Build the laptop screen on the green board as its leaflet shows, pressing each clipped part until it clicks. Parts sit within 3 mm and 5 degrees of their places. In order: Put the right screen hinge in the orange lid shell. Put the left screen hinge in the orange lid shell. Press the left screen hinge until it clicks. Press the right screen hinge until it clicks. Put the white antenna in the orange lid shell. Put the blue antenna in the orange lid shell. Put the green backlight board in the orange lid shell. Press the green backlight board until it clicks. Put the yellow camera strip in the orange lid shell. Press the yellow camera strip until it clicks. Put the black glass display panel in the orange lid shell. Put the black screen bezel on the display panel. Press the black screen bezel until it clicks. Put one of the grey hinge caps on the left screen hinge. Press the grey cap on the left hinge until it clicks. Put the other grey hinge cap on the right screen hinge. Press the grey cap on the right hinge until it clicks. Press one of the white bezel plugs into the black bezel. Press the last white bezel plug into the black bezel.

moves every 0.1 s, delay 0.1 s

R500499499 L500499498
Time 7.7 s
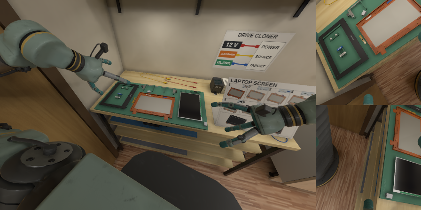C546 R553581303427565524538509592142t500418647i571541647m429541647e625578236 L442561351529575560592495461142t500582647i571459647m429459647e362535291

hold
R497498498500500501500
R493498496499499504500e501498499
R488497495498499507500e502498497
R484496494496499510500e503495496
R479494493494500513500e503495496
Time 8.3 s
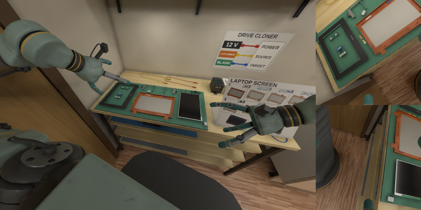C546 R551580302425562523537511592142t500418647i571541647m429541647e625578236 L442561351529575560592495461142t500582647i571459647m429459647e362535291

R476493492492501517500e504493494
R474491492490503520500e505493492
R475489493487505523500e505494491
R477487495484508525500e505492491
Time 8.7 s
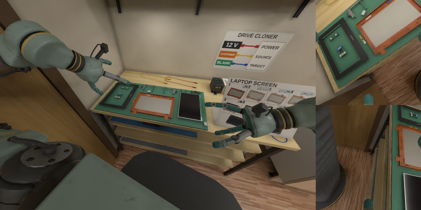C546 R543578300415550518535525590142t500418647i571541647m429541647e627576234 L442561351529575560592495461142t500582647i571459647m429459647e362535291

R480487499481511526500e505492490
R485487504478514527500e506490489
R491490510476517527500e505492489
R498494516474520526500e505492489
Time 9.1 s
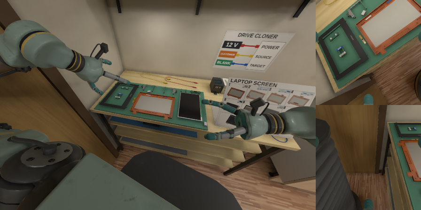C546 R535574300406528521533553579142t500418647i571541647m429541647e629573231 L442561351529575560592495461142t500582647i571459647m429459647e362535291

R505500520473523525500e504494488
R511506522472524523500e504494488
R517513522472524520500e504494488
R520518521474523517500e503495490
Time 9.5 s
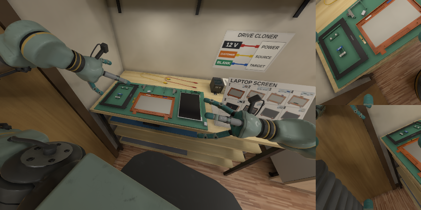C546 R536573307408509538528582549142t500418647i571541647m429541647e630570227 L442561351529575560592495461142t500582647i571459647m429459647e362535291

R521521518476522514500
R520521515479519511500
R518520511482516508500
R515517507487512505500
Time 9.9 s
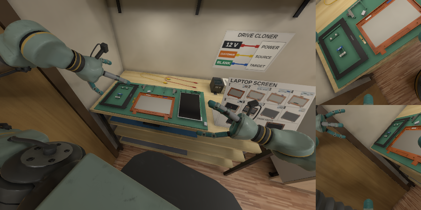C546 R543579315419507558520597517142t500418647i571541647m429541647e631568223 L442561351529575560592495461142t500582647i571459647m429459647e362535291

R510511504491509503500
R506505501
hold
hold
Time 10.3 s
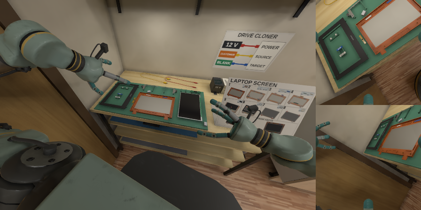C546 R547584317426511567516599502142t500418647i571541647m429541647e632567221 L442561351529575560592495461142t500582647i571459647m429459647e362535291

hold
R500499499
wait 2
R500497500500501501500
R501495503499502502500
R502493508497504504500
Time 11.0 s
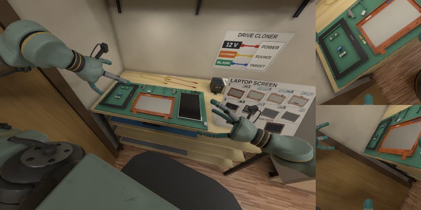C546 R548584317427511567516599501142t500418647i571541647m429541647e632567221 L442561351529575560592495461142t500582647i571459647m429459647e362535291

R504490512495506506500
R506488517494508508500
R508486521492510509500
R510484524490512511500
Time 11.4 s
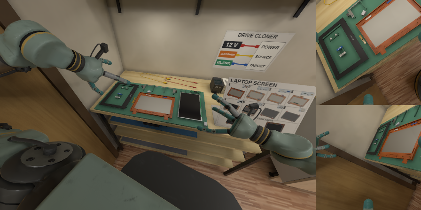C546 R549582321430510571510599496142t500418647i571541647m429541647e631566223 L442561351529575560592495461142t500582647i571459647m429459647e362535291

R511483526488513512500e498488517
R512484528486515513500e498488518
R512485528484516514500e497486520
R513487528482517514500e497485520
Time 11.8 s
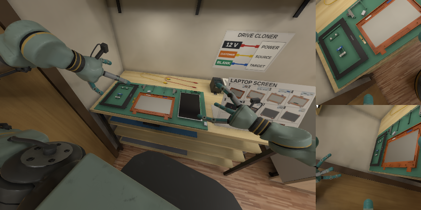C546 R553577331439511579495598483142t500418647i571541647m429541647e631563228 L442561351529575560592495461142t500582647i571459647m429459647e362535291

R513489527480518515500e495482523
R513491524479518515500e494480523
R511494521477519514500e495478522
R510496516476519513500e493477523
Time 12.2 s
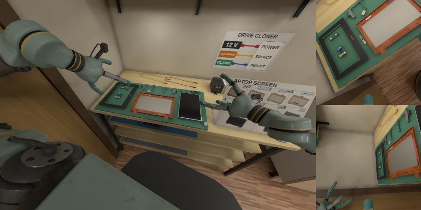C546 R558573340453520586473590465142t500418647i571541647m429541647e630557235 L442561351529575560592495461142t500582647i571459647m429459647e362535291

R508499511475518512500e492476524
R506502506474518511500e491473522
R504503500474517509500e490470521
R502503495473517508500e489471521
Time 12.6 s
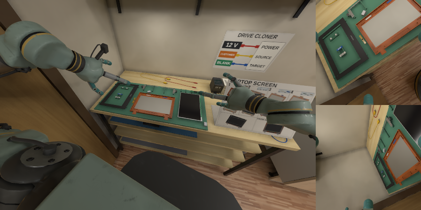C546 R561574345468539586451571450142t500418647i571541647m429541647e628550242 L442561351529575560592495461142t500582647i571459647m429459647e362535290

R500503489474516506500e488470519
R499502484474515504500e488470517
R498502480475514502500e487472517
R497500477476513501500e487472515
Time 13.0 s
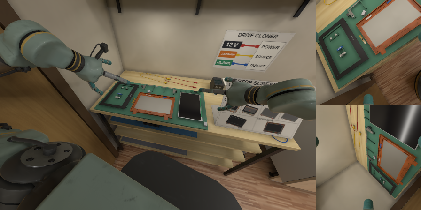C546 R562576343479561576436550442142t500418647i571541647m429541647e624539248 L442561351529575560592495461142t500582647i571459647m429459647e362535291

R497498475477511500500e487474514
R497497474479510499500e487475512
R497496474481508498500e488478510
R497496475483507497500e488481510
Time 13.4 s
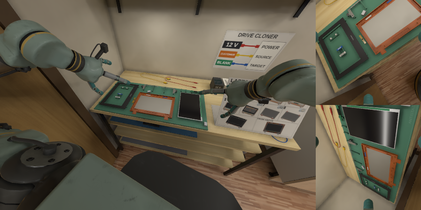C546 R561577335488579560427534441142t500418647i571541647m429541647e620531253 L442561351529575560592495461142t500582647i571459647m429459647e362535291

R498495477486506497500e490482507
R498494479488505497500e491484506
R499494482490504498500e492487505
R499495486492503498500e493491505
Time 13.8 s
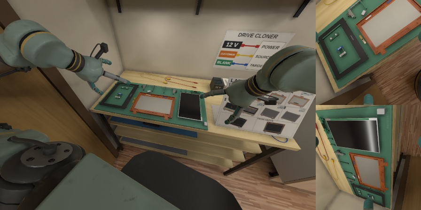C546 R560576327495589545423526441142t500418647i571541647m429541647e617524255 L442561351529575560592495461142t500582647i571459647m429459647e362535291

R500497490494502498500
R500498494
hold
hold
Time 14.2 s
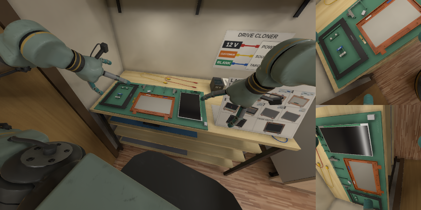C546 R560575323498592538422523442142t500418647i571541647m429541647e615521256 L442561351529575560592495461142t500582647i571459647m429459647e362536291

R500499498
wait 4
R501498497
hold
hold
hold
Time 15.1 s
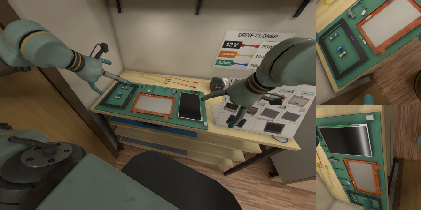C546 R560574323498593538422522441142t500418647i571541647m429541647e615520256 L443561351529575560592495461142t500582647i571459647m429459647e362535291

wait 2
L502500498499501499500
L505503496498502498500
L509507493496503497500
L513511490494505495500
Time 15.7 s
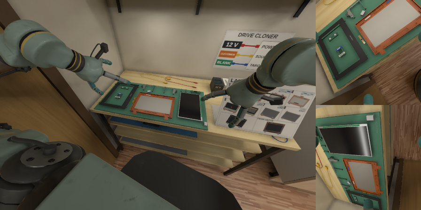C546 R560574323498592538422522442142t500418647i571541647m429541647e615520255 L443561351530575559592494460142t500582647i571459647m429459647e362536291

L517515488491507493500
L522517485489508490500
L526518481487509487500e501509504
L530518478485509485500e500511505
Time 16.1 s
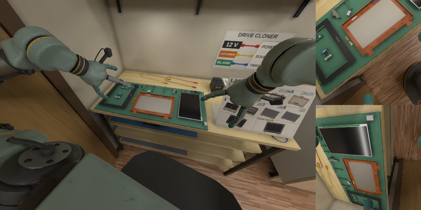C546 R560574323498593538422522442142t500418647i571541647m429541647e615520255 L448566347539577549588484455142t500582647i571459647m429459647e362537291

L533516476484509482500e501513506
L535514474482508480500e502513507
L537510473481507478500e502512507
L537506474479505476500e501513507
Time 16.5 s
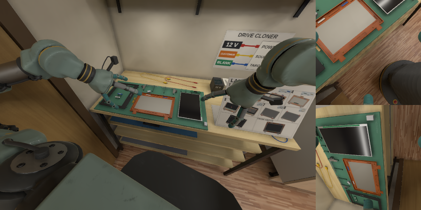C546 R560574323498593538422522441142t500418647i571541647m429541647e615520255 L459572340558575530578459452142t500582647i571459647m429459647e362541292

L536502476478503475500e501513507
L535498480477500474500e502512508
L532495485477498474500e502512509
L529492490476495474500e503511509
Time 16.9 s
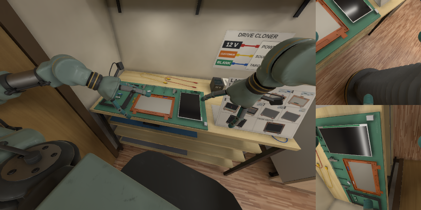C546 R560574323498593538422522441142t500418647i571541647m429541647e615520255 L472574331579561510560429464142t500582647i571459647m429459647e363544294

L525491497476492476500e503510509
L521492502477490478500e504509509
L517495508477488480500e503509509
Re499502502 L514498512478486482500e504509508
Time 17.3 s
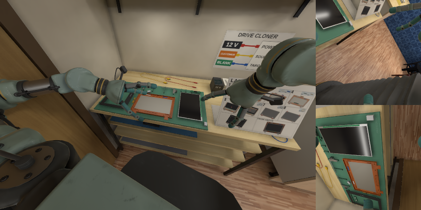C546 R560574323498593538422522442142t500418647i571541647m429541647e615520255 L481571329592538503538408491142t500582647i571459647m429459647e364548296

L510501515479485485500e504507507
L506504517481485488500e503506507
L503507517482485490500e503504506
L501509517484486492500e503505506
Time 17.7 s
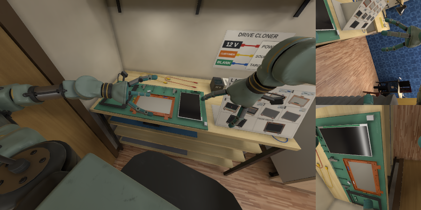C546 R560574323498592538422523442142t500418647i571541647m429541647e615520255 L485570334597522511520404520142t500582647i571459647m429459647e365550298

L500510515487488494500
L499510513489490496500
L499508510492491498500
L499506507494493499500
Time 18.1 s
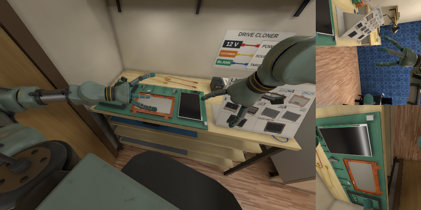C546 R560574323498592538422522442142t500418647i571541647m429541647e615520255 L485573341596517522508408538142t500582647i571459647m429459647e365551300

L499503503
L500501501498498500500
hold
L500499499
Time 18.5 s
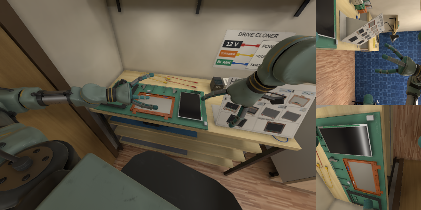C546 R560574323498592538422523442142t500418647i571541647m429541647e615520255 L485575343595518526505410544142t500582647i571459647m429459647e366551300

hold
hold
hold
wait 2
L501498499
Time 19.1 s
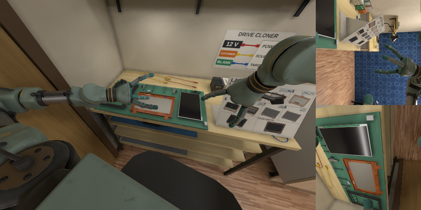C546 R560574323498593538422522442142t500418647i571541647m429541647e615520255 L485575343595518527504410544142t500582647i571459647m429459647e366551300

L502497501499499499500
L504496503498499498500
L506495506497498497500
L508494509496497497500
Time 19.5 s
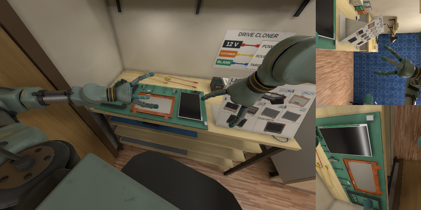C546 R560574323498592538422522442142t500418647i571541647m429541647e615520255 L486575344595517527503411545142t500582647i571459647m429459647e366551301

L510493511495496496500
L512493514494496496500
L514492515493495496500
L516492517491494497500
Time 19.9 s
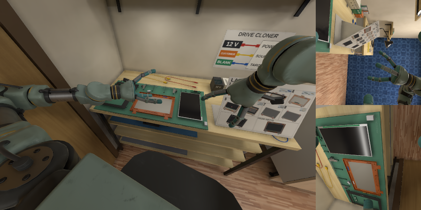C546 R560574323498593538422522442142t500418647i571541647m429541647e615520255 L489573349594515530497414551142t500582647i571459647m429459647e368552304

L517493519490494497500
L519494520489494498500
L520496520489493499500
L521497520488493501500e522493527
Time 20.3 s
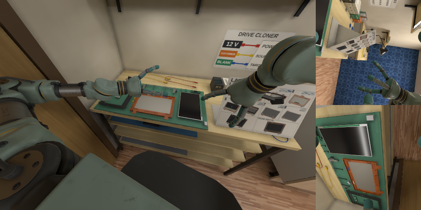C546 R560574323498593538422523442142t500418647i571541647m429541647e615520255 L494571355593515535491421560142t500582647i571459647m429459647e373551312

R500498498 L521500519488493503500e525491526
L521502518487493505500e526488527
L521503516487493507500e527483526
L520504513486494509500e528479525
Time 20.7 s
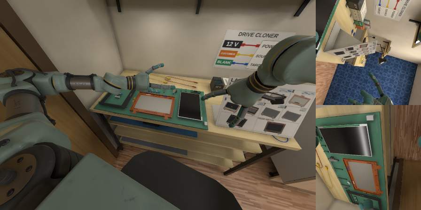C546 R560574322498593538422523441142t500418647i571541647m429541647e615520255 L501572362589524539488430570142t500582647i571459647m429459647e380549320

L519506510487494511500e530477524
L517506507487495513500e529472521
L514507504487495515500e530469519
L511507501487495516500
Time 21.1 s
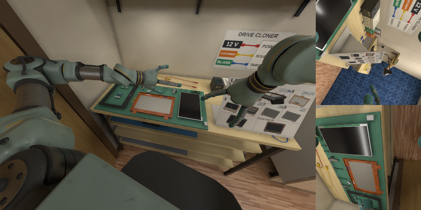C546 R560573322498592538422523442142t500418647i571541647m429541647e615520255 L507575366582541540491440580142t500582647i571459647m429459647e389541328

L508505498488496517500
L506504495488496518500
L503502492489497518500
L500500490489497518500
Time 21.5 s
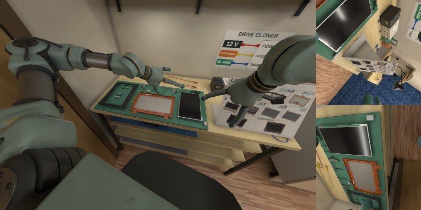C546 R560573322498592538422523442142t500418647i571541647m429541647e615520255 L509578366570561536498451587142t500582647i571459647m429459647e399530332

L498498488490498517500
L496497487490498517500
L494495486491498516500e524467498
L493493486492498514500e523469496
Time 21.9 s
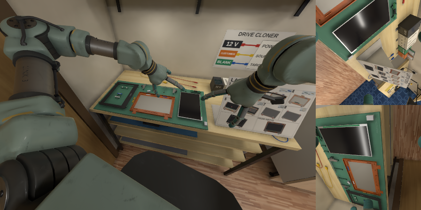C546 R560573322498593538422522442142t500418647i571541647m429541647e615520255 L508578363555578530504462592142t500582647i571459647m429459647e407518333

L493492486492498513500e520470494
L493491486493498511500e518474494
L494491486494499510500e517477494
L494491488495499509500e514480494
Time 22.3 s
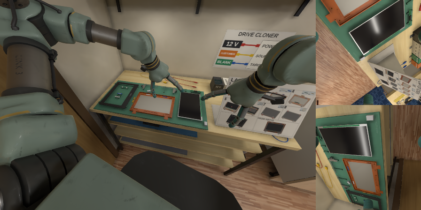C546 R560573322498593538422522441142t500418647i571541647m429541647e615520255 L505576358543587523507471595142t500582647i571459647m429459647e413508330

L495492490495499507500e512484495
L496493491496499506500
L497494493
L498496495499500503500
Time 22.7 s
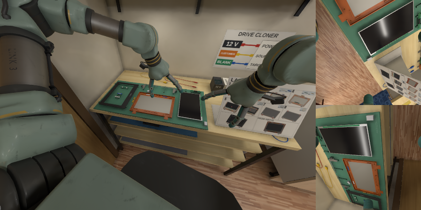C546 R560573322498592538422522442142t500418647i571541647m429541647e615520255 L503574355535592519508477597142t500582647i571459647m429459647e416501328

hold
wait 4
L500498498
L500498497
hold
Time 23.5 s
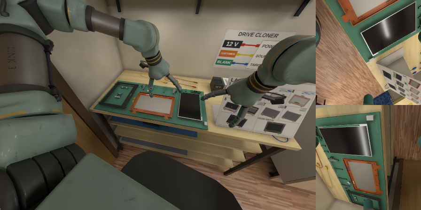C546 R560573322498592538422522442142t500418647i571541647m429541647e615520255 L503574354533592518509477597142t500582647i571459647m429459647e417500327

hold
hold
hold
B506504505
B515510514
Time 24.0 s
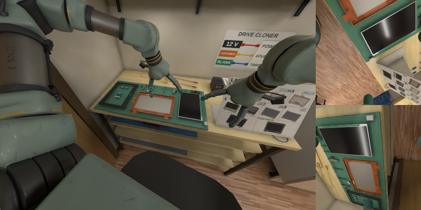C546 R560573322498592538422522442142t500418647i571541647m429541647e615520255 L503573354533592518509477597142t500582647i571459647m429459647e417500327

B527518525
L498502506 B536524534
B543530540
B547533544
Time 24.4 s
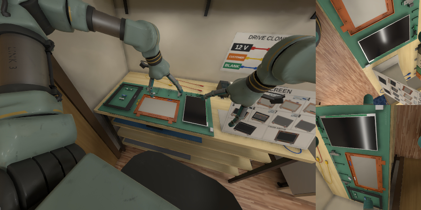C546 R560573324498592539422523442142t500418647i571541647m429541647e614520258 L503573356533592519509477597142t500582647i571459647m429459647e417501330

B548534544
B545531542
B539527537
B532522530
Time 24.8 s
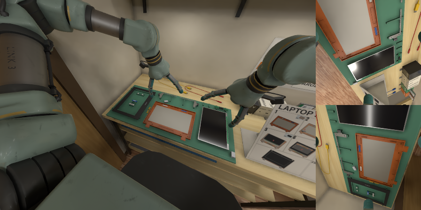C546 R559574322498593538422522441142t500418647i571541647m429541647e615519254 L503574354533593518509478597142t500582647i571459647m429459647e417500326

L501497494500500500500 B522515521
B510507510
hold
hold
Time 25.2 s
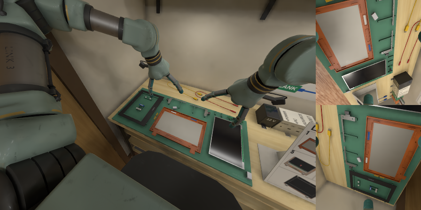C547 R560574321498593537422522441142t500418647i571541647m429541647e616519252 L503574353534592518509478597142t500582647i571459647m429459647e417499324

hold
R500500502 L500500502
hold
hold
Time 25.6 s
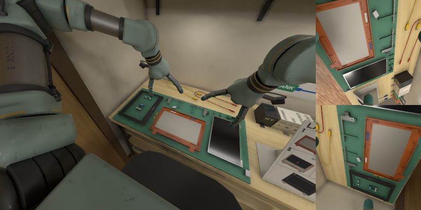C546 R559573323498592538422523442142t500418647i571541647m429541647e614520256 L503573354533592518509478597142t500582647i571459647m429459647e416500328

hold
hold
hold
hold
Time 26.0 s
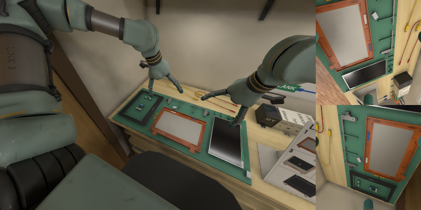C546 R560573322498593538422522441142t500418647i571541647m429541647e615520255 L503573354534592518509478597142t500582647i571459647m429459647e417500327

hold
hold
R500501499 L500501499
R500507498e500510501 L500507498e502509502
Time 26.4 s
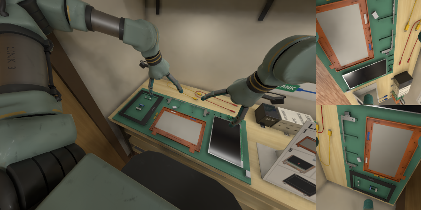C546 R560573322498592538422522442142t500418647i571541647m429541647e615520255 L503573354534592518509478597142t500582647i571459647m429459647e417500327

R500516498e500519501 L500516498e502518502
R500525498e500528502 L500525498e502527502
R500529499e500531502 L500528499e502530502
R500527499e500530502 L500527499e502529502
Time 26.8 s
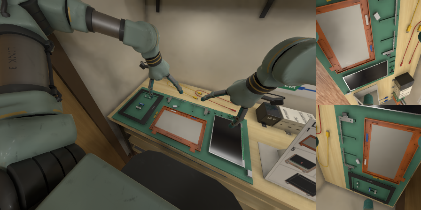C546 R560574322498593538422522441142t500418647i571541647m429541647e615520255 L503574354534592518509478597142t500582647i571459647m429459647e417500328

R499521499e499525501 L500521499e501526500
hold
hold
hold
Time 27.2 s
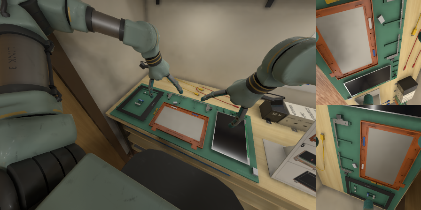C546 R560574322498593538422522441142t500418647i571541647m429541647e615520255 L503574354533593518509478597142t500582647i571459647m429459647e417500327

R500499498
hold
hold
hold
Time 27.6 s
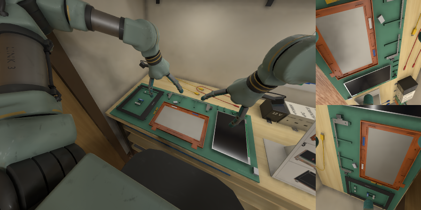C546 R560573322498592538422523442142t500418647i571541647m429541647e615520255 L503573354534592518509478597142t500582647i571459647m429459647e417500327

R500499499
hold
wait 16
R500506502500496497500t500508500i493496500m507496500 L498506501502503502500t500492500i493504500m507504500e502509507
R499514505499492494500t500512500i490494500m510494500 L497513503504506504500t500488500i490506500m511506500e502518512
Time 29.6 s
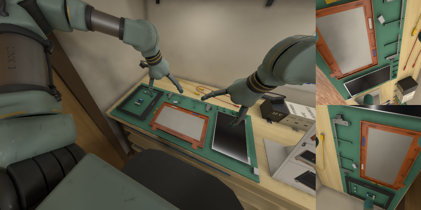C546 R560573322498592538422522442142t500418647i571541647m429541647e615520255 L503573354534592518509478597142t500582647i571459647m429459647e417500327

R499524508498487492500t500511500i490494500m510494500 L496524505506510506500t500489500i490506500m510506500e502529518
R499530509497485490500t500508499i491495499m509495499 L496531507507512508500t500492500i491505500m509505500e505530519
R499532509497484490500t500506500i491495500m509495500 L496534507508513508500t500494500i490505500m510506500e507528518
R499530508498485490500t500505500i490495500m510495500 L496531505507512508500t500495500i490505500m510506500e508523515
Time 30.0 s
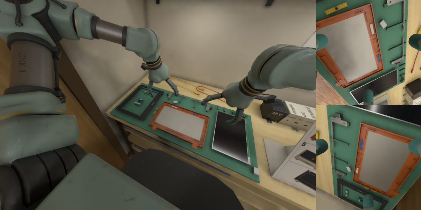C546 R560580325501593536432527432119t500432647i558534647m442534647e614524259 L502580356530593520519473595121t500568647i559466647m441466647e417507332

R499525506498487492500t500506500i490494500m510494500 L497525503506510507500t500495500i491506500m509505500e506521513
R499519504499490493500t500507500i490494500m510494500 L497518502505508505500t500493500i491506500m510506500e505518510
R499511502499494496500t500508500i490494500m510494500 L499510501503505503500t500492500i490506500m510506500e504513507
R500505500500497498500t500508500i490494497m510494497 Lt500491499i490506498m510506498
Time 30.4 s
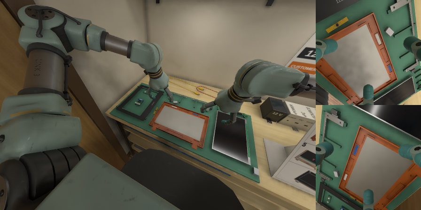C546 R559590327505594534446531421096t500439647i546527647m454527647e612530264 L501590358525594524533469589097t500561647i547473647m453473647e419514336

Rt500508500i490494493m510494493 L500500499t500491499i490506494m510506493
Rt500509500i490494490m510494490 Lt500492500i490506490m510506489
R500498499t500508500i489494489m511494489 Lt500491500i489506488m511506488
Rt500512493i496498494m504498494 Lt500488493i491505491m504502494
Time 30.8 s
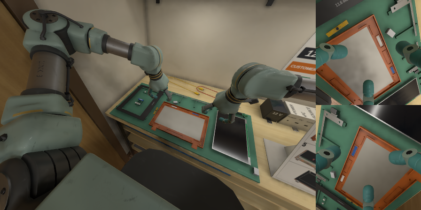C546 R559591328506594534449532420068t500450647i533519640m467519640e611531265 L500591358524594524536468588069t500550646i534481641m467481640e419515336

Rt500512490i497498496m503498496 Lt500488490i496502495m503502496
Rt500512488i498499498m502499498 Lt500488488i498501499m502501499
Rt500510494i499499500m501499500 Lt500491494i498501499m501501499
Rt500507499i490494495m510494495 Lt500492500i489506495m510506495
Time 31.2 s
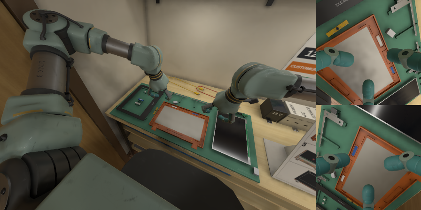C546 R559591328506594534449532420048t500465637i527516633m473516633e611531265 L500591358524594524536468588048t500534637i526485632m473485633e419515336

Rt500497502i499499500m501499500 Lt500504503i500500501m501501500
Rt500499497 Lt500501498i502499502
Rt500501497 Lt500500496
Rt500506497i492496496m508496496 Lt500495496i494504496m507504496
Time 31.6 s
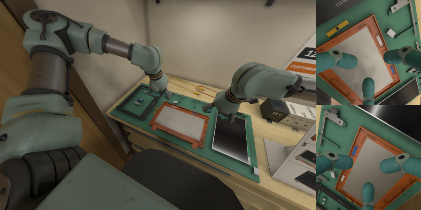C546 R559591328506594534449532420041t500468635i523513632m477513632e611531265 L500591358524594524535468588041t500532636i523487632m476487632e419515336

Rt500497501i501501500m499501500 Lt500503501i501499500m500499500
Rt500500499 Lt500499500i502499501m499499501
Li504497502m496497502
Rt500502499i502501501m498501501 Lt500498499
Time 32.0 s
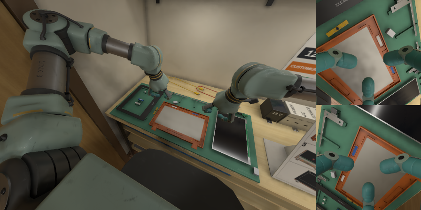C546 R559591328506594534449532420040t500469633i523513632m477513632e611531265 L500591358524594524535468588040t500531634i523487632m477487632e419515336

Le505494499
Lm499500500e508485496
Le512477493
Le514475492
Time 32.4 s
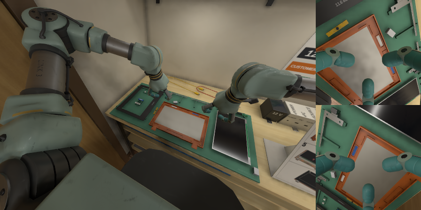C546 R559591328506594534449532420042t500471632i525515633m475515633e611531265 L500591358524594524535468588042t500529633i525485633m475485633e420513336

Le516473491
Le516477492
hold
hold
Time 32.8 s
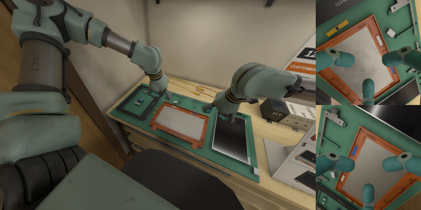C546 R559591328506594534449532420042t500471632i525515633m475515633e611531265 L500591358524594524535468588042t500529633i525485633m475486633e424505333

hold
hold
B502501501
B508504506
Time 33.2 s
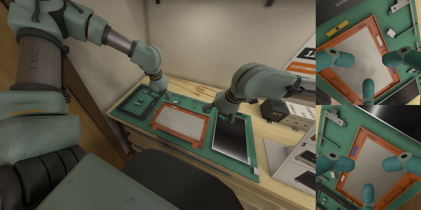C546 R559591328506594534449532420042t500471632i525515633m475515633e611531265 L500591358524594524535468588042t500529633i525485633m475486633e425503332

R500499499 B514507512
B515508513
hold
hold
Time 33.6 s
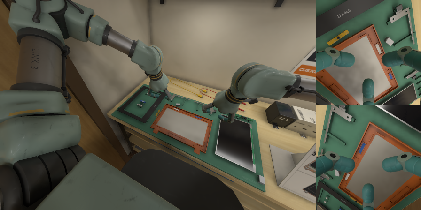C546 R560592328506594533449532420042t500471632i525515633m475515633e611531264 L500592359524594524535469588042t500529633i525485633m475486633e425503331

hold
hold
hold
hold
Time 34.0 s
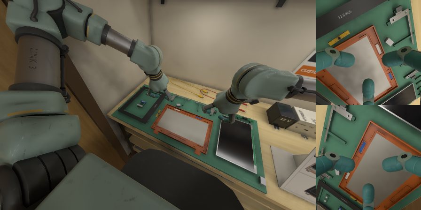C546 R559591328506594534449532420042t500471632i525515633m475515633e611531266 L500590358524594525535468588042t500529633i525485633m475486633e424503333

hold
hold
hold
hold
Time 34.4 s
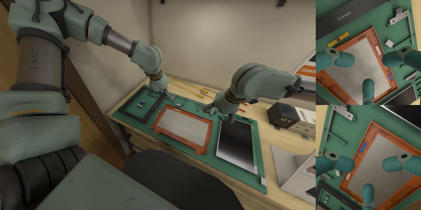C546 R559591328506594533449532420042t500471632i525515633m475515633e611531265 L500591358524594524535469588042t500529633i525485633m475486633e425503331

hold
hold
R501500500t500501500i499500500m501500500 L501500501t500498500i499501500m501500500
R506503506498500500500t500503500i497498499m503498499 L504503507499501502500t500497499i497502499m503502499e506510508
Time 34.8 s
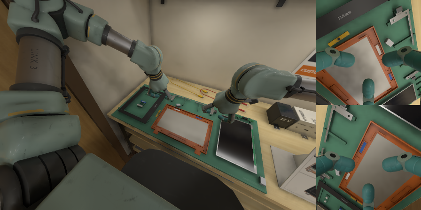C546 R559591328506594534449532420042t500471632i525515633m475515633e611531265 L500591358524594524535468588042t500529633i525485633m475486633e424503332

R512506513496500500500t500508497i490494495m510494495 L509506516498501503500t500492497i490506495m510506495e511520514
R522512525494499501500t500502499i497498498m503498498 L515511530497502505500t500498499i497502498m503502498e520534523
R530516534492499501500t500507497i491495495m509495495 L521517542496502507500t500493498i491505496m509505496e529544527
R537520541491498501500t500497502i504502503m496502503 L524521551496503508500t500503502i504498503m496498503e540545527
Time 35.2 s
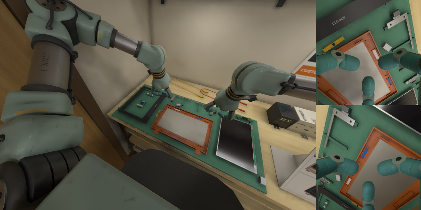C546 R564594333505596529449528418029t500476631i519511630m481511630e611533267 L504594365521595521538472588029t500524631i518489630m481489630e427508336

R539523543490498501500 L526524553495503508500
R537526541489498501500 L524525550494503508500m495497503
R532527537488499502500 L522527545492503509500
R526529530488499502500 L519529537491503509500
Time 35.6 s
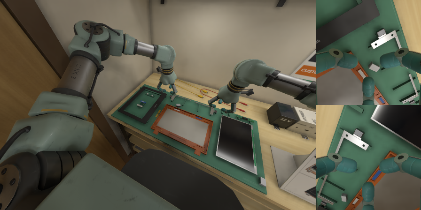C546 R576603347503599516451516414035t500474633i522513632m478513632e606541272 L512603382512598514543482588035t500526633i522488632m478488632e441522343

R520531523487499502500 L515531529490503509500e565553506
R514531515489499502500 L510531520490503508500
R508527508492499501500 L505527511
R504519502 L502520504497501503500
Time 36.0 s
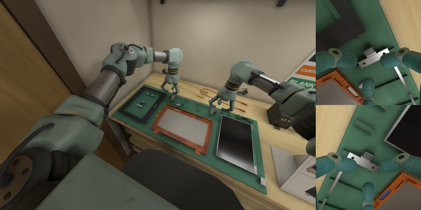C546 R583613355500600502451501413036t500474633i523513633m477513633e594549282 L516613392501600501548499588036t500526633i522487633m478487632e461537345

R501510499 L500510500
hold
hold
hold
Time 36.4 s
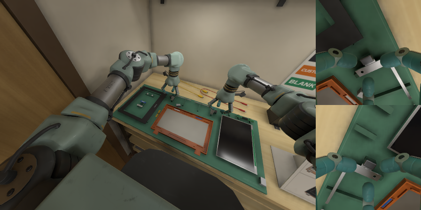C546 R584617355500600500452499412036t500474633i523513633m477513633e591553285 L517617393500600500548500587036t500526633i522487633m478487632e466543344

R499504498 L500504498
R499509498 L500508497
R499512497501500500500 L500511497
R499511498 L499511497
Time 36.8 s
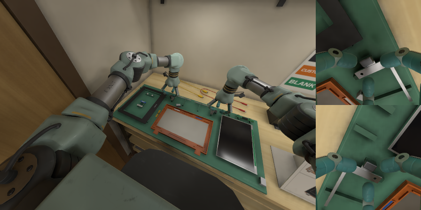C546 R584620355500600500452500412036t500474633i523513633m477513633e591554285 L517619392500600500548500588036t500526633i522487633m478487632e467544344

R499509498 L499508498
R499507498 L499506498
hold
R500501498 L499501498
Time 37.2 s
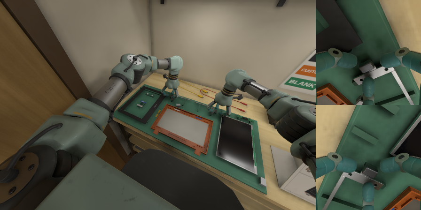C546 R584623355500600500452500412036t500474633i523513633m477513633e591556284 L517623392500600500548500588036t500526633i522487633m478487632e467546345

hold
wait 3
Rt500506500i496498500m504498500 L500499498t500493500i496502500m504502500
hold
Rt500505500i496498500m504498500 Li496503500m504502500
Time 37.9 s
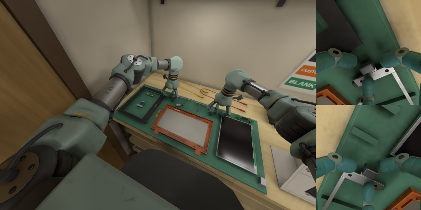C546 R584623355500600500452500412034t500475633i522512633m478513632e591557284 L517623392500600500548500588034t500525633i521488633m479488632e467547345

Rt500503500i496498500m504498500 Lt500497500i496503500m504502500
Rt500503500i496498500m504498500 Lt500497500i496503500m504502500
Rt500503500i496497500m499500501 Lt500497500i495502500m504502500
Rt500503500i496497500 Lt500496500i495502500m504502500
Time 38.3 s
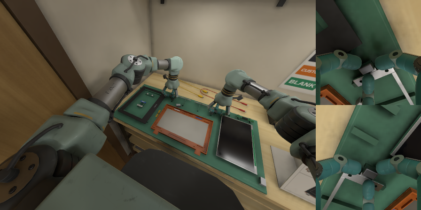C546 R584623355500600500452500412023t500481633i517510633m483510632e591557284 L517623392500600500548500588021t500518633i516491633m484490632e467547345

Rt500504500i496497500 Lt500496500i495502500m504503500
Rt500504500i495498500 Lt500496500i498501500m504503500
Rt500504500i495498500 Lt500496500i500500499m499500500
Rt500504500i500501500 Lt500499498i496502497m503502497
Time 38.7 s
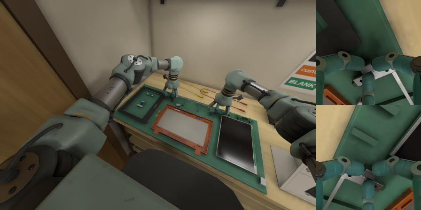C546 R584623355500600500452500412017t500485633i513507633m482510632e591557284 L517623392500600500548500588014t500514633i513493634m487492633e467547345

Rt500503497i494497495m506497497 Lt500495495i489506493m510505493
Rt500507494i489493490m512493493 Lt500491493i484509489m515508489
Rt500508493i487492489m514492491 Lt500490493i483509487m517508487
Rt500506497i489495493m511495494
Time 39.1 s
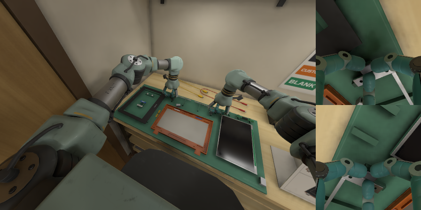C546 R584623355500600500452500412011t500489631i510505631m483509631e591557284 L517623392500600500548500588012t500512631i513494633m486493633e467547345

hold
Lt500491494
Ri488495492m511495493 Lm518508487
hold
hold
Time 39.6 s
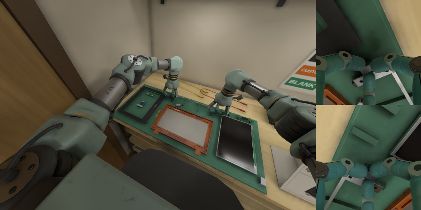C546 R584623355500600500452500412011t500489631i510505632m483509632e591557284 L517623392500600500548500588012t500512631i513494633m486493633e467547345

R499495498 L499494498
R499490497500501499500 L499490497501499499500i482508487
R496484493502505499500 L497483493502496498500
R494480489504509499500 L495480488504491498500
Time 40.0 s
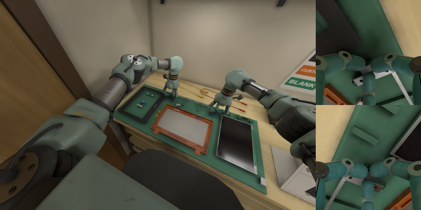C546 R584623355500600500452500412010t500490631i510505632m483508632e591556284 L517622392500600500548500588012t500512632i513494633m486493633e466546344

R490480483507515499500 L493479482506485496500e473471502
R488481480509518499500 L491481477508481495500
R485484476511520499500e528482477 L490483473508479493500i482507486m518507486
R483485473512521500500 L488485470508479492500e465474498
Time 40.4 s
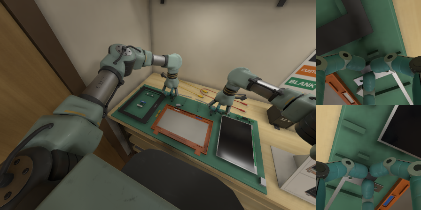C546 R581617351502600507440507420010t500490631i510505632m483508632e599551279 L515616388503600506535493593012t500512632i513494633m486493633e457537345

R480487469512521502500 L487487466508479491500e463480497
R478488467511522503500i487495490m513495492 L486488462507479491500e463487497
R476491464510522504500t500504497i488496491m512495493 L485490459506478491500e465493497
R475493461509522505500 L484491456504477491500t500492495m519507485
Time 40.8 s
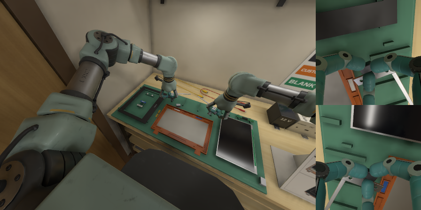C546 R575612343505598520422516439010t500490631i510505632m483508632e608545271 L511612378510598518510481598012t500512631i513494633m486493633e444528344

R473494459507522506500i487496491 L483493454502477491500
R472497457505523507500 L482495452499477492500
R471498457503523508500t500505497i487496490m513495492 L482498451497477493500e482496496
R471501456500523508500t500506496i485495489m514494490 L482499451495476494500e485500497
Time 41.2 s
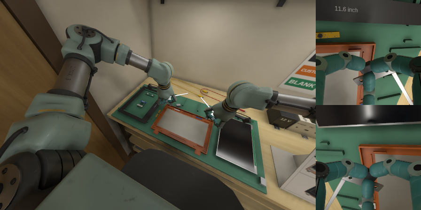C546 R566610330506596528409516463010t500490631i510505632m484508632e612540266 L506610364514596525483478596012t500512632i513494633m486493633e433524343

R471502457498523509500t500507495i484494487m516494489 L482502452493476496500e490500498
R471503458495523508500i483494486m517493488 L482503453491477497500i481507485e494498498
R472504461493523508500 L483505456490477499500
R474504463492522507500 L484506458489478500500
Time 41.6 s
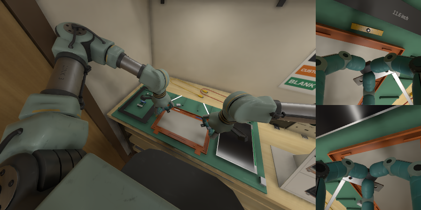C546 R556611316504596526401507488010t500490631i510505632m484508632e612537265 L500610348513597522456486589012t500512632i513494633m486493633e429523342

R476506465491522507500 L485507461489478501500m520506484
R478506467490522506500 L487508463489478502500e504504502
R480507471489522504500 L488508466489478503500e502511504
R482508474489522503500 L489510469489478504500
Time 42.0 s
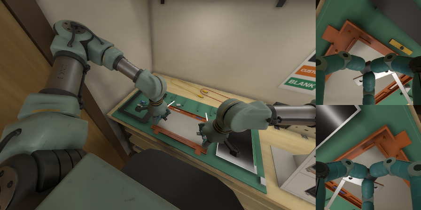C546 R548614304501599516401499514010t500490631i510505632m484508632e608534269 L494613335508599513435496575012t500512632i513494633m486493633e429522342

R484509477490522502500 L490510474490478504500
R487511480491521502500 L492512478491479504500t500493496
R490513485493516501500 L494513483494483503500
R493514488496511500500t500505497i484495488m515495490 L496514487496489502500
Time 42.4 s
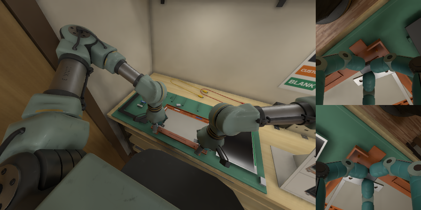C546 R542617296501600504408499539010t500490631i510505632m484508632e604532274 L491617325502600502417500556012t500512632i513494633m486493633e431525343

R495510493498505500500t500503498i486497490m513496491 L498510492
R498505496 L499505495i480506484m521506483
hold
hold
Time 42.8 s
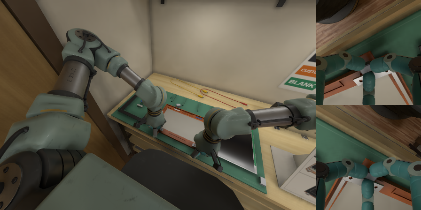C546 R540621293501600500412501548010t500490631i510505632m484508632e601534276 L489621322500600499412500548012t500512632i513494633m486493633e432527344

Lt500494496i481506485m520506484
Rt500503499
R501499498502501501500 L500499499500499499500
R501501498505502504500 L499500499
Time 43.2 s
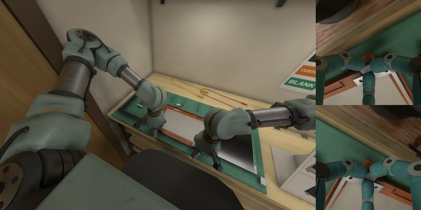C546 R540621293501600500412501547010t500490631i510505632m484508632e602534276 L489621322500600499412501548012t500512632i513494633m486493633e432527344

R502503497506502505500 L499501498500499498500
R501504498 L499502498
R501504498 L500503498
R500504499 L500504499t500495497i480506484m521506483
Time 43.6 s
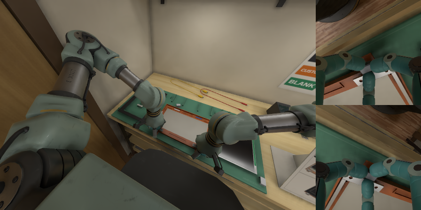C546 R540622293496600505413494549010t500490632i510505632m484508632e605537273 L489622322502600499412502547012t500512632i513494633m486493633e431528344

R500504499i485497489 L500504499
Rm514496490 L500503499
R500503499t500504498i483496487m515495490 Li480505485
Rt500505497i482495485m517494489
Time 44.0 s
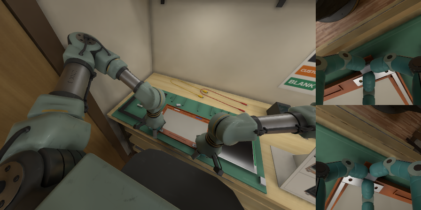C546 R541623293496600505413494549010t500490631i510505632m484509631e606538273 L489624322502600499412502547012t500512632i513494633m486493633e431529344

Rt500506497i481495485 Lt500495498
Rt500504498i483496487m516495490 L500499499
Rt500502499i485497489m514496492
L500498499500500500500m521505483
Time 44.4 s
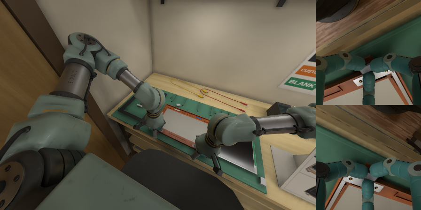C546 R540624293496600505413494549010t500490632i510505632m484509632e605539273 L489624322502600499412502547012t500512632i513494633m486493633e431530344

Rm514496491
L500499499
hold
Rt500501499 Li480505484
Rt500501500i492498495m507498496 Lt500498499i489503493m511503493
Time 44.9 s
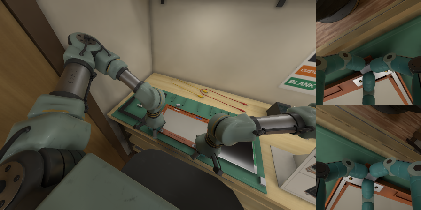C546 R540624293496600505413494549010t500490632i510505632m484509632e605539273 L489624322502600498412502547012t500511632i513494633m486493633e431530344

Rt500501500i499500500m501500500 Lt500501500i499500500m501500500
Rt500499500i501501500m499501500 Lt500502500i501499500m499499500
Rt500497500i503502500m497502500 Lt500503500i503498500m497498500
Rt500495500i504502500m496502500 Lt500504500i504498500m496498500
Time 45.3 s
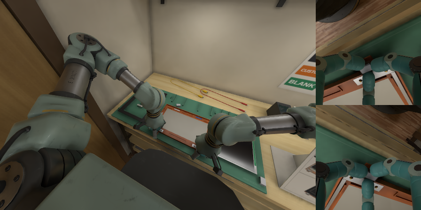C546 R540624293496600505413494549011t500490632i511506632m483509632e605539273 L489624322502600499412502547014t500513632i513493634m486492633e431530344

Rt500489500i508505500m493504500 Lt500508500i507496500m493496500
Rt500489500i508505500 Lt500509500i506496499
Rm498502500
Rm502500500 Lm499499499
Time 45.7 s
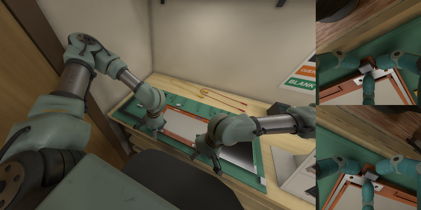C546 R540624293496600505413494549030t500478632i518510632m477513632e605539273 L489624322502600499412502547030t500522632i520489633m480489633e431530344

hold
R500499500499500499500t500500501 L500498499501500501500
R499498503497499497500t500500501 L501498498502501502500
R499498503494499494500 L500498499504501505500
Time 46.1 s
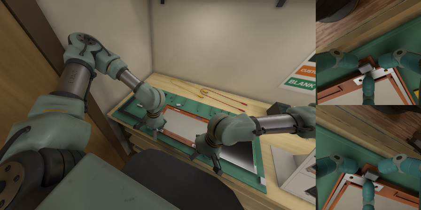C546 R540624293497600505413495549031t500476632i520511632m479512632e605539274 L489624322501600499412502547032t500524632i521488633m479488632e431530344

R500497502491499493500 L498498499506501509500e525497502
R501497499490500493500 L497500500506500510500e524501503
R502496498489500493500 L498503499
R502499497491500494500 L499507499
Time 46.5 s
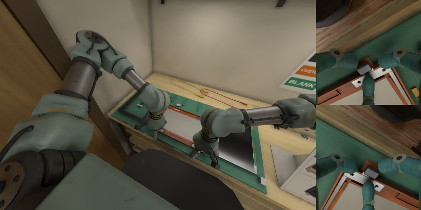C546 R541624294504600495413506548031t500476633i520512632m479512632e600535278 L488624322492600505413491548032t500524632i521488633m479488632e438528345

R501503498 L500509499
R500507499498500498500 L499510499m499499502
R500509499m500500501 L498512498
R500511498 L498512498m498498505
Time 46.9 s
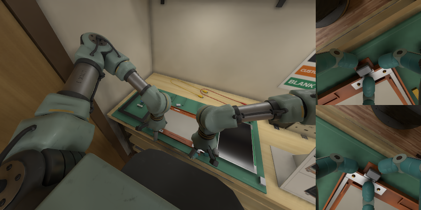C546 R541624294509599489413513547031t500476633i520512632m480511630e596534281 L489625323492599506413490548031t500524632i521488633m481490629e440530346

R501513497 Lm497497506
R501513497m498502505 L497507498t500500501m497496508
R501512497m498503506 L497502498m497495509
R501509497m497503508 L497497499m496495510
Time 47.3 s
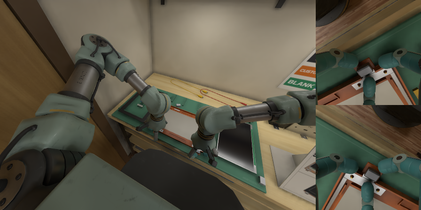C546 R541625295509599490413512548030t500476632i520512632m481510628e596535282 L489626323493600507413491548031t500524632i521488632m481490628e440531346

R501503497m497504509 L497493499m496494509
R501498496t500500501m496505510 L499494499498500499500m496495508
R501494496 L502497497495500494500m495495506
R501495496500500501500m495506508 L504500497495500491500
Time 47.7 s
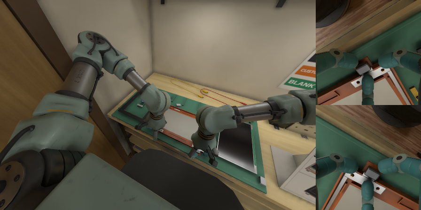C546 R541624294509599490413513548030t500476633i520512632m481510632e596534281 L489624323493600505413491548032t500524633i521488632m480488635e439529345

R499498498504500504500m495506506e511507493 Lm495496502
R498501499507500506500m495505504
R497503500510500508500 Lm496497501
R498503500509500506500m496505502
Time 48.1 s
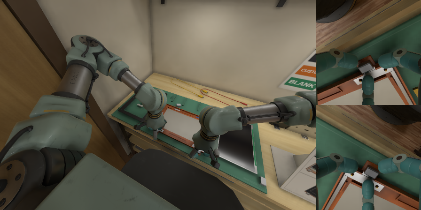C546 R541623294505600494413507548031t500476633i520512632m480511635e598534279 L490624322500600502412499548033t500524633i521488632m479487635e433531345

R498503500506500504500 Lm497497500
Rm496505501
Rm495505501 Lm499499499
hold
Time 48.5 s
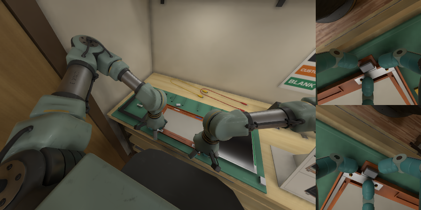C546 R540624294501600501413500548031t500476633i520512632m479512634e601537277 L489624322500600501412499548035t500524633i521488632m477485635e432531345

Lm500501499
R500500499t500505499i496498500m503499500 Lt500496499i496502500m504504498
Rm505497499 Lt500495499m506504498
Rt500505500i496498500m505496499 Lt500496500i496502500
Rt500503500i496498500m505496499 Lt500497500i496502500m505503500
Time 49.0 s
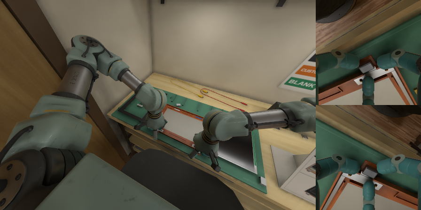C546 R540624294501600501412500548027t500480632i518510633m480513633e602537276 L489624322500600501412499548028t500521632i519489632m480488633e433531345

Rt500503500i496498500m504497499 Lt500498500i496502500m504503500
Rt500503500i496498500m504497500 Lt500497500i496502500m504503500
Rt500503500i496497500m504498500 Lt500496500i496502500m504503500
Rt500504500i500499500m504498500 Lt500496500i496502500m504502500
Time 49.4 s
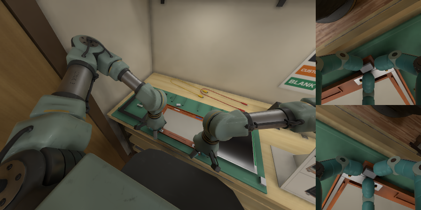C546 R540624294500600501413500548017t500483632i514508633m485508632e602537276 L489624322500600501412499548018t500517632i514492633m485492633e433531345

Rt500504500i500500499m505498500 Lt500496500i500501500m505502500
Rt500502500m501501500 Lt500496500i500500499m500500499
Rt500500499i495498498m503499498 Lt500501500i498501499m502500499
Rt500502497i492496496m506497495 Lt500499498i495502497m504502497
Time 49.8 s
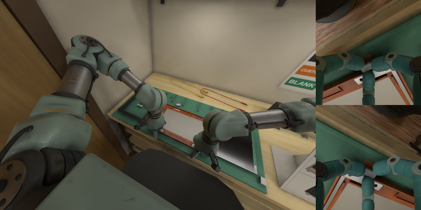C546 R540624294500600501413500548013t500487633i514508633m487507633e602537276 L489624322500600501412499548013t500513633i514493633m487493633e432531345

Rt500504496i491495495m508496494 Lt500498498i493503496m506503496
Rt500502498i494497497m506498496 Li494503497m506503497
Rt500502499 Lm507503496
Li493503496
Rm507498496 Lt500497498m508503495
Lt500498499m507503496
Ri493498497
hold
Rm507498495 L500498499
Ri493497496m508498495 L500497499
Ri493498496m507498495 L500496499
Rm508498494 L500496498
Ri492497496m509497494 L500496498t500497499i492504495m508504495
Rt500503498i491497495m510497493 Lt500497498i491504494m509504494
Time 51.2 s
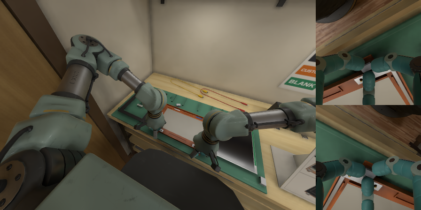C546 R540624294500600501413500548012t500487631i513507633m487507633e602537276 L490623322500600501412499548013t500513632i513493633m487493633e432531345

Rt500502499i492497496m509497494 Lt500496498
Rt500503499i491497495m510497493
hold
R500499499
L500500499
R500498499 L500502499
R500496499t500501500i493499497m508498495 L500503499
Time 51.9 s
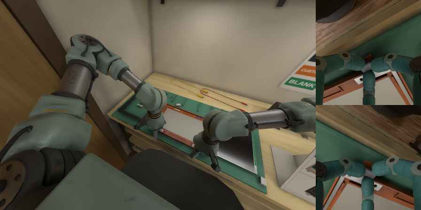C546 R540624294500600501413500548012t500487632i513507633m487507633e602537276 L489623322500600501412499548012t500513632i513493633m487494634e433531345

R500495499
Ri492498496m509498494 Lt500497498m509503494
Rt500502499i491497495 Lm510503494
Rt500503498i491497494m510497493 L500501499499500500500
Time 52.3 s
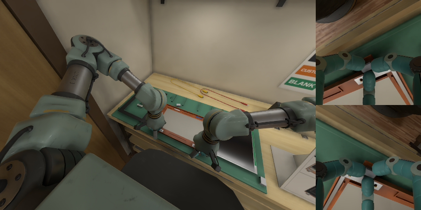C546 R540623294500600501413500548012t500487632i513507633m487507633e602536276 L489624322500600501412499548012t500513632i513493633m487494633e432531345

hold
hold
Rt500502499
R500499499i490497494 L500500499
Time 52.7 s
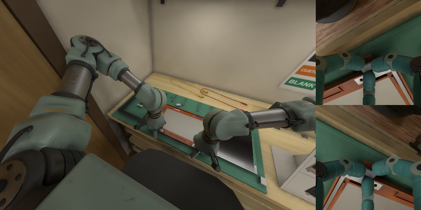C546 R540623294500600501413500548012t500487632i513507633m487506633e602536276 L489624322500600501412500548012t500513632i513494633m487494633e432531345

R500500499
R500501499
R500501499m511498493
R500501499
Rt500501500i492498495m510498494
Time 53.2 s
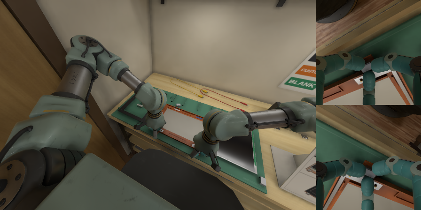C546 R540624294500600501412500548012t500487632i513507633m487506633e602537276 L489624322500600500412500548012t500513632i513494633m487494633e432531345

Rt500500501i493499496m508499495
Rt500501500i492498495m509498494
Rt500501499i491497494m510498493
Rt500502499i490497494m511498493
Ri492498496m508498495 Lt500497499i492502496m508502495
Rt500501500i497499499m503499499 Lt500499500i497501499m503501499
Rt500499500i501500500m499500500 Lt500501500i501500500m499500500
Rt500498500i502501500m498501500 Lt500503500i502499500m498499500
Rt500496500i503502500m497502500 Lt500504500i503498500m497498500
Rt500495500i504503500m496503500 Lt500506500i505497500m494496500
Rt500492501i506504500m494504500 L500499498t500507501i506496500m494496500
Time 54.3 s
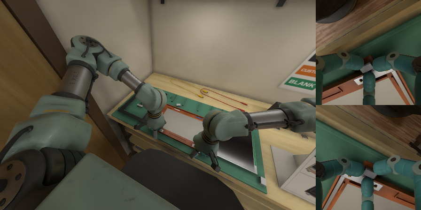C546 R540624294500600501413500548017t500484632i515508633m485507632e602537276 L489624322500600500412500548018t500516632i515492633m485492633e432532345

Ri504503500m495504500
Lm498498499
Rm499501500 Lt500502500i500499499
R500498499 Lt500501500
R500496499 L500496499
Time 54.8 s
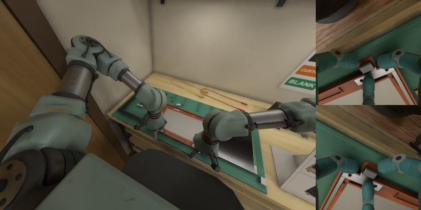C546 R540624294500600501413500548030t500477633i520511633m480511632e602537276 L489624322500600500412500548030t500523633i520489633m480489632e432532345

R500492499 L500492499
R500485498 L500484499
R500477498 L500477499
R500470498 L500470499
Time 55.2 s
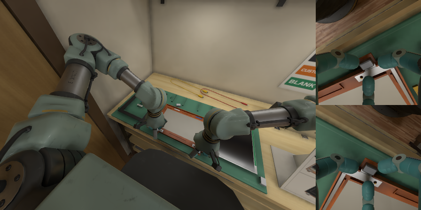C546 R540621294500600501413500548030t500477633i520511633m480511632e602535276 L489621322500600500412500548030t500523633i520489632m480489632e432530344

R500467499 L500467498
R500475499 L500475498
hold
hold
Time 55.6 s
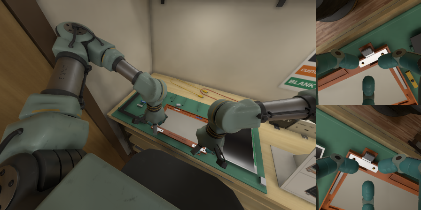C546 R540612294500600501413500548030t500477633i520511633m480511632e602527274 L489612322500600501412500548030t500523633i520489632m480489632e430523342

hold
hold
hold
R500497498 L500496498
R500491498e502497500 L500490498e501494501
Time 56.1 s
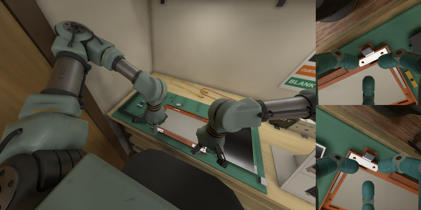C546 R540612294500600501413500548030t500477633i520511633m480511632e601526274 L489612322500600500412500548030t500523633i520489632m480489632e430522342

R500482499e502488500 L500481499e501485501
R500472499e502478500 L501472499e501476501
R500466499e501470499 L501466499e501470500
R500465499e501469499 L500466499e501469499
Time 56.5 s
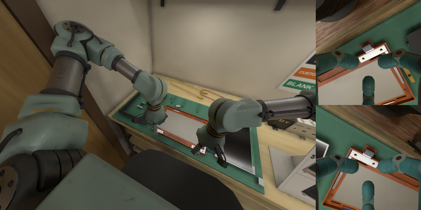C546 R540611294500600501412500548030t500477633i520511633m480511632e602526273 L489611322500600500412500548030t500523633i520489632m480489632e429522342

R500467499e501470499 L500467499e501470500
R500469499e501472500 L500469498e501472500
R500472499e501475500 L500472499e501474501
R500479499e501480502 L500478499e503479503
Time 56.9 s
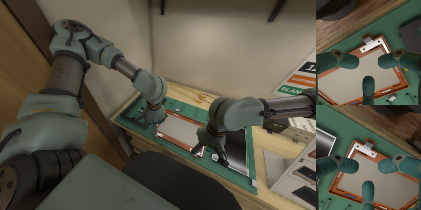C546 R540610294500600501413500548030t500477633i520511633m480511632e602526273 L490610322500600500412500548030t500523633i520489632m480489632e429521341

R500488499
hold
R500499498
hold
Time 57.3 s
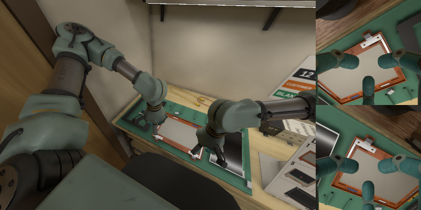C546 R540613294500600501412500548030t500477633i520511633m480511632e602528274 L490612322500600500412500548030t500523633i520489632m480489632e430523342

hold
hold
hold
B500495506
B499482519
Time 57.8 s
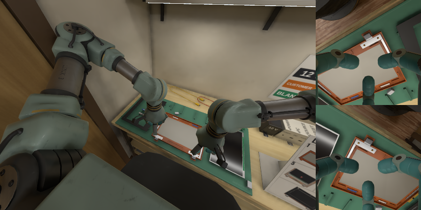C546 R540612294500600501413500548030t500477633i520511633m480511632e602527274 L489612322500600500412500548030t500523633i520489632m480489632e430522342

B498467536
B497457545
B497459544
B498470532
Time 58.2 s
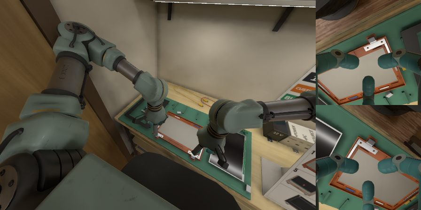C546 R541612293501600501413500549030t500477633i520511633m480511632e604527271 L491612321500600500412500548030t500523633i520489632m480489632e433522341

hold
hold
hold
hold
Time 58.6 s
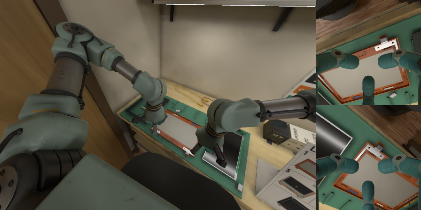C546 R539612295500600501412499548030t500477633i520511633m480511632e598527276 L488612323500600501412499548030t500523633i520489632m480489632e426523344

hold
hold
hold
hold
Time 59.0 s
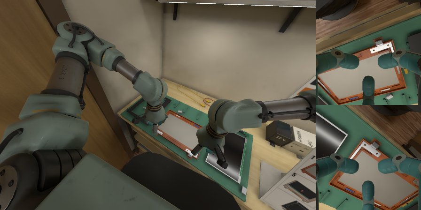C546 R541612294500600501413500548030t500477633i520511633m480511632e603527273 L490612321500600500412500548030t500523633i520489632m480489632e431522341

hold
hold
hold
hold
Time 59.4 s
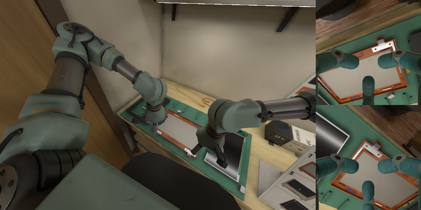C546 R540612294500600501412500548030t500477633i520511633m480511632e602527274 L489612322500600500412500548030t500523633i520489632m480489632e430522342

R503498504503495500500t500499500i501501499m499501500 L497501507t500498500i499501500m501500500
R506498511506491500500t500491500i508505500m492505501 L494503518501501500500t500498499
R508498518509486499500t500488506i516509511m485509511 L487507535502502499500t500497498i496502498m504502498
R508498520511485499500t500478513i521512514m480512514 L482509548504503499500t500500499i499500500m501500500
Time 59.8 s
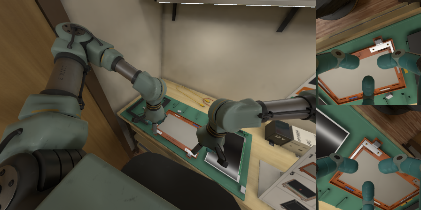C546 R541612296500600504411499545035t500474633i522513633m478513633e602528273 L488612324500600501412500548028t500522633i519489632m480488632e427523342

R508497521511483498500t500476512i520511510m480512510 L477511557504503499500t500498500i497501499m503502499
R508496521511483497500i513508504m487508504 L476511560505503499500t500499501i500500501m501501501
R508496521510482496500i507504501m493504501 L476511561504503499500i499501500m501501500
R508497521509482496500 L476511561504504500500i500500501m500500501
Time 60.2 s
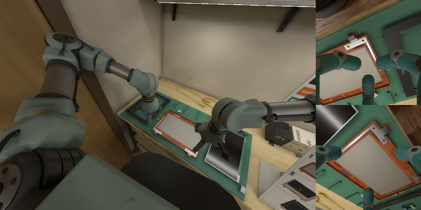C546 R544611303501599515404496527088t500448647i545526646m455526646e606530271 L482616342502600504414500551023t500520632i516490631m483490632e417530340

R509497521507482496500t500499499 L476513561503504501500t500499499i498501499m502501499
R509498522506482495500t500499500 L477515560502504501500t500500501i500500501m500500501
R509498522505481495500 L478519560499504501500t500500501
R508498522504481494500 L479522558497504501500
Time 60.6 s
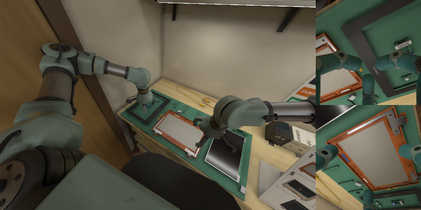C546 R547611311501597524400500506094t500445646i548528647m452528647e607533270 L474621363502600507416498555022t500519632i516491632m484491632e411536339

R508497521504481494500 L481527550496504502500
R508497520504482494500 L485529540496504502500
R508497518504483495500 L490528525497503501500
R507497515504486495500 L495522513
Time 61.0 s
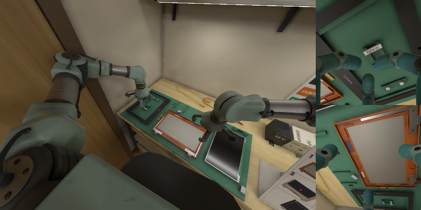C546 R549610319502596529402507484094t500444647i548528647m452528647e608536270 L468630381500600502419499559023t500519633i516490633m483490633e414544341

R505498509503490497500 L499513504500501500500
R502498503 L500505500
hold
hold
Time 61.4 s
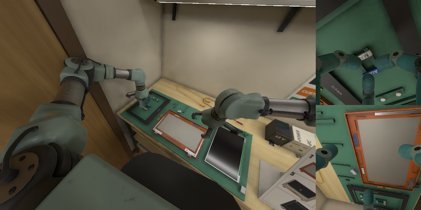C546 R551610323502595532405512471094t500444647i548528647m452528647e609537269 L467636385500600500420500560023t500519633i516490633m483490633e417548342

hold
hold
L501506498
L501513497500499500500
L501518497
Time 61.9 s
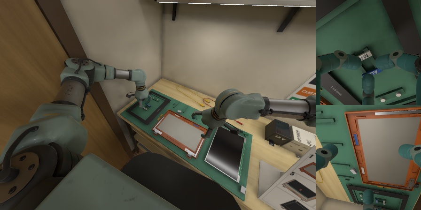C546 R551610324502595532405512471094t500444647i548528647m452528647e609537270 L467637385500600500420500560023t500519633i516490633m483490633e417549343

L501516498
L500513498
L500509499e507505502
L500505499
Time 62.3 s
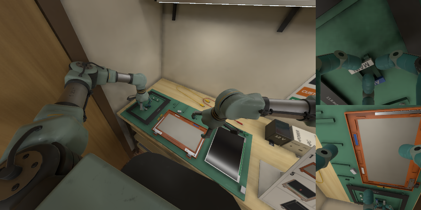C546 R551610323502595532405512471094t500444647i548528647m452528647e609537269 L467643384500600500420500560023t500519633i516490633m483490633e418552343

hold
L500500498
hold
hold
hold
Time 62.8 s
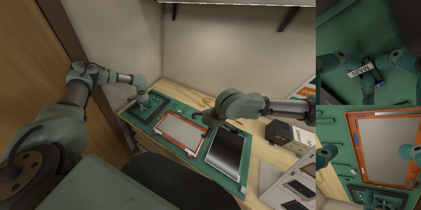C546 R551610323502595532405512471094t500444647i548528647m452528647e609537270 L467645384500600500420500559023t500519633i516490633m483490633e419552343

Lt500495500i496502500m504502500
Li496503500m505503500
Lt500495500i496503500
Lt500496500i495503500m505503500
Lt500496500i495502500m505503500
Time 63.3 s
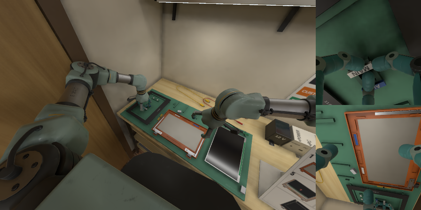C546 R551610324502595532405512471094t500444647i548528647m452528647e609537270 L467645384500600500420500559013t500514633i512493633m488493633e419553343

Lt500495500i498501500m502501500
Lt500499498i497501497m503501497
Lt500498497i494503495m506503495
Lt500498497i493504494m507504494
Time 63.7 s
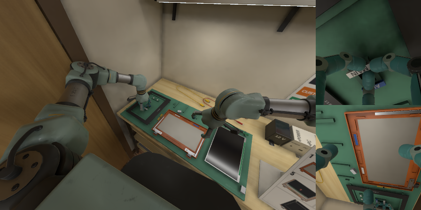C546 R551610324502595532405512471094t500444647i548528647m452528647e609537270 L467645384500600500420500559009t500511632i512494633m488494634e419552343

Li493503495m507503495
hold
Lt500498499m507502495
hold
hold
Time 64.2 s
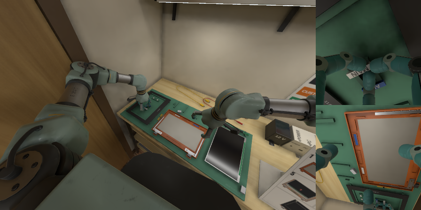C546 R551610324502595532405512471094t500444647i548528647m452528647e609537270 L467645384500600500420500559009t500511632i512494633m488494633e419553343

L501494499
L502489498501500500500
L510483496505500499500
L519479492510500498500
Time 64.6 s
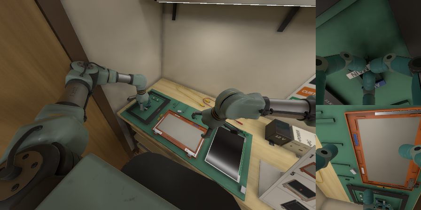C546 R551610323502595532405512471094t500444647i548528647m452528647e609537269 L467644384500600500420500559009t500511632i512495633m488494633e419552343

L535479487515501496500
L549480483518501495500t500499499i492502495m508501495
L560485480517501494500
L565489479513501494500t500499500
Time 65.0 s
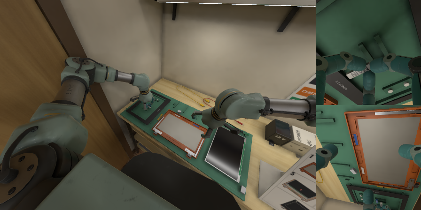C546 R551610323502595532405512471094t500444647i548528647m452528647e609537269 L476638382504599514420494560009t500511632i512495633m488494633e418547343

L567495479508501494500e544497510
L567498480504501495500e552501510
L567502480501501497500i492501495e558502508
L565505481499500499500
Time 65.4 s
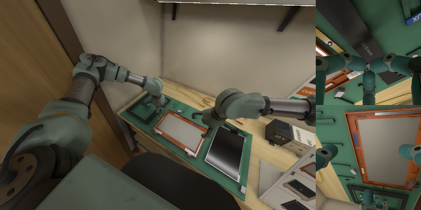C546 R551609324502595532405512471094t500444647i548528647m452528647e608537270 L498635376510596526420492560009t500511632i512495633m488494633e431545346

L561510481499500501500
L553513484499500503500
R500498499 L539514488
L524515492501500501500
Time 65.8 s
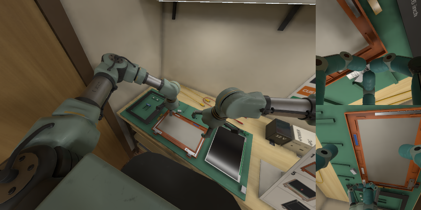C546 R551609323502595532405512471094t500444647i548528647m452528647e608536269 L519637370510596525420493560009t500511632i512494633m488494633e451547347

L510510495501500500500
hold
L499500499t500500501
Lm509501495
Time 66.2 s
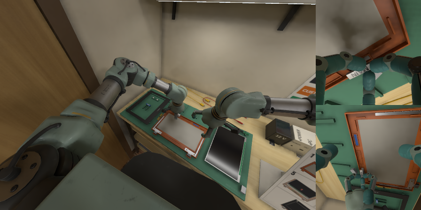C546 R551609324502595532405512471094t500444647i548528647m452528647e608536269 L525642368509596526420491560009t500511632i512494633m488494633e458550346

hold
Lt500498497i493503496m507503496
L500500499502499502500
L499502498506496505500
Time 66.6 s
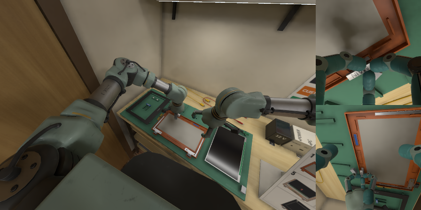C546 R551609324502595532405512471094t500444647i548528647m452528647e608536270 L525642368509596526420491560009t500511632i512495633m488494633e458550346

L499503498507495507500t500498499
L499503498i493502496
L500502499
hold
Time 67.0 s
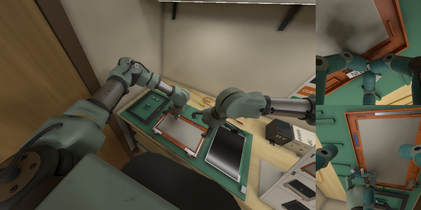C546 R551609324502595532405512471094t500444647i548528647m452528647e608536270 L525643368502595532419483556008t500511631i512495633m488495633e463550346

Lm507502495
L499500497
L500499496500500501500
L500499496500500504500
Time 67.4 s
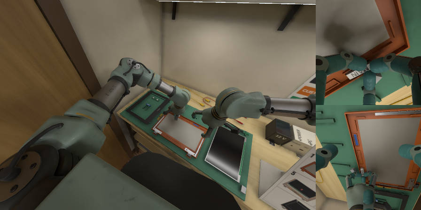C546 R551609324502595532405512471094t500444647i548528647m452528647e608536270 L525643368501595532418483555008t500511632i512495633m488495633e464550345

L500498498500500505500
Lt500499500i495500497m506500497
L500499499
hold
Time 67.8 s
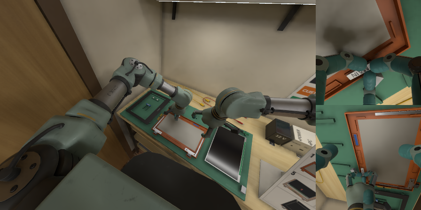C546 R551609324502595532405512471094t500444647i548528647m452528647e608536270 L525644367497595532419479555008t500511632i511495633m488495633e466550345

hold
Lt500500499i496501498m504500498
Lt500500499i499500499m502500499
Lt500501500i501500500m499500500
Lt500502500i502499500m498499500
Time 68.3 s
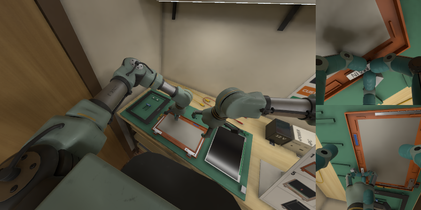C546 R551609324502595532405512471094t500444647i548528647m452528647e608536270 L525644367497595532419479555009t500511632i512495633m488495633e466550345

Lt500504500i503498500m496498500
Lt500505500i504497500m495497500
Lt500512501i511493500m489492500
Lt500515501i516489500m487491500
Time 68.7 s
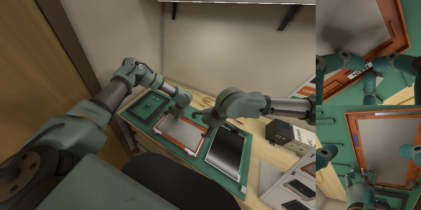C546 R551609324502595532405512471094t500444647i548528647m452528647e608536270 L525644367497595532419479555017t500516632i515493632m484493632e466550345

Li516489499m491493500
Li513490500
Li509493500m499499500
Li506495502
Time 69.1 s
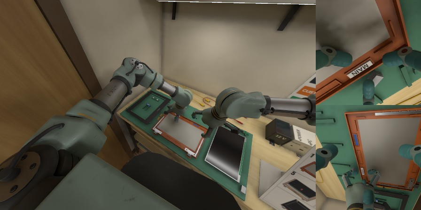C546 R551609324502595532405512471094t500444647i548528647m452528647e608537270 L525643368497595532419479555046t500530633i529484630m474485632e466550345

L499499498
L499498498i503497503
L499495498499500500500i502498504
L499491499495500500500i501499504
L499486500490500499500i500500503
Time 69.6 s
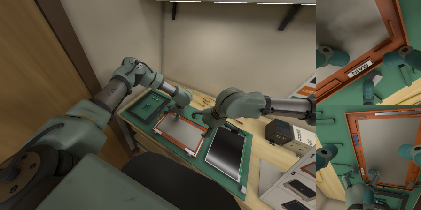C546 R551609324502595532405512471094t500444647i548528647m452528647e608537270 L525643367497595532419479555048t500530633i530482631m474485632e466549345

L499482501486500499500i497502501
L499481501485500498500i495504499
L500486500489501499500
L500492500494501499500
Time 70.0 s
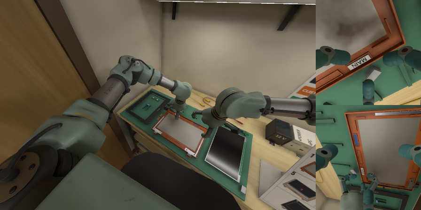C546 R551609324502595532405512471094t500444647i548528647m452528647e608536269 L525638367498598518419488558047t500530633i529483634m474485632e464548345

Li499501499
hold
hold
R503500497500499499500 L493492501501500499500t500498500i496502500m504502500
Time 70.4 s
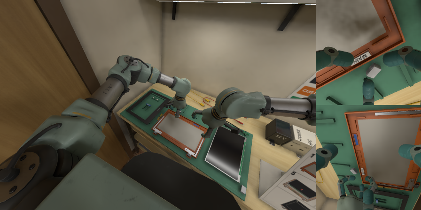C546 R551609324502595532405512471094t500444647i548528647m452528647e608536269 L525637367499599513420491559045t500530633i526485633m474485632e463548346

R508500495500497498500 L485486505502500497500t500493500i491505500m509505500
R514502492500495497500 L469480513504500494500i494504500
R518503489500494496500 L455481519506500493500i495503500m504502500
R522506486500492495500 L444483524507501494500t500497500i497502500m503501500
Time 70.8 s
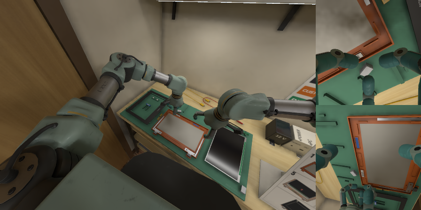C546 R554609322503595532407514467094t500444647i548528647m452528647e609537268 L519633370503599516419493559030t500524633i520489633m481489633e457546346

R525507484499490494500 L440488525506501496500t500497500e439495498
R528508484499489494500 L439492527503500499500t500497500
R529509484499488494500 L439496528500500501500t500499499i497502499m503502499
R528510485498489494500 L439500528495500504500t500499500i499500500m500501500
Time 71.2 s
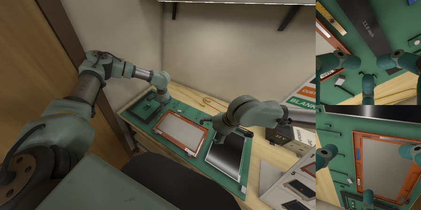C546 R563612317505595532412519457094t500444647i548528647m452528647e616539262 L500629380507597522419493559024t500521633i517490633m483490633e436543347

R525509486498489494500 L440504528491500505500t500499500
R520507489498491495500 L445508526487500505500i501499500
R516505490499493496500 L452511523485500505500
R512503492499495497500 L465513516487500503500m500499500
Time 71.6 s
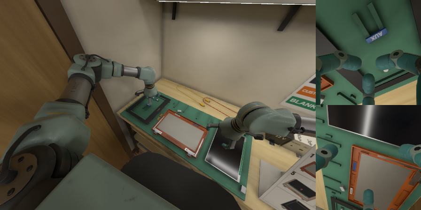C546 R571615313507595531419524446094t500444647i548528647m452528647e620542255 L480631389502599511420495560023t500520633i516490633m483491632e424546345

R510502494499496497500 L478512510491500502500
R507501496 L489508504
hold
hold
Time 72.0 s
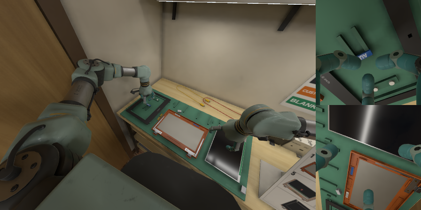C546 R574617312509595530422525442094t500444647i548528647m452528647e622542252 L472635393500600500420500560023t500520633i517490633m484490632e425551345

L501498498500500500500
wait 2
L500499499
hold
L500502498
L501509498
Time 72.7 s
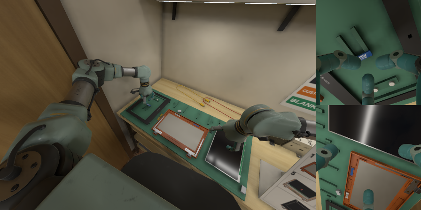C546 R574617312509595530422525442094t500444647i548528647m452528647e622543252 L472635393500600500420500560023t500520633i517490633m484490632e426551345

L501515497500499500500
L501518498
L500516498
L500512498
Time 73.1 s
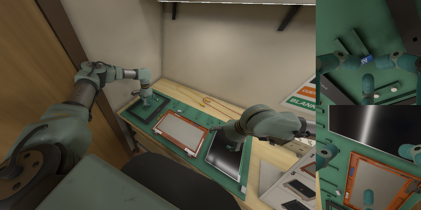C546 R574617312509595530422526442094t500444647i548528647m452528647e622543252 L473640392500600500419500559023t500520633i517490633m484490632e427554345

L500507498
L500503499
L500501499
hold
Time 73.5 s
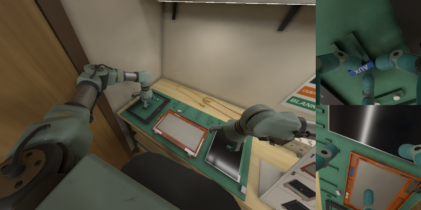C546 R574617312509595530422526442094t500444647i548528647m452528647e622543252 L473643392500600500419500559023t500520633i517490633m484490632e427556345

hold
hold
Lt500496500i497502500m503502500
Lt500495500i496503500m504503500
Lt500495500i496503500m504503500
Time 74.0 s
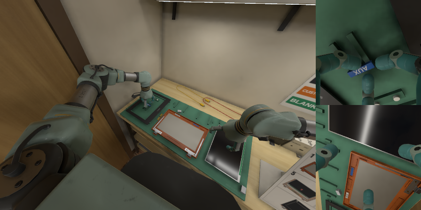C546 R574617312509595530422526442094t500444647i548528647m452528647e622543252 L473644392500600500419500559022t500519633i516490633m484490632e427556345

Lt500496500i496503500m504503500
Lt500496500i496502500m504502500
Lt500496500i495502500m504502500
Lt500500499i499500499m501500499
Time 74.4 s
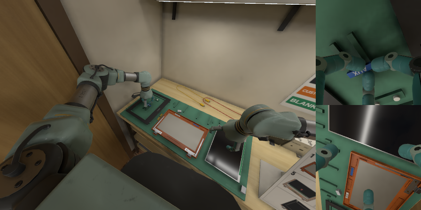C546 R574617312509595530422526442094t500444647i548528647m452528647e622543252 L473644392500600500419500559011t500513633i512494633m488494633e427556345

Lt500499498i496502497m504502497
Lt500497497i493503494m507503494
Li493503495m507503495
hold
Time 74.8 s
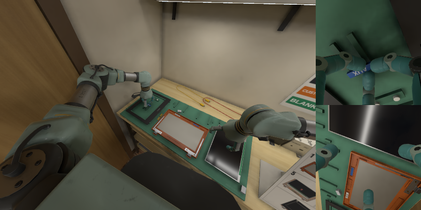C546 R574617312509595530422526442094t500444647i548528647m452528647e622543252 L473644392500600500419500559010t500512632i512494633m488494633e427556345

Lt500498499
hold
hold
L500494498e504496501
L501489498501500500500
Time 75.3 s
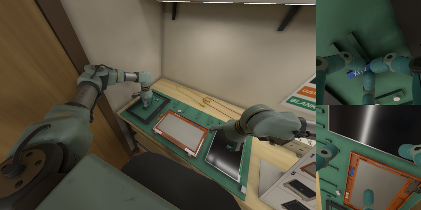C546 R574617312509595530422526442094t500444647i548528647m452528647e622543252 L473644392500600500419500559010t500512632i512494633m488494633e427556345

L507482494505500499500
L514478490509500498500
L524478483515500496500
L533480478519501495500
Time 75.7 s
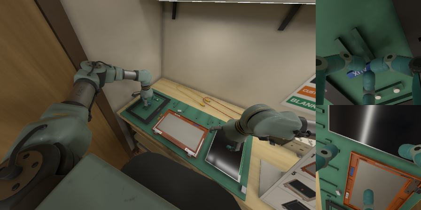C546 R574616311509595530422526442094t500444647i548528647m452528647e622542251 L475639391501600504419498559010t500512632i512494633m488494633e425552345

L543482472521501492500
L551484468520501491500
L557487465516501489500i493502495
L560491463512501490500e528499506
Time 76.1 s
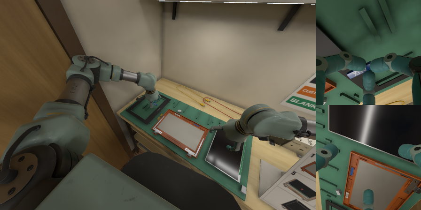C546 R574616312509595530422526442094t500444647i548528647m452528647e622542252 L487633384508596527419491559009t500512632i512494633m488494633e423547345

L561494463507501490500m507502495
L561497464503501492500
L561498465499501493500
L561500465497502495500t500498500m507501496
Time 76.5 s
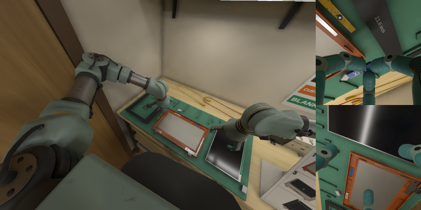C546 R574615312509595530422525442094t500444647i548528647m452528647e622541252 L508630373519591537419493559009t500512632i512494633m488495633e433545346

L561502465494502498500
L561504465493501501500
L562507466492500504500i492502495m508501496
L561510466493500507500
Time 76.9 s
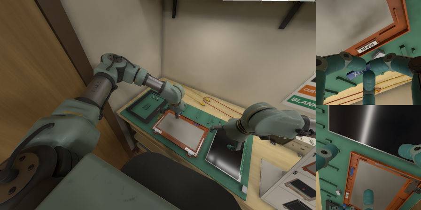C546 R574615312509595530422526442094t500444647i548528647m452528647e622541252 L528631361523592531420499560009t500511633i512494633m488494633e451547347

L556514468495500510500
L548516472498500511500t500499499
L534517479500499509500
L521516487
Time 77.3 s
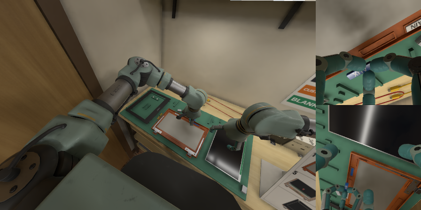C546 R574615312509595530422525442094t500444647i548528647m452528647e622541252 L547635350513596525420495560009t500511633i512494633m488494633e476549342

L508511493
hold
L499500499i492501495
hold
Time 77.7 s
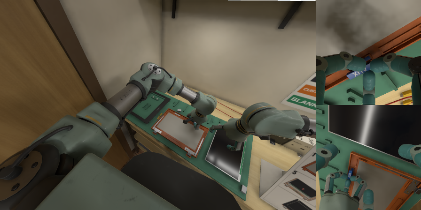C546 R574615312509595530422525442094t500444647i548528647m452528647e622541252 L553640347508596526420491559009t500511632i512494633m488494633e484552339

hold
hold
hold
Lm508501495
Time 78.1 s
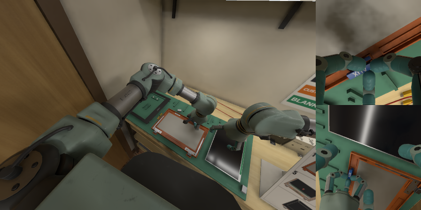C546 R574615312509595530422525442094t500444647i548528647m452528647e622541252 L553640347509596526420491559009t500511632i512494633m488494633e485552339

L497499500
hold
L497499500
hold
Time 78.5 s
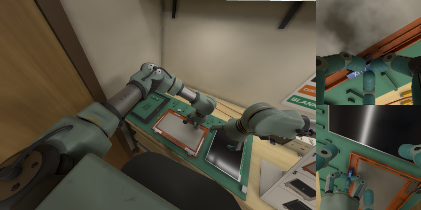C546 R574615312509595530422525442094t500444647i548528647m452528647e622541252 L553640347509596526420491559009t500511632i512494633m488494633e484552339

hold
L499500500505499502500
L499502500509499503500
L499503500509499503500
L498503499505499502500
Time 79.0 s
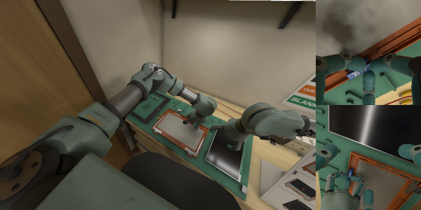C546 R574615312509595530422525442094t500444647i548528647m452528647e622541251 L553641347507595530420488559009t500511632i512494633m488494633e486552338

L498502500
L498501499t500500499
L499500498
L499499497500500501500
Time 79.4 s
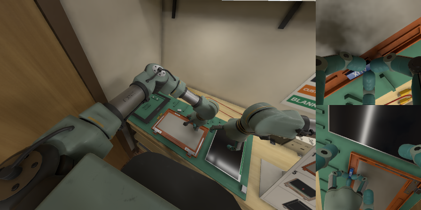C546 R574615312509595530422525442094t500444647i548528647m452528647e622541252 L552642348505594534420483557009t500511632i512494633m488494633e488552337

L499499497501500504500
L500498497501500507500
L500498498501500506500
hold
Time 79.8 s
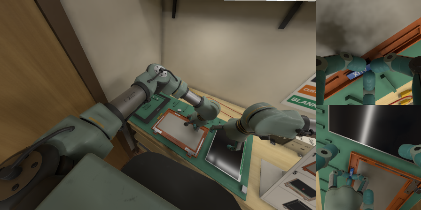C546 R574615312509595530422525442094t500444647i548528647m452528647e622541252 L553642347502594535420480557009t500512632i512494632m488495633e490552336

hold
Lt500500501
hold
hold
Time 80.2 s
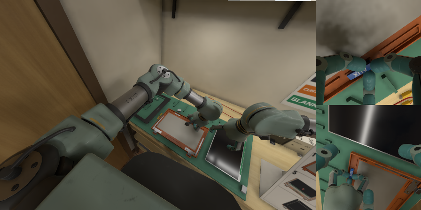C546 R574615312509595530422525442094t500444647i548528647m452528647e622541252 L552642347499594535421478557010t500512632i512494632m488495633e492552335

Li496500498m504500498
Lt500500499i499500500m501500500
Lt500502499i501499500m499499500
Lt500503500i503498500m497498500
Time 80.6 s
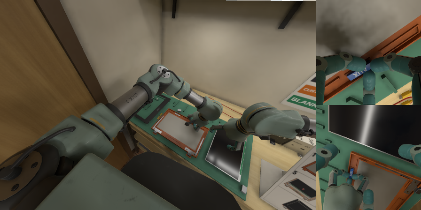C546 R574615312509595530422525442094t500444647i548528647m452528647e622541252 L553642347499594535421478557010t500512632i512494633m488495633e492552335

Lt500505500i504498500m496498500
Lt500511501i509494500m491494500
Lt500515501i515491500m488492500
Lt500512501i515490500
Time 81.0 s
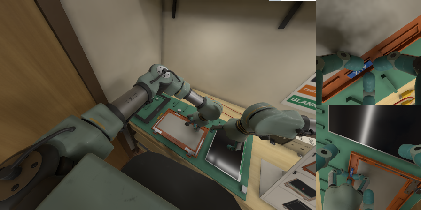C546 R574615312509595530422525442094t500444647i548528647m452528647e622541252 L553642347499594535421478557020t500518632i515492632m484492633e492552335

Li513492500
Lt500502500i510494501
Li507495501
hold
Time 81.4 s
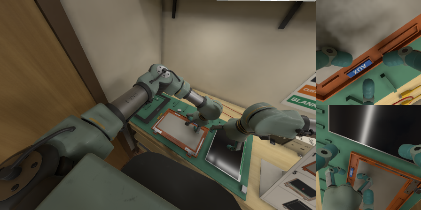C546 R574615312509595530422525442094t500444647i548528647m452528647e622541252 L553641347499594535421478557046t500530633i528484631m474485633e492552335

L499499499i504497503
L499497498i503498503
L499493499497500500500i502498503
L499488499492500500500i501499503
L498484501486499499500i499500502
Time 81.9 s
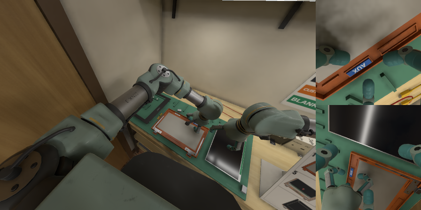C546 R574615312509595530422525442094t500444647i548528647m452528647e622541252 L553640347499594534421478557048t500530633i531482633m474485633e492551335

L498481502483499498500i496503500
L498484501485499498500i495503499
hold
L499495499496500500500i498502499
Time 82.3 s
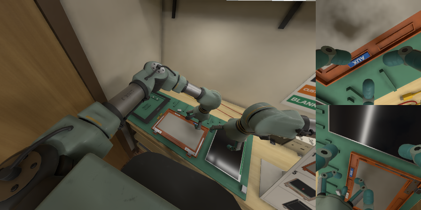C546 R574615312509595530422525442094t500444647i548528647m452528647e622541252 L553635347499598518420489559046t500530633i528483634m474485633e487550337

Li499501499
hold
hold
R504499501500503501500t500504500i497498500m503498500 L496491500501502500500t500503502i504497504m495497504
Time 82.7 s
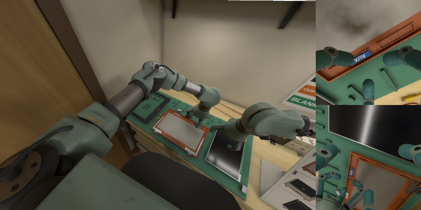C546 R574615312509595530422525442094t500444647i548528647m452528647e622541252 L553635347499599514420491560044t500530633i526485633m474485633e487550337

R511500503500507502500t500512500i490494499m510494499 L493484501502505499500t500507508i512493514m488493514
R520501506501512503500t500511499 L490479503503511497500t500521513i515491511m485491511
R526502507501515504500t500511495i489494494m510494494 L488480503505516495500t500522511i517490508m483490508
R530502508502517504500t500510491i490494490m511494489 L485481504506520494500t500516505
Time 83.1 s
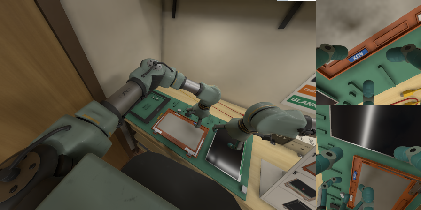C546 R577615312509595530418524447076t500454647i540523646m460523646e623542250 L551631347501599516423491563068t500540642i537478644m463479644e484548339

R531502508503517503500t500512488i489494488m511494488 L483482504508521493500
R531501509504517502500t500512491i490494492m510494492 L480483504508521494500m498499500
R531500509505517501500i491495496m509494496 L478484505509521494500i501500500
R531500509505517501500i492495499m508495499 L476484506509521496500
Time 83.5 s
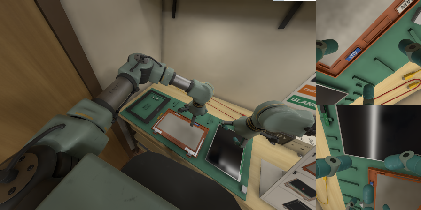C546 R588616315511595531409522465046t500469634i527515634m473516634e625544245 L547625349513597522439490579095t500555647i548472647m452472647e473544343

R531500508506517501500t500502499i495497499 L473485507510521497500
R531501508506517501500t500504500i496498500m504498500 L471485508510521499500
R531501508505518502500t500505500 L469486508510521501500
R531502508504518503500t500503499i499499499m501500499 L468487509510521503500
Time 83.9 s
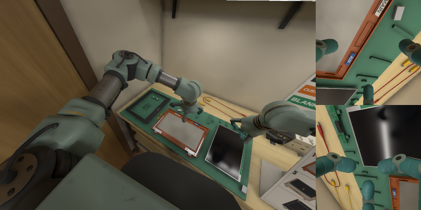C546 R599617319516593534404522485030t500474633i519511633m481511633e627545241 L539620352523593528460483590095t500556647i548472647m452472647e459543346

R530502509503517504500t500504498i496498497m504498497 L467488510509521505500
R530504508502517504500t500499500i499499500m501500500 L465489511509520507500
R528505508501517505500t500501500i497498499m503498499 L464490512508520508500
R526506507499517506500t500501501i501501501m498501501 L464491511507520510500
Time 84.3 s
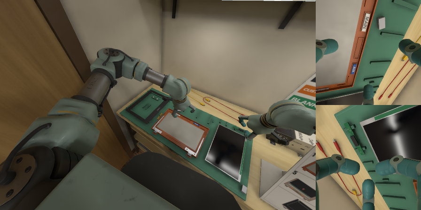C546 R610618322519592534402518506023t500478632i516509631m484509631e628547239 L529616355526591532484471594095t500556647i548473647m452472647e447541347

R524507507498516507500m498501501 L464492512506520511500
R521507507496515508500i502501501 L465492511506519512500
R520508506495514509500 L465493511505519513500
R517509506494514509500 L465493511504519513500e479491496
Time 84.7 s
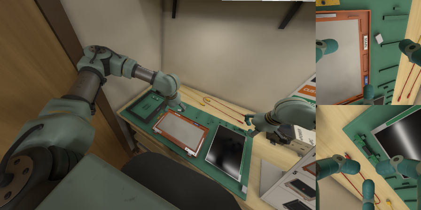C546 R619621324517594528404510524024t500479632i517510632m483510632e627548241 L517614360523591534510463592095t500556647i548473647m452472647e436539346

R516510504493514509500 L465494512503519514500e479490495
R513511504491513508500 L465493511503519513500
R512511503490513508500 L466493511502520513500
R510511504490512508500 L466491511502520512500
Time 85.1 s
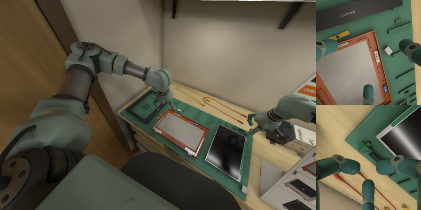C546 R625625326511598518408503539025t500479632i518510632m482510632e625550246 L505612364516593534536463586095t500556647i548473647m452472647e428535345

R510510503491513508500 L467490511501521511500
R508512502491513507500 L468491510502521510500
R507512501491512506500 L469490509502521510500
R504512501494508503500 L473491508502520508500
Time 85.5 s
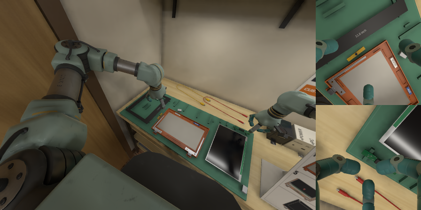C546 R628629327503600506415499552025t500479632i518510632m482510632e621552254 L494609368512594532560467573095t500556647i548473647m452472647e419534342

R503512500 L478491507502517507500
R501508499499502500500 L486494504501511504500
hold
R500500499
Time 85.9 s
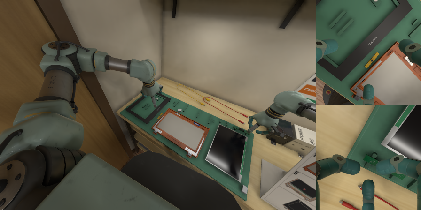C546 R630633327500600500419500558025t500479632i518510632m482510632e618556259 L486607371511594532576472558095t500556647i548473647m452472647e412534339

hold
hold
hold
hold
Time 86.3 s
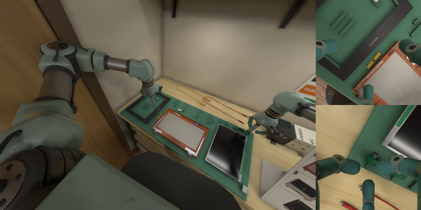C546 R630633327500600500419500559025t500479632i518510632m482510632e617556259 L486606371511594531577472558095t500556647i548473647m452472647e412534339

hold
R499498498
L501498498
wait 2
R499498499
L499499499
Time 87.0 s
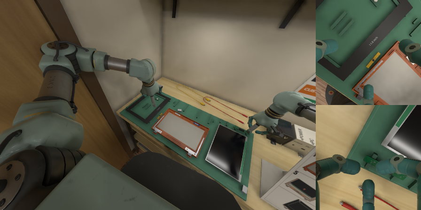C546 R629633327500600500419500559025t500479632i518510632m482510632e617556259 L486606371511594531577472558095t500556647i548473647m452472647e412534340

hold
R499502499
R499509499501501500500
R498516498
R498518498
R499515498
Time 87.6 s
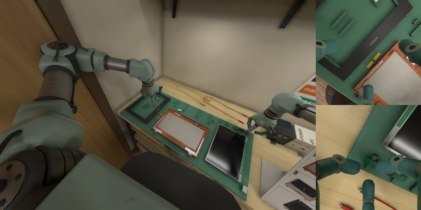C546 R629636327500600500420500560025t500479632i518510632m482510632e617558259 L486606371511594531577472558095t500556647i548473647m452472647e412534340

R499511499e494507507
R499507499
R499504499
hold
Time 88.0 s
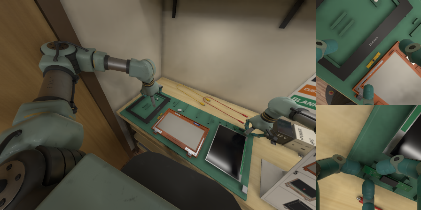C546 R629641327500600500420500560025t500479632i518510632m482510632e616560260 L486606371511594531577472558095t500556647i548473647m452472647e412534339

hold
hold
hold
Rt500505500i496498500m504498500
hold
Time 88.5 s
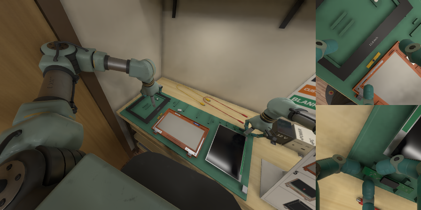C546 R629642327500600501420499560025t500479632i518510632m482510632e616560260 L486606371511594531577472558095t500556647i548473647m452472647e412534340

Rt500505500i496498500m504497500
Rt500504500i496498500m504497500
Rt500504500i496498500m504497500
Rt500504500i496497500m504498500
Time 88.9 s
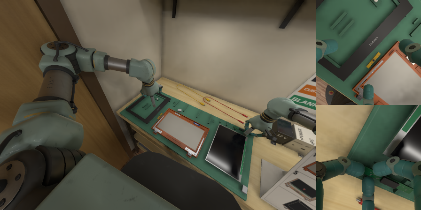C546 R629642327500600501420499560013t500486633i513507633m487507633e616560260 L486606371511594531577472558095t500556647i548473647m452472647e412534340

Rt500500499i498499498m502499498
Rt500502498i495497496m505498496
Rt500503497i494497495m506497495
hold
hold
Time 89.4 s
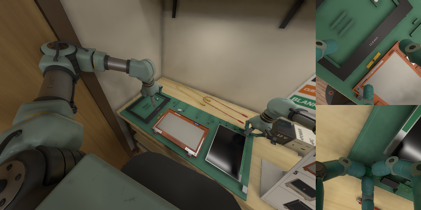C546 R629642327500600501420499560012t500487632i513507633m487506632e616560260 L486606371511594531577472558095t500556647i548473647m452472647e412534339

Ri494498496
Rm506498496
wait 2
R499494498
R497490498
R489483497502500498500
R478480495505500496500
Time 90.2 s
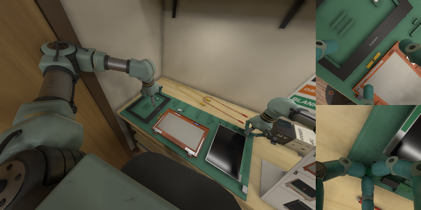C546 R629640327500600501420499560012t500487632i513507633m487506632e617560260 L486606371511594531577472558095t500556647i548473647m452472647e412534339

R465479492510500493500
R456481490514500492500
R446484489517500492500
R438487488518500493500
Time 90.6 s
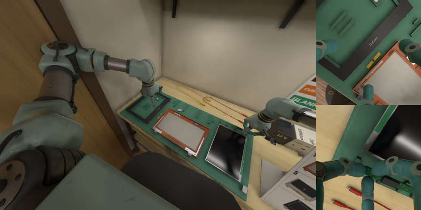C546 R620634326507599510420500560011t500487632i513507633m487506632e622553253 L486606371511594531577472558095t500556647i548473647m452472647e412534339

R432489487518499495500
R430491487516499497500
R430493487513499500500t500502499i493498495m506499496
R430495487510499502500
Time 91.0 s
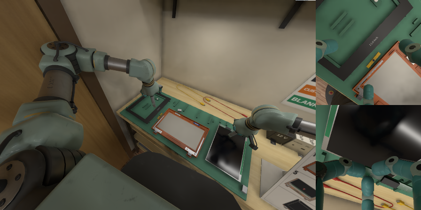C546 R599630323514594530419494558011t500487632i513507633m487506632e624550249 L486606371511594531577472558095t500556647i548473647m452472647e412534340

R430497488506499504500
R430498488502499506500
R431499489498499507500
R431501489494499508500
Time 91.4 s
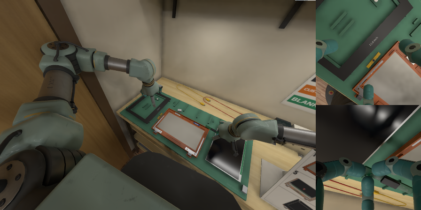C546 R575629320511592538419486557012t500487632i513507633m487506632e620551256 L486606371511594531577472558095t500556647i548473647m452472647e412534340

R432502490489498509500m507499496
R433504490484498510500t500501499
R438505491480499510500
R443507492478499508500
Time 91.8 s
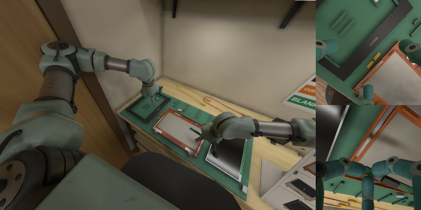C546 R552631317501596529419484557012t500487632i513507633m487506632e610551269 L486607371511594531577472558095t500556647i548473647m452472647e412534340

R451507494477499507500i492499495
R457508495477498506500
R463508495476499506500t500501500
R467509495476499505500
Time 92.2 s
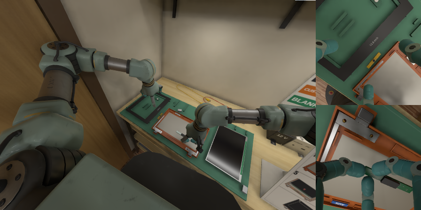C546 R534634314493600503420492559012t500487632i513507632m487506632e597551281 L486607371511594531577472558095t500556647i548473647m452472647e412534339

R472510496481499504500
R479512497488499503500
R487511497
R494507497498500501500 L501498498
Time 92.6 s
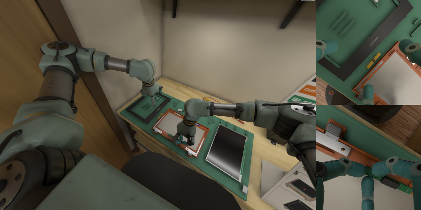C546 R524637312488597479419502559012t500487632i513507632m487506632e586556287 L486607371511594531577472558095t500556647i548473647m452472647e412534339

hold
hold
hold
hold
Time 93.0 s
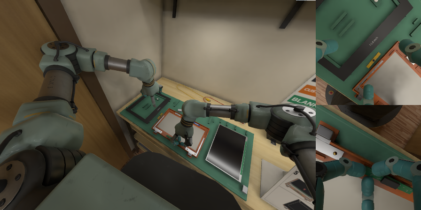C546 R522639312487597477419503559012t500487632i513507632m487506632e585558288 L486606371511594531577472558095t500556647i548473647m452472647e412534340

hold
hold
R502499499
hold
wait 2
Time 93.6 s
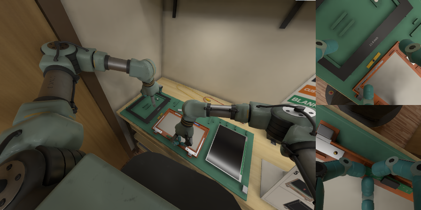C546 R523639312487597477419503559012t500487632i513507632m487506632e585558288 L486606371511594531577472558095t500556647i548473647m452472647e412534339

Rm507500496
R500501498502500499500
R500503498504500498500
R500504498
R500504499
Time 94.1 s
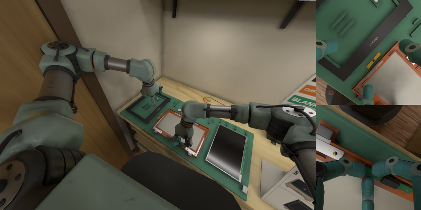C546 R523640312488597480419502559012t500487632i513507632m487507632e585558288 L486607371511594531577472558095t500556647i548473647m452472647e412534339

hold
hold
R501499500
R500499501
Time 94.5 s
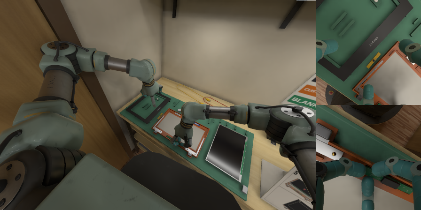C546 R523641312489597481419502559012t500487632i513507632m487507632e585559288 L486607371511594531577472558095t500556647i548473647m452472647e412534339

R500500501502500499500
R500500500504500499500t500499500
hold
Rt500502498i494497497m506497497
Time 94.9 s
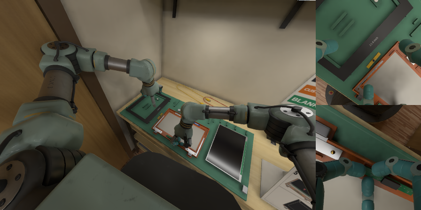C546 R522642313490598483419502559012t500487632i513507632m487507632e584559288 L486607371511594531577472558095t500556647i548473647m452472647e412534339

R500499498
hold
Ri494498496m506498497
hold
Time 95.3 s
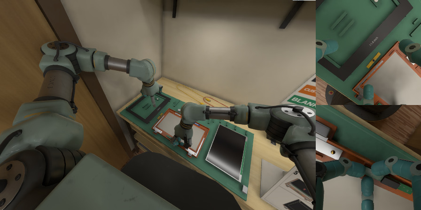C546 R522642313490598484419501559011t500487632i513506633m487506632e585558288 L486606371511594531577472558095t500556647i548473647m452472647e412534340

hold
hold
R501500498
hold
hold
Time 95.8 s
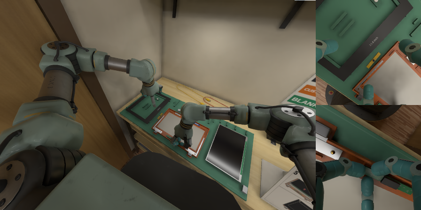C546 R522642313489598484419501559011t500487632i513506632m487506632e585558288 L486607371511594531577472558095t500556647i548473647m452472647e412534340

Rt500501499i497499498m503499498
Rt500499500i500500501m501500500
Rt500498501i502501501m499501500
Rt500496501i503502501m497502500
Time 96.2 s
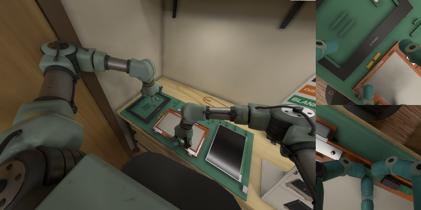C546 R523642313489598484419501559011t500487631i513506632m487506633e585558288 L486607371511594531577472558095t500556647i548473647m452472647e413534340

Rt500495500i504503500m496503499
Rt500492500i508505501m493505500
Rt500487502i515509501m489507501
Rt500489502i515510501m491506501
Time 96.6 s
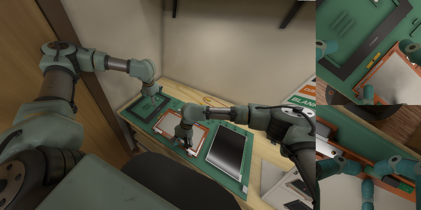C546 R523642313490598484419501559024t500479632i517509632m481510632e585559288 L486607371511594531577472558095t500556647i548473647m452472647e412534340

Ri514509500
Rt500498499i504503500m497503500
Ri498499500
Ri495497500m498502500
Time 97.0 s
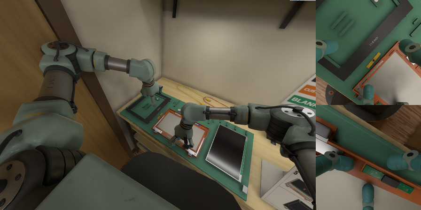C546 R523642313490598484419501559046t500470633i530518632m475514632e585559288 L486606371511594531577472558095t500556647i548473647m452472647e413534340

R500497499i496498500
R500495499m498501501
R500491499502500499500
R500487498504500497500m500500501
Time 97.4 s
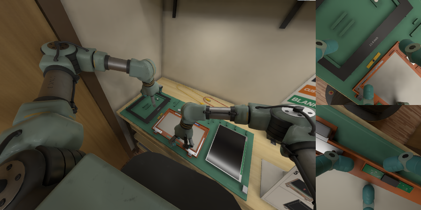C546 R523641313490598484419501559044t500470632i526515632m473516633e585558288 L486607371511594531577472558095t500556647i548473647m452472647e412534339

R500484497507500496500m501499500
R500482497508500495500
R500485497507500496500
R500490498
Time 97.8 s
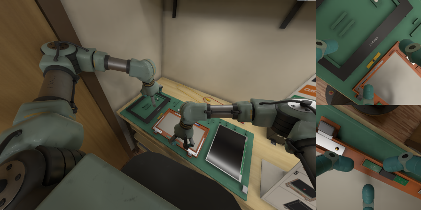C546 R523637313494599491419500559044t500470632i526515632m474515633e585553289 L486606371511594531577472558095t500556647i548473647m452472647e412534340

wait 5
R500498499
hold
hold
R494499504502501501500
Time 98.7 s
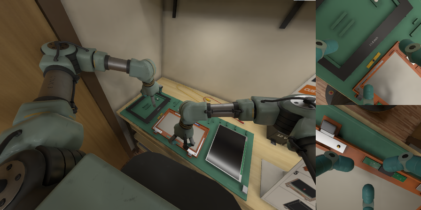C546 R523635313496600494419500559044t500470632i526515632m474515633e584550289 L486607371511594531577472558095t500556647i548473647m452472647e413534340

R486500510504501502500
R474500517507501503500
R468500521509501504500
R469502520510501504500
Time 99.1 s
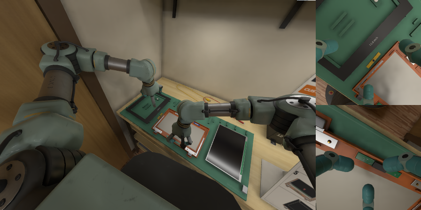C546 R519635316494600497420497560044t500470632i526515632m474515633e582551290 L486606371511594531577472558095t500556647i548473647m452472647e412534340

R476506516509500504500
R485510509507500503500
R492511504
R497511500
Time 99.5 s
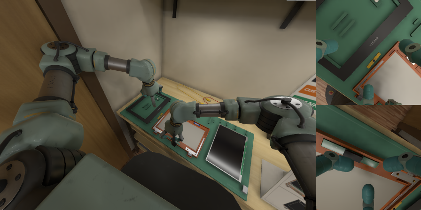C546 R510637323490599507420488559044t500470632i526515632m474515633e577555292 L486607371511594531577472558095t500556647i548473647m452472647e413534339

R500511499
R501510499
R501509499
R500511499
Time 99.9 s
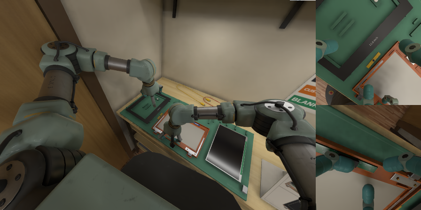C546 R509641323489599509420486559043t500471631i526515632m474515633e576558292 L486606371511594531577472558095t500556647i548473647m452472647e413534340

R500513499t500498503
Rt500497505
hold
R499505500t500496508
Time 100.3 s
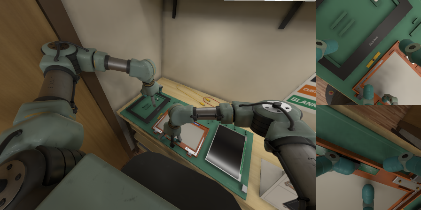C546 R509642324490599508420487559042t500472628i526515632m474515633e575559294 L486606371511594531577472558095t500556647i548473647m452472647e412534341

R499499500t500495508
R499494500t500494509
R499492499t500494508
R500493499
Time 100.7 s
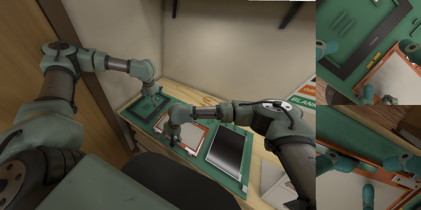C546 R509641324491599508420488559043t500471632i526515632m474515633e575557293 L486607371511594531577472558095t500556647i548473647m452472647e413534340

hold
hold
Rt500499500
R501499498t500499499
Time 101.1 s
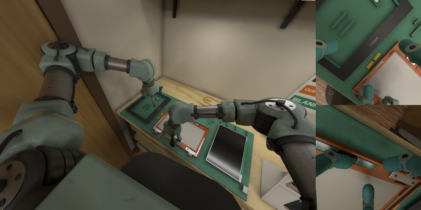C546 R509639323490599508420487559045t500468637i526515632m474515633e576556292 L486607371511594531577472558095t500556647i548473647m452472647e413534339

Rt500500498
R501496498500502500500t500504497i498499501m502499500
R503492498498506500500t500505497i498499500
R505489498496511500500i499499500
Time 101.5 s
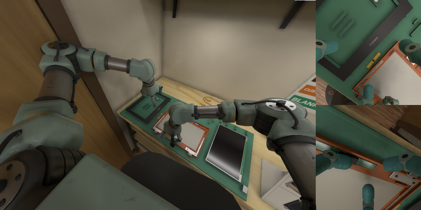C546 R509639323489599509421486559045t500468635i526515633m474515633e576556292 L486606371511594531577472558095t500556647i548473647m452472647e413534339

R508489497494515500500
R510493496493518499500
R512497496492520498500
R513501496492520498500
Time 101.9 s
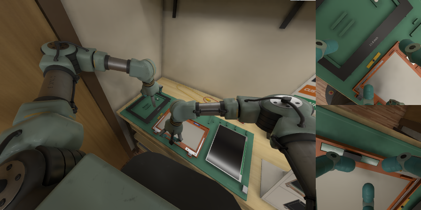C546 R511636323491599504430490571040t500472633i525514633m476514633e576553292 L486606371511594531577472558095t500556647i548473647m452472647e413534340

R512505496493520498500
R511509496493519498500
R509512497494518497500
R506512497495514497500
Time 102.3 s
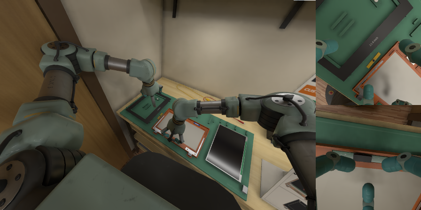C546 R515638322493600498449499586040t500472633i525514633m476514633e576551292 L486607371511594531577472558095t500556647i548473647m452472647e413534339

R504510498497509498500
R502507498
hold
hold
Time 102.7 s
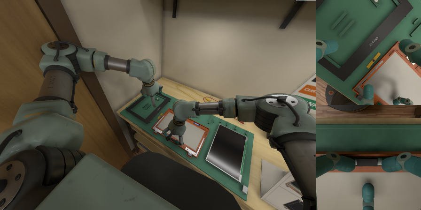C546 R517642321495600493461504592040t500472633i525514633m476514633e575553293 L486607371511594531577472558095t500556647i548473647m452472647e413534339

hold
Rt500505500i496498500m504498500
Rm505497500
Rt500505500i496498500
Rt500499499i496497500m505497500
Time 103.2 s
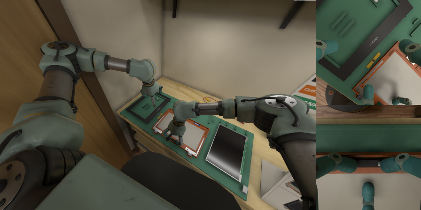C546 R517642321495600493461504592034t500475633i522513633m478512633e575553293 L486606371511594531577472558095t500556647i548473647m452472647e413534340

Ri496497500
Rt500500499i498499499m502499499
Rt500503499i497499498m502499498
Rt500504499i497498498m502499498
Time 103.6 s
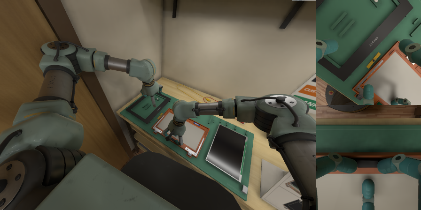C546 R517642321495600493461504592029t500475632i519511633m483510632e575553293 L486607371511594531577472558095t500556647i548473647m452472647e413534339

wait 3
R501498499
R501497499
R501495499
R500494498
hold
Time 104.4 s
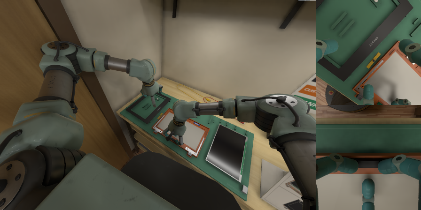C546 R517642321495600493461504592027t500476633i519512633m485509631e575553293 L486607371511594531577472558095t500556647i548473647m452472647e413534339

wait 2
Rt500504498i496495497m502499499
hold
Rm501499500
R500499499
R500501499
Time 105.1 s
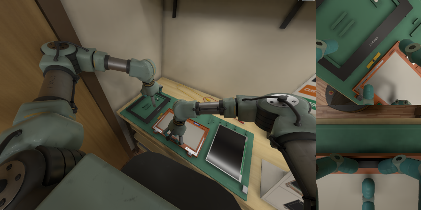C546 R517641321495600494461504592026t500476633i519512633m486508630e575552293 L486606371511594531577472558095t500556647i548473647m452472647e413534339

hold
R501501499
hold
hold
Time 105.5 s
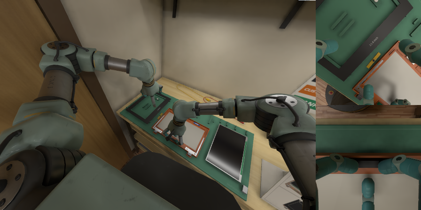C546 R517642321495600493461504592026t500476633i519512633m486508631e575553293 L486606371511594531577472558095t500556647i548473647m452472647e413534339

R501499498
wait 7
Rt500502499i498498499
Rt500499500i500499500
Rt500498500i501501500m499501500
Rt500497500i503501500m497502500
Rt500496500i504502500m496502500
Rt500493500i507504500m490506501
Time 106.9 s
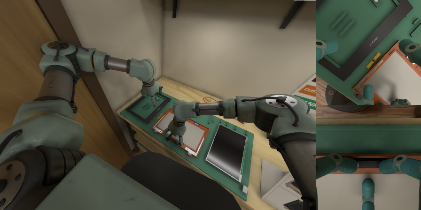C546 R517642321495600493461504592028t500475633i520513633m485509631e575553293 L486607371511594531577472558095t500556647i548473647m452472647e413534339

Rt500495500i505502500m490506502
hold
R500498498
R500496498i501500499
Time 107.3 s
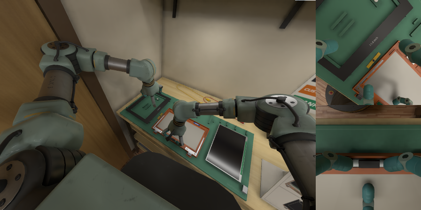C546 R517642321495600493461504592044t500469633i526516633m475514632e575553293 L486606371511594531577472558095t500556647i548473647m452472647e413534339

R501492498
R501487499
R501482499
R500477499
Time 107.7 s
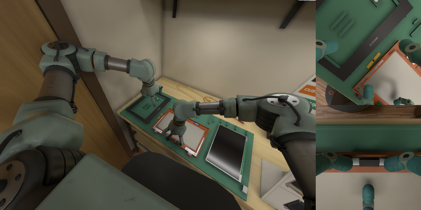C546 R517640321495600494461504592046t500468633i527516632m474515632e575552293 L486607371511594531577472558095t500556647i548473647m452472647e413534339

R500479498
R500485498
hold
hold
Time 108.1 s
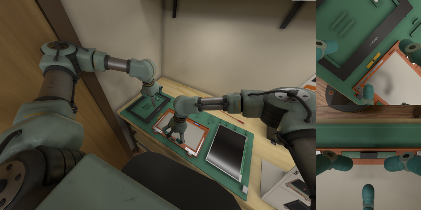C546 R517634321495600494461504592046t500468633i527516632m474515632e576547293 L486606371511594531577472558095t500556647i548473647m452472647e413534339

hold
R503492499501498500500t500498503i504502505m495503505 L502501498498498498500t500496500i496502500m504502500
R505486500503495500500t500494509i508504512m491505512 L504504496496495497500t500488499i490506499m510506499
R508482500507490500500t500481513i516509513m483510513 L505507495494493495500i490506498m510506498
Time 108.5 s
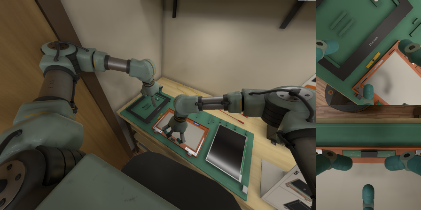C546 R517633321495600494460504591051t500467635i529517636m471517636e576546293 L487607370511595530576472559091t500553647i546474647m454474647e413534339

R509484501511486500500t500480509i517510508m483510508 L506509495494492495500t500489495i489506494m511506494
R510486501513483500500t500486504i512507503 L506509495493492495500t500490491i489506488m511506488
R512487501514482499500t500494501 L506509495493491495500t500488488i489506489m511506489
R514487501514482498500 L507508495493491495500t500488491i490506492m510506492
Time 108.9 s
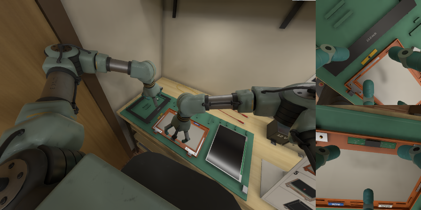C546 R520628322495600505446493584091t500447647i547527646m453527646e581543290 L488610369514596524568473568056t500537639i531482638m469482637e413536340

R516486502515482497500t500498500 L507508494493491496500i491505497m509505497
R517487503514482497500 L507506494493491496500i491505499m509505499
R518487504514481496500 L507504494493491496500t500497500i489506500m511506500
R521489505513481495500 L506504494493491496500t500495500i495503500m504503500
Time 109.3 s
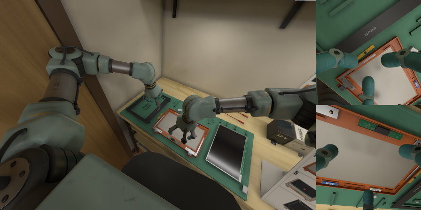C546 R525624324496598521429483568094t500445647i548528646m452528646e587541287 L491613368517597518559476577033t500527633i520489633m480489633e414538341

R523489505513481494500 L506504494493492496500t500494500i495503500m505503500
R525489506511481493500 L506504495493492496500t500495500
R526489506510481492500 L507504495492492496500t500496500
R528489508508481490500 L507504495492491496500t500496500
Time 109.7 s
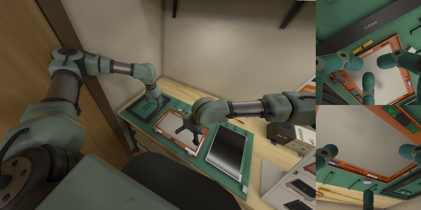C546 R533620326497594533414480548095t500445647i548528646m452528646e595540282 L493615366520597511551480584020t500521633i514492633m486492633e415539341

R530489508507481489500 L506505495492491496500t500495500
R532488509505480489500 L505506495492491497500t500499499i498501499m502501499
R532488509504480489500 L505506495492491497500t500497498i495503497m505503497
R533488510502480488500 L505506496492491497500t500498500i500500499m500499500
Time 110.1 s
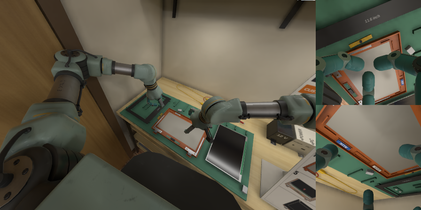C546 R543617330500592540404488525095t500445647i548528646m452528646e601539277 L495617365523597504541487590015t500517632i512493632m488493632e416541342

R534489510501481488500 L505507496492492497500i502499501m499499501
R534490510499481487500 L505508496492492498500
R534490511498481488500 L505508496492492498500
R534491511497480488500 L505508496492492498500m499500500
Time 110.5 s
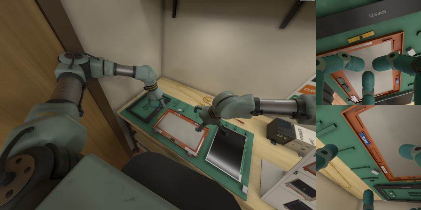C546 R554613333503591541400502503095t500445647i548528646m452528646e606536272 L496620364526597497531495595014t500515633i513493633m488493633e417543342

R535492511496480488500 L504509496491492498500
R534492510495480488500 L503510496491492498500
R534492511495480489500 L503510497491492498500e508509503
R533492511495480490500 L502512497491492498500e507509502
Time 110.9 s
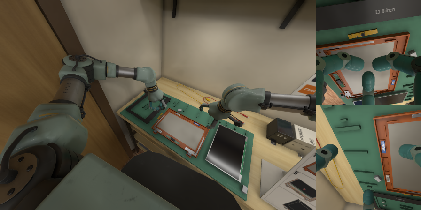C546 R566611337507593537403515479095t500445647i548528646m452528646e609535268 L497624363528595490522504597014t500515633i513492633m487493633e418546343

R533493511496479490500 L503512498491492498500
R533494509496479490500 L502513498491492499500
R532493509496479490500 L502513498491493499500
R530493509497479490500 L501512498493494499500
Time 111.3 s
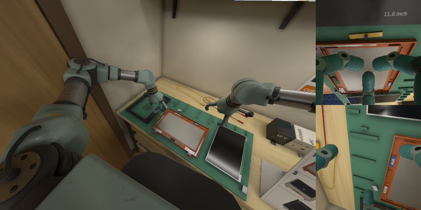C546 R577610341509594534414524456095t500445647i548528646m452528646e611535266 L498629362531593482513514598014t500515633i513492633m487493633e419549343

R529493509498479491500 L501512498
R525494507499480492500 L500510498
R521494505500483493500 L501508498
R514495502500489495500 L500505498500500500500
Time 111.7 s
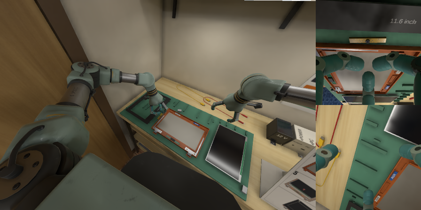C546 R586608344510594534429531436095t500445647i548528646m452528646e613537264 L499633362533592479509519598014t500515633i513492633m487493633e420553344

hold
hold
hold
hold
R500499499
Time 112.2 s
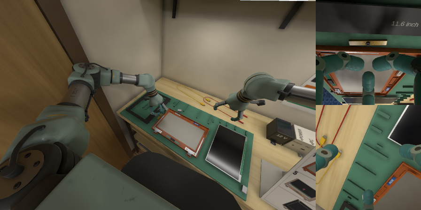C546 R589607345511593534435533431095t500445647i548528646m452528646e614537263 L499634362533592479509519598014t500515633i513492633m487493633e420554344

L500499499
L500505498
L500512498
L500517498500499501500
L500517498
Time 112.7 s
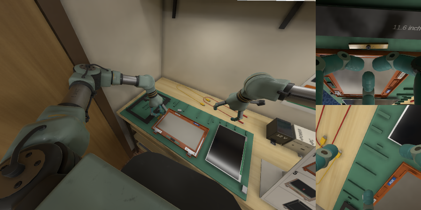C546 R589607345511593534435533431095t500445647i548528646m452528646e614537263 L499637362533592479509519598014t500515633i513492633m487493633e421555344

L501513498
L500510498500500500500
L500505499
L500503499
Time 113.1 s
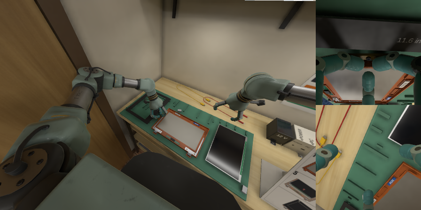C546 R589607345511593534435533431095t500445647i548528646m452528646e614537263 L499642361532592479508520598014t500515633i513492633m487493633e422558344

hold
hold
Lt500496500i497502500m504502500
Lt500495500i496503500
Li496503500m504502500
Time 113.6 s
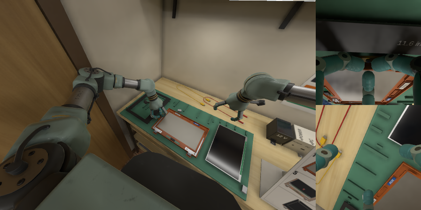C546 R589607345511593534435533432095t500445647i548528646m452528646e614537263 L499642362532592479508520598010t500512632i512493632m489493633e422559344

Lt500495500i496503500m500500499
Li496503500m500500499
Lt500495500i496503500
Lt500500499i500501499m501501499
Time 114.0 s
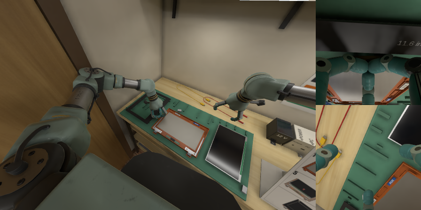C546 R589607345511593534435533431095t500445647i548528646m452528646e614537263 L499642362532592479508520598003t500507633i507495633m489494633e422559344

Lt500498498i497502497m504503498
Lt500497497i496503496m505503497
Lt500497498
Lm505503497
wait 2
L499495499
L500490499
L502484498502496501500t500498499i498502498m503502498e503487502
L506480497504492502500
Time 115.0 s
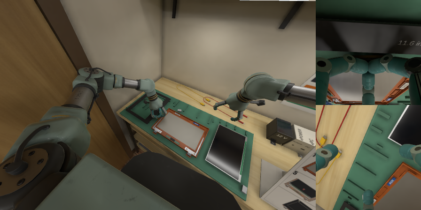C546 R589607345511593534435533431095t500445647i548528646m452528646e614537263 L499642361532592479508520598002t500507632i507496632m490494633e422558344

L508480496507487504500
L510483495510484505500i498502499
L513485495511482505500m502501499
L515485495512481505500
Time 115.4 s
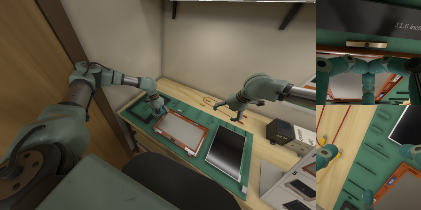C546 R589608345511593534435533431095t500445647i548528646m452528646e614538263 L501637361531594489496513599000t500507632i507496632m491495632e422552344

L517486495511480503500
L518487494511479502500t500498499i498502499e525479504
L521489493509478500500e528483504
L523490493508477499500
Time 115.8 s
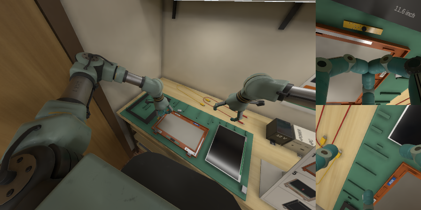C546 R589608345511593534435533431095t500445647i548528646m452528646e614538263 L506633361527596508473499596000t500507632i507496632m492495632e427544345

L525491493506477497500
L527493494504477495500
L528495494501477494500
L529497494498477493500
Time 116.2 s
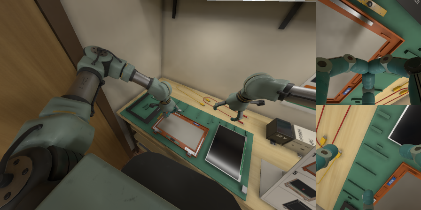C546 R589607345511593534435533431095t500445647i548528646m452528646e614537263 L514629359525594523449493586000t500507632i506496632m492495632e437540346

L529499494496478493500
L529501495495478493500
L528503495494479493500
L528505494493479493500
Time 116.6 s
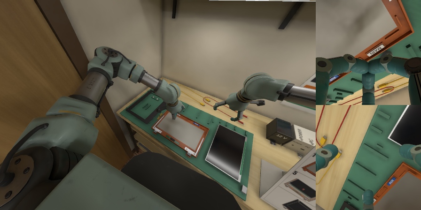C546 R589607345511593534435533431095t500445647i548528646m452528646e614537263 L524629358526593526428500570000t500507632i506496632m492495632e446541347

L526506495493479493500
L525507495493478494500
L523508495494478494500
L521509495495478495500
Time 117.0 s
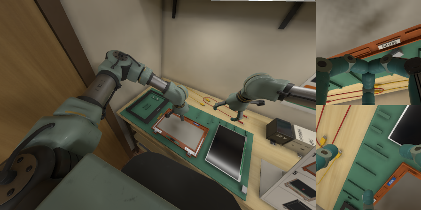C546 R589607345511593534435533431095t500445647i548528646m452528646e614537263 L533632356526593525414511549000t500507632i506496632m492495632e455544347

L517511496498477495500
L515511497499478496500
L511514496500483497500
L507514497501489498500i498501499
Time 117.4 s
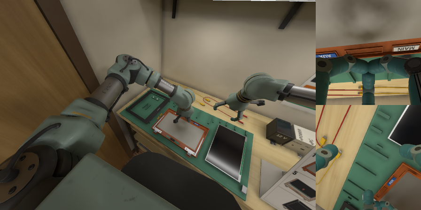C546 R589607345511593534435533431095t500445647i548528646m452528646e614537263 L539635355525593528405518524000t500507632i506496632m492495632e463548346

L503510498
L501505498501498499500
hold
Lt500499499
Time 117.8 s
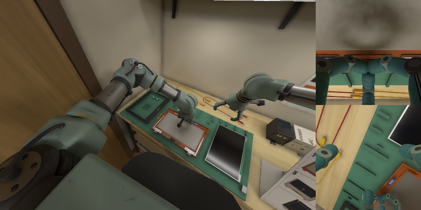C546 R589607345511593534435533431095t500445647i548528646m452528646e614537263 L542639355523592531403519515000t500507632i506496632m492495632e466551345

hold
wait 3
L498498500
hold
hold
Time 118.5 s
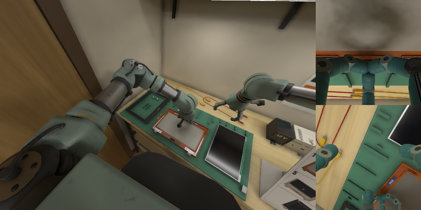C546 R589607345511593534435533432095t500445647i548528646m452528646e614537263 L541640355524592531403520515000t500507633i506496632m492495632e466551345

hold
L499500500500503500500
L499502501500506500500
L498504501500507500500
L499504500500506500500
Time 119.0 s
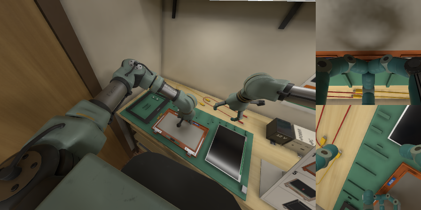C546 R589607345511593534435533432095t500445647i548528646m452528646e614537263 L541640355524592531404520518000t500507632i506496632m492495632e465551345

L499503499500505500500
L500502499
L500500499500500500500
L500500499500496500500
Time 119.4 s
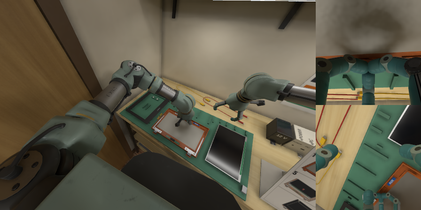C546 R589607345511593534435533431095t500445647i548528646m452528646e614537263 L541641355526592529405519524000t500507632i506496632m492495632e464553345

L499499499500493500500t500498499
L498499499500492500500e508498498
Re499504502 L498499498500496500500
L498498498500501500500
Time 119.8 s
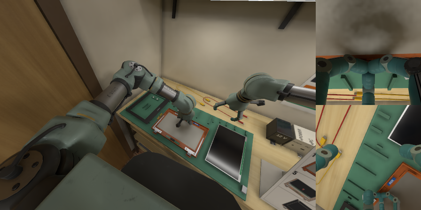C546 R589608345511593534435533431095t500445647i548528646m452528646e614538263 L541642356524592530404519518000t500507633i506496632m492495632e466553345

L498500498500505500500
L499499499500506500500
L500498500500503499500
L500499499500499500500
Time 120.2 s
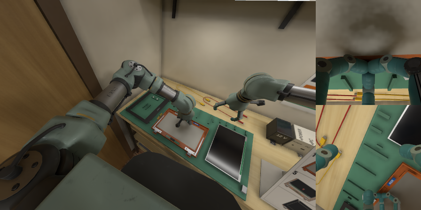C546 R589607345511593534435533431095t500445647i548528646m452528646e614538263 L541642355525592530404519521000t500507633i506496632m492495632e465552345

hold
L500498499500498500500
hold
hold
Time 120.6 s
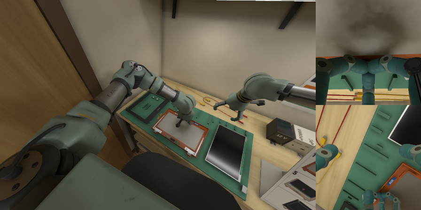C546 R589607345511593534435533432095t500445647i548528646m452528646e614538263 L541642355525592530404519520000t500507633i506496632m492495632e465553345

L499499499
hold
hold
hold
L499499498
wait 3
Lt500499499
L499498499500501500500t500505500i503498500m497498500
L499497499t500516501i513493501m489493501
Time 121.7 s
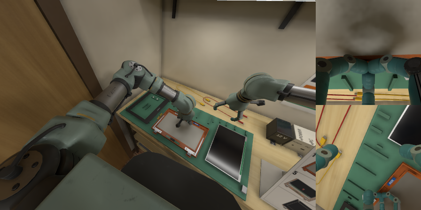C546 R589607345511593534435533431095t500445647i548528646m452528646e614538263 L541642355525592530404520519000t500507633i506496632m492495632e465553345

L499495499t500522501i519489501m483490501
L499491499i516491500
L499486499m491495500
L499482499t500502499
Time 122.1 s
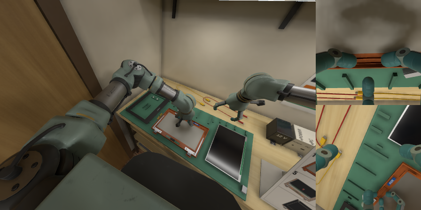C546 R589607345511593534435533431095t500445647i548528646m452528646e614538263 L541640355525592529404520520040t500529633i524486633m476486633e465552345

L499480499t500501499
L499485499
L499491499
hold
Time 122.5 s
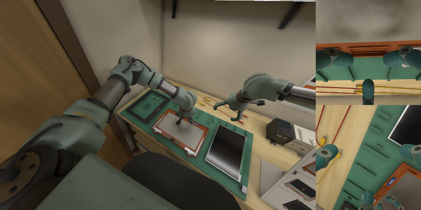C546 R589607345511593534435533431095t500445647i548528646m452528646e614538263 L541635355525592530404520520045t500530632i526485632m474485633e464548345

hold
hold
L500495499497505502500
L501492498494510504500
L504491498491515506500
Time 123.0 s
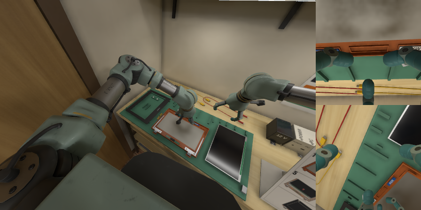C546 R589607345511593534435533432095t500445647i548528646m452528646e614538263 L541634355525593527404519522045t500530632i526485632m474485633e464547345

L505494496489517506500
L507498496488519506500
L507502495487520506500
L507506495487520505500
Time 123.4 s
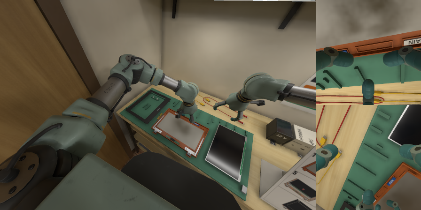C546 R589607345511593534435533432095t500445647i548528646m452528646e614538263 L543633354522597511409516539045t500530632i526485632m474485633e465547345

L506508496487520504500
L503511497489517502500
L502512497491514501500
L500509498494509500500
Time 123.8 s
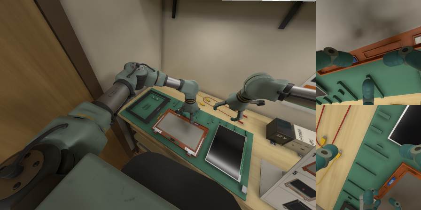C546 R589607345511593534435533431095t500445647i548528646m452528646e614538263 L545636352518598492419519555045t500530632i526485632m474485633e469554344

hold
L499500499
hold
hold
L499503500
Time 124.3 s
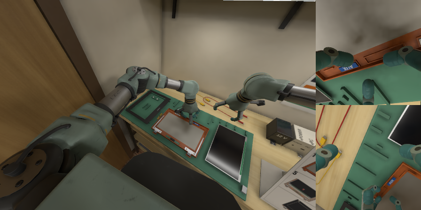C546 R589607345511593534435533432095t500445647i548528646m452528646e614538263 L545638352517598487422521559045t500530632i526485632m474485633e470558344

L499506500501500501500
L499508500
L499506500
L499504500
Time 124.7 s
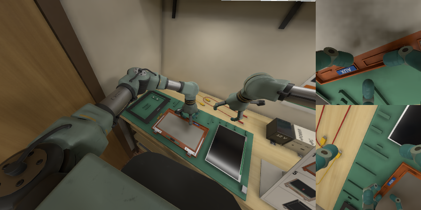C546 R589607345511593534435533432095t500445647i548528646m452528646e614538263 L545640352516598488422520559045t500530632i526485632m474485633e471559343

L499501500
L499500501
hold
L499500501
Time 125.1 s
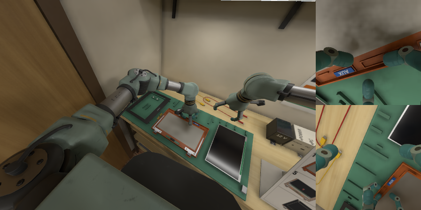C546 R589607345511593534435533432095t500445647i548528646m452528646e614538263 L545641353516598488422520559045t500530632i526485632m474485633e471560343

hold
hold
hold
L499496499
L499491499
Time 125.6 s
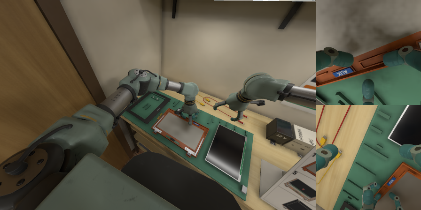C546 R589607345511593534435533432095t500445647i548528646m452528646e614538263 L546642353516598488422520559045t500530632i526485632m474485633e471560343

L499484499
L499480499
L499484499
L499490499
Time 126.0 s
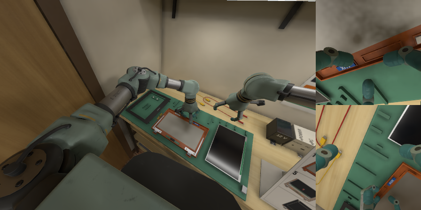C546 R589607345511593534435533431095t500445647i548528646m452528646e614538263 L545637353516598488422520559045t500530632i526485632m474485633e471558343

hold
hold
hold
L498504497
L496508496
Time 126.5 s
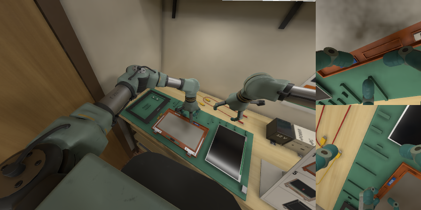C546 R589607345511593534435533431095t500445647i548528646m452528646e614538263 L545636353516598488422520559045t500530632i526485632m474485633e470556343

L496508496
hold
L498500499500500499500
hold
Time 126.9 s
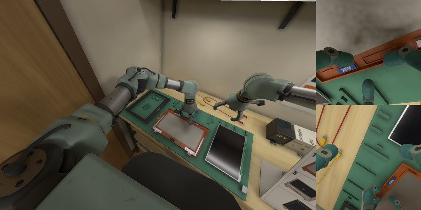C546 R589607345511593534435533431095t500445647i548528646m452528646e614538263 L545639352516598488422520559045t500530632i526485632m474485633e470558344

hold
hold
L499502499e507502499
L499505500
L499507500499500500500
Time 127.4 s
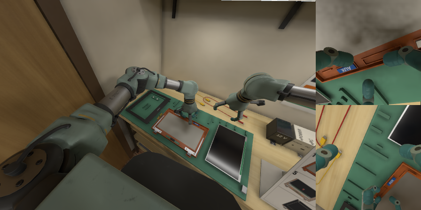C546 R589607345511593534435533432095t500445647i548528646m452528646e614538263 L545639352517598488422521559045t500530632i526485632m474485633e469558344

L499506500
L500504500
L502501500
L502500499
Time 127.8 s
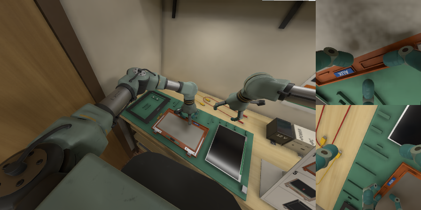C546 R589607345511593534435533431095t500445647i548528646m452528646e614538263 L545641353517598487422521559045t500530632i526485632m474485633e470559343

L503500499
hold
L500500499
hold
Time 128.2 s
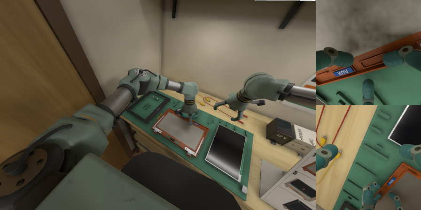C546 R589607345511593534435533432095t500445647i548528646m452528646e614538263 L546641353517598487422521559045t500530632i526485632m474485633e471560343

Lt500499500
L499496499
L499492499
L499485499
L499481499
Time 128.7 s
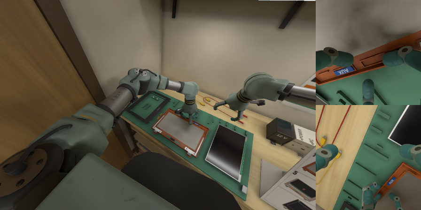C546 R589607345511593534435533431095t500445647i548528646m452528646e614538263 L546641353517598487422521559044t500530632i526485632m474485633e471559343

L499483499
hold
hold
hold
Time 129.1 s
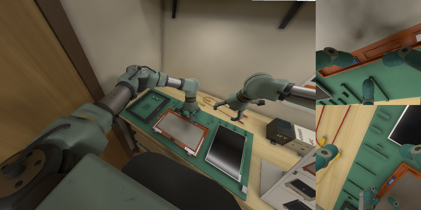C546 R589607345511593534435533431095t500445647i548528646m452528646e614538263 L546636353517598487422521559044t500530632i526485632m474485633e471556344

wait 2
L497503498501500500500
L496506497
L496507498
hold
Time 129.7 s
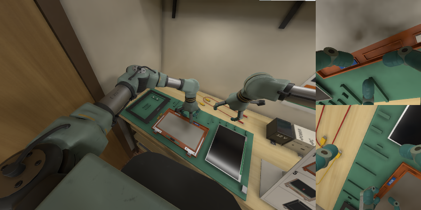C546 R589607345511593534435533432095t500445647i548528646m452528646e614538263 L545637353517598487422521559044t500530632i526485632m474485633e470557344

hold
hold
hold
L498502499
L498506500
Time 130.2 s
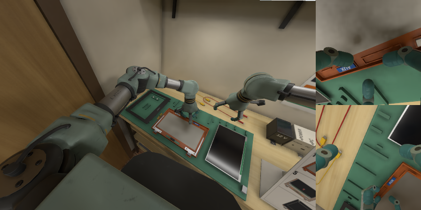C546 R589607345511593534435533432095t500445647i548528646m452528646e614538263 L545638353517598487422521559044t500530632i526485632m474485633e470557344

L498508500
L499507500
L500504499
L501501498
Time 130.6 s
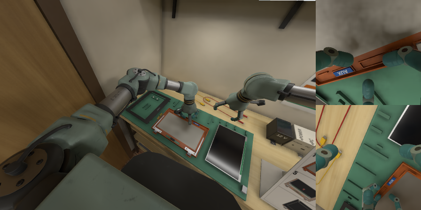C546 R589607345511593534435533431095t500445647i548528646m452528646e614538263 L545641353517598487422521559044t500530632i526485632m474485633e470559343

L502500498
L502499498
L501500499
hold
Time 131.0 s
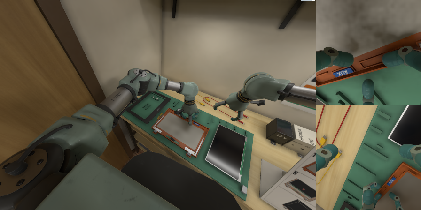C546 R589607345511593534435533432095t500445647i548528646m452528646e614538263 L546642353517598488422521559044t500530632i526485632m474485633e471560343

hold
hold
L499497499t500501501
L499492499
L499485499
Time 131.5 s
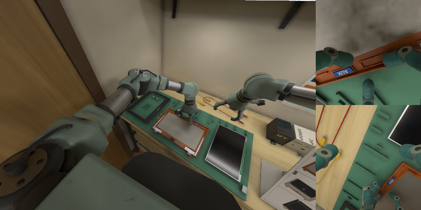C546 R589607345511593534435533432095t500445647i548528646m452528646e614538263 L546641353516598488422520559045t500530633i526485632m474485633e471560343

L499480499
L499483499
Lt500499499
hold
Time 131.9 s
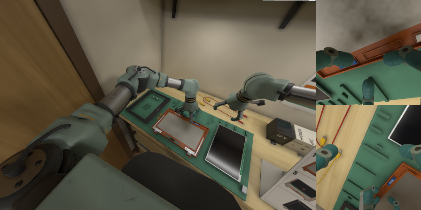C546 R589607345511593534435533431095t500445647i548528646m452528646e614538263 L546636353517598488422521559045t500531633i526485632m474485633e470557343

hold
hold
L497504498
L496508497
L495508497
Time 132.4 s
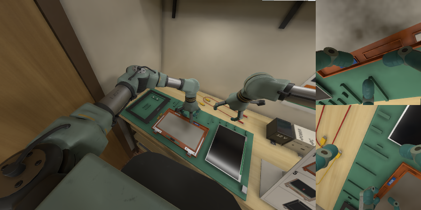C546 R589607345511593534435533432095t500445647i548528646m452528646e614538263 L546637353517598488422521559044t500530632i526485632m474485633e470557343

hold
hold
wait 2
L499502499
L499506499
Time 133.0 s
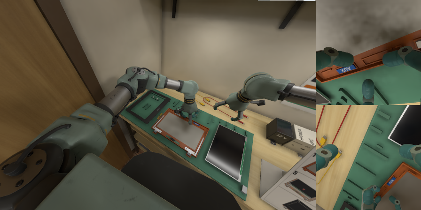C546 R589607345511593534435533431095t500445647i548528646m452528646e614538263 L545639352517598487422521559044t500530632i526485632m474485633e470558344

L499508499
L500507500e505505497
hold
L501501499
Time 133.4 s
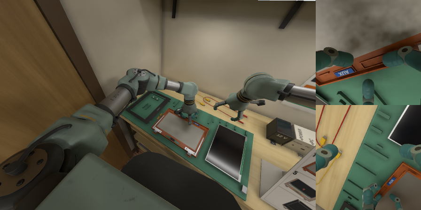C546 R589607345511593534435533431095t500445647i548528646m452528646e614538263 L545641353517598487422521559044t500530632i526485632m474485633e470560343

L502501499t500501501
L503501499
hold
L501501499
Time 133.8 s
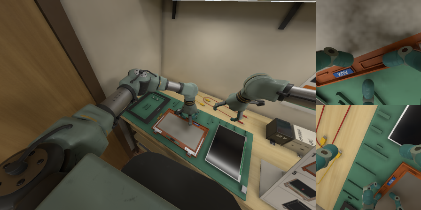C546 R589608345511593534435533432095t500445647i548528646m452528646e614538263 L546642353516598488422521559044t500530632i526485632m474485633e471560343

hold
hold
L499498499
L499493499
L499486499
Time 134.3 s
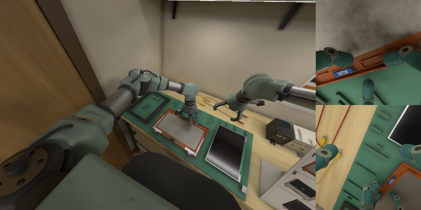C546 R589608345511593534435533432095t500445647i548528646m452528646e614538263 L546642353516598488422520559045t500530633i526485632m474485633e472560343

L499481499
L499483499
hold
hold
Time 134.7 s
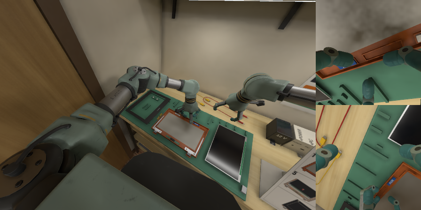C546 R589608345511593534435533431095t500445647i548528646m452528646e614538263 L546637353517598488422521559045t500530633i526485632m474485633e471557343

hold
hold
L499494498t500504503i507496507m493496507
L498489498t500510511i511494512m489494512
L496482498503500500500t500522513i519490512m481489512
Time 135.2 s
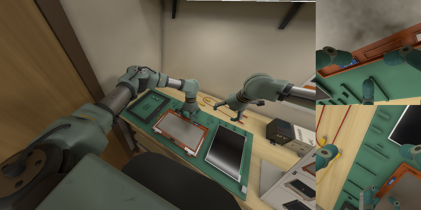C546 R589608345511593534435533432095t500445647i548528646m452528646e614538263 L546637353517598487422521559052t500533635i530482637m470483637e471557343

L493477498505500500500t500523509i518490507m482490507
L489472497508499501500
L484469496510499501500
L479467495512499501500e483463502
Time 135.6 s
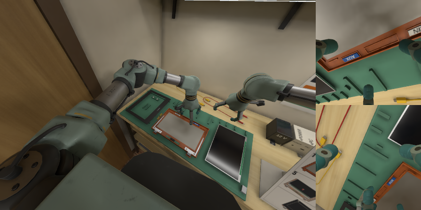C546 R589608345511593534435533431095t500445647i548528646m452528646e614538263 L544629352516598494422517560097t500557647i549472646m451472647e468551344

L475468495512499501500e482463501
L476471494511499501500e482468500
L479474495509499501500
L483479496508500501500
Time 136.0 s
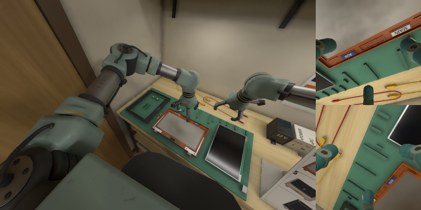C546 R589607345511593534435533431095t500445647i548528646m452528646e614538263 L536618351516599507421508560100t500558647i550471646m450471647e461538345

L487483497506500501500
L491486497505500501500
L493489498
L495492498502500500500
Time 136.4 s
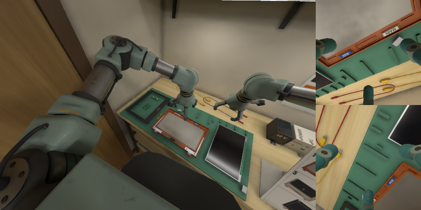C546 R589607345511593534435533431095t500445647i548528646m452528646e614538263 L532613351515598515421503561100t500558647i550471646m450471647e457532345

L497496499
L498498499501500500500
L499499499
hold
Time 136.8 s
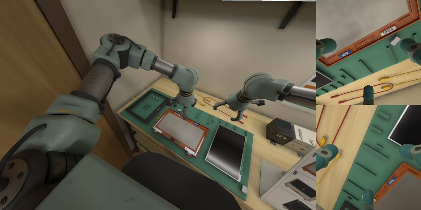C546 R589607345511593534435533431095t500445647i548528646m452528646e614538263 L531612351515598516421502561100t500558647i550471646m450471647e456530345

hold
L496490497
L493480496
L489468495
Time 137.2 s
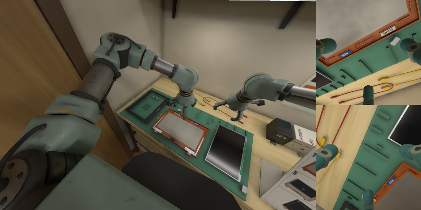C546 R589607345511593534435533431095t500445647i548528646m452528646e614538263 L531611351514598516421502561100t500558647i550471646m450471647e456530344

L488462494
L489465494500500501500
L492472495
L495484497
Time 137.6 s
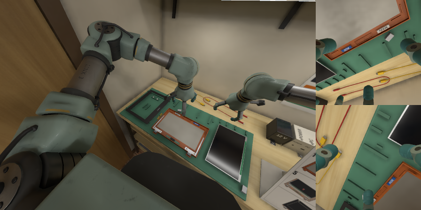C546 R589607345511593534435533431095t500445647i548528646m452528646e614538263 L528600349514598516420502561100t500558647i550471646m450471647e452522343

hold
hold
hold
hold
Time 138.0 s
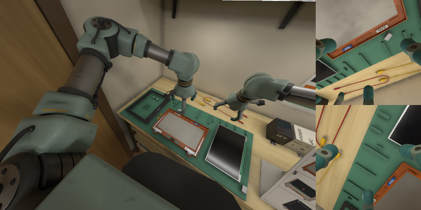C546 R589607345511593534435533431095t500445647i548528646m452528646e614538263 L527597349514598516421501561100t500558647i550471646m450471647e451519342

L501501499500498499500t500494500i496502500m504502500
R499498499 L503504500500497499500t500486500i489506500m510506500
L505508502500495498500i489506500m510506500
L507510503500494498500t500491498i489506496m510506497
L509513504500492497500t500491493i490506491m510506492
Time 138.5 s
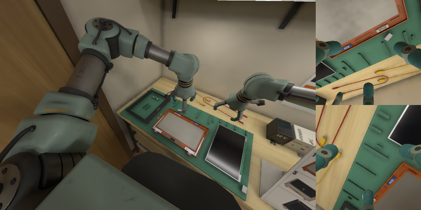C546 R589607345511593534435533432095t500445647i548528646m452528646e614538263 L528599349514598516419502558080t500546647i542476646m458476647e452520342

L511515504500491497500t500490489i488507487m511506488
L512516505500490497500t500489488i490506490m511506489
L512518505500490497500t500490493i491506495m510505494
L512519506500490496500t500494497i491505498m509505497
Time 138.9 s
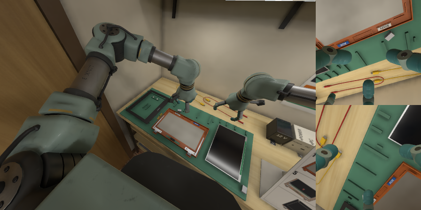C546 R589607345511593534435533431095t500445647i548528646m452528646e614538263 L531604351516597518414505550049t500533636i527484634m472484635e455524343

L512519506500490496500i489506499m510506499
L511520505500490496500t500497500i491505500m510506500
L511521505500490496500t500495500i496503500m504503500
L510523504499490496500t500491500i497502500m504502500
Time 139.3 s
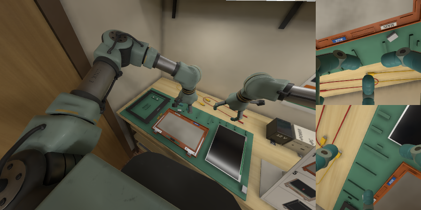C546 R589607345511593534435533431095t500445647i548528646m452528646e614538263 L536610353517597519409508540028t500527633i516490633m483490633e459528344

L509523504499490496500t500499499i499501499m502501499
L508525504499490496500t500498498i495503497m506503497
L507525503500490496500t500495500i499500500m501501500
L505525502500491496500t500495501i500500501e512517500
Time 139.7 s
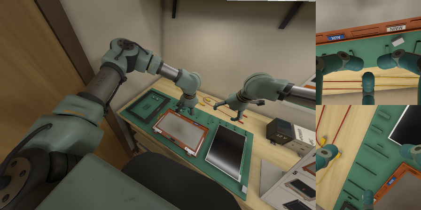C546 R589607345511593534435533431095t500445647i548528646m452528646e614538263 L539619355519596520405513528019t500522632i513493632m487493632e463534344

L504524501500491497500t500495501e509517500
L503520501500493497500t500499499i498501499m502501499e508515500
L502517500500495498500t500498500i501500500m500499500e505518501
L500514500500497498500t500499500e503515501
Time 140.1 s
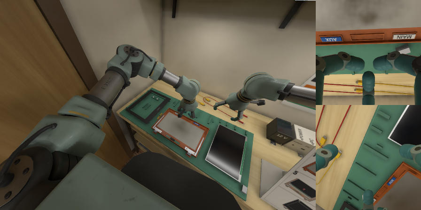C546 R589607345511593534435533431095t500445647i548528646m452528646e614538263 L541627356520595522403516518014t500516633i512493632m488493632e466539344

L500511499i501499501e504511500
R500499499 L499509500e503509500
L499507499500500500500m499500500e502509500
Le502506500
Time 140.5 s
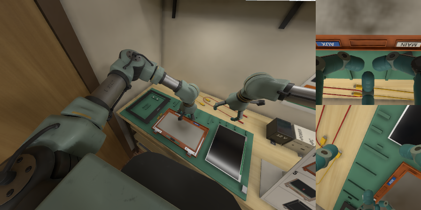C546 R589607345511593534435533431095t500445647i548528646m452528646e614538263 L542632356521595522403518516014t500515633i513492632m488492632e467543344

R499498499
hold
hold
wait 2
R498499499
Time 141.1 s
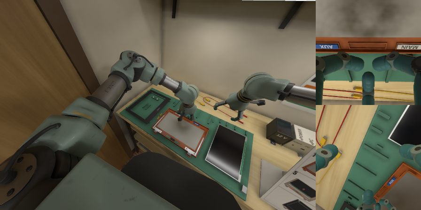C546 R589607345511593534435533432095t500445647i548528646m452528646e614538263 L542633356521595522403518516015t500515633i513492633m487492632e467544345

R497498500
hold
hold
hold
L501506500500499501500
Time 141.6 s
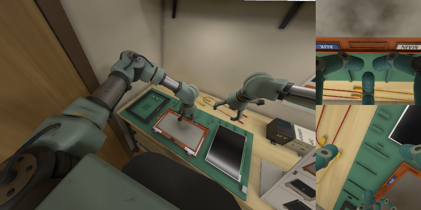C546 R588607346511593534435533431095t500445647i548528646m452528646e613538263 L542633356521595522403518516015t500515633i513492633m487492632e467544345

L502512500501499502500
L501517500
L500516499
L499513499
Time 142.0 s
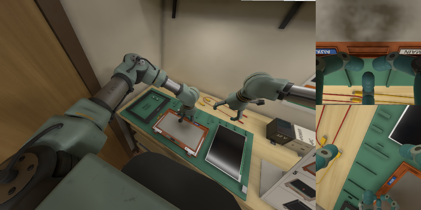C546 R588607346511593534435533432095t500445647i548528646m452528646e613538263 L542637357519595523402516515015t500515633i513492633m487492632e469546344

L499510499
L499506499500500500500
hold
hold
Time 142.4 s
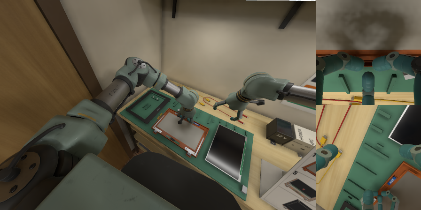C546 R588607346511593534435533431095t500445647i548528646m452528646e613538263 L542641357519595523402516515015t500515633i513492633m487492632e470549344

hold
Lt500496500i496502500m503502500
Lt500495500i496503500m504502500
Lt500495500i496503500m504502500
Lt500495500i496503500m504502500
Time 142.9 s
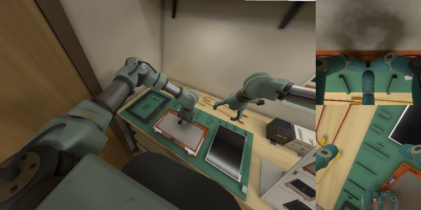C546 R588607346511593534435533432095t500445647i548528646m452528646e613538263 L542641357519595523402516515007t500511633i510494633m489494632e470549344

Lt500495500i495503500m504503500
Lt500495500i495502500m504503500
Li496502499m504503500
Lt500497498i496503497m503502498
Lt500496497i495503496m504503496
hold
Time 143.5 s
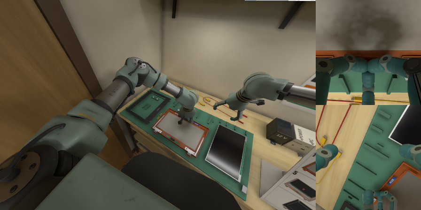C546 R588607346511593534435533432095t500445647i548528646m452528646e613538263 L542641357519595523402516515000t500506633i506496634m493496633e470549344

L499499499m504503497
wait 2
L499496499499500501500
L499493498498500502500
L499493497495499504500
L499495495493499507500t500497498
L499498495493500506500
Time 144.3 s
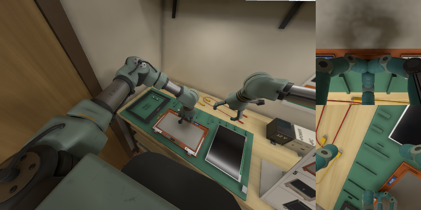C546 R588607346511593534435533431095t500445647i548528646m452528646e613538263 L542640356517596521402514514000t500506633i506496634m493496633e470548344

hold
hold
hold
hold
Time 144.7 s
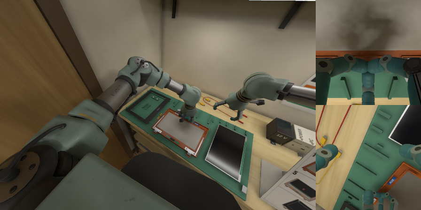C546 R588607346511593534435533432095t500445647i548528646m452528646e613538263 L542640355512598515401510514000t500506633i506496634m493496633e472548343

L499498499500492500500
L499498500500484500500i496502497
L500498500500478500500
L500498500500476500500t500498498
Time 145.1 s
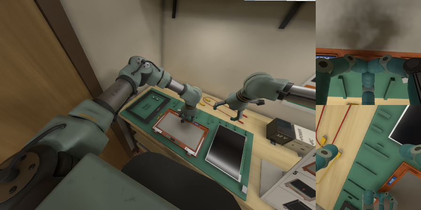C546 R588607346511593534435533431095t500445647i548528646m452528646e613538263 L542640355510598516401510503000t500506633i506496634m493496633e473548343

L499499499500476500500
L499498499500476500500
L499498499500477500500
L500498500500477500500
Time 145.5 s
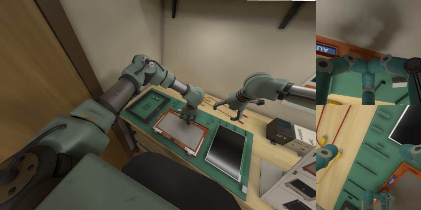C546 R588607346511593534435533432095t500445647i548528646m452528646e613538263 L542640356505598518403509476000t500507633i506496634m493496633e477546342

L500498500500477500500
L499498499500476500500
L499498500501476500500
L499498499501478500500e510505496
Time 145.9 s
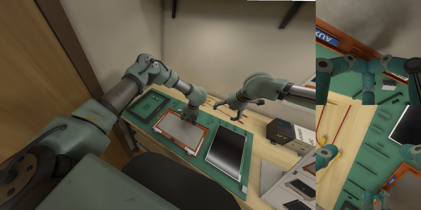C546 R588607346511593534435533432095t500445647i548528646m452528646e613538263 L542639356500598519414509450000t500507633i506496634m493496633e481545340

L499499499500484500500
hold
hold
L499498499
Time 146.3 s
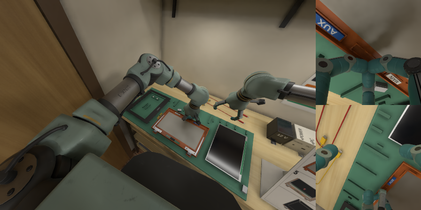C546 R588606346511593534435533431095t500445647i548528646m452528646e613537263 L542639356497598519424509436000t500507633i506496634m493496633e483544339

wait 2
R499499497 L499497499t500502501i500499500m501500500
R499499496 L499495499t500518508i517490509m485491509
R499498495 L499493499t500540513i536479512m467481512
R499497494 L499491499t500545511i541476511m460477511
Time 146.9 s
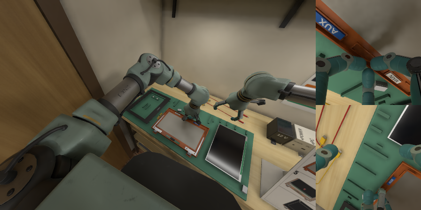C546 R588606345511593534435533432095t500445647i548528646m452528646e614537263 L542638356497598519424509436019t500518639i515491639m486492639e483544339

R498497493501500499500 L499490499500500499500t500533504i530483504
R498498493 L499491498i525486501
R499498493 L499490498500500498500i511495499
R499497492 L499487497500500498500t500501500i502499500
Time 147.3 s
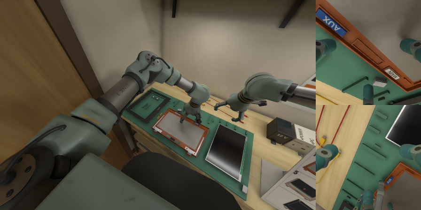C546 R588606343512593535435534432095t500445647i548528646m452528646e615537262 L542635356497598518424510436100t500558647i552469646m451472647e482542339

R499496490 L498484495500500497500i498502500
R498496488501500499500 L499482495500500497500i497502500
R499496487 L499481494499501497500
R499496487 L499482493499501497500
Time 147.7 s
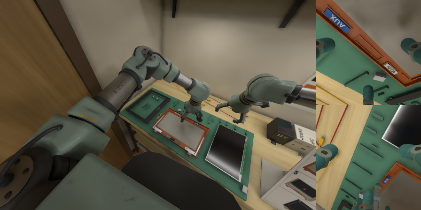C546 R588605340512593536435534432095t500445647i548528646m452528646e616536260 L542630354501598518424512436101t500558647i551470646m451471647e480539340

R499495486501500499500 L499481492499501496500
R499495486 L500481491499500496500m499500500
R498494485 L500482490499500496500
R499495486501500499500 L499482490499500496500
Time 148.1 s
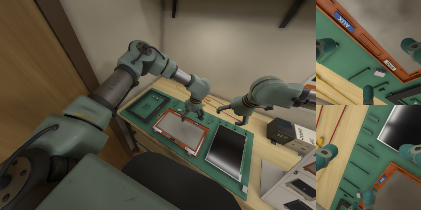C546 R588604336513592537436536432095t500445647i548528646m452528646e618535256 L542624352505598517424515437100t500558647i551471646m450471647e477534340

R499495487 L499483490
R499496489 L499483489499500497500
R498496490501501500500 L500484489499500497500
R499496490 L500486490499500496500
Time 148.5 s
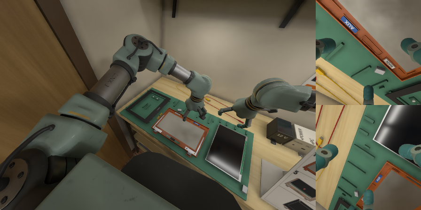C546 R588603332513592538436537433095t500445647i548528646m452528646e620534253 L543619349508598516425517436101t500558647i551471646m450471647e474530341

R499496491 L499488492
R499496492501500499500 L499489493500501497500
R498497493 L499490494
R499497493 L499491494500501497500
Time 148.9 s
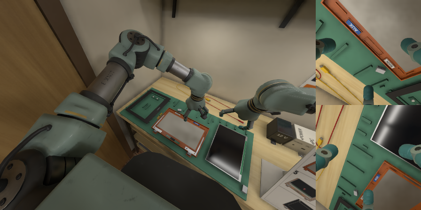C546 R588602329514591538435538434095t500445647i548528646m452528646e621533251 L543615346512598516425519437101t500558647i551471646m450471647e472527341

R499497494 L499491495
R499498494 L499492495499500498500
R498498495 L499493496
R499498495 L499494496499500499500
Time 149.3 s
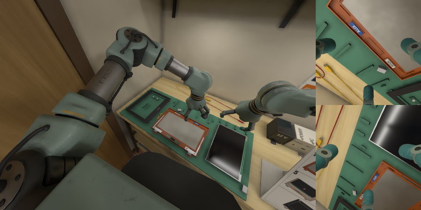C546 R588602327514591539436538434095t500445647i548528646m452528646e621533250 L543613345514598515425521437101t500558647i551471646m450471647e471526341

R499497496 L499495497500500499500
R499497496 L499495497500500498500
hold
hold
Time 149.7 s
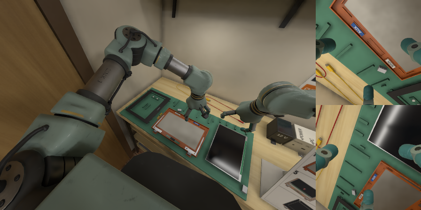C546 R588601326514591539436538434095t500445647i548528646m452528646e622532249 L543611344516598515425522437101t500558647i551471646m450471647e470525341

hold
hold
R499499501 L499501502501504501500t500492500i492505501m507504500
R498500503 L499503504502508501500t500488500i489506501m510506500
R498500505 L498505506503511501500i489506500m510506500
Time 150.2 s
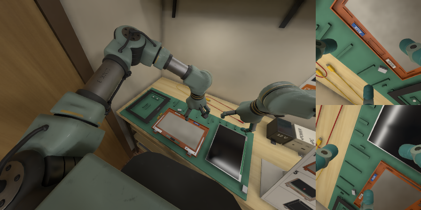C546 R588601326514591539436538434095t500445647i548528646m452528646e622532249 L543611344516598515424522438092t500554647i547473647m453473647e469525341

R498500506 L498505507504513501500t500494500i490506495m510506495
R498500507 L498505507504513501500t500492495i490506490m511506490
R499500508 L498505507504513502500t500489491i489507487m511506487
R499501510499500500500 L498506507504513502500t500489488i490506490m510505490
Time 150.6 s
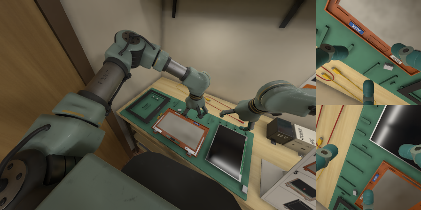C546 R588602329514591539436538434095t500445647i548528646m452528646e621533250 L543614347517597516416523451062t500542644i532481640m468482640e469528342

R499501511 L498506508504513502500t500488490i491505495m509505495
R498502513499500501500 L499506507504513501500i491505499m509505499
R498502514499500501500 L499506508504513501500t500495498i489506500m511506500
R499503516499500501500 L498507507504513501500t500496500i491505500m509505500
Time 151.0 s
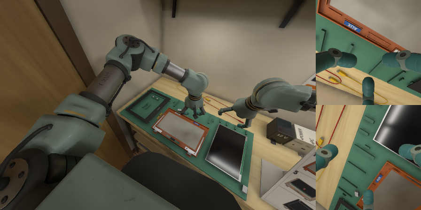C546 R588603333514592538435537433095t500445647i548528646m452528646e620533253 L543616350517597518409523466035t500528633i521488633m479488633e468531343

R499503516499500501500 L498507507504513502500t500494500i495503499m505503499
R499503515 L498508506504513502500t500492500i497502500m503502500
R498503514499500501500 L499508505504513502500t500499499i498501499m501501499
R498502512 L499509505504513502500t500499499i495503498m505503498
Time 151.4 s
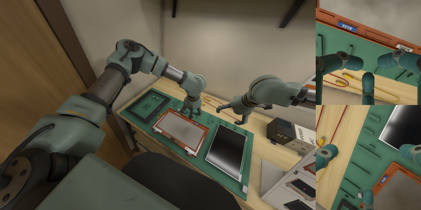C546 R588604338513592536435535433095t500445647i548528646m452528646e617535257 L543619352518596520404522481020t500521633i514492633m486492633e467534343

R499501511 L499510505504513502500t500495500i499500500m501501500
R499501509500500500500 L498512505504513502500t500495501
R499501508e494501509 L499513504505513502500t500495501i502499501
R499501507499500501500 L499514503505513502500t500499499i499501499m501501499
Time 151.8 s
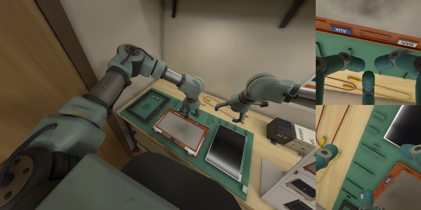C546 R588605342512593536435534432095t500445647i548528646m452528646e615536260 L543623354519596521402520497015t500517633i512493632m488493632e467538344

R499500506 L499515502504513502500t500498500i501500500m499499500
R499500505 L499516501503511502500
R499500504 L498516501503509501500
R499500504 L499513500
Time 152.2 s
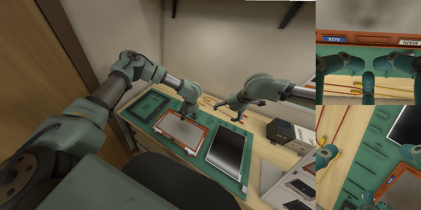C546 R588607344511593535435533432095t500445647i548528646m452528646e614537262 L543629355520595522402518512014t500515633i513493632m487493632e467543345

R499499503 L499510500
L499505499
hold
hold
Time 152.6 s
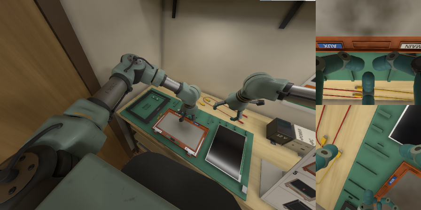C546 R588607345511593535435533432095t500445647i548528646m452528646e613537263 L543633356521595523403517515014t500515633i513493632m487492632e467546345

hold
L499499499
hold
L499503500500499501500
L498509502501499503500
R499499499 L498515502501498503500
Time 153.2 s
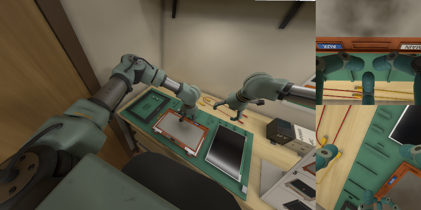C546 R588607346511593535435533432095t500445647i548528646m452528646e613537263 L543633356520595523403517515014t500515633i513493632m487492632e467547345

L499517501
L499515500
L499511499
L499507499
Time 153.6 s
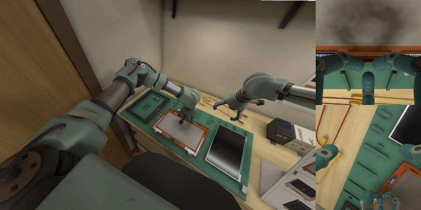C546 R588607346511593535435533432095t500445647i548528646m452528646e613537263 L543639356517595524402514513014t500515633i513493632m487492632e469550344

L499504499
hold
hold
hold
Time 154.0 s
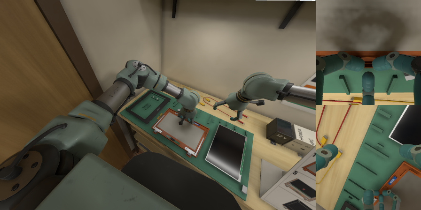C546 R588607346511593535435533432095t500445647i548528646m452528646e613537263 L543641356517595524402515513014t500515633i513493632m487492632e470552344

Lt500496500i497502500m503502500
Lt500495500i496502500m504502500
Lt500495500i496502500m504502500
Lt500495500i496502500m504502500
Lt500495500i496502500m504503500
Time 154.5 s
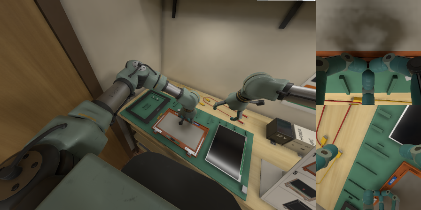C546 R588607346511593535435533432095t500445647i548528646m452528646e613537263 L543641356517595524402515513005t500510633i509495632m490494632e470552344

Lt500495500i496502500m504503500
Li496503500m504503500
Lt500497498i497502498m503502498
Lt500496497i496503497m504503497
Li495503496
hold
Li496503497m504503497
hold
L499497499500500501500
L499494499499500501500
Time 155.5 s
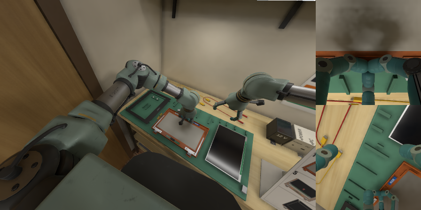C546 R588607346511593535435533432095t500445647i548528646m452528646e613537263 L543641356517595524402515513000t500507634i507496633m493496634e470552344

L498493499496500503500
L497495498492500505500
L497497497491501506500
Li496502497m504502497
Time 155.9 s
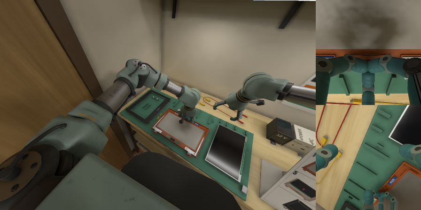C546 R588607346511593535435533432095t500445647i548528646m452528646e613537263 L542640356514597519401511513000t500507634i507496633m493496634e470551344

hold
L499498499499500500500
hold
hold
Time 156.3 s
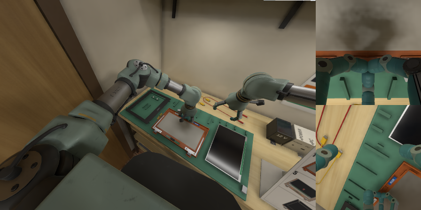C546 R588607346511593535435533432095t500445647i548528646m452528646e613537263 L542640356511598515401509513000t500506634i507496633m493496633e471551343

L499499499500492500500
L499499499500484500500
L500498498500478500500t500497497
L500498499500476500500
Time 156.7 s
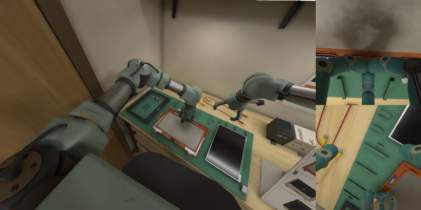C546 R588607346511593535435533432095t500445647i548528646m452528646e613537263 L542640356510598516400509503000t500506634i507496633m493496633e472551343

L500498498500476500500i496501497
L500498499500476500500
L500498499500476500500
L500498499500476500500e516495494
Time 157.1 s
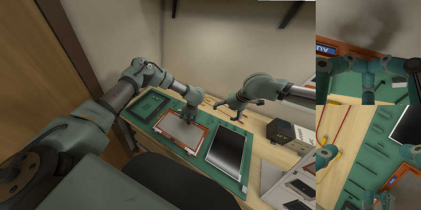C546 R588607346511593535435533432095t500445647i548528646m452528646e613537263 L542640356505598518404509475000t500507633i507496633m493496633e476549342

L500498499500476500500
L500498499500476500500
L500499499500476500500i497501498
L499499499500477500500
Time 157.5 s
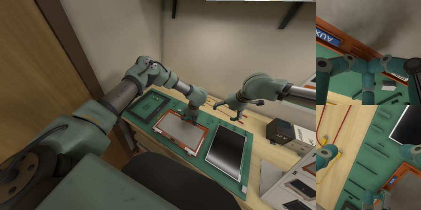C546 R588607346511593535435533432095t500445647i548528646m452528646e613537264 L542640356500598518414509449000t500507633i507496633m493496633e480547340

L499498500500484500500
hold
hold
hold
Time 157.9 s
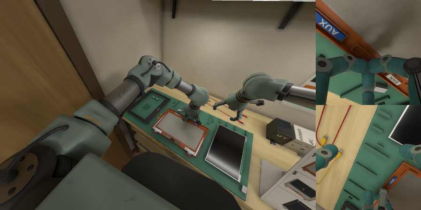C546 R588607346511593535435533432095t500445647i548528646m452528646e613537263 L542640356496598518425509435000t500507633i507496633m493496633e483546339

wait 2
R500498498 L499497499t500501500i500499500m500499500
R500498496 L499495498t500518508i516490509m484490509
R501498494 L499493498t500541513i536478513m466480512
R501498492 L499492498t500545511i541476511m459477511
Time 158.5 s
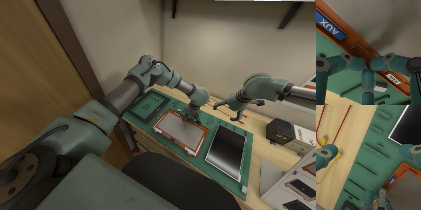C546 R588607345511593535435533432095t500445647i548528646m452528646e613537263 L542639356496598518425509435019t500517639i515490639m485491639e483546339

R502497491500500499500 L499490499t500533504
R502497491 L499492498500500499500i524487501
R503497490 L499489498500500498500t500505500i509496500
R503497488500500499500 L499487497i502500500
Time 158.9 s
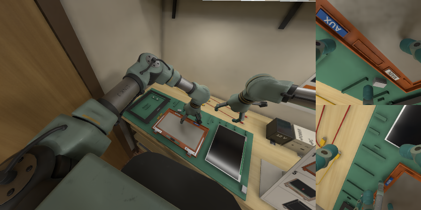C546 R589607343512593535435534432095t500445647i548528646m452528646e615537261 L542636355497598518425509435101t500558647i552469646m450471647e483544339

R503497486 L499484496500500497500i498502500
R503496484 L499482494500500497500
R504496483501500499500 L499481493499500496500i498501500m500501500
R505496482 L499481493499500496500
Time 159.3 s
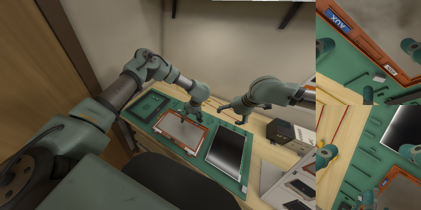C546 R591606338512593535435534432095t500445647i548528646m452528646e617536258 L542632354500598518425512435101t500558647i551470646m450470647e480540340

R505496482501500498500 L499481492499500496500
R505495482 L499482491
R505495483500500498500 L500482490500501497500
R505495482 L500482490499500496500
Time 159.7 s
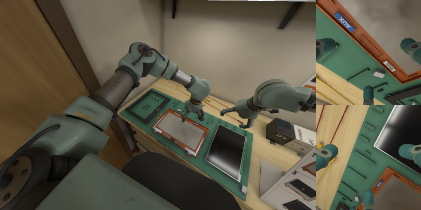C546 R593605332514592536436536433095t500445647i548528646m452528646e620535253 L543626352504598517426514435101t500558647i550471646m449471647e477536340

R505495483500500498500 L500482490499501496500
R505495483 L500483490499500496500
R504495484501501499500 L500485490499500496500
R504496485501501499500 L500486491499500496500
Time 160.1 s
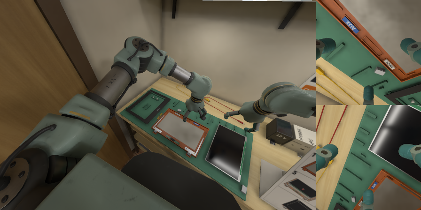C546 R595604327516592536436537433095t500445647i548528646m452528646e623534248 L543620349508598516426517435101t500558647i550471646m449471647e475532341

R503496487 L499487492
R503496489500500499500 L499488493500501497500
R502497490500500499500 L499490493
R501497491 L499491494500500497500
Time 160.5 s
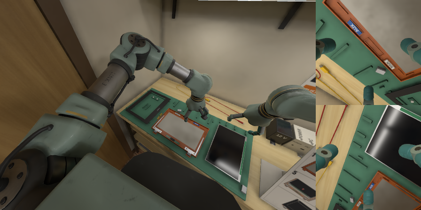C546 R597603323517591537436539433095t500445647i548528646m452528646e624534244 L544616346512598515426519435101t500558647i550471646m449471647e472529341

R501497492500500499500 L499492495
R501497493 L499492496499500498500
R501498493500500499500 L499493496
R500498494 L499494497
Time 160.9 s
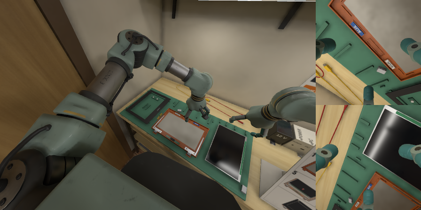C546 R598602320517591537436539433095t500445647i548528646m452528646e625533242 L544614345514598515427521435101t500558647i550471646m449471647e471527341

R500498495 L499495497500500499500
R500498496 L499495497500500498500
R500498497
hold
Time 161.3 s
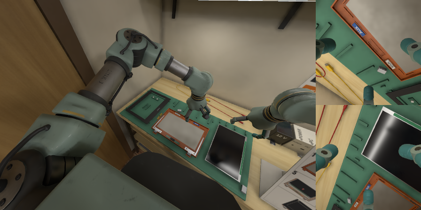C546 R598602319518591537437539433095t500445647i548528646m452528646e626533240 L544613344516598515427522435101t500558647i550471646m449471647e470526341

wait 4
L498498500
hold
hold
hold
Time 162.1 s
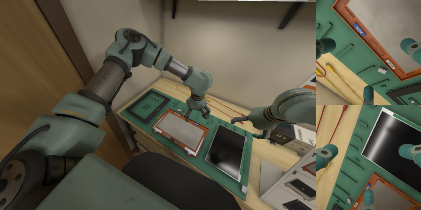C546 R598602319518591537437539433095t500445647i548528646m452528646e626533240 L544612344516598515427522435101t500558647i550471646m449471647e470526341

R498499501 L498501501501504501500t500497500i496502500m504502500
R497499503 L498503504502508501500t500489500i489506500m511506500
R496499505 L498505506503511501500t500489500i489506500m511506500
R495499507 L498505507503512501500t500492500i490506497m511506497
R495500509 L498505506504512501500t500494499i490506492m511506492
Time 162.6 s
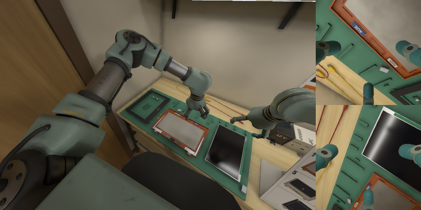C546 R598602320518591537437539433095t500445647i548528646m452528646e626533241 L544613345516597515422522441082t500549647i542475647m458476647e469528342

R494500510500500501500 L498504507504512501500t500490493i489507488m511506488
R494500512 L498504507504512501500t500488489i489506490m510506490
R493500514500500501500 L497505507504512502500t500488488i490506494m509505494
R492501516500500501500 L497506507504513502500t500490492i491505497m509505497
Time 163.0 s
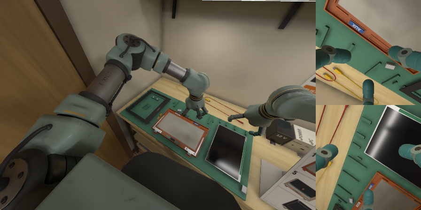C546 R597603323517591537436539433095t500445647i548528646m452528646e624534244 L544615348517597517415523453053t500537640i528484635m472484635e468530342

R491502518499500501500 L497506507504513502500i491505499m509505499
R491502519499500502500 L498506507503512501500t500496499i490506499m510506499
R491502519 L498506506504512501500t500496500i496503500m505503500
R492502519 L498506506504512501500t500494500i496503500m505503500
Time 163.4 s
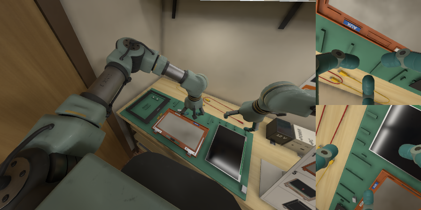C546 R594604329516592536436537433095t500445647i548528646m452528646e622534250 L543618350518597518408523468029t500527633i517490633m482490633e467533343

R492502518500499501500 L498506505504512502500t500490500
R492503518 L498507505504512502500t500499499i497501499m502501499
R492503517500499502500 L498509505504512502500t500498498i494503497m505503497
R492502516 L498510505504513502500t500498500i499500500m501500500
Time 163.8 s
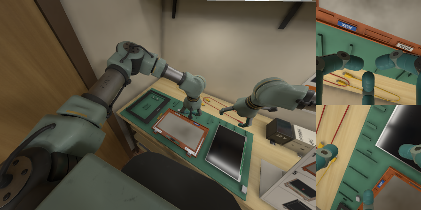C546 R592605335514592535436536432095t500445647i548528646m452528646e619536255 L543620352519596520404522482018t500519632i514492633m487492633e467536344

R493501514500500502500 L498510505504512502500t500497500i498501499m502501499
R494501512 L498511504504512502500t500498501i502499501m498499501
R495501510499500501500 L499512503504512502500t500499500i501500500m499500500
R496500509 L499514503504512502500t500497499i498502499m502502499
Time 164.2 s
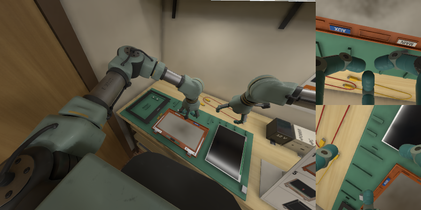C546 R590606341512593535435534432095t500445647i548528646m452528646e616537259 L543624354519596522402520497013t500518632i511493632m489493632e466540344

R496500508 L499514502503512502500t500499500i499500500m501500500
R496500506 L498515501503510502500t500498501i501499501m498499501e503511500
R496500505 L498513501502508501500
R497499504500500501500 L499512500i502499501m498499501
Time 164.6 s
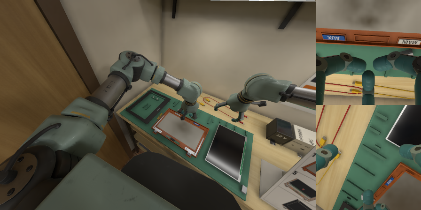C546 R589607344512593534435533432095t500445647i548528646m452528646e614538262 L543629356520595522402518511012t500516632i511494632m489494632e466544345

R497499504 L499509499501502500500
L499505499
hold
hold
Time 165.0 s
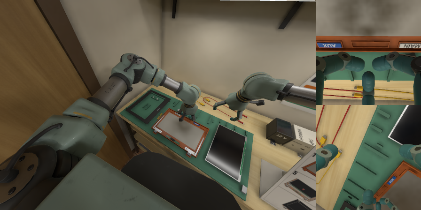C546 R588607346511593534435533432095t500445647i548528646m452528646e613538264 L543633356520595523403517515014t500515633i513493632m487493632e467546345

L499499499
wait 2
L498506500500500501500
L498513502501499502500
L498518502
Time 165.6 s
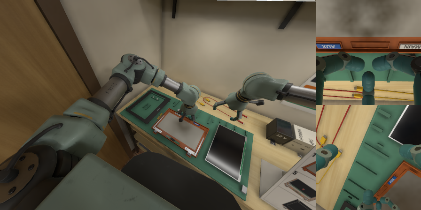C546 R588607346511593534435533432095t500445647i548528646m452528646e613538264 L543634356520595523403517515014t500515633i513493632m487493632e467546345

L498517501
L499513499
L499509499
L499505499
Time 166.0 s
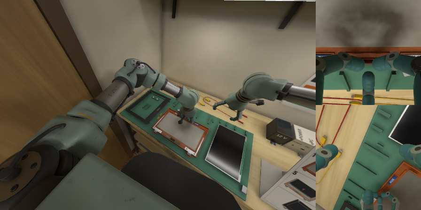C546 R588607346511593534435533432095t500445647i548528646m452528646e613538264 L542640357518595524402515515014t500515633i513493632m487493632e468551344

L499502499
hold
L499500499
hold
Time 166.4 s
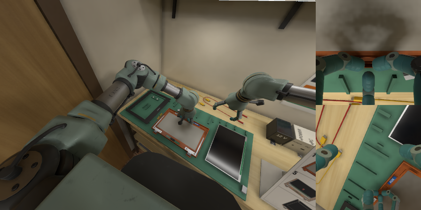C546 R588607346511593534435533432095t500445647i548528646m452528646e613538264 L542641357518595524402515515014t500515633i513493632m487493632e469552344

hold
hold
Lt500495500i497502500m504502500
Li496502500
Lt500495500i496502500m504502500
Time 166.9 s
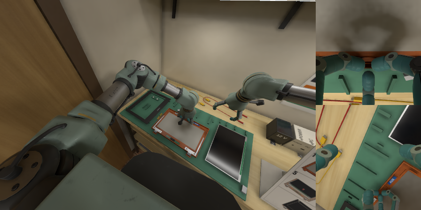C546 R588607346511593534435533432095t500445647i548528646m452528646e613538264 L542641357518595524402515515010t500512633i511493633m489494633e469552344

Lt500495500i496503500m504503500
Lt500495500i496503500m504503500
Lt500496500i496503500m504503500
Lt500498498i498501498m502501498
Lt500496497i496502497m504502497
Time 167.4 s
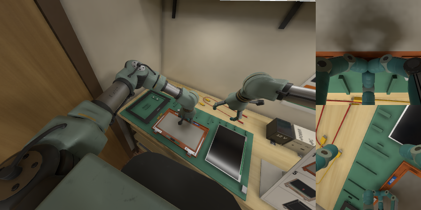C546 R588607346511593534435533432095t500445647i548528646m452528646e613538264 L542641357518595524402515515000t500507633i507496633m493496633e469552344

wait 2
L499495499499500500500
L499493499498500502500
L498493498494500505500
L498496497492500508500
L498498497492499506500
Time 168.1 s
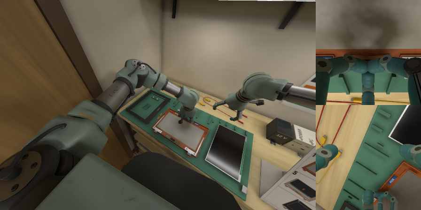C546 R588607346511593534435533432095t500445647i548528646m452528646e613538264 L542640356515597520402513514000t500507633i507496633m493496633e469551344

hold
hold
R499498499
hold
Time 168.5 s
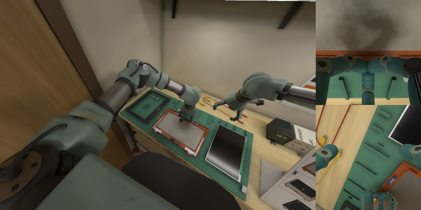C546 R588607346511593534435533432095t500445647i548528646m452528646e613538264 L542640356511598515401509513000t500507633i507496633m493496633e471551343

hold
L499498499500492500500
L499498499500484500500
L500498499500477500500
L500498499500475500500
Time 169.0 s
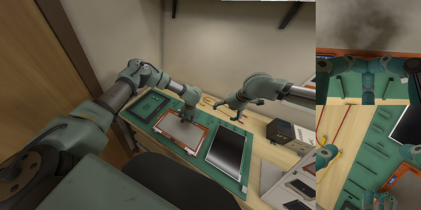C546 R588607346511593534435533432095t500445647i548528646m452528646e613538264 L542640356509598516400509502000t500507633i507496633m493496633e472550343

L500498499500475500500
L500498499501475500500
L500498500501475500500
L500498499500475500500
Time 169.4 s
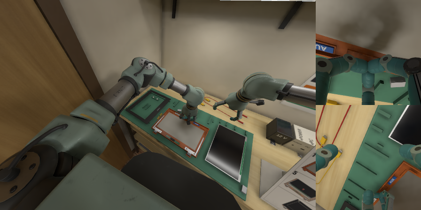C546 R588607346511593534435533432095t500445647i548528646m452528646e613538264 L542640356504598519404509473000t500507633i507496633m493496633e476549342

L499498500500475500500
L500498499500476500500
L500499499500483500500
L499499499
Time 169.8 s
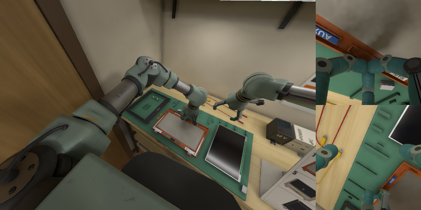C546 R588607346511593534435533432095t500445647i548528646m452528646e613538264 L542640356499598519416509447000t500507633i507496633m493496633e480547340

L499499500500497500500
hold
hold
Lt500497498
L498495499500502500500t500498498i497501498
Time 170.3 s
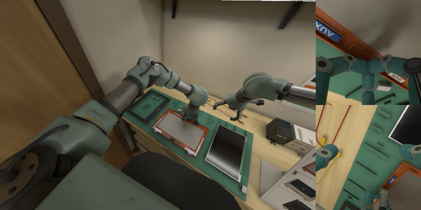C546 R588607346511593534435533432095t500445647i548528646m452528646e613538264 L542640356498598519418509443000t500507633i507496633m493496633e482547340

L498488499500505500500t500502499i501499499m500500499e498492500
L497482501500510500500t500507499i505497499m496498499
L496479503499515500500t500508500i506496500m494497500
L495481505499519500500t500506500i505497500
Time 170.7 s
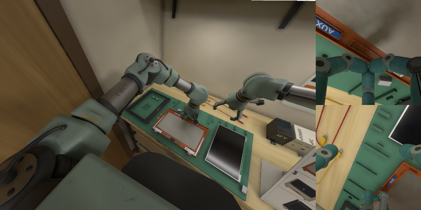C546 R588607346511593534435533432095t500445647i548528646m452528646e613538264 L542636357499598519415509449006t500511632i509494632m491495632e481544340

L494482507499521500500i503499500
L493485508500521500500i501500500m499499500
L493488508500521499500
L493491508500521499500
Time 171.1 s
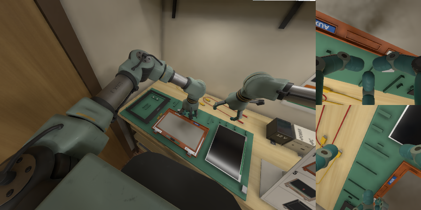C546 R588607346511593534435533432095t500445647i548528646m452528646e613538264 L540631359503598518405508470014t500515633i513492632m487493633e475542342

L493495508500521500500
L493498508500521500500
L494501507501521500500
L495505505501519499500
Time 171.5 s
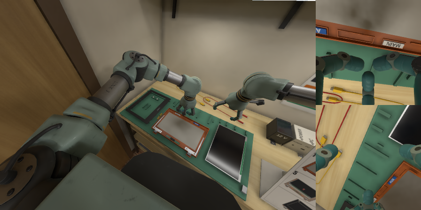C546 R588607346511593534435533432095t500445647i548528646m452528646e613538264 L538629362508598516401509494014t500515633i513492632m487492633e470543344

L496508503501516499500
L497509501501511500500
hold
hold
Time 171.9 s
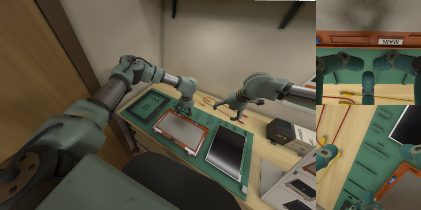C546 R588607346511593534435533432095t500445647i548528646m452528646e613538263 L537632363511598515401509512014t500515633i513492632m487492633e466547345

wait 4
L500498499
hold
hold
L499496499t500508500i507496500m492496500
L499494499t500516501i515492501m485492500
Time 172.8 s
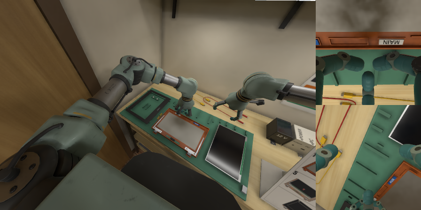C546 R588607346511593534435533432095t500445647i548528646m452528646e613538263 L538633363511598516401509513014t500515633i513492632m487492633e466548345

L499492498t500518505i521488510m479488509
L499491498t500522513i522488514m478487514
L498489497t500525512i523487511m476486511
L497488497500500499500t500521507i517490505m483490505
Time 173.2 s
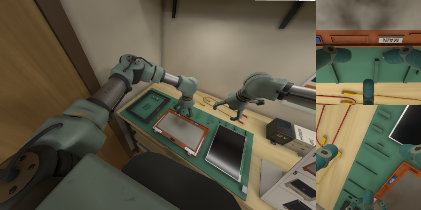C546 R588607346511593534435533432095t500445647i548528646m452528646e613538263 L538631363511598516401509513060t500536639i533481642m466481642e466547345

L496486496
L496484495
L495482493t500502500
L494481491
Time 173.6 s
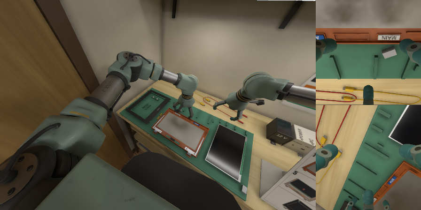C546 R588607346511593534435533432095t500445647i548528646m452528646e613538263 L537627362512598516401510513099t500557647i550471647m450471647e464544345

L492481490500500499500t500501500
L492482489
L491484488
L491484488
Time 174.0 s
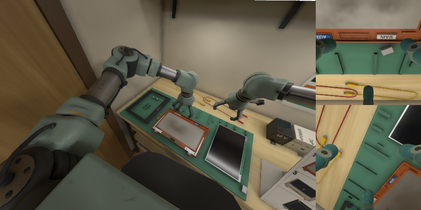C546 R588607346511593534435533432095t500445647i548528646m452528646e613538264 L535621359513598516401511513100t500558647i550471647m450471647e461539345

L491486489
L492487490
L493489491501500499500
L494490492
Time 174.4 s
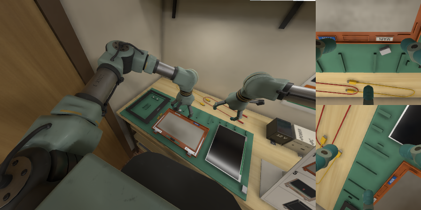C546 R588607346511593534435533432095t500445647i548528646m452528646e613538264 L532616356513598516401511513100t500558647i550471647m450471647e458535345

L495491494
L496492494
L497494495
L497494495
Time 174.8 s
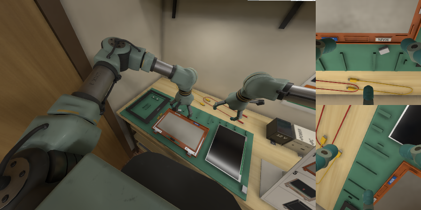C546 R588607346511593534435533432095t500445647i548528646m452528646e614538264 L531614354514598517402512513100t500558647i550471647m450471647e456533345

L497494496
L497494496
hold
hold
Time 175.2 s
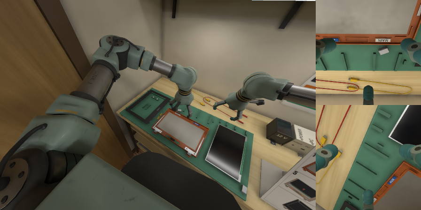C546 R588607346511593534435533432095t500445647i548528646m452528646e613538264 L530612353514598517402512513100t500558647i550471647m450471647e455531345

hold
hold
L497490496
L495481493
L493468490e494477495
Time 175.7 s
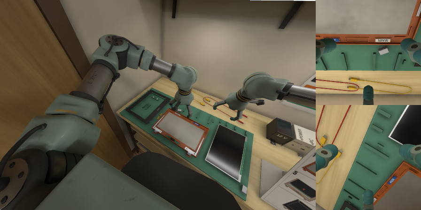C546 R588607346511593534435533432095t500445647i548528646m452528646e613538264 L530611353514598516402512513100t500558647i550471647m450471647e455531345

L492463489e493472493
L493465490e493476494
L494473492e495483495
L497483495
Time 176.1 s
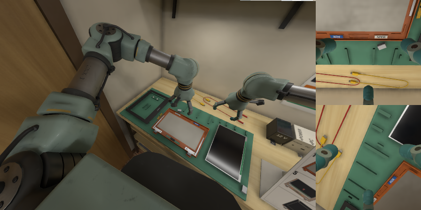C546 R588607346511593534435533432095t500445647i548528646m452528646e613538264 L527601350514598517402512513100t500558647i550471647m450471647e452522343

L498492497499500500500
hold
hold
hold
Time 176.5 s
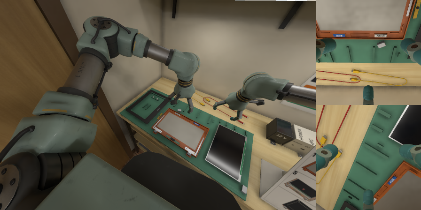C546 R588607346511593534435533432095t500445647i548528646m452528646e613538264 L527597349514598516402512513100t500558647i550471647m450471647e451519342

L493503502501508500500t500496500i497502500m504502500
L487508505502515500500t500488500i490506500m510506500
L482512507503521501500i490506500m510506500
L480513508505523501500t500492500i490506498m510506497
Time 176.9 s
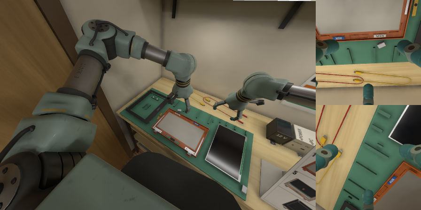C546 R588607346511593534435533432095t500445647i548528646m452528646e613538264 L524599350515598516403511523086t500550647i545474647m456474647e448521343

L479512509506524501500t500492496i490506492m510506492
L479512508507524501500t500490491i490506489m511506488
L479512508507523502500t500489488i489506488m511506489
L480512507507523503500t500487490i490505493m510506494
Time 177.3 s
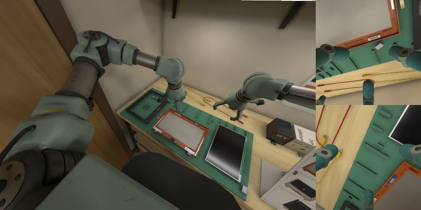C546 R588607346511593534435533432095t500445647i548528646m452528646e614538263 L518603353519597517413508549057t500538640i531482638m470482637e440528344

L480513508507523504500i490505497m509506498
L480514508507523504500i491505499m510506499
L480516509506523505500t500498500i490506500
L481517508504523505500t500497500i495503500
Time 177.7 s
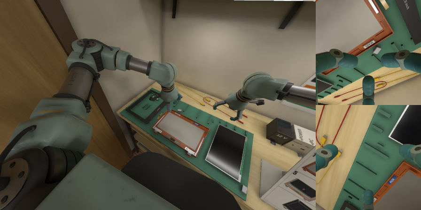C546 R588607346511593534435533432095t500445647i548528646m452528646e614538264 L511608356520596520430500571032t500527633i519489633m481489633e432534345

L482519508502524505500t500494500i496503500m504502500
L483520507500524505500t500494500
L484521507497524504500t500495500
L485521507496523503500t500495500
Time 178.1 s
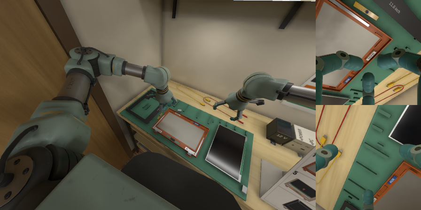C546 R588607346511593534435533432095t500445647i548528646m452528646e614538264 L506615359519597516452495588021t500521633i514492633m486492633e426540345

L487522506494523502500t500500499i499500499
L488523506493523502500t500498498i496502498m504502498
L490524505492523501500t500497500i500499500m501500500
L491524504491523500500t500498500i498501499m502501499
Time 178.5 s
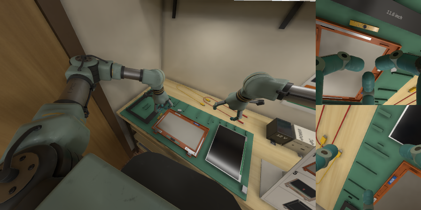C546 R588607346511593534435533432095t500445647i548528646m452528646e614538264 L501623361519598504477501597016t500518632i512493632m488493632e423547344

L493524503492523498500t500498501i502499501m498499501
L494524502492521497500
L496524502495515498500
L497521501
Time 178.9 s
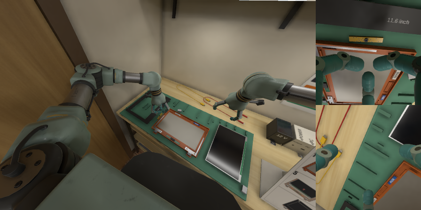C546 R588607346511593534435533432095t500445647i548528646m452528646e614538263 L499631362520597489503511599015t500516633i513492632m487492632e423554344

L499514499
hold
hold
hold
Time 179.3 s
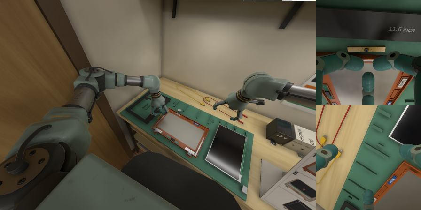C546 R588607346511593534435533432095t500445647i548528646m452528646e614538263 L498636362520597487507512599016t500516633i514492633m486492633e424559344

hold
L500505497
L500512496500499499500
L501516495
L500514497
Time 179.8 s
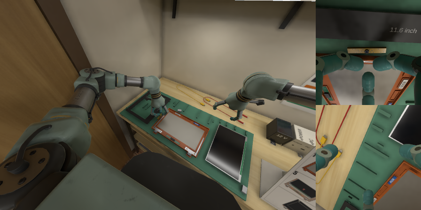C546 R588607346511593534435533432095t500445647i548528646m452528646e614538264 L498638362520597487507512599016t500516633i514492633m486492633e424560344

L500509498
L500506498
L501502498501502500500
L502500497501503500500
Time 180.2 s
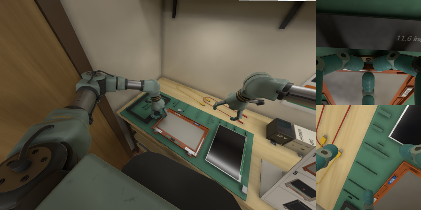C546 R588607346511593534435533432095t500445647i548528646m452528646e614538263 L499643361521597487506512599016t500516633i514492633m486492633e424563344

L503499496500504500500
L503499496500504500500
L502499497500503500500
Lt500501500
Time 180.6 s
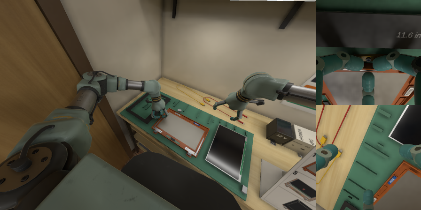C546 R588607346511593534435533432095t500445647i548528646m452528646e614538264 L499643361520597486510512599016t500515633i514492632m486492633e425563344

L500497498500501500500
L500494499
L500492499
L500491499
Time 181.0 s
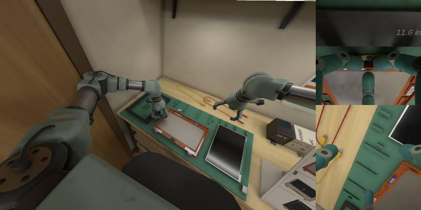C546 R588607346511593534435533432095t500445647i548528646m452528646e614538264 L499642361520597486512512599016t500516633i514492633m486492633e425563344

L500493499
hold
hold
hold
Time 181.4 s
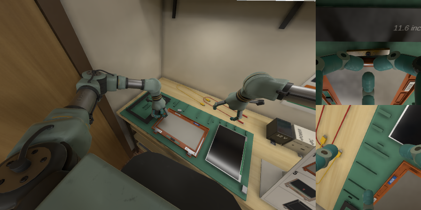C546 R588607346511593534435533432095t500445647i548528646m452528646e614538264 L500640361520597486512512599016t500516633i514492633m486492633e425562344

L498501500500496500500
L497503500500494500500e503499501
L497505500500494500500
L498504500500496500500
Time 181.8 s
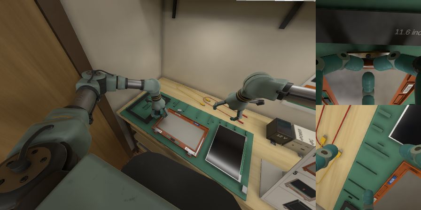C546 R588607346511593534435533432095t500445647i548528646m452528646e614538264 L499641361520597486508512599016t500516633i514492633m486492633e424562344

L499504499
L500503499
hold
L500500499
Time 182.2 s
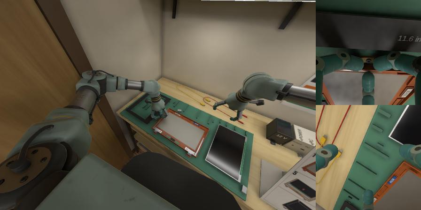C546 R588607346511593534435533432095t500445647i548528646m452528646e614538264 L499643361521597487505512599016t500516632i514492632m486492633e424562344

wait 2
L501500498500501500500
L501500497500502500500
L502500497500503500500t500500501
L502500496500503500500
hold
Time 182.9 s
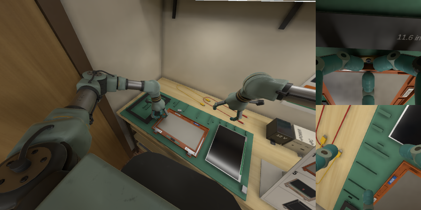C546 R588607346511593534435533432095t500445647i548528646m452528646e614538264 L499643361520597487507512599016t500516632i514492632m486492633e425562344

L502499497
L501498498i500500501
L501496498
L501495498
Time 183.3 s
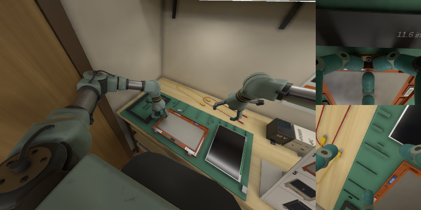C546 R588607346511593534435533432095t500445647i548528646m452528646e614538264 L499643361520597486509512599016t500516633i514492633m486492633e425562344

L500494498
L500494498
Lt500500499i500500499
hold
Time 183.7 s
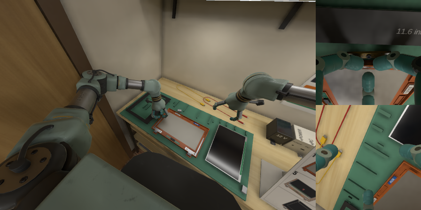C546 R588607346511593534435533432095t500445647i548528646m452528646e614538264 L499642360520597486509512599016t500516633i514492633m486492633e425562344

hold
L500499499
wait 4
L501499499
hold
hold
hold
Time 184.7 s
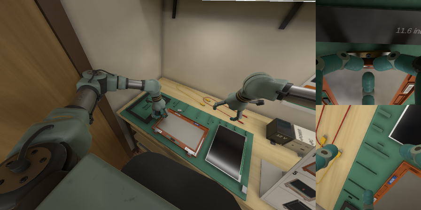C546 R588607346511593534435533432095t500445647i548528646m452528646e614538264 L500642361520597486509512599016t500516632i514492632m486492633e425561344

L497500500500498500500
L495502502500497500500
L495503502
L497503501500498500500
L499502499
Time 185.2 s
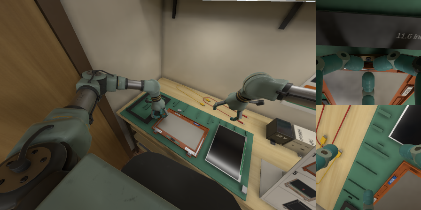C546 R588607346511593534435533432095t500445647i548528646m452528646e614538264 L499643361521597487506512599016t500516632i514492632m486492633e424562344

hold
hold
Lt500496501i497501501m504502500
Li496502501m504503500
Lt500496501m504503500
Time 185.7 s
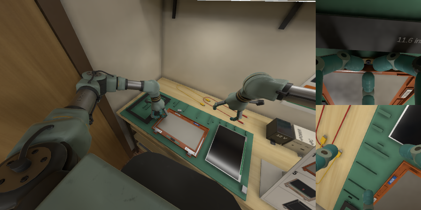C546 R588607346511593534435533432095t500445647i548528646m452528646e614538264 L498643362521597487505512599015t500515632i513493632m487492633e424562344

Lt500495500i496502500m500500499
Lt500500499i495503500
Lt500499498i498502498m503502498
Lt500497497i496503496m505503497
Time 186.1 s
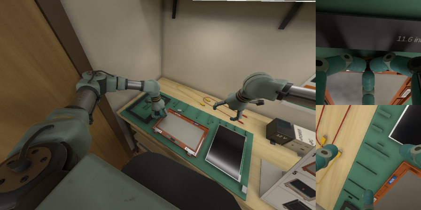C546 R588607346511593534435533432095t500445647i548528646m452528646e614538264 L499643362521597487505512599009t500511633i510494633m488493633e424562344

Li498503497m505503498
hold
Lt500497499m503502499
hold
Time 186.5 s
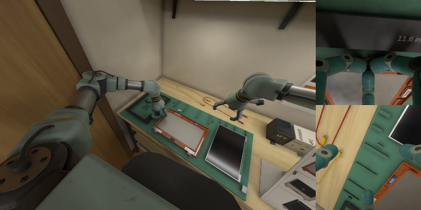C546 R588607346511593534435533432095t500445647i548528646m452528646e614538264 L499643361521597487505513599007t500512632i509493633m490494632e424562344

hold
L498499500
L498497500
L499495500
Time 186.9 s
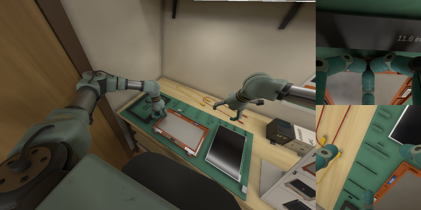C546 R588607346511593534435533432095t500445647i548528646m452528646e614538264 L499643361521597487505513599007t500511633i510493633m490494632e424562344

L499494499
L500492499i498504498m501501499
L500491498t500498498
L500490498m501501499
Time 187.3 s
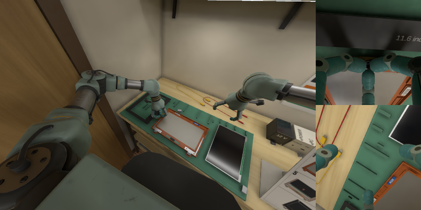C546 R588607346511593534435533432095t500445647i548528646m452528646e614538263 L498642362521597487505512599006t500511633i510493633m491495632e424562344

L500490498
L500492499
hold
hold
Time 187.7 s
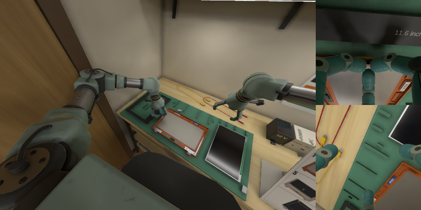C546 R588607346511593534435533432095t500445647i548528646m452528646e614538264 L498639361521597487505512599006t500512633i510494633m492496631e423560344

hold
L501495499
L501490498501499501500
L504486498502495501500
L507484497505490502500
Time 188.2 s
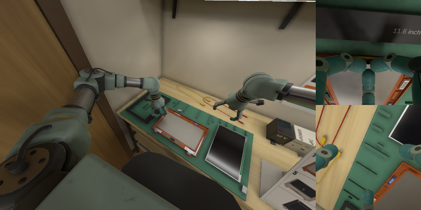C546 R588607346511593534435533432095t500445647i548528646m452528646e614538263 L498638362521597487505512599006t500512633i510494633m492496631e423559344

L510485497508484502500
L513487496510481502500
L514489496511479501500
L516490495511479499500
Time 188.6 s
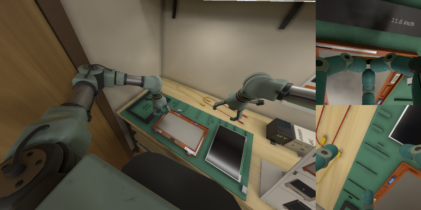C546 R588607346511593534435533432095t500445647i548528646m452528646e614538264 L501633361520598497490505599006t500512633i510494633m492496631e424555345

L518490495510478498500
L521491495509478496500
L523491496508478495500
L525492496507478494500
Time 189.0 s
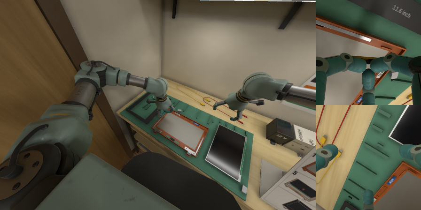C546 R588607346511593534435533432095t500445647i548528646m452528646e614538264 L507631361520597514466494594006t500512633i510494633m492496631e428552346

L526494495504478493500
L528496495502477492500
L528498496499477492500
L529499496497477492500
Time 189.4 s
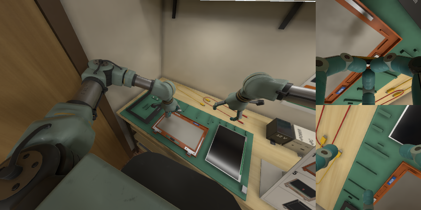C546 R588607346511593534435533432095t500445647i548528646m452528646e614538264 L516629360522594525442492581006t500512633i510494633m492496631e435552347

L529501496494478493500e530501502
Re498500502 L529503497493478493500e531503500
L528504497491479495500
L527504497490478496500
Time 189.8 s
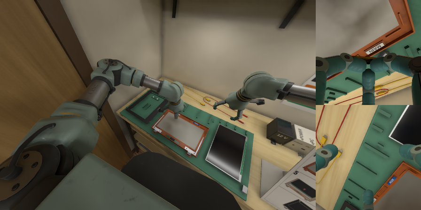C546 R588606346511593534435533432095t500445647i548528646m452528646e614537264 L526628359523594526423501563006t500512633i510494633m492496631e445551347

L525507497490479497500
L524509497490478498500
L522509498491478500500
L520509498492478501500
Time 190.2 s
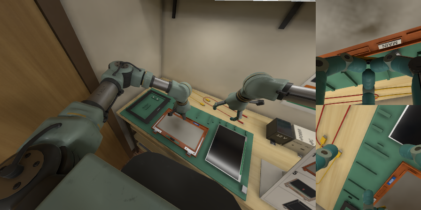C546 R588607346511593534435533432095t500445647i548528646m452528646e613537264 L534632358520596521410510541006t500512633i510494633m492496631e455554347

L517511497493478502500
L514512497494478502500
L511513498496482501500
L507514499498488500500
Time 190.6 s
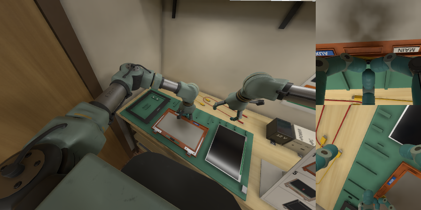C546 R588607346511593534435533432095t500445647i548528646m452528646e613537264 L541636358514598516402511516006t500512633i510494633m492496631e465555345

L503510499500494500500
hold
hold
L499499499
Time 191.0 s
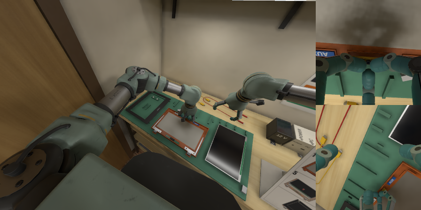C546 R588607346511593534435533432095t500445647i548528646m452528646e613537264 L543640357511598516401511504006t500512633i510494633m492496631e469558344

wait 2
L499500500
L498501500
L498502500500501500500
L498503499500503500500
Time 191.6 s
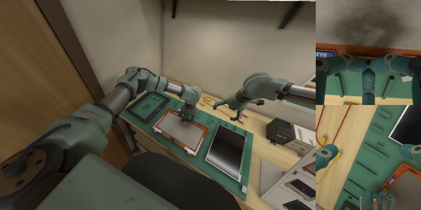C546 R588607346511593534435533432095t500445647i548528646m452528646e613537264 L543640358511598516401511504006t500512633i510494633m492496631e469558344

L499502499500504500500
L500502499
L500500499500500500500t500498499i498504497
L500501499500496500500
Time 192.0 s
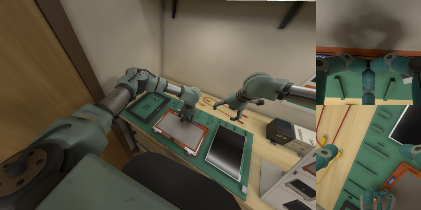C546 R588607346511593534435533432095t500445647i548528646m452528646e613537264 L543642358512598515401511508006t500512632i510494633m492496631e469559344

L499500500500493500500
L498500500500492500500
L498500499500496500500
L498500498500501500500
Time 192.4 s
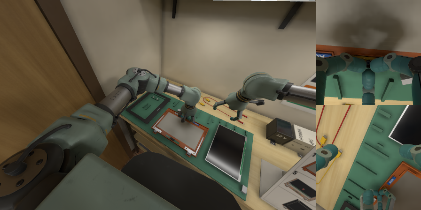C546 R588607346511593534435533432095t500445647i548528646m452528646e613537264 L543642358511598516401511502006t500512632i510494632m492496631e470559344

L499500498500505500500i497504498m501500500
L499500498500506500500
L499500499500503500500
L499501499500499500500
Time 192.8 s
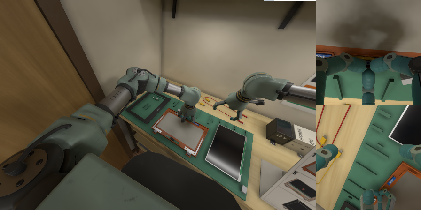C546 R588607346511593534435533432095t500445647i548528646m452528646e613537264 L542642358511598516401511505005t500512632i510494632m493496631e469559344

hold
L499501499500498500500
hold
hold
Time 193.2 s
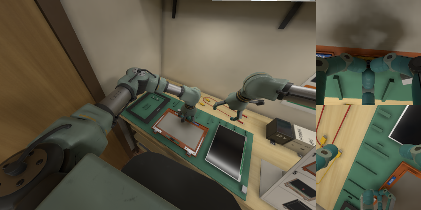C546 R588607346511593534435533432095t500445647i548528646m452528646e613537264 L543642358511598516401511504005t500512632i510494632m493496631e470559344

L499500499i498503498
L499500499500501500500t500499500i499501500
L499499499t500501500i501500500m499500500
L499497499t500503500i502499500m498499500
L499492499t500504500i503498500m496498500
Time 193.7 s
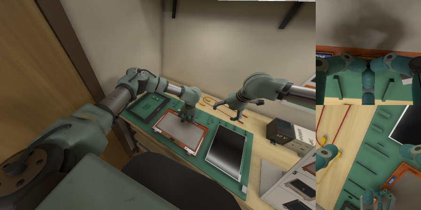C546 R588607346511593534435533432095t500445647i548528646m452528646e613537264 L543642358511598516401511504006t500512632i510494632m493496631e470559344

L499486499t500505500i505497500m496497500
L499481499t500511500i510494500m488493501
L499480499t500514501i513493501m485491502
L499485499
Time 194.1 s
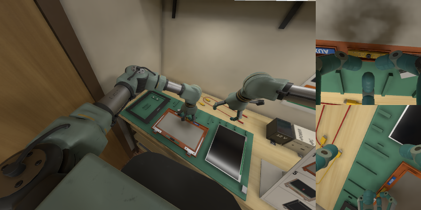C546 R588607346511593534435533432095t500445647i548528646m452528646e613537264 L542638358511598516401511504024t500522633i517489632m485491631e469557344

Lt500506500i506497500m492496501
hold
hold
hold
hold
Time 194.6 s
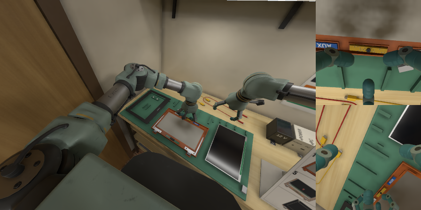C546 R588607346511593534435533432095t500445647i548528646m452528646e613537264 L542635358511598516401511504044t500530633i526485632m474485633e469555344

hold
L498498499
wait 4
L499495499499504500500
L499491498497509500500
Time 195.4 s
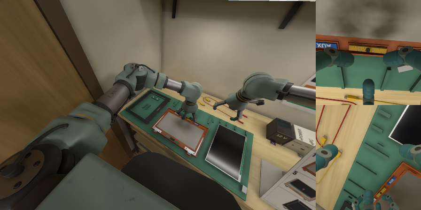C546 R588607346511593534435533432095t500445647i548528646m452528646e613537264 L542635358511598516401511505044t500530633i526485632m474485633e468554344

L500490498495515500500
L500492497494518500500
L500496497494520500500
L500498496494520499500
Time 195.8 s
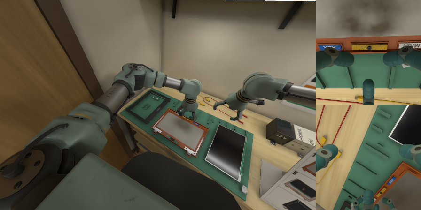C546 R588607346511593534435533432095t500445647i548528646m452528646e613537264 L543633357513599508403511520044t500530633i526485632m474485633e467555345

L500501496494521499500
L500504496493521498500
L500506496493521498500
L500508497494520497500
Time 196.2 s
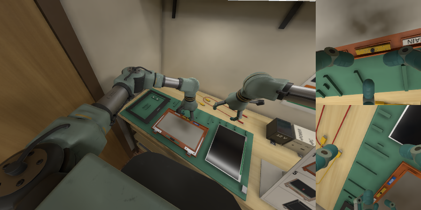C546 R588607346511593534435533432095t500445647i548528646m452528646e613537264 L543633356515599497411515542044t500530633i526485632m474485633e466558344

L500510497495517497500
L500511498496513498500
hold
L499503498499503499500
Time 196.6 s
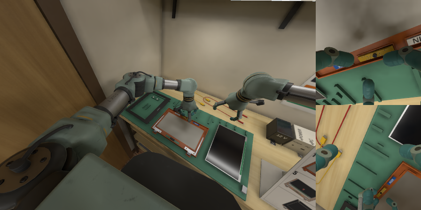C546 R588607346511593534435533432095t500445647i548528646m452528646e613537264 L543637355516598488421520558044t500530633i526485632m474485633e466564344

hold
hold
hold
hold
L500502500501500500500
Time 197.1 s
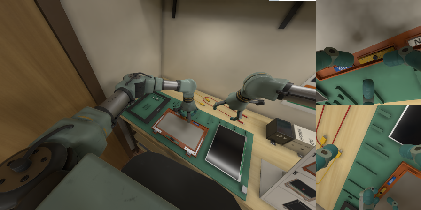C546 R588607346511593534435533432095t500445647i548528646m452528646e613537264 L543638355517598487422521559044t500530633i526485632m474485633e466565343

L501506500
L501508499
L500507499
hold
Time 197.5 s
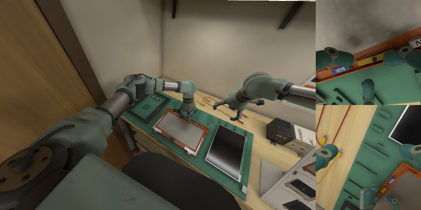C546 R588607346511593534435533432095t500445647i548528646m452528646e613537264 L544640355517598488422521559044t500530633i526485632m474485633e467566343

L498501498
hold
hold
L499501498
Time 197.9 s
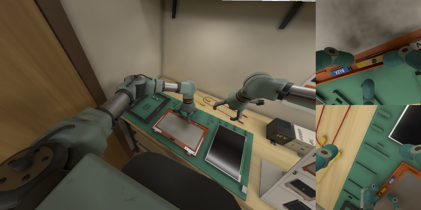C546 R588607346511593534435533432095t500445647i548528646m452528646e613537264 L544641355517598488422520559044t500530632i526485632m474485633e467567343

hold
L499501498
hold
L499497498
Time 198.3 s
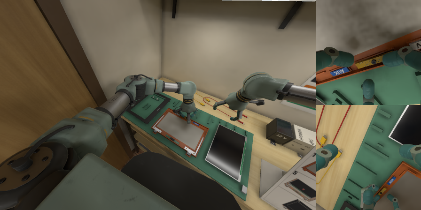C546 R588607346511593534435533432095t500445647i548528646m452528646e613537264 L544641355517598488422520559043t500529632i526485632m474485633e467567343

L499493498
L499486498
L499481499
L499483499
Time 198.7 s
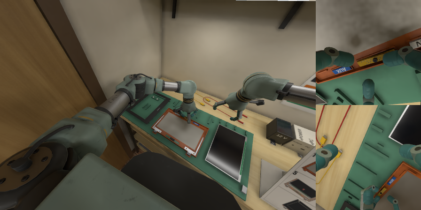C546 R588607346511593534435533432095t500445647i548528646m452528646e613537264 L543639354517598488422520559044t500530633i526485632m474485633e467566343

hold
hold
hold
hold
L500499501502494501500
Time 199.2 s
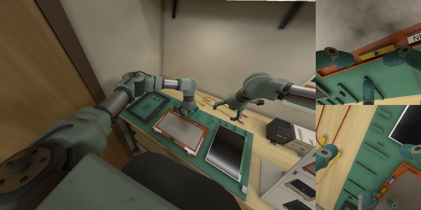C546 R588607346511593534435533432095t500445647i548528646m452528646e613537264 L543635355517598488422521559044t500530633i526485632m474485633e466564344

L500500503505488502500e507492500
L501499504507482503500
L501498505508481503500
L500498505508480502500
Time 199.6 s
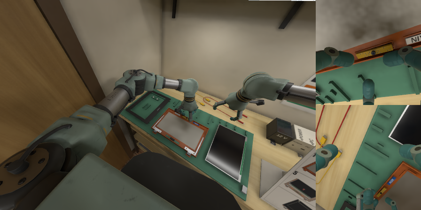C546 R588607346511593534435533432095t500445647i548528646m452528646e613537264 L544636356515599495414516548044t500530633i526485632m474485633e467561344

L500499505508480501500
L500502504508480501500
L500504503508481500500
L500506501506485500500
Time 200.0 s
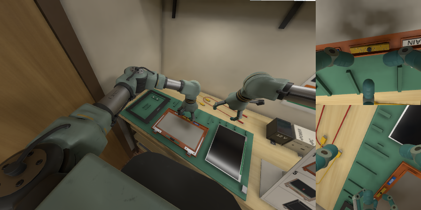C546 R588607346511593534435533432095t500445647i548528646m452528646e613537264 L544636358513599508405510528044t500530633i526485632m474485633e468558344

L500508500505489500500
L499506499503494500500
L499503499
hold
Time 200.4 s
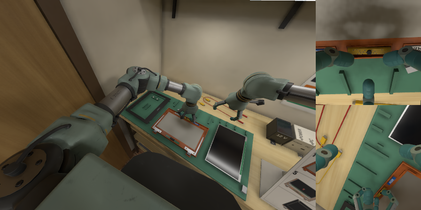C546 R588607346511593534435533432095t500445647i548528646m452528646e613537264 L544639359512598515402509517044t500530633i526485632m474485633e470558343

hold
L497501500500499500500
L496504502
L496506502499499500500
L498505501
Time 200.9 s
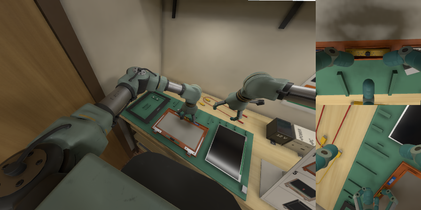C546 R588607346511593534435533432095t500445647i548528646m452528646e613537264 L544640359512598515402509516044t500530633i526485632m474485633e470558343

L499503500500499499500
L499501499500498500500
L498500498500498500500t500502501m501500500
L498500499500497500500t500499500i497502499m504502498
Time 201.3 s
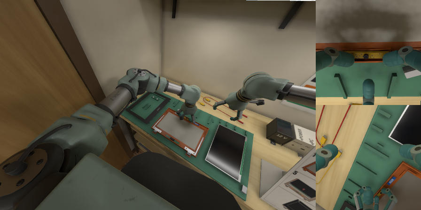C546 R588607346511593534435533432095t500445647i548528646m452528646e613537264 L543641360512598515401510514044t500530633i525485632m474485633e470559343

hold
L499500499500497500500t500497499i497502499
L499499499i499500500
L500499499500498500500t500501501i503498502m497498502
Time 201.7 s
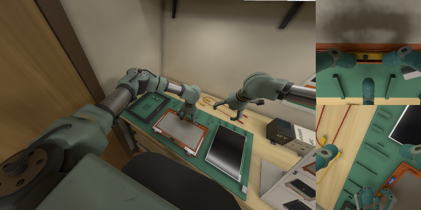C546 R588607346511593534435533432095t500445647i548528646m452528646e613537264 L543641360511598515401509511038t500528632i522487631m478487631e470559343

L499496499i504498501
L499493499t500503501i504498501
L499488499i504498501
L499485499500502500500i501499501
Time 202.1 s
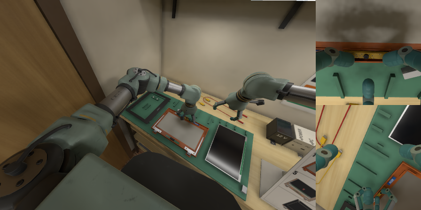C546 R588607346511593534435533432095t500445647i548528646m452528646e613537264 L543640360511598515401509510044t500530633i526485632m475485633e470559343

L499487499t500499500
Lt500499500i499500500
hold
hold
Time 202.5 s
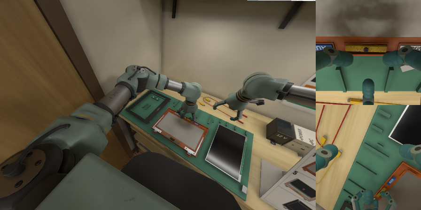C546 R588607346511593534435533432095t500445647i548528646m452528646e613537264 L543637360511598515401509512044t500530633i526485633m475485633e470557344

L499499497501501499500t500495500i496502500m504502500
L498499495502502499500t500487500i490506500m511506500
L497501492502503498500t500488500i490506500
L497502492502503498500t500499499i497502499m502501499
L498503494t500500498i497502497m503502497
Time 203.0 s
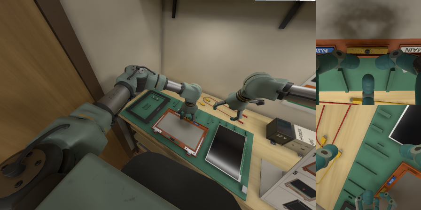C546 R588607346511593534435533432095t500445647i548528646m452528646e613537264 L543637358513598516402510514023t500518633i518490633m484490633e469556344

L498503497t500501500i497502500m503502500
L499503499t500498501
L499503499t500496501i497502501
Lt500499500i499500500m501500500
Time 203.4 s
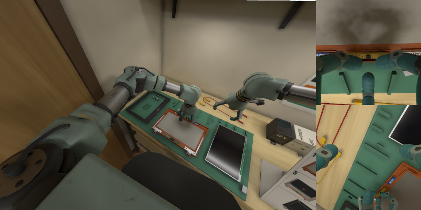C546 R588607346511593534435533432095t500445647i548528646m452528646e613537264 L543639358514598517402511516019t500519633i515491633m486492633e468558344

Lt500497499i496502498m504502498
L499499499t500500499i499501499m501501499
Lt500498499i497502498m503502498
Lt500500501i500500501m500500501
Lt500498499i498501499m502501499
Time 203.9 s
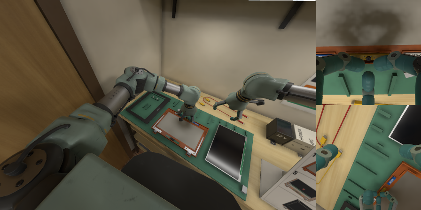C546 R588607346511593534435533432095t500445647i548528646m452528646e613537264 L543640357514598517402511516012t500515632i512493631m489494631e468558344

Lt500499501i502499502m498499502
Lm498499501
L499500499i502499501
L499502498500500501500
L499504498
L499504498500501501500
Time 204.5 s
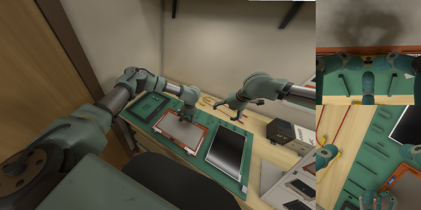C546 R588607346511593534435533432095t500445647i548528646m452528646e613537264 L543640357513598517402511516015t500515633i513492632m487492633e468558344

hold
hold
hold
L499499499
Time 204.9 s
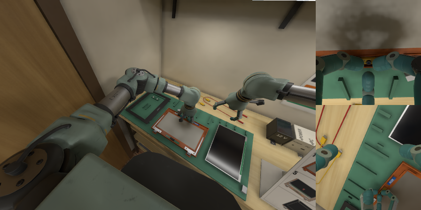C546 R588607346511593534435533432095t500445647i548528646m452528646e613537264 L543641357513598516402510516015t500515633i514492632m487492633e468559344

Lt500495500i496502500m504503500
hold
Lt500495500i496502500m504503500
Lt500500499i496503500m505502500
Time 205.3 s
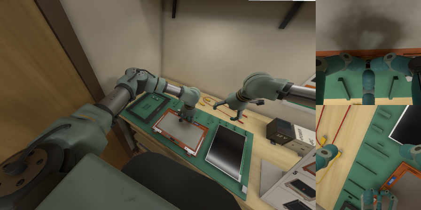C546 R588607346511593534435533432095t500445647i548528646m452528646e613537264 L543641357513598516402510516008t500511633i511494633m490495633e469559344

Li500501500m505502500
Lm505502500
Lt500497499i497501498m501501498
Li496502498m501501498
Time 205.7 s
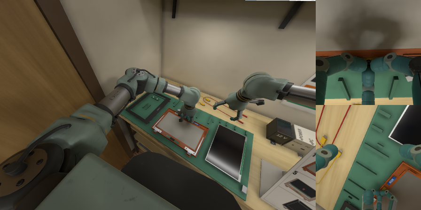C546 R588607346511593534435533432095t500445647i548528646m452528646e613537264 L543641357513598516402510516004t500512632i510495633m495497633e468559344

hold
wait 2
L499498500
L499497500
L499495500
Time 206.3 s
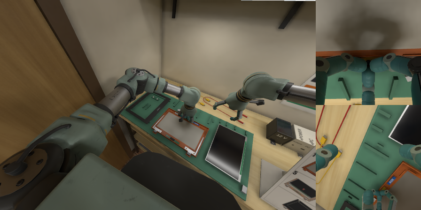C546 R588607346511593534435533432095t500445647i548528646m452528646e613537264 L543641357513598516402510516003t500511633i509494633m495497632e469559344

L499494499
L499494499
Lt500498499i497502498
Lt500498499
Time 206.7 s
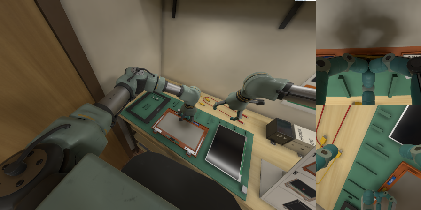C546 R588607346511593534435533432095t500445647i548528646m452528646e613537264 L542640357513598516402510516001t500510632i508496632m495497632e468558344

Lt500495500i496502500m502501501
hold
Lt500495500i496502500
Lt500497499i498501499m501501499
L499497499t500504499i503498499m495498499
L499495499t500511499i509495498m490495499
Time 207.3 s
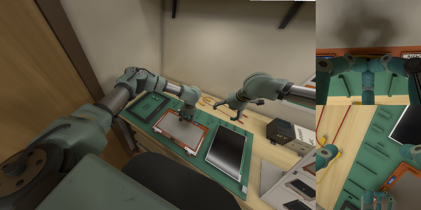C546 R588607346511593534435533432095t500445647i548528646m452528646e613537264 L542640357513598516402510516000t500507634i507496635m494496634e468558344

L499494499t500513500i510494499m489494499
L499494499t500509499
L499495499
L499496499i502499500
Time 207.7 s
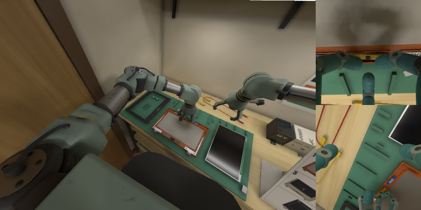C546 R588607346511593534435533432095t500445647i548528646m452528646e613537264 L542639357513598516402510516022t500520633i516490633m484491633e468557344

L499496499m499499500
hold
L499497499
hold
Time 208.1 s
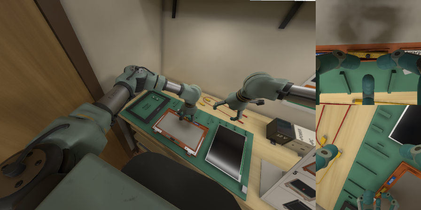C546 R588607346511593534435533432095t500445647i548528646m452528646e613537264 L542638357513598517402510516026t500521632i518489633m482490633e468557344

hold
L501502501500503500500
L503506503500506500500
L503508503
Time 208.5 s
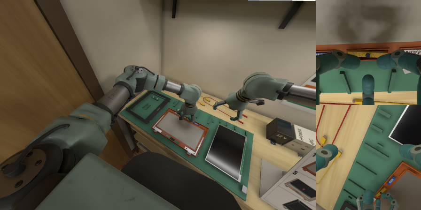C546 R588607346511593534435533432095t500445647i548528646m452528646e613537264 L543638358513598516402510518026t500521632i518489633m482489633e468557344

L502507501
L500505500
hold
L499502499
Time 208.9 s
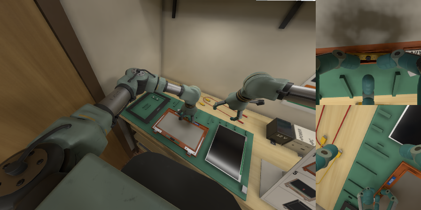C546 R588607346511593534435533432095t500445647i548528646m452528646e613537264 L544641358514598516403510522026t500521632i518489633m482489633e469559344

L499500499
L499499499500498500500
L499499499500497500500
L499499500500495500500
L499499500500495500500i501500500
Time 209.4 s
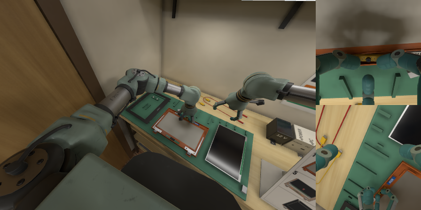C546 R588607346511593534435533432095t500445647i548528646m452528646e613537264 L544641358513598516403510520026t500521632i518490633m482489633e469560344

L499499500500496500500
hold
hold
hold
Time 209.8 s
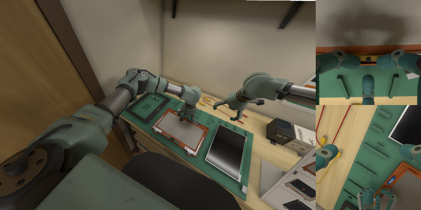C546 R588607346511593534435533432095t500445647i548528646m452528646e613537264 L544641359513598516402510516026t500521632i518490632m482489633e470560343

L499497499
L498495498500499500500
L496496495498498501500
L494498492496497502500
L493500490496498503500
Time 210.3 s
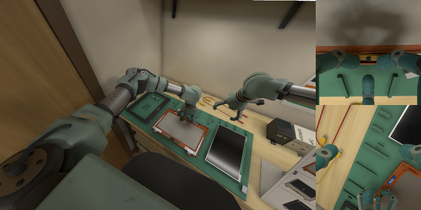C546 R588607346511593534435533432095t500445647i548528646m452528646e613537264 L543641358512598515401510514026t500521632i518490632m482489633e469559344

L493501491496499503500
L494502492
L496502495
L496501496
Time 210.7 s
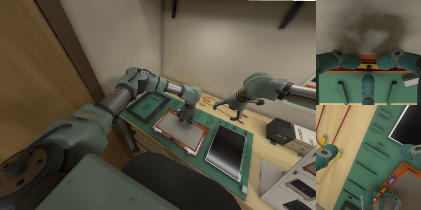C546 R588607346511593534435533432095t500445647i548528646m452528646e613537264 L541641355509599511401507512026t500521632i518490632m482489633e469559344

L497500496
L497499496
L497499496
hold
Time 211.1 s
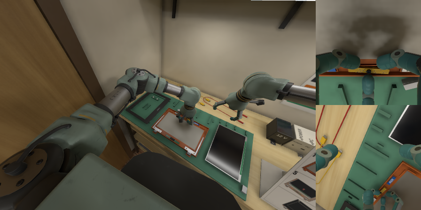C546 R588607346511593534435533432095t500445647i548528646m452528646e613537264 L540642354509599511401507512026t500521632i518490632m482489633e469559344

L498499497
L498498498
hold
hold
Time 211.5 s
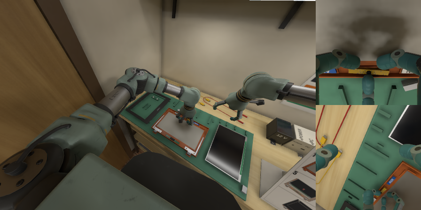C546 R588607346511593534435533432095t500445647i548528646m452528646e613537264 L540642354508599511401507512026t500521632i518490632m482489633e468559344

hold
L499499499
L499499498
hold
L498499497
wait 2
L498499498
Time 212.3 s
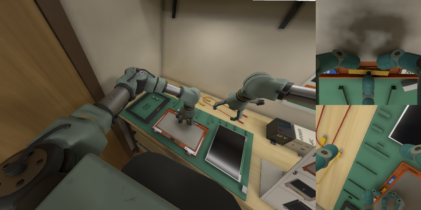C546 R588607346511593534435533432095t500445647i548528646m452528646e613537264 L540642353509599511401507512027t500521632i518490632m481489633e468559344

Lm502501499
hold
Lm502502499
Lm503502499
hold
L499499499
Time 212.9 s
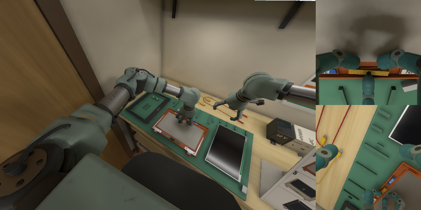C546 R588607346511593534435533432095t500445647i548528646m452528646e613537264 L539642353508599511401507512027t500521632i518490632m481489633e468559344

L500498500
L501498501
L502498503
L502499503
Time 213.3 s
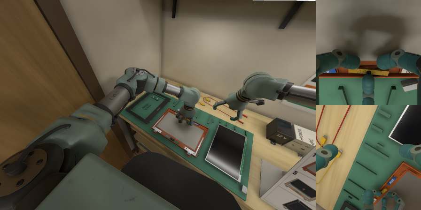C546 R588607346511593534435533432095t500445647i548528646m452528646e613537264 L540642353508599511401507512026t500521632i518490632m483490633e468559344

Lm499500500
L500500500
L499500498m499499500
L498499497
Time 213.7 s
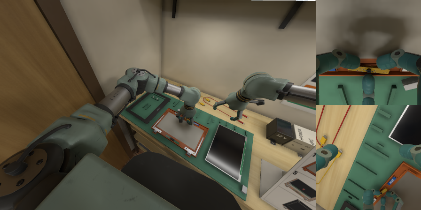C546 R588607346511593534435533432095t500445647i548528646m452528646e613537264 L540642354508599511401507512026t500521632i518490632m482490632e469559344

L497499497
L496499497
L497499497
L498499497
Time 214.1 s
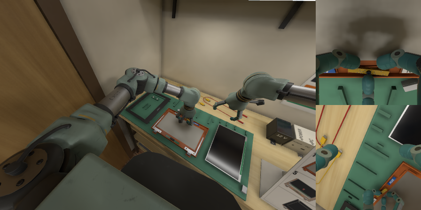C546 R588607346511593534435533432095t500445647i548528646m452528646e613537264 L540642354508599511401507512026t500521632i518490632m482489632e468559344

hold
hold
L499497499t500496500i496502500
L500495500t500495500
L502490503501504499500i496502500
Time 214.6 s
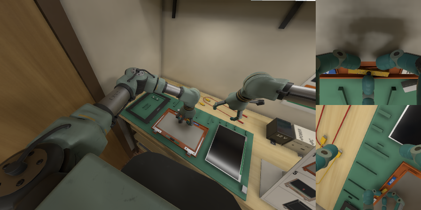C546 R588607346511593534435533432095t500445647i548528646m452528646e613537264 L540642353508599511401507512024t500519632i517491633m482489632e468559344

L504487506502508498500t500499499i498501499m503502499
L506487508503512498500t500499499i497501498m505503498
L506489508503512498500t500499500i499500500m504502500
L504493506503509498500t500501500m500500501
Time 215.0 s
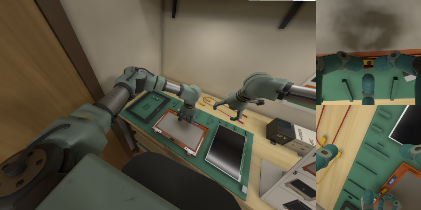C546 R588607346511593534435533432095t500445647i548528646m452528646e613537264 L541639355511599512403508522017t500516632i513492631m485491631e468558344

Lt500499499i497502499m501501499
Lt500500501i500501500m500501500
Lt500498499i498502498m503502498
Li498501499
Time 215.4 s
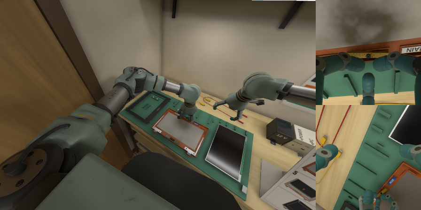C546 R588607346511593534435533432095t500445647i548528646m452528646e613537264 L542638357513598513404509527015t500516632i512493631m486492631e467558344

Lt500500501i500500501m500500501
Lt500499500i498501500m501500500
Lt500501502i502498502m499499502
L499500500t500501501
L500504500
L500507500
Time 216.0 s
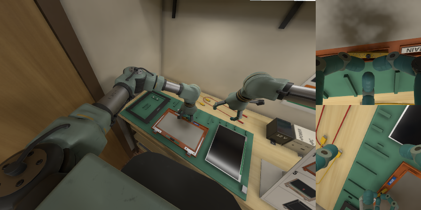C546 R588607346511593534435533432095t500445647i548528646m452528646e613537264 L542638357513598513404509527015t500515633i512492632m487492632e467558344

L500508500i501500500
L499506500
L499504499
L499502499
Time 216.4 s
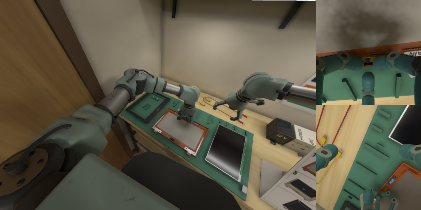C546 R588607346511593534435533432095t500445647i548528646m452528646e613537264 L542641357513598513404509527015t500516633i513492633m487492632e467560344

hold
hold
hold
Lt500495500i496502500m504502500
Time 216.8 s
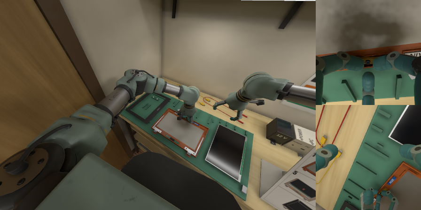C546 R588607346511593534435533432095t500445647i548528646m452528646e613537264 L543641357513598513404509527015t500516633i513492632m487492632e468561344

hold
Lt500495500i496502500m504503500
Lt500499499i498501499m502501499
Lt500497498i496503497m504502497
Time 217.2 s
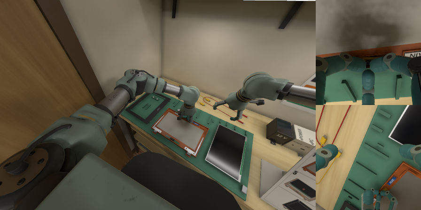C546 R588607346511593534435533432095t500445647i548528646m452528646e613537264 L543641357513598513404509527007t500511633i510493633m490494633e468561344

hold
L499499499i495504497m503502498
hold
hold
L499498499
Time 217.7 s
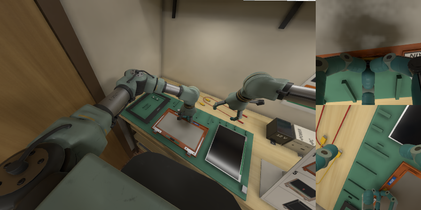C546 R588607346511593534435533432095t500445647i548528646m452528646e613537264 L543641357513598513404509527004t500511633i510493633m494497630e468561344

hold
L499497499500497500500
L499497499500493500500i498503498m499499501
L499497499500490500500t500498499e506496499
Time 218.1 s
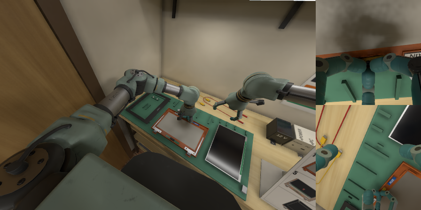C546 R588607346511593534435533432095t500445647i548528646m452528646e613537264 L542641357513598514404509526004t500511633i509493633m494497630e468561344

L499499498500489500500
hold
Li499504498
hold
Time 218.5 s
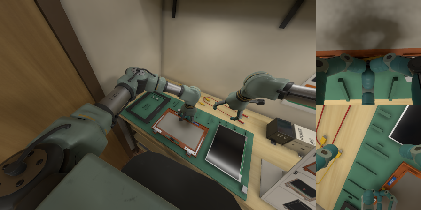C546 R588606346511593534435533432095t500445647i548528646m452528646e613537264 L542641357512598515402509515004t500511633i509493633m493496630e469559344

hold
L499498500500504500500
L499498499500508500500
L499498499500512500500
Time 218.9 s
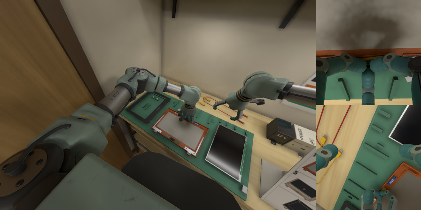C546 R588606346511593534435533432095t500445647i548528646m452528646e613537264 L542641357512598515402509517005t500511633i509493633m493496630e469559344

L499499499500513500500
hold
hold
hold
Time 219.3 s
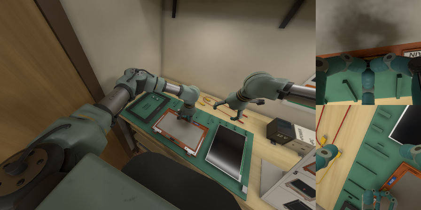C546 R588606346511593534435533432095t500445647i548528646m452528646e613537264 L542641357513598513405509529005t500511633i510494633m493496630e468560344

hold
L500499498500498499500
L500499498500496499500
L500499498500496500500
hold
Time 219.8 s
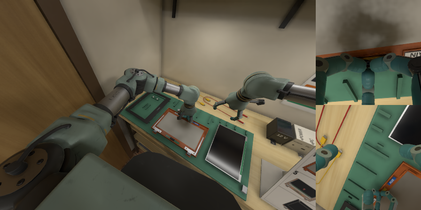C546 R588606346511593534435533432095t500445647i548528646m452528646e613537264 L543641357514598513404510528005t500511633i510494633m493496630e467560344

hold
hold
L498498499500497500500
L498498498500495500500
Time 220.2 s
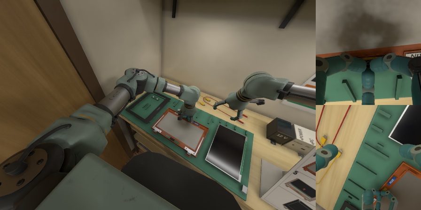C546 R588606346511593534435533432095t500445647i548528646m452528646e613537264 L543641357513598513404509526005t500511633i510494633m493496630e468560344

L497498498500493500500
L498499498500494499500
L498499498
hold
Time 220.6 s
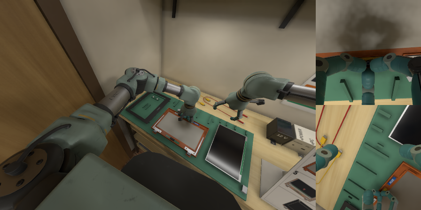C546 R588606346511593534435533432095t500445647i548528646m452528646e613537264 L542641357512598514402509520005t500511633i510494633m493496630e468559344

hold
L499499499
hold
hold
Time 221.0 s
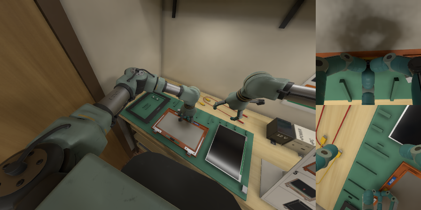C546 R588606346511593534435533432095t500445647i548528646m452528646e613537264 L542641356513598514402510518005t500511633i510494633m493496630e468559344

Lt500499499i499502499
Lt500500501i499500500
Lt500502500i501499500m499499500
Lt500503500i503498500m497498500
Lt500505500i504498500m496498500
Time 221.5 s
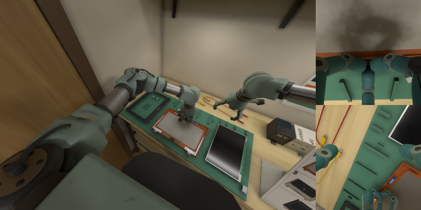C546 R588606346511593534435533432095t500445647i548528646m452528646e613537264 L542641356513598514402510518006t500512633i510493633m493495630e468559344

Lt500508500i507496500m492496501
Lt500516500i512493500m486492502
Lt500517500i510495500m487493502
Lt500514500m491495501
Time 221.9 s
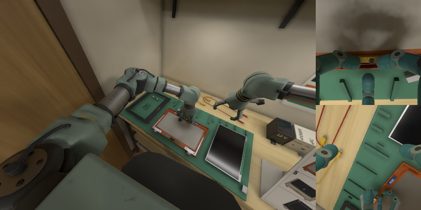C546 R588606346511593534435533432095t500445647i548528646m452528646e613537264 L542641356513598514402510518029t500524632i519488633m482490632e468559344

Lt500508500
L499498499t500503502i499501499m500500499
L499497499t500497502i496502498m504502498
L499495499t500496501
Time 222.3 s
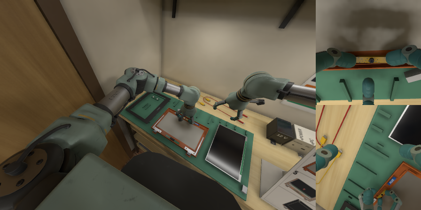C546 R588606346511593534435533432095t500445647i548528646m452528646e613537264 L542641356513598514402510518042t500534633i523487632m477487632e468559344

L499494499t500496500
L499492499500499500500
L498491497500497500500t500498499i504498502m496498502
L496492496501496500500
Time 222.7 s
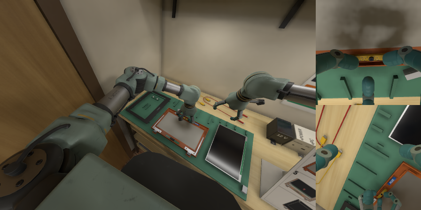C546 R588607346511593534435533432095t500445647i548528646m452528646e613537264 L542639356513598514402510518035t500530633i520488631m480488631e468558344

L495495496501496500500
L496498497500497500500t500499500
L497501497
hold
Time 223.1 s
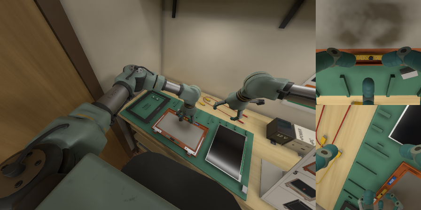C546 R588606346511593534435533432095t500445647i548528646m452528646e613537264 L541638355512598515401510514039t500528633i524486633m476486633e467556344

L499501499500499500500
hold
hold
hold
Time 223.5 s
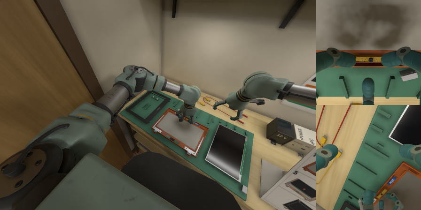C546 R588606346511593534435533432095t500445647i548528646m452528646e613537264 L541639355512598515401510513039t500528633i524486633m476486633e467557344

L497498501500507500500
L495498504500514500500
L493498506501519500500
L493499507501521500500
L494500506501520500500
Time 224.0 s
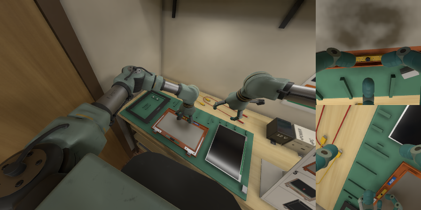C546 R588606346511593534435533432095t500445647i548528646m452528646e613537264 L540638357513598513403510524039t500528633i524486633m476486633e465558345

L494501506500518500500
L496504503500512500500
L498507501
L500508499
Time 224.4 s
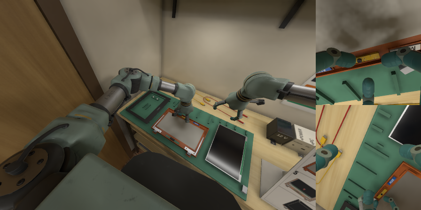C546 R588606346511593534435533432095t500445647i548528646m452528646e613537264 L538639359516598511411509544039t500528633i524486633m476486633e462560345

L501505498
L502502497
hold
L501499497
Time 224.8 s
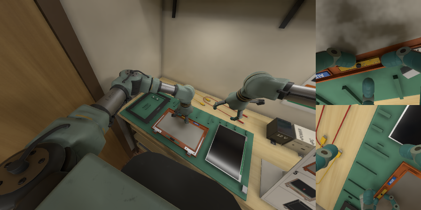C546 R588606346511593534435533432095t500445647i548528646m452528646e613537264 L539642359516598511412509546039t500528633i524486633m476486633e462562345

L501499498
L501499498
L501499498
hold
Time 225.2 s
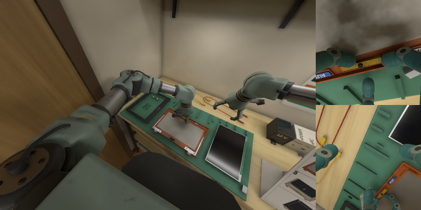C546 R588606346511593534435533432095t500445647i548528646m452528646e613537264 L539642358516598511412509546039t500528633i524486633m476486633e463562345

hold
hold
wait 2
L500498498t500501500
hold
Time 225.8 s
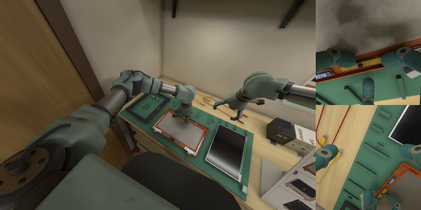C546 R588606346511593534435533432095t500445647i548528646m452528646e613537264 L540642358516598511412509546039t500528632i524486633m476486633e463562345

hold
hold
Lt500499500
L499498499
hold
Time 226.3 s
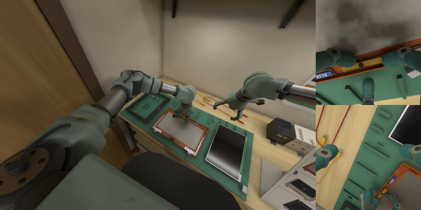C546 R588606346511593534435533432095t500445647i548528646m452528646e613537264 L540642358516598511412509546040t500528632i524486633m476486633e463562345

L499497499
hold
hold
hold
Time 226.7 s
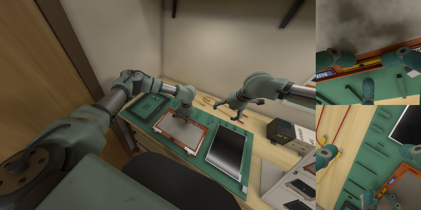C546 R588606346511593534435533432095t500445647i548528646m452528646e613537264 L540641358516598511412509546039t500528632i524486633m476486633e463562345

L498498497
L496497496
L494495493
L495495493
L498496493500496500500
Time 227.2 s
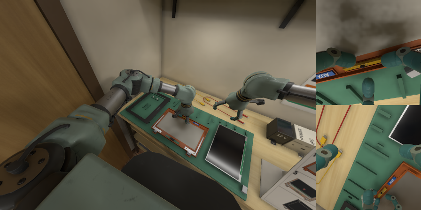C546 R588606346511593534435533432095t500445647i548528646m452528646e613537264 L539641357516598511412509546039t500528632i524486633m476486633e462561345

L501497496500491500500
L503498497499487499500
L504499498499485499500
L504500498499485499500
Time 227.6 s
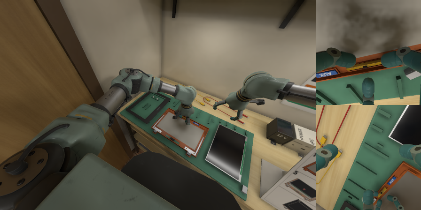C546 R588606346511593534435533432095t500445647i548528646m452528646e613537264 L539640355515598512408510539039t500528632i524486633m476486633e463560345

L504500499500485499500e512496498
L503500499500485499500e511496498
L503500499500486500500
L503500500499490500500
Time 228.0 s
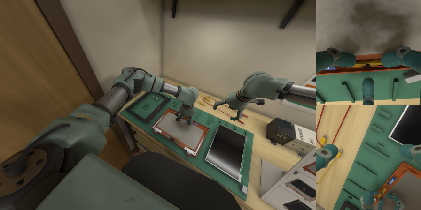C546 R588606346511593534435533432095t500445647i548528646m452528646e613537264 L541641355514598514403511522039t500528632i524486633m476486633e466559345

L502500501
L501500502
L501499502
L501499501
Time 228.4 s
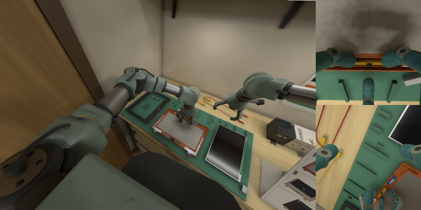C546 R588607346511593534435533432095t500445647i548528646m452528646e613537264 L542641356513598514401511513039t500528632i524486633m476486633e467559344

hold
L501499500
L500498501
L500496500
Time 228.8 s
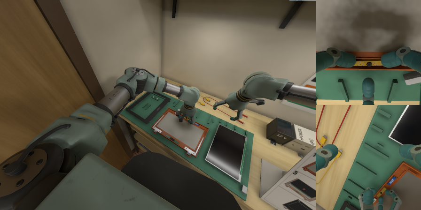C546 R588607346511593534435533432095t500445647i548528646m452528646e613537264 L542641356513598514401511513039t500528632i524487633m476486633e468559344

L499493500i500499500
L500488501
L501484502
L502486502
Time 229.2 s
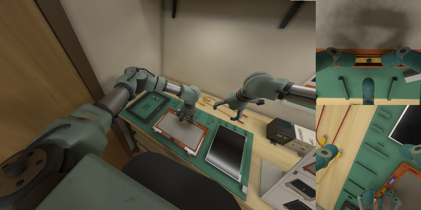C546 R588607346511593534435533432095t500445647i548528646m452528646e613537264 L542640357513598514401511513039t500528632i524486633m476486633e468558344

hold
hold
hold
L500499498499507501500
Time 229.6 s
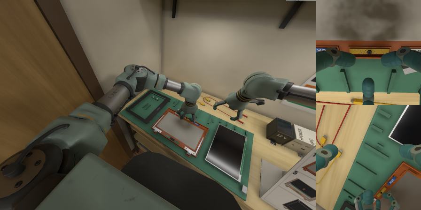C546 R588607346511593534435533432095t500445647i548528646m452528646e613537264 L543637357513598514401511513039t500528632i524486633m476486633e468556344

L501499495497513502500
L502499493495519502500
L503499492494520502500
L503499493494521501500
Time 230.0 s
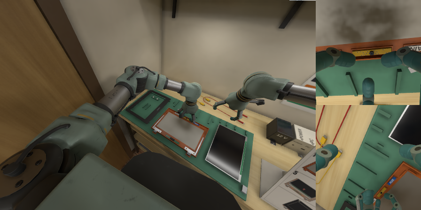C546 R588607346511593534435533432095t500445647i548528646m452528646e613537264 L544637356512599508404510527039t500528632i524486633m476486633e469557344

L503499494494521501500
L502501495494521501500
L501504495494520500500
L500507496495516500500
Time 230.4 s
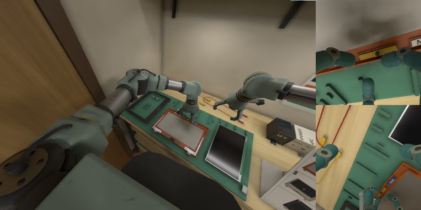C546 R588607346511593534435533432095t500445647i548528646m452528646e613537264 L545637354512599498413511549039t500528632i524486633m476486633e470560343

L500508498496512500500
L500510498
L500510499
L499510498
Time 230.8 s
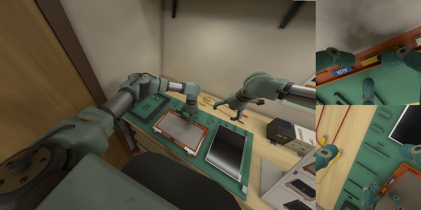C546 R588607346511593534435533432095t500445647i548528646m452528646e613537263 L545640353511599492421514559039t500528632i524486633m476486633e472564342

L498509499
L499510499t500501501
L499512498t500502503
L500511498t500503504
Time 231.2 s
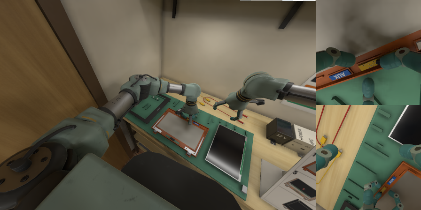C546 R588607346511593534435533432095t500445647i548528646m452528646e614537264 L545642354511599493421513559038t500525629i524486633m476486633e473566342

L500509498
L500504497t500504505
L500498497t500505506
L500493497
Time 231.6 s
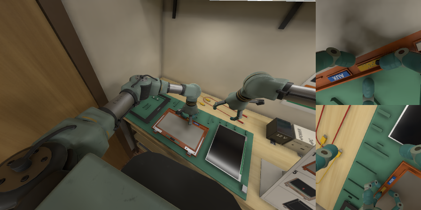C546 R589607346511593534435533432095t500445647i548528646m452528646e614537264 L545643354510599493421512559038t500525629i524486633m476486633e473566342

L500490498t500506507
L499491498
L498494499500500499500
Lt500499499
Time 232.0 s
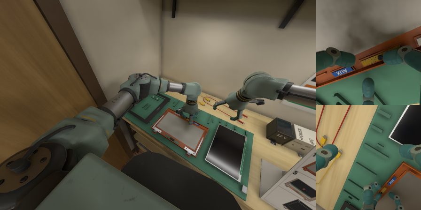C546 R588607346511593534435533432095t500445647i548528646m452528646e613537264 L545640353511599492421513559042t500531636i524486633m476486633e472564342

Lt500497497
Lt500497497
Lt500498498
L499496499501498500500t500490499i492504500m507504500
L498492500502494500500t500498499i498501499m501501499
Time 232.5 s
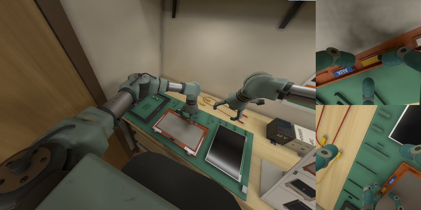C546 R588607346511593534435533432095t500445647i548528646m452528646e613537264 L545640353511599492421514560040t500528633i524486633m476486633e471564342

L497490501504489500500t500497498i495503498m504502498
L496491503505484500500t500497500i495503500m504502500
L496493503506481500500t500492501i496502501m503502501
L495497504506480500500t500497501i496502501m503502501
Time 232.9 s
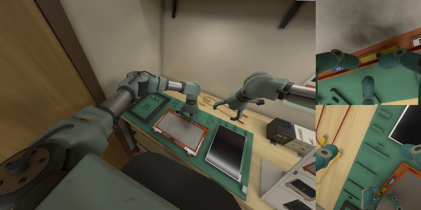C546 R588607346511593534435533432095t500445647i548528646m452528646e613537264 L545638354512599497415512552028t500523632i518489632m481489632e470562343

L495500504507480499500t500497500i497502500m504502500
L495503505507480499500t500500499i498502499m502501499e500494500
L495505504507481498500t500497498i495503497m505503497e502496500
L496507503506482498500t500500499i499501500m501501500
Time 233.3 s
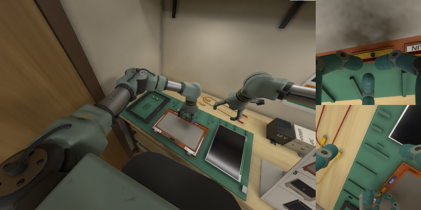C546 R588607346511593534435533432095t500445647i548528646m452528646e613537264 L543638356512599507405509531019t500518633i515492633m485491632e469559344

L498508501504486498500t500498499i497501498m503502499
L498508500503491499500t500500501i500500501m499500501
L499505500t500498500i497501499m502501499
Lt500500501i502499501m499499501
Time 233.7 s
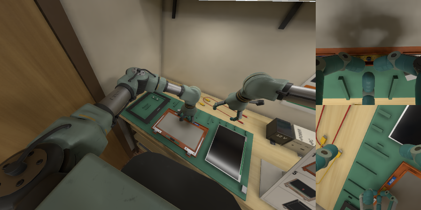C546 R588607346511593534435533432095t500445647i548528646m452528646e613538264 L543641357512598515401510514014t500516631i512493631m487493631e469559344

L499500499i502499501
hold
hold
Lt500495501i496502501m504502501
Lt500495500
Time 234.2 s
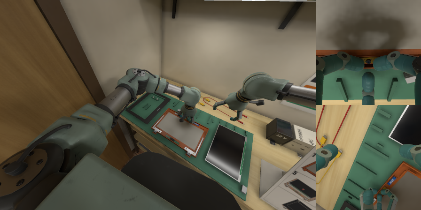C546 R588607346511593534435533432095t500445647i548528646m452528646e613538264 L543642357512598516401509513016t500516632i513492632m486492632e470559343

Lt500495500i496502500m504502500
Lt500499499i498501499m502501499
Lt500497498i496502497m503502497
Lt500498498i497502497m502501498
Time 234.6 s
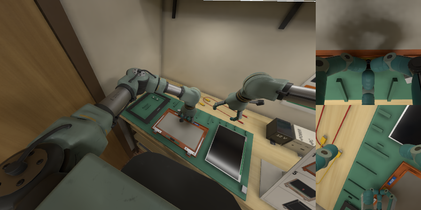C546 R588607346511593534435533432095t500445647i548528646m452528646e613538264 L543642357512598516401509513007t500512633i509494633m491495632e470559343

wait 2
L499497499i498503498
L499496499
L499495499
L499494499
hold
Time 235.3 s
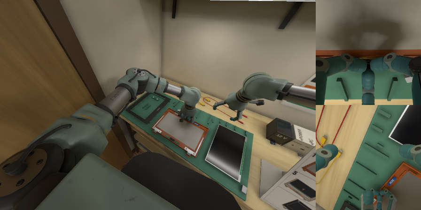C546 R588607346511593534435533432095t500445647i548528646m452528646e613538264 L543642357512598516401509513006t500512633i509494633m492495631e469559343

hold
L499497499500499500500
L499498499
hold
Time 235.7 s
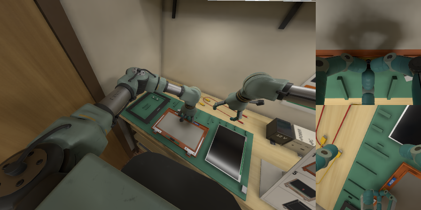C546 R588607346511593534435533432095t500445647i548528646m452528646e613538264 L543641357511598516401509513006t500512633i509494633m492495631e469559344

hold
L499500499
L499501499
L499502499
hold
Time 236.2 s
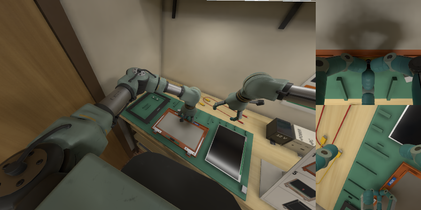C546 R588607346511593534435533432095t500445647i548528646m452528646e613538264 L543642357511598516401509513006t500512633i509494633m492495631e469559343

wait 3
Lt500499499i499501499
Lt500501500i500501500
Lt500502500i501499500m499499500
Lt500503500i503498500m497498500
Lt500504500i505497500m496498500
Lt500505500i506497500m494497501
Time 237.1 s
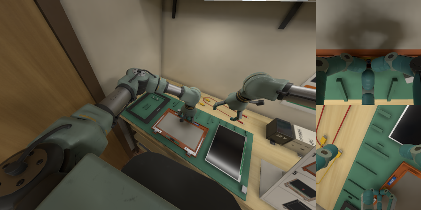C546 R588607346511593534435533432095t500445647i548528646m452528646e613538264 L543642357511598516401509513009t500514633i510493633m491494631e470559343

Lm494497502
hold
hold
hold
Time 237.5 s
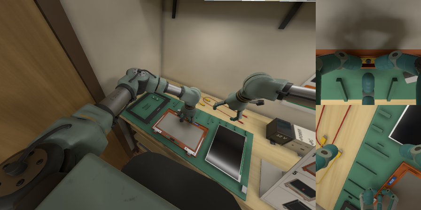C546 R588607346511593534435533432095t500445647i548528646m452528646e613538264 L543642357511598516401509513021t500518633i516491633m485491632e470559343

L499498499
L499496499
L499492499
L499487499
L499482499
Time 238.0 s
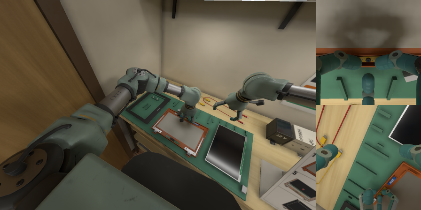C546 R588607346511593534435533432095t500445647i548528646m452528646e613538264 L543641357511598516401509513022t500519633i516490633m484491632e469559344

L499477499
L499478499
hold
hold
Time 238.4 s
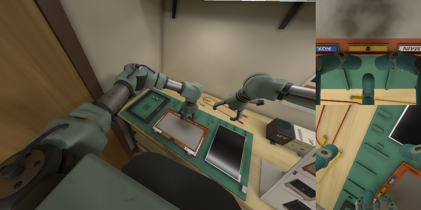C546 R588607346511593534435533432095t500445647i548528646m452528646e613538264 L543635357511598516401509513022t500519633i516490633m484491632e469555344

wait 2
Lt500503502i502499502m497499502
Lt500516511i514492511m486492511
Lt500535516i534481517m466481517
L499498499t500551511i547473511m454473511
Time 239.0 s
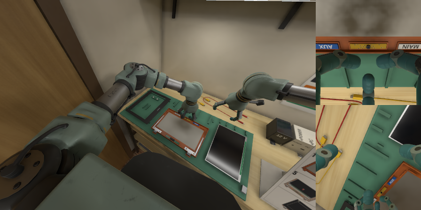C546 R588607346511593534435533432095t500445647i548528646m452528646e613538264 L543634357511598516401509513031t500524637i520488637m480489636e469554344

Lt500542503i540477502m460476502
Lt500528498m476486497
hold
hold
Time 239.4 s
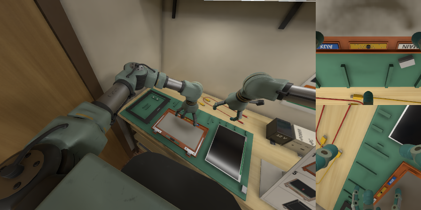C546 R588607346511593534435533432095t500445647i548528646m452528646e613538264 L543634357511598516401509513140t500577648i568461648m432461648e469554344

hold
R500501493499501500500 L501493496500499499500t500489500i493504500m507504500
R502503485498503501500 L504487493499497497500t500488500i490506500m510506500
R505506473497506501500 L510481485499494494500t500490499i491505499m509505499
R508508463497508502500 L515478477498490491500t500493499i491505499m509505499
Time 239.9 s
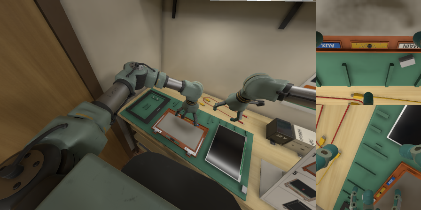C546 R588608344511594533434532432095t500445647i548528646m452528646e614538263 L543632357512598516401510512131t500573647i564463647m436463647e469553344

R509510455497509501500 L522478468498489490500t500494500i491505500m510506500
R511512450498510501500 L526480462498488490500t500495500i490506500m511506500
R511513449498510501500 L529484459497488491500t500494500i490506500m511506500
R512514449497510502500 L530488458496488492500t500493500i490506500m510506500
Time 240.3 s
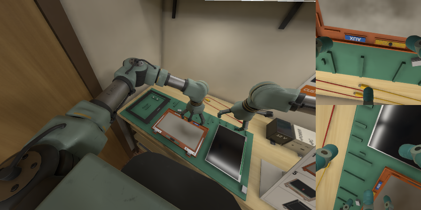C546 R591611331512595529427529438095t500445647i548528646m452528646e619537255 L550626348520597515402521500108t500564647i552470647m448470647e470549344

R511515450495511502500 L530493458493489494500t500492500i491505500m509505500
R511517451493511502500 L530496459491490496500t500492500i496502500m504503500
R509520455490512502500 L529500460489490499500t500492500i496502500m503502500
R508522459487511503500 L528503462487490501500t500491500
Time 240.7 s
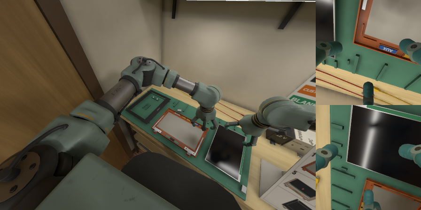C546 R595617314514596524419525447095t500445647i548528646m452528646e625538244 L560623334526596512405527485086t500555647i542476647m458476647e478547341

R506523467485511504500 L525506467485490503500t500499500i493504499m507504499
R505522473484510504500 L521509472484491504500t500486498i478513495m522512495
R504521481485510503500 L516511478484492505500t500495499i495503499m505503499
R502520486486509502500 L513512482485492505500t500499500i507496501m493496501
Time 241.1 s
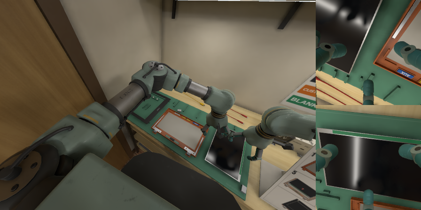C546 R598625301512599507412513455095t500445647i548528646m452528646e626540242 L569625322522598499407521470066t500547647i533481645m467481645e489550337

R501517491490506501500 L509512487489494503500t500505501
R499515495 L506510490493496501500i511494501
R497509498 L503506492i511493501
Rm496502500 L502502494i513492501
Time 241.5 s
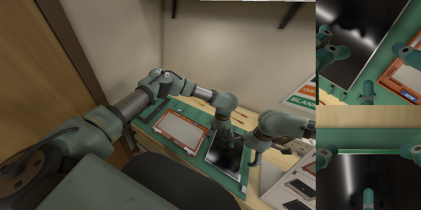C546 R600632297509599493408506461093t500445647i548528646m455526647e625543245 L573630317518598487409511460069t500546647i532482646m461477646e494555333

Li515492501
Rm495503499 Li516491500
Rm494503499 Li516491500
Rm493504498 Li517491499
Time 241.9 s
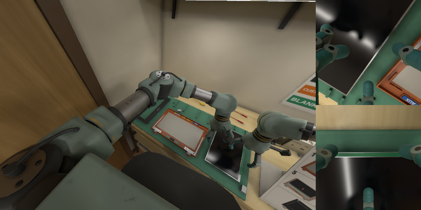C546 R600633296509599493408505461092t500445647i548528646m455526647e625544245 L573631317518597486409511460072t500546647i534480647m460477646e494557333

Rt500488500i510506500m518490499 Li518491499
Rm510494504 Li518490499
Rm521488495 Li518491499
Rm520488493
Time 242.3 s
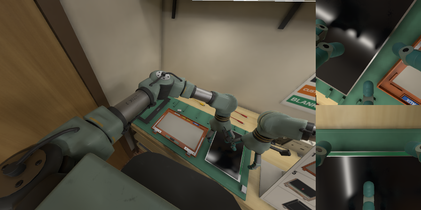C546 R600633296508599493408505461095t500434647i556533647m469519649e625544244 L573631317518597486409511460077t500546647i541476647m460477646e494557333

Rm520488492
Rm518489489 Li509496499
Rm517489488 Li506498499
Rm515490488 Li502500499
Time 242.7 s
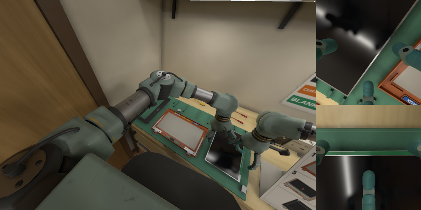C546 R599633297509599493408505461077t500433647i558534647m496503637e625544245 L574631316518597486409511460083t500546647i549472646m460477646e494557333

Rm513492490 Li499501500
Li493503500
Li491505501
Li492504501
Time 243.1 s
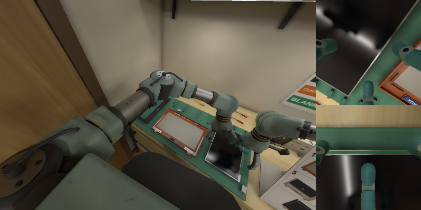C546 R599633297509599493408506461081t500433647i558534647m510494626e625544246 L574631316518597486409511460082t500546647i547473646m460477646e495556333

Li495503500
hold
R499500499 L498500500
R498507499 L496506499i499500500
R497515498 L495514499500500501500
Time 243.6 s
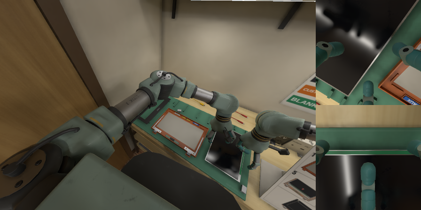C546 R599633297509599493408506461082t500433647i558534647m511493625e625544246 L574631316518597486409511460077t500546647i541477646m460477646e494556333

R496520498 L495519498
R497519499 L497519499
R497515500 L499515499
R497510501 L500510498
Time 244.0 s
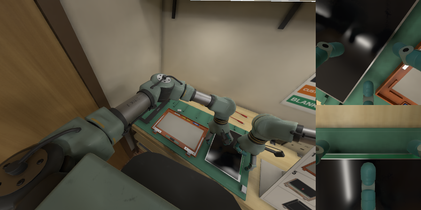C546 R599639297509599493408506461082t500433647i558534646m511493625e624548247 L573636316517598486409510460076t500546647i540477646m460477646e495560332

R496505501 L502504497
R495501502 L503501496
R494499503 L503499496
R493498503 L503499496
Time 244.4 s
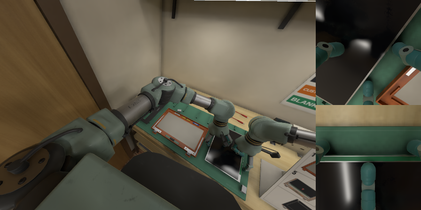C546 R598642297509599493408506461082t500433647i558534646m511493625e624550248 L574639315517598486409510460076t500546647i540477646m460477646e496562331

hold
R495498502
Rt500499500i499501501 L501498496i502499500
Rt500498500i498502501
Rt500497501i496502501 Li503498500
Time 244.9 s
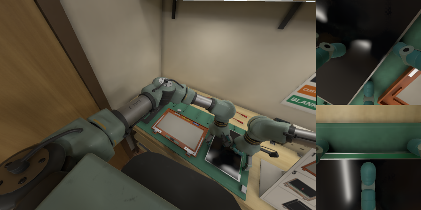C546 R597642298509599493408505461084t500431646i559533647m512493624e624550249 L574639315518597486409511460075t500547647i538478647m460478646e496563331

Rt500497501i495503501 L501499496i504498500m501498501
R495498502i494504501 L502499495501500500500
R493498503i493504500 L504499494i504498500
R492498504t500502500i492504500 Lt500499499
Rt500504499i492503499 L504499493t500498499i504497499
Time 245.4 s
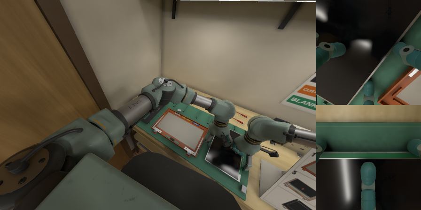C546 R597642298509599493408505460087t500428647i559534647m512493624e624550249 L575639315518597487409512460076t500547647i539478647m460478647e496563331

R492497504t500505498i492503499 L504497493i505497499m501497500
R493495504t500505497i491502499 L504496493i506496499
R493493503i491501500 L504494493t500497500
R493490503t500503501i492500502 L504491493m501496500
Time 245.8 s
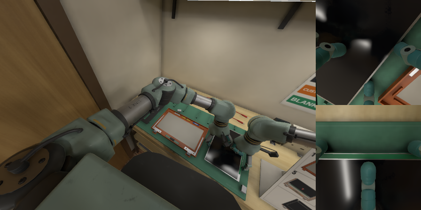C546 R597642298508599493408505460084t500431644i558535645m513493624e624550248 L574639316518597487409512460076t500548646i538478647m459478647e496562331

R492489503t500502504i493499503 L504489492t500496500i506496499
R492488503t500509505i493499504 L504489492i506496499
R492490503t500510505i494498503 L504490492t500496500m502497500
Li507496499
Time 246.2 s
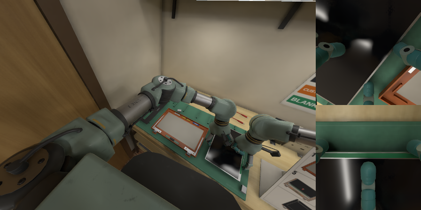C546 R597640298508599494408505461083t500432648i558534648m513493624e624549248 L574637315518597487409512460077t500547646i539477646m459477647e496561331

hold
Lt500496500
Lm503497499
hold
Lt500496500m504497499e509495494
Re493496513 Lm504497500e512486493
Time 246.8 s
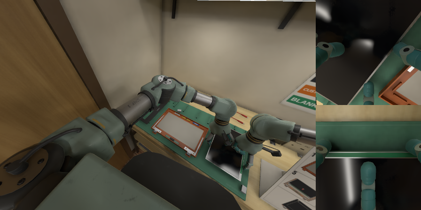C546 R597639298508599494408505461082t500434650i558533649m513493624e624548247 L574636315518597487409511460078t500547647i540477646m459477646e495561331

Lt500495500e517477491
Le519472489
Li506497500m505497500e519472488
L504496492
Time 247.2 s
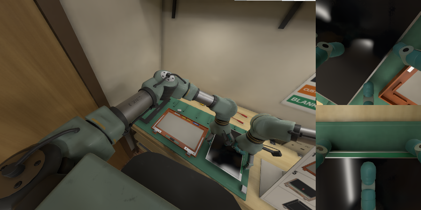C546 R597639298508599494408505461082t500434650i558532649m513493624e624547248 L574636315518597487409511460078t500546647i540477646m459476647e497554331

R492495503 L504495493
R489489504498501498500e494497511 L502489494500502500500e513479490
R485483505499504498500t500497494i501502496e492489514 L500483498500505500500
R478482508499509498500t500496492i505505495 L495482503501509500500t500496499i504498499m505498499
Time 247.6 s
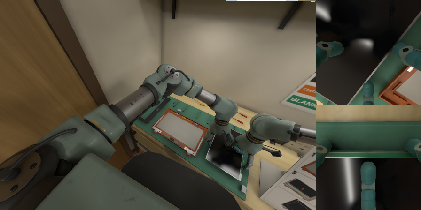C546 R597638298508599494408505461082t500434650i558532649m513493624e624547248 L574636315518597486409511460078t500546647i541476647m459476647e499549330

R472485509499513499500t500497491i506507493 L491484507500513500500
R467488511498516498500i502508495 L488488510500516501500m505499500
R466491511498517498500t500497500i497507499 L487491511500518501500m505499500
R466493511498517498500t500508507i491504504 L487493510501518501500
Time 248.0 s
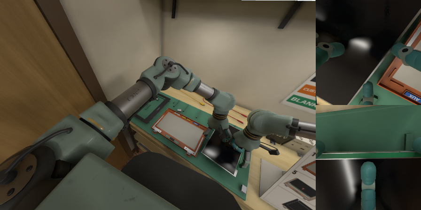C546 R591634300507600493404505474089t500429640i564535642m513493624e622543252 L571631320517597484405512472076t500545646i540477647m460476646e496544332

R466494511498517498500 L487494509501518501500t500498500m505500500
R466494512498517498500 L488494509501518501500
R466494513498518498500 L488494508500518500500
R466494513498518499500 L488495508500518500500
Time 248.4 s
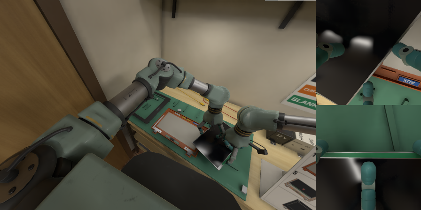C546 R581632302506599491400505493088t500432646i562539645m513493624e617540259 L565630326513597482401511492077t500546647i539477647m460476647e492546334

R466495514498518499500 L488496507500518500500
R467496514498518499500 L488496507501519500500i506498499
R467496515498518499500t500501500i494490502 L488497506501519500500m506500499
R468496515498518499500t500499500i491485503 L488497505500519499500
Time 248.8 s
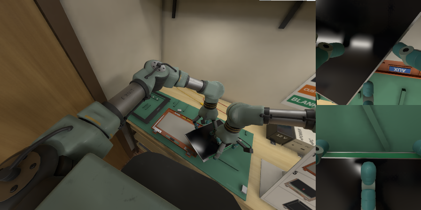C546 R571632305504599490401505513087t500432647i562539645m513493624e611538266 L561629332509597479401511512077t500546647i539477647m460477647e488549336

R468496515498518499500t500497501i488482503 L488497505500518499500
R469497516498518499500t500497501i488489502 L488497505501518500500i508498499
R469498516497518499500i499503500 L487498505502519500500t500501500m503499500
R469498516497518499500t500504500i506510499 L487499505502519500500t500503500m497500500e499503500
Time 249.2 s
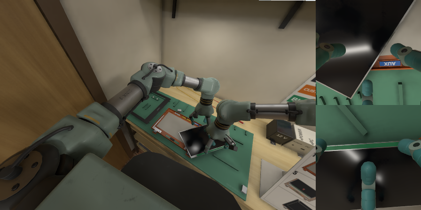C546 R561631309502599490406505533078t500428647i551522648m513493623e604537273 L556629336505597477406512531071t500543647i538478647m464477646e486551338

R470498516497518499500i508511499 L487500504502519500500i510496498m496500500e499502500
R470499517497519499500i506507499m498501502 L487500504502519500500e501503500
R471499517496519499500i503503499 L486500504502519500500m498500500e498502500
R471499517496519499500 L486500503502519499500i511495499m498500501
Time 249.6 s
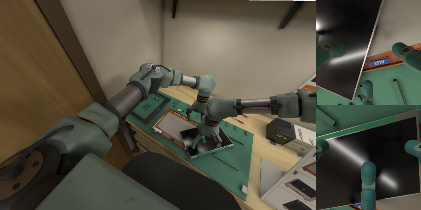C546 R551631313500600490414505551083t500432647i557532648m513493623e596535280 L551629341500597476414513549074t500546646i538478646m462477646e485552338

R472499518496518500500 L486500503502519499500i512495499
R473501518497518500500 L486502502503519499500
R473502518497519500500 L486503502503519499500i512495498
R474502519497519500500 L486502502503519499500i512495498
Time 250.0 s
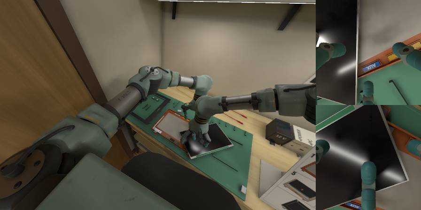C546 R540633317498600490426505567084t500433647i558533647m514493623e587536286 L547631344496597475426513566076t500546646i538478647m460477647e484555339

R474502519496519501500 L485502502503519499500i512495498
R475503520496519501500 L485503502503519499500i513495498
R476504519496519501500 L485505501502519499500i513494498
R478506519497518501500 L485506501502518499500
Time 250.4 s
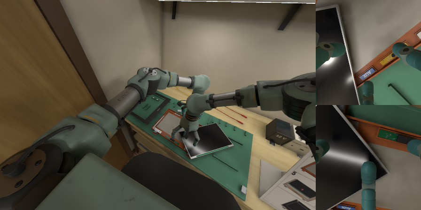C546 R530634322497600491442505581084t500433647i558533647m514493623e578536291 L542632347491597477441513580076t500546646i539478646m460477647e482557339

R481507517497516501500 L486508500502516499500
R487508514497512502500e488525507 L488508499503512498500i513493498
R494508511496508502500e497526503 L491508498503508498500
hold
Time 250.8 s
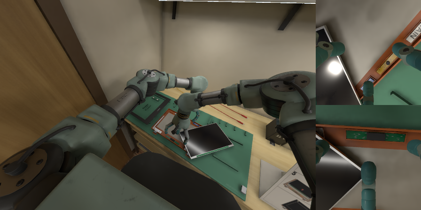C546 R522637327496600492457505590084t500433647i558533647m514493623e569538294 L538634349487597479457514589077t500546646i540478646m460477647e481559340

R505502505
Li511493498
hold
hold
Le498498502
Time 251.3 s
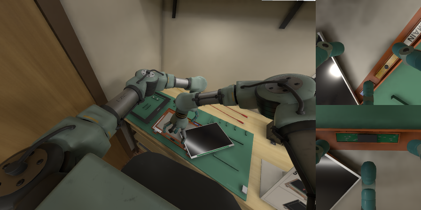C546 R520637328495600492460505591084t500433647i558533647m514492623e568540294 L537635350486597479459513590077t500546647i541477647m460477647e480559340

Le499494502
L499499494e499488501
Le502487501
R507502504 Li511493499
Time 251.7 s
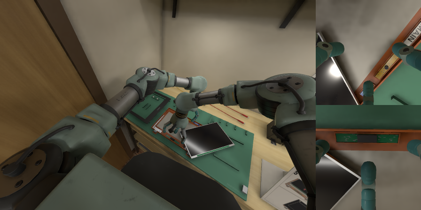C546 R520637328495600492460506591084t500433647i558533647m514492623e568539294 L537634350486597479459513590077t500546647i541477647m460477647e480557340

R507507504 L499497494i510493499
R510508504 L501497495
R513506505 L504494496
R516503506496501502500 L507493497
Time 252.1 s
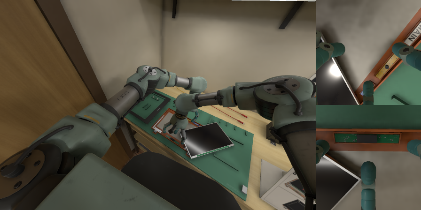C546 R520639328495600492460505591084t500433647i558533647m513492624e568541295 L537635350487597480459513590076t500546647i539477647m460477647e481555340

R517502506 L508493497i513494497
R517501505t500500499 L507494497
R515501504 L504494497
R512498503t500501499 L501494497i515495497
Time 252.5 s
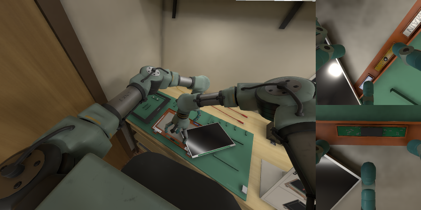C546 R523639329496600493460505591082t500433647i558533647m512493625e569541294 L541634350487597480459513590075t500546647i537476647m460477647e484555338

R509495502t500499499 L498493497i516495497e498491501
R507485502t500497500 L495490497i517497497e498487503
R507476501 L495487497e495485503
R511476499497499504500t500500501 L497489496501500498500e496488503
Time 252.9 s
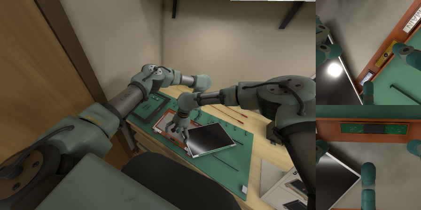C546 R523637329497600492459506591083t500431646i558533647m512493625e569540294 L541631350486597480458513590079t500546647i541472646m460477647e486553338

R516484496497496504500 L500494496502497498500i512502499e498494502
R524492491498491504500t500502500 L504498496502492498500i508504500
R532497486499487504500 L509501495502487498500i506506500
R538498482500483504500 L512502493502483498500i504508500
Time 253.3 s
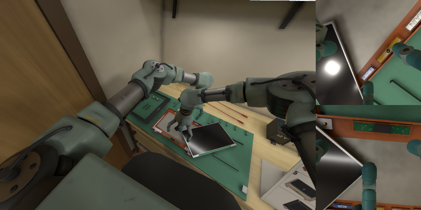C546 R527632327497599490452508587083t500432647i558533647m513494625e572537293 L543628349487597479452512587083t500546647i547470645m460477647e488549337

R541499479500481504500e534507488 L514503492503480498500i502509500e502508499
R543499478500479503500e545507479 L514502491503479498500i501510500e501507500
R544498477500479503500e546506476 L514502490503479498500i500510500
R544499477501479503500 L514500489502479498500i500508500
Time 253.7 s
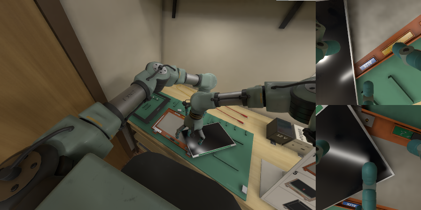C546 R538632320499599489432507573083t500433646i558533647m513494625e583537288 L549629346492597478431510572080t500546647i545475646m460477647e490550336

R543499478501479503500 L514500488502479498500i501506500
R542500479500478503500e529506481 L515499487502479498500i501504500e502505499
R541500479500478502500e537509473 L515499486501478499500i500503500e503506499
R540500480500477502500 L514499486501478500500i497497501
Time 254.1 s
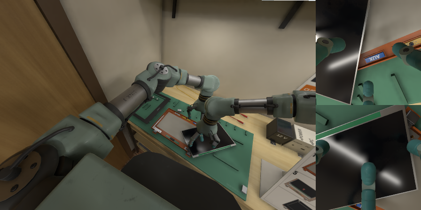C546 R552632313499599490416505553082t500433646i558533647m512494625e597538280 L554630343497598479416509553078t500546647i545483646m460477647e491550335

R539500480500478501500 L513499486501478500500i496495501
R533500484500481501500 L511499486501481500500i496495500
R526500487500485500500 L509499488500485500500i498497500
R515499492500491500500 L504498492500490500500
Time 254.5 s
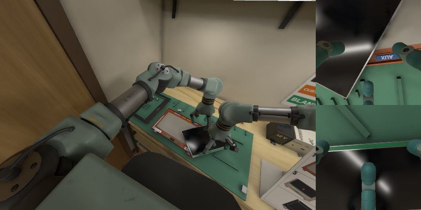C546 R565633308500600490405503531082t500433646i558533647m512494625e608541270 L559630338502598480405508531077t500546647i540478647m460477647e492550335

R507498496500495500500 L501498496
hold
hold
hold
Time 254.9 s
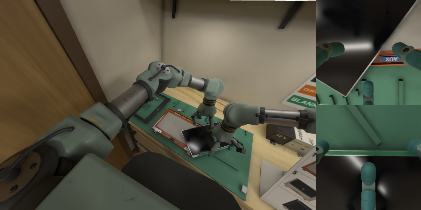C546 R568633306500600490403503525082t500433646i558533647m512494625e611541267 L560630337503598480403508524077t500546647i540477647m460477647e492549334

hold
R498506500500501499500 L499506500500501499500
R498513501 L500513500500502499500
R498518501 L500519500
R499518501500501500500 L500518499
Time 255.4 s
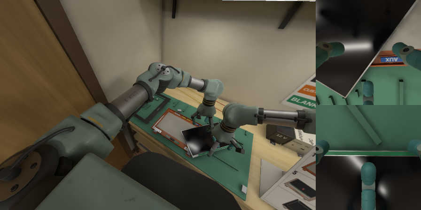C546 R568635307501600490403503526082t500433646i558533647m512494625e611543268 L560632338504598480404509525077t500546647i540477647m460477647e492551334

R499514501500501500500 L499515498
R499510501 L499510497
R498505502 L499505495500500500500
R497501504 L499501494
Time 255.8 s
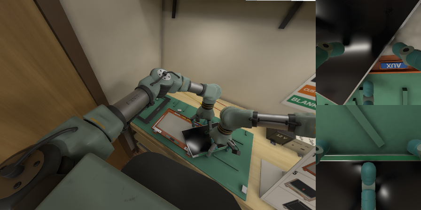C546 R568640307501599490404503527082t500433646i558533647m512494625e610547269 L560638337504598480404509526077t500546647i540477647m460477647e493555333

R497499505 L500499493
R497499506 L500498493
hold
Rt500500501i499502500 Lm501500500
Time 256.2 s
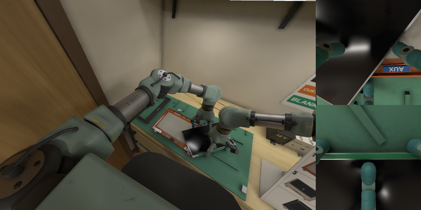C546 R568641308501599490404504527083t500432646i559533647m512493625e609548270 L561638336503598480404509526076t500546647i539478647m459477647e494556333

Rt500499502i498503500
Rt500498502i496503500 Lt500499500i504498499
Rt500497501i495504500 Lm502499499
R498498502i494504500 Li505497499
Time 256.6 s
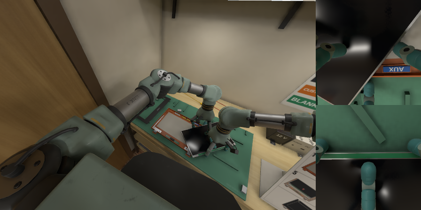C546 R568641309501600491404503527085t500430648i559533646m512493625e609548270 L561638336503598479404509526075t500547647i537478647m459478647e493556333

R498498503 L501499493m503499499
R497498505t500507497i499499501 L501499492i506497500
Rt500508495i499498501 L502499491t500498500i506497500m503499500
R497497505t500507494i499497501 L502498490
R497496505i497497501 L502497490
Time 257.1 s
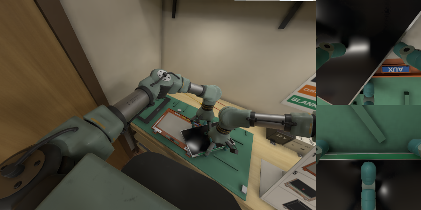C546 R568642309500600491404503527084t500432644i559533647m513493624e609548270 L560639336503598480404509526076t500547647i538478647m459478646e493556333

R497494505t500502502i496499500 L502495490i506497499
R497492505t500510506i495501500 L502493491t500497500i507497499
R498490504t500514507i495503499 L502491490m503497501
R498489504t500515506i495505499 L502490490t500496500
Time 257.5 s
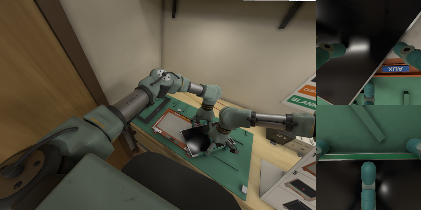C546 R567641309500600492404502527082t500434646i558532647m513493624e609548269 L560638336503598479404509526077t500548647i538477647m459478646e493555333

R498488504 L503489490i507497499m504497500
R497489505 L503491491i507497499
L503493491t500495499i498502499m507501499
Lt500490498i489507498m513505497
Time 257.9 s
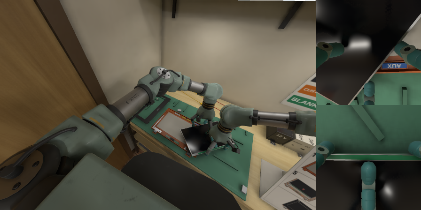C546 R568638309501600491404503527080t500438650i558536646m513493624e610546269 L560635336503598480404508526079t500549647i540476646m459479647e493554334

Lt500484497i482511496m520509495
Li487508497m518506496
Rt500490494i498497502 Lt500488498i495503499m513502498
R496495505500500500500t500490492i495496504 L502497491t500495500i505497502m507497500
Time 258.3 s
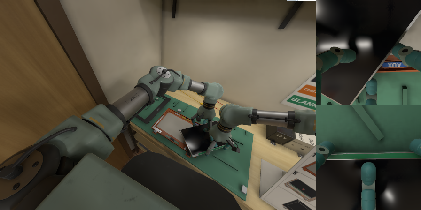C546 R568638309501599490404504527081t500438650i561534645m512494625e609545269 L560635336503598481404508526058t500544646i524486643m464486645e493553334

R494491505500502500500t500491491i491497504 L500493493499502499500t500497500i508496502m505496500e502495498
R490486506500505500500t500495495i486504504 L497488496499505499500t500499500i508495502m503495500e499495500
R481486508500510499500t500497499i482508501 L493487499499510499500t500500501i508495501m503496500e499495501
R474489511500514499500t500503505i481509499 L489490502499514499500t500501500i507495501m502496500
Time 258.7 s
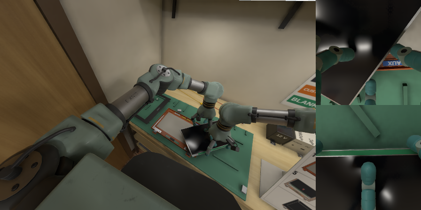C546 R566636309500599490404503529088t500426640i562531648m512493625e608544270 L560633336503598480405509529061t500543646i527484645m463483646e493551334

R469493513499517498500t500506506i485511498 L486494503499517499500i507496501
R467495515499519499500i486512497 L485496504499517499500t500499500m500498501
R467496515499520499500t500504502i486510497 L485497503499518499500t500498500i512493501m495497501
R468496515499521499500i485504499 L485497503499517499500i514492501
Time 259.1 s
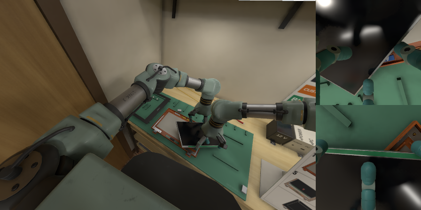C546 R556634312500599490411504545087t500431646i560539645m512493625e603541276 L555631340500598480412510547068t500549647i530482646m464479646e490551336

R468497515499521499500i483497501 L485498501499518499500t500496500i514492500m497498500
R469498516499521499500i482490503 L484498501499517499500t500495500i513492499
R469499517498521499500i485487504 L484499501499518499500i512493499
R470499517498521499500i488488504 L484499500499518499500t500494499i512494498
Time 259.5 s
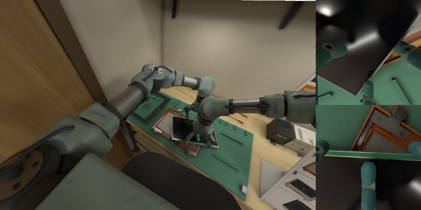C546 R545634316498600491422505563082t500433647i556533646m513493624e594540282 L550631343497598480424511564076t500549647i537478647m460477647e487553337

R470500518498521499500i490494504 L483500500499518500500t500494499i512494498
R471501518498521499500i494504503 L483500500499518499500t500494499i513494497
R471502518497521499500i498515500 L483501500500518499500
R472503518497521500500i502521496 L482501499500518499500i513494498
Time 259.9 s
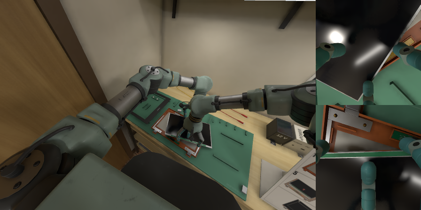C546 R534634320498600492438505578079t500433647i556525650m513493624e584538288 L545632346493598479439512579076t500547646i538478647m460477647e484554338

R473504518497520500500i501520493 L482503499500517499500t500495500
R476506518497519500500i500518492 L483504498500516499500i512493498
R483508515497515501500i498511494 L486505498501513499500i512493498e492503503
R490508511497511501500i493502499 L490506496501509499500
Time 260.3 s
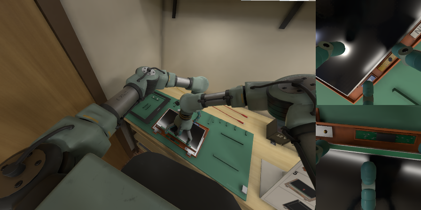C546 R524636325498600492455506589092t500433647i565547641m513492624e573539293 L540634348490598480457514589075t500545647i540478647m460477647e480556340

R498506508i492498501 L494504495
Ri493499501 Lt500498500i511492498
Ri493501500
Rt500499500 Lt500499499
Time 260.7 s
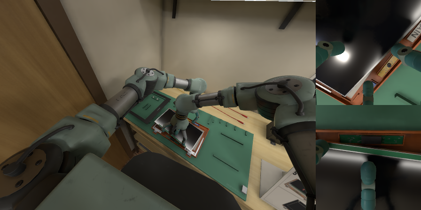C546 R521638326498600492460507592093t500432647i565547640m513492623e569541294 L538636348489598481462514592075t500544647i541478647m460477647e479557340

Rt500497500 Lt500500499
Rt500495500 Li510491497
Rt500494500e499500500
Re491490501 Lt500500501
Re483483502 Lt500501501i510491498
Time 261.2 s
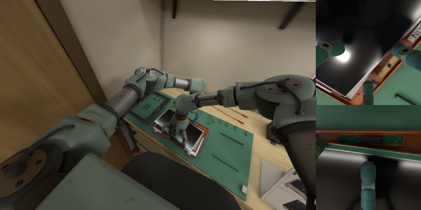C546 R521638326498600492460506592097t500427647i565547639m513492623e568540294 L538636348489598481462514592075t500545646i540478646m460477647e479557340

R506500504497502502500e479482502
Re478483501
Re478487501
R507499504e479490501
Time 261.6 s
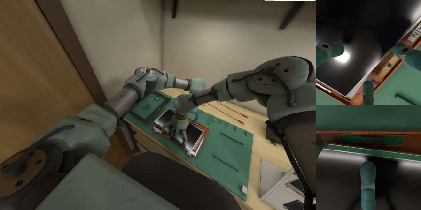C546 R521638326498600492461507592098t500425646i565547639m513492623e559530295 L538636348489598481462514592076t500546647i540476646m460477647e479557340

Re483495501
R507498505496502501500
R506497505495502500500 Lt500500499
R507497505495501500500t500510500 Li511493499
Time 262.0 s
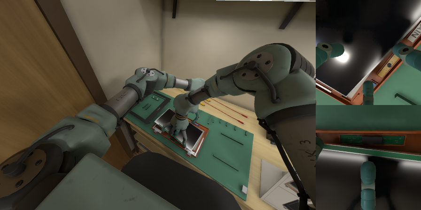C546 R521638326499600491461508592098t500425647i565548639m513492623e548524295 L538636349489598481462514592077t500547647i539476646m460477647e480557340

Rt500509500 L499498494501498500500
R509497505497500502500t500506500i494502500e521514502 L500498494i511493499
R510498505497499502500t500500499i494502499e524516502 L501498495502496500500t500498500i510494498
R511498505497498502500t500499500e526517502 L501498495502496499500
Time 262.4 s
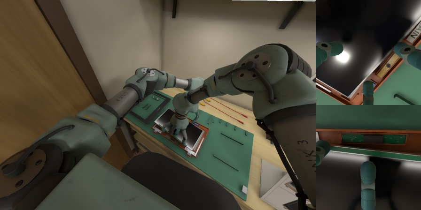C546 R522638326500599490460509591092t500434647i565548639m514492623e547524295 L538636349489597480461514591079t500548646i542476647m460477647e480557340

R511498505497498502500i494502499e523516502 L502498495502495499500t500497500
R511498505497498502500e522516502 L501498495i508494498
R511498505e522517502 L501499495501496499500t500497500
R511498505497499501500e522518502 L501499495501496500500t500497500
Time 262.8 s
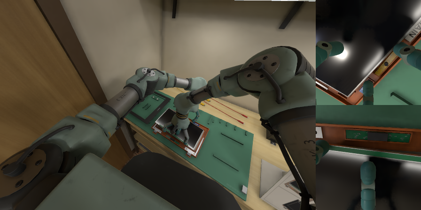C546 R523638326500599490456509589092t500433647i564548638m513492623e551526295 L539636350490597480458514590078t500547646i541477647m460477647e480557340

R510498505497499501500e521517501 L501499495501496500500t500497500i508494498
R509498505
Lt500497500
Li507493499
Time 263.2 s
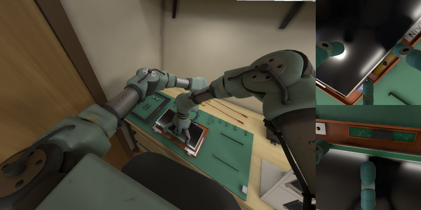C546 R524638327501599490454510588093t500433647i565548638m513492623e555527295 L539636350490597479456514589077t500546647i541477646m460477647e481558340

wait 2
R507499504498502501500 L500498492503498499500
R508500503499502500500e512512501 L500499491503498498500
R508501502499502499500e512513501 L501499490504498497500t500499500
R508501502499502498500e513514501 L501499490503499497500i507493499
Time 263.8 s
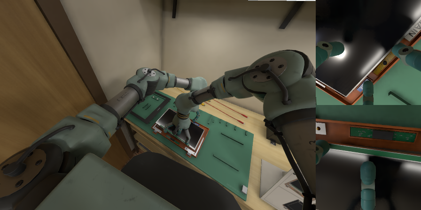C546 R524638326501600490454509588093t500433647i565548638m513492623e555527295 L540636350491598480456514589076t500545647i541477647m460477647e480557340

R508501503e511515502 L501500491502499497500
R507501504497502499500e511517502 L500501492501499497500i506493499
R507501504496502499500e511518502 L499502493
R507501504e512519502 L499502493500499498500t500499500
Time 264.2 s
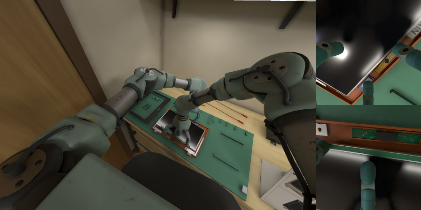C546 R525639326504600491454509588093t500433647i565548638m513492623e556529295 L540636349494598481456514589077t500546647i541477647m460477647e479557341

R507500504497502499500e511520503 L499501493500499498500i506494498
R507500504497502499500e511518502 L499501493
hold
L499500493501498499500
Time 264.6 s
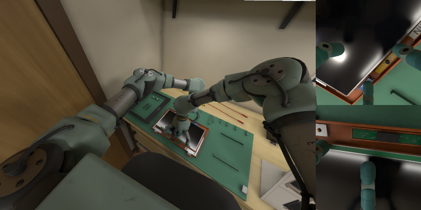C546 R525640325506599490455512588093t500433647i565548638m513492623e557532296 L540637349496598480457516589076t500546647i540477646m460477647e478558341

hold
R506498505
hold
hold
R505498503 L499500494i508493499
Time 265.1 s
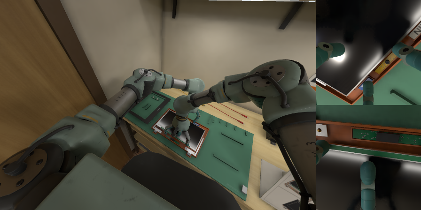C546 R525640326506599490455512588093t500433647i565548638m513492623e558532296 L540637349497598480457517589076t500546647i539477646m460477647e477559341

R504498501e510514501 L500500494
R503498500e512513500 L500500495t500499499
R503498499e513514500
R502498499i495502499e512514500 L501499496
Ri494502499e511514500 Li504497499
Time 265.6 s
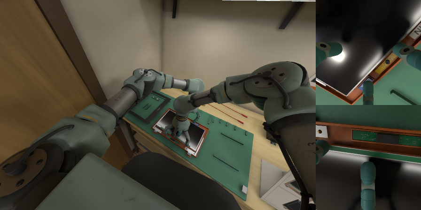C546 R525640325506599490455512588092t500433647i563549638m513492624e560534296 L541637349497598480456516588079t500547646i542474646m460477647e478559341

R502499500498501501500i493501499 Lt500498500
R503499500i493501499e510513500 L500499497i502500500
R503498499i493501499e510512500 Li501501500
Re512512499 Li500502500
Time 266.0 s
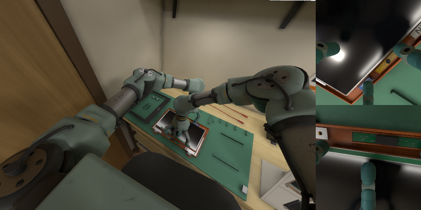C546 R525640325506599488455513588089t500433647i560549638m512493625e562536296 L541637349497598481456516588081t500547646i544473646m460477647e478558341

R503498499 Lt500497501i499502501
Re510512499 Li498503501
R502498499 L499499498i497503501
R502498499e509511499 Li497502500
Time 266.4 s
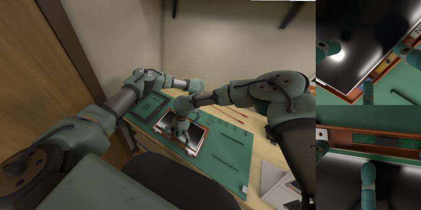C546 R525640324506599487455514588088t500433647i559549638m512493625e564538295 L541637349497598481456516588080t500547647i544475647m460477647e477558341

Ri495501499e508510499 Li497501500
R502498498i494501499 L500500498
R502498499i493501498
Ri493501498 Lt500497499
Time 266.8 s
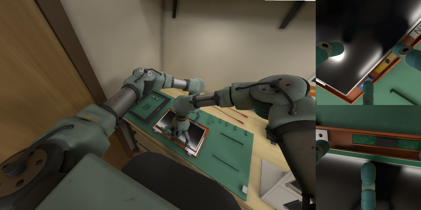C546 R524640324506599487455514588088t500433647i558549637m511493625e566541295 L541637349497598481456516588077t500546647i541477647m460477647e477558341

Ri493501498 Lt500498499
hold
hold
R502497499
R501497498
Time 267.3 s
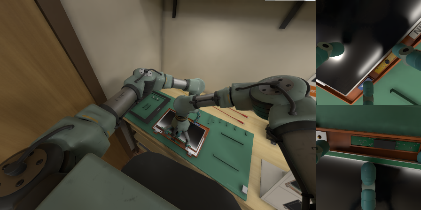C546 R524640324505599487455514588086t500433647i555549637m511493625e566541295 L541637349497598481456516588076t500546646i540477647m460477647e478558341

R500496497
R500497497
R500497497i495501498
R499497497i494501498 Lt500499500
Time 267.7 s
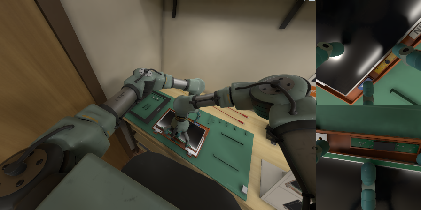C546 R524639323506599487455514588085t500433647i552550636m511493625e566541295 L541637349497598481456516588076t500546646i540477647m460477647e478558341

Ri494501498
R499497498i494500498
R500497498i495499498
Ri495499498
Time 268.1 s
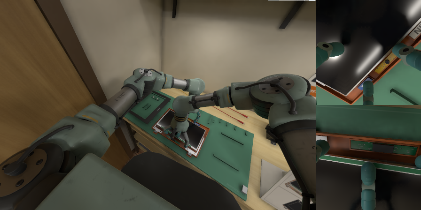C546 R523639323506599487455514588084t500433647i548550635m511493625e566540295 L541637349497598481456516588076t500546646i540477647m460477647e478558341

Lt500499501
L499499498
hold
Lt500499500
hold
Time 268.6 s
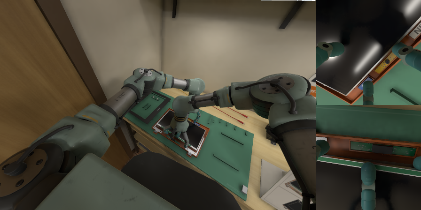C546 R523639322506599487455514588082t500433647i546548634m511493625e565540295 L541637349497598481456516588076t500546647i540477647m460477647e478558341

hold
R503499500
R503500501
R504501503
R505501503 Lt500500499
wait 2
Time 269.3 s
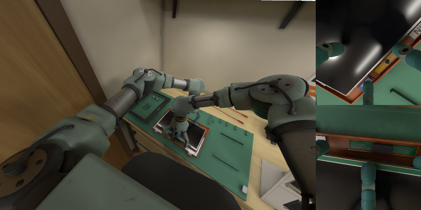C546 R523640323505599487455514588082t500433647i547548634m511493625e565541295 L541637349497598481456516588076t500546647i540477647m460477647e478558341

hold
hold
Ri504493506
Ri501483508
Ri500482508
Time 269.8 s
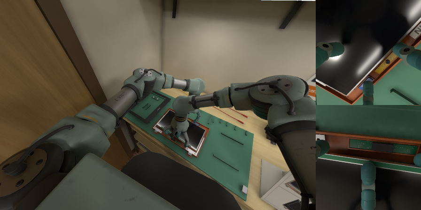C546 R523640324506599487455514588084t500433647i552545637m511493625e566541295 L541637349497598481456516588077t500546646i540477647m460477647e478558341

Ri500483507 Lt500499501
Ri498490506 Lt500500501
Ri500502503 Lt500501500
Ri501513499 Lt500501500
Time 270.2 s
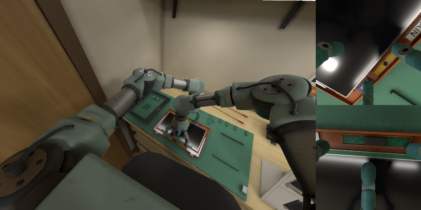C546 R524639324504599488456513589080t500433647i554534645m511493625e566541295 L541637349497598481455516588076t500545647i540477647m460477647e477558341

R501502497i503521494
Ri504520491
Ri499511493
Ri496504495
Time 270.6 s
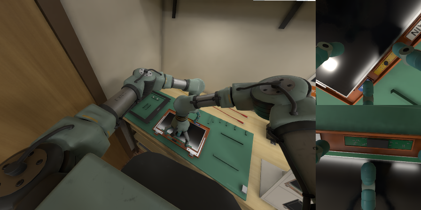C546 R524640324505599487455513588089t500433647i558552639m511493625e567541295 L541637349497598481455516588077t500546647i540477647m460477647e477558341

Ri494498498
Ri497493500
Ri499486504
Ri501482506
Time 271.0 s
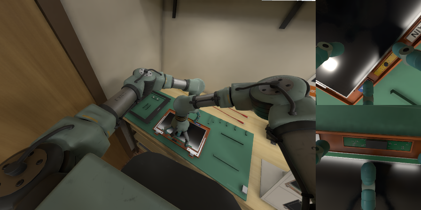C546 R524640324505599487455514588086t500433647i554549637m511493625e566541295 L541637349497598481455516588077t500546647i540477647m460477647e478558341

R500497498i501492505 L500497499
R499495498i501497504 L500495499
R499492497i497499505 L500491499
R499488497i495499505 L500487499
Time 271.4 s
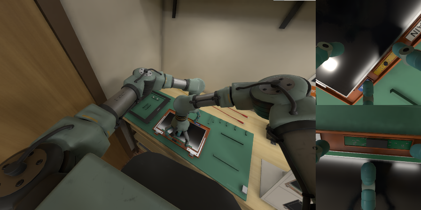C546 R524639324505599487456514589082t500433647i556538643m511493625e566541295 L541636349497598481455516588077t500546647i540477647m460477647e477558341

R499483497i501503502 L501483499
R499479497i505501500 L501479499
R499478498i506499500 L501478499
R500479498i505497500 L500478500
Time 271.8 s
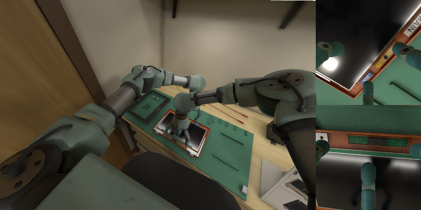C546 R523634323505599488456514589083t500433647i557539646m511493625e566537295 L541631349497598481455516588077t500546647i540477647m460477647e477555341

R500485498 L500484499
hold
R500496498
hold
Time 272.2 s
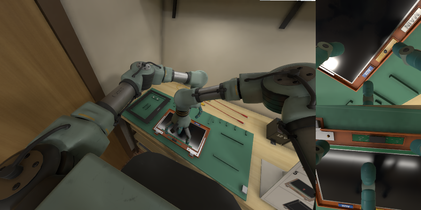C546 R523630323505599487456514589084t500433647i561536646m511493625e567533294 L541626349497598481455516588077t500546647i540477647m460477647e477552342

hold
Ri501499501
hold
hold
R501499499 L501498498
R502499499
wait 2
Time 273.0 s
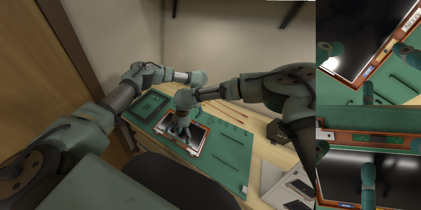C546 R523629323505599487456514589085t500433647i562535647m511493625e567533294 L542626349497598481455516588077t500546647i540477647m460477647e477552342

hold
hold
Rt500499500i500501500m495503506
Rt500494501i503502500m475514520
Rt500491501i507504500m449529525
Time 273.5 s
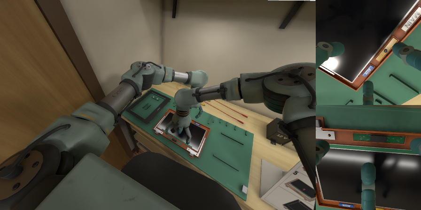C546 R524629323505599487456514589083t500432647i562536647m509495629e567533294 L542626349497598481455516588077t500546647i540477647m460477647e477552342

Rt500491501i508505500m437536518
Rt500491499m441534502
Rt500493499m461523495
Rm473515492 L499500497i505498500
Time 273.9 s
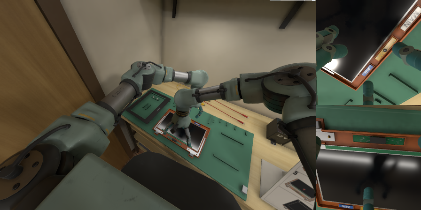C546 R523630323505599487455514588134t500420647i571541647m445532652e567533294 L542626350497598481455516588072t500546647i534479646m460477647e477552342

Rm481510492 Li509497500
Rt500501500m484507492 Lt500506500i506498500m496498500
Rm486506492 Lt500519500i523489500m483490500
Lt500518500i522490500m482490499
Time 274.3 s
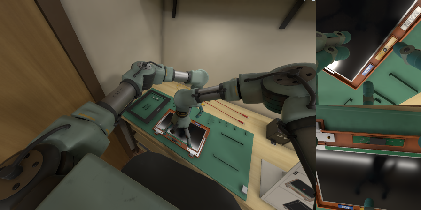C546 R523630322505599487455514588142t500418647i571541647m430542647e567533294 L542626350497598480455516588075t500550647i531479646m458476647e477552341

Rm489503494 Lt500515500i524491500m485491499
Rm493500496 Lt500510500i520494499m489494499
Rm495498498 Li517496499m491495500
Rm497496499 Li516497499m492496500
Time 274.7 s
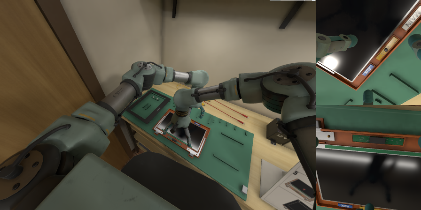C546 R523629323506599487455514588142t500418647i571541647m423546643e567533294 L542626349497598480455516588118t500570647i550466648m439464646e478552341

Rm499496500 Li515497498m493496499
Rm500496501 Lt500499500i515497498m492496499
Rm500496501 Li515497498m492496498
Rm500496501 Li514497497m493496497
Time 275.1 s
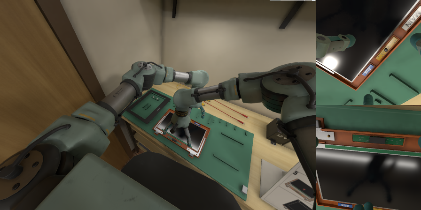C546 R523629323506599488455514588142t500418647i571541647m425543644e566533294 L542626349497598480454516587134t500571647i558461648m428459645e478552341

Rm500496501 Li514497497m495497498
Li515497496
Rm499498500 Li515497495
hold
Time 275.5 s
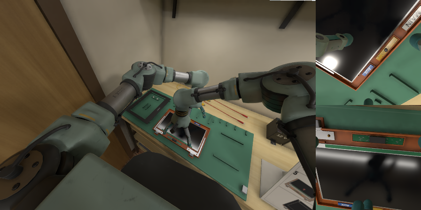C546 R523629323506599488455514588142t500418647i571541647m428540646e566533294 L542626349497598481454516588142t500571647i567455647m422455643e478552341

hold
R503499499m498499500
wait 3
Rm499499499
hold
hold
Rm497500499
hold
Rm497500499
hold
Rm497499499
hold
Lt500502500i506502498
Lt500500499i508501497
hold
Lt500499500
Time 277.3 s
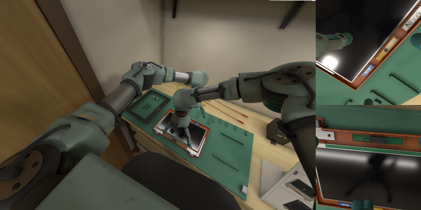C546 R523629323506599488455514588142t500418647i571541647m429541647e566532294 L542626349497598481454516588142t500571646i571454646m422455643e478552341

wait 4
Rm496499498
hold
hold
R505495498501499502500 L494498501501501500500
R508490497504495502500 L491498503502500499500
R511487496508490503500m497499499 L486498506503499499500
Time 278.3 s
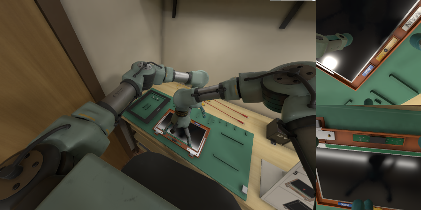C546 R523629323506599488453513587142t500418647i571541647m429541646e566532294 L542626349497598481454516587142t500571647i571453645m422455643e478552341

R513488495511487503500 L481499508505499498500
R515489494514485504500m495497499 L474501512507499497500e471495510
R517488494516485504500 L468503516510499496500
R520487493517486503500m492495499 L463504520511500495500
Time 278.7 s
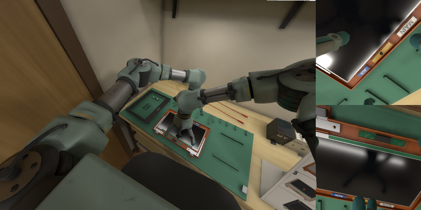C546 R525627322505600499437504577142t500418647i571541647m435547647e571529292 L539624351499599485448513585142t500571647i571440641m422455643e474549343

R523485492518487503500m490492499 L459506522512501494500i506515503
R527483491519488503500m487488499 L455508526513503494500i504516505
R533483491520490503500m483482499 L451508527513505494500
R536485492519491503500m475477498 L455503521511506493500
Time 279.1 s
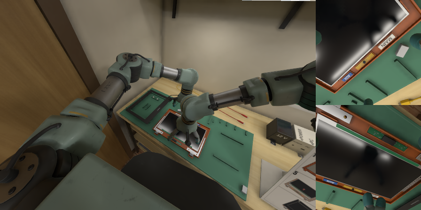C546 R528624319504599515419494558142t500418647i571541647m450555648e577526289 L529624359501600498440502580142t500571647i554443647m422455643e465545345

R526488490515488502500m482490495 L466495515510503492500i516507497
R523489488512484498500m500501500 L470492516509500494500
R524489488510482495500m506504501 L471492516508497496500i503504500
R525489487508480492500 L471493516506496498500
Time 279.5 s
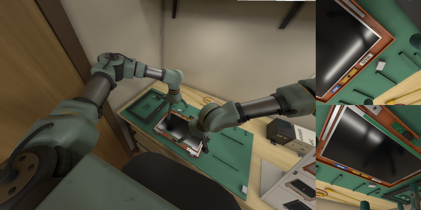C546 R538619317500595532411485543142t500418647i571541647m424538645e592524280 L517624365508599508442498581142t500570647i578454643m422455643e447546347

R527490487506480491500m503502501 L471494517505495499500
R528490487503480489500 L470495517504495500500
R529491486501480489500 L470496517503495500500
R529492486499480488500 L470498517502494501500
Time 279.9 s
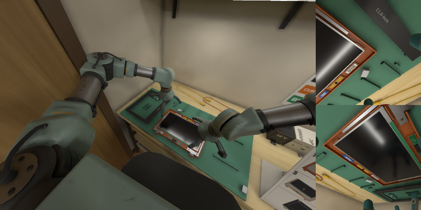C546 R548616313501592538402493520142t500418647i571541647m428541647e600522273 L507623371509599514437494578142t500570647i578455643m422455643e437545347

R530494486497480488500e517492479 L470499517501494501500
R530495487496481488500e518497480 L471501517500494502500
R530497487494481488500e522504479 L471502517498494502500
R529497487494481489500e522509479 L472504518496493503500
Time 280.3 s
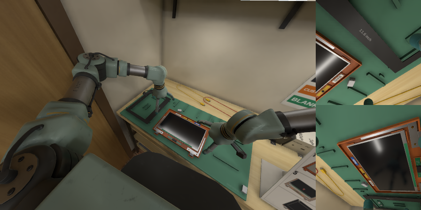C546 R558614309505593536400507497142t500418647i571541647m429541647e606519265 L497623378506599516432493573142t500570647i578455643m422455643e430545346

R529499487493480489500e522511479 L472506517495493503500
R529499487493480490500e519509479 L473509517494492504500
R529500488493480490500e519510479 L474510515493492504500
R528500488494479491500e520513477 L478511513493492504500
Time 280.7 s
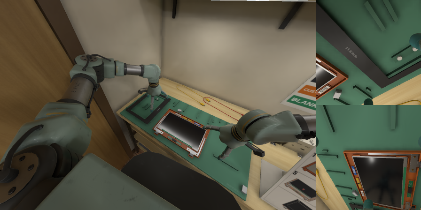C546 R568614305509595530405518473142t500418647i571541647m429541647e613522258 L487626384502599510426494568142t500570647i578455643m422455643e426547345

R527500488495479492500e519512476 L482510510494493503500
R527500487496478492500e516508476 L487510507496494502500
R526499488497479492500e515506476 L491509505498495502500
R523498489498479493500 L494508503499497501500
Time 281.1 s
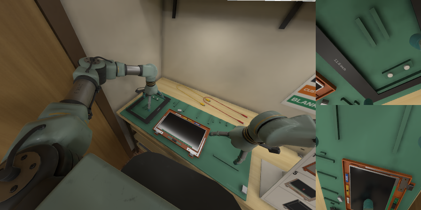C546 R577615301511596527417524450142t500418647i571541647m429541647e620525250 L481630388498600503421496562142t500570647i578455643m422455643e428549346

R520497491499482494500e514511477 L496506501
R513498493499487496500 L498504500
hold
R501499498500498499500
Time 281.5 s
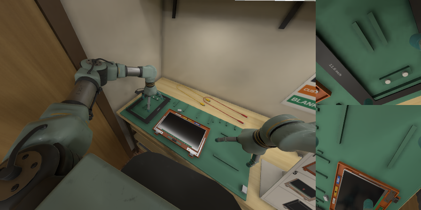C546 R583614298512595528430528434142t500418647i571541647m429541647e624527242 L480632389497600502420496560142t500570647i578455643m422455643e428551346

hold
hold
hold
hold
L499506499
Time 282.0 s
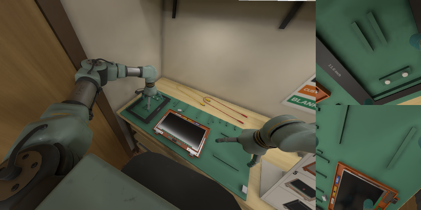C546 R583614298512595528431528434142t500418647i571541647m429541647e625527241 L480632389497600502420496560142t500570647i578455643m422455643e428551346

L498513500500499500500
L498518500
L499518500
L500513499
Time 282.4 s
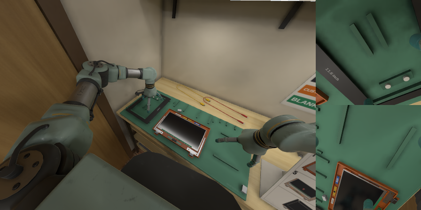C546 R583614298512595528431528434142t500418647i571541647m429541647e624527241 L480636389497600502420496560142t500570647i578455643m422455643e429553346

L501509498
L501504498
L501501497
hold
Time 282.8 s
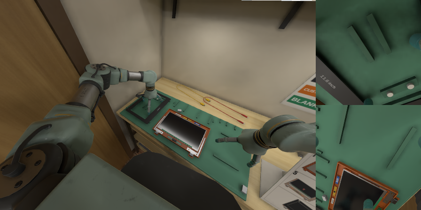C546 R583614298512595528431528434142t500418647i571541647m429541647e625527241 L480640389497600502420496560142t500570647i578455643m422455643e430556346

hold
hold
L500499499t500508500
Lt500515498
Lt500514498
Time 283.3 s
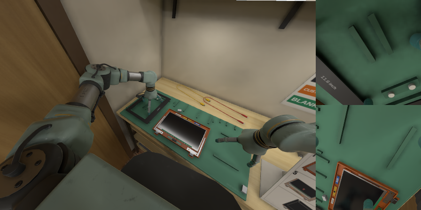C546 R583614298512595528431528434142t500418647i571541647m429541647e624527241 L480640389497600502420496560142t500573647i578455643m422455643e430556346

Lt500508498
Lt500504499
Lt500505497i500498499m500499500
Lt500507496i501497498
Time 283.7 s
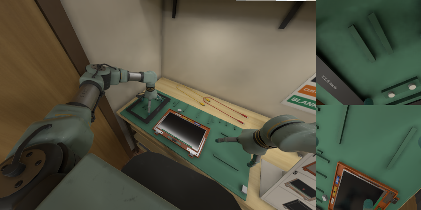C546 R583614298512595528431528434142t500418647i571541647m429541647e624527241 L480640389497600502420496559142t500585646i578456643m422456643e430556346

Lt500509495i501496498m500497499
Lt500509495i501495498
Li502493497m500495498
Li502492497m500494498
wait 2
L500494498
L501489498500501500500
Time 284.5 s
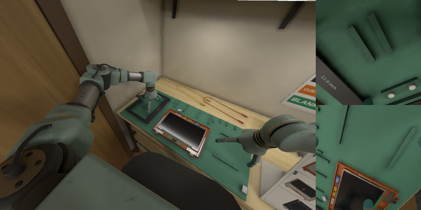C546 R583614298512595528431528434142t500418647i571541647m429541647e625527241 L480641389497600502420496559142t500584645i578455643m422455643e430556346

L503484495500504500500e501489500
L506482491501509499500
L511483485502515499500
L514485481503520499500
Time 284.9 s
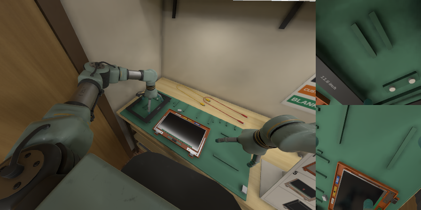C546 R583614298512595528431528434142t500418647i571541647m429541647e625527241 L481637388497600502422496563142t500584645i578455643m422455642e429553346

L519487477504523499500
L521488474504524499500
L524489470504524499500
L526490468503524499500
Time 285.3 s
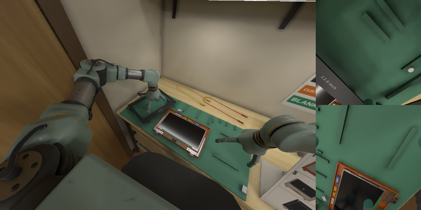C546 R583614298512595528431528434142t500418647i571541647m429541647e625527241 L487633381500600507440494580142t500584645i578455643m422455642e427551346

L528491465503524500500
L530492463503524500500
L532494461502524500500
L533496461501524500500
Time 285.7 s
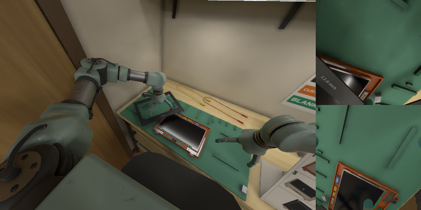C546 R583614298512595528431528434142t500418647i571541647m429541647e625527241 L496630370503599510464491593142t500584645i578455643m422455642e429550346

L533498460500524501500
L533500460500524501500
L532501461499524502500e533501503
L531502462499524502500
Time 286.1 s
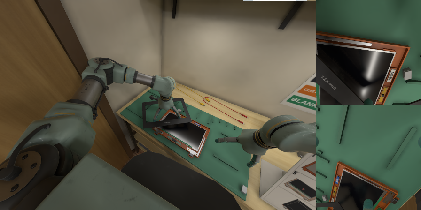C546 R583615298512595528431528434142t500418647i571541647m429541647e624527241 L507630357505599510492490599142t500584645i578455643m422455642e437550347

L530503464498524502500
L528504466498524502500
L526506469498524503500
L523506472498524503500
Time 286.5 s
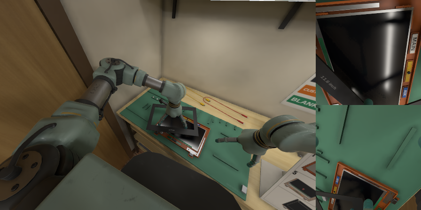C546 R583615298512595528431528434142t500418647i571541647m429541647e624527241 L517631345505600507520492598142t500584645i578455643m422455642e448551348

L520507475498524503500
L517507479498523502500
L514509483498519502500
L510509487499514501500
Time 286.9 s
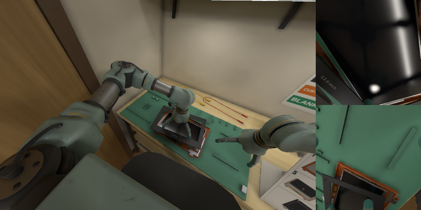C546 R583615298512595528431528434142t500418647i571541647m429541647e624527241 L525634336503600504547495588142t500584645i578455643m422455642e457554347

L505507492
hold
L499500498
hold
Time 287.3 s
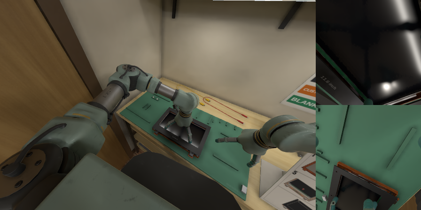C546 R583615298512595528431528434142t500418647i571541647m429541647e624527241 L527637333502600503557497582142t500584645i578455643m422455642e460556346

L499499499500500500500
hold
hold
L500501499
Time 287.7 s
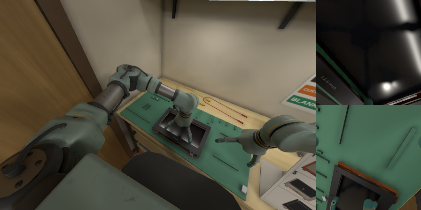C546 R583614298512595528431528434142t500418647i571541647m429541647e624527241 L528637333502600503558497582142t500584645i578455643m422455642e461556346

L500504499501501500500
L500505499
L500504499
L499503500
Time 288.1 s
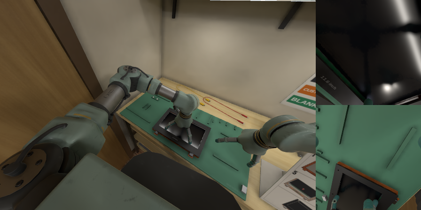C546 R583615298512595528431528434142t500418647i571541647m429541647e624527241 L528638333502600503558496581142t500584645i578455643m422455642e461557346

L499502499
hold
L499500499
hold
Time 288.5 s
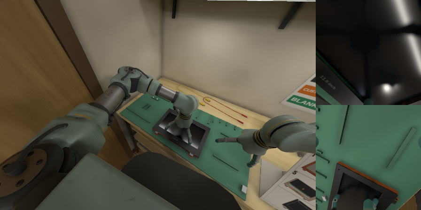C546 R583614298512595528431528434142t500418647i571541647m429541647e624527241 L528639333502600504558496581142t500584645i578455643m422455642e461558346

hold
Lt500496501i500501500m500500501
hold
Li500501501m499501501
hold
Li500499500m500501500
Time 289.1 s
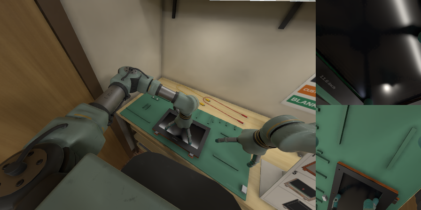C546 R583615298512595528431528434142t500418647i571541647m429541647e624527241 L528640333502600503558496581142t500581645i578455643m421455643e461558346

Lm497499497
Lm493496494
Lm493496493
Lm501499499
L499499499i500501500m506501503
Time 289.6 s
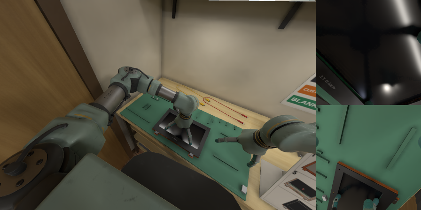C546 R583615298512595528431528434142t500418647i571541647m429541647e624527241 L528640333502600503558496581142t500580646i578454643m417454640e461559346

Li499501500m508501505
Li499501500
hold
Lm503501501
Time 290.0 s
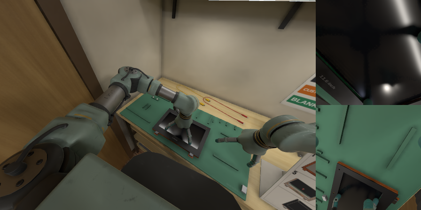C546 R583614298512595528431528434142t500418647i571541647m429541647e624527241 L528640333502600503558496581142t500580646i577455643m423454643e462559346

Li501499500
hold
L497500501
hold
Li499500500
Li499501500
hold
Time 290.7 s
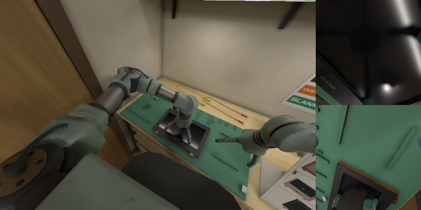C546 R583615298512595528431528434142t500418647i571541647m429541647e624527241 L528640333502600503558496581142t500580646i578455643m424455643e461559346

hold
L500499500
L500498501i500501501
L500495501
L500491501
L499487499i500499500
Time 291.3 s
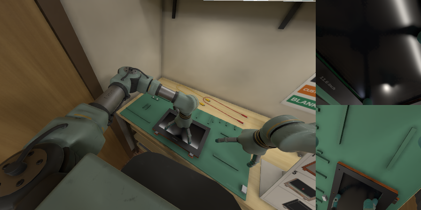C546 R583615298512595528431528434142t500418647i571541647m429541647e624527241 L528640334502600503558496581142t500580646i578455643m424454643e461559346

L498484498i500499500
L498487497
L498492498
hold
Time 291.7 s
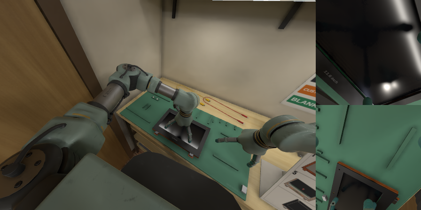C546 R583615298512595528431528434142t500418647i571541647m429541647e624527241 L528635334502600503558496581142t500580646i578455643m425455643e461555346

hold
hold
Lt500502499i501500499m499500499
Lt500509496i506497496m494497497
Lt500519489i512493491m486493491
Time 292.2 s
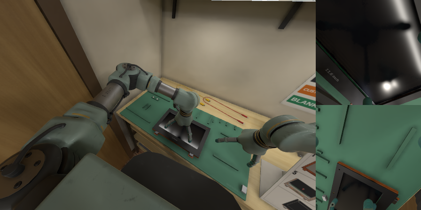C546 R583615298512595528431528434142t500418647i571541647m429541647e624527241 L528635333502600503558496581142t500582645i578455643m425455643e461555346

Lt500524484i515491487m482491487
Lt500519486i512493489m485493488
hold
hold
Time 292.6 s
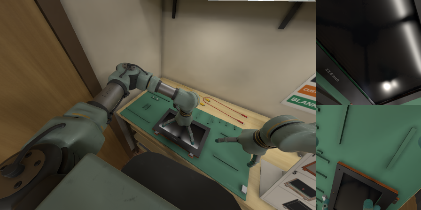C546 R583615298512595528431528434142t500418647i571541647m429541647e624527241 L528635333502600503558496581142t500607629i594446630m407446631e461555346

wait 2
L497504497499500500500
L496510495498500501500
L494515493497500501500
L494516493497500501500
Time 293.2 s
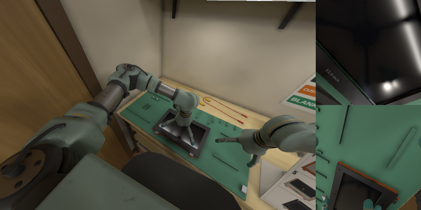C546 R583615298512595528431528434142t500418647i571541647m429541647e624527241 L527636333501600502558497581142t500609627i595445629m406446630e461556346

L495516494
L497515497
L498514498
L499513499
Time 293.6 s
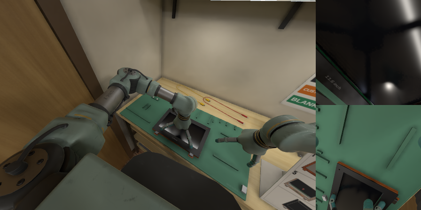C546 R583615298512595528431528434142t500418647i571541647m429541647e624527241 L526642331500600500558500581142t500609627i595445629m406446630e460560346

L498516499m499499499
L498519499
L498519499
L497519498i498502502m499501500
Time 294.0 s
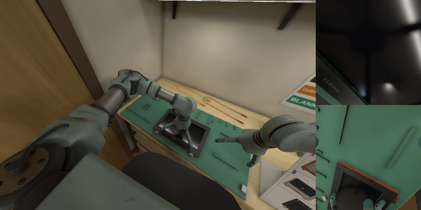C546 R583614299512595528431528434142t500418647i571541647m429541647e625528242 L527643332501600499558500581142t500609627i597443627m405444628e461562346

Li498503503
L497517498t500501500i497504504m499502501
L497511498m500503502
L497503498m502504503
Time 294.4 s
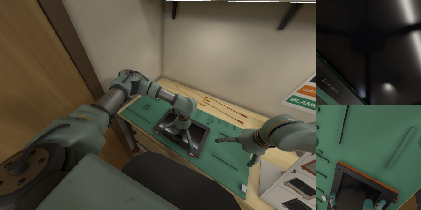C546 R584615299512595528431528434142t500418647i571541647m429541647e625528243 L527643333501600500558500581142t500609627i598443626m402442626e462562347

L497495498i495504505m504505505
L497487499499500500500i495504505m505505505
L498477499m505504504
L499470499t500499500m504502503
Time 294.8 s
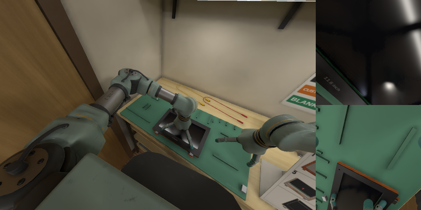C546 R583615299512595528431528434142t500418647i571541647m429541647e624528242 L526642331499600500558501581142t500610627i596445629m403446628e461560346

L499474498i501499499m499498499
Li502498498m497497497
hold
Li501498498m499499499
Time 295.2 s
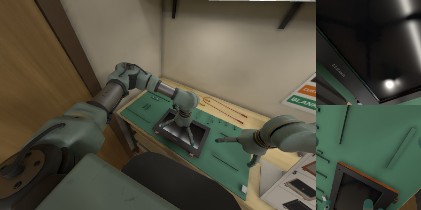C546 R583614298512595528431528434142t500418647i571541647m429541647e624527241 L526634331500600500558500581142t500608627i594446630m405446630e460554346

Li501499499
Lm499499499
L499502499
L498508499
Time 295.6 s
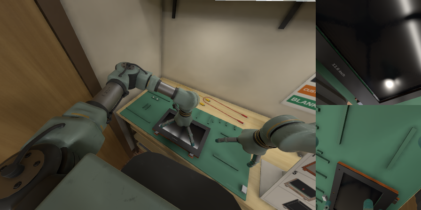C546 R583615298512595528431528434142t500418647i571541647m429541647e624527241 L526634331500600500558500581142t500608627i596445628m404445629e460554346

L498514499
L498518500
L499518500
L499518499
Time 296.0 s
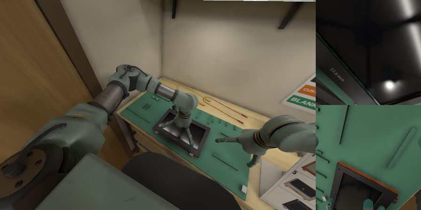C546 R583614298512595528431528434142t500418647i571541647m429541647e624527241 L526638331500600500558501581142t500608627i596445629m404445629e460557346

R499499499 L499516499
L499515499
L499515499
L498519499i498501502
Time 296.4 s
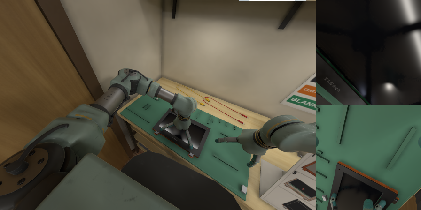C546 R583614299512595528431528434142t500418647i571541647m429541647e624527242 L526643331500600500558500581142t500609627i597444627m404444628e461561346

L498521499500500500500t500501500
Li496502504
Li496503504m501503502
Li495504505
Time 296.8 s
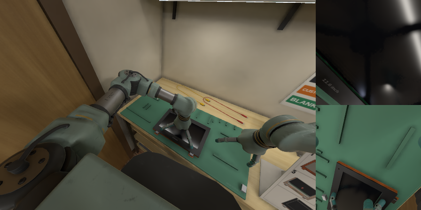C546 R584615299512595528431529434142t500418647i571541647m429541647e625528243 L527643333501600500558500582142t500609627i599443625m404443627e461562347

Li494504506
Li494505506m502504503
Li493505506
L497521498m502505503
L497522498i492506506
L497523499i492506506
L497524499i492506506m503505503
L500500501500500500500i492506507m503505504
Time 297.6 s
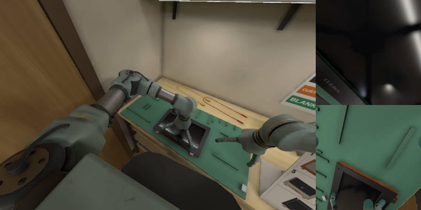C546 R584615300512595528431529434142t500418647i571541647m429541647e625528243 L527643333500600499558500581142t500610627i597444627m403444627e462562347

hold
Li492505506m504504503
Lt500499500m503503503
hold
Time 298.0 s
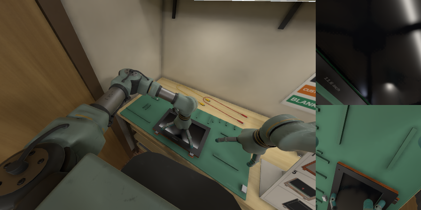C546 R583615299512595528431528434142t500418647i571541647m429541647e624528242 L526642332499600499558502581142t500610627i594446630m405446629e461561346

Lt500499501i496504504m502502502
L500499500i496503503m502501502
L501495500i497503503
L505486498501503500500
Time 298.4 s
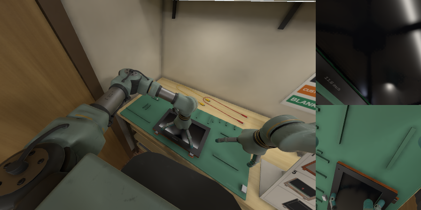C546 R583614299512595528431528434142t500418647i571541647m429541647e625528242 L526642332499600499558501581142t500609627i593447631m405446629e462561346

L511479495501507501500i498502502m502500502
L517478492502511502500t500500499i501499499m500499499
L520482490502513503500i504497497m498498498
L522488490502514504500i504497497
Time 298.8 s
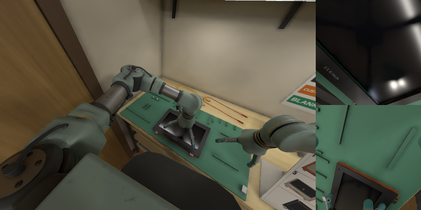C546 R583614298512595528431528434142t500418647i571541647m429541647e624527241 L530636330498600501565501576142t500609627i592448632m406446630e465557345

L522490490502515504500i503498498
L523493490502515504500i501499499
L523495490502515504500
L523497490502515504500
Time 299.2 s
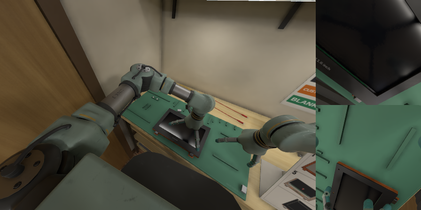C546 R583615298512595528431528434142t500418647i571541647m429541647e624527241 L538634327493600504577503564142t500608628i596445629m404445629e475554342

L522497490502515504500
L515497492502511503500
L508498495
hold
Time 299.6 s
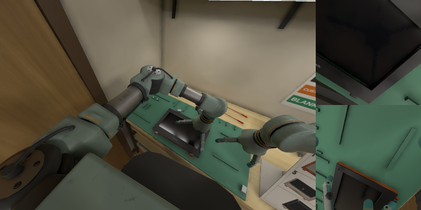C546 R583615298512595528431528434142t500418647i571541647m429541647e624527241 L545633324489599507585506552142t500608628i596445629m404445629e485554338

hold
hold
hold
Lt500500501i499501501m501501501
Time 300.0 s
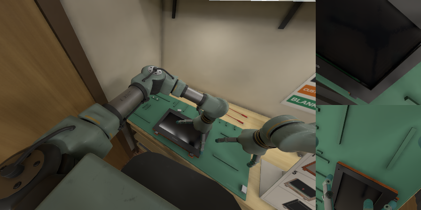C546 R583615298512595528431528434142t500418647i571541647m429541647e624527241 L545633324489599507586506551142t500608628i596445629m404445629e486554338

Lt500494506i493504506m507504506
Lt500484513i485509512m516509512
Lt500478516i479512515m521512515
Lt500481513i482510512m518510512
hold
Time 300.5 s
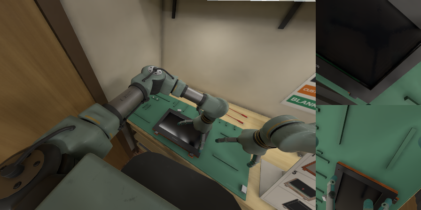C546 R583615298512595528431528434142t500418647i571541647m429541647e624527241 L545633324489599507586506551142t500593640i582453640m418453640e486554338

hold
hold
hold
L503499497500503501500
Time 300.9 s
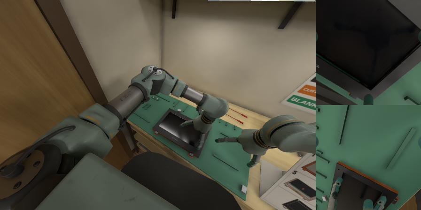C546 R583615298512595528431528434142t500418647i571541647m429541647e624527241 L545633324489599507586506551142t500582647i572459646m429459646e486554338

L507500495501506502500
L511501493501508503500
L512502494501508503500
L508503496
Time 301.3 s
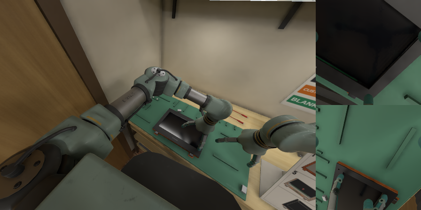C546 R583615298512595528431528434142t500418647i571541647m429541647e624527241 L548633323487599509589507546142t500582647i571459646m429459647e489555336

L504504497500503501500
L500506499
L498508499
L498510500
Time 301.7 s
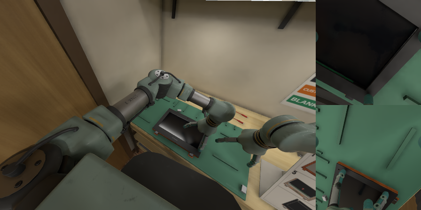C546 R583615298512595528431528434142t500418647i571541647m429541647e624527242 L550635322486599509590509542142t500582647i571459646m429459647e492556334

L498511499
L498514500
L498516499
L498517499t500500499
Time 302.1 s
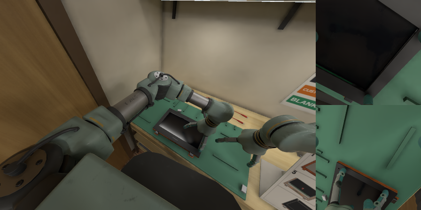C546 R583614299512595528431528434142t500418647i571541647m429541647e625528242 L551636323488599509590507542142t500582647i571459646m429458646e492558335

hold
Lm501502501
Lm501503501
hold
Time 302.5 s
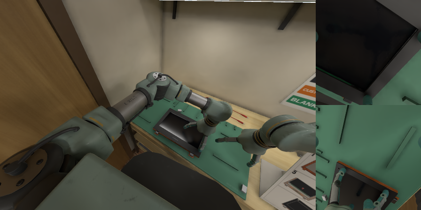C546 R584615299512595528431528434142t500418647i571541647m429541647e625528242 L551637323490599507591506542142t500581646i571459646m428457646e492559336

Lm501504502
L497512498t500502500m501505502
L497505498
L497499498m502505502
L498492498m502505502
L498484498
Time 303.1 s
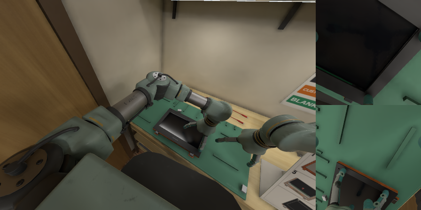C546 R584615299512595528431528434142t500418647i571541647m429541647e625528242 L550636323489599507591507542142t500582646i571459646m428459647e491559335

L498476498502500502500
L498476498m501500500
L498483499t500499500m499497499
hold
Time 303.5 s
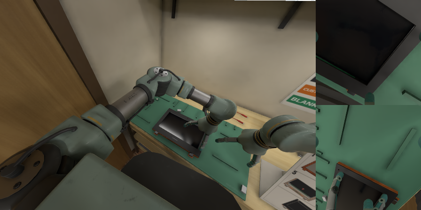C546 R583615298512595528430528434142t500418647i571541647m429541647e624527241 L549631322487599509590508542142t500583646i571459646m430462648e491553335

hold
hold
hold
Lt500505498i504498498m496497497
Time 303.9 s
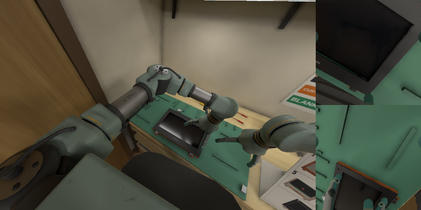C546 R583615298512595528431528434142t500418647i571541647m429541647e624527241 L550629322486599509590508542142t500582646i571459646m429460647e492552335

Lt500514492i512493493m488492492
Lt500522486i519489487m480488486
Lt500521484i520489485m480488485
Li514492488m486492488
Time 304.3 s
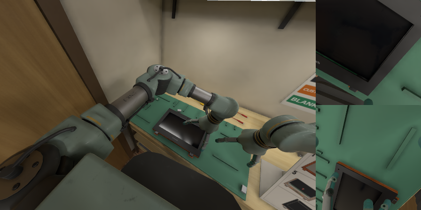C546 R583615298512595528431528434142t500418647i571541647m429541647e624527242 L549629322486599510590508542142t500596639i582453640m418453640e492552335

Lt500506494i507496493
hold
hold
L491500502500496498500
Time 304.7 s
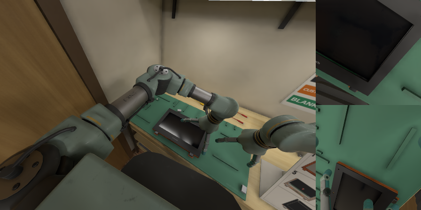C546 R583615298512595528431528434142t500418647i571541647m429541647e624527241 L549629322486599510590508542142t500609627i595445629m405445629e492552335

L484502505499491497500
L478504507499488496500
L476505508498486496500
L475506508498486496500
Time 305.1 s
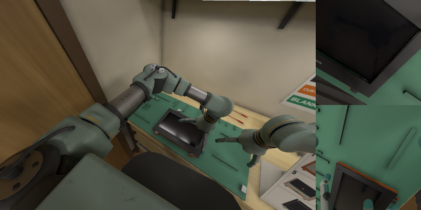C546 R583615298512595528431528434142t500418647i571541647m429541647e624527242 L546630324488599508587506549142t500609627i596445629m404445628e487552337

L475506509498485496500
R499499499 L474506509498485495500
L473506509498484495500
L468509511498482494500
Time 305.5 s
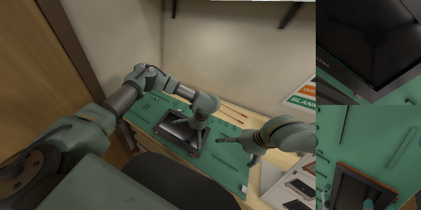C546 R583615298512595528431528434142t500418647i571541647m429541647e624527241 L538632326492600504578504563142t500609627i596445628m404445628e478553342

L466513512498480494500
L470517511498482495500
L478519507498487496500
L488520503498493499500
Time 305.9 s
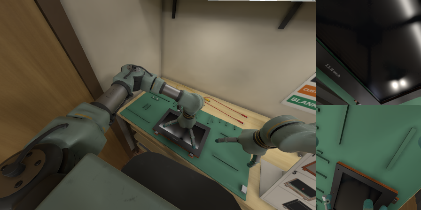C546 R583615298512595528431528434142t500418647i571541647m429541647e624528241 L528637330498600501563500578142t500609627i596445628m404445628e464557345

L495519501498497500500
L499517500498500502500
L500515500497500502500
L499518499496500503500
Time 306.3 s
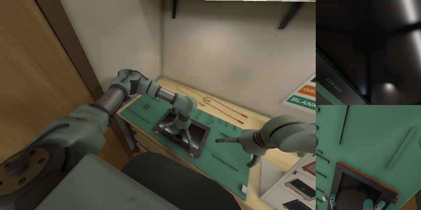C546 R583615298512595528431528434142t500418647i571541647m429541647e624528241 L526642332499600499558501582142t500610627i596444628m404444628e461561346

L499521499495500503500i499501501m501501501
L499521499m501502501
Li497501502
Lt500499501i497502503m500503502
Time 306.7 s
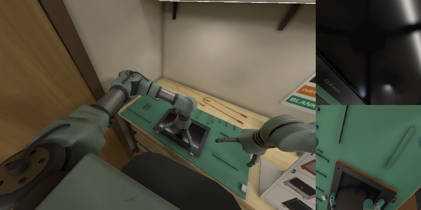C546 R584614299512595528431529434142t500418647i571541647m429541647e625528243 L527643333500600499557501582142t500610627i598444627m404443628e462563347

Li496502503
Lm501505502
Li495503504
L498515499494501503500i495503504m503506504
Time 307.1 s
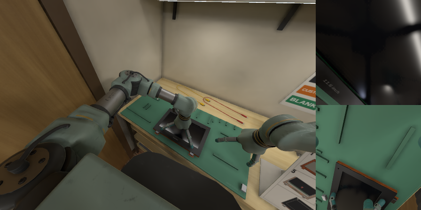C546 R584615300512595528431528434142t500418647i571541647m429541647e625528244 L527643334500600500557500582142t500609627i597443627m402442626e463563347

L498508499497501502500
L498500499499501501500i495503505m503506504
L498492499500501500500
L498482499500500499500i495503504
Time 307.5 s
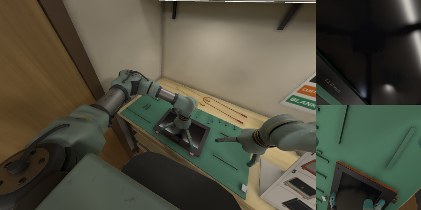C546 R584615299512595528431528434142t500418647i571541647m429541647e625528243 L527643333499600500558501582142t500609627i596444628m403445627e462562347

L498471498
L498470497i499501501m500499500
L498479497t500500499i503498497m499497498
Li504498497m499496498
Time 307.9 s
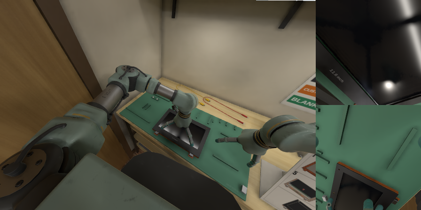C546 R583615298512595528431528434142t500418647i571541647m429541647e624527241 L526636331500600500558500582142t500609628i592447632m406449631e459556346

hold
hold
hold
Lt500500502i495503505m504503505
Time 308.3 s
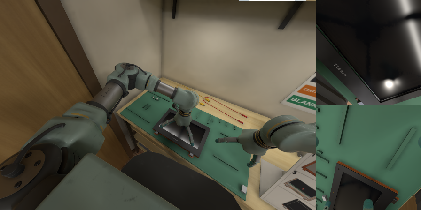C546 R583615298512595528431528434142t500418647i571541647m429541647e624528241 L526634331500600500558500582142t500608628i596445628m405445629e460555346

Lt500487512i483509514m516509513
Lt500474518i483510513m516510513
Lt500482512i488507509m512507509
L499499499
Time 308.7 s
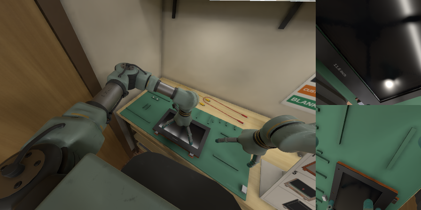C546 R583615298512595528431528434142t500418647i571541647m429541647e624527241 L526634331500600500558500582142t500595639i583452639m417452639e460555346

Lt500498501
hold
Lt500498501
Lt500497501
hold
Lt500497501
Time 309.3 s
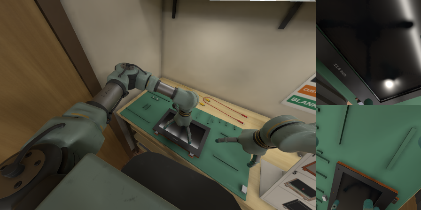C546 R583615298512595528431528434142t500418647i571541647m429541647e624528241 L526634331500600500558500582142t500583645i578455643m422455643e460555346

Lt500497501
hold
Lt500497500
hold
Lt500497500
Lt500496501
Lt500495501
Lt500495500
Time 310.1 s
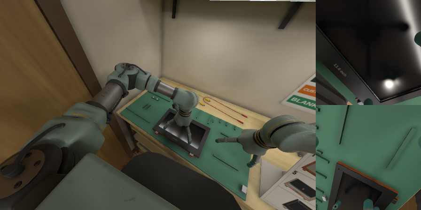C546 R583615298512595528431528434142t500418647i571541647m429541647e624528241 L526634331500600499558500582142t500576646i578455643m422455643e460555346

Lt500496500
Lt500496500
hold
hold
hold
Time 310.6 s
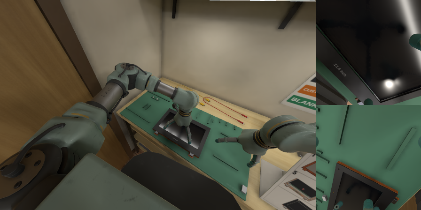C546 R583615298512595528431528434142t500418647i571541647m429541647e624528241 L526634331500600500558500582142t500569647i578455643m422455643e460555346

L501502502501500499500t500501500
L503505505502500499500
L505507507503501499500t500502500
L506508507503501499500t500501500
L504509504
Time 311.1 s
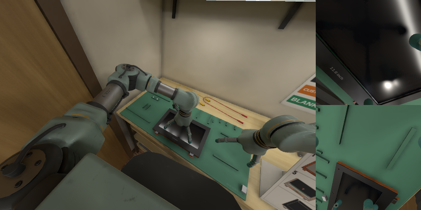C546 R583615298512595528431528434142t500418647i571541647m429541647e624528241 L527635333501600501558499582142t500570647i578455643m422455643e460556346

L501509502501500499500
L498506499
L497503498
hold
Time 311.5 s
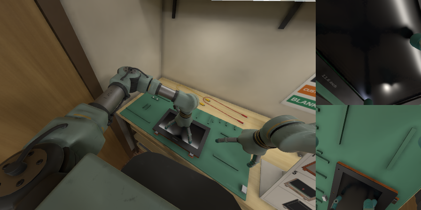C546 R583615298512595528431528434142t500418647i571541647m429541647e624528241 L528639334502600503558497581142t500571647i578455643m422455643e461559346

hold
L499500499
hold
hold
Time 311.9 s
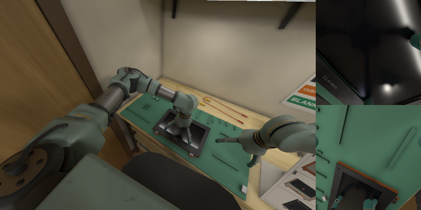C546 R583615298512595528431528434142t500418647i571541647m429541647e624528241 L528639334502600503558497581142t500571647i578455643m422455643e461559346

hold
Lt500513499
hold
Lt500510499
hold
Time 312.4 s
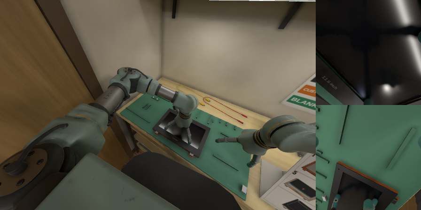C546 R583615298512595528431528434142t500418647i571541647m429541647e624528241 L528639334502600503558497581142t500583646i578455643m422455643e461559346

hold
Lt500503499
Lt500503498
Lt500504497
Lt500505497
hold
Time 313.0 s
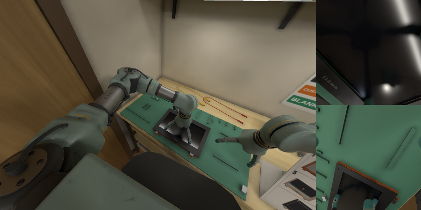C546 R583615298512595528431528434142t500418647i571541647m429541647e624528241 L528639334502600503558497581142t500584645i578455643m422455643e461559346

hold
L499497500
L499496500m501499499
L499495500
L499494500t500504498m500499499
Lm499500500
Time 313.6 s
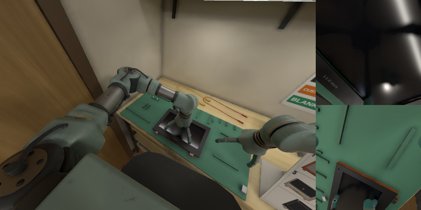C546 R583615298512595528431528434142t500418647i571541647m429541647e624528241 L528639334502600503558497581142t500586644i578455643m423455643e461559346

hold
L499500499
L499502499
L499503499
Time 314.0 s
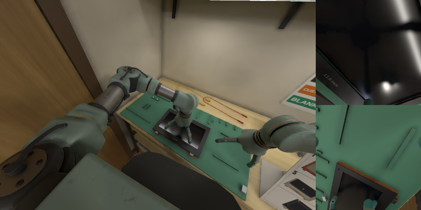C546 R583615298512595528431528434142t500418647i571541647m429541647e624528241 L528638334502600503558497581142t500588643i578455643m422455642e460558346

L499502499
hold
hold
hold
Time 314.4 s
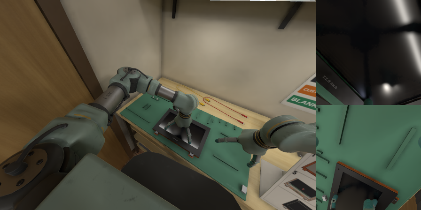C546 R583615298512595528431528434142t500418647i571541647m429541647e624528241 L528639334502600503558497581142t500588643i578455643m422455643e461559346

Lt500494503
Lt500495502
L499499499t500495501
Lt500500499
Lt500501499
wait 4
L500498500
L500496501t500500499
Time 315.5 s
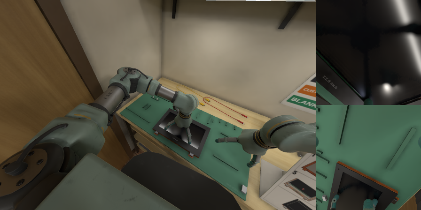C546 R583615298512595528431528434142t500418647i571541647m429541647e624528241 L528639334502600503558497581142t500584644i578455643m422455643e461559346

L500491501
L500484501
L499475500
L499470500
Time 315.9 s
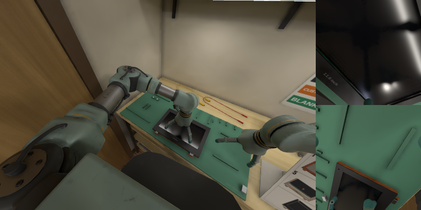C546 R583615298512595528431528434142t500418647i571541647m429541647e624528241 L528636334502600503558497581142t500584643i578455643m422455643e461558346

L499475499
hold
hold
hold
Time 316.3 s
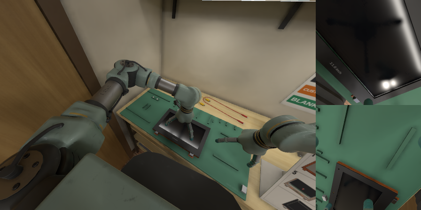C546 R583615298512595528431528434142t500418647i571541647m429541647e624528241 L528629334502600503558496581142t500584643i578455643m422455643e460552346

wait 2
Lt500500501i498501501m502501501
Lt500499503i495503503m505503503
Lt500498503i494504503m506504503
Li494503503m505503503
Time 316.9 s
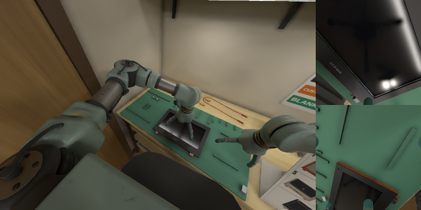C546 R583615298512595528431528434142t500418647i571541647m429541647e624528241 L528629334502600503558497581142t500584645i576456644m425456644e460552346

hold
Lt500499501
hold
hold
R497498499 L499496504502493498500t500491500i493504500m508504500
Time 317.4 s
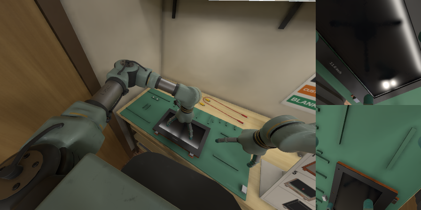C546 R583615298512595528431528434142t500418647i571541647m429541647e624528241 L528629334502600503558497581142t500582647i571459647m429459646e460552346

R494498499 L499494508504486496500t500488500i490506500m511506500
R491497500 L499491513505480494500t500489500i491506500m510506500
R489496500 L500490514506478492500t500492500i491506500m509506500
R488495500500500501500 L500489514506478491500t500494500i491506500m510506500
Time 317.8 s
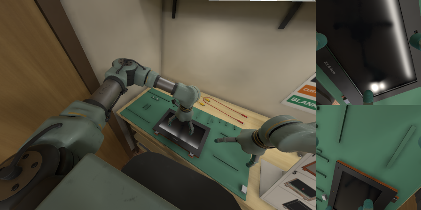C546 R582614298512595528431528434142t500418647i571541647m429541647e624527242 L528628337505600507545491589123t500569647i560465647m440465647e459550347

R487495499 L500488514506478490500t500495500i491505500m510505500
R484494499501500501500 L500488514505478490500t500495500i491505500m510505500
R482493499501500501500 L499489514505479490500t500493500i490505500m510506500
R479492500501499501500 L499489514504479489500t500492500i490505500m510506500
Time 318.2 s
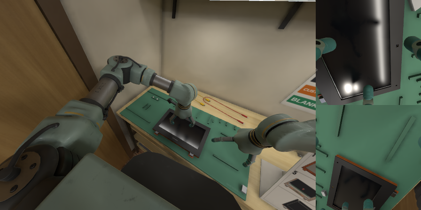C546 R577613298511595528430528434142t500418647i571541647m429541647e622526245 L529624343513598516519481596101t500562647i549472647m452472647e455548347

R478491500501499502500 L500490514503479489500t500492500i490506500m510506500
R477491500 L500490515503478488500t500492500i490506500m510506500
R478491500501500502500 L500490515502478489500t500492500i490506500m510506500
R478491500501500502500 L500491515501479489500t500492500i489506500m511506500
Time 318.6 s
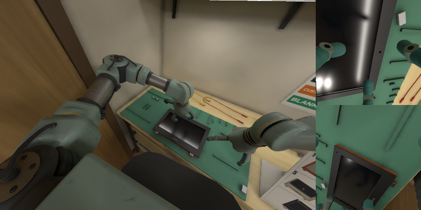C546 R570610299509595529430527434142t500418647i571541647m429541647e620523249 L529621348521595524492477597075t500552647i537479647m464479647e451547347

R478490499 L501492515500479489500t500489500i490506500m505503500
R478490499501500502500 L501494515499479489500t500488500i495503500m505503500
R478490500 L501495515499478489500t500487500i497502500
R478490500501499502500 L500496516498478490500t500496499i494503498m506504498
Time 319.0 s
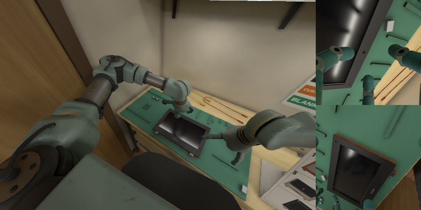C546 R563608299507595530430527434142t500418647i571541647m429541647e616520254 L530619354526592530465480592052t500538647i527484647m472484647e448548347

R478489500501499502500 L500497516497478490500t500486495i480511492m520511492
R479489499501499502500 L501499516496478491500t500495499i496503499m505503499
R479489499501500502500 L501500515495478491500t500486496i488507495m512507495
R479490499500500502500 L502501514494478492500t500503503i511494504m489494504
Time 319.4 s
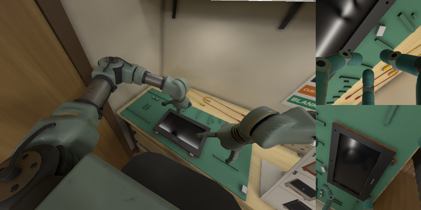C546 R556604299505595532430526434142t500418647i571541647m429541647e612517258 L531618359528590534441488580027t500527645i516491644m484491644e446549347

R478490500500500502500 L501502514493478493500t500504502m490494503
R478490500500500503500 L501504514493478494500
R478490500 L501505514493477495500
R479490499499499502500 L502505514493477495500t500501500
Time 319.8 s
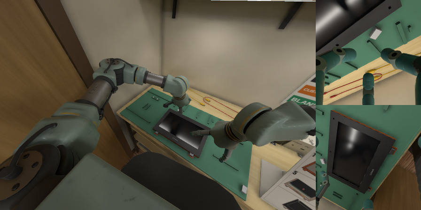C546 R549601300503595532429524434142t500418647i571541647m429541647e607514261 L531620365526591533422500562042t500529646i525486647m475486646e447551347

R479490499499499502500 L502505513493477496500
R479490500 L502506512493477497500
R479491499499500503500 L501507511493478497500
R480491499 L501507510493477498500
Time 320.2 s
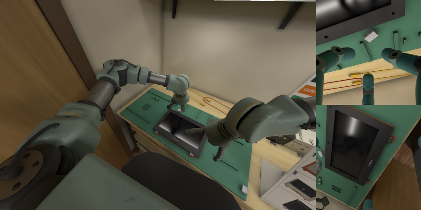C546 R542598300500595531429522433142t500418647i571541647m429541647e602510265 L532622369521592532408508539044t500530646i526485647m474485646e450552347

R482492499 L501507510493477498500
R484493500500499501500 L502507509494477499500e518500498
R486494499500499502500 L501507508494477499500
R488495499 L501507507495476499500
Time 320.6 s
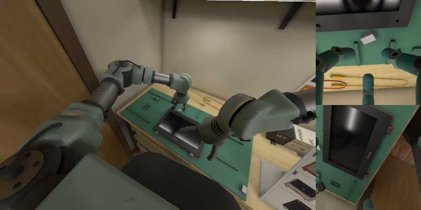C546 R536596300499595530429520433142t500418647i571541647m429541647e597508267 L532626373515595529401512512044t500530646i526485647m474485646e455553347

R490496499 L501507506496476499500
R491497499 L501508505497476498500
R493496499 L501508505498477498500
R493497499500500501500 L500510504498481498500
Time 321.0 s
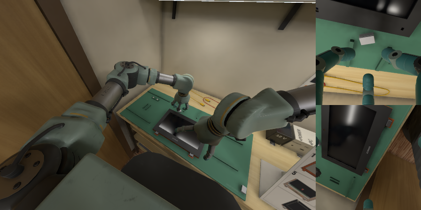C546 R532596300497595530429519433142t500418647i571541647m429541647e595507269 L532629375508596528402513484044t500530646i526485647m474485646e460553346

R494497499 L500511502499487498500
L500508501500493499500
hold
hold
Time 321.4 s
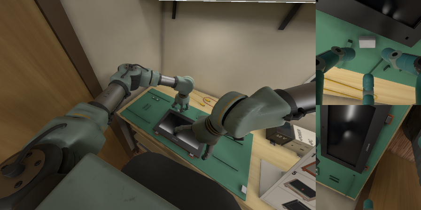C546 R531595300496595530428518433142t500418647i571541647m429541647e593506270 L533633376506596527406515469044t500530646i526485647m474485646e463556346

L499499499500500500500
hold
hold
L500503497
L501508496500500501500
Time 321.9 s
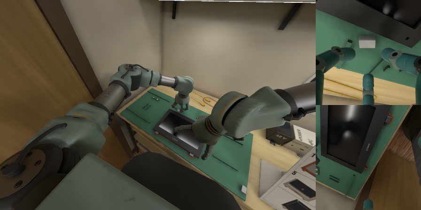C546 R531595300496595530428518433142t500418647i571541647m429541647e593506270 L533633377506596527406515468044t500530646i526485647m474485646e463556346

L501512496
L501512498
L500509499
L500506499
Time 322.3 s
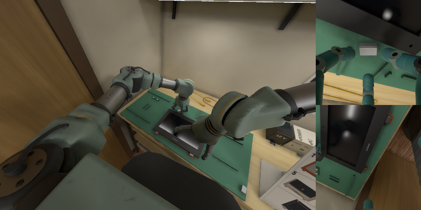C546 R531595300496595530428518433142t500418647i571541647m429541647e593506270 L533637376505596527406514468044t500530646i526485647m474485646e464558345

L499503499
L499502499
L499500499
hold
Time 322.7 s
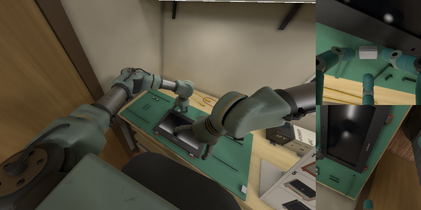C546 R531595300496595530428518433142t500418647i571541647m429541647e593506270 L533639376505596527406514468044t500530646i526485647m474485646e464559345

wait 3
L500498498
hold
hold
L500498498t500496500i496502500m503502500
Lt500489500i491505500m509505500
Lt500497499i495503498m504502499
Lt500498500i497502500m501501500
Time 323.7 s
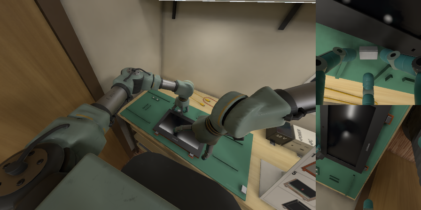C546 R531595300496595530428518433142t500418647i571541647m429541647e593506270 L533639376505596527406514468036t500525647i523487647m477487646e464559345

Lt500499500i499500500m500501500
Lt500495499i495503499m505503499
Lt500498500i498501500m502501500
Lt500497500i498501500m503501500
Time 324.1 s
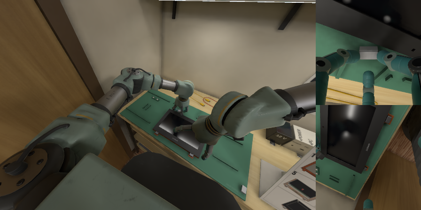C546 R531595300496595530428518433142t500418647i571541647m429541647e593506270 L533639376505596527406514468028t500522646i518489646m480489646e465559345

Lt500498500i497502499m502501499
Lt500495498i494504497m506503497
Lt500497499i496503498m503502499
Lt500499500i497502499
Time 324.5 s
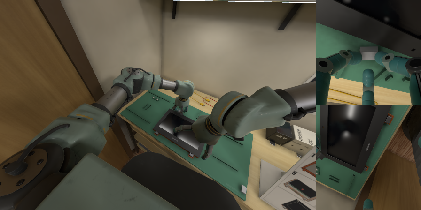C546 R531595300496595530428518433142t500418647i571541647m429541647e593506270 L533638376505596527406514468021t500519646i516490646m484491645e465559345

hold
hold
hold
hold
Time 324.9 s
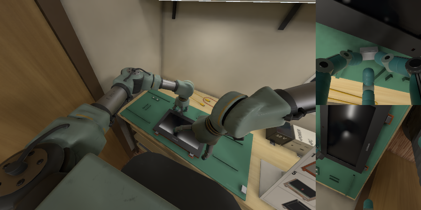C546 R531595300496595530428518433142t500418647i571541647m429541647e593506270 L533638376505596527406514468020t500519646i515490646m486492645e465559345

L498499500500504500500t500498499
L497499500500508500500
L496500501500512500500
L495499502500513500500
L496499502500512500500m501500500
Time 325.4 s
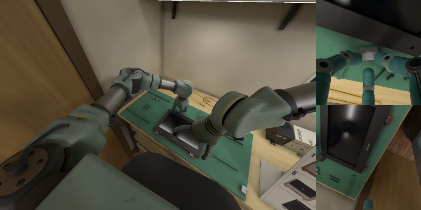C546 R531595300496595530428518433142t500418647i571541647m429541647e593506270 L532639376507596527404514475019t500518646i515490646m486492645e463560345

L496499502500510500500t500498499i497504498m501501499
hold
Li496504498m501501499
hold
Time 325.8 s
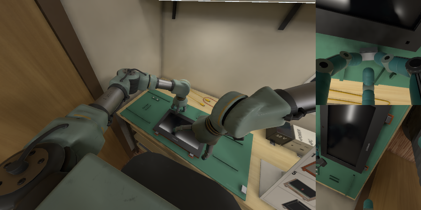C546 R531595300496595530428518433142t500418647i571541647m429541647e594506270 L532639377510596526402513487018t500518645i514489646m487492644e460561346

hold
L499498499t500499499i498504498m500499500
L499497499t500504501i503501500m495497502
L499495499t500509501i509497501m490494503
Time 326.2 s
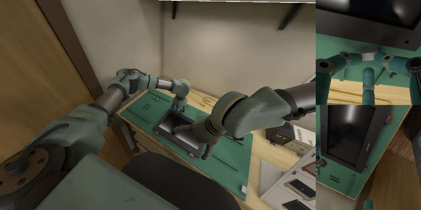C546 R531595300496595530428518433142t500418647i571541647m429541647e594506270 L531639377510596525402513488018t500518645i514489646m487493644e460561346

L500493498t500510501i511495501m489494502
L500491498
L500490498
L500493499500501500500
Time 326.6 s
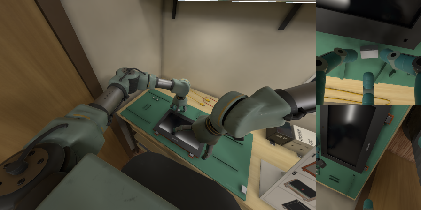C546 R531595300496595530428518433142t500418647i571541647m429541647e594506270 L531637377510596525402514488039t500528646i523486646m477487646e460560346

hold
L500498499
hold
hold
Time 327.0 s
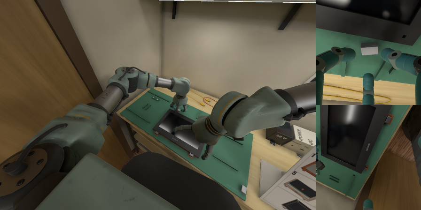C546 R531595300496595530429518433142t500418647i571541647m429541647e594506270 L531636377510596525402513489042t500529646i525485646m475486646e459559346

L499502501501495499500
L499506503501491499500
L499510504501491500500
L500509502500495500500
L500507500
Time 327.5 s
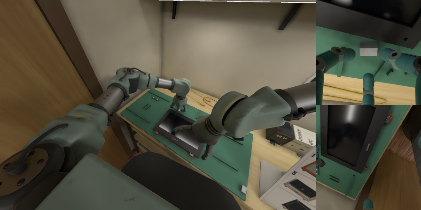C546 R531595300496595530428518433142t500418647i571541647m429541647e594506270 L531638378509596527403514481042t500529646i525485646m475486646e460560346

L499504499
L499502498
L499501498
hold
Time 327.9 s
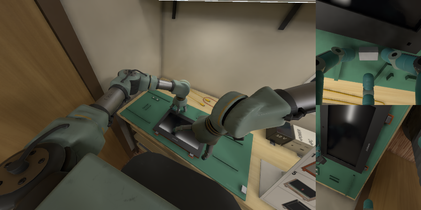C546 R531595300496595530428518433142t500418647i571541647m429541647e593506270 L531640378509596527403514480042t500529646i525485646m475486646e461562345

hold
hold
Lt500496500i496503500m503502500
hold
Lt500496500m503502500
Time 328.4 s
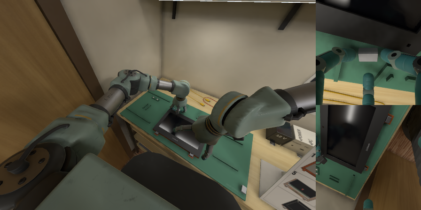C546 R531595300496595530429518433142t500418647i571541647m429541647e594506270 L531640378509596527403514480039t500527646i524486646m476487646e461562345

Lt500496500i496502500m504502500
Lt500496500i496502500
Lt500496500m504502500
Lt500498499i497502498m502501499
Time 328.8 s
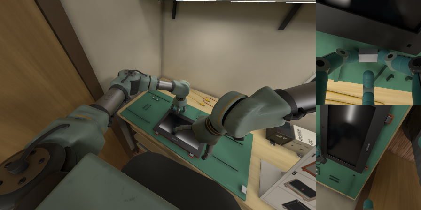C546 R531595300496595530428518433142t500418647i571541647m429541647e594506270 L531640378509596526403514480030t500523647i520488647m480489646e461562345

Lt500496498i494505497m505503498
hold
Lt500494498i494506497m504502498
Li495506498
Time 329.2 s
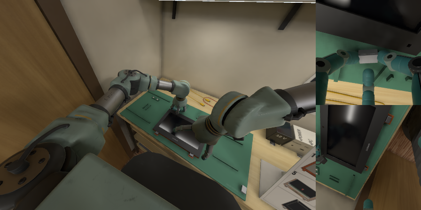C546 R531595300496595530428518433142t500418647i571541647m429541647e594506270 L531640378509596527403514480025t500522646i518488646m485491645e461562345

hold
hold
L499494499
L498489497
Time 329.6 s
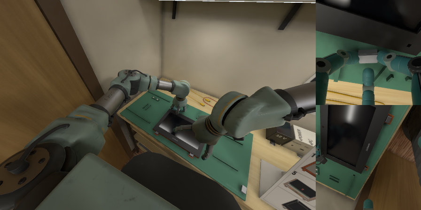C546 R531595300496595530428518433142t500418647i571541647m429541647e594506270 L531640378509596527403514480024t500522646i518488646m486492643e461562345

L493481491502503499500
L487477482503506498500i495507497e478482505
L475475469505509497500
L465478456506511496500
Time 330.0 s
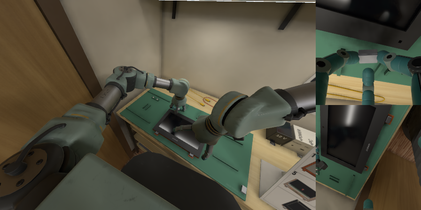C546 R531595300496595530429518433142t500418647i571541647m429541647e593506270 L529634375511595528403516484024t500522646i518488646m486492643e457558346

L458483447506512497500
L456488444504512499500
L457494443502511502500i496508497
L457498443501510505500
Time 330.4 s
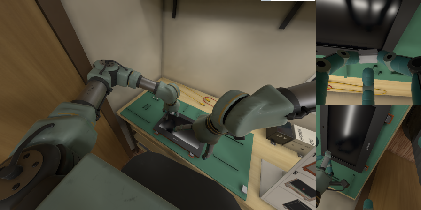C546 R531594300496595530429518433142t500418647i571541647m429541647e594506269 L515629359518593533402520499024t500522646i518488646m486492643e440552347

L458502443500509508500
L458505444499509510500
L461509449499510512500
L466513455499510513500
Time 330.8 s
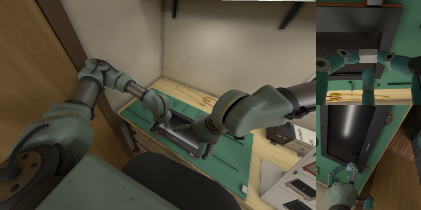C546 R531594301496595530429518433142t500418647i571541647m429541647e594506269 L501630340514594531401512510024t500522646i519488646m486492643e432551346

L476516467499508510500
L485516478500505507500
L493512489
L497506495500501502500
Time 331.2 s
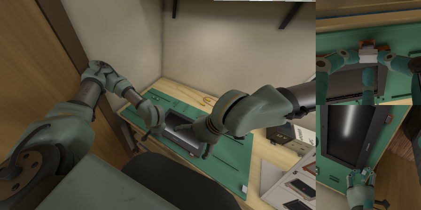C546 R531594301496595530428518433142t500418647i571541647m429541647e594506270 L492635330507595530402501519024t500522646i519488646m486492643e433552347

hold
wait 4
L501498499
hold
hold
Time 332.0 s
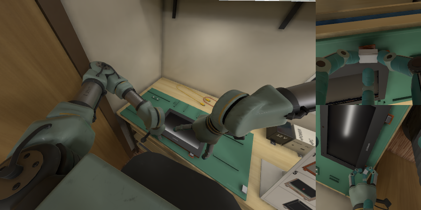C546 R531594301496595530429518433142t500418647i571541647m429541647e594506269 L492636330506595530402500519024t500522646i519488646m486492643e434554347

L502499499500497500500
L503499500500495501500
L503501500
L502502500500497501500
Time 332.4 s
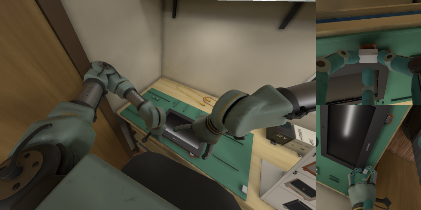C546 R531594301496595530429518433142t500418647i571541647m429541647e594506269 L493636330504595530401500516024t500522646i519488646m486492643e435553347

L499502500
L498501500499500500500
L497501500496500495500
L497501501494500491500
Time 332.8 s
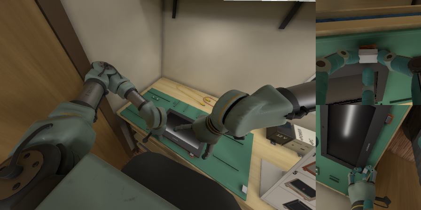C546 R531594301496595530428518433142t500418647i571541647m429541647e594506269 L492637330503596529401499514024t500522646i519488646m486492643e436554347

L497502501493500489500
L497503501494500491500
L499503501496500494500
L501502501
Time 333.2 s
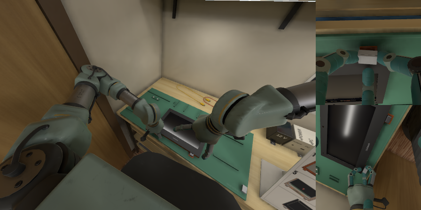C546 R531594301496595530429518433142t500418647i571541647m429541647e594506270 L492638331514597522402511514024t500521645i519488646m486492643e425556345

hold
hold
L501502500
hold
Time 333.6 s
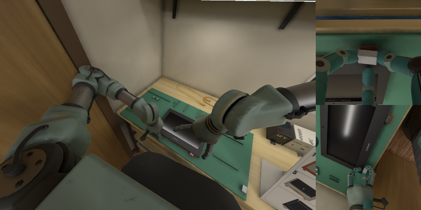C546 R531594301496595530429518433142t500418647i571541647m429541647e594506270 L492638331515597521402513514024t500521645i520488646m486492643e423557345

hold
hold
hold
hold
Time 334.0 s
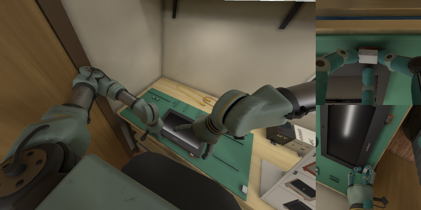C546 R531594301496595530428518433142t500418647i571541647m429541647e594506269 L492639331515597521402513514024t500522646i520488646m486492643e423558344

Lt500498499i497504499
Lt500499500i500500501
Lt500501500i501499500m499499500
Lt500502499i502499499m497498500
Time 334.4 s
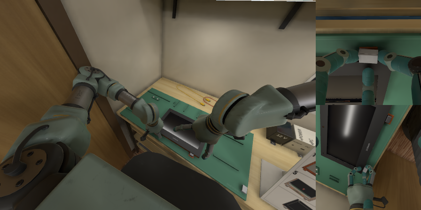C546 R531594301496595530429518433142t500418647i571541647m429541647e594506269 L492639331515597521402513514026t500523647i520488647m486492643e423558344

Lt500504499i504498499m496498500
Lt500506500i506497500m493496501
Lm492496502
Lm493496502
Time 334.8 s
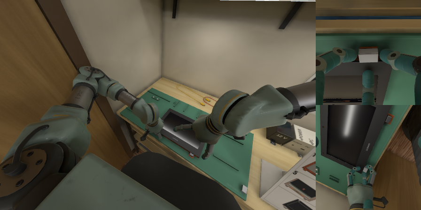C546 R531594301496595530428518433142t500418647i571541647m429541647e594506269 L492639331515597521402513514037t500528646i525485646m481489644e423558344

Li501500500m495497502
Lm496498501
L500496499m498499501
L500492500501498499500
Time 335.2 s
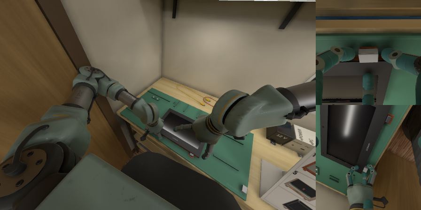C546 R531594301496595530429518433142t500418647i571541647m429541647e594506269 L492639331515597521402513514044t500530646i526485647m475485646e423558344

L500489500502497498500
L501488500
L504489497
L511492494
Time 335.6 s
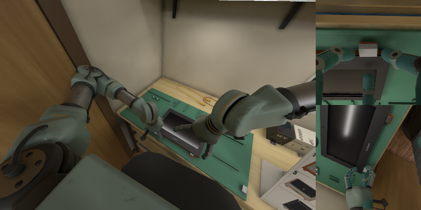C546 R531594301496595530429518433142t500418647i571541647m429541647e594506269 L492636332517596523402514511044t500530646i526485647m474485646e422556344

L516495491
L518499490
L514502492
L508506495
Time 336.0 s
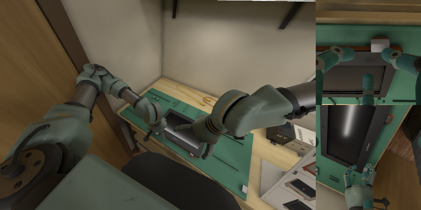C546 R531594301496595530429518433142t500418647i571541647m429541647e594506269 L497635329517596523402514511044t500530646i526485647m474485646e427555345

L503508497
L500509498
L500512498t500501501
L501514498499500500500
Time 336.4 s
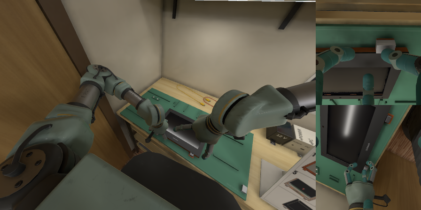C546 R531594301496595530429518433142t500418647i571541647m429541647e594506270 L498636329516596524402514511044t500529645i526485647m474485646e431557346

L501514498t500503502
L502514498t500504503
L502510498t500505504
L502505497t500506505
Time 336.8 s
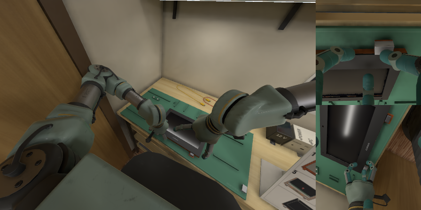C546 R531594301496595530429519433142t500418647i571541647m429541647e595506271 L498637330514596524401512512042t500527644i526485647m474485646e432557347

L502500497t500507505
L502496498
L497494500t500506503
L489494503t500505502
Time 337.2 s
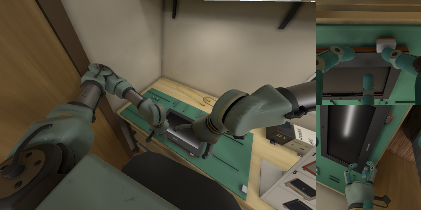C546 R531594301496595530428518433142t500418647i571541647m429541647e594506270 L498635329514596523401512511045t500530648i526485647m474485646e432556346

L483496506
L482498506t500499499
L486502505t500497498
L493506502t500496498
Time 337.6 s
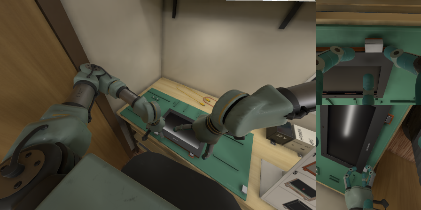C546 R531594300496595530428518433142t500418647i571541647m429541647e594506269 L494635331516596523402514511047t500533648i526485647m474485646e425555345

L498509500
L500510499
L501507499
hold
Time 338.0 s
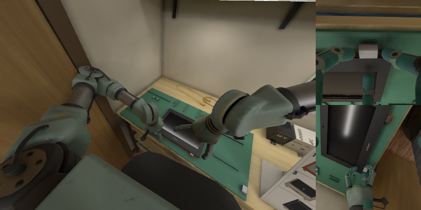C546 R531594301496595530429518433142t500418647i571541647m429541647e594506269 L492638332516596522402514511045t500530647i526485647m474485646e422557344

L500500499
hold
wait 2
Lt500495500i496502500m503502500
Lt500494500i491505500m504502500
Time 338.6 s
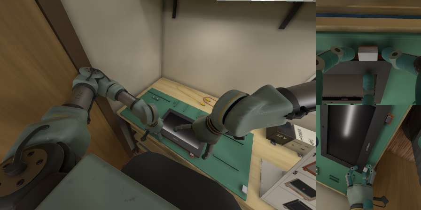C546 R531594301496595530429518433142t500418647i571541647m429541647e594506269 L492639332516596522402514511045t500530647i526485647m474485646e422558344

Lt500494500i496502500m504502500
Lt500494500i496503500m504502500
Li500501500m504502500
Lt500499500m504502500
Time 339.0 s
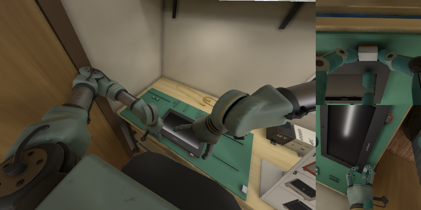C546 R531594301496595530429518433142t500418647i571541647m429541647e594506269 L492639332516596522402514511033t500523647i521488647m478487646e422558344

Lt500496498i495503498m503502499
Lt500494497i492505496m505503497
hold
Lt500493498i492505497m504502498
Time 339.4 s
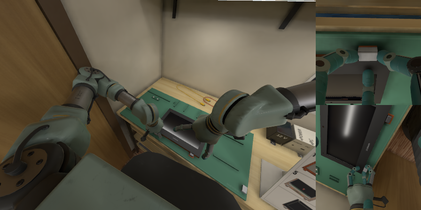C546 R531594301496595530429518433142t500418647i571541647m429541647e594506269 L492639332516596522402514511028t500522647i520488646m483490645e422558344

hold
Lt500494498i494505498m500500501
hold
Li494506497
Lm501501499
Lm501501499
L501497499
L501496499
L501495499
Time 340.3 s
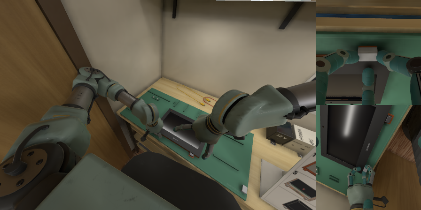C546 R531594301496595530429518433142t500418647i571541647m429541647e594506269 L492639332516596522402514511024t500521647i519488647m486492644e422558344

L501495498
L501495498
hold
hold
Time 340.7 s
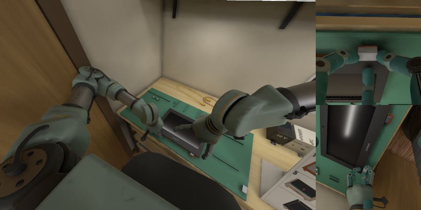C546 R531594301496595530428518433142t500418647i571541647m429541647e594506269 L492638332516596523402514511024t500521647i519488647m486492644e422558344

hold
Lt500495498i495505498
Lt500498499i498502499
Lt500501500i501500500m499500500
Lt500502500i502499500m498499500
Lt500504500i503498500m496498500
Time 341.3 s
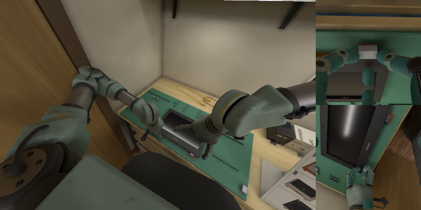C546 R531594301496595530429518433142t500418647i571541647m429541647e594506269 L493637332516596523402514511025t500522647i520488647m486492644e422557344

Lt500504500i504497500m496497500
Lt500507500i505497500m492495502
Lt500505500i504498500m492495502
hold
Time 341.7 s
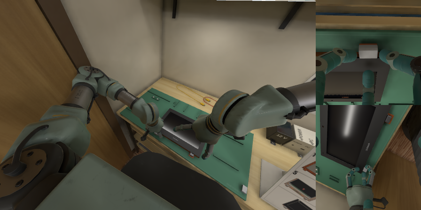C546 R531594301496595530429518433142t500418647i571541647m429541647e594506269 L492637332516596523402514511036t500528647i524485647m481489644e422557344

Li501500500m496498501
hold
L500496498
L500493498
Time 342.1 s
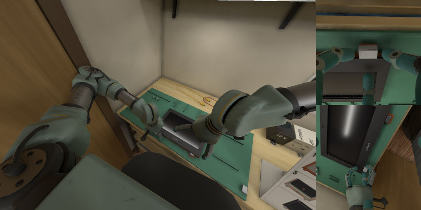C546 R531594301496595530429518433142t500418647i571541647m429541647e594506269 L492637332516596523402514511044t500531647i526484647m475485646e422557344

L500487499
L500482499
L500477499
L500476498
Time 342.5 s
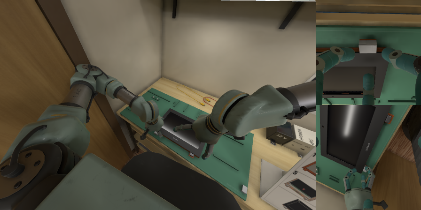C546 R531594301496595530429518433142t500418647i571541647m429541647e594506269 L492633332516596523402514511044t500531647i526484647m474485646e422555344

L500482498
hold
L500496499
hold
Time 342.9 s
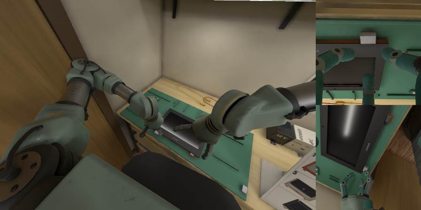C546 R531594301496595530429518433142t500418647i571541647m429541647e594506270 L492628332516596523402514511044t500531647i526484647m474485646e421550344

hold
R504500498t500509500i493496500m508496500 L503497500502507501500t500508500i507496500m492496501
R507501498499501501500t500512500i490494500m511494500 L506495500503514503500t500516500i514492500m485491501
R512503497t500511499i491495499 L508493501505519504500t500523500i520489500m479488501
R516504497499502502500t500508499i492495499m508495499 L509492501505521505500i516491500m484491500
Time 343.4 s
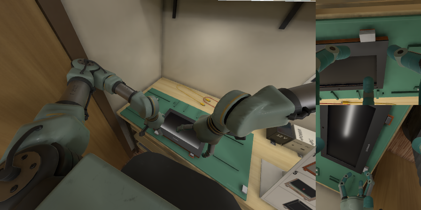C546 R532595300496595529428518433128t500428647i562536647m438536647e595506269 L493628332517596523403512521066t500542647i535479647m465480647e422550344

R521505496499502502500t500506500i491495499m509495499 L508491501506521504500
R525506496499503502500t500505501i490494500m510494500 L508491501506522504500
R528507495498504503500t500505500i490494500m510494500 L508490501506521504500
R530508494498504503500t500507500i489494500m511494500 L508491501506521505500
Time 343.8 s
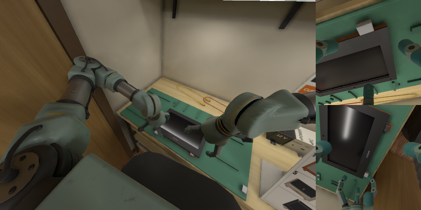C546 R539597300494596528426515434106t500436647i551530647m448530647e601510265 L496625333518595525411505544094t500555647i547472647m452473647e424548345

R531509492498504504500t500508500i490494500m510494500 L508491501506521505500
R531509491498503504500t500508500i490494500m510494500 L508491501506521505500
R530509489498503504500t500508500i490494500m510494500 L508490501506521505500
R529509488498504504500t500508500i490494500m510494500 L507490501506521505500
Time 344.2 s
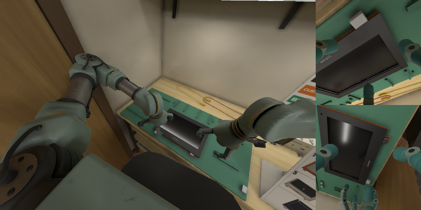C546 R549600297491596526423510437080t500446647i539523647m461523647e612516256 L498622334519594527424497565094t500555647i548472647m452473647e426546345

R528510486498504504500t500508500i490494500m510494500 L507490501506521505500
R527510485498504504500t500512500i496497500m504498500 L506491501506521505500
R526510483497504504500t500512500i496497500m504498500 L507491501505521505500
R525510482497504504500t500512500m503498500 L507491501505521505500
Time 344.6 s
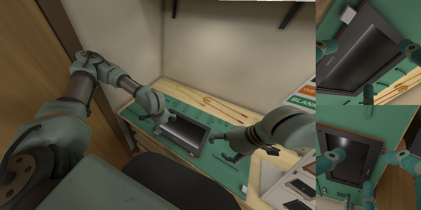C546 R559604293487596524420504441058t500458647i530517647m470517647e621522246 L501619335520594528443488581094t500555647i548472647m452473647e428543346

R524511480497504504500t500503499i493496498m507496498 L507491501505521505500
R522512479498503504500t500514496i479488492m521488492 L506491501505521506500
R521512478498503504500t500504499i496498499m504498499 L506491501505521506500
R520512477498504504500t500515496i488493495m512493495 L506491501505521506500
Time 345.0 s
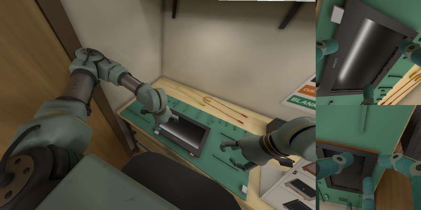C546 R567608287484596522417499444029t500471645i517509643m483510643e627528234 L503617335521593528466480592094t500555647i548472647m452473647e429541346

R519512476498504504500t500496502i511507504m489506504 L506492501505521506500
R517513476498504503500 L506492501505521506500
R516514476498504503500 L506492502505521506500
R516514476498505503500 L506492502504521506500
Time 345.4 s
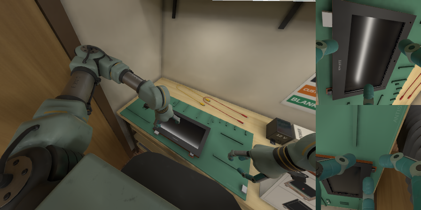C546 R573612279480596520415493448041t500470646i524514646m476514646e632534221 L505614336522593529491473596094t500555647i548472647m452473647e431539346

R515515476498505502500 L506493502504521506500
R514516476497505502500 L505493501504521507500
R513518477497505501500 L505493501504522507500
R512520478497505501500 L505493502504521507500
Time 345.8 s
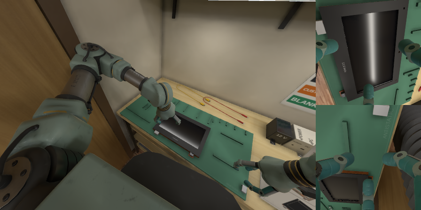C546 R578618271478596519412489453046t500469646i527516646m473515646e633540209 L508612337521594528517469593094t500555647i548472647m452473647e433537346

R511521481498505501500e500520478 L506493502504521506500
R509521483498505501500 L506493502504521506500
R507520487498505500500 L505494501503521506500
R505518491498504500500 L505494501504521506500
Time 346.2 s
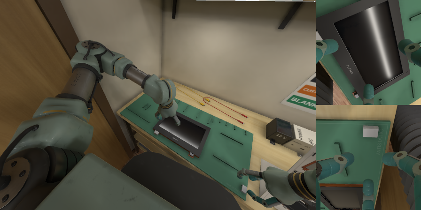C546 R582626265478596518410487459046t500469646i527516646m473515646e633546200 L510611338521594527542467585094t500555647i548472647m452473647e434535346

R503515494499503500500 L505494501504521506500
R501512497 L505494502504521506500
R500509497 L505494502504520506500
R499507499 L504494501503518505500
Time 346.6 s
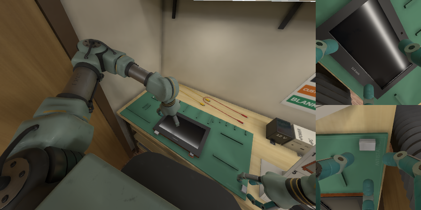C546 R583631263478596517409486462046t500469646i527516646m473515646e633549198 L512609338521595525563467570094t500555647i548472647m452473647e436534346

R499504499 L502496500502513503500
hold
L499499500
hold
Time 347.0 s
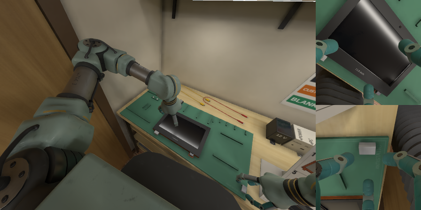C546 R583633263478596517409486462046t500469646i527516646m473515646e633550199 L513608339521595525574469560094t500555647i548472647m452473647e437534346

hold
hold
hold
R498498500 L498499499
R497498500 L497499500
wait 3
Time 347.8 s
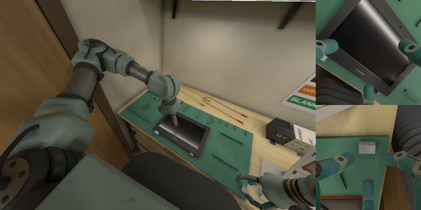C546 R583633263478596517409486462046t500469646i527516646m473515646e633550199 L513608339521595525574468560094t500555647i548472647m452473647e436534346

hold
R499505500
R500511501500501500500
R500515501
R500515501
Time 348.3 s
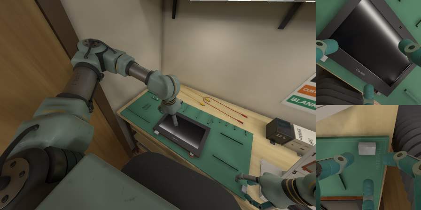C546 R583634263478596517409486462046t500469646i527516646m473515646e633551200 L513608339521595525574468560094t500555647i548472647m452473647e436534346

R499511500
R498508499
R499504499
R499502499
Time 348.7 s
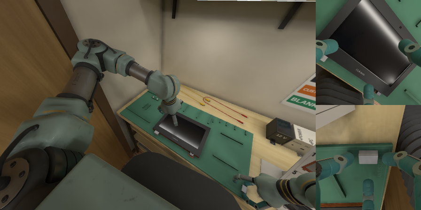C546 R583639263478596517408486463046t500469646i527516646m473515646e633553201 L513608339521595525574468560094t500555647i548472647m452473647e436534346

hold
hold
Rt500503500i497498500m503498500
Rt500511500i491494500m509495500
Rt500503499i496497499m504498499
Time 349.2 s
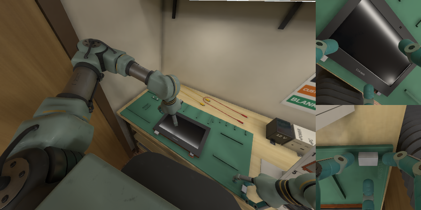C546 R583640263479596518408486463045t500469646i526516646m474515646e634553202 L513608339521595525574468560094t500555647i548472647m452473647e436534346

Rt500506498i492496497m508496497
Rt500505498i493496497m507496497
Rt500504500i496498499m504498499
R499499500t500502500i499498500m500500501
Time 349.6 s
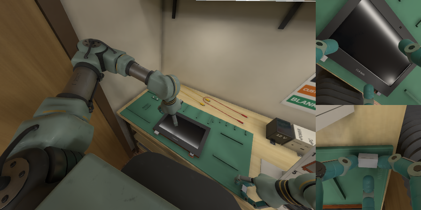C546 R583640263478596517408486463027t500476645i518512645m483510644e633553202 L513608339521595525574468560094t500555647i548472647m452473647e436534346

hold
Ri499497500m500500501
hold
hold
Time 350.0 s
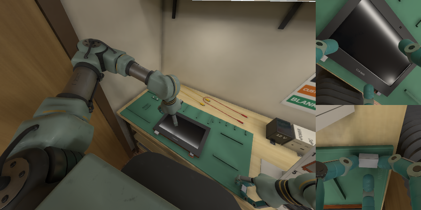C546 R583640263478596517408486463027t500477646i519512646m483510645e633553202 L513608339521595525574468560094t500555647i548472647m452473647e436534346

R499495499t500502500i497496499
R498490500
R496483503499504500500
R493480506497508500500
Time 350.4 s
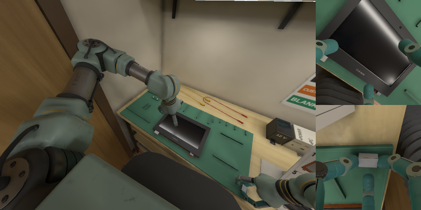C546 R583639263478596518408486463027t500476646i519512646m484510645e633553201 L513608339521595525574468560094t500555647i548472647m452473647e436534346

R489479512496514500500
R485480516494518499500
R481483520494522498500
R478485522494523498500
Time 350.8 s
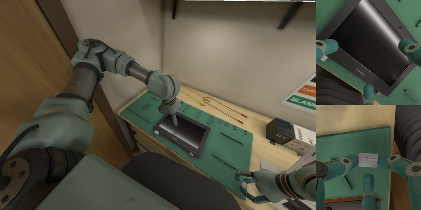C546 R581633267481597516404485476027t500476647i519511646m484510645e634550207 L513608339521595525574468560094t500555647i548472647m452473647e436534346

R476487524494523497500
R474489526495523496500t500505498i497496498m502499499
R471491526495523494500i496496498
R469493526496523493500t500506498i495495498m503498499
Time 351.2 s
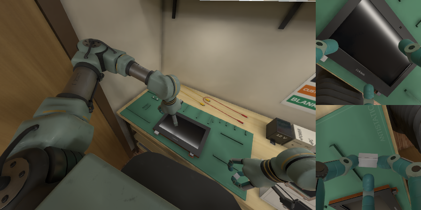C546 R574628275488598513401487503026t500477646i519511646m484509645e632545225 L513608339521595525574468560094t500555647i548472647m452473647e436534346

R467494525497522493500m503498499
R466496524498522492500i495494497
R465497522500522492500t500503499i497495498m499501500
R464498521501523492500i498495499m498501501
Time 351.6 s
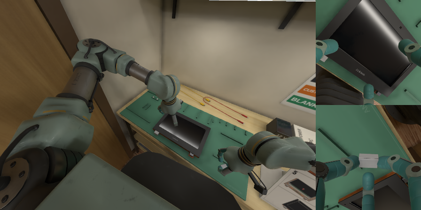C546 R564627283499599511404496528023t500478646i518512646m487507644e623540250 L513608339521595525574468560094t500555647i548472647m452473647e436534346

R464500519502523492500
R464501518503523492500
R464503516504522493500
R466504515506522494500
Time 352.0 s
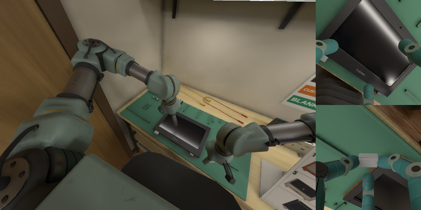C546 R553627290512599511415504552025t500477646i519512647m486508645e606535272 L513608339521595525574468560094t500555647i548472647m452473647e436534346

R468506513506523495500
R472508512507523496500
R476510510508523497500
R480512508508521498500
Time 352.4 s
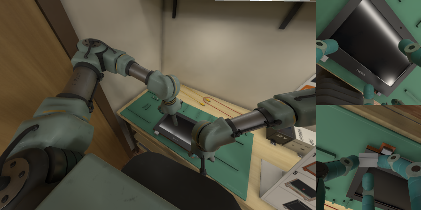C546 R542629296522597513432506573025t500477646i519512647m485508645e588533285 L513608339521595525574468560094t500555647i548472647m452473647e437534345

R485514505506516499500
R489514503504510499500
R495510501502505500500
R498505500501502500500
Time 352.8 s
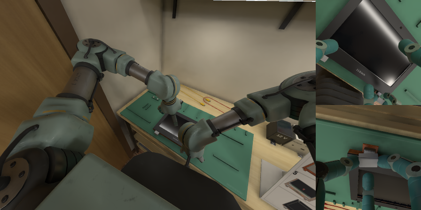C546 R537634299527595515448501586025t500477646i519512647m485508645e577536291 L513608339521595525574468560094t500555647i548472647m452473647e437534345

hold
Rt500502499i496496498
hold
hold
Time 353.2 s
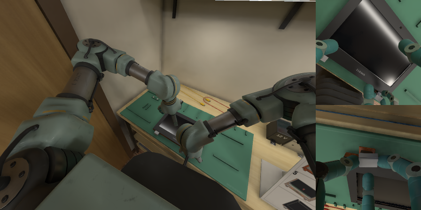C546 R536635299527595515450501587025t500477646i519512647m485508645e576537292 L513608339521595525574468560094t500555647i548472647m452473647e437534345

hold
hold
R501499498
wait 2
R503501498500503499500
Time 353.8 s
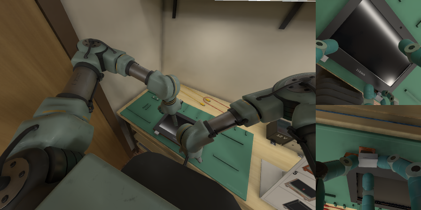C546 R536635299527595515450501587025t500477646i519511646m485508645e576537292 L513608339521595524574468560094t500555647i548472647m452473647e437534345

R504503498501504498500
R504504498501504497500
R502504498
R502503498
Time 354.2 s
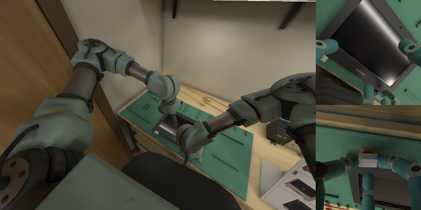C546 R537636299529595514453501588025t500477646i519511646m485508645e575538292 L513608339521595524574468560094t500555647i548472647m452473647e437534346

R503501497501500501500
R504501496504500505500
R504501496506500509500
R504502496507500511500
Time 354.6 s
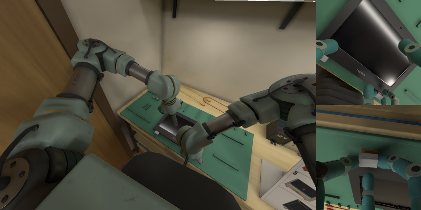C546 R538637298529594516453500588025t500477646i518512646m485508645e576539292 L513608339521595524574468560094t500555647i548472647m452473647e437534345

R503502497506500510500
R503502498t500504499i497494498
R502501500i496494497m501500499
R502501500501500501500t500504499i495493497m502499499
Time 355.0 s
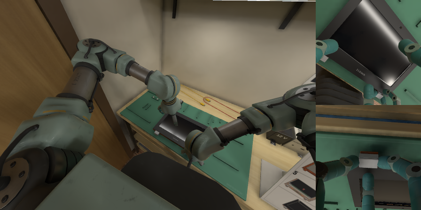C546 R538638298518596522454488588025t500477646i518512646m485508645e585542288 L513608339521595525574468560094t500555647i548472647m452473647e436534346

Rt500504499
Rm500499500
Rt500503499i497495499m498501501
hold
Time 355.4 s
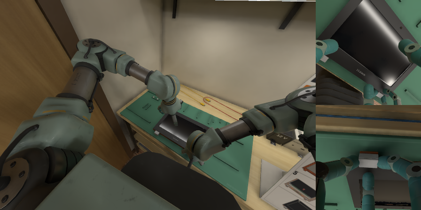C546 R539639299517596523454487588023t500478646i518512646m487507644e586543288 L513608339521595524574468560094t500555647i548472647m452473647e437534345

Ri497495498
hold
hold
Rt500501499i498497499
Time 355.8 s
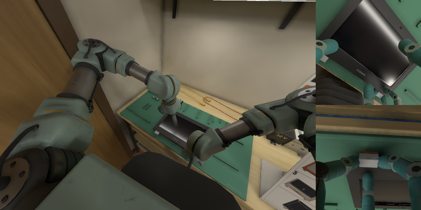C546 R539639299517596523454487588025t500478646i519512646m485508645e586543288 L513608339521595524574468560094t500555647i548472647m452473647e437534345

Rt500501500i500500501
Rt500498500i501501500m499501500
Rt500497500i502501500m497502500
Rt500496500i504501500m496502500
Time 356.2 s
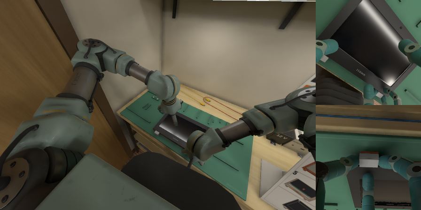C546 R539639299517596523454487588027t500476646i520513647m485509645e586543288 L513608339521595525574468560094t500555647i548472647m452473647e436534346

Rt500494500i506503500m492504501
Ri505502500m492504501
Ri503501500m494504501
Rm496503501
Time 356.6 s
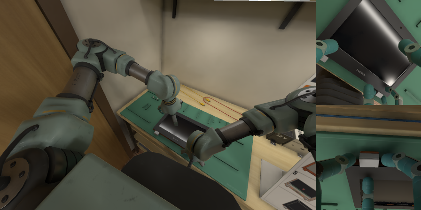C546 R539639299517596523454487588041t500470646i525516647m477513646e586543288 L513608339521595525574468560094t500555647i548472647m452473647e436534346

hold
R500497499500501500500
R501493500500502501500
R501490501500503502500
R501489500
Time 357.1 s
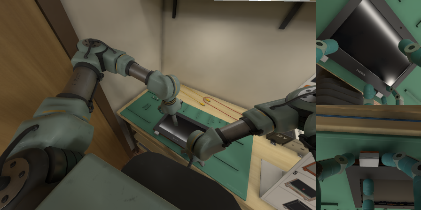C546 R539638299518596523455487588044t500470646i526515647m474515647e586542288 L513608339521595524574468560094t500555647i548472647m452473647e436534346

R498490502
R492492507
R487496511
R486499512
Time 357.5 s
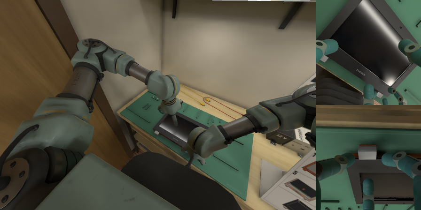C546 R538635300516596522457487589044t500470646i526515647m474515647e586539287 L513608339521595525574468560094t500555647i548472647m452473647e436534346

R489503509
R494506505
R498509501
R500510499
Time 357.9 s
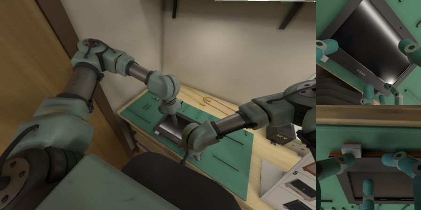C546 R534636304517596522457487589044t500470646i526515647m474515647e582540289 L513608339521595524574468560094t500555647i548472647m452473647e437534345

R500512499t500499501
R500514500
R499515501t500496503
R499515501t500495504
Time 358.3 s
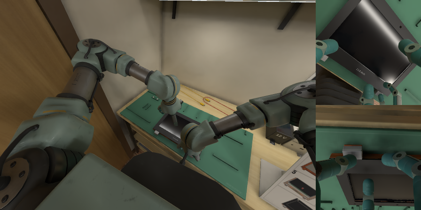C546 R534637304517596521456488589042t500473644i526515647m474515647e582541291 L513608339521595525574468560094t500555647i548472647m452473647e437534347

R499511501t500494505
R499506502t500492506
R499501502t500491506
R499497501t500491505
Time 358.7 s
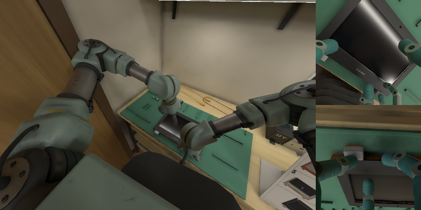C546 R534637304518596520456489589041t500474644i526515647m474515647e581541291 L513608339521595525574468560094t500555647i548472647m452473647e437534347

R503496497t500492504
R509496491t500493503 L500498498
R514497486
R515499484t500495501
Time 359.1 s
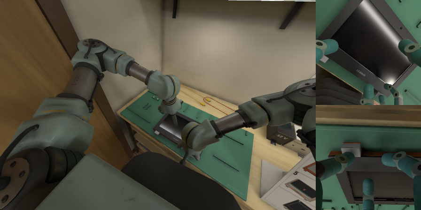C546 R535635303517596521457488589045t500468649i526515647m474515647e583539289 L513608339521595524574468560094t500555647i548472647m452473647e437534345

R512503487t500498499e515510493
R506506492t500504497e510513496
R502509496t500505497e507515498
R500509499t500504498e502511500
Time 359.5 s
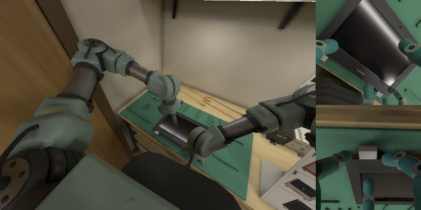C546 R539636299516596522457487589047t500465648i526515647m474515647e587541287 L513608339521595525574468560094t500555647i548472647m452473647e436534346

R500508499
hold
hold
hold
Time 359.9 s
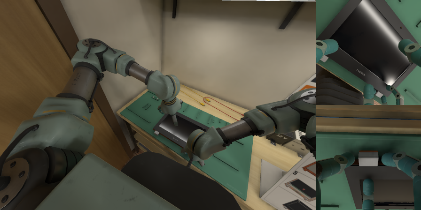C546 R539639299516596522457487589044t500469647i526515647m474515647e587544287 L513608338521595524574468560094t500555647i548472647m452473647e437534345

Rt500504500i496497500m504498500
Rt500510500m504497500
Rt500505500i495497500m504497500
Rt500505500i495497500m505497500
Rt500503500i496497500
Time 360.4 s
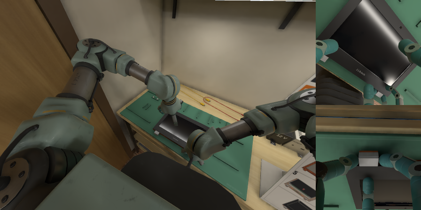C546 R539639299516596523457486589035t500476647i522513647m476514647e587544287 L513608339521595525574468560094t500555647i548472647m452473647e436534346

Ri499499500m506497500
Rt500503498i495497497m506497497
Rt500505497i492495496m509495496
Rm507496496
Rt500505498m503498499
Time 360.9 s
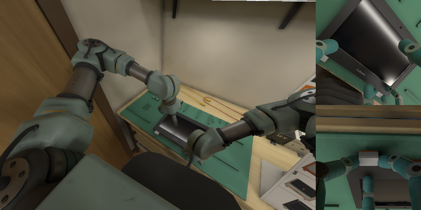C546 R539639299517596523457486589029t500478646i519512647m481511646e587544287 L513608339521595525574468560094t500555647i548472647m452473647e437534346

Rt500504499i495495498m499500501
hold
Rt500505499i495494498
Ri494494497m499500501
Ri494493497
Rt500506497i493492496m500499500
R501498499
R501497499t500506498i494492497
R500496499t500504499i496494498m498501501
R500495499i495495498m502499500
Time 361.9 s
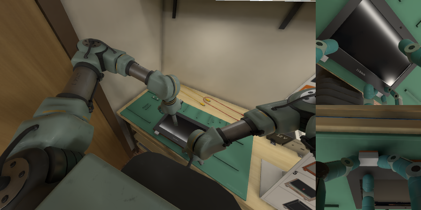C546 R539639299517596522457487589026t500478646i519511647m483510645e587543287 L513608339521595524574468560094t500555647i548472647m452473647e437534346

Rt500506498i493494497m503499499
Ri492494496m504498498
Rt500508497i491493496m503498498
Rt500507497i492493496m502499499
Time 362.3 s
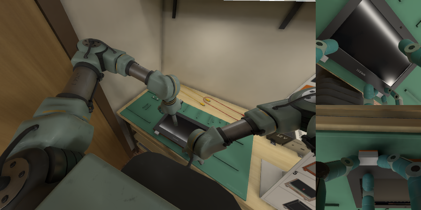C546 R539638299517596522457487589025t500478647i519511647m485509644e587543287 L513608338521595524574468560094t500555647i548472647m452473647e436534345

hold
Rt500505498i495495497
Rt500502499i498498499
Rt500499500i501500500m499501500
Rt500498500i502501500m497501500
Rt500497500i503502500m496502501
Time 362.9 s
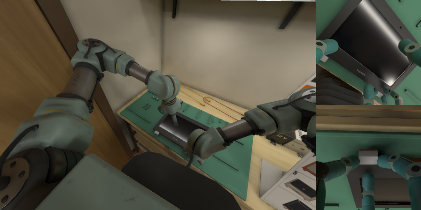C546 R539638299516596523457486589025t500477647i520512647m487508643e587543287 L513608338521595525574468560094t500555647i548472647m452473647e436534345

Rt500496500i504502500m495503501
Rt500494500i505503500m492505502
Rm492505502
Rm494504502
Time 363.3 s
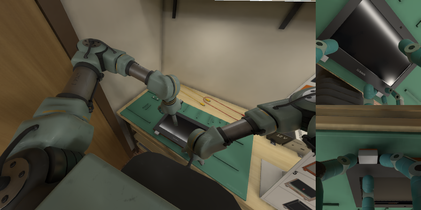C546 R539638299516596523457486589036t500472647i524514647m481511645e587543287 L513608338521595525574468560094t500555647i548472647m452473647e437534346

Rm496502501
hold
R500497498
R500493498
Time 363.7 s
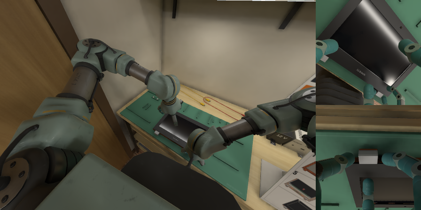C546 R539638299516596522457487589044t500469647i526515647m474515646e587543287 L513608338521595524574468560094t500555647i548472647m452473647e437534346

R500487498
R500482499
R500478499
R500476499
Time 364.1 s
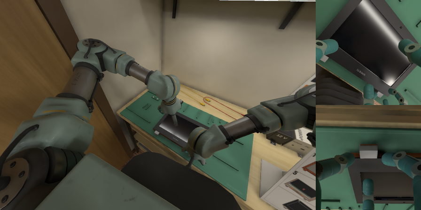C546 R539634299516596523457486589044t500469647i526515647m474515646e587540287 L513608338521595524574468560094t500555647i548472647m452473647e436534345

R500482498
hold
hold
hold
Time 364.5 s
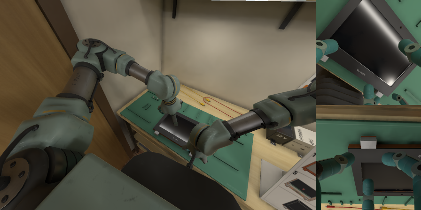C546 R539629299516596522457487589044t500469647i526516647m474515646e587533286 L513608339521595525574468560094t500555647i548472647m452473647e437534346

B500500499
B500500489
B500500472
B500500454
B500500442
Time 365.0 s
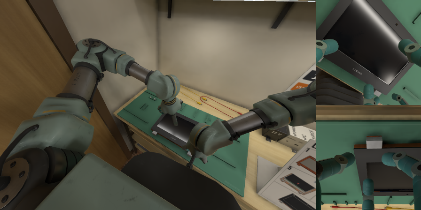C546 R539629299517596522457487589044t500469647i526516647m474515646e587533287 L513608338521595524574468560094t500555647i548472647m452473647e435534344

B500500439
B500500445
B500500460
R499498499 B500500480
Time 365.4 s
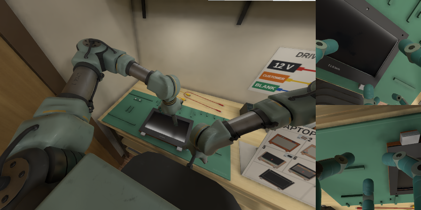C546 R539629299516596522457486589044t500469647i526516647m474515646e586533287 L513608338521595524574469560094t500555647i548472647m452473647e434534345

hold
hold
hold
R500499499
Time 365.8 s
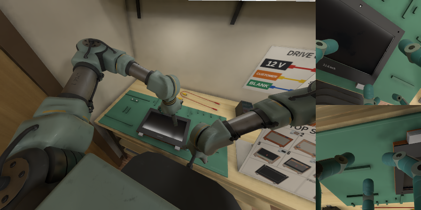C546 R539629299516596522457487589044t500469647i526516647m474515646e588533286 L513608338521595525574468560094t500555647i548472647m452473647e437534346

hold
hold
hold
hold
Lt500501500i501500500m499499500
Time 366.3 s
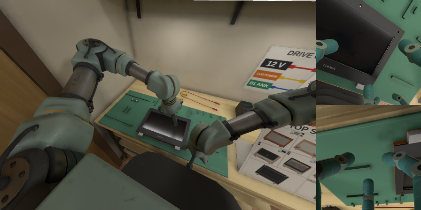C546 R539629299516596522457487589044t500469647i526516647m474515646e587533286 L513608339521595525574468560094t500555647i548472647m452473647e436534346

Lt500507501i506497501m494496501
Lt500517501i515492501m486491501
Lt500521500i520489500m481489500
Lt500519498i517490498m483490498
hold
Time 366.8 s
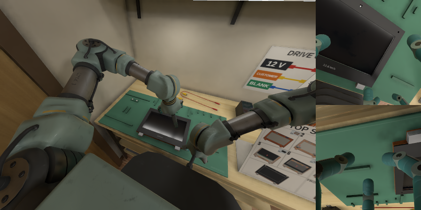C546 R539629299516596522457487589044t500469647i526516647m474515646e587533286 L513608339521595524574468560127t500572648i562465648m439465648e437534346

Lt500504499
Li501499500
hold
L497500501499497499500t500489500i493504500m507504500
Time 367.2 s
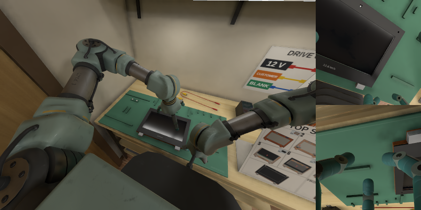C546 R539629299516596522457487589044t500469647i526516647m474515646e587533286 L513608338521595525574468560142t500582646i571459646m429459646e437534346

L491502508498492498500t500487500i489506500m511506500
L483503515497485497500t500489500i490506500m510506500
L477505521496481496500t500493500i491506500m510506500
L474505523496478496500t500495500i490506500m510506500
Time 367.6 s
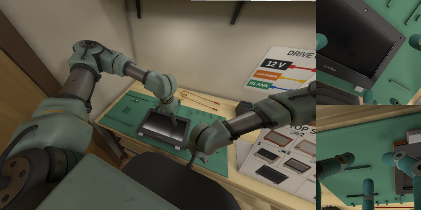C546 R539629299516596522457486589044t500469647i526516647m474515646e587533286 L509609342520595524566468568122t500568647i560465647m440465647e433535345

L472504524496477496500t500495500i490506500m510506500
L472503524498476496500t500494500i490505500m510506500
L472502525499476496500t500493500i490505500m510506500
L472501525500476495500t500492500i490506500m510506500
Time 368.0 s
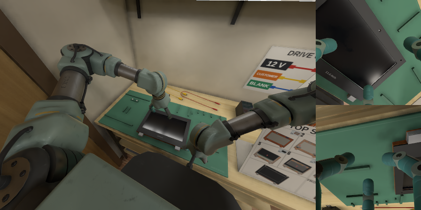C546 R539629299516596522457487589044t500469647i526516647m474515646e587533286 L500611350519595526544469584099t500561647i548472647m453473647e423537344

L472501525500477495500t500492500i490506498m510506497
L471501525501477495500t500492500i490506493m510506492
L471501525501477496500t500492500i490506489m511506488
L471500525502476496500t500491498i490506488m510506489
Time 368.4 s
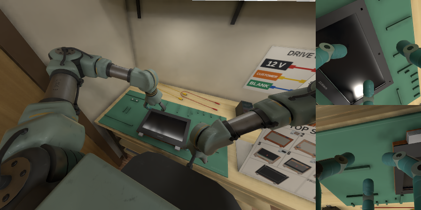C546 R539629299516596522457487589044t500469647i526516647m474515646e587533286 L491612360517594530518467593071t500551647i535480642m466481641e414539341

L472500525502476495500t500488493i490506492m510506493
L472500525502477495500t500488490i490506497m509505498
L472501525502477494500t500488488i491505499m510505499
L472501525502477494500t500489493i495503500m505502500
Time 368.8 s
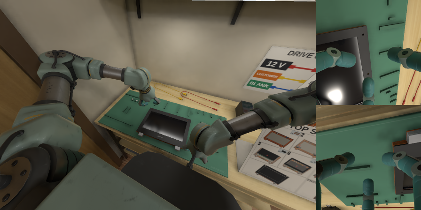C546 R539629299516596522457487589044t500469647i526516647m474515646e588533286 L481612369513593536490465593042t500536638i522487633m478487633e407541338

L473501525502477494500t500492496i496503500m504502500
L473501524501477494500t500494499
L474502524500477493500t500495500i498501500
L474503523499477493500t500496500
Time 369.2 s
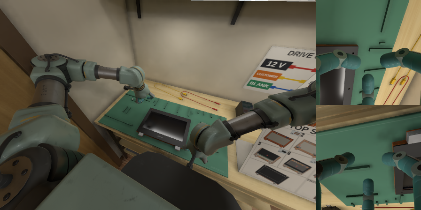C546 R539629299516596522457487589044t500469647i526516647m474515646e588533286 L472613378509591540463466586028t500526633i517490633m483490633e401542335

L475504523499477493500t500497499i498500499m501501499
L475504522498477493500t500496498i496502497m504503497
L476505521497477493500t500499500i499500500m501501500
L477506520495478492500t500498500i498502499m502502499
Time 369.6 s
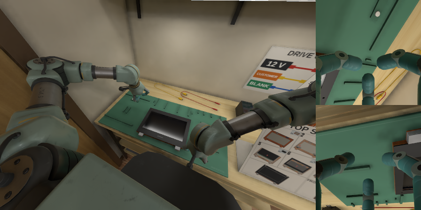C546 R539629299516596522457487589044t500469647i526516647m474515646e588533286 L463615386506591540439472574021t500521632i515491631m485491631e398544333

L479508520494478493500t500499501i502499501m498499501e503501502
L479509519493478493500m498499501
L481510518493478494500t500499500
L482511517492479494500t500499500
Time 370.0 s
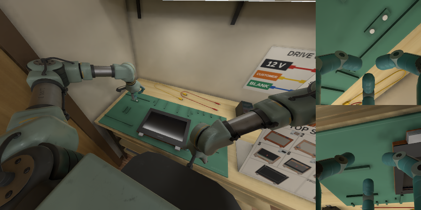C546 R539629299516596522457487589044t500469647i526516647m474515646e588534286 L456619393504594534420483557022t500520633i516491632m484491632e397545333

L483512516491479494500
L484513514490479495500
L485513513490479495500
L487514512490479496500
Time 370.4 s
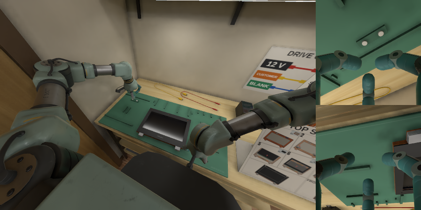C546 R539629299516596522457487589044t500469647i526516647m474515646e588534286 L450624399503597525407493536022t500519632i516491632m484491633e400547335

L488514511489479497500
L490514510489479498500
L491514509489479499500
L492514508489479499500
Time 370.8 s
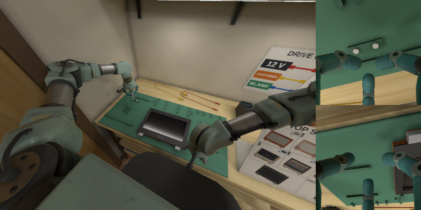C546 R539629299516596522457487589044t500469647i526516647m474515646e588534285 L446629403502599512401500513022t500519632i516491632m484491633e406549338

L493514507490479500500
L494514505492482501500
L495516503495488501500
L496514501
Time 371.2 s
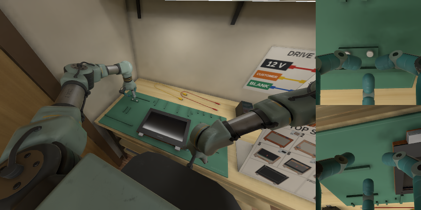C546 R539629299516596522457487589044t500469647i526516647m474515646e588534285 L443635405500600501401500490022t500519632i516491632m484491633e415553342

hold
L499502499500499500500
hold
hold
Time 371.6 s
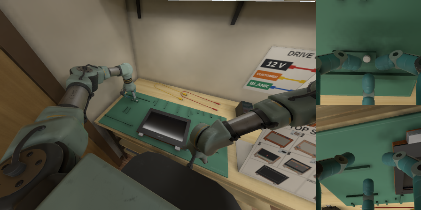C546 R539629299516596522457487589044t500469647i526516647m474515646e588534285 L442638406500600500401500486022t500519632i516491632m484491633e418556342

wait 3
L501498497
L502497497
L502497497
hold
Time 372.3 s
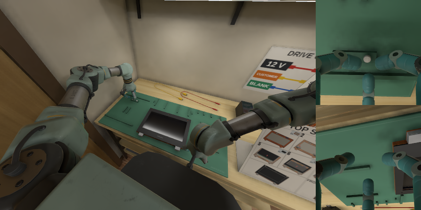C546 R539629299516596522457487589044t500469647i526516647m474515646e588534285 L442638406500600499401500486022t500519632i516491632m484491633e418556343

hold
hold
L501502498501500500500
L501506498
L501510497501501500500
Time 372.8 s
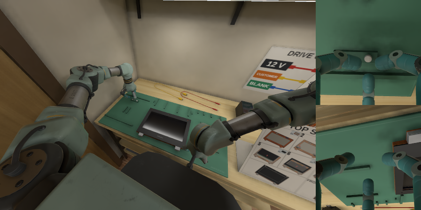C546 R539629299516596522457487589044t500469647i526516647m474515646e588534285 L443638406500600500401500486022t500519632i516491632m484491633e418556343

L501509498
L500507498
L500505498
hold
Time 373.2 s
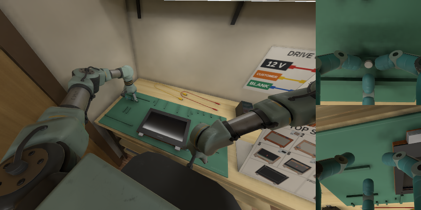C546 R539629299516596522457487589044t500469647i526516647m474515646e588534285 L443642405500600500401500487022t500519632i516491632m484491633e418558342

L501500498
hold
hold
Lt500496500i497502500m504502500
Lt500495500i496502500
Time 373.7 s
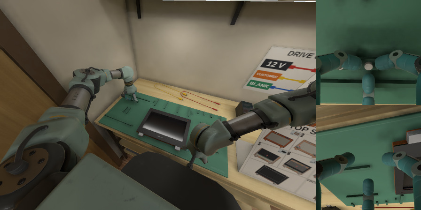C546 R539629299516596522457487589044t500469647i526516647m474515646e588534285 L443643405500600500401500487022t500519632i516491632m484491633e419559343

Lm505502500
Lt500496500i496502500m505502500
Lt500496500i496502500m504503500
Lt500496500i496502500m504503500
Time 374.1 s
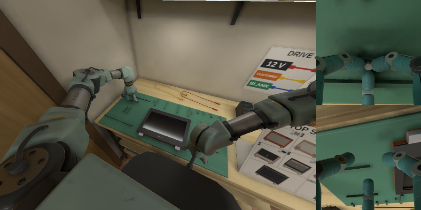C546 R539629299516596522457487589044t500469647i526516647m474515646e588534285 L443643405500600500401500487010t500513632i512493632m489493633e419559343

Lt500496500i496502500m504503500
Lt500500499i500501500m501501499
Lt500498498i497502498m503502497
Lt500497497i495503496m505503495
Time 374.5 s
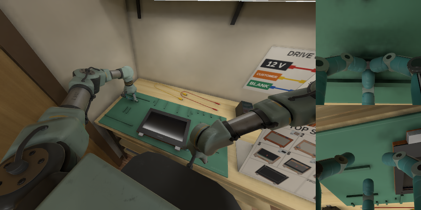C546 R539629299516596522457487589044t500469647i526516647m474515646e588534286 L443643406500600500401500487006t500511633i510494633m491495633e419559343

hold
Lt500497498i496502497m504502497
Lt500498499i497502498m503501498
hold
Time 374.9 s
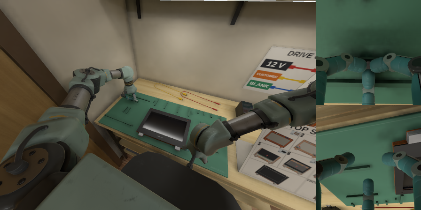C546 R539629299516596522457487589044t500469647i526516647m474515646e588534285 L443643406500600500401500487006t500511632i510494633m491495633e419559343

hold
L500495498i497502497
L501490497e503494502
L507482493503500500500
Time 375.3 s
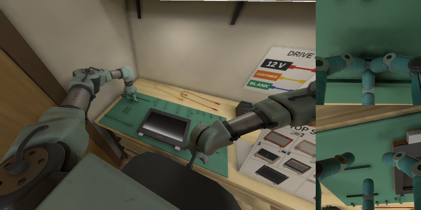C546 R539629299516596522457487589044t500469647i526516647m474515646e588534285 L443642405500600500401500487006t500511632i510494633m491495633e419559343

L516476487505500500500
L530475476509500500500
L542478467510500499500
L552483460509500498500
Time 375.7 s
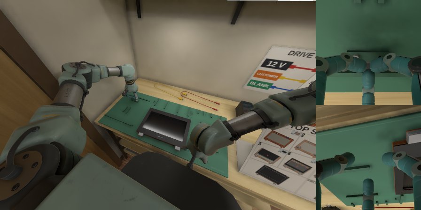C546 R539628299516596522457487589044t500469647i526516647m474515646e588533285 L449635401500600507401501487006t500511632i510494632m491495633e414552341

L556488458e506485502
L557494458500500498500e518490507
L557499460496500499500e530493511
L552504463492500500500e538497513
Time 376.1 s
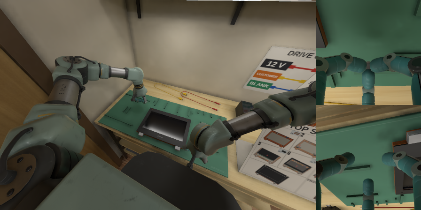C546 R539629299516596522457487589044t500469647i526516647m474515646e588533286 L467632388502599513401504487006t500511632i510494632m491495633e412546341

L546507467490500501500e539501512
L533510475490500502500
L522511483
L511508491496500501500
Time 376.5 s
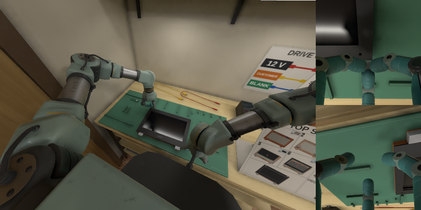C546 R539628299516596522457487589044t500469647i526516647m474515646e587533285 L481635378500600502401501487006t500511632i510494632m491495633e423545344

hold
L501500498
hold
hold
L501500500
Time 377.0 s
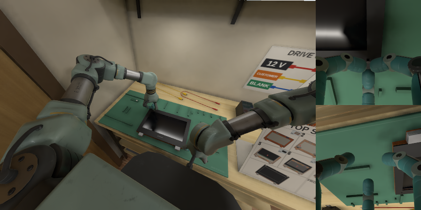C546 R539628299516596522457487589044t500469647i526516647m474515646e587533286 L483637376500600500401500487006t500511632i510494632m491495633e427547345

L501502501
L501504501
L501504501
L500503500
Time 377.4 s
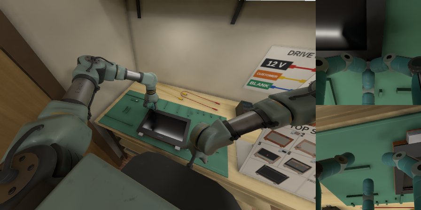C546 R539628299516596522457487589044t500469647i526516647m474515646e587533285 L483638377500600500401500487006t500511632i510494632m491495633e427548345

L500502499
L500502498
L500502498
hold
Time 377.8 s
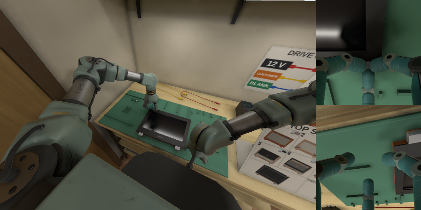C546 R539628299516596522457487589044t500469647i526516647m474515646e587533285 L483639377500600500401500487006t500511632i510494632m491495633e428549346

Lt500497498i496503497m503502498
Lm504502498
hold
hold
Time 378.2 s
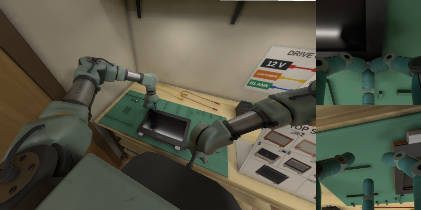C546 R539628299516596522457487589044t500469647i526516647m474515646e587533286 L483639377500600500401500487006t500511632i510494632m491495632e428549346

L501500497
L501499496
hold
L501499495
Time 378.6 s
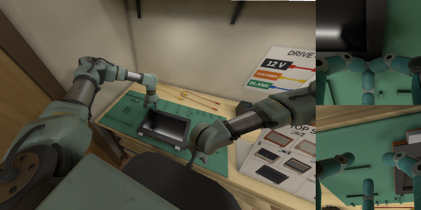C546 R539628299516596522457487589044t500469647i526516647m474515646e587533286 L483639377500600500401500487006t500511632i510494632m491495632e428549346

L499499496
hold
L498499497m503502498
Lt500498499i497502498m502501499
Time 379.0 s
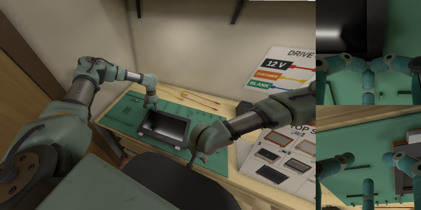C546 R539628299516596522457487589044t500469647i526516647m474515646e587533285 L483639376500600500401500487006t500511632i510494632m491495633e427548345

L500499497
L501499497i497503498m503502498
L501499496t500497498i496503497m504502497
L500499496
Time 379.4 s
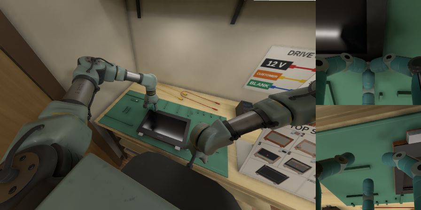C546 R539628299516596522457487589044t500469647i526516647m474515646e587533285 L483639376500600500401500487006t500511632i510494632m491495633e427548345

L500499497
L500500499
hold
L501501499
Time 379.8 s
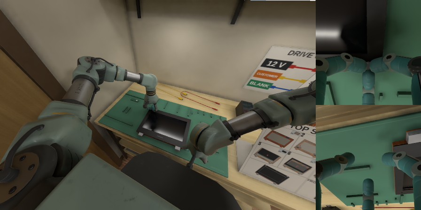C546 R539628299516596522457487589044t500469647i526516647m474515646e587533285 L483639376500600500401500487006t500511632i510494632m490495632e427548345

L501500499
Lm504502498
hold
hold
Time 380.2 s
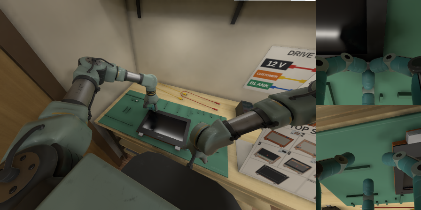C546 R539628299516596522457487589044t500469647i526516647m474515646e587533286 L483640376500600500401500487006t500511632i510494632m491495633e427549346

L500501499
L500503499
L500505499
L500508499
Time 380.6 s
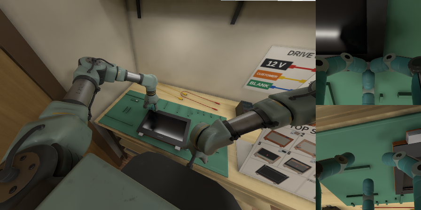C546 R539628299516596522457486589044t500469647i526516647m474515646e587533286 L483640376500600500401500487006t500511632i510494632m491495632e428549346

L500511499
L500513498
Lm505503498
L500510498
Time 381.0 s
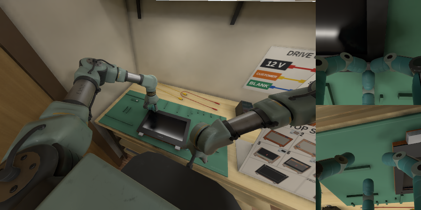C546 R539628300517596523457486589044t500469647i526516647m474515646e588533286 L483641377500600501401500486007t500512631i510495631m491495631e428550346

L500505498
L499500498
L499497498
L499494498
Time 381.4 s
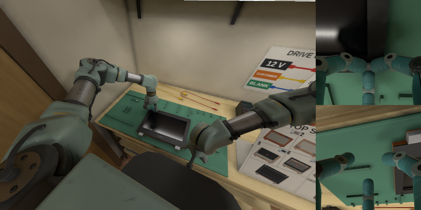C546 R539628299516596522457487589044t500469647i526516647m474515646e588533286 L483641377500600500401500487007t500512632i510495631m491495632e428550346

L500493498
L500492498
L500492498
L500492498
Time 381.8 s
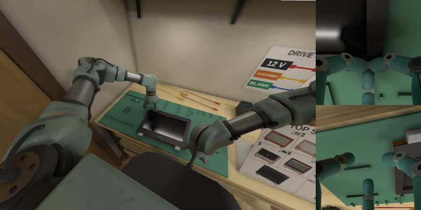C546 R539628299516596522457487589044t500469647i526516647m474515646e587533285 L483640376500600500401500487006t500511632i510495632m491495633e427549345

L501493498
L501494498i498501500m503501498
Lt500499502i500500503m502501501
Lt500497501i498501502m503502501
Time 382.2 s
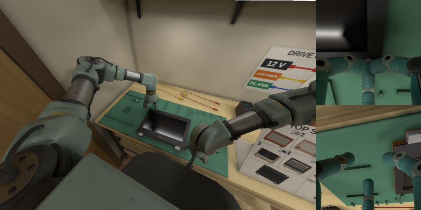C546 R539628299516596522457487589044t500469647i526516647m474515646e587533286 L483638376500600500401500487000t500509631i507496630m494496631e427548345

L500498499t500496501i497501502
Lt500499500i499500500m502501499
Lt500497498i496502498m505503497
Li496502497m505503496
hold
hold
Lt500497498
L499499499
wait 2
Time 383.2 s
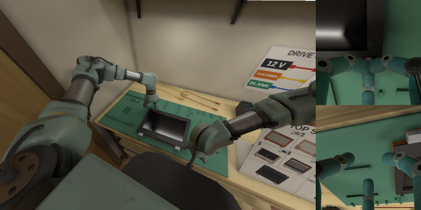C546 R539628299516596522457487589044t500469647i526516647m474515646e587533285 L483638376500600500401500487000t500508633i507496633m494497634e427548345

L500499499
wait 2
Li497502498
Lm504502497
L500496498t500502499i501499499m499500498
L500494498t500508500i507496500m493496499
L500488498t500511500i510494500m489494499
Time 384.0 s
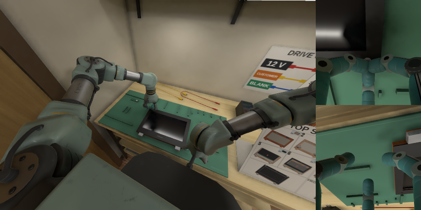C546 R539628299516596522457487589044t500469647i526516647m474515646e587533285 L483638376500600500401500487000t500508633i507496633m494496634e427548345

L501484499m491495500
L501479499m495497500
L501479499
L500484498
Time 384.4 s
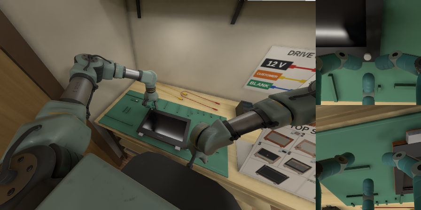C546 R539628299516596522457487589044t500469647i526516647m474515646e587533285 L483634376500600500401500487021t500519633i516491633m484491633e426546345

hold
hold
hold
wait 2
R507497503500493500500t500495499i505502499m495503500 L499499500
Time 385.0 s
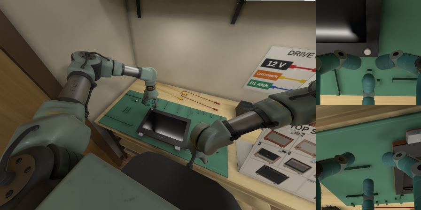C546 R539628299516596522457487589044t500469647i526516647m474515646e587533285 L483630376500600500401500487023t500519633i517491633m484491632e425544345

R513495507501486499500t500487499i512507499m488507500 L497499501
R520492512501480498500t500479500i518510500m481511500 L495499503501500500500
R522492512502478498500t500481500i517510500m482510500 L494499504
R522491513502477498500 L492499505502500499500
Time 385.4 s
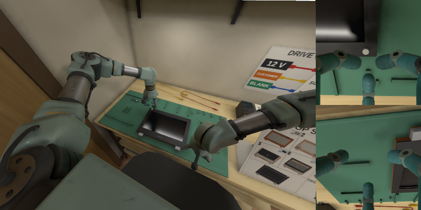C546 R542627301514596525446487583069t500456646i536521647m464521647e592533282 L482630377500600500401500487023t500519633i517491633m484491632e425544345

R521491513503477498500t500495500 L490499506
R520490513503477496500 L487499508502500499500
R520489513503477495500 L486499509502500500500
R520489512503477494500 L484499511503500500500
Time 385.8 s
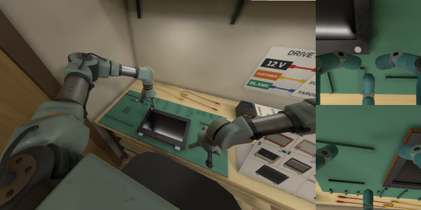C546 R549625306510595530426486566094t500445647i547527647m452527647e602533275 L479630380501600502401501487023t500519633i517491633m484491632e422544344

R520489512503477494500 L484498512
R520489512503478493500 L483498512503500500500
R519489512502478493500 L483498512
R519489512501478492500 L482498512502500500500
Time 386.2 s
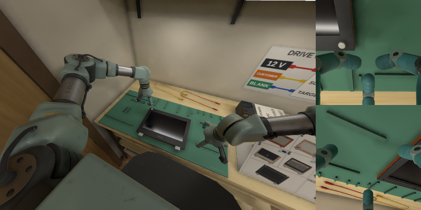C546 R556621311507593536410491543094t500444647i547527647m452527646e608531268 L473631384501600504401502487023t500519633i517491633m484491632e419545343

R518489512501478491500 L482498513502500500500
R518489512500479490500 L483498513
R518489511500479490500 L482499513
R517488511499479490500 L483499512501500500500
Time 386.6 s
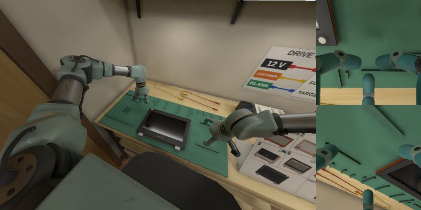C546 R562618316507592538402500519094t500444647i547527647m452527646e611529264 L467630389501600506401502487023t500519633i517491633m484491632e416546342

R518488511499479489500 L482499512
R517489511498479489500 L483499512500500500500
R517490511497480489500 L483500512
R517491511497480490500 L483501512498500501500
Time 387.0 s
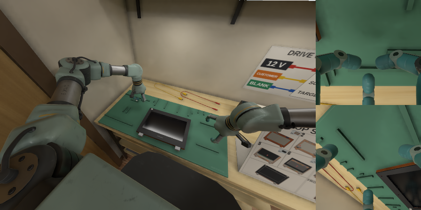C546 R568614320509592539401512494094t500444647i547527647m452527646e612526261 L461631394501600507401502487023t500519633i517491633m484491632e414548342

R517491511496479490500e500498498 L483503512498500501500e509504503
R517491511496479490500e500496498 L485503511497500501500
R517491511496479490500e500497499 L488504509
R517491510496479490500e499498500 L490504507497500500500
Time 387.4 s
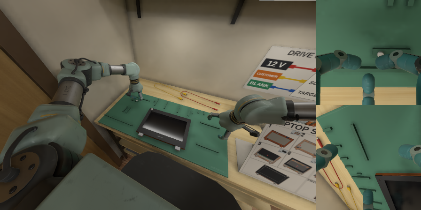C546 R573612324511592537407523470094t500444647i547527647m452527646e613523260 L455632398500600504401501487023t500519633i517491633m484491632e415549342

R516492510496479491500 L492505506
R516492510495479491500 L493505504498499500500
R516493510495479492500 L495506502498499501500
R517493511495478492500 L497505501
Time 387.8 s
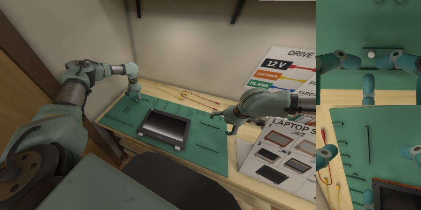C546 R579609328512593535420530448094t500444647i547527647m452527646e613522259 L452634401501600501401501487023t500519633i517491633m484491632e417551343

R517494510496478492500 L498505501
R516494510497479493500 L499504500
R514494508497481494500 L500504499
R510496505498487496500 L500501498
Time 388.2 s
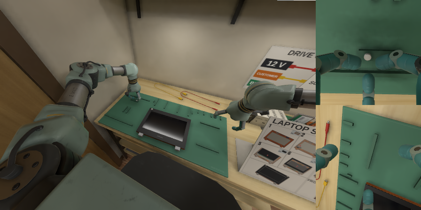C546 R584607332512594533439533428094t500444647i547527647m452527646e614523259 L451637402500600500401500486023t500519633i517491633m484491632e419553343

R505497502
L500498498
hold
hold
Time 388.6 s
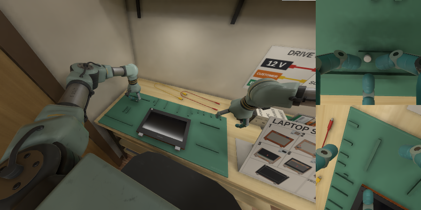C546 R587607333512594532449534421094t500444647i547527647m452527646e614524258 L451637402500600500401500486023t500519633i517491633m484491632e419554343

L501502498
L501506497500501500500
L501509497
L501509498
L500507498
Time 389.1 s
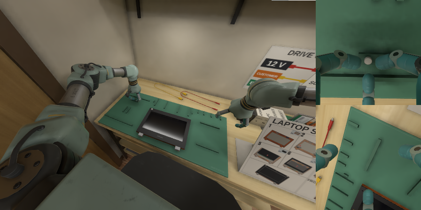C546 R587607333512594532449534421094t500444647i547527647m452527646e614524258 L451639402500600500401500487023t500519633i517491633m484491632e419555343

L501504498
L500502498
hold
hold
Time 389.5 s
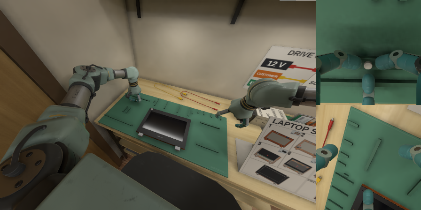C546 R587607333512594532449534421094t500444647i547527647m452527646e614524258 L451642401500600500401500487023t500519633i517491633m484491632e420556343

L501499498
hold
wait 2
Lt500495500i496502500m504502500
Lt500494500i495502500
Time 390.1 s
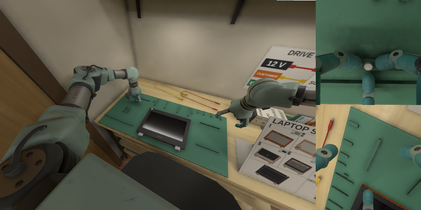C546 R587607333512594532449534421094t500444647i547527647m452527646e614524258 L452642402500600500401500487022t500519633i517491633m484491632e420557343

Lt500494500i495502500m504502500
Lt500495500i495503500m504502500
Lt500496500i496503500m504502500
Lt500495500i495503500m504502500
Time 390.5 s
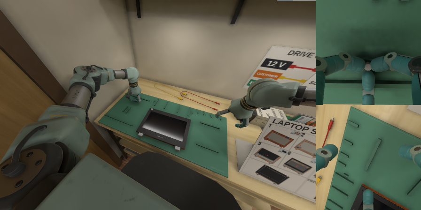C546 R587607333512594532449534421094t500444647i547527647m452527646e614524258 L452642401500600500401500487009t500512633i511493633m489493633e420557343

Lt500500499i499501500m504503500
Lt500499498i498502498m502501498
Lt500496497i495503495m504503496
Lt500497498i496502496m503501497
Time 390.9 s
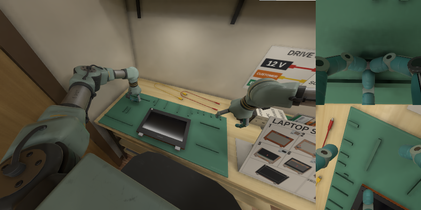C546 R587607333512594532449534421094t500444647i547527647m452527646e614524258 L452642402500600500401500487006t500511633i510495633m491495633e420556343

Li496502497
hold
hold
L500494498
L501489498501500500500
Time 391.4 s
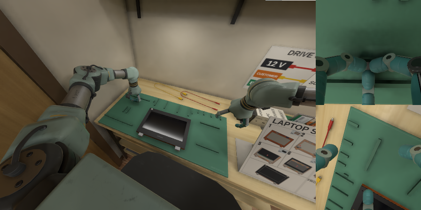C546 R587607333512594532449534421094t500444647i547527647m452527646e614524258 L452642402500600500401500487006t500511632i510494633m491494632e420556343

L507481494503500499500
L516476490507500499500
L527475483513500499500
L538478476518500498500
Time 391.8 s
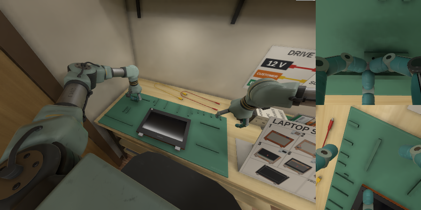C546 R587607333512594532449534421094t500444647i547527647m452527646e614524258 L454637400501600504401501487006t500511632i510494633m491494632e417553342

L548481470521500496500
L555484466521500493500e496485498
L560487464519501492500
L561490464515501491500
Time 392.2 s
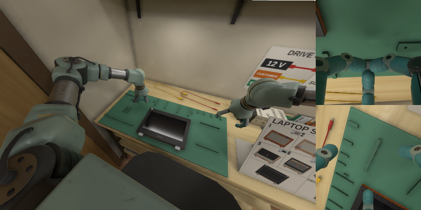C546 R587607334512594532449534421094t500444647i547527647m452527646e614524258 L470631392505596528401509488006t500510632i510494633m491494632e412547341

L562492464510501491500
L562494465506501492500
L562496465502501493500
L561497465498501494500
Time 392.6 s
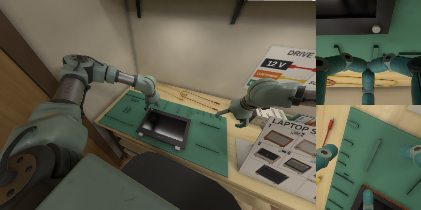C546 R587607334512594532449534421094t500444647i547527647m452527646e614524259 L491629380514591539402519491006t500510632i510494633m491494632e418546343

L561499466494501495500
L561500466491501497500e556498509
L562501467488501500500
L562502467486501503500
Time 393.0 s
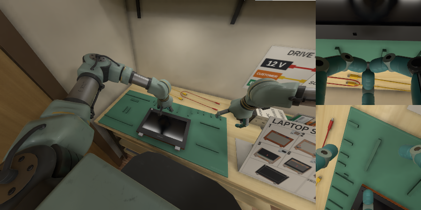C546 R587607334512594532449534421094t500444647i547527647m452527646e614524258 L511629369519593532403523490006t500510632i510494633m491494632e433546346

L561505469483501507500t500498500m503502498
L558508470482501510500
L552510473481500513500t500498499
L545512476483500513500
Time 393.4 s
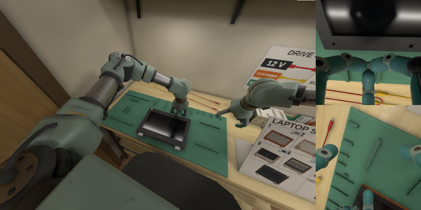C546 R587607333512594532449534421094t500444647i547527647m452527646e614524258 L531631358511598514402513488006t500511633i510494633m491495632e456545347

L533513482487500510500
L521513487
L509508493
L502504497
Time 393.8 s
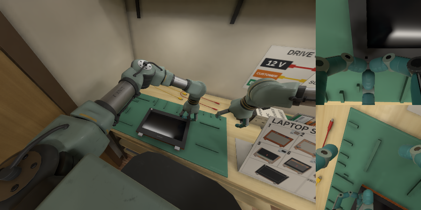C546 R586607333512594532449534421094t500444647i547527647m452527646e613524258 L542636352500600500401500487006t500511633i510494633m491495632e476550342

hold
hold
L499499499500500500500
hold
hold
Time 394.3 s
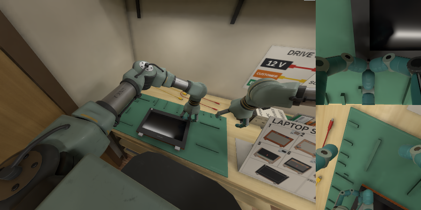C546 R587607333512594533449534421094t500444647i547527647m452527646e614524258 L543637352500600500401500487006t500511633i510494633m491495632e477551342

L498500501
L498501502
L498503502
L499503501
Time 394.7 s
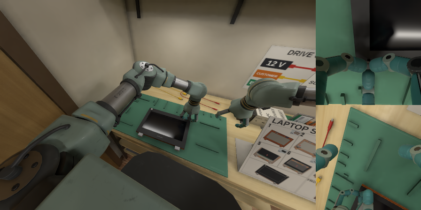C546 R587607333512594532449534421094t500444647i547527647m452527646e614524258 L542637352500600500401500487006t500511633i510494633m491495632e477552342

L499504499
L499503499
L499503499
L499502499
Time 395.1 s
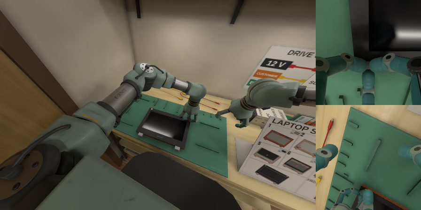C546 R587607333512594532449534421094t500444647i547527647m452527646e614524258 L542639352500600500401500487006t500511633i510494633m491495632e477553341

Lt500497498i497503498
Lm504502497
Li496504497
hold
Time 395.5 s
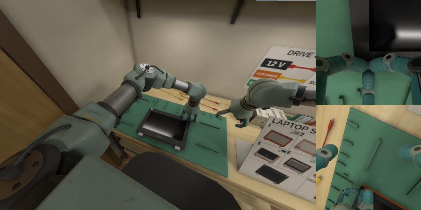C546 R587607334512594533449534421094t500444647i547527647m452527646e614524259 L543639353500600500401500487006t500511633i510495633m491495632e478553342

Lt500496498
L498502499
hold
L499500499
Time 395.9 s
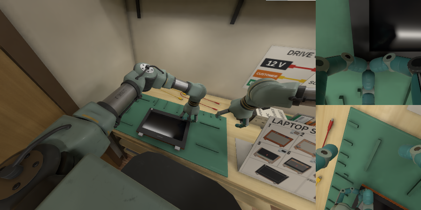C546 R587607334512594532449534421094t500444647i547527647m452527646e614524259 L543639353500600500401500487006t500511633i510495632m491495632e478553342

L499500498
hold
L498500497
L497500497
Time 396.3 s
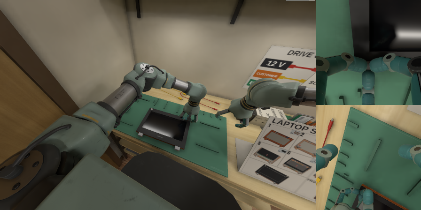C546 R587607334512594532449534421094t500444647i547527647m452527646e614524259 L543639352500600500401500487006t500511633i510495633m491495632e478553341

L496500498
L497500498
hold
L499499497t500496497i495502497m502503499
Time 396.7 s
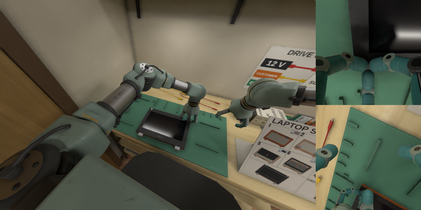C546 R587607333512594532449534421094t500444647i547527647m452527646e614524259 L542639352500600500401500487006t500511633i510495633m491494631e477553342

hold
hold
L498499498t500497498i497502498m502502499
L498500499
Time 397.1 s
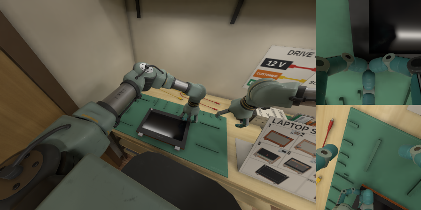C546 R587607333512594532449534421094t500444647i547527647m452527646e614524258 L542639351500600500401500487006t500510633i509495633m490495632e477553341

hold
L499501500m503501498
Lm504502498
Li496503497m504502497
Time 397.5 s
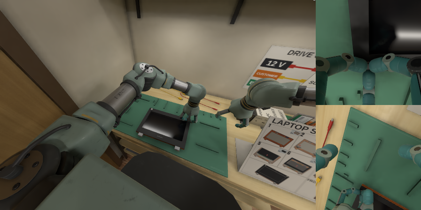C546 R587607333512594533449534421094t500444647i547527647m452527646e614524258 L542639352500600500401500487006t500510633i509495633m490495633e477553342

Lm505502497
hold
hold
L499502500
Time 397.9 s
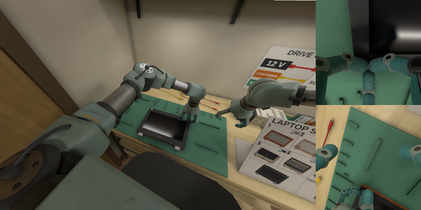C546 R587607334512594532449534421094t500444647i547527647m452527646e614524259 L542639352500600500401500487006t500510633i509495632m490495632e477553342

L499504500
L498506500
L498509500
L498511499
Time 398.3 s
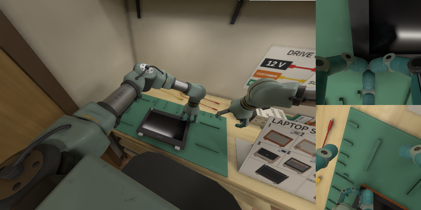C546 R587607334512594533449534421094t500444647i547527647m452527646e614524259 L542640352500600500401500487006t500511632i510495632m490495632e478554342

L498513499
L498512499
L498511499
L498506499
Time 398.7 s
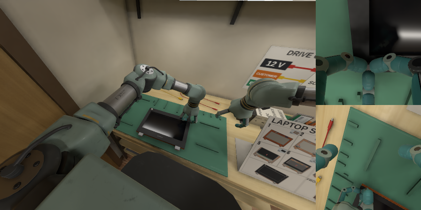C546 R587607334512594533449534421094t500444647i547527647m452527646e614524259 L543641353501600500401501487007t500511631i510495631m490495631e478555342

L498501499
L498498499
L498496499
L498495499
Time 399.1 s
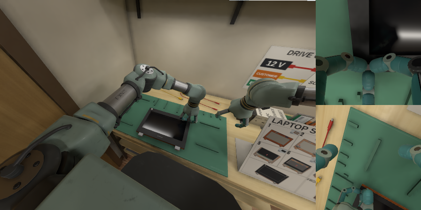C546 R587607334512594532449534421094t500444647i547527647m452527646e614524259 L542640352500600500401500487006t500511632i510495632m490494632e478554342

L498494499
L498493499
L499492499
L499492499t500497498i494503496
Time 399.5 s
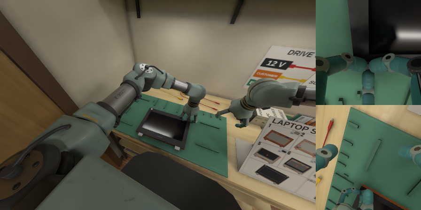C546 R586607333512594532449534421094t500444647i547527647m452527646e613524258 L542639351500600500401500487006t500510632i510495633m490494633e477553341

L499494499t500498499
Lt500498501i499500501m501501502
Lt500497501i497501502m502501502
Lt500496501m503502502
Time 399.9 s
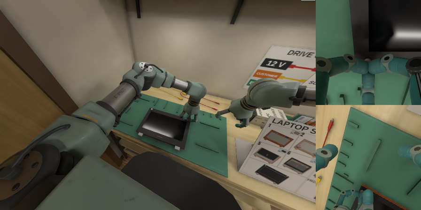C546 R587607333512594533449534421094t500444647i547527647m452527646e614524258 L542637352500600500401500487000t500508632i507496631m493496631e477552342

Lt500498499i498501499m501501499
Lt500495497i494503496m505503496
Lt500496497i495503496m505503496
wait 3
L498499499
L497499500
hold
hold
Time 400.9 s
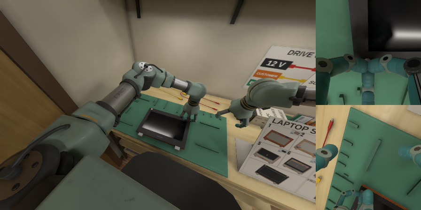C546 R587607333512594532449534421094t500444647i547527647m452527646e614524258 L542637352500600500401500487000t500507634i507496634m494496633e477552342

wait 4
L498499499
Lm504502498
hold
hold
hold
L499497499t500498498i497502497m502501498
L499495500t500505499i502499498m496498499
L499490500t500511499i508496499m491495499
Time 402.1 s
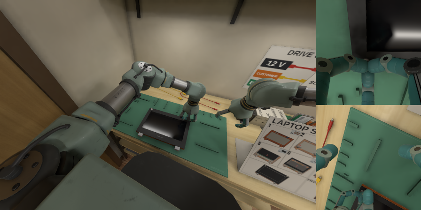C546 R587607333512594532449534421094t500444647i547527647m452527646e614524258 L541637352500600500401500487000t500507633i507496634m494496633e476552342

L498485499t500511500i509495500m490494500
L498480499
L499478499t500503500m497499500
L499483499m499500500
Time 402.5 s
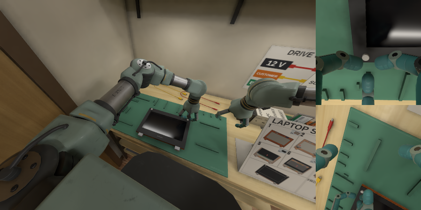C546 R587607333512594532449534421094t500444647i547527647m452527646e614524258 L541633352500600500401500487021t500519633i515491633m484490633e475550342

L499490499
hold
hold
hold
hold
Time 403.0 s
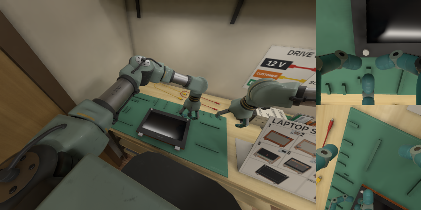C546 R587607333512594532449534421094t500444647i547527647m452527646e614524258 L541630352500600500401500487022t500519633i516491633m484490633e475547342

L492493493503500497500t500508500i507496500m493496500
L484485487507500493500t500514502i515491503m486492504
L474473480512500489500t500514504i514492504m487492505
L469465475515500486500
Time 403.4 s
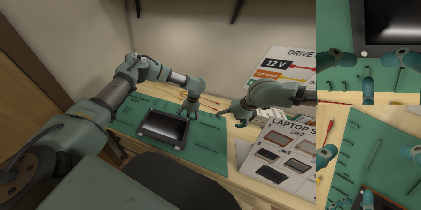C546 R586607333512594532449534421094t500444647i547527647m452527646e613524258 L538627350504600504401505487043t500529634i525485635m475485635e471545343

L467460473516500484500t500504502
L469461473515500484500
L475468478512500486500m499500500
L482477483509500490500
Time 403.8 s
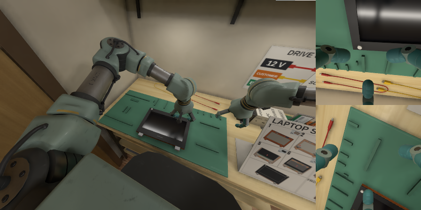C546 R587607333512594533449534421094t500444647i547527647m452527646e614524258 L529615343522595522404525489055t500535637i531482637m470482637e455533345

L490487490506500494500
hold
L498498498
hold
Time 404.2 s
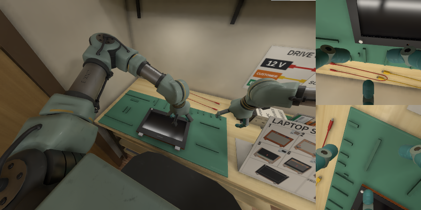C546 R587607334512594532449534421094t500444647i547527647m452527646e614524259 L526610340529591529406532491056t500536637i531482637m469482637e448530345

hold
hold
hold
hold
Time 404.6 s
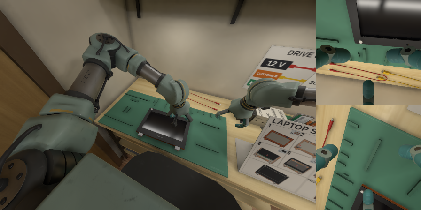C546 R587607334512594532449534421094t500444647i547527647m452527646e614524259 L526611340529591529406532491056t500536637i531482637m469482637e448530345

hold
hold
hold
hold
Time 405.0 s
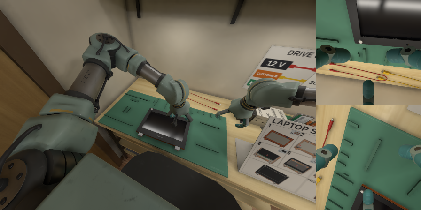C546 R587607334512594532449534421094t500444647i547527647m452527646e614524259 L526611340529591529406532491056t500536637i531482637m469482637e448530345

done
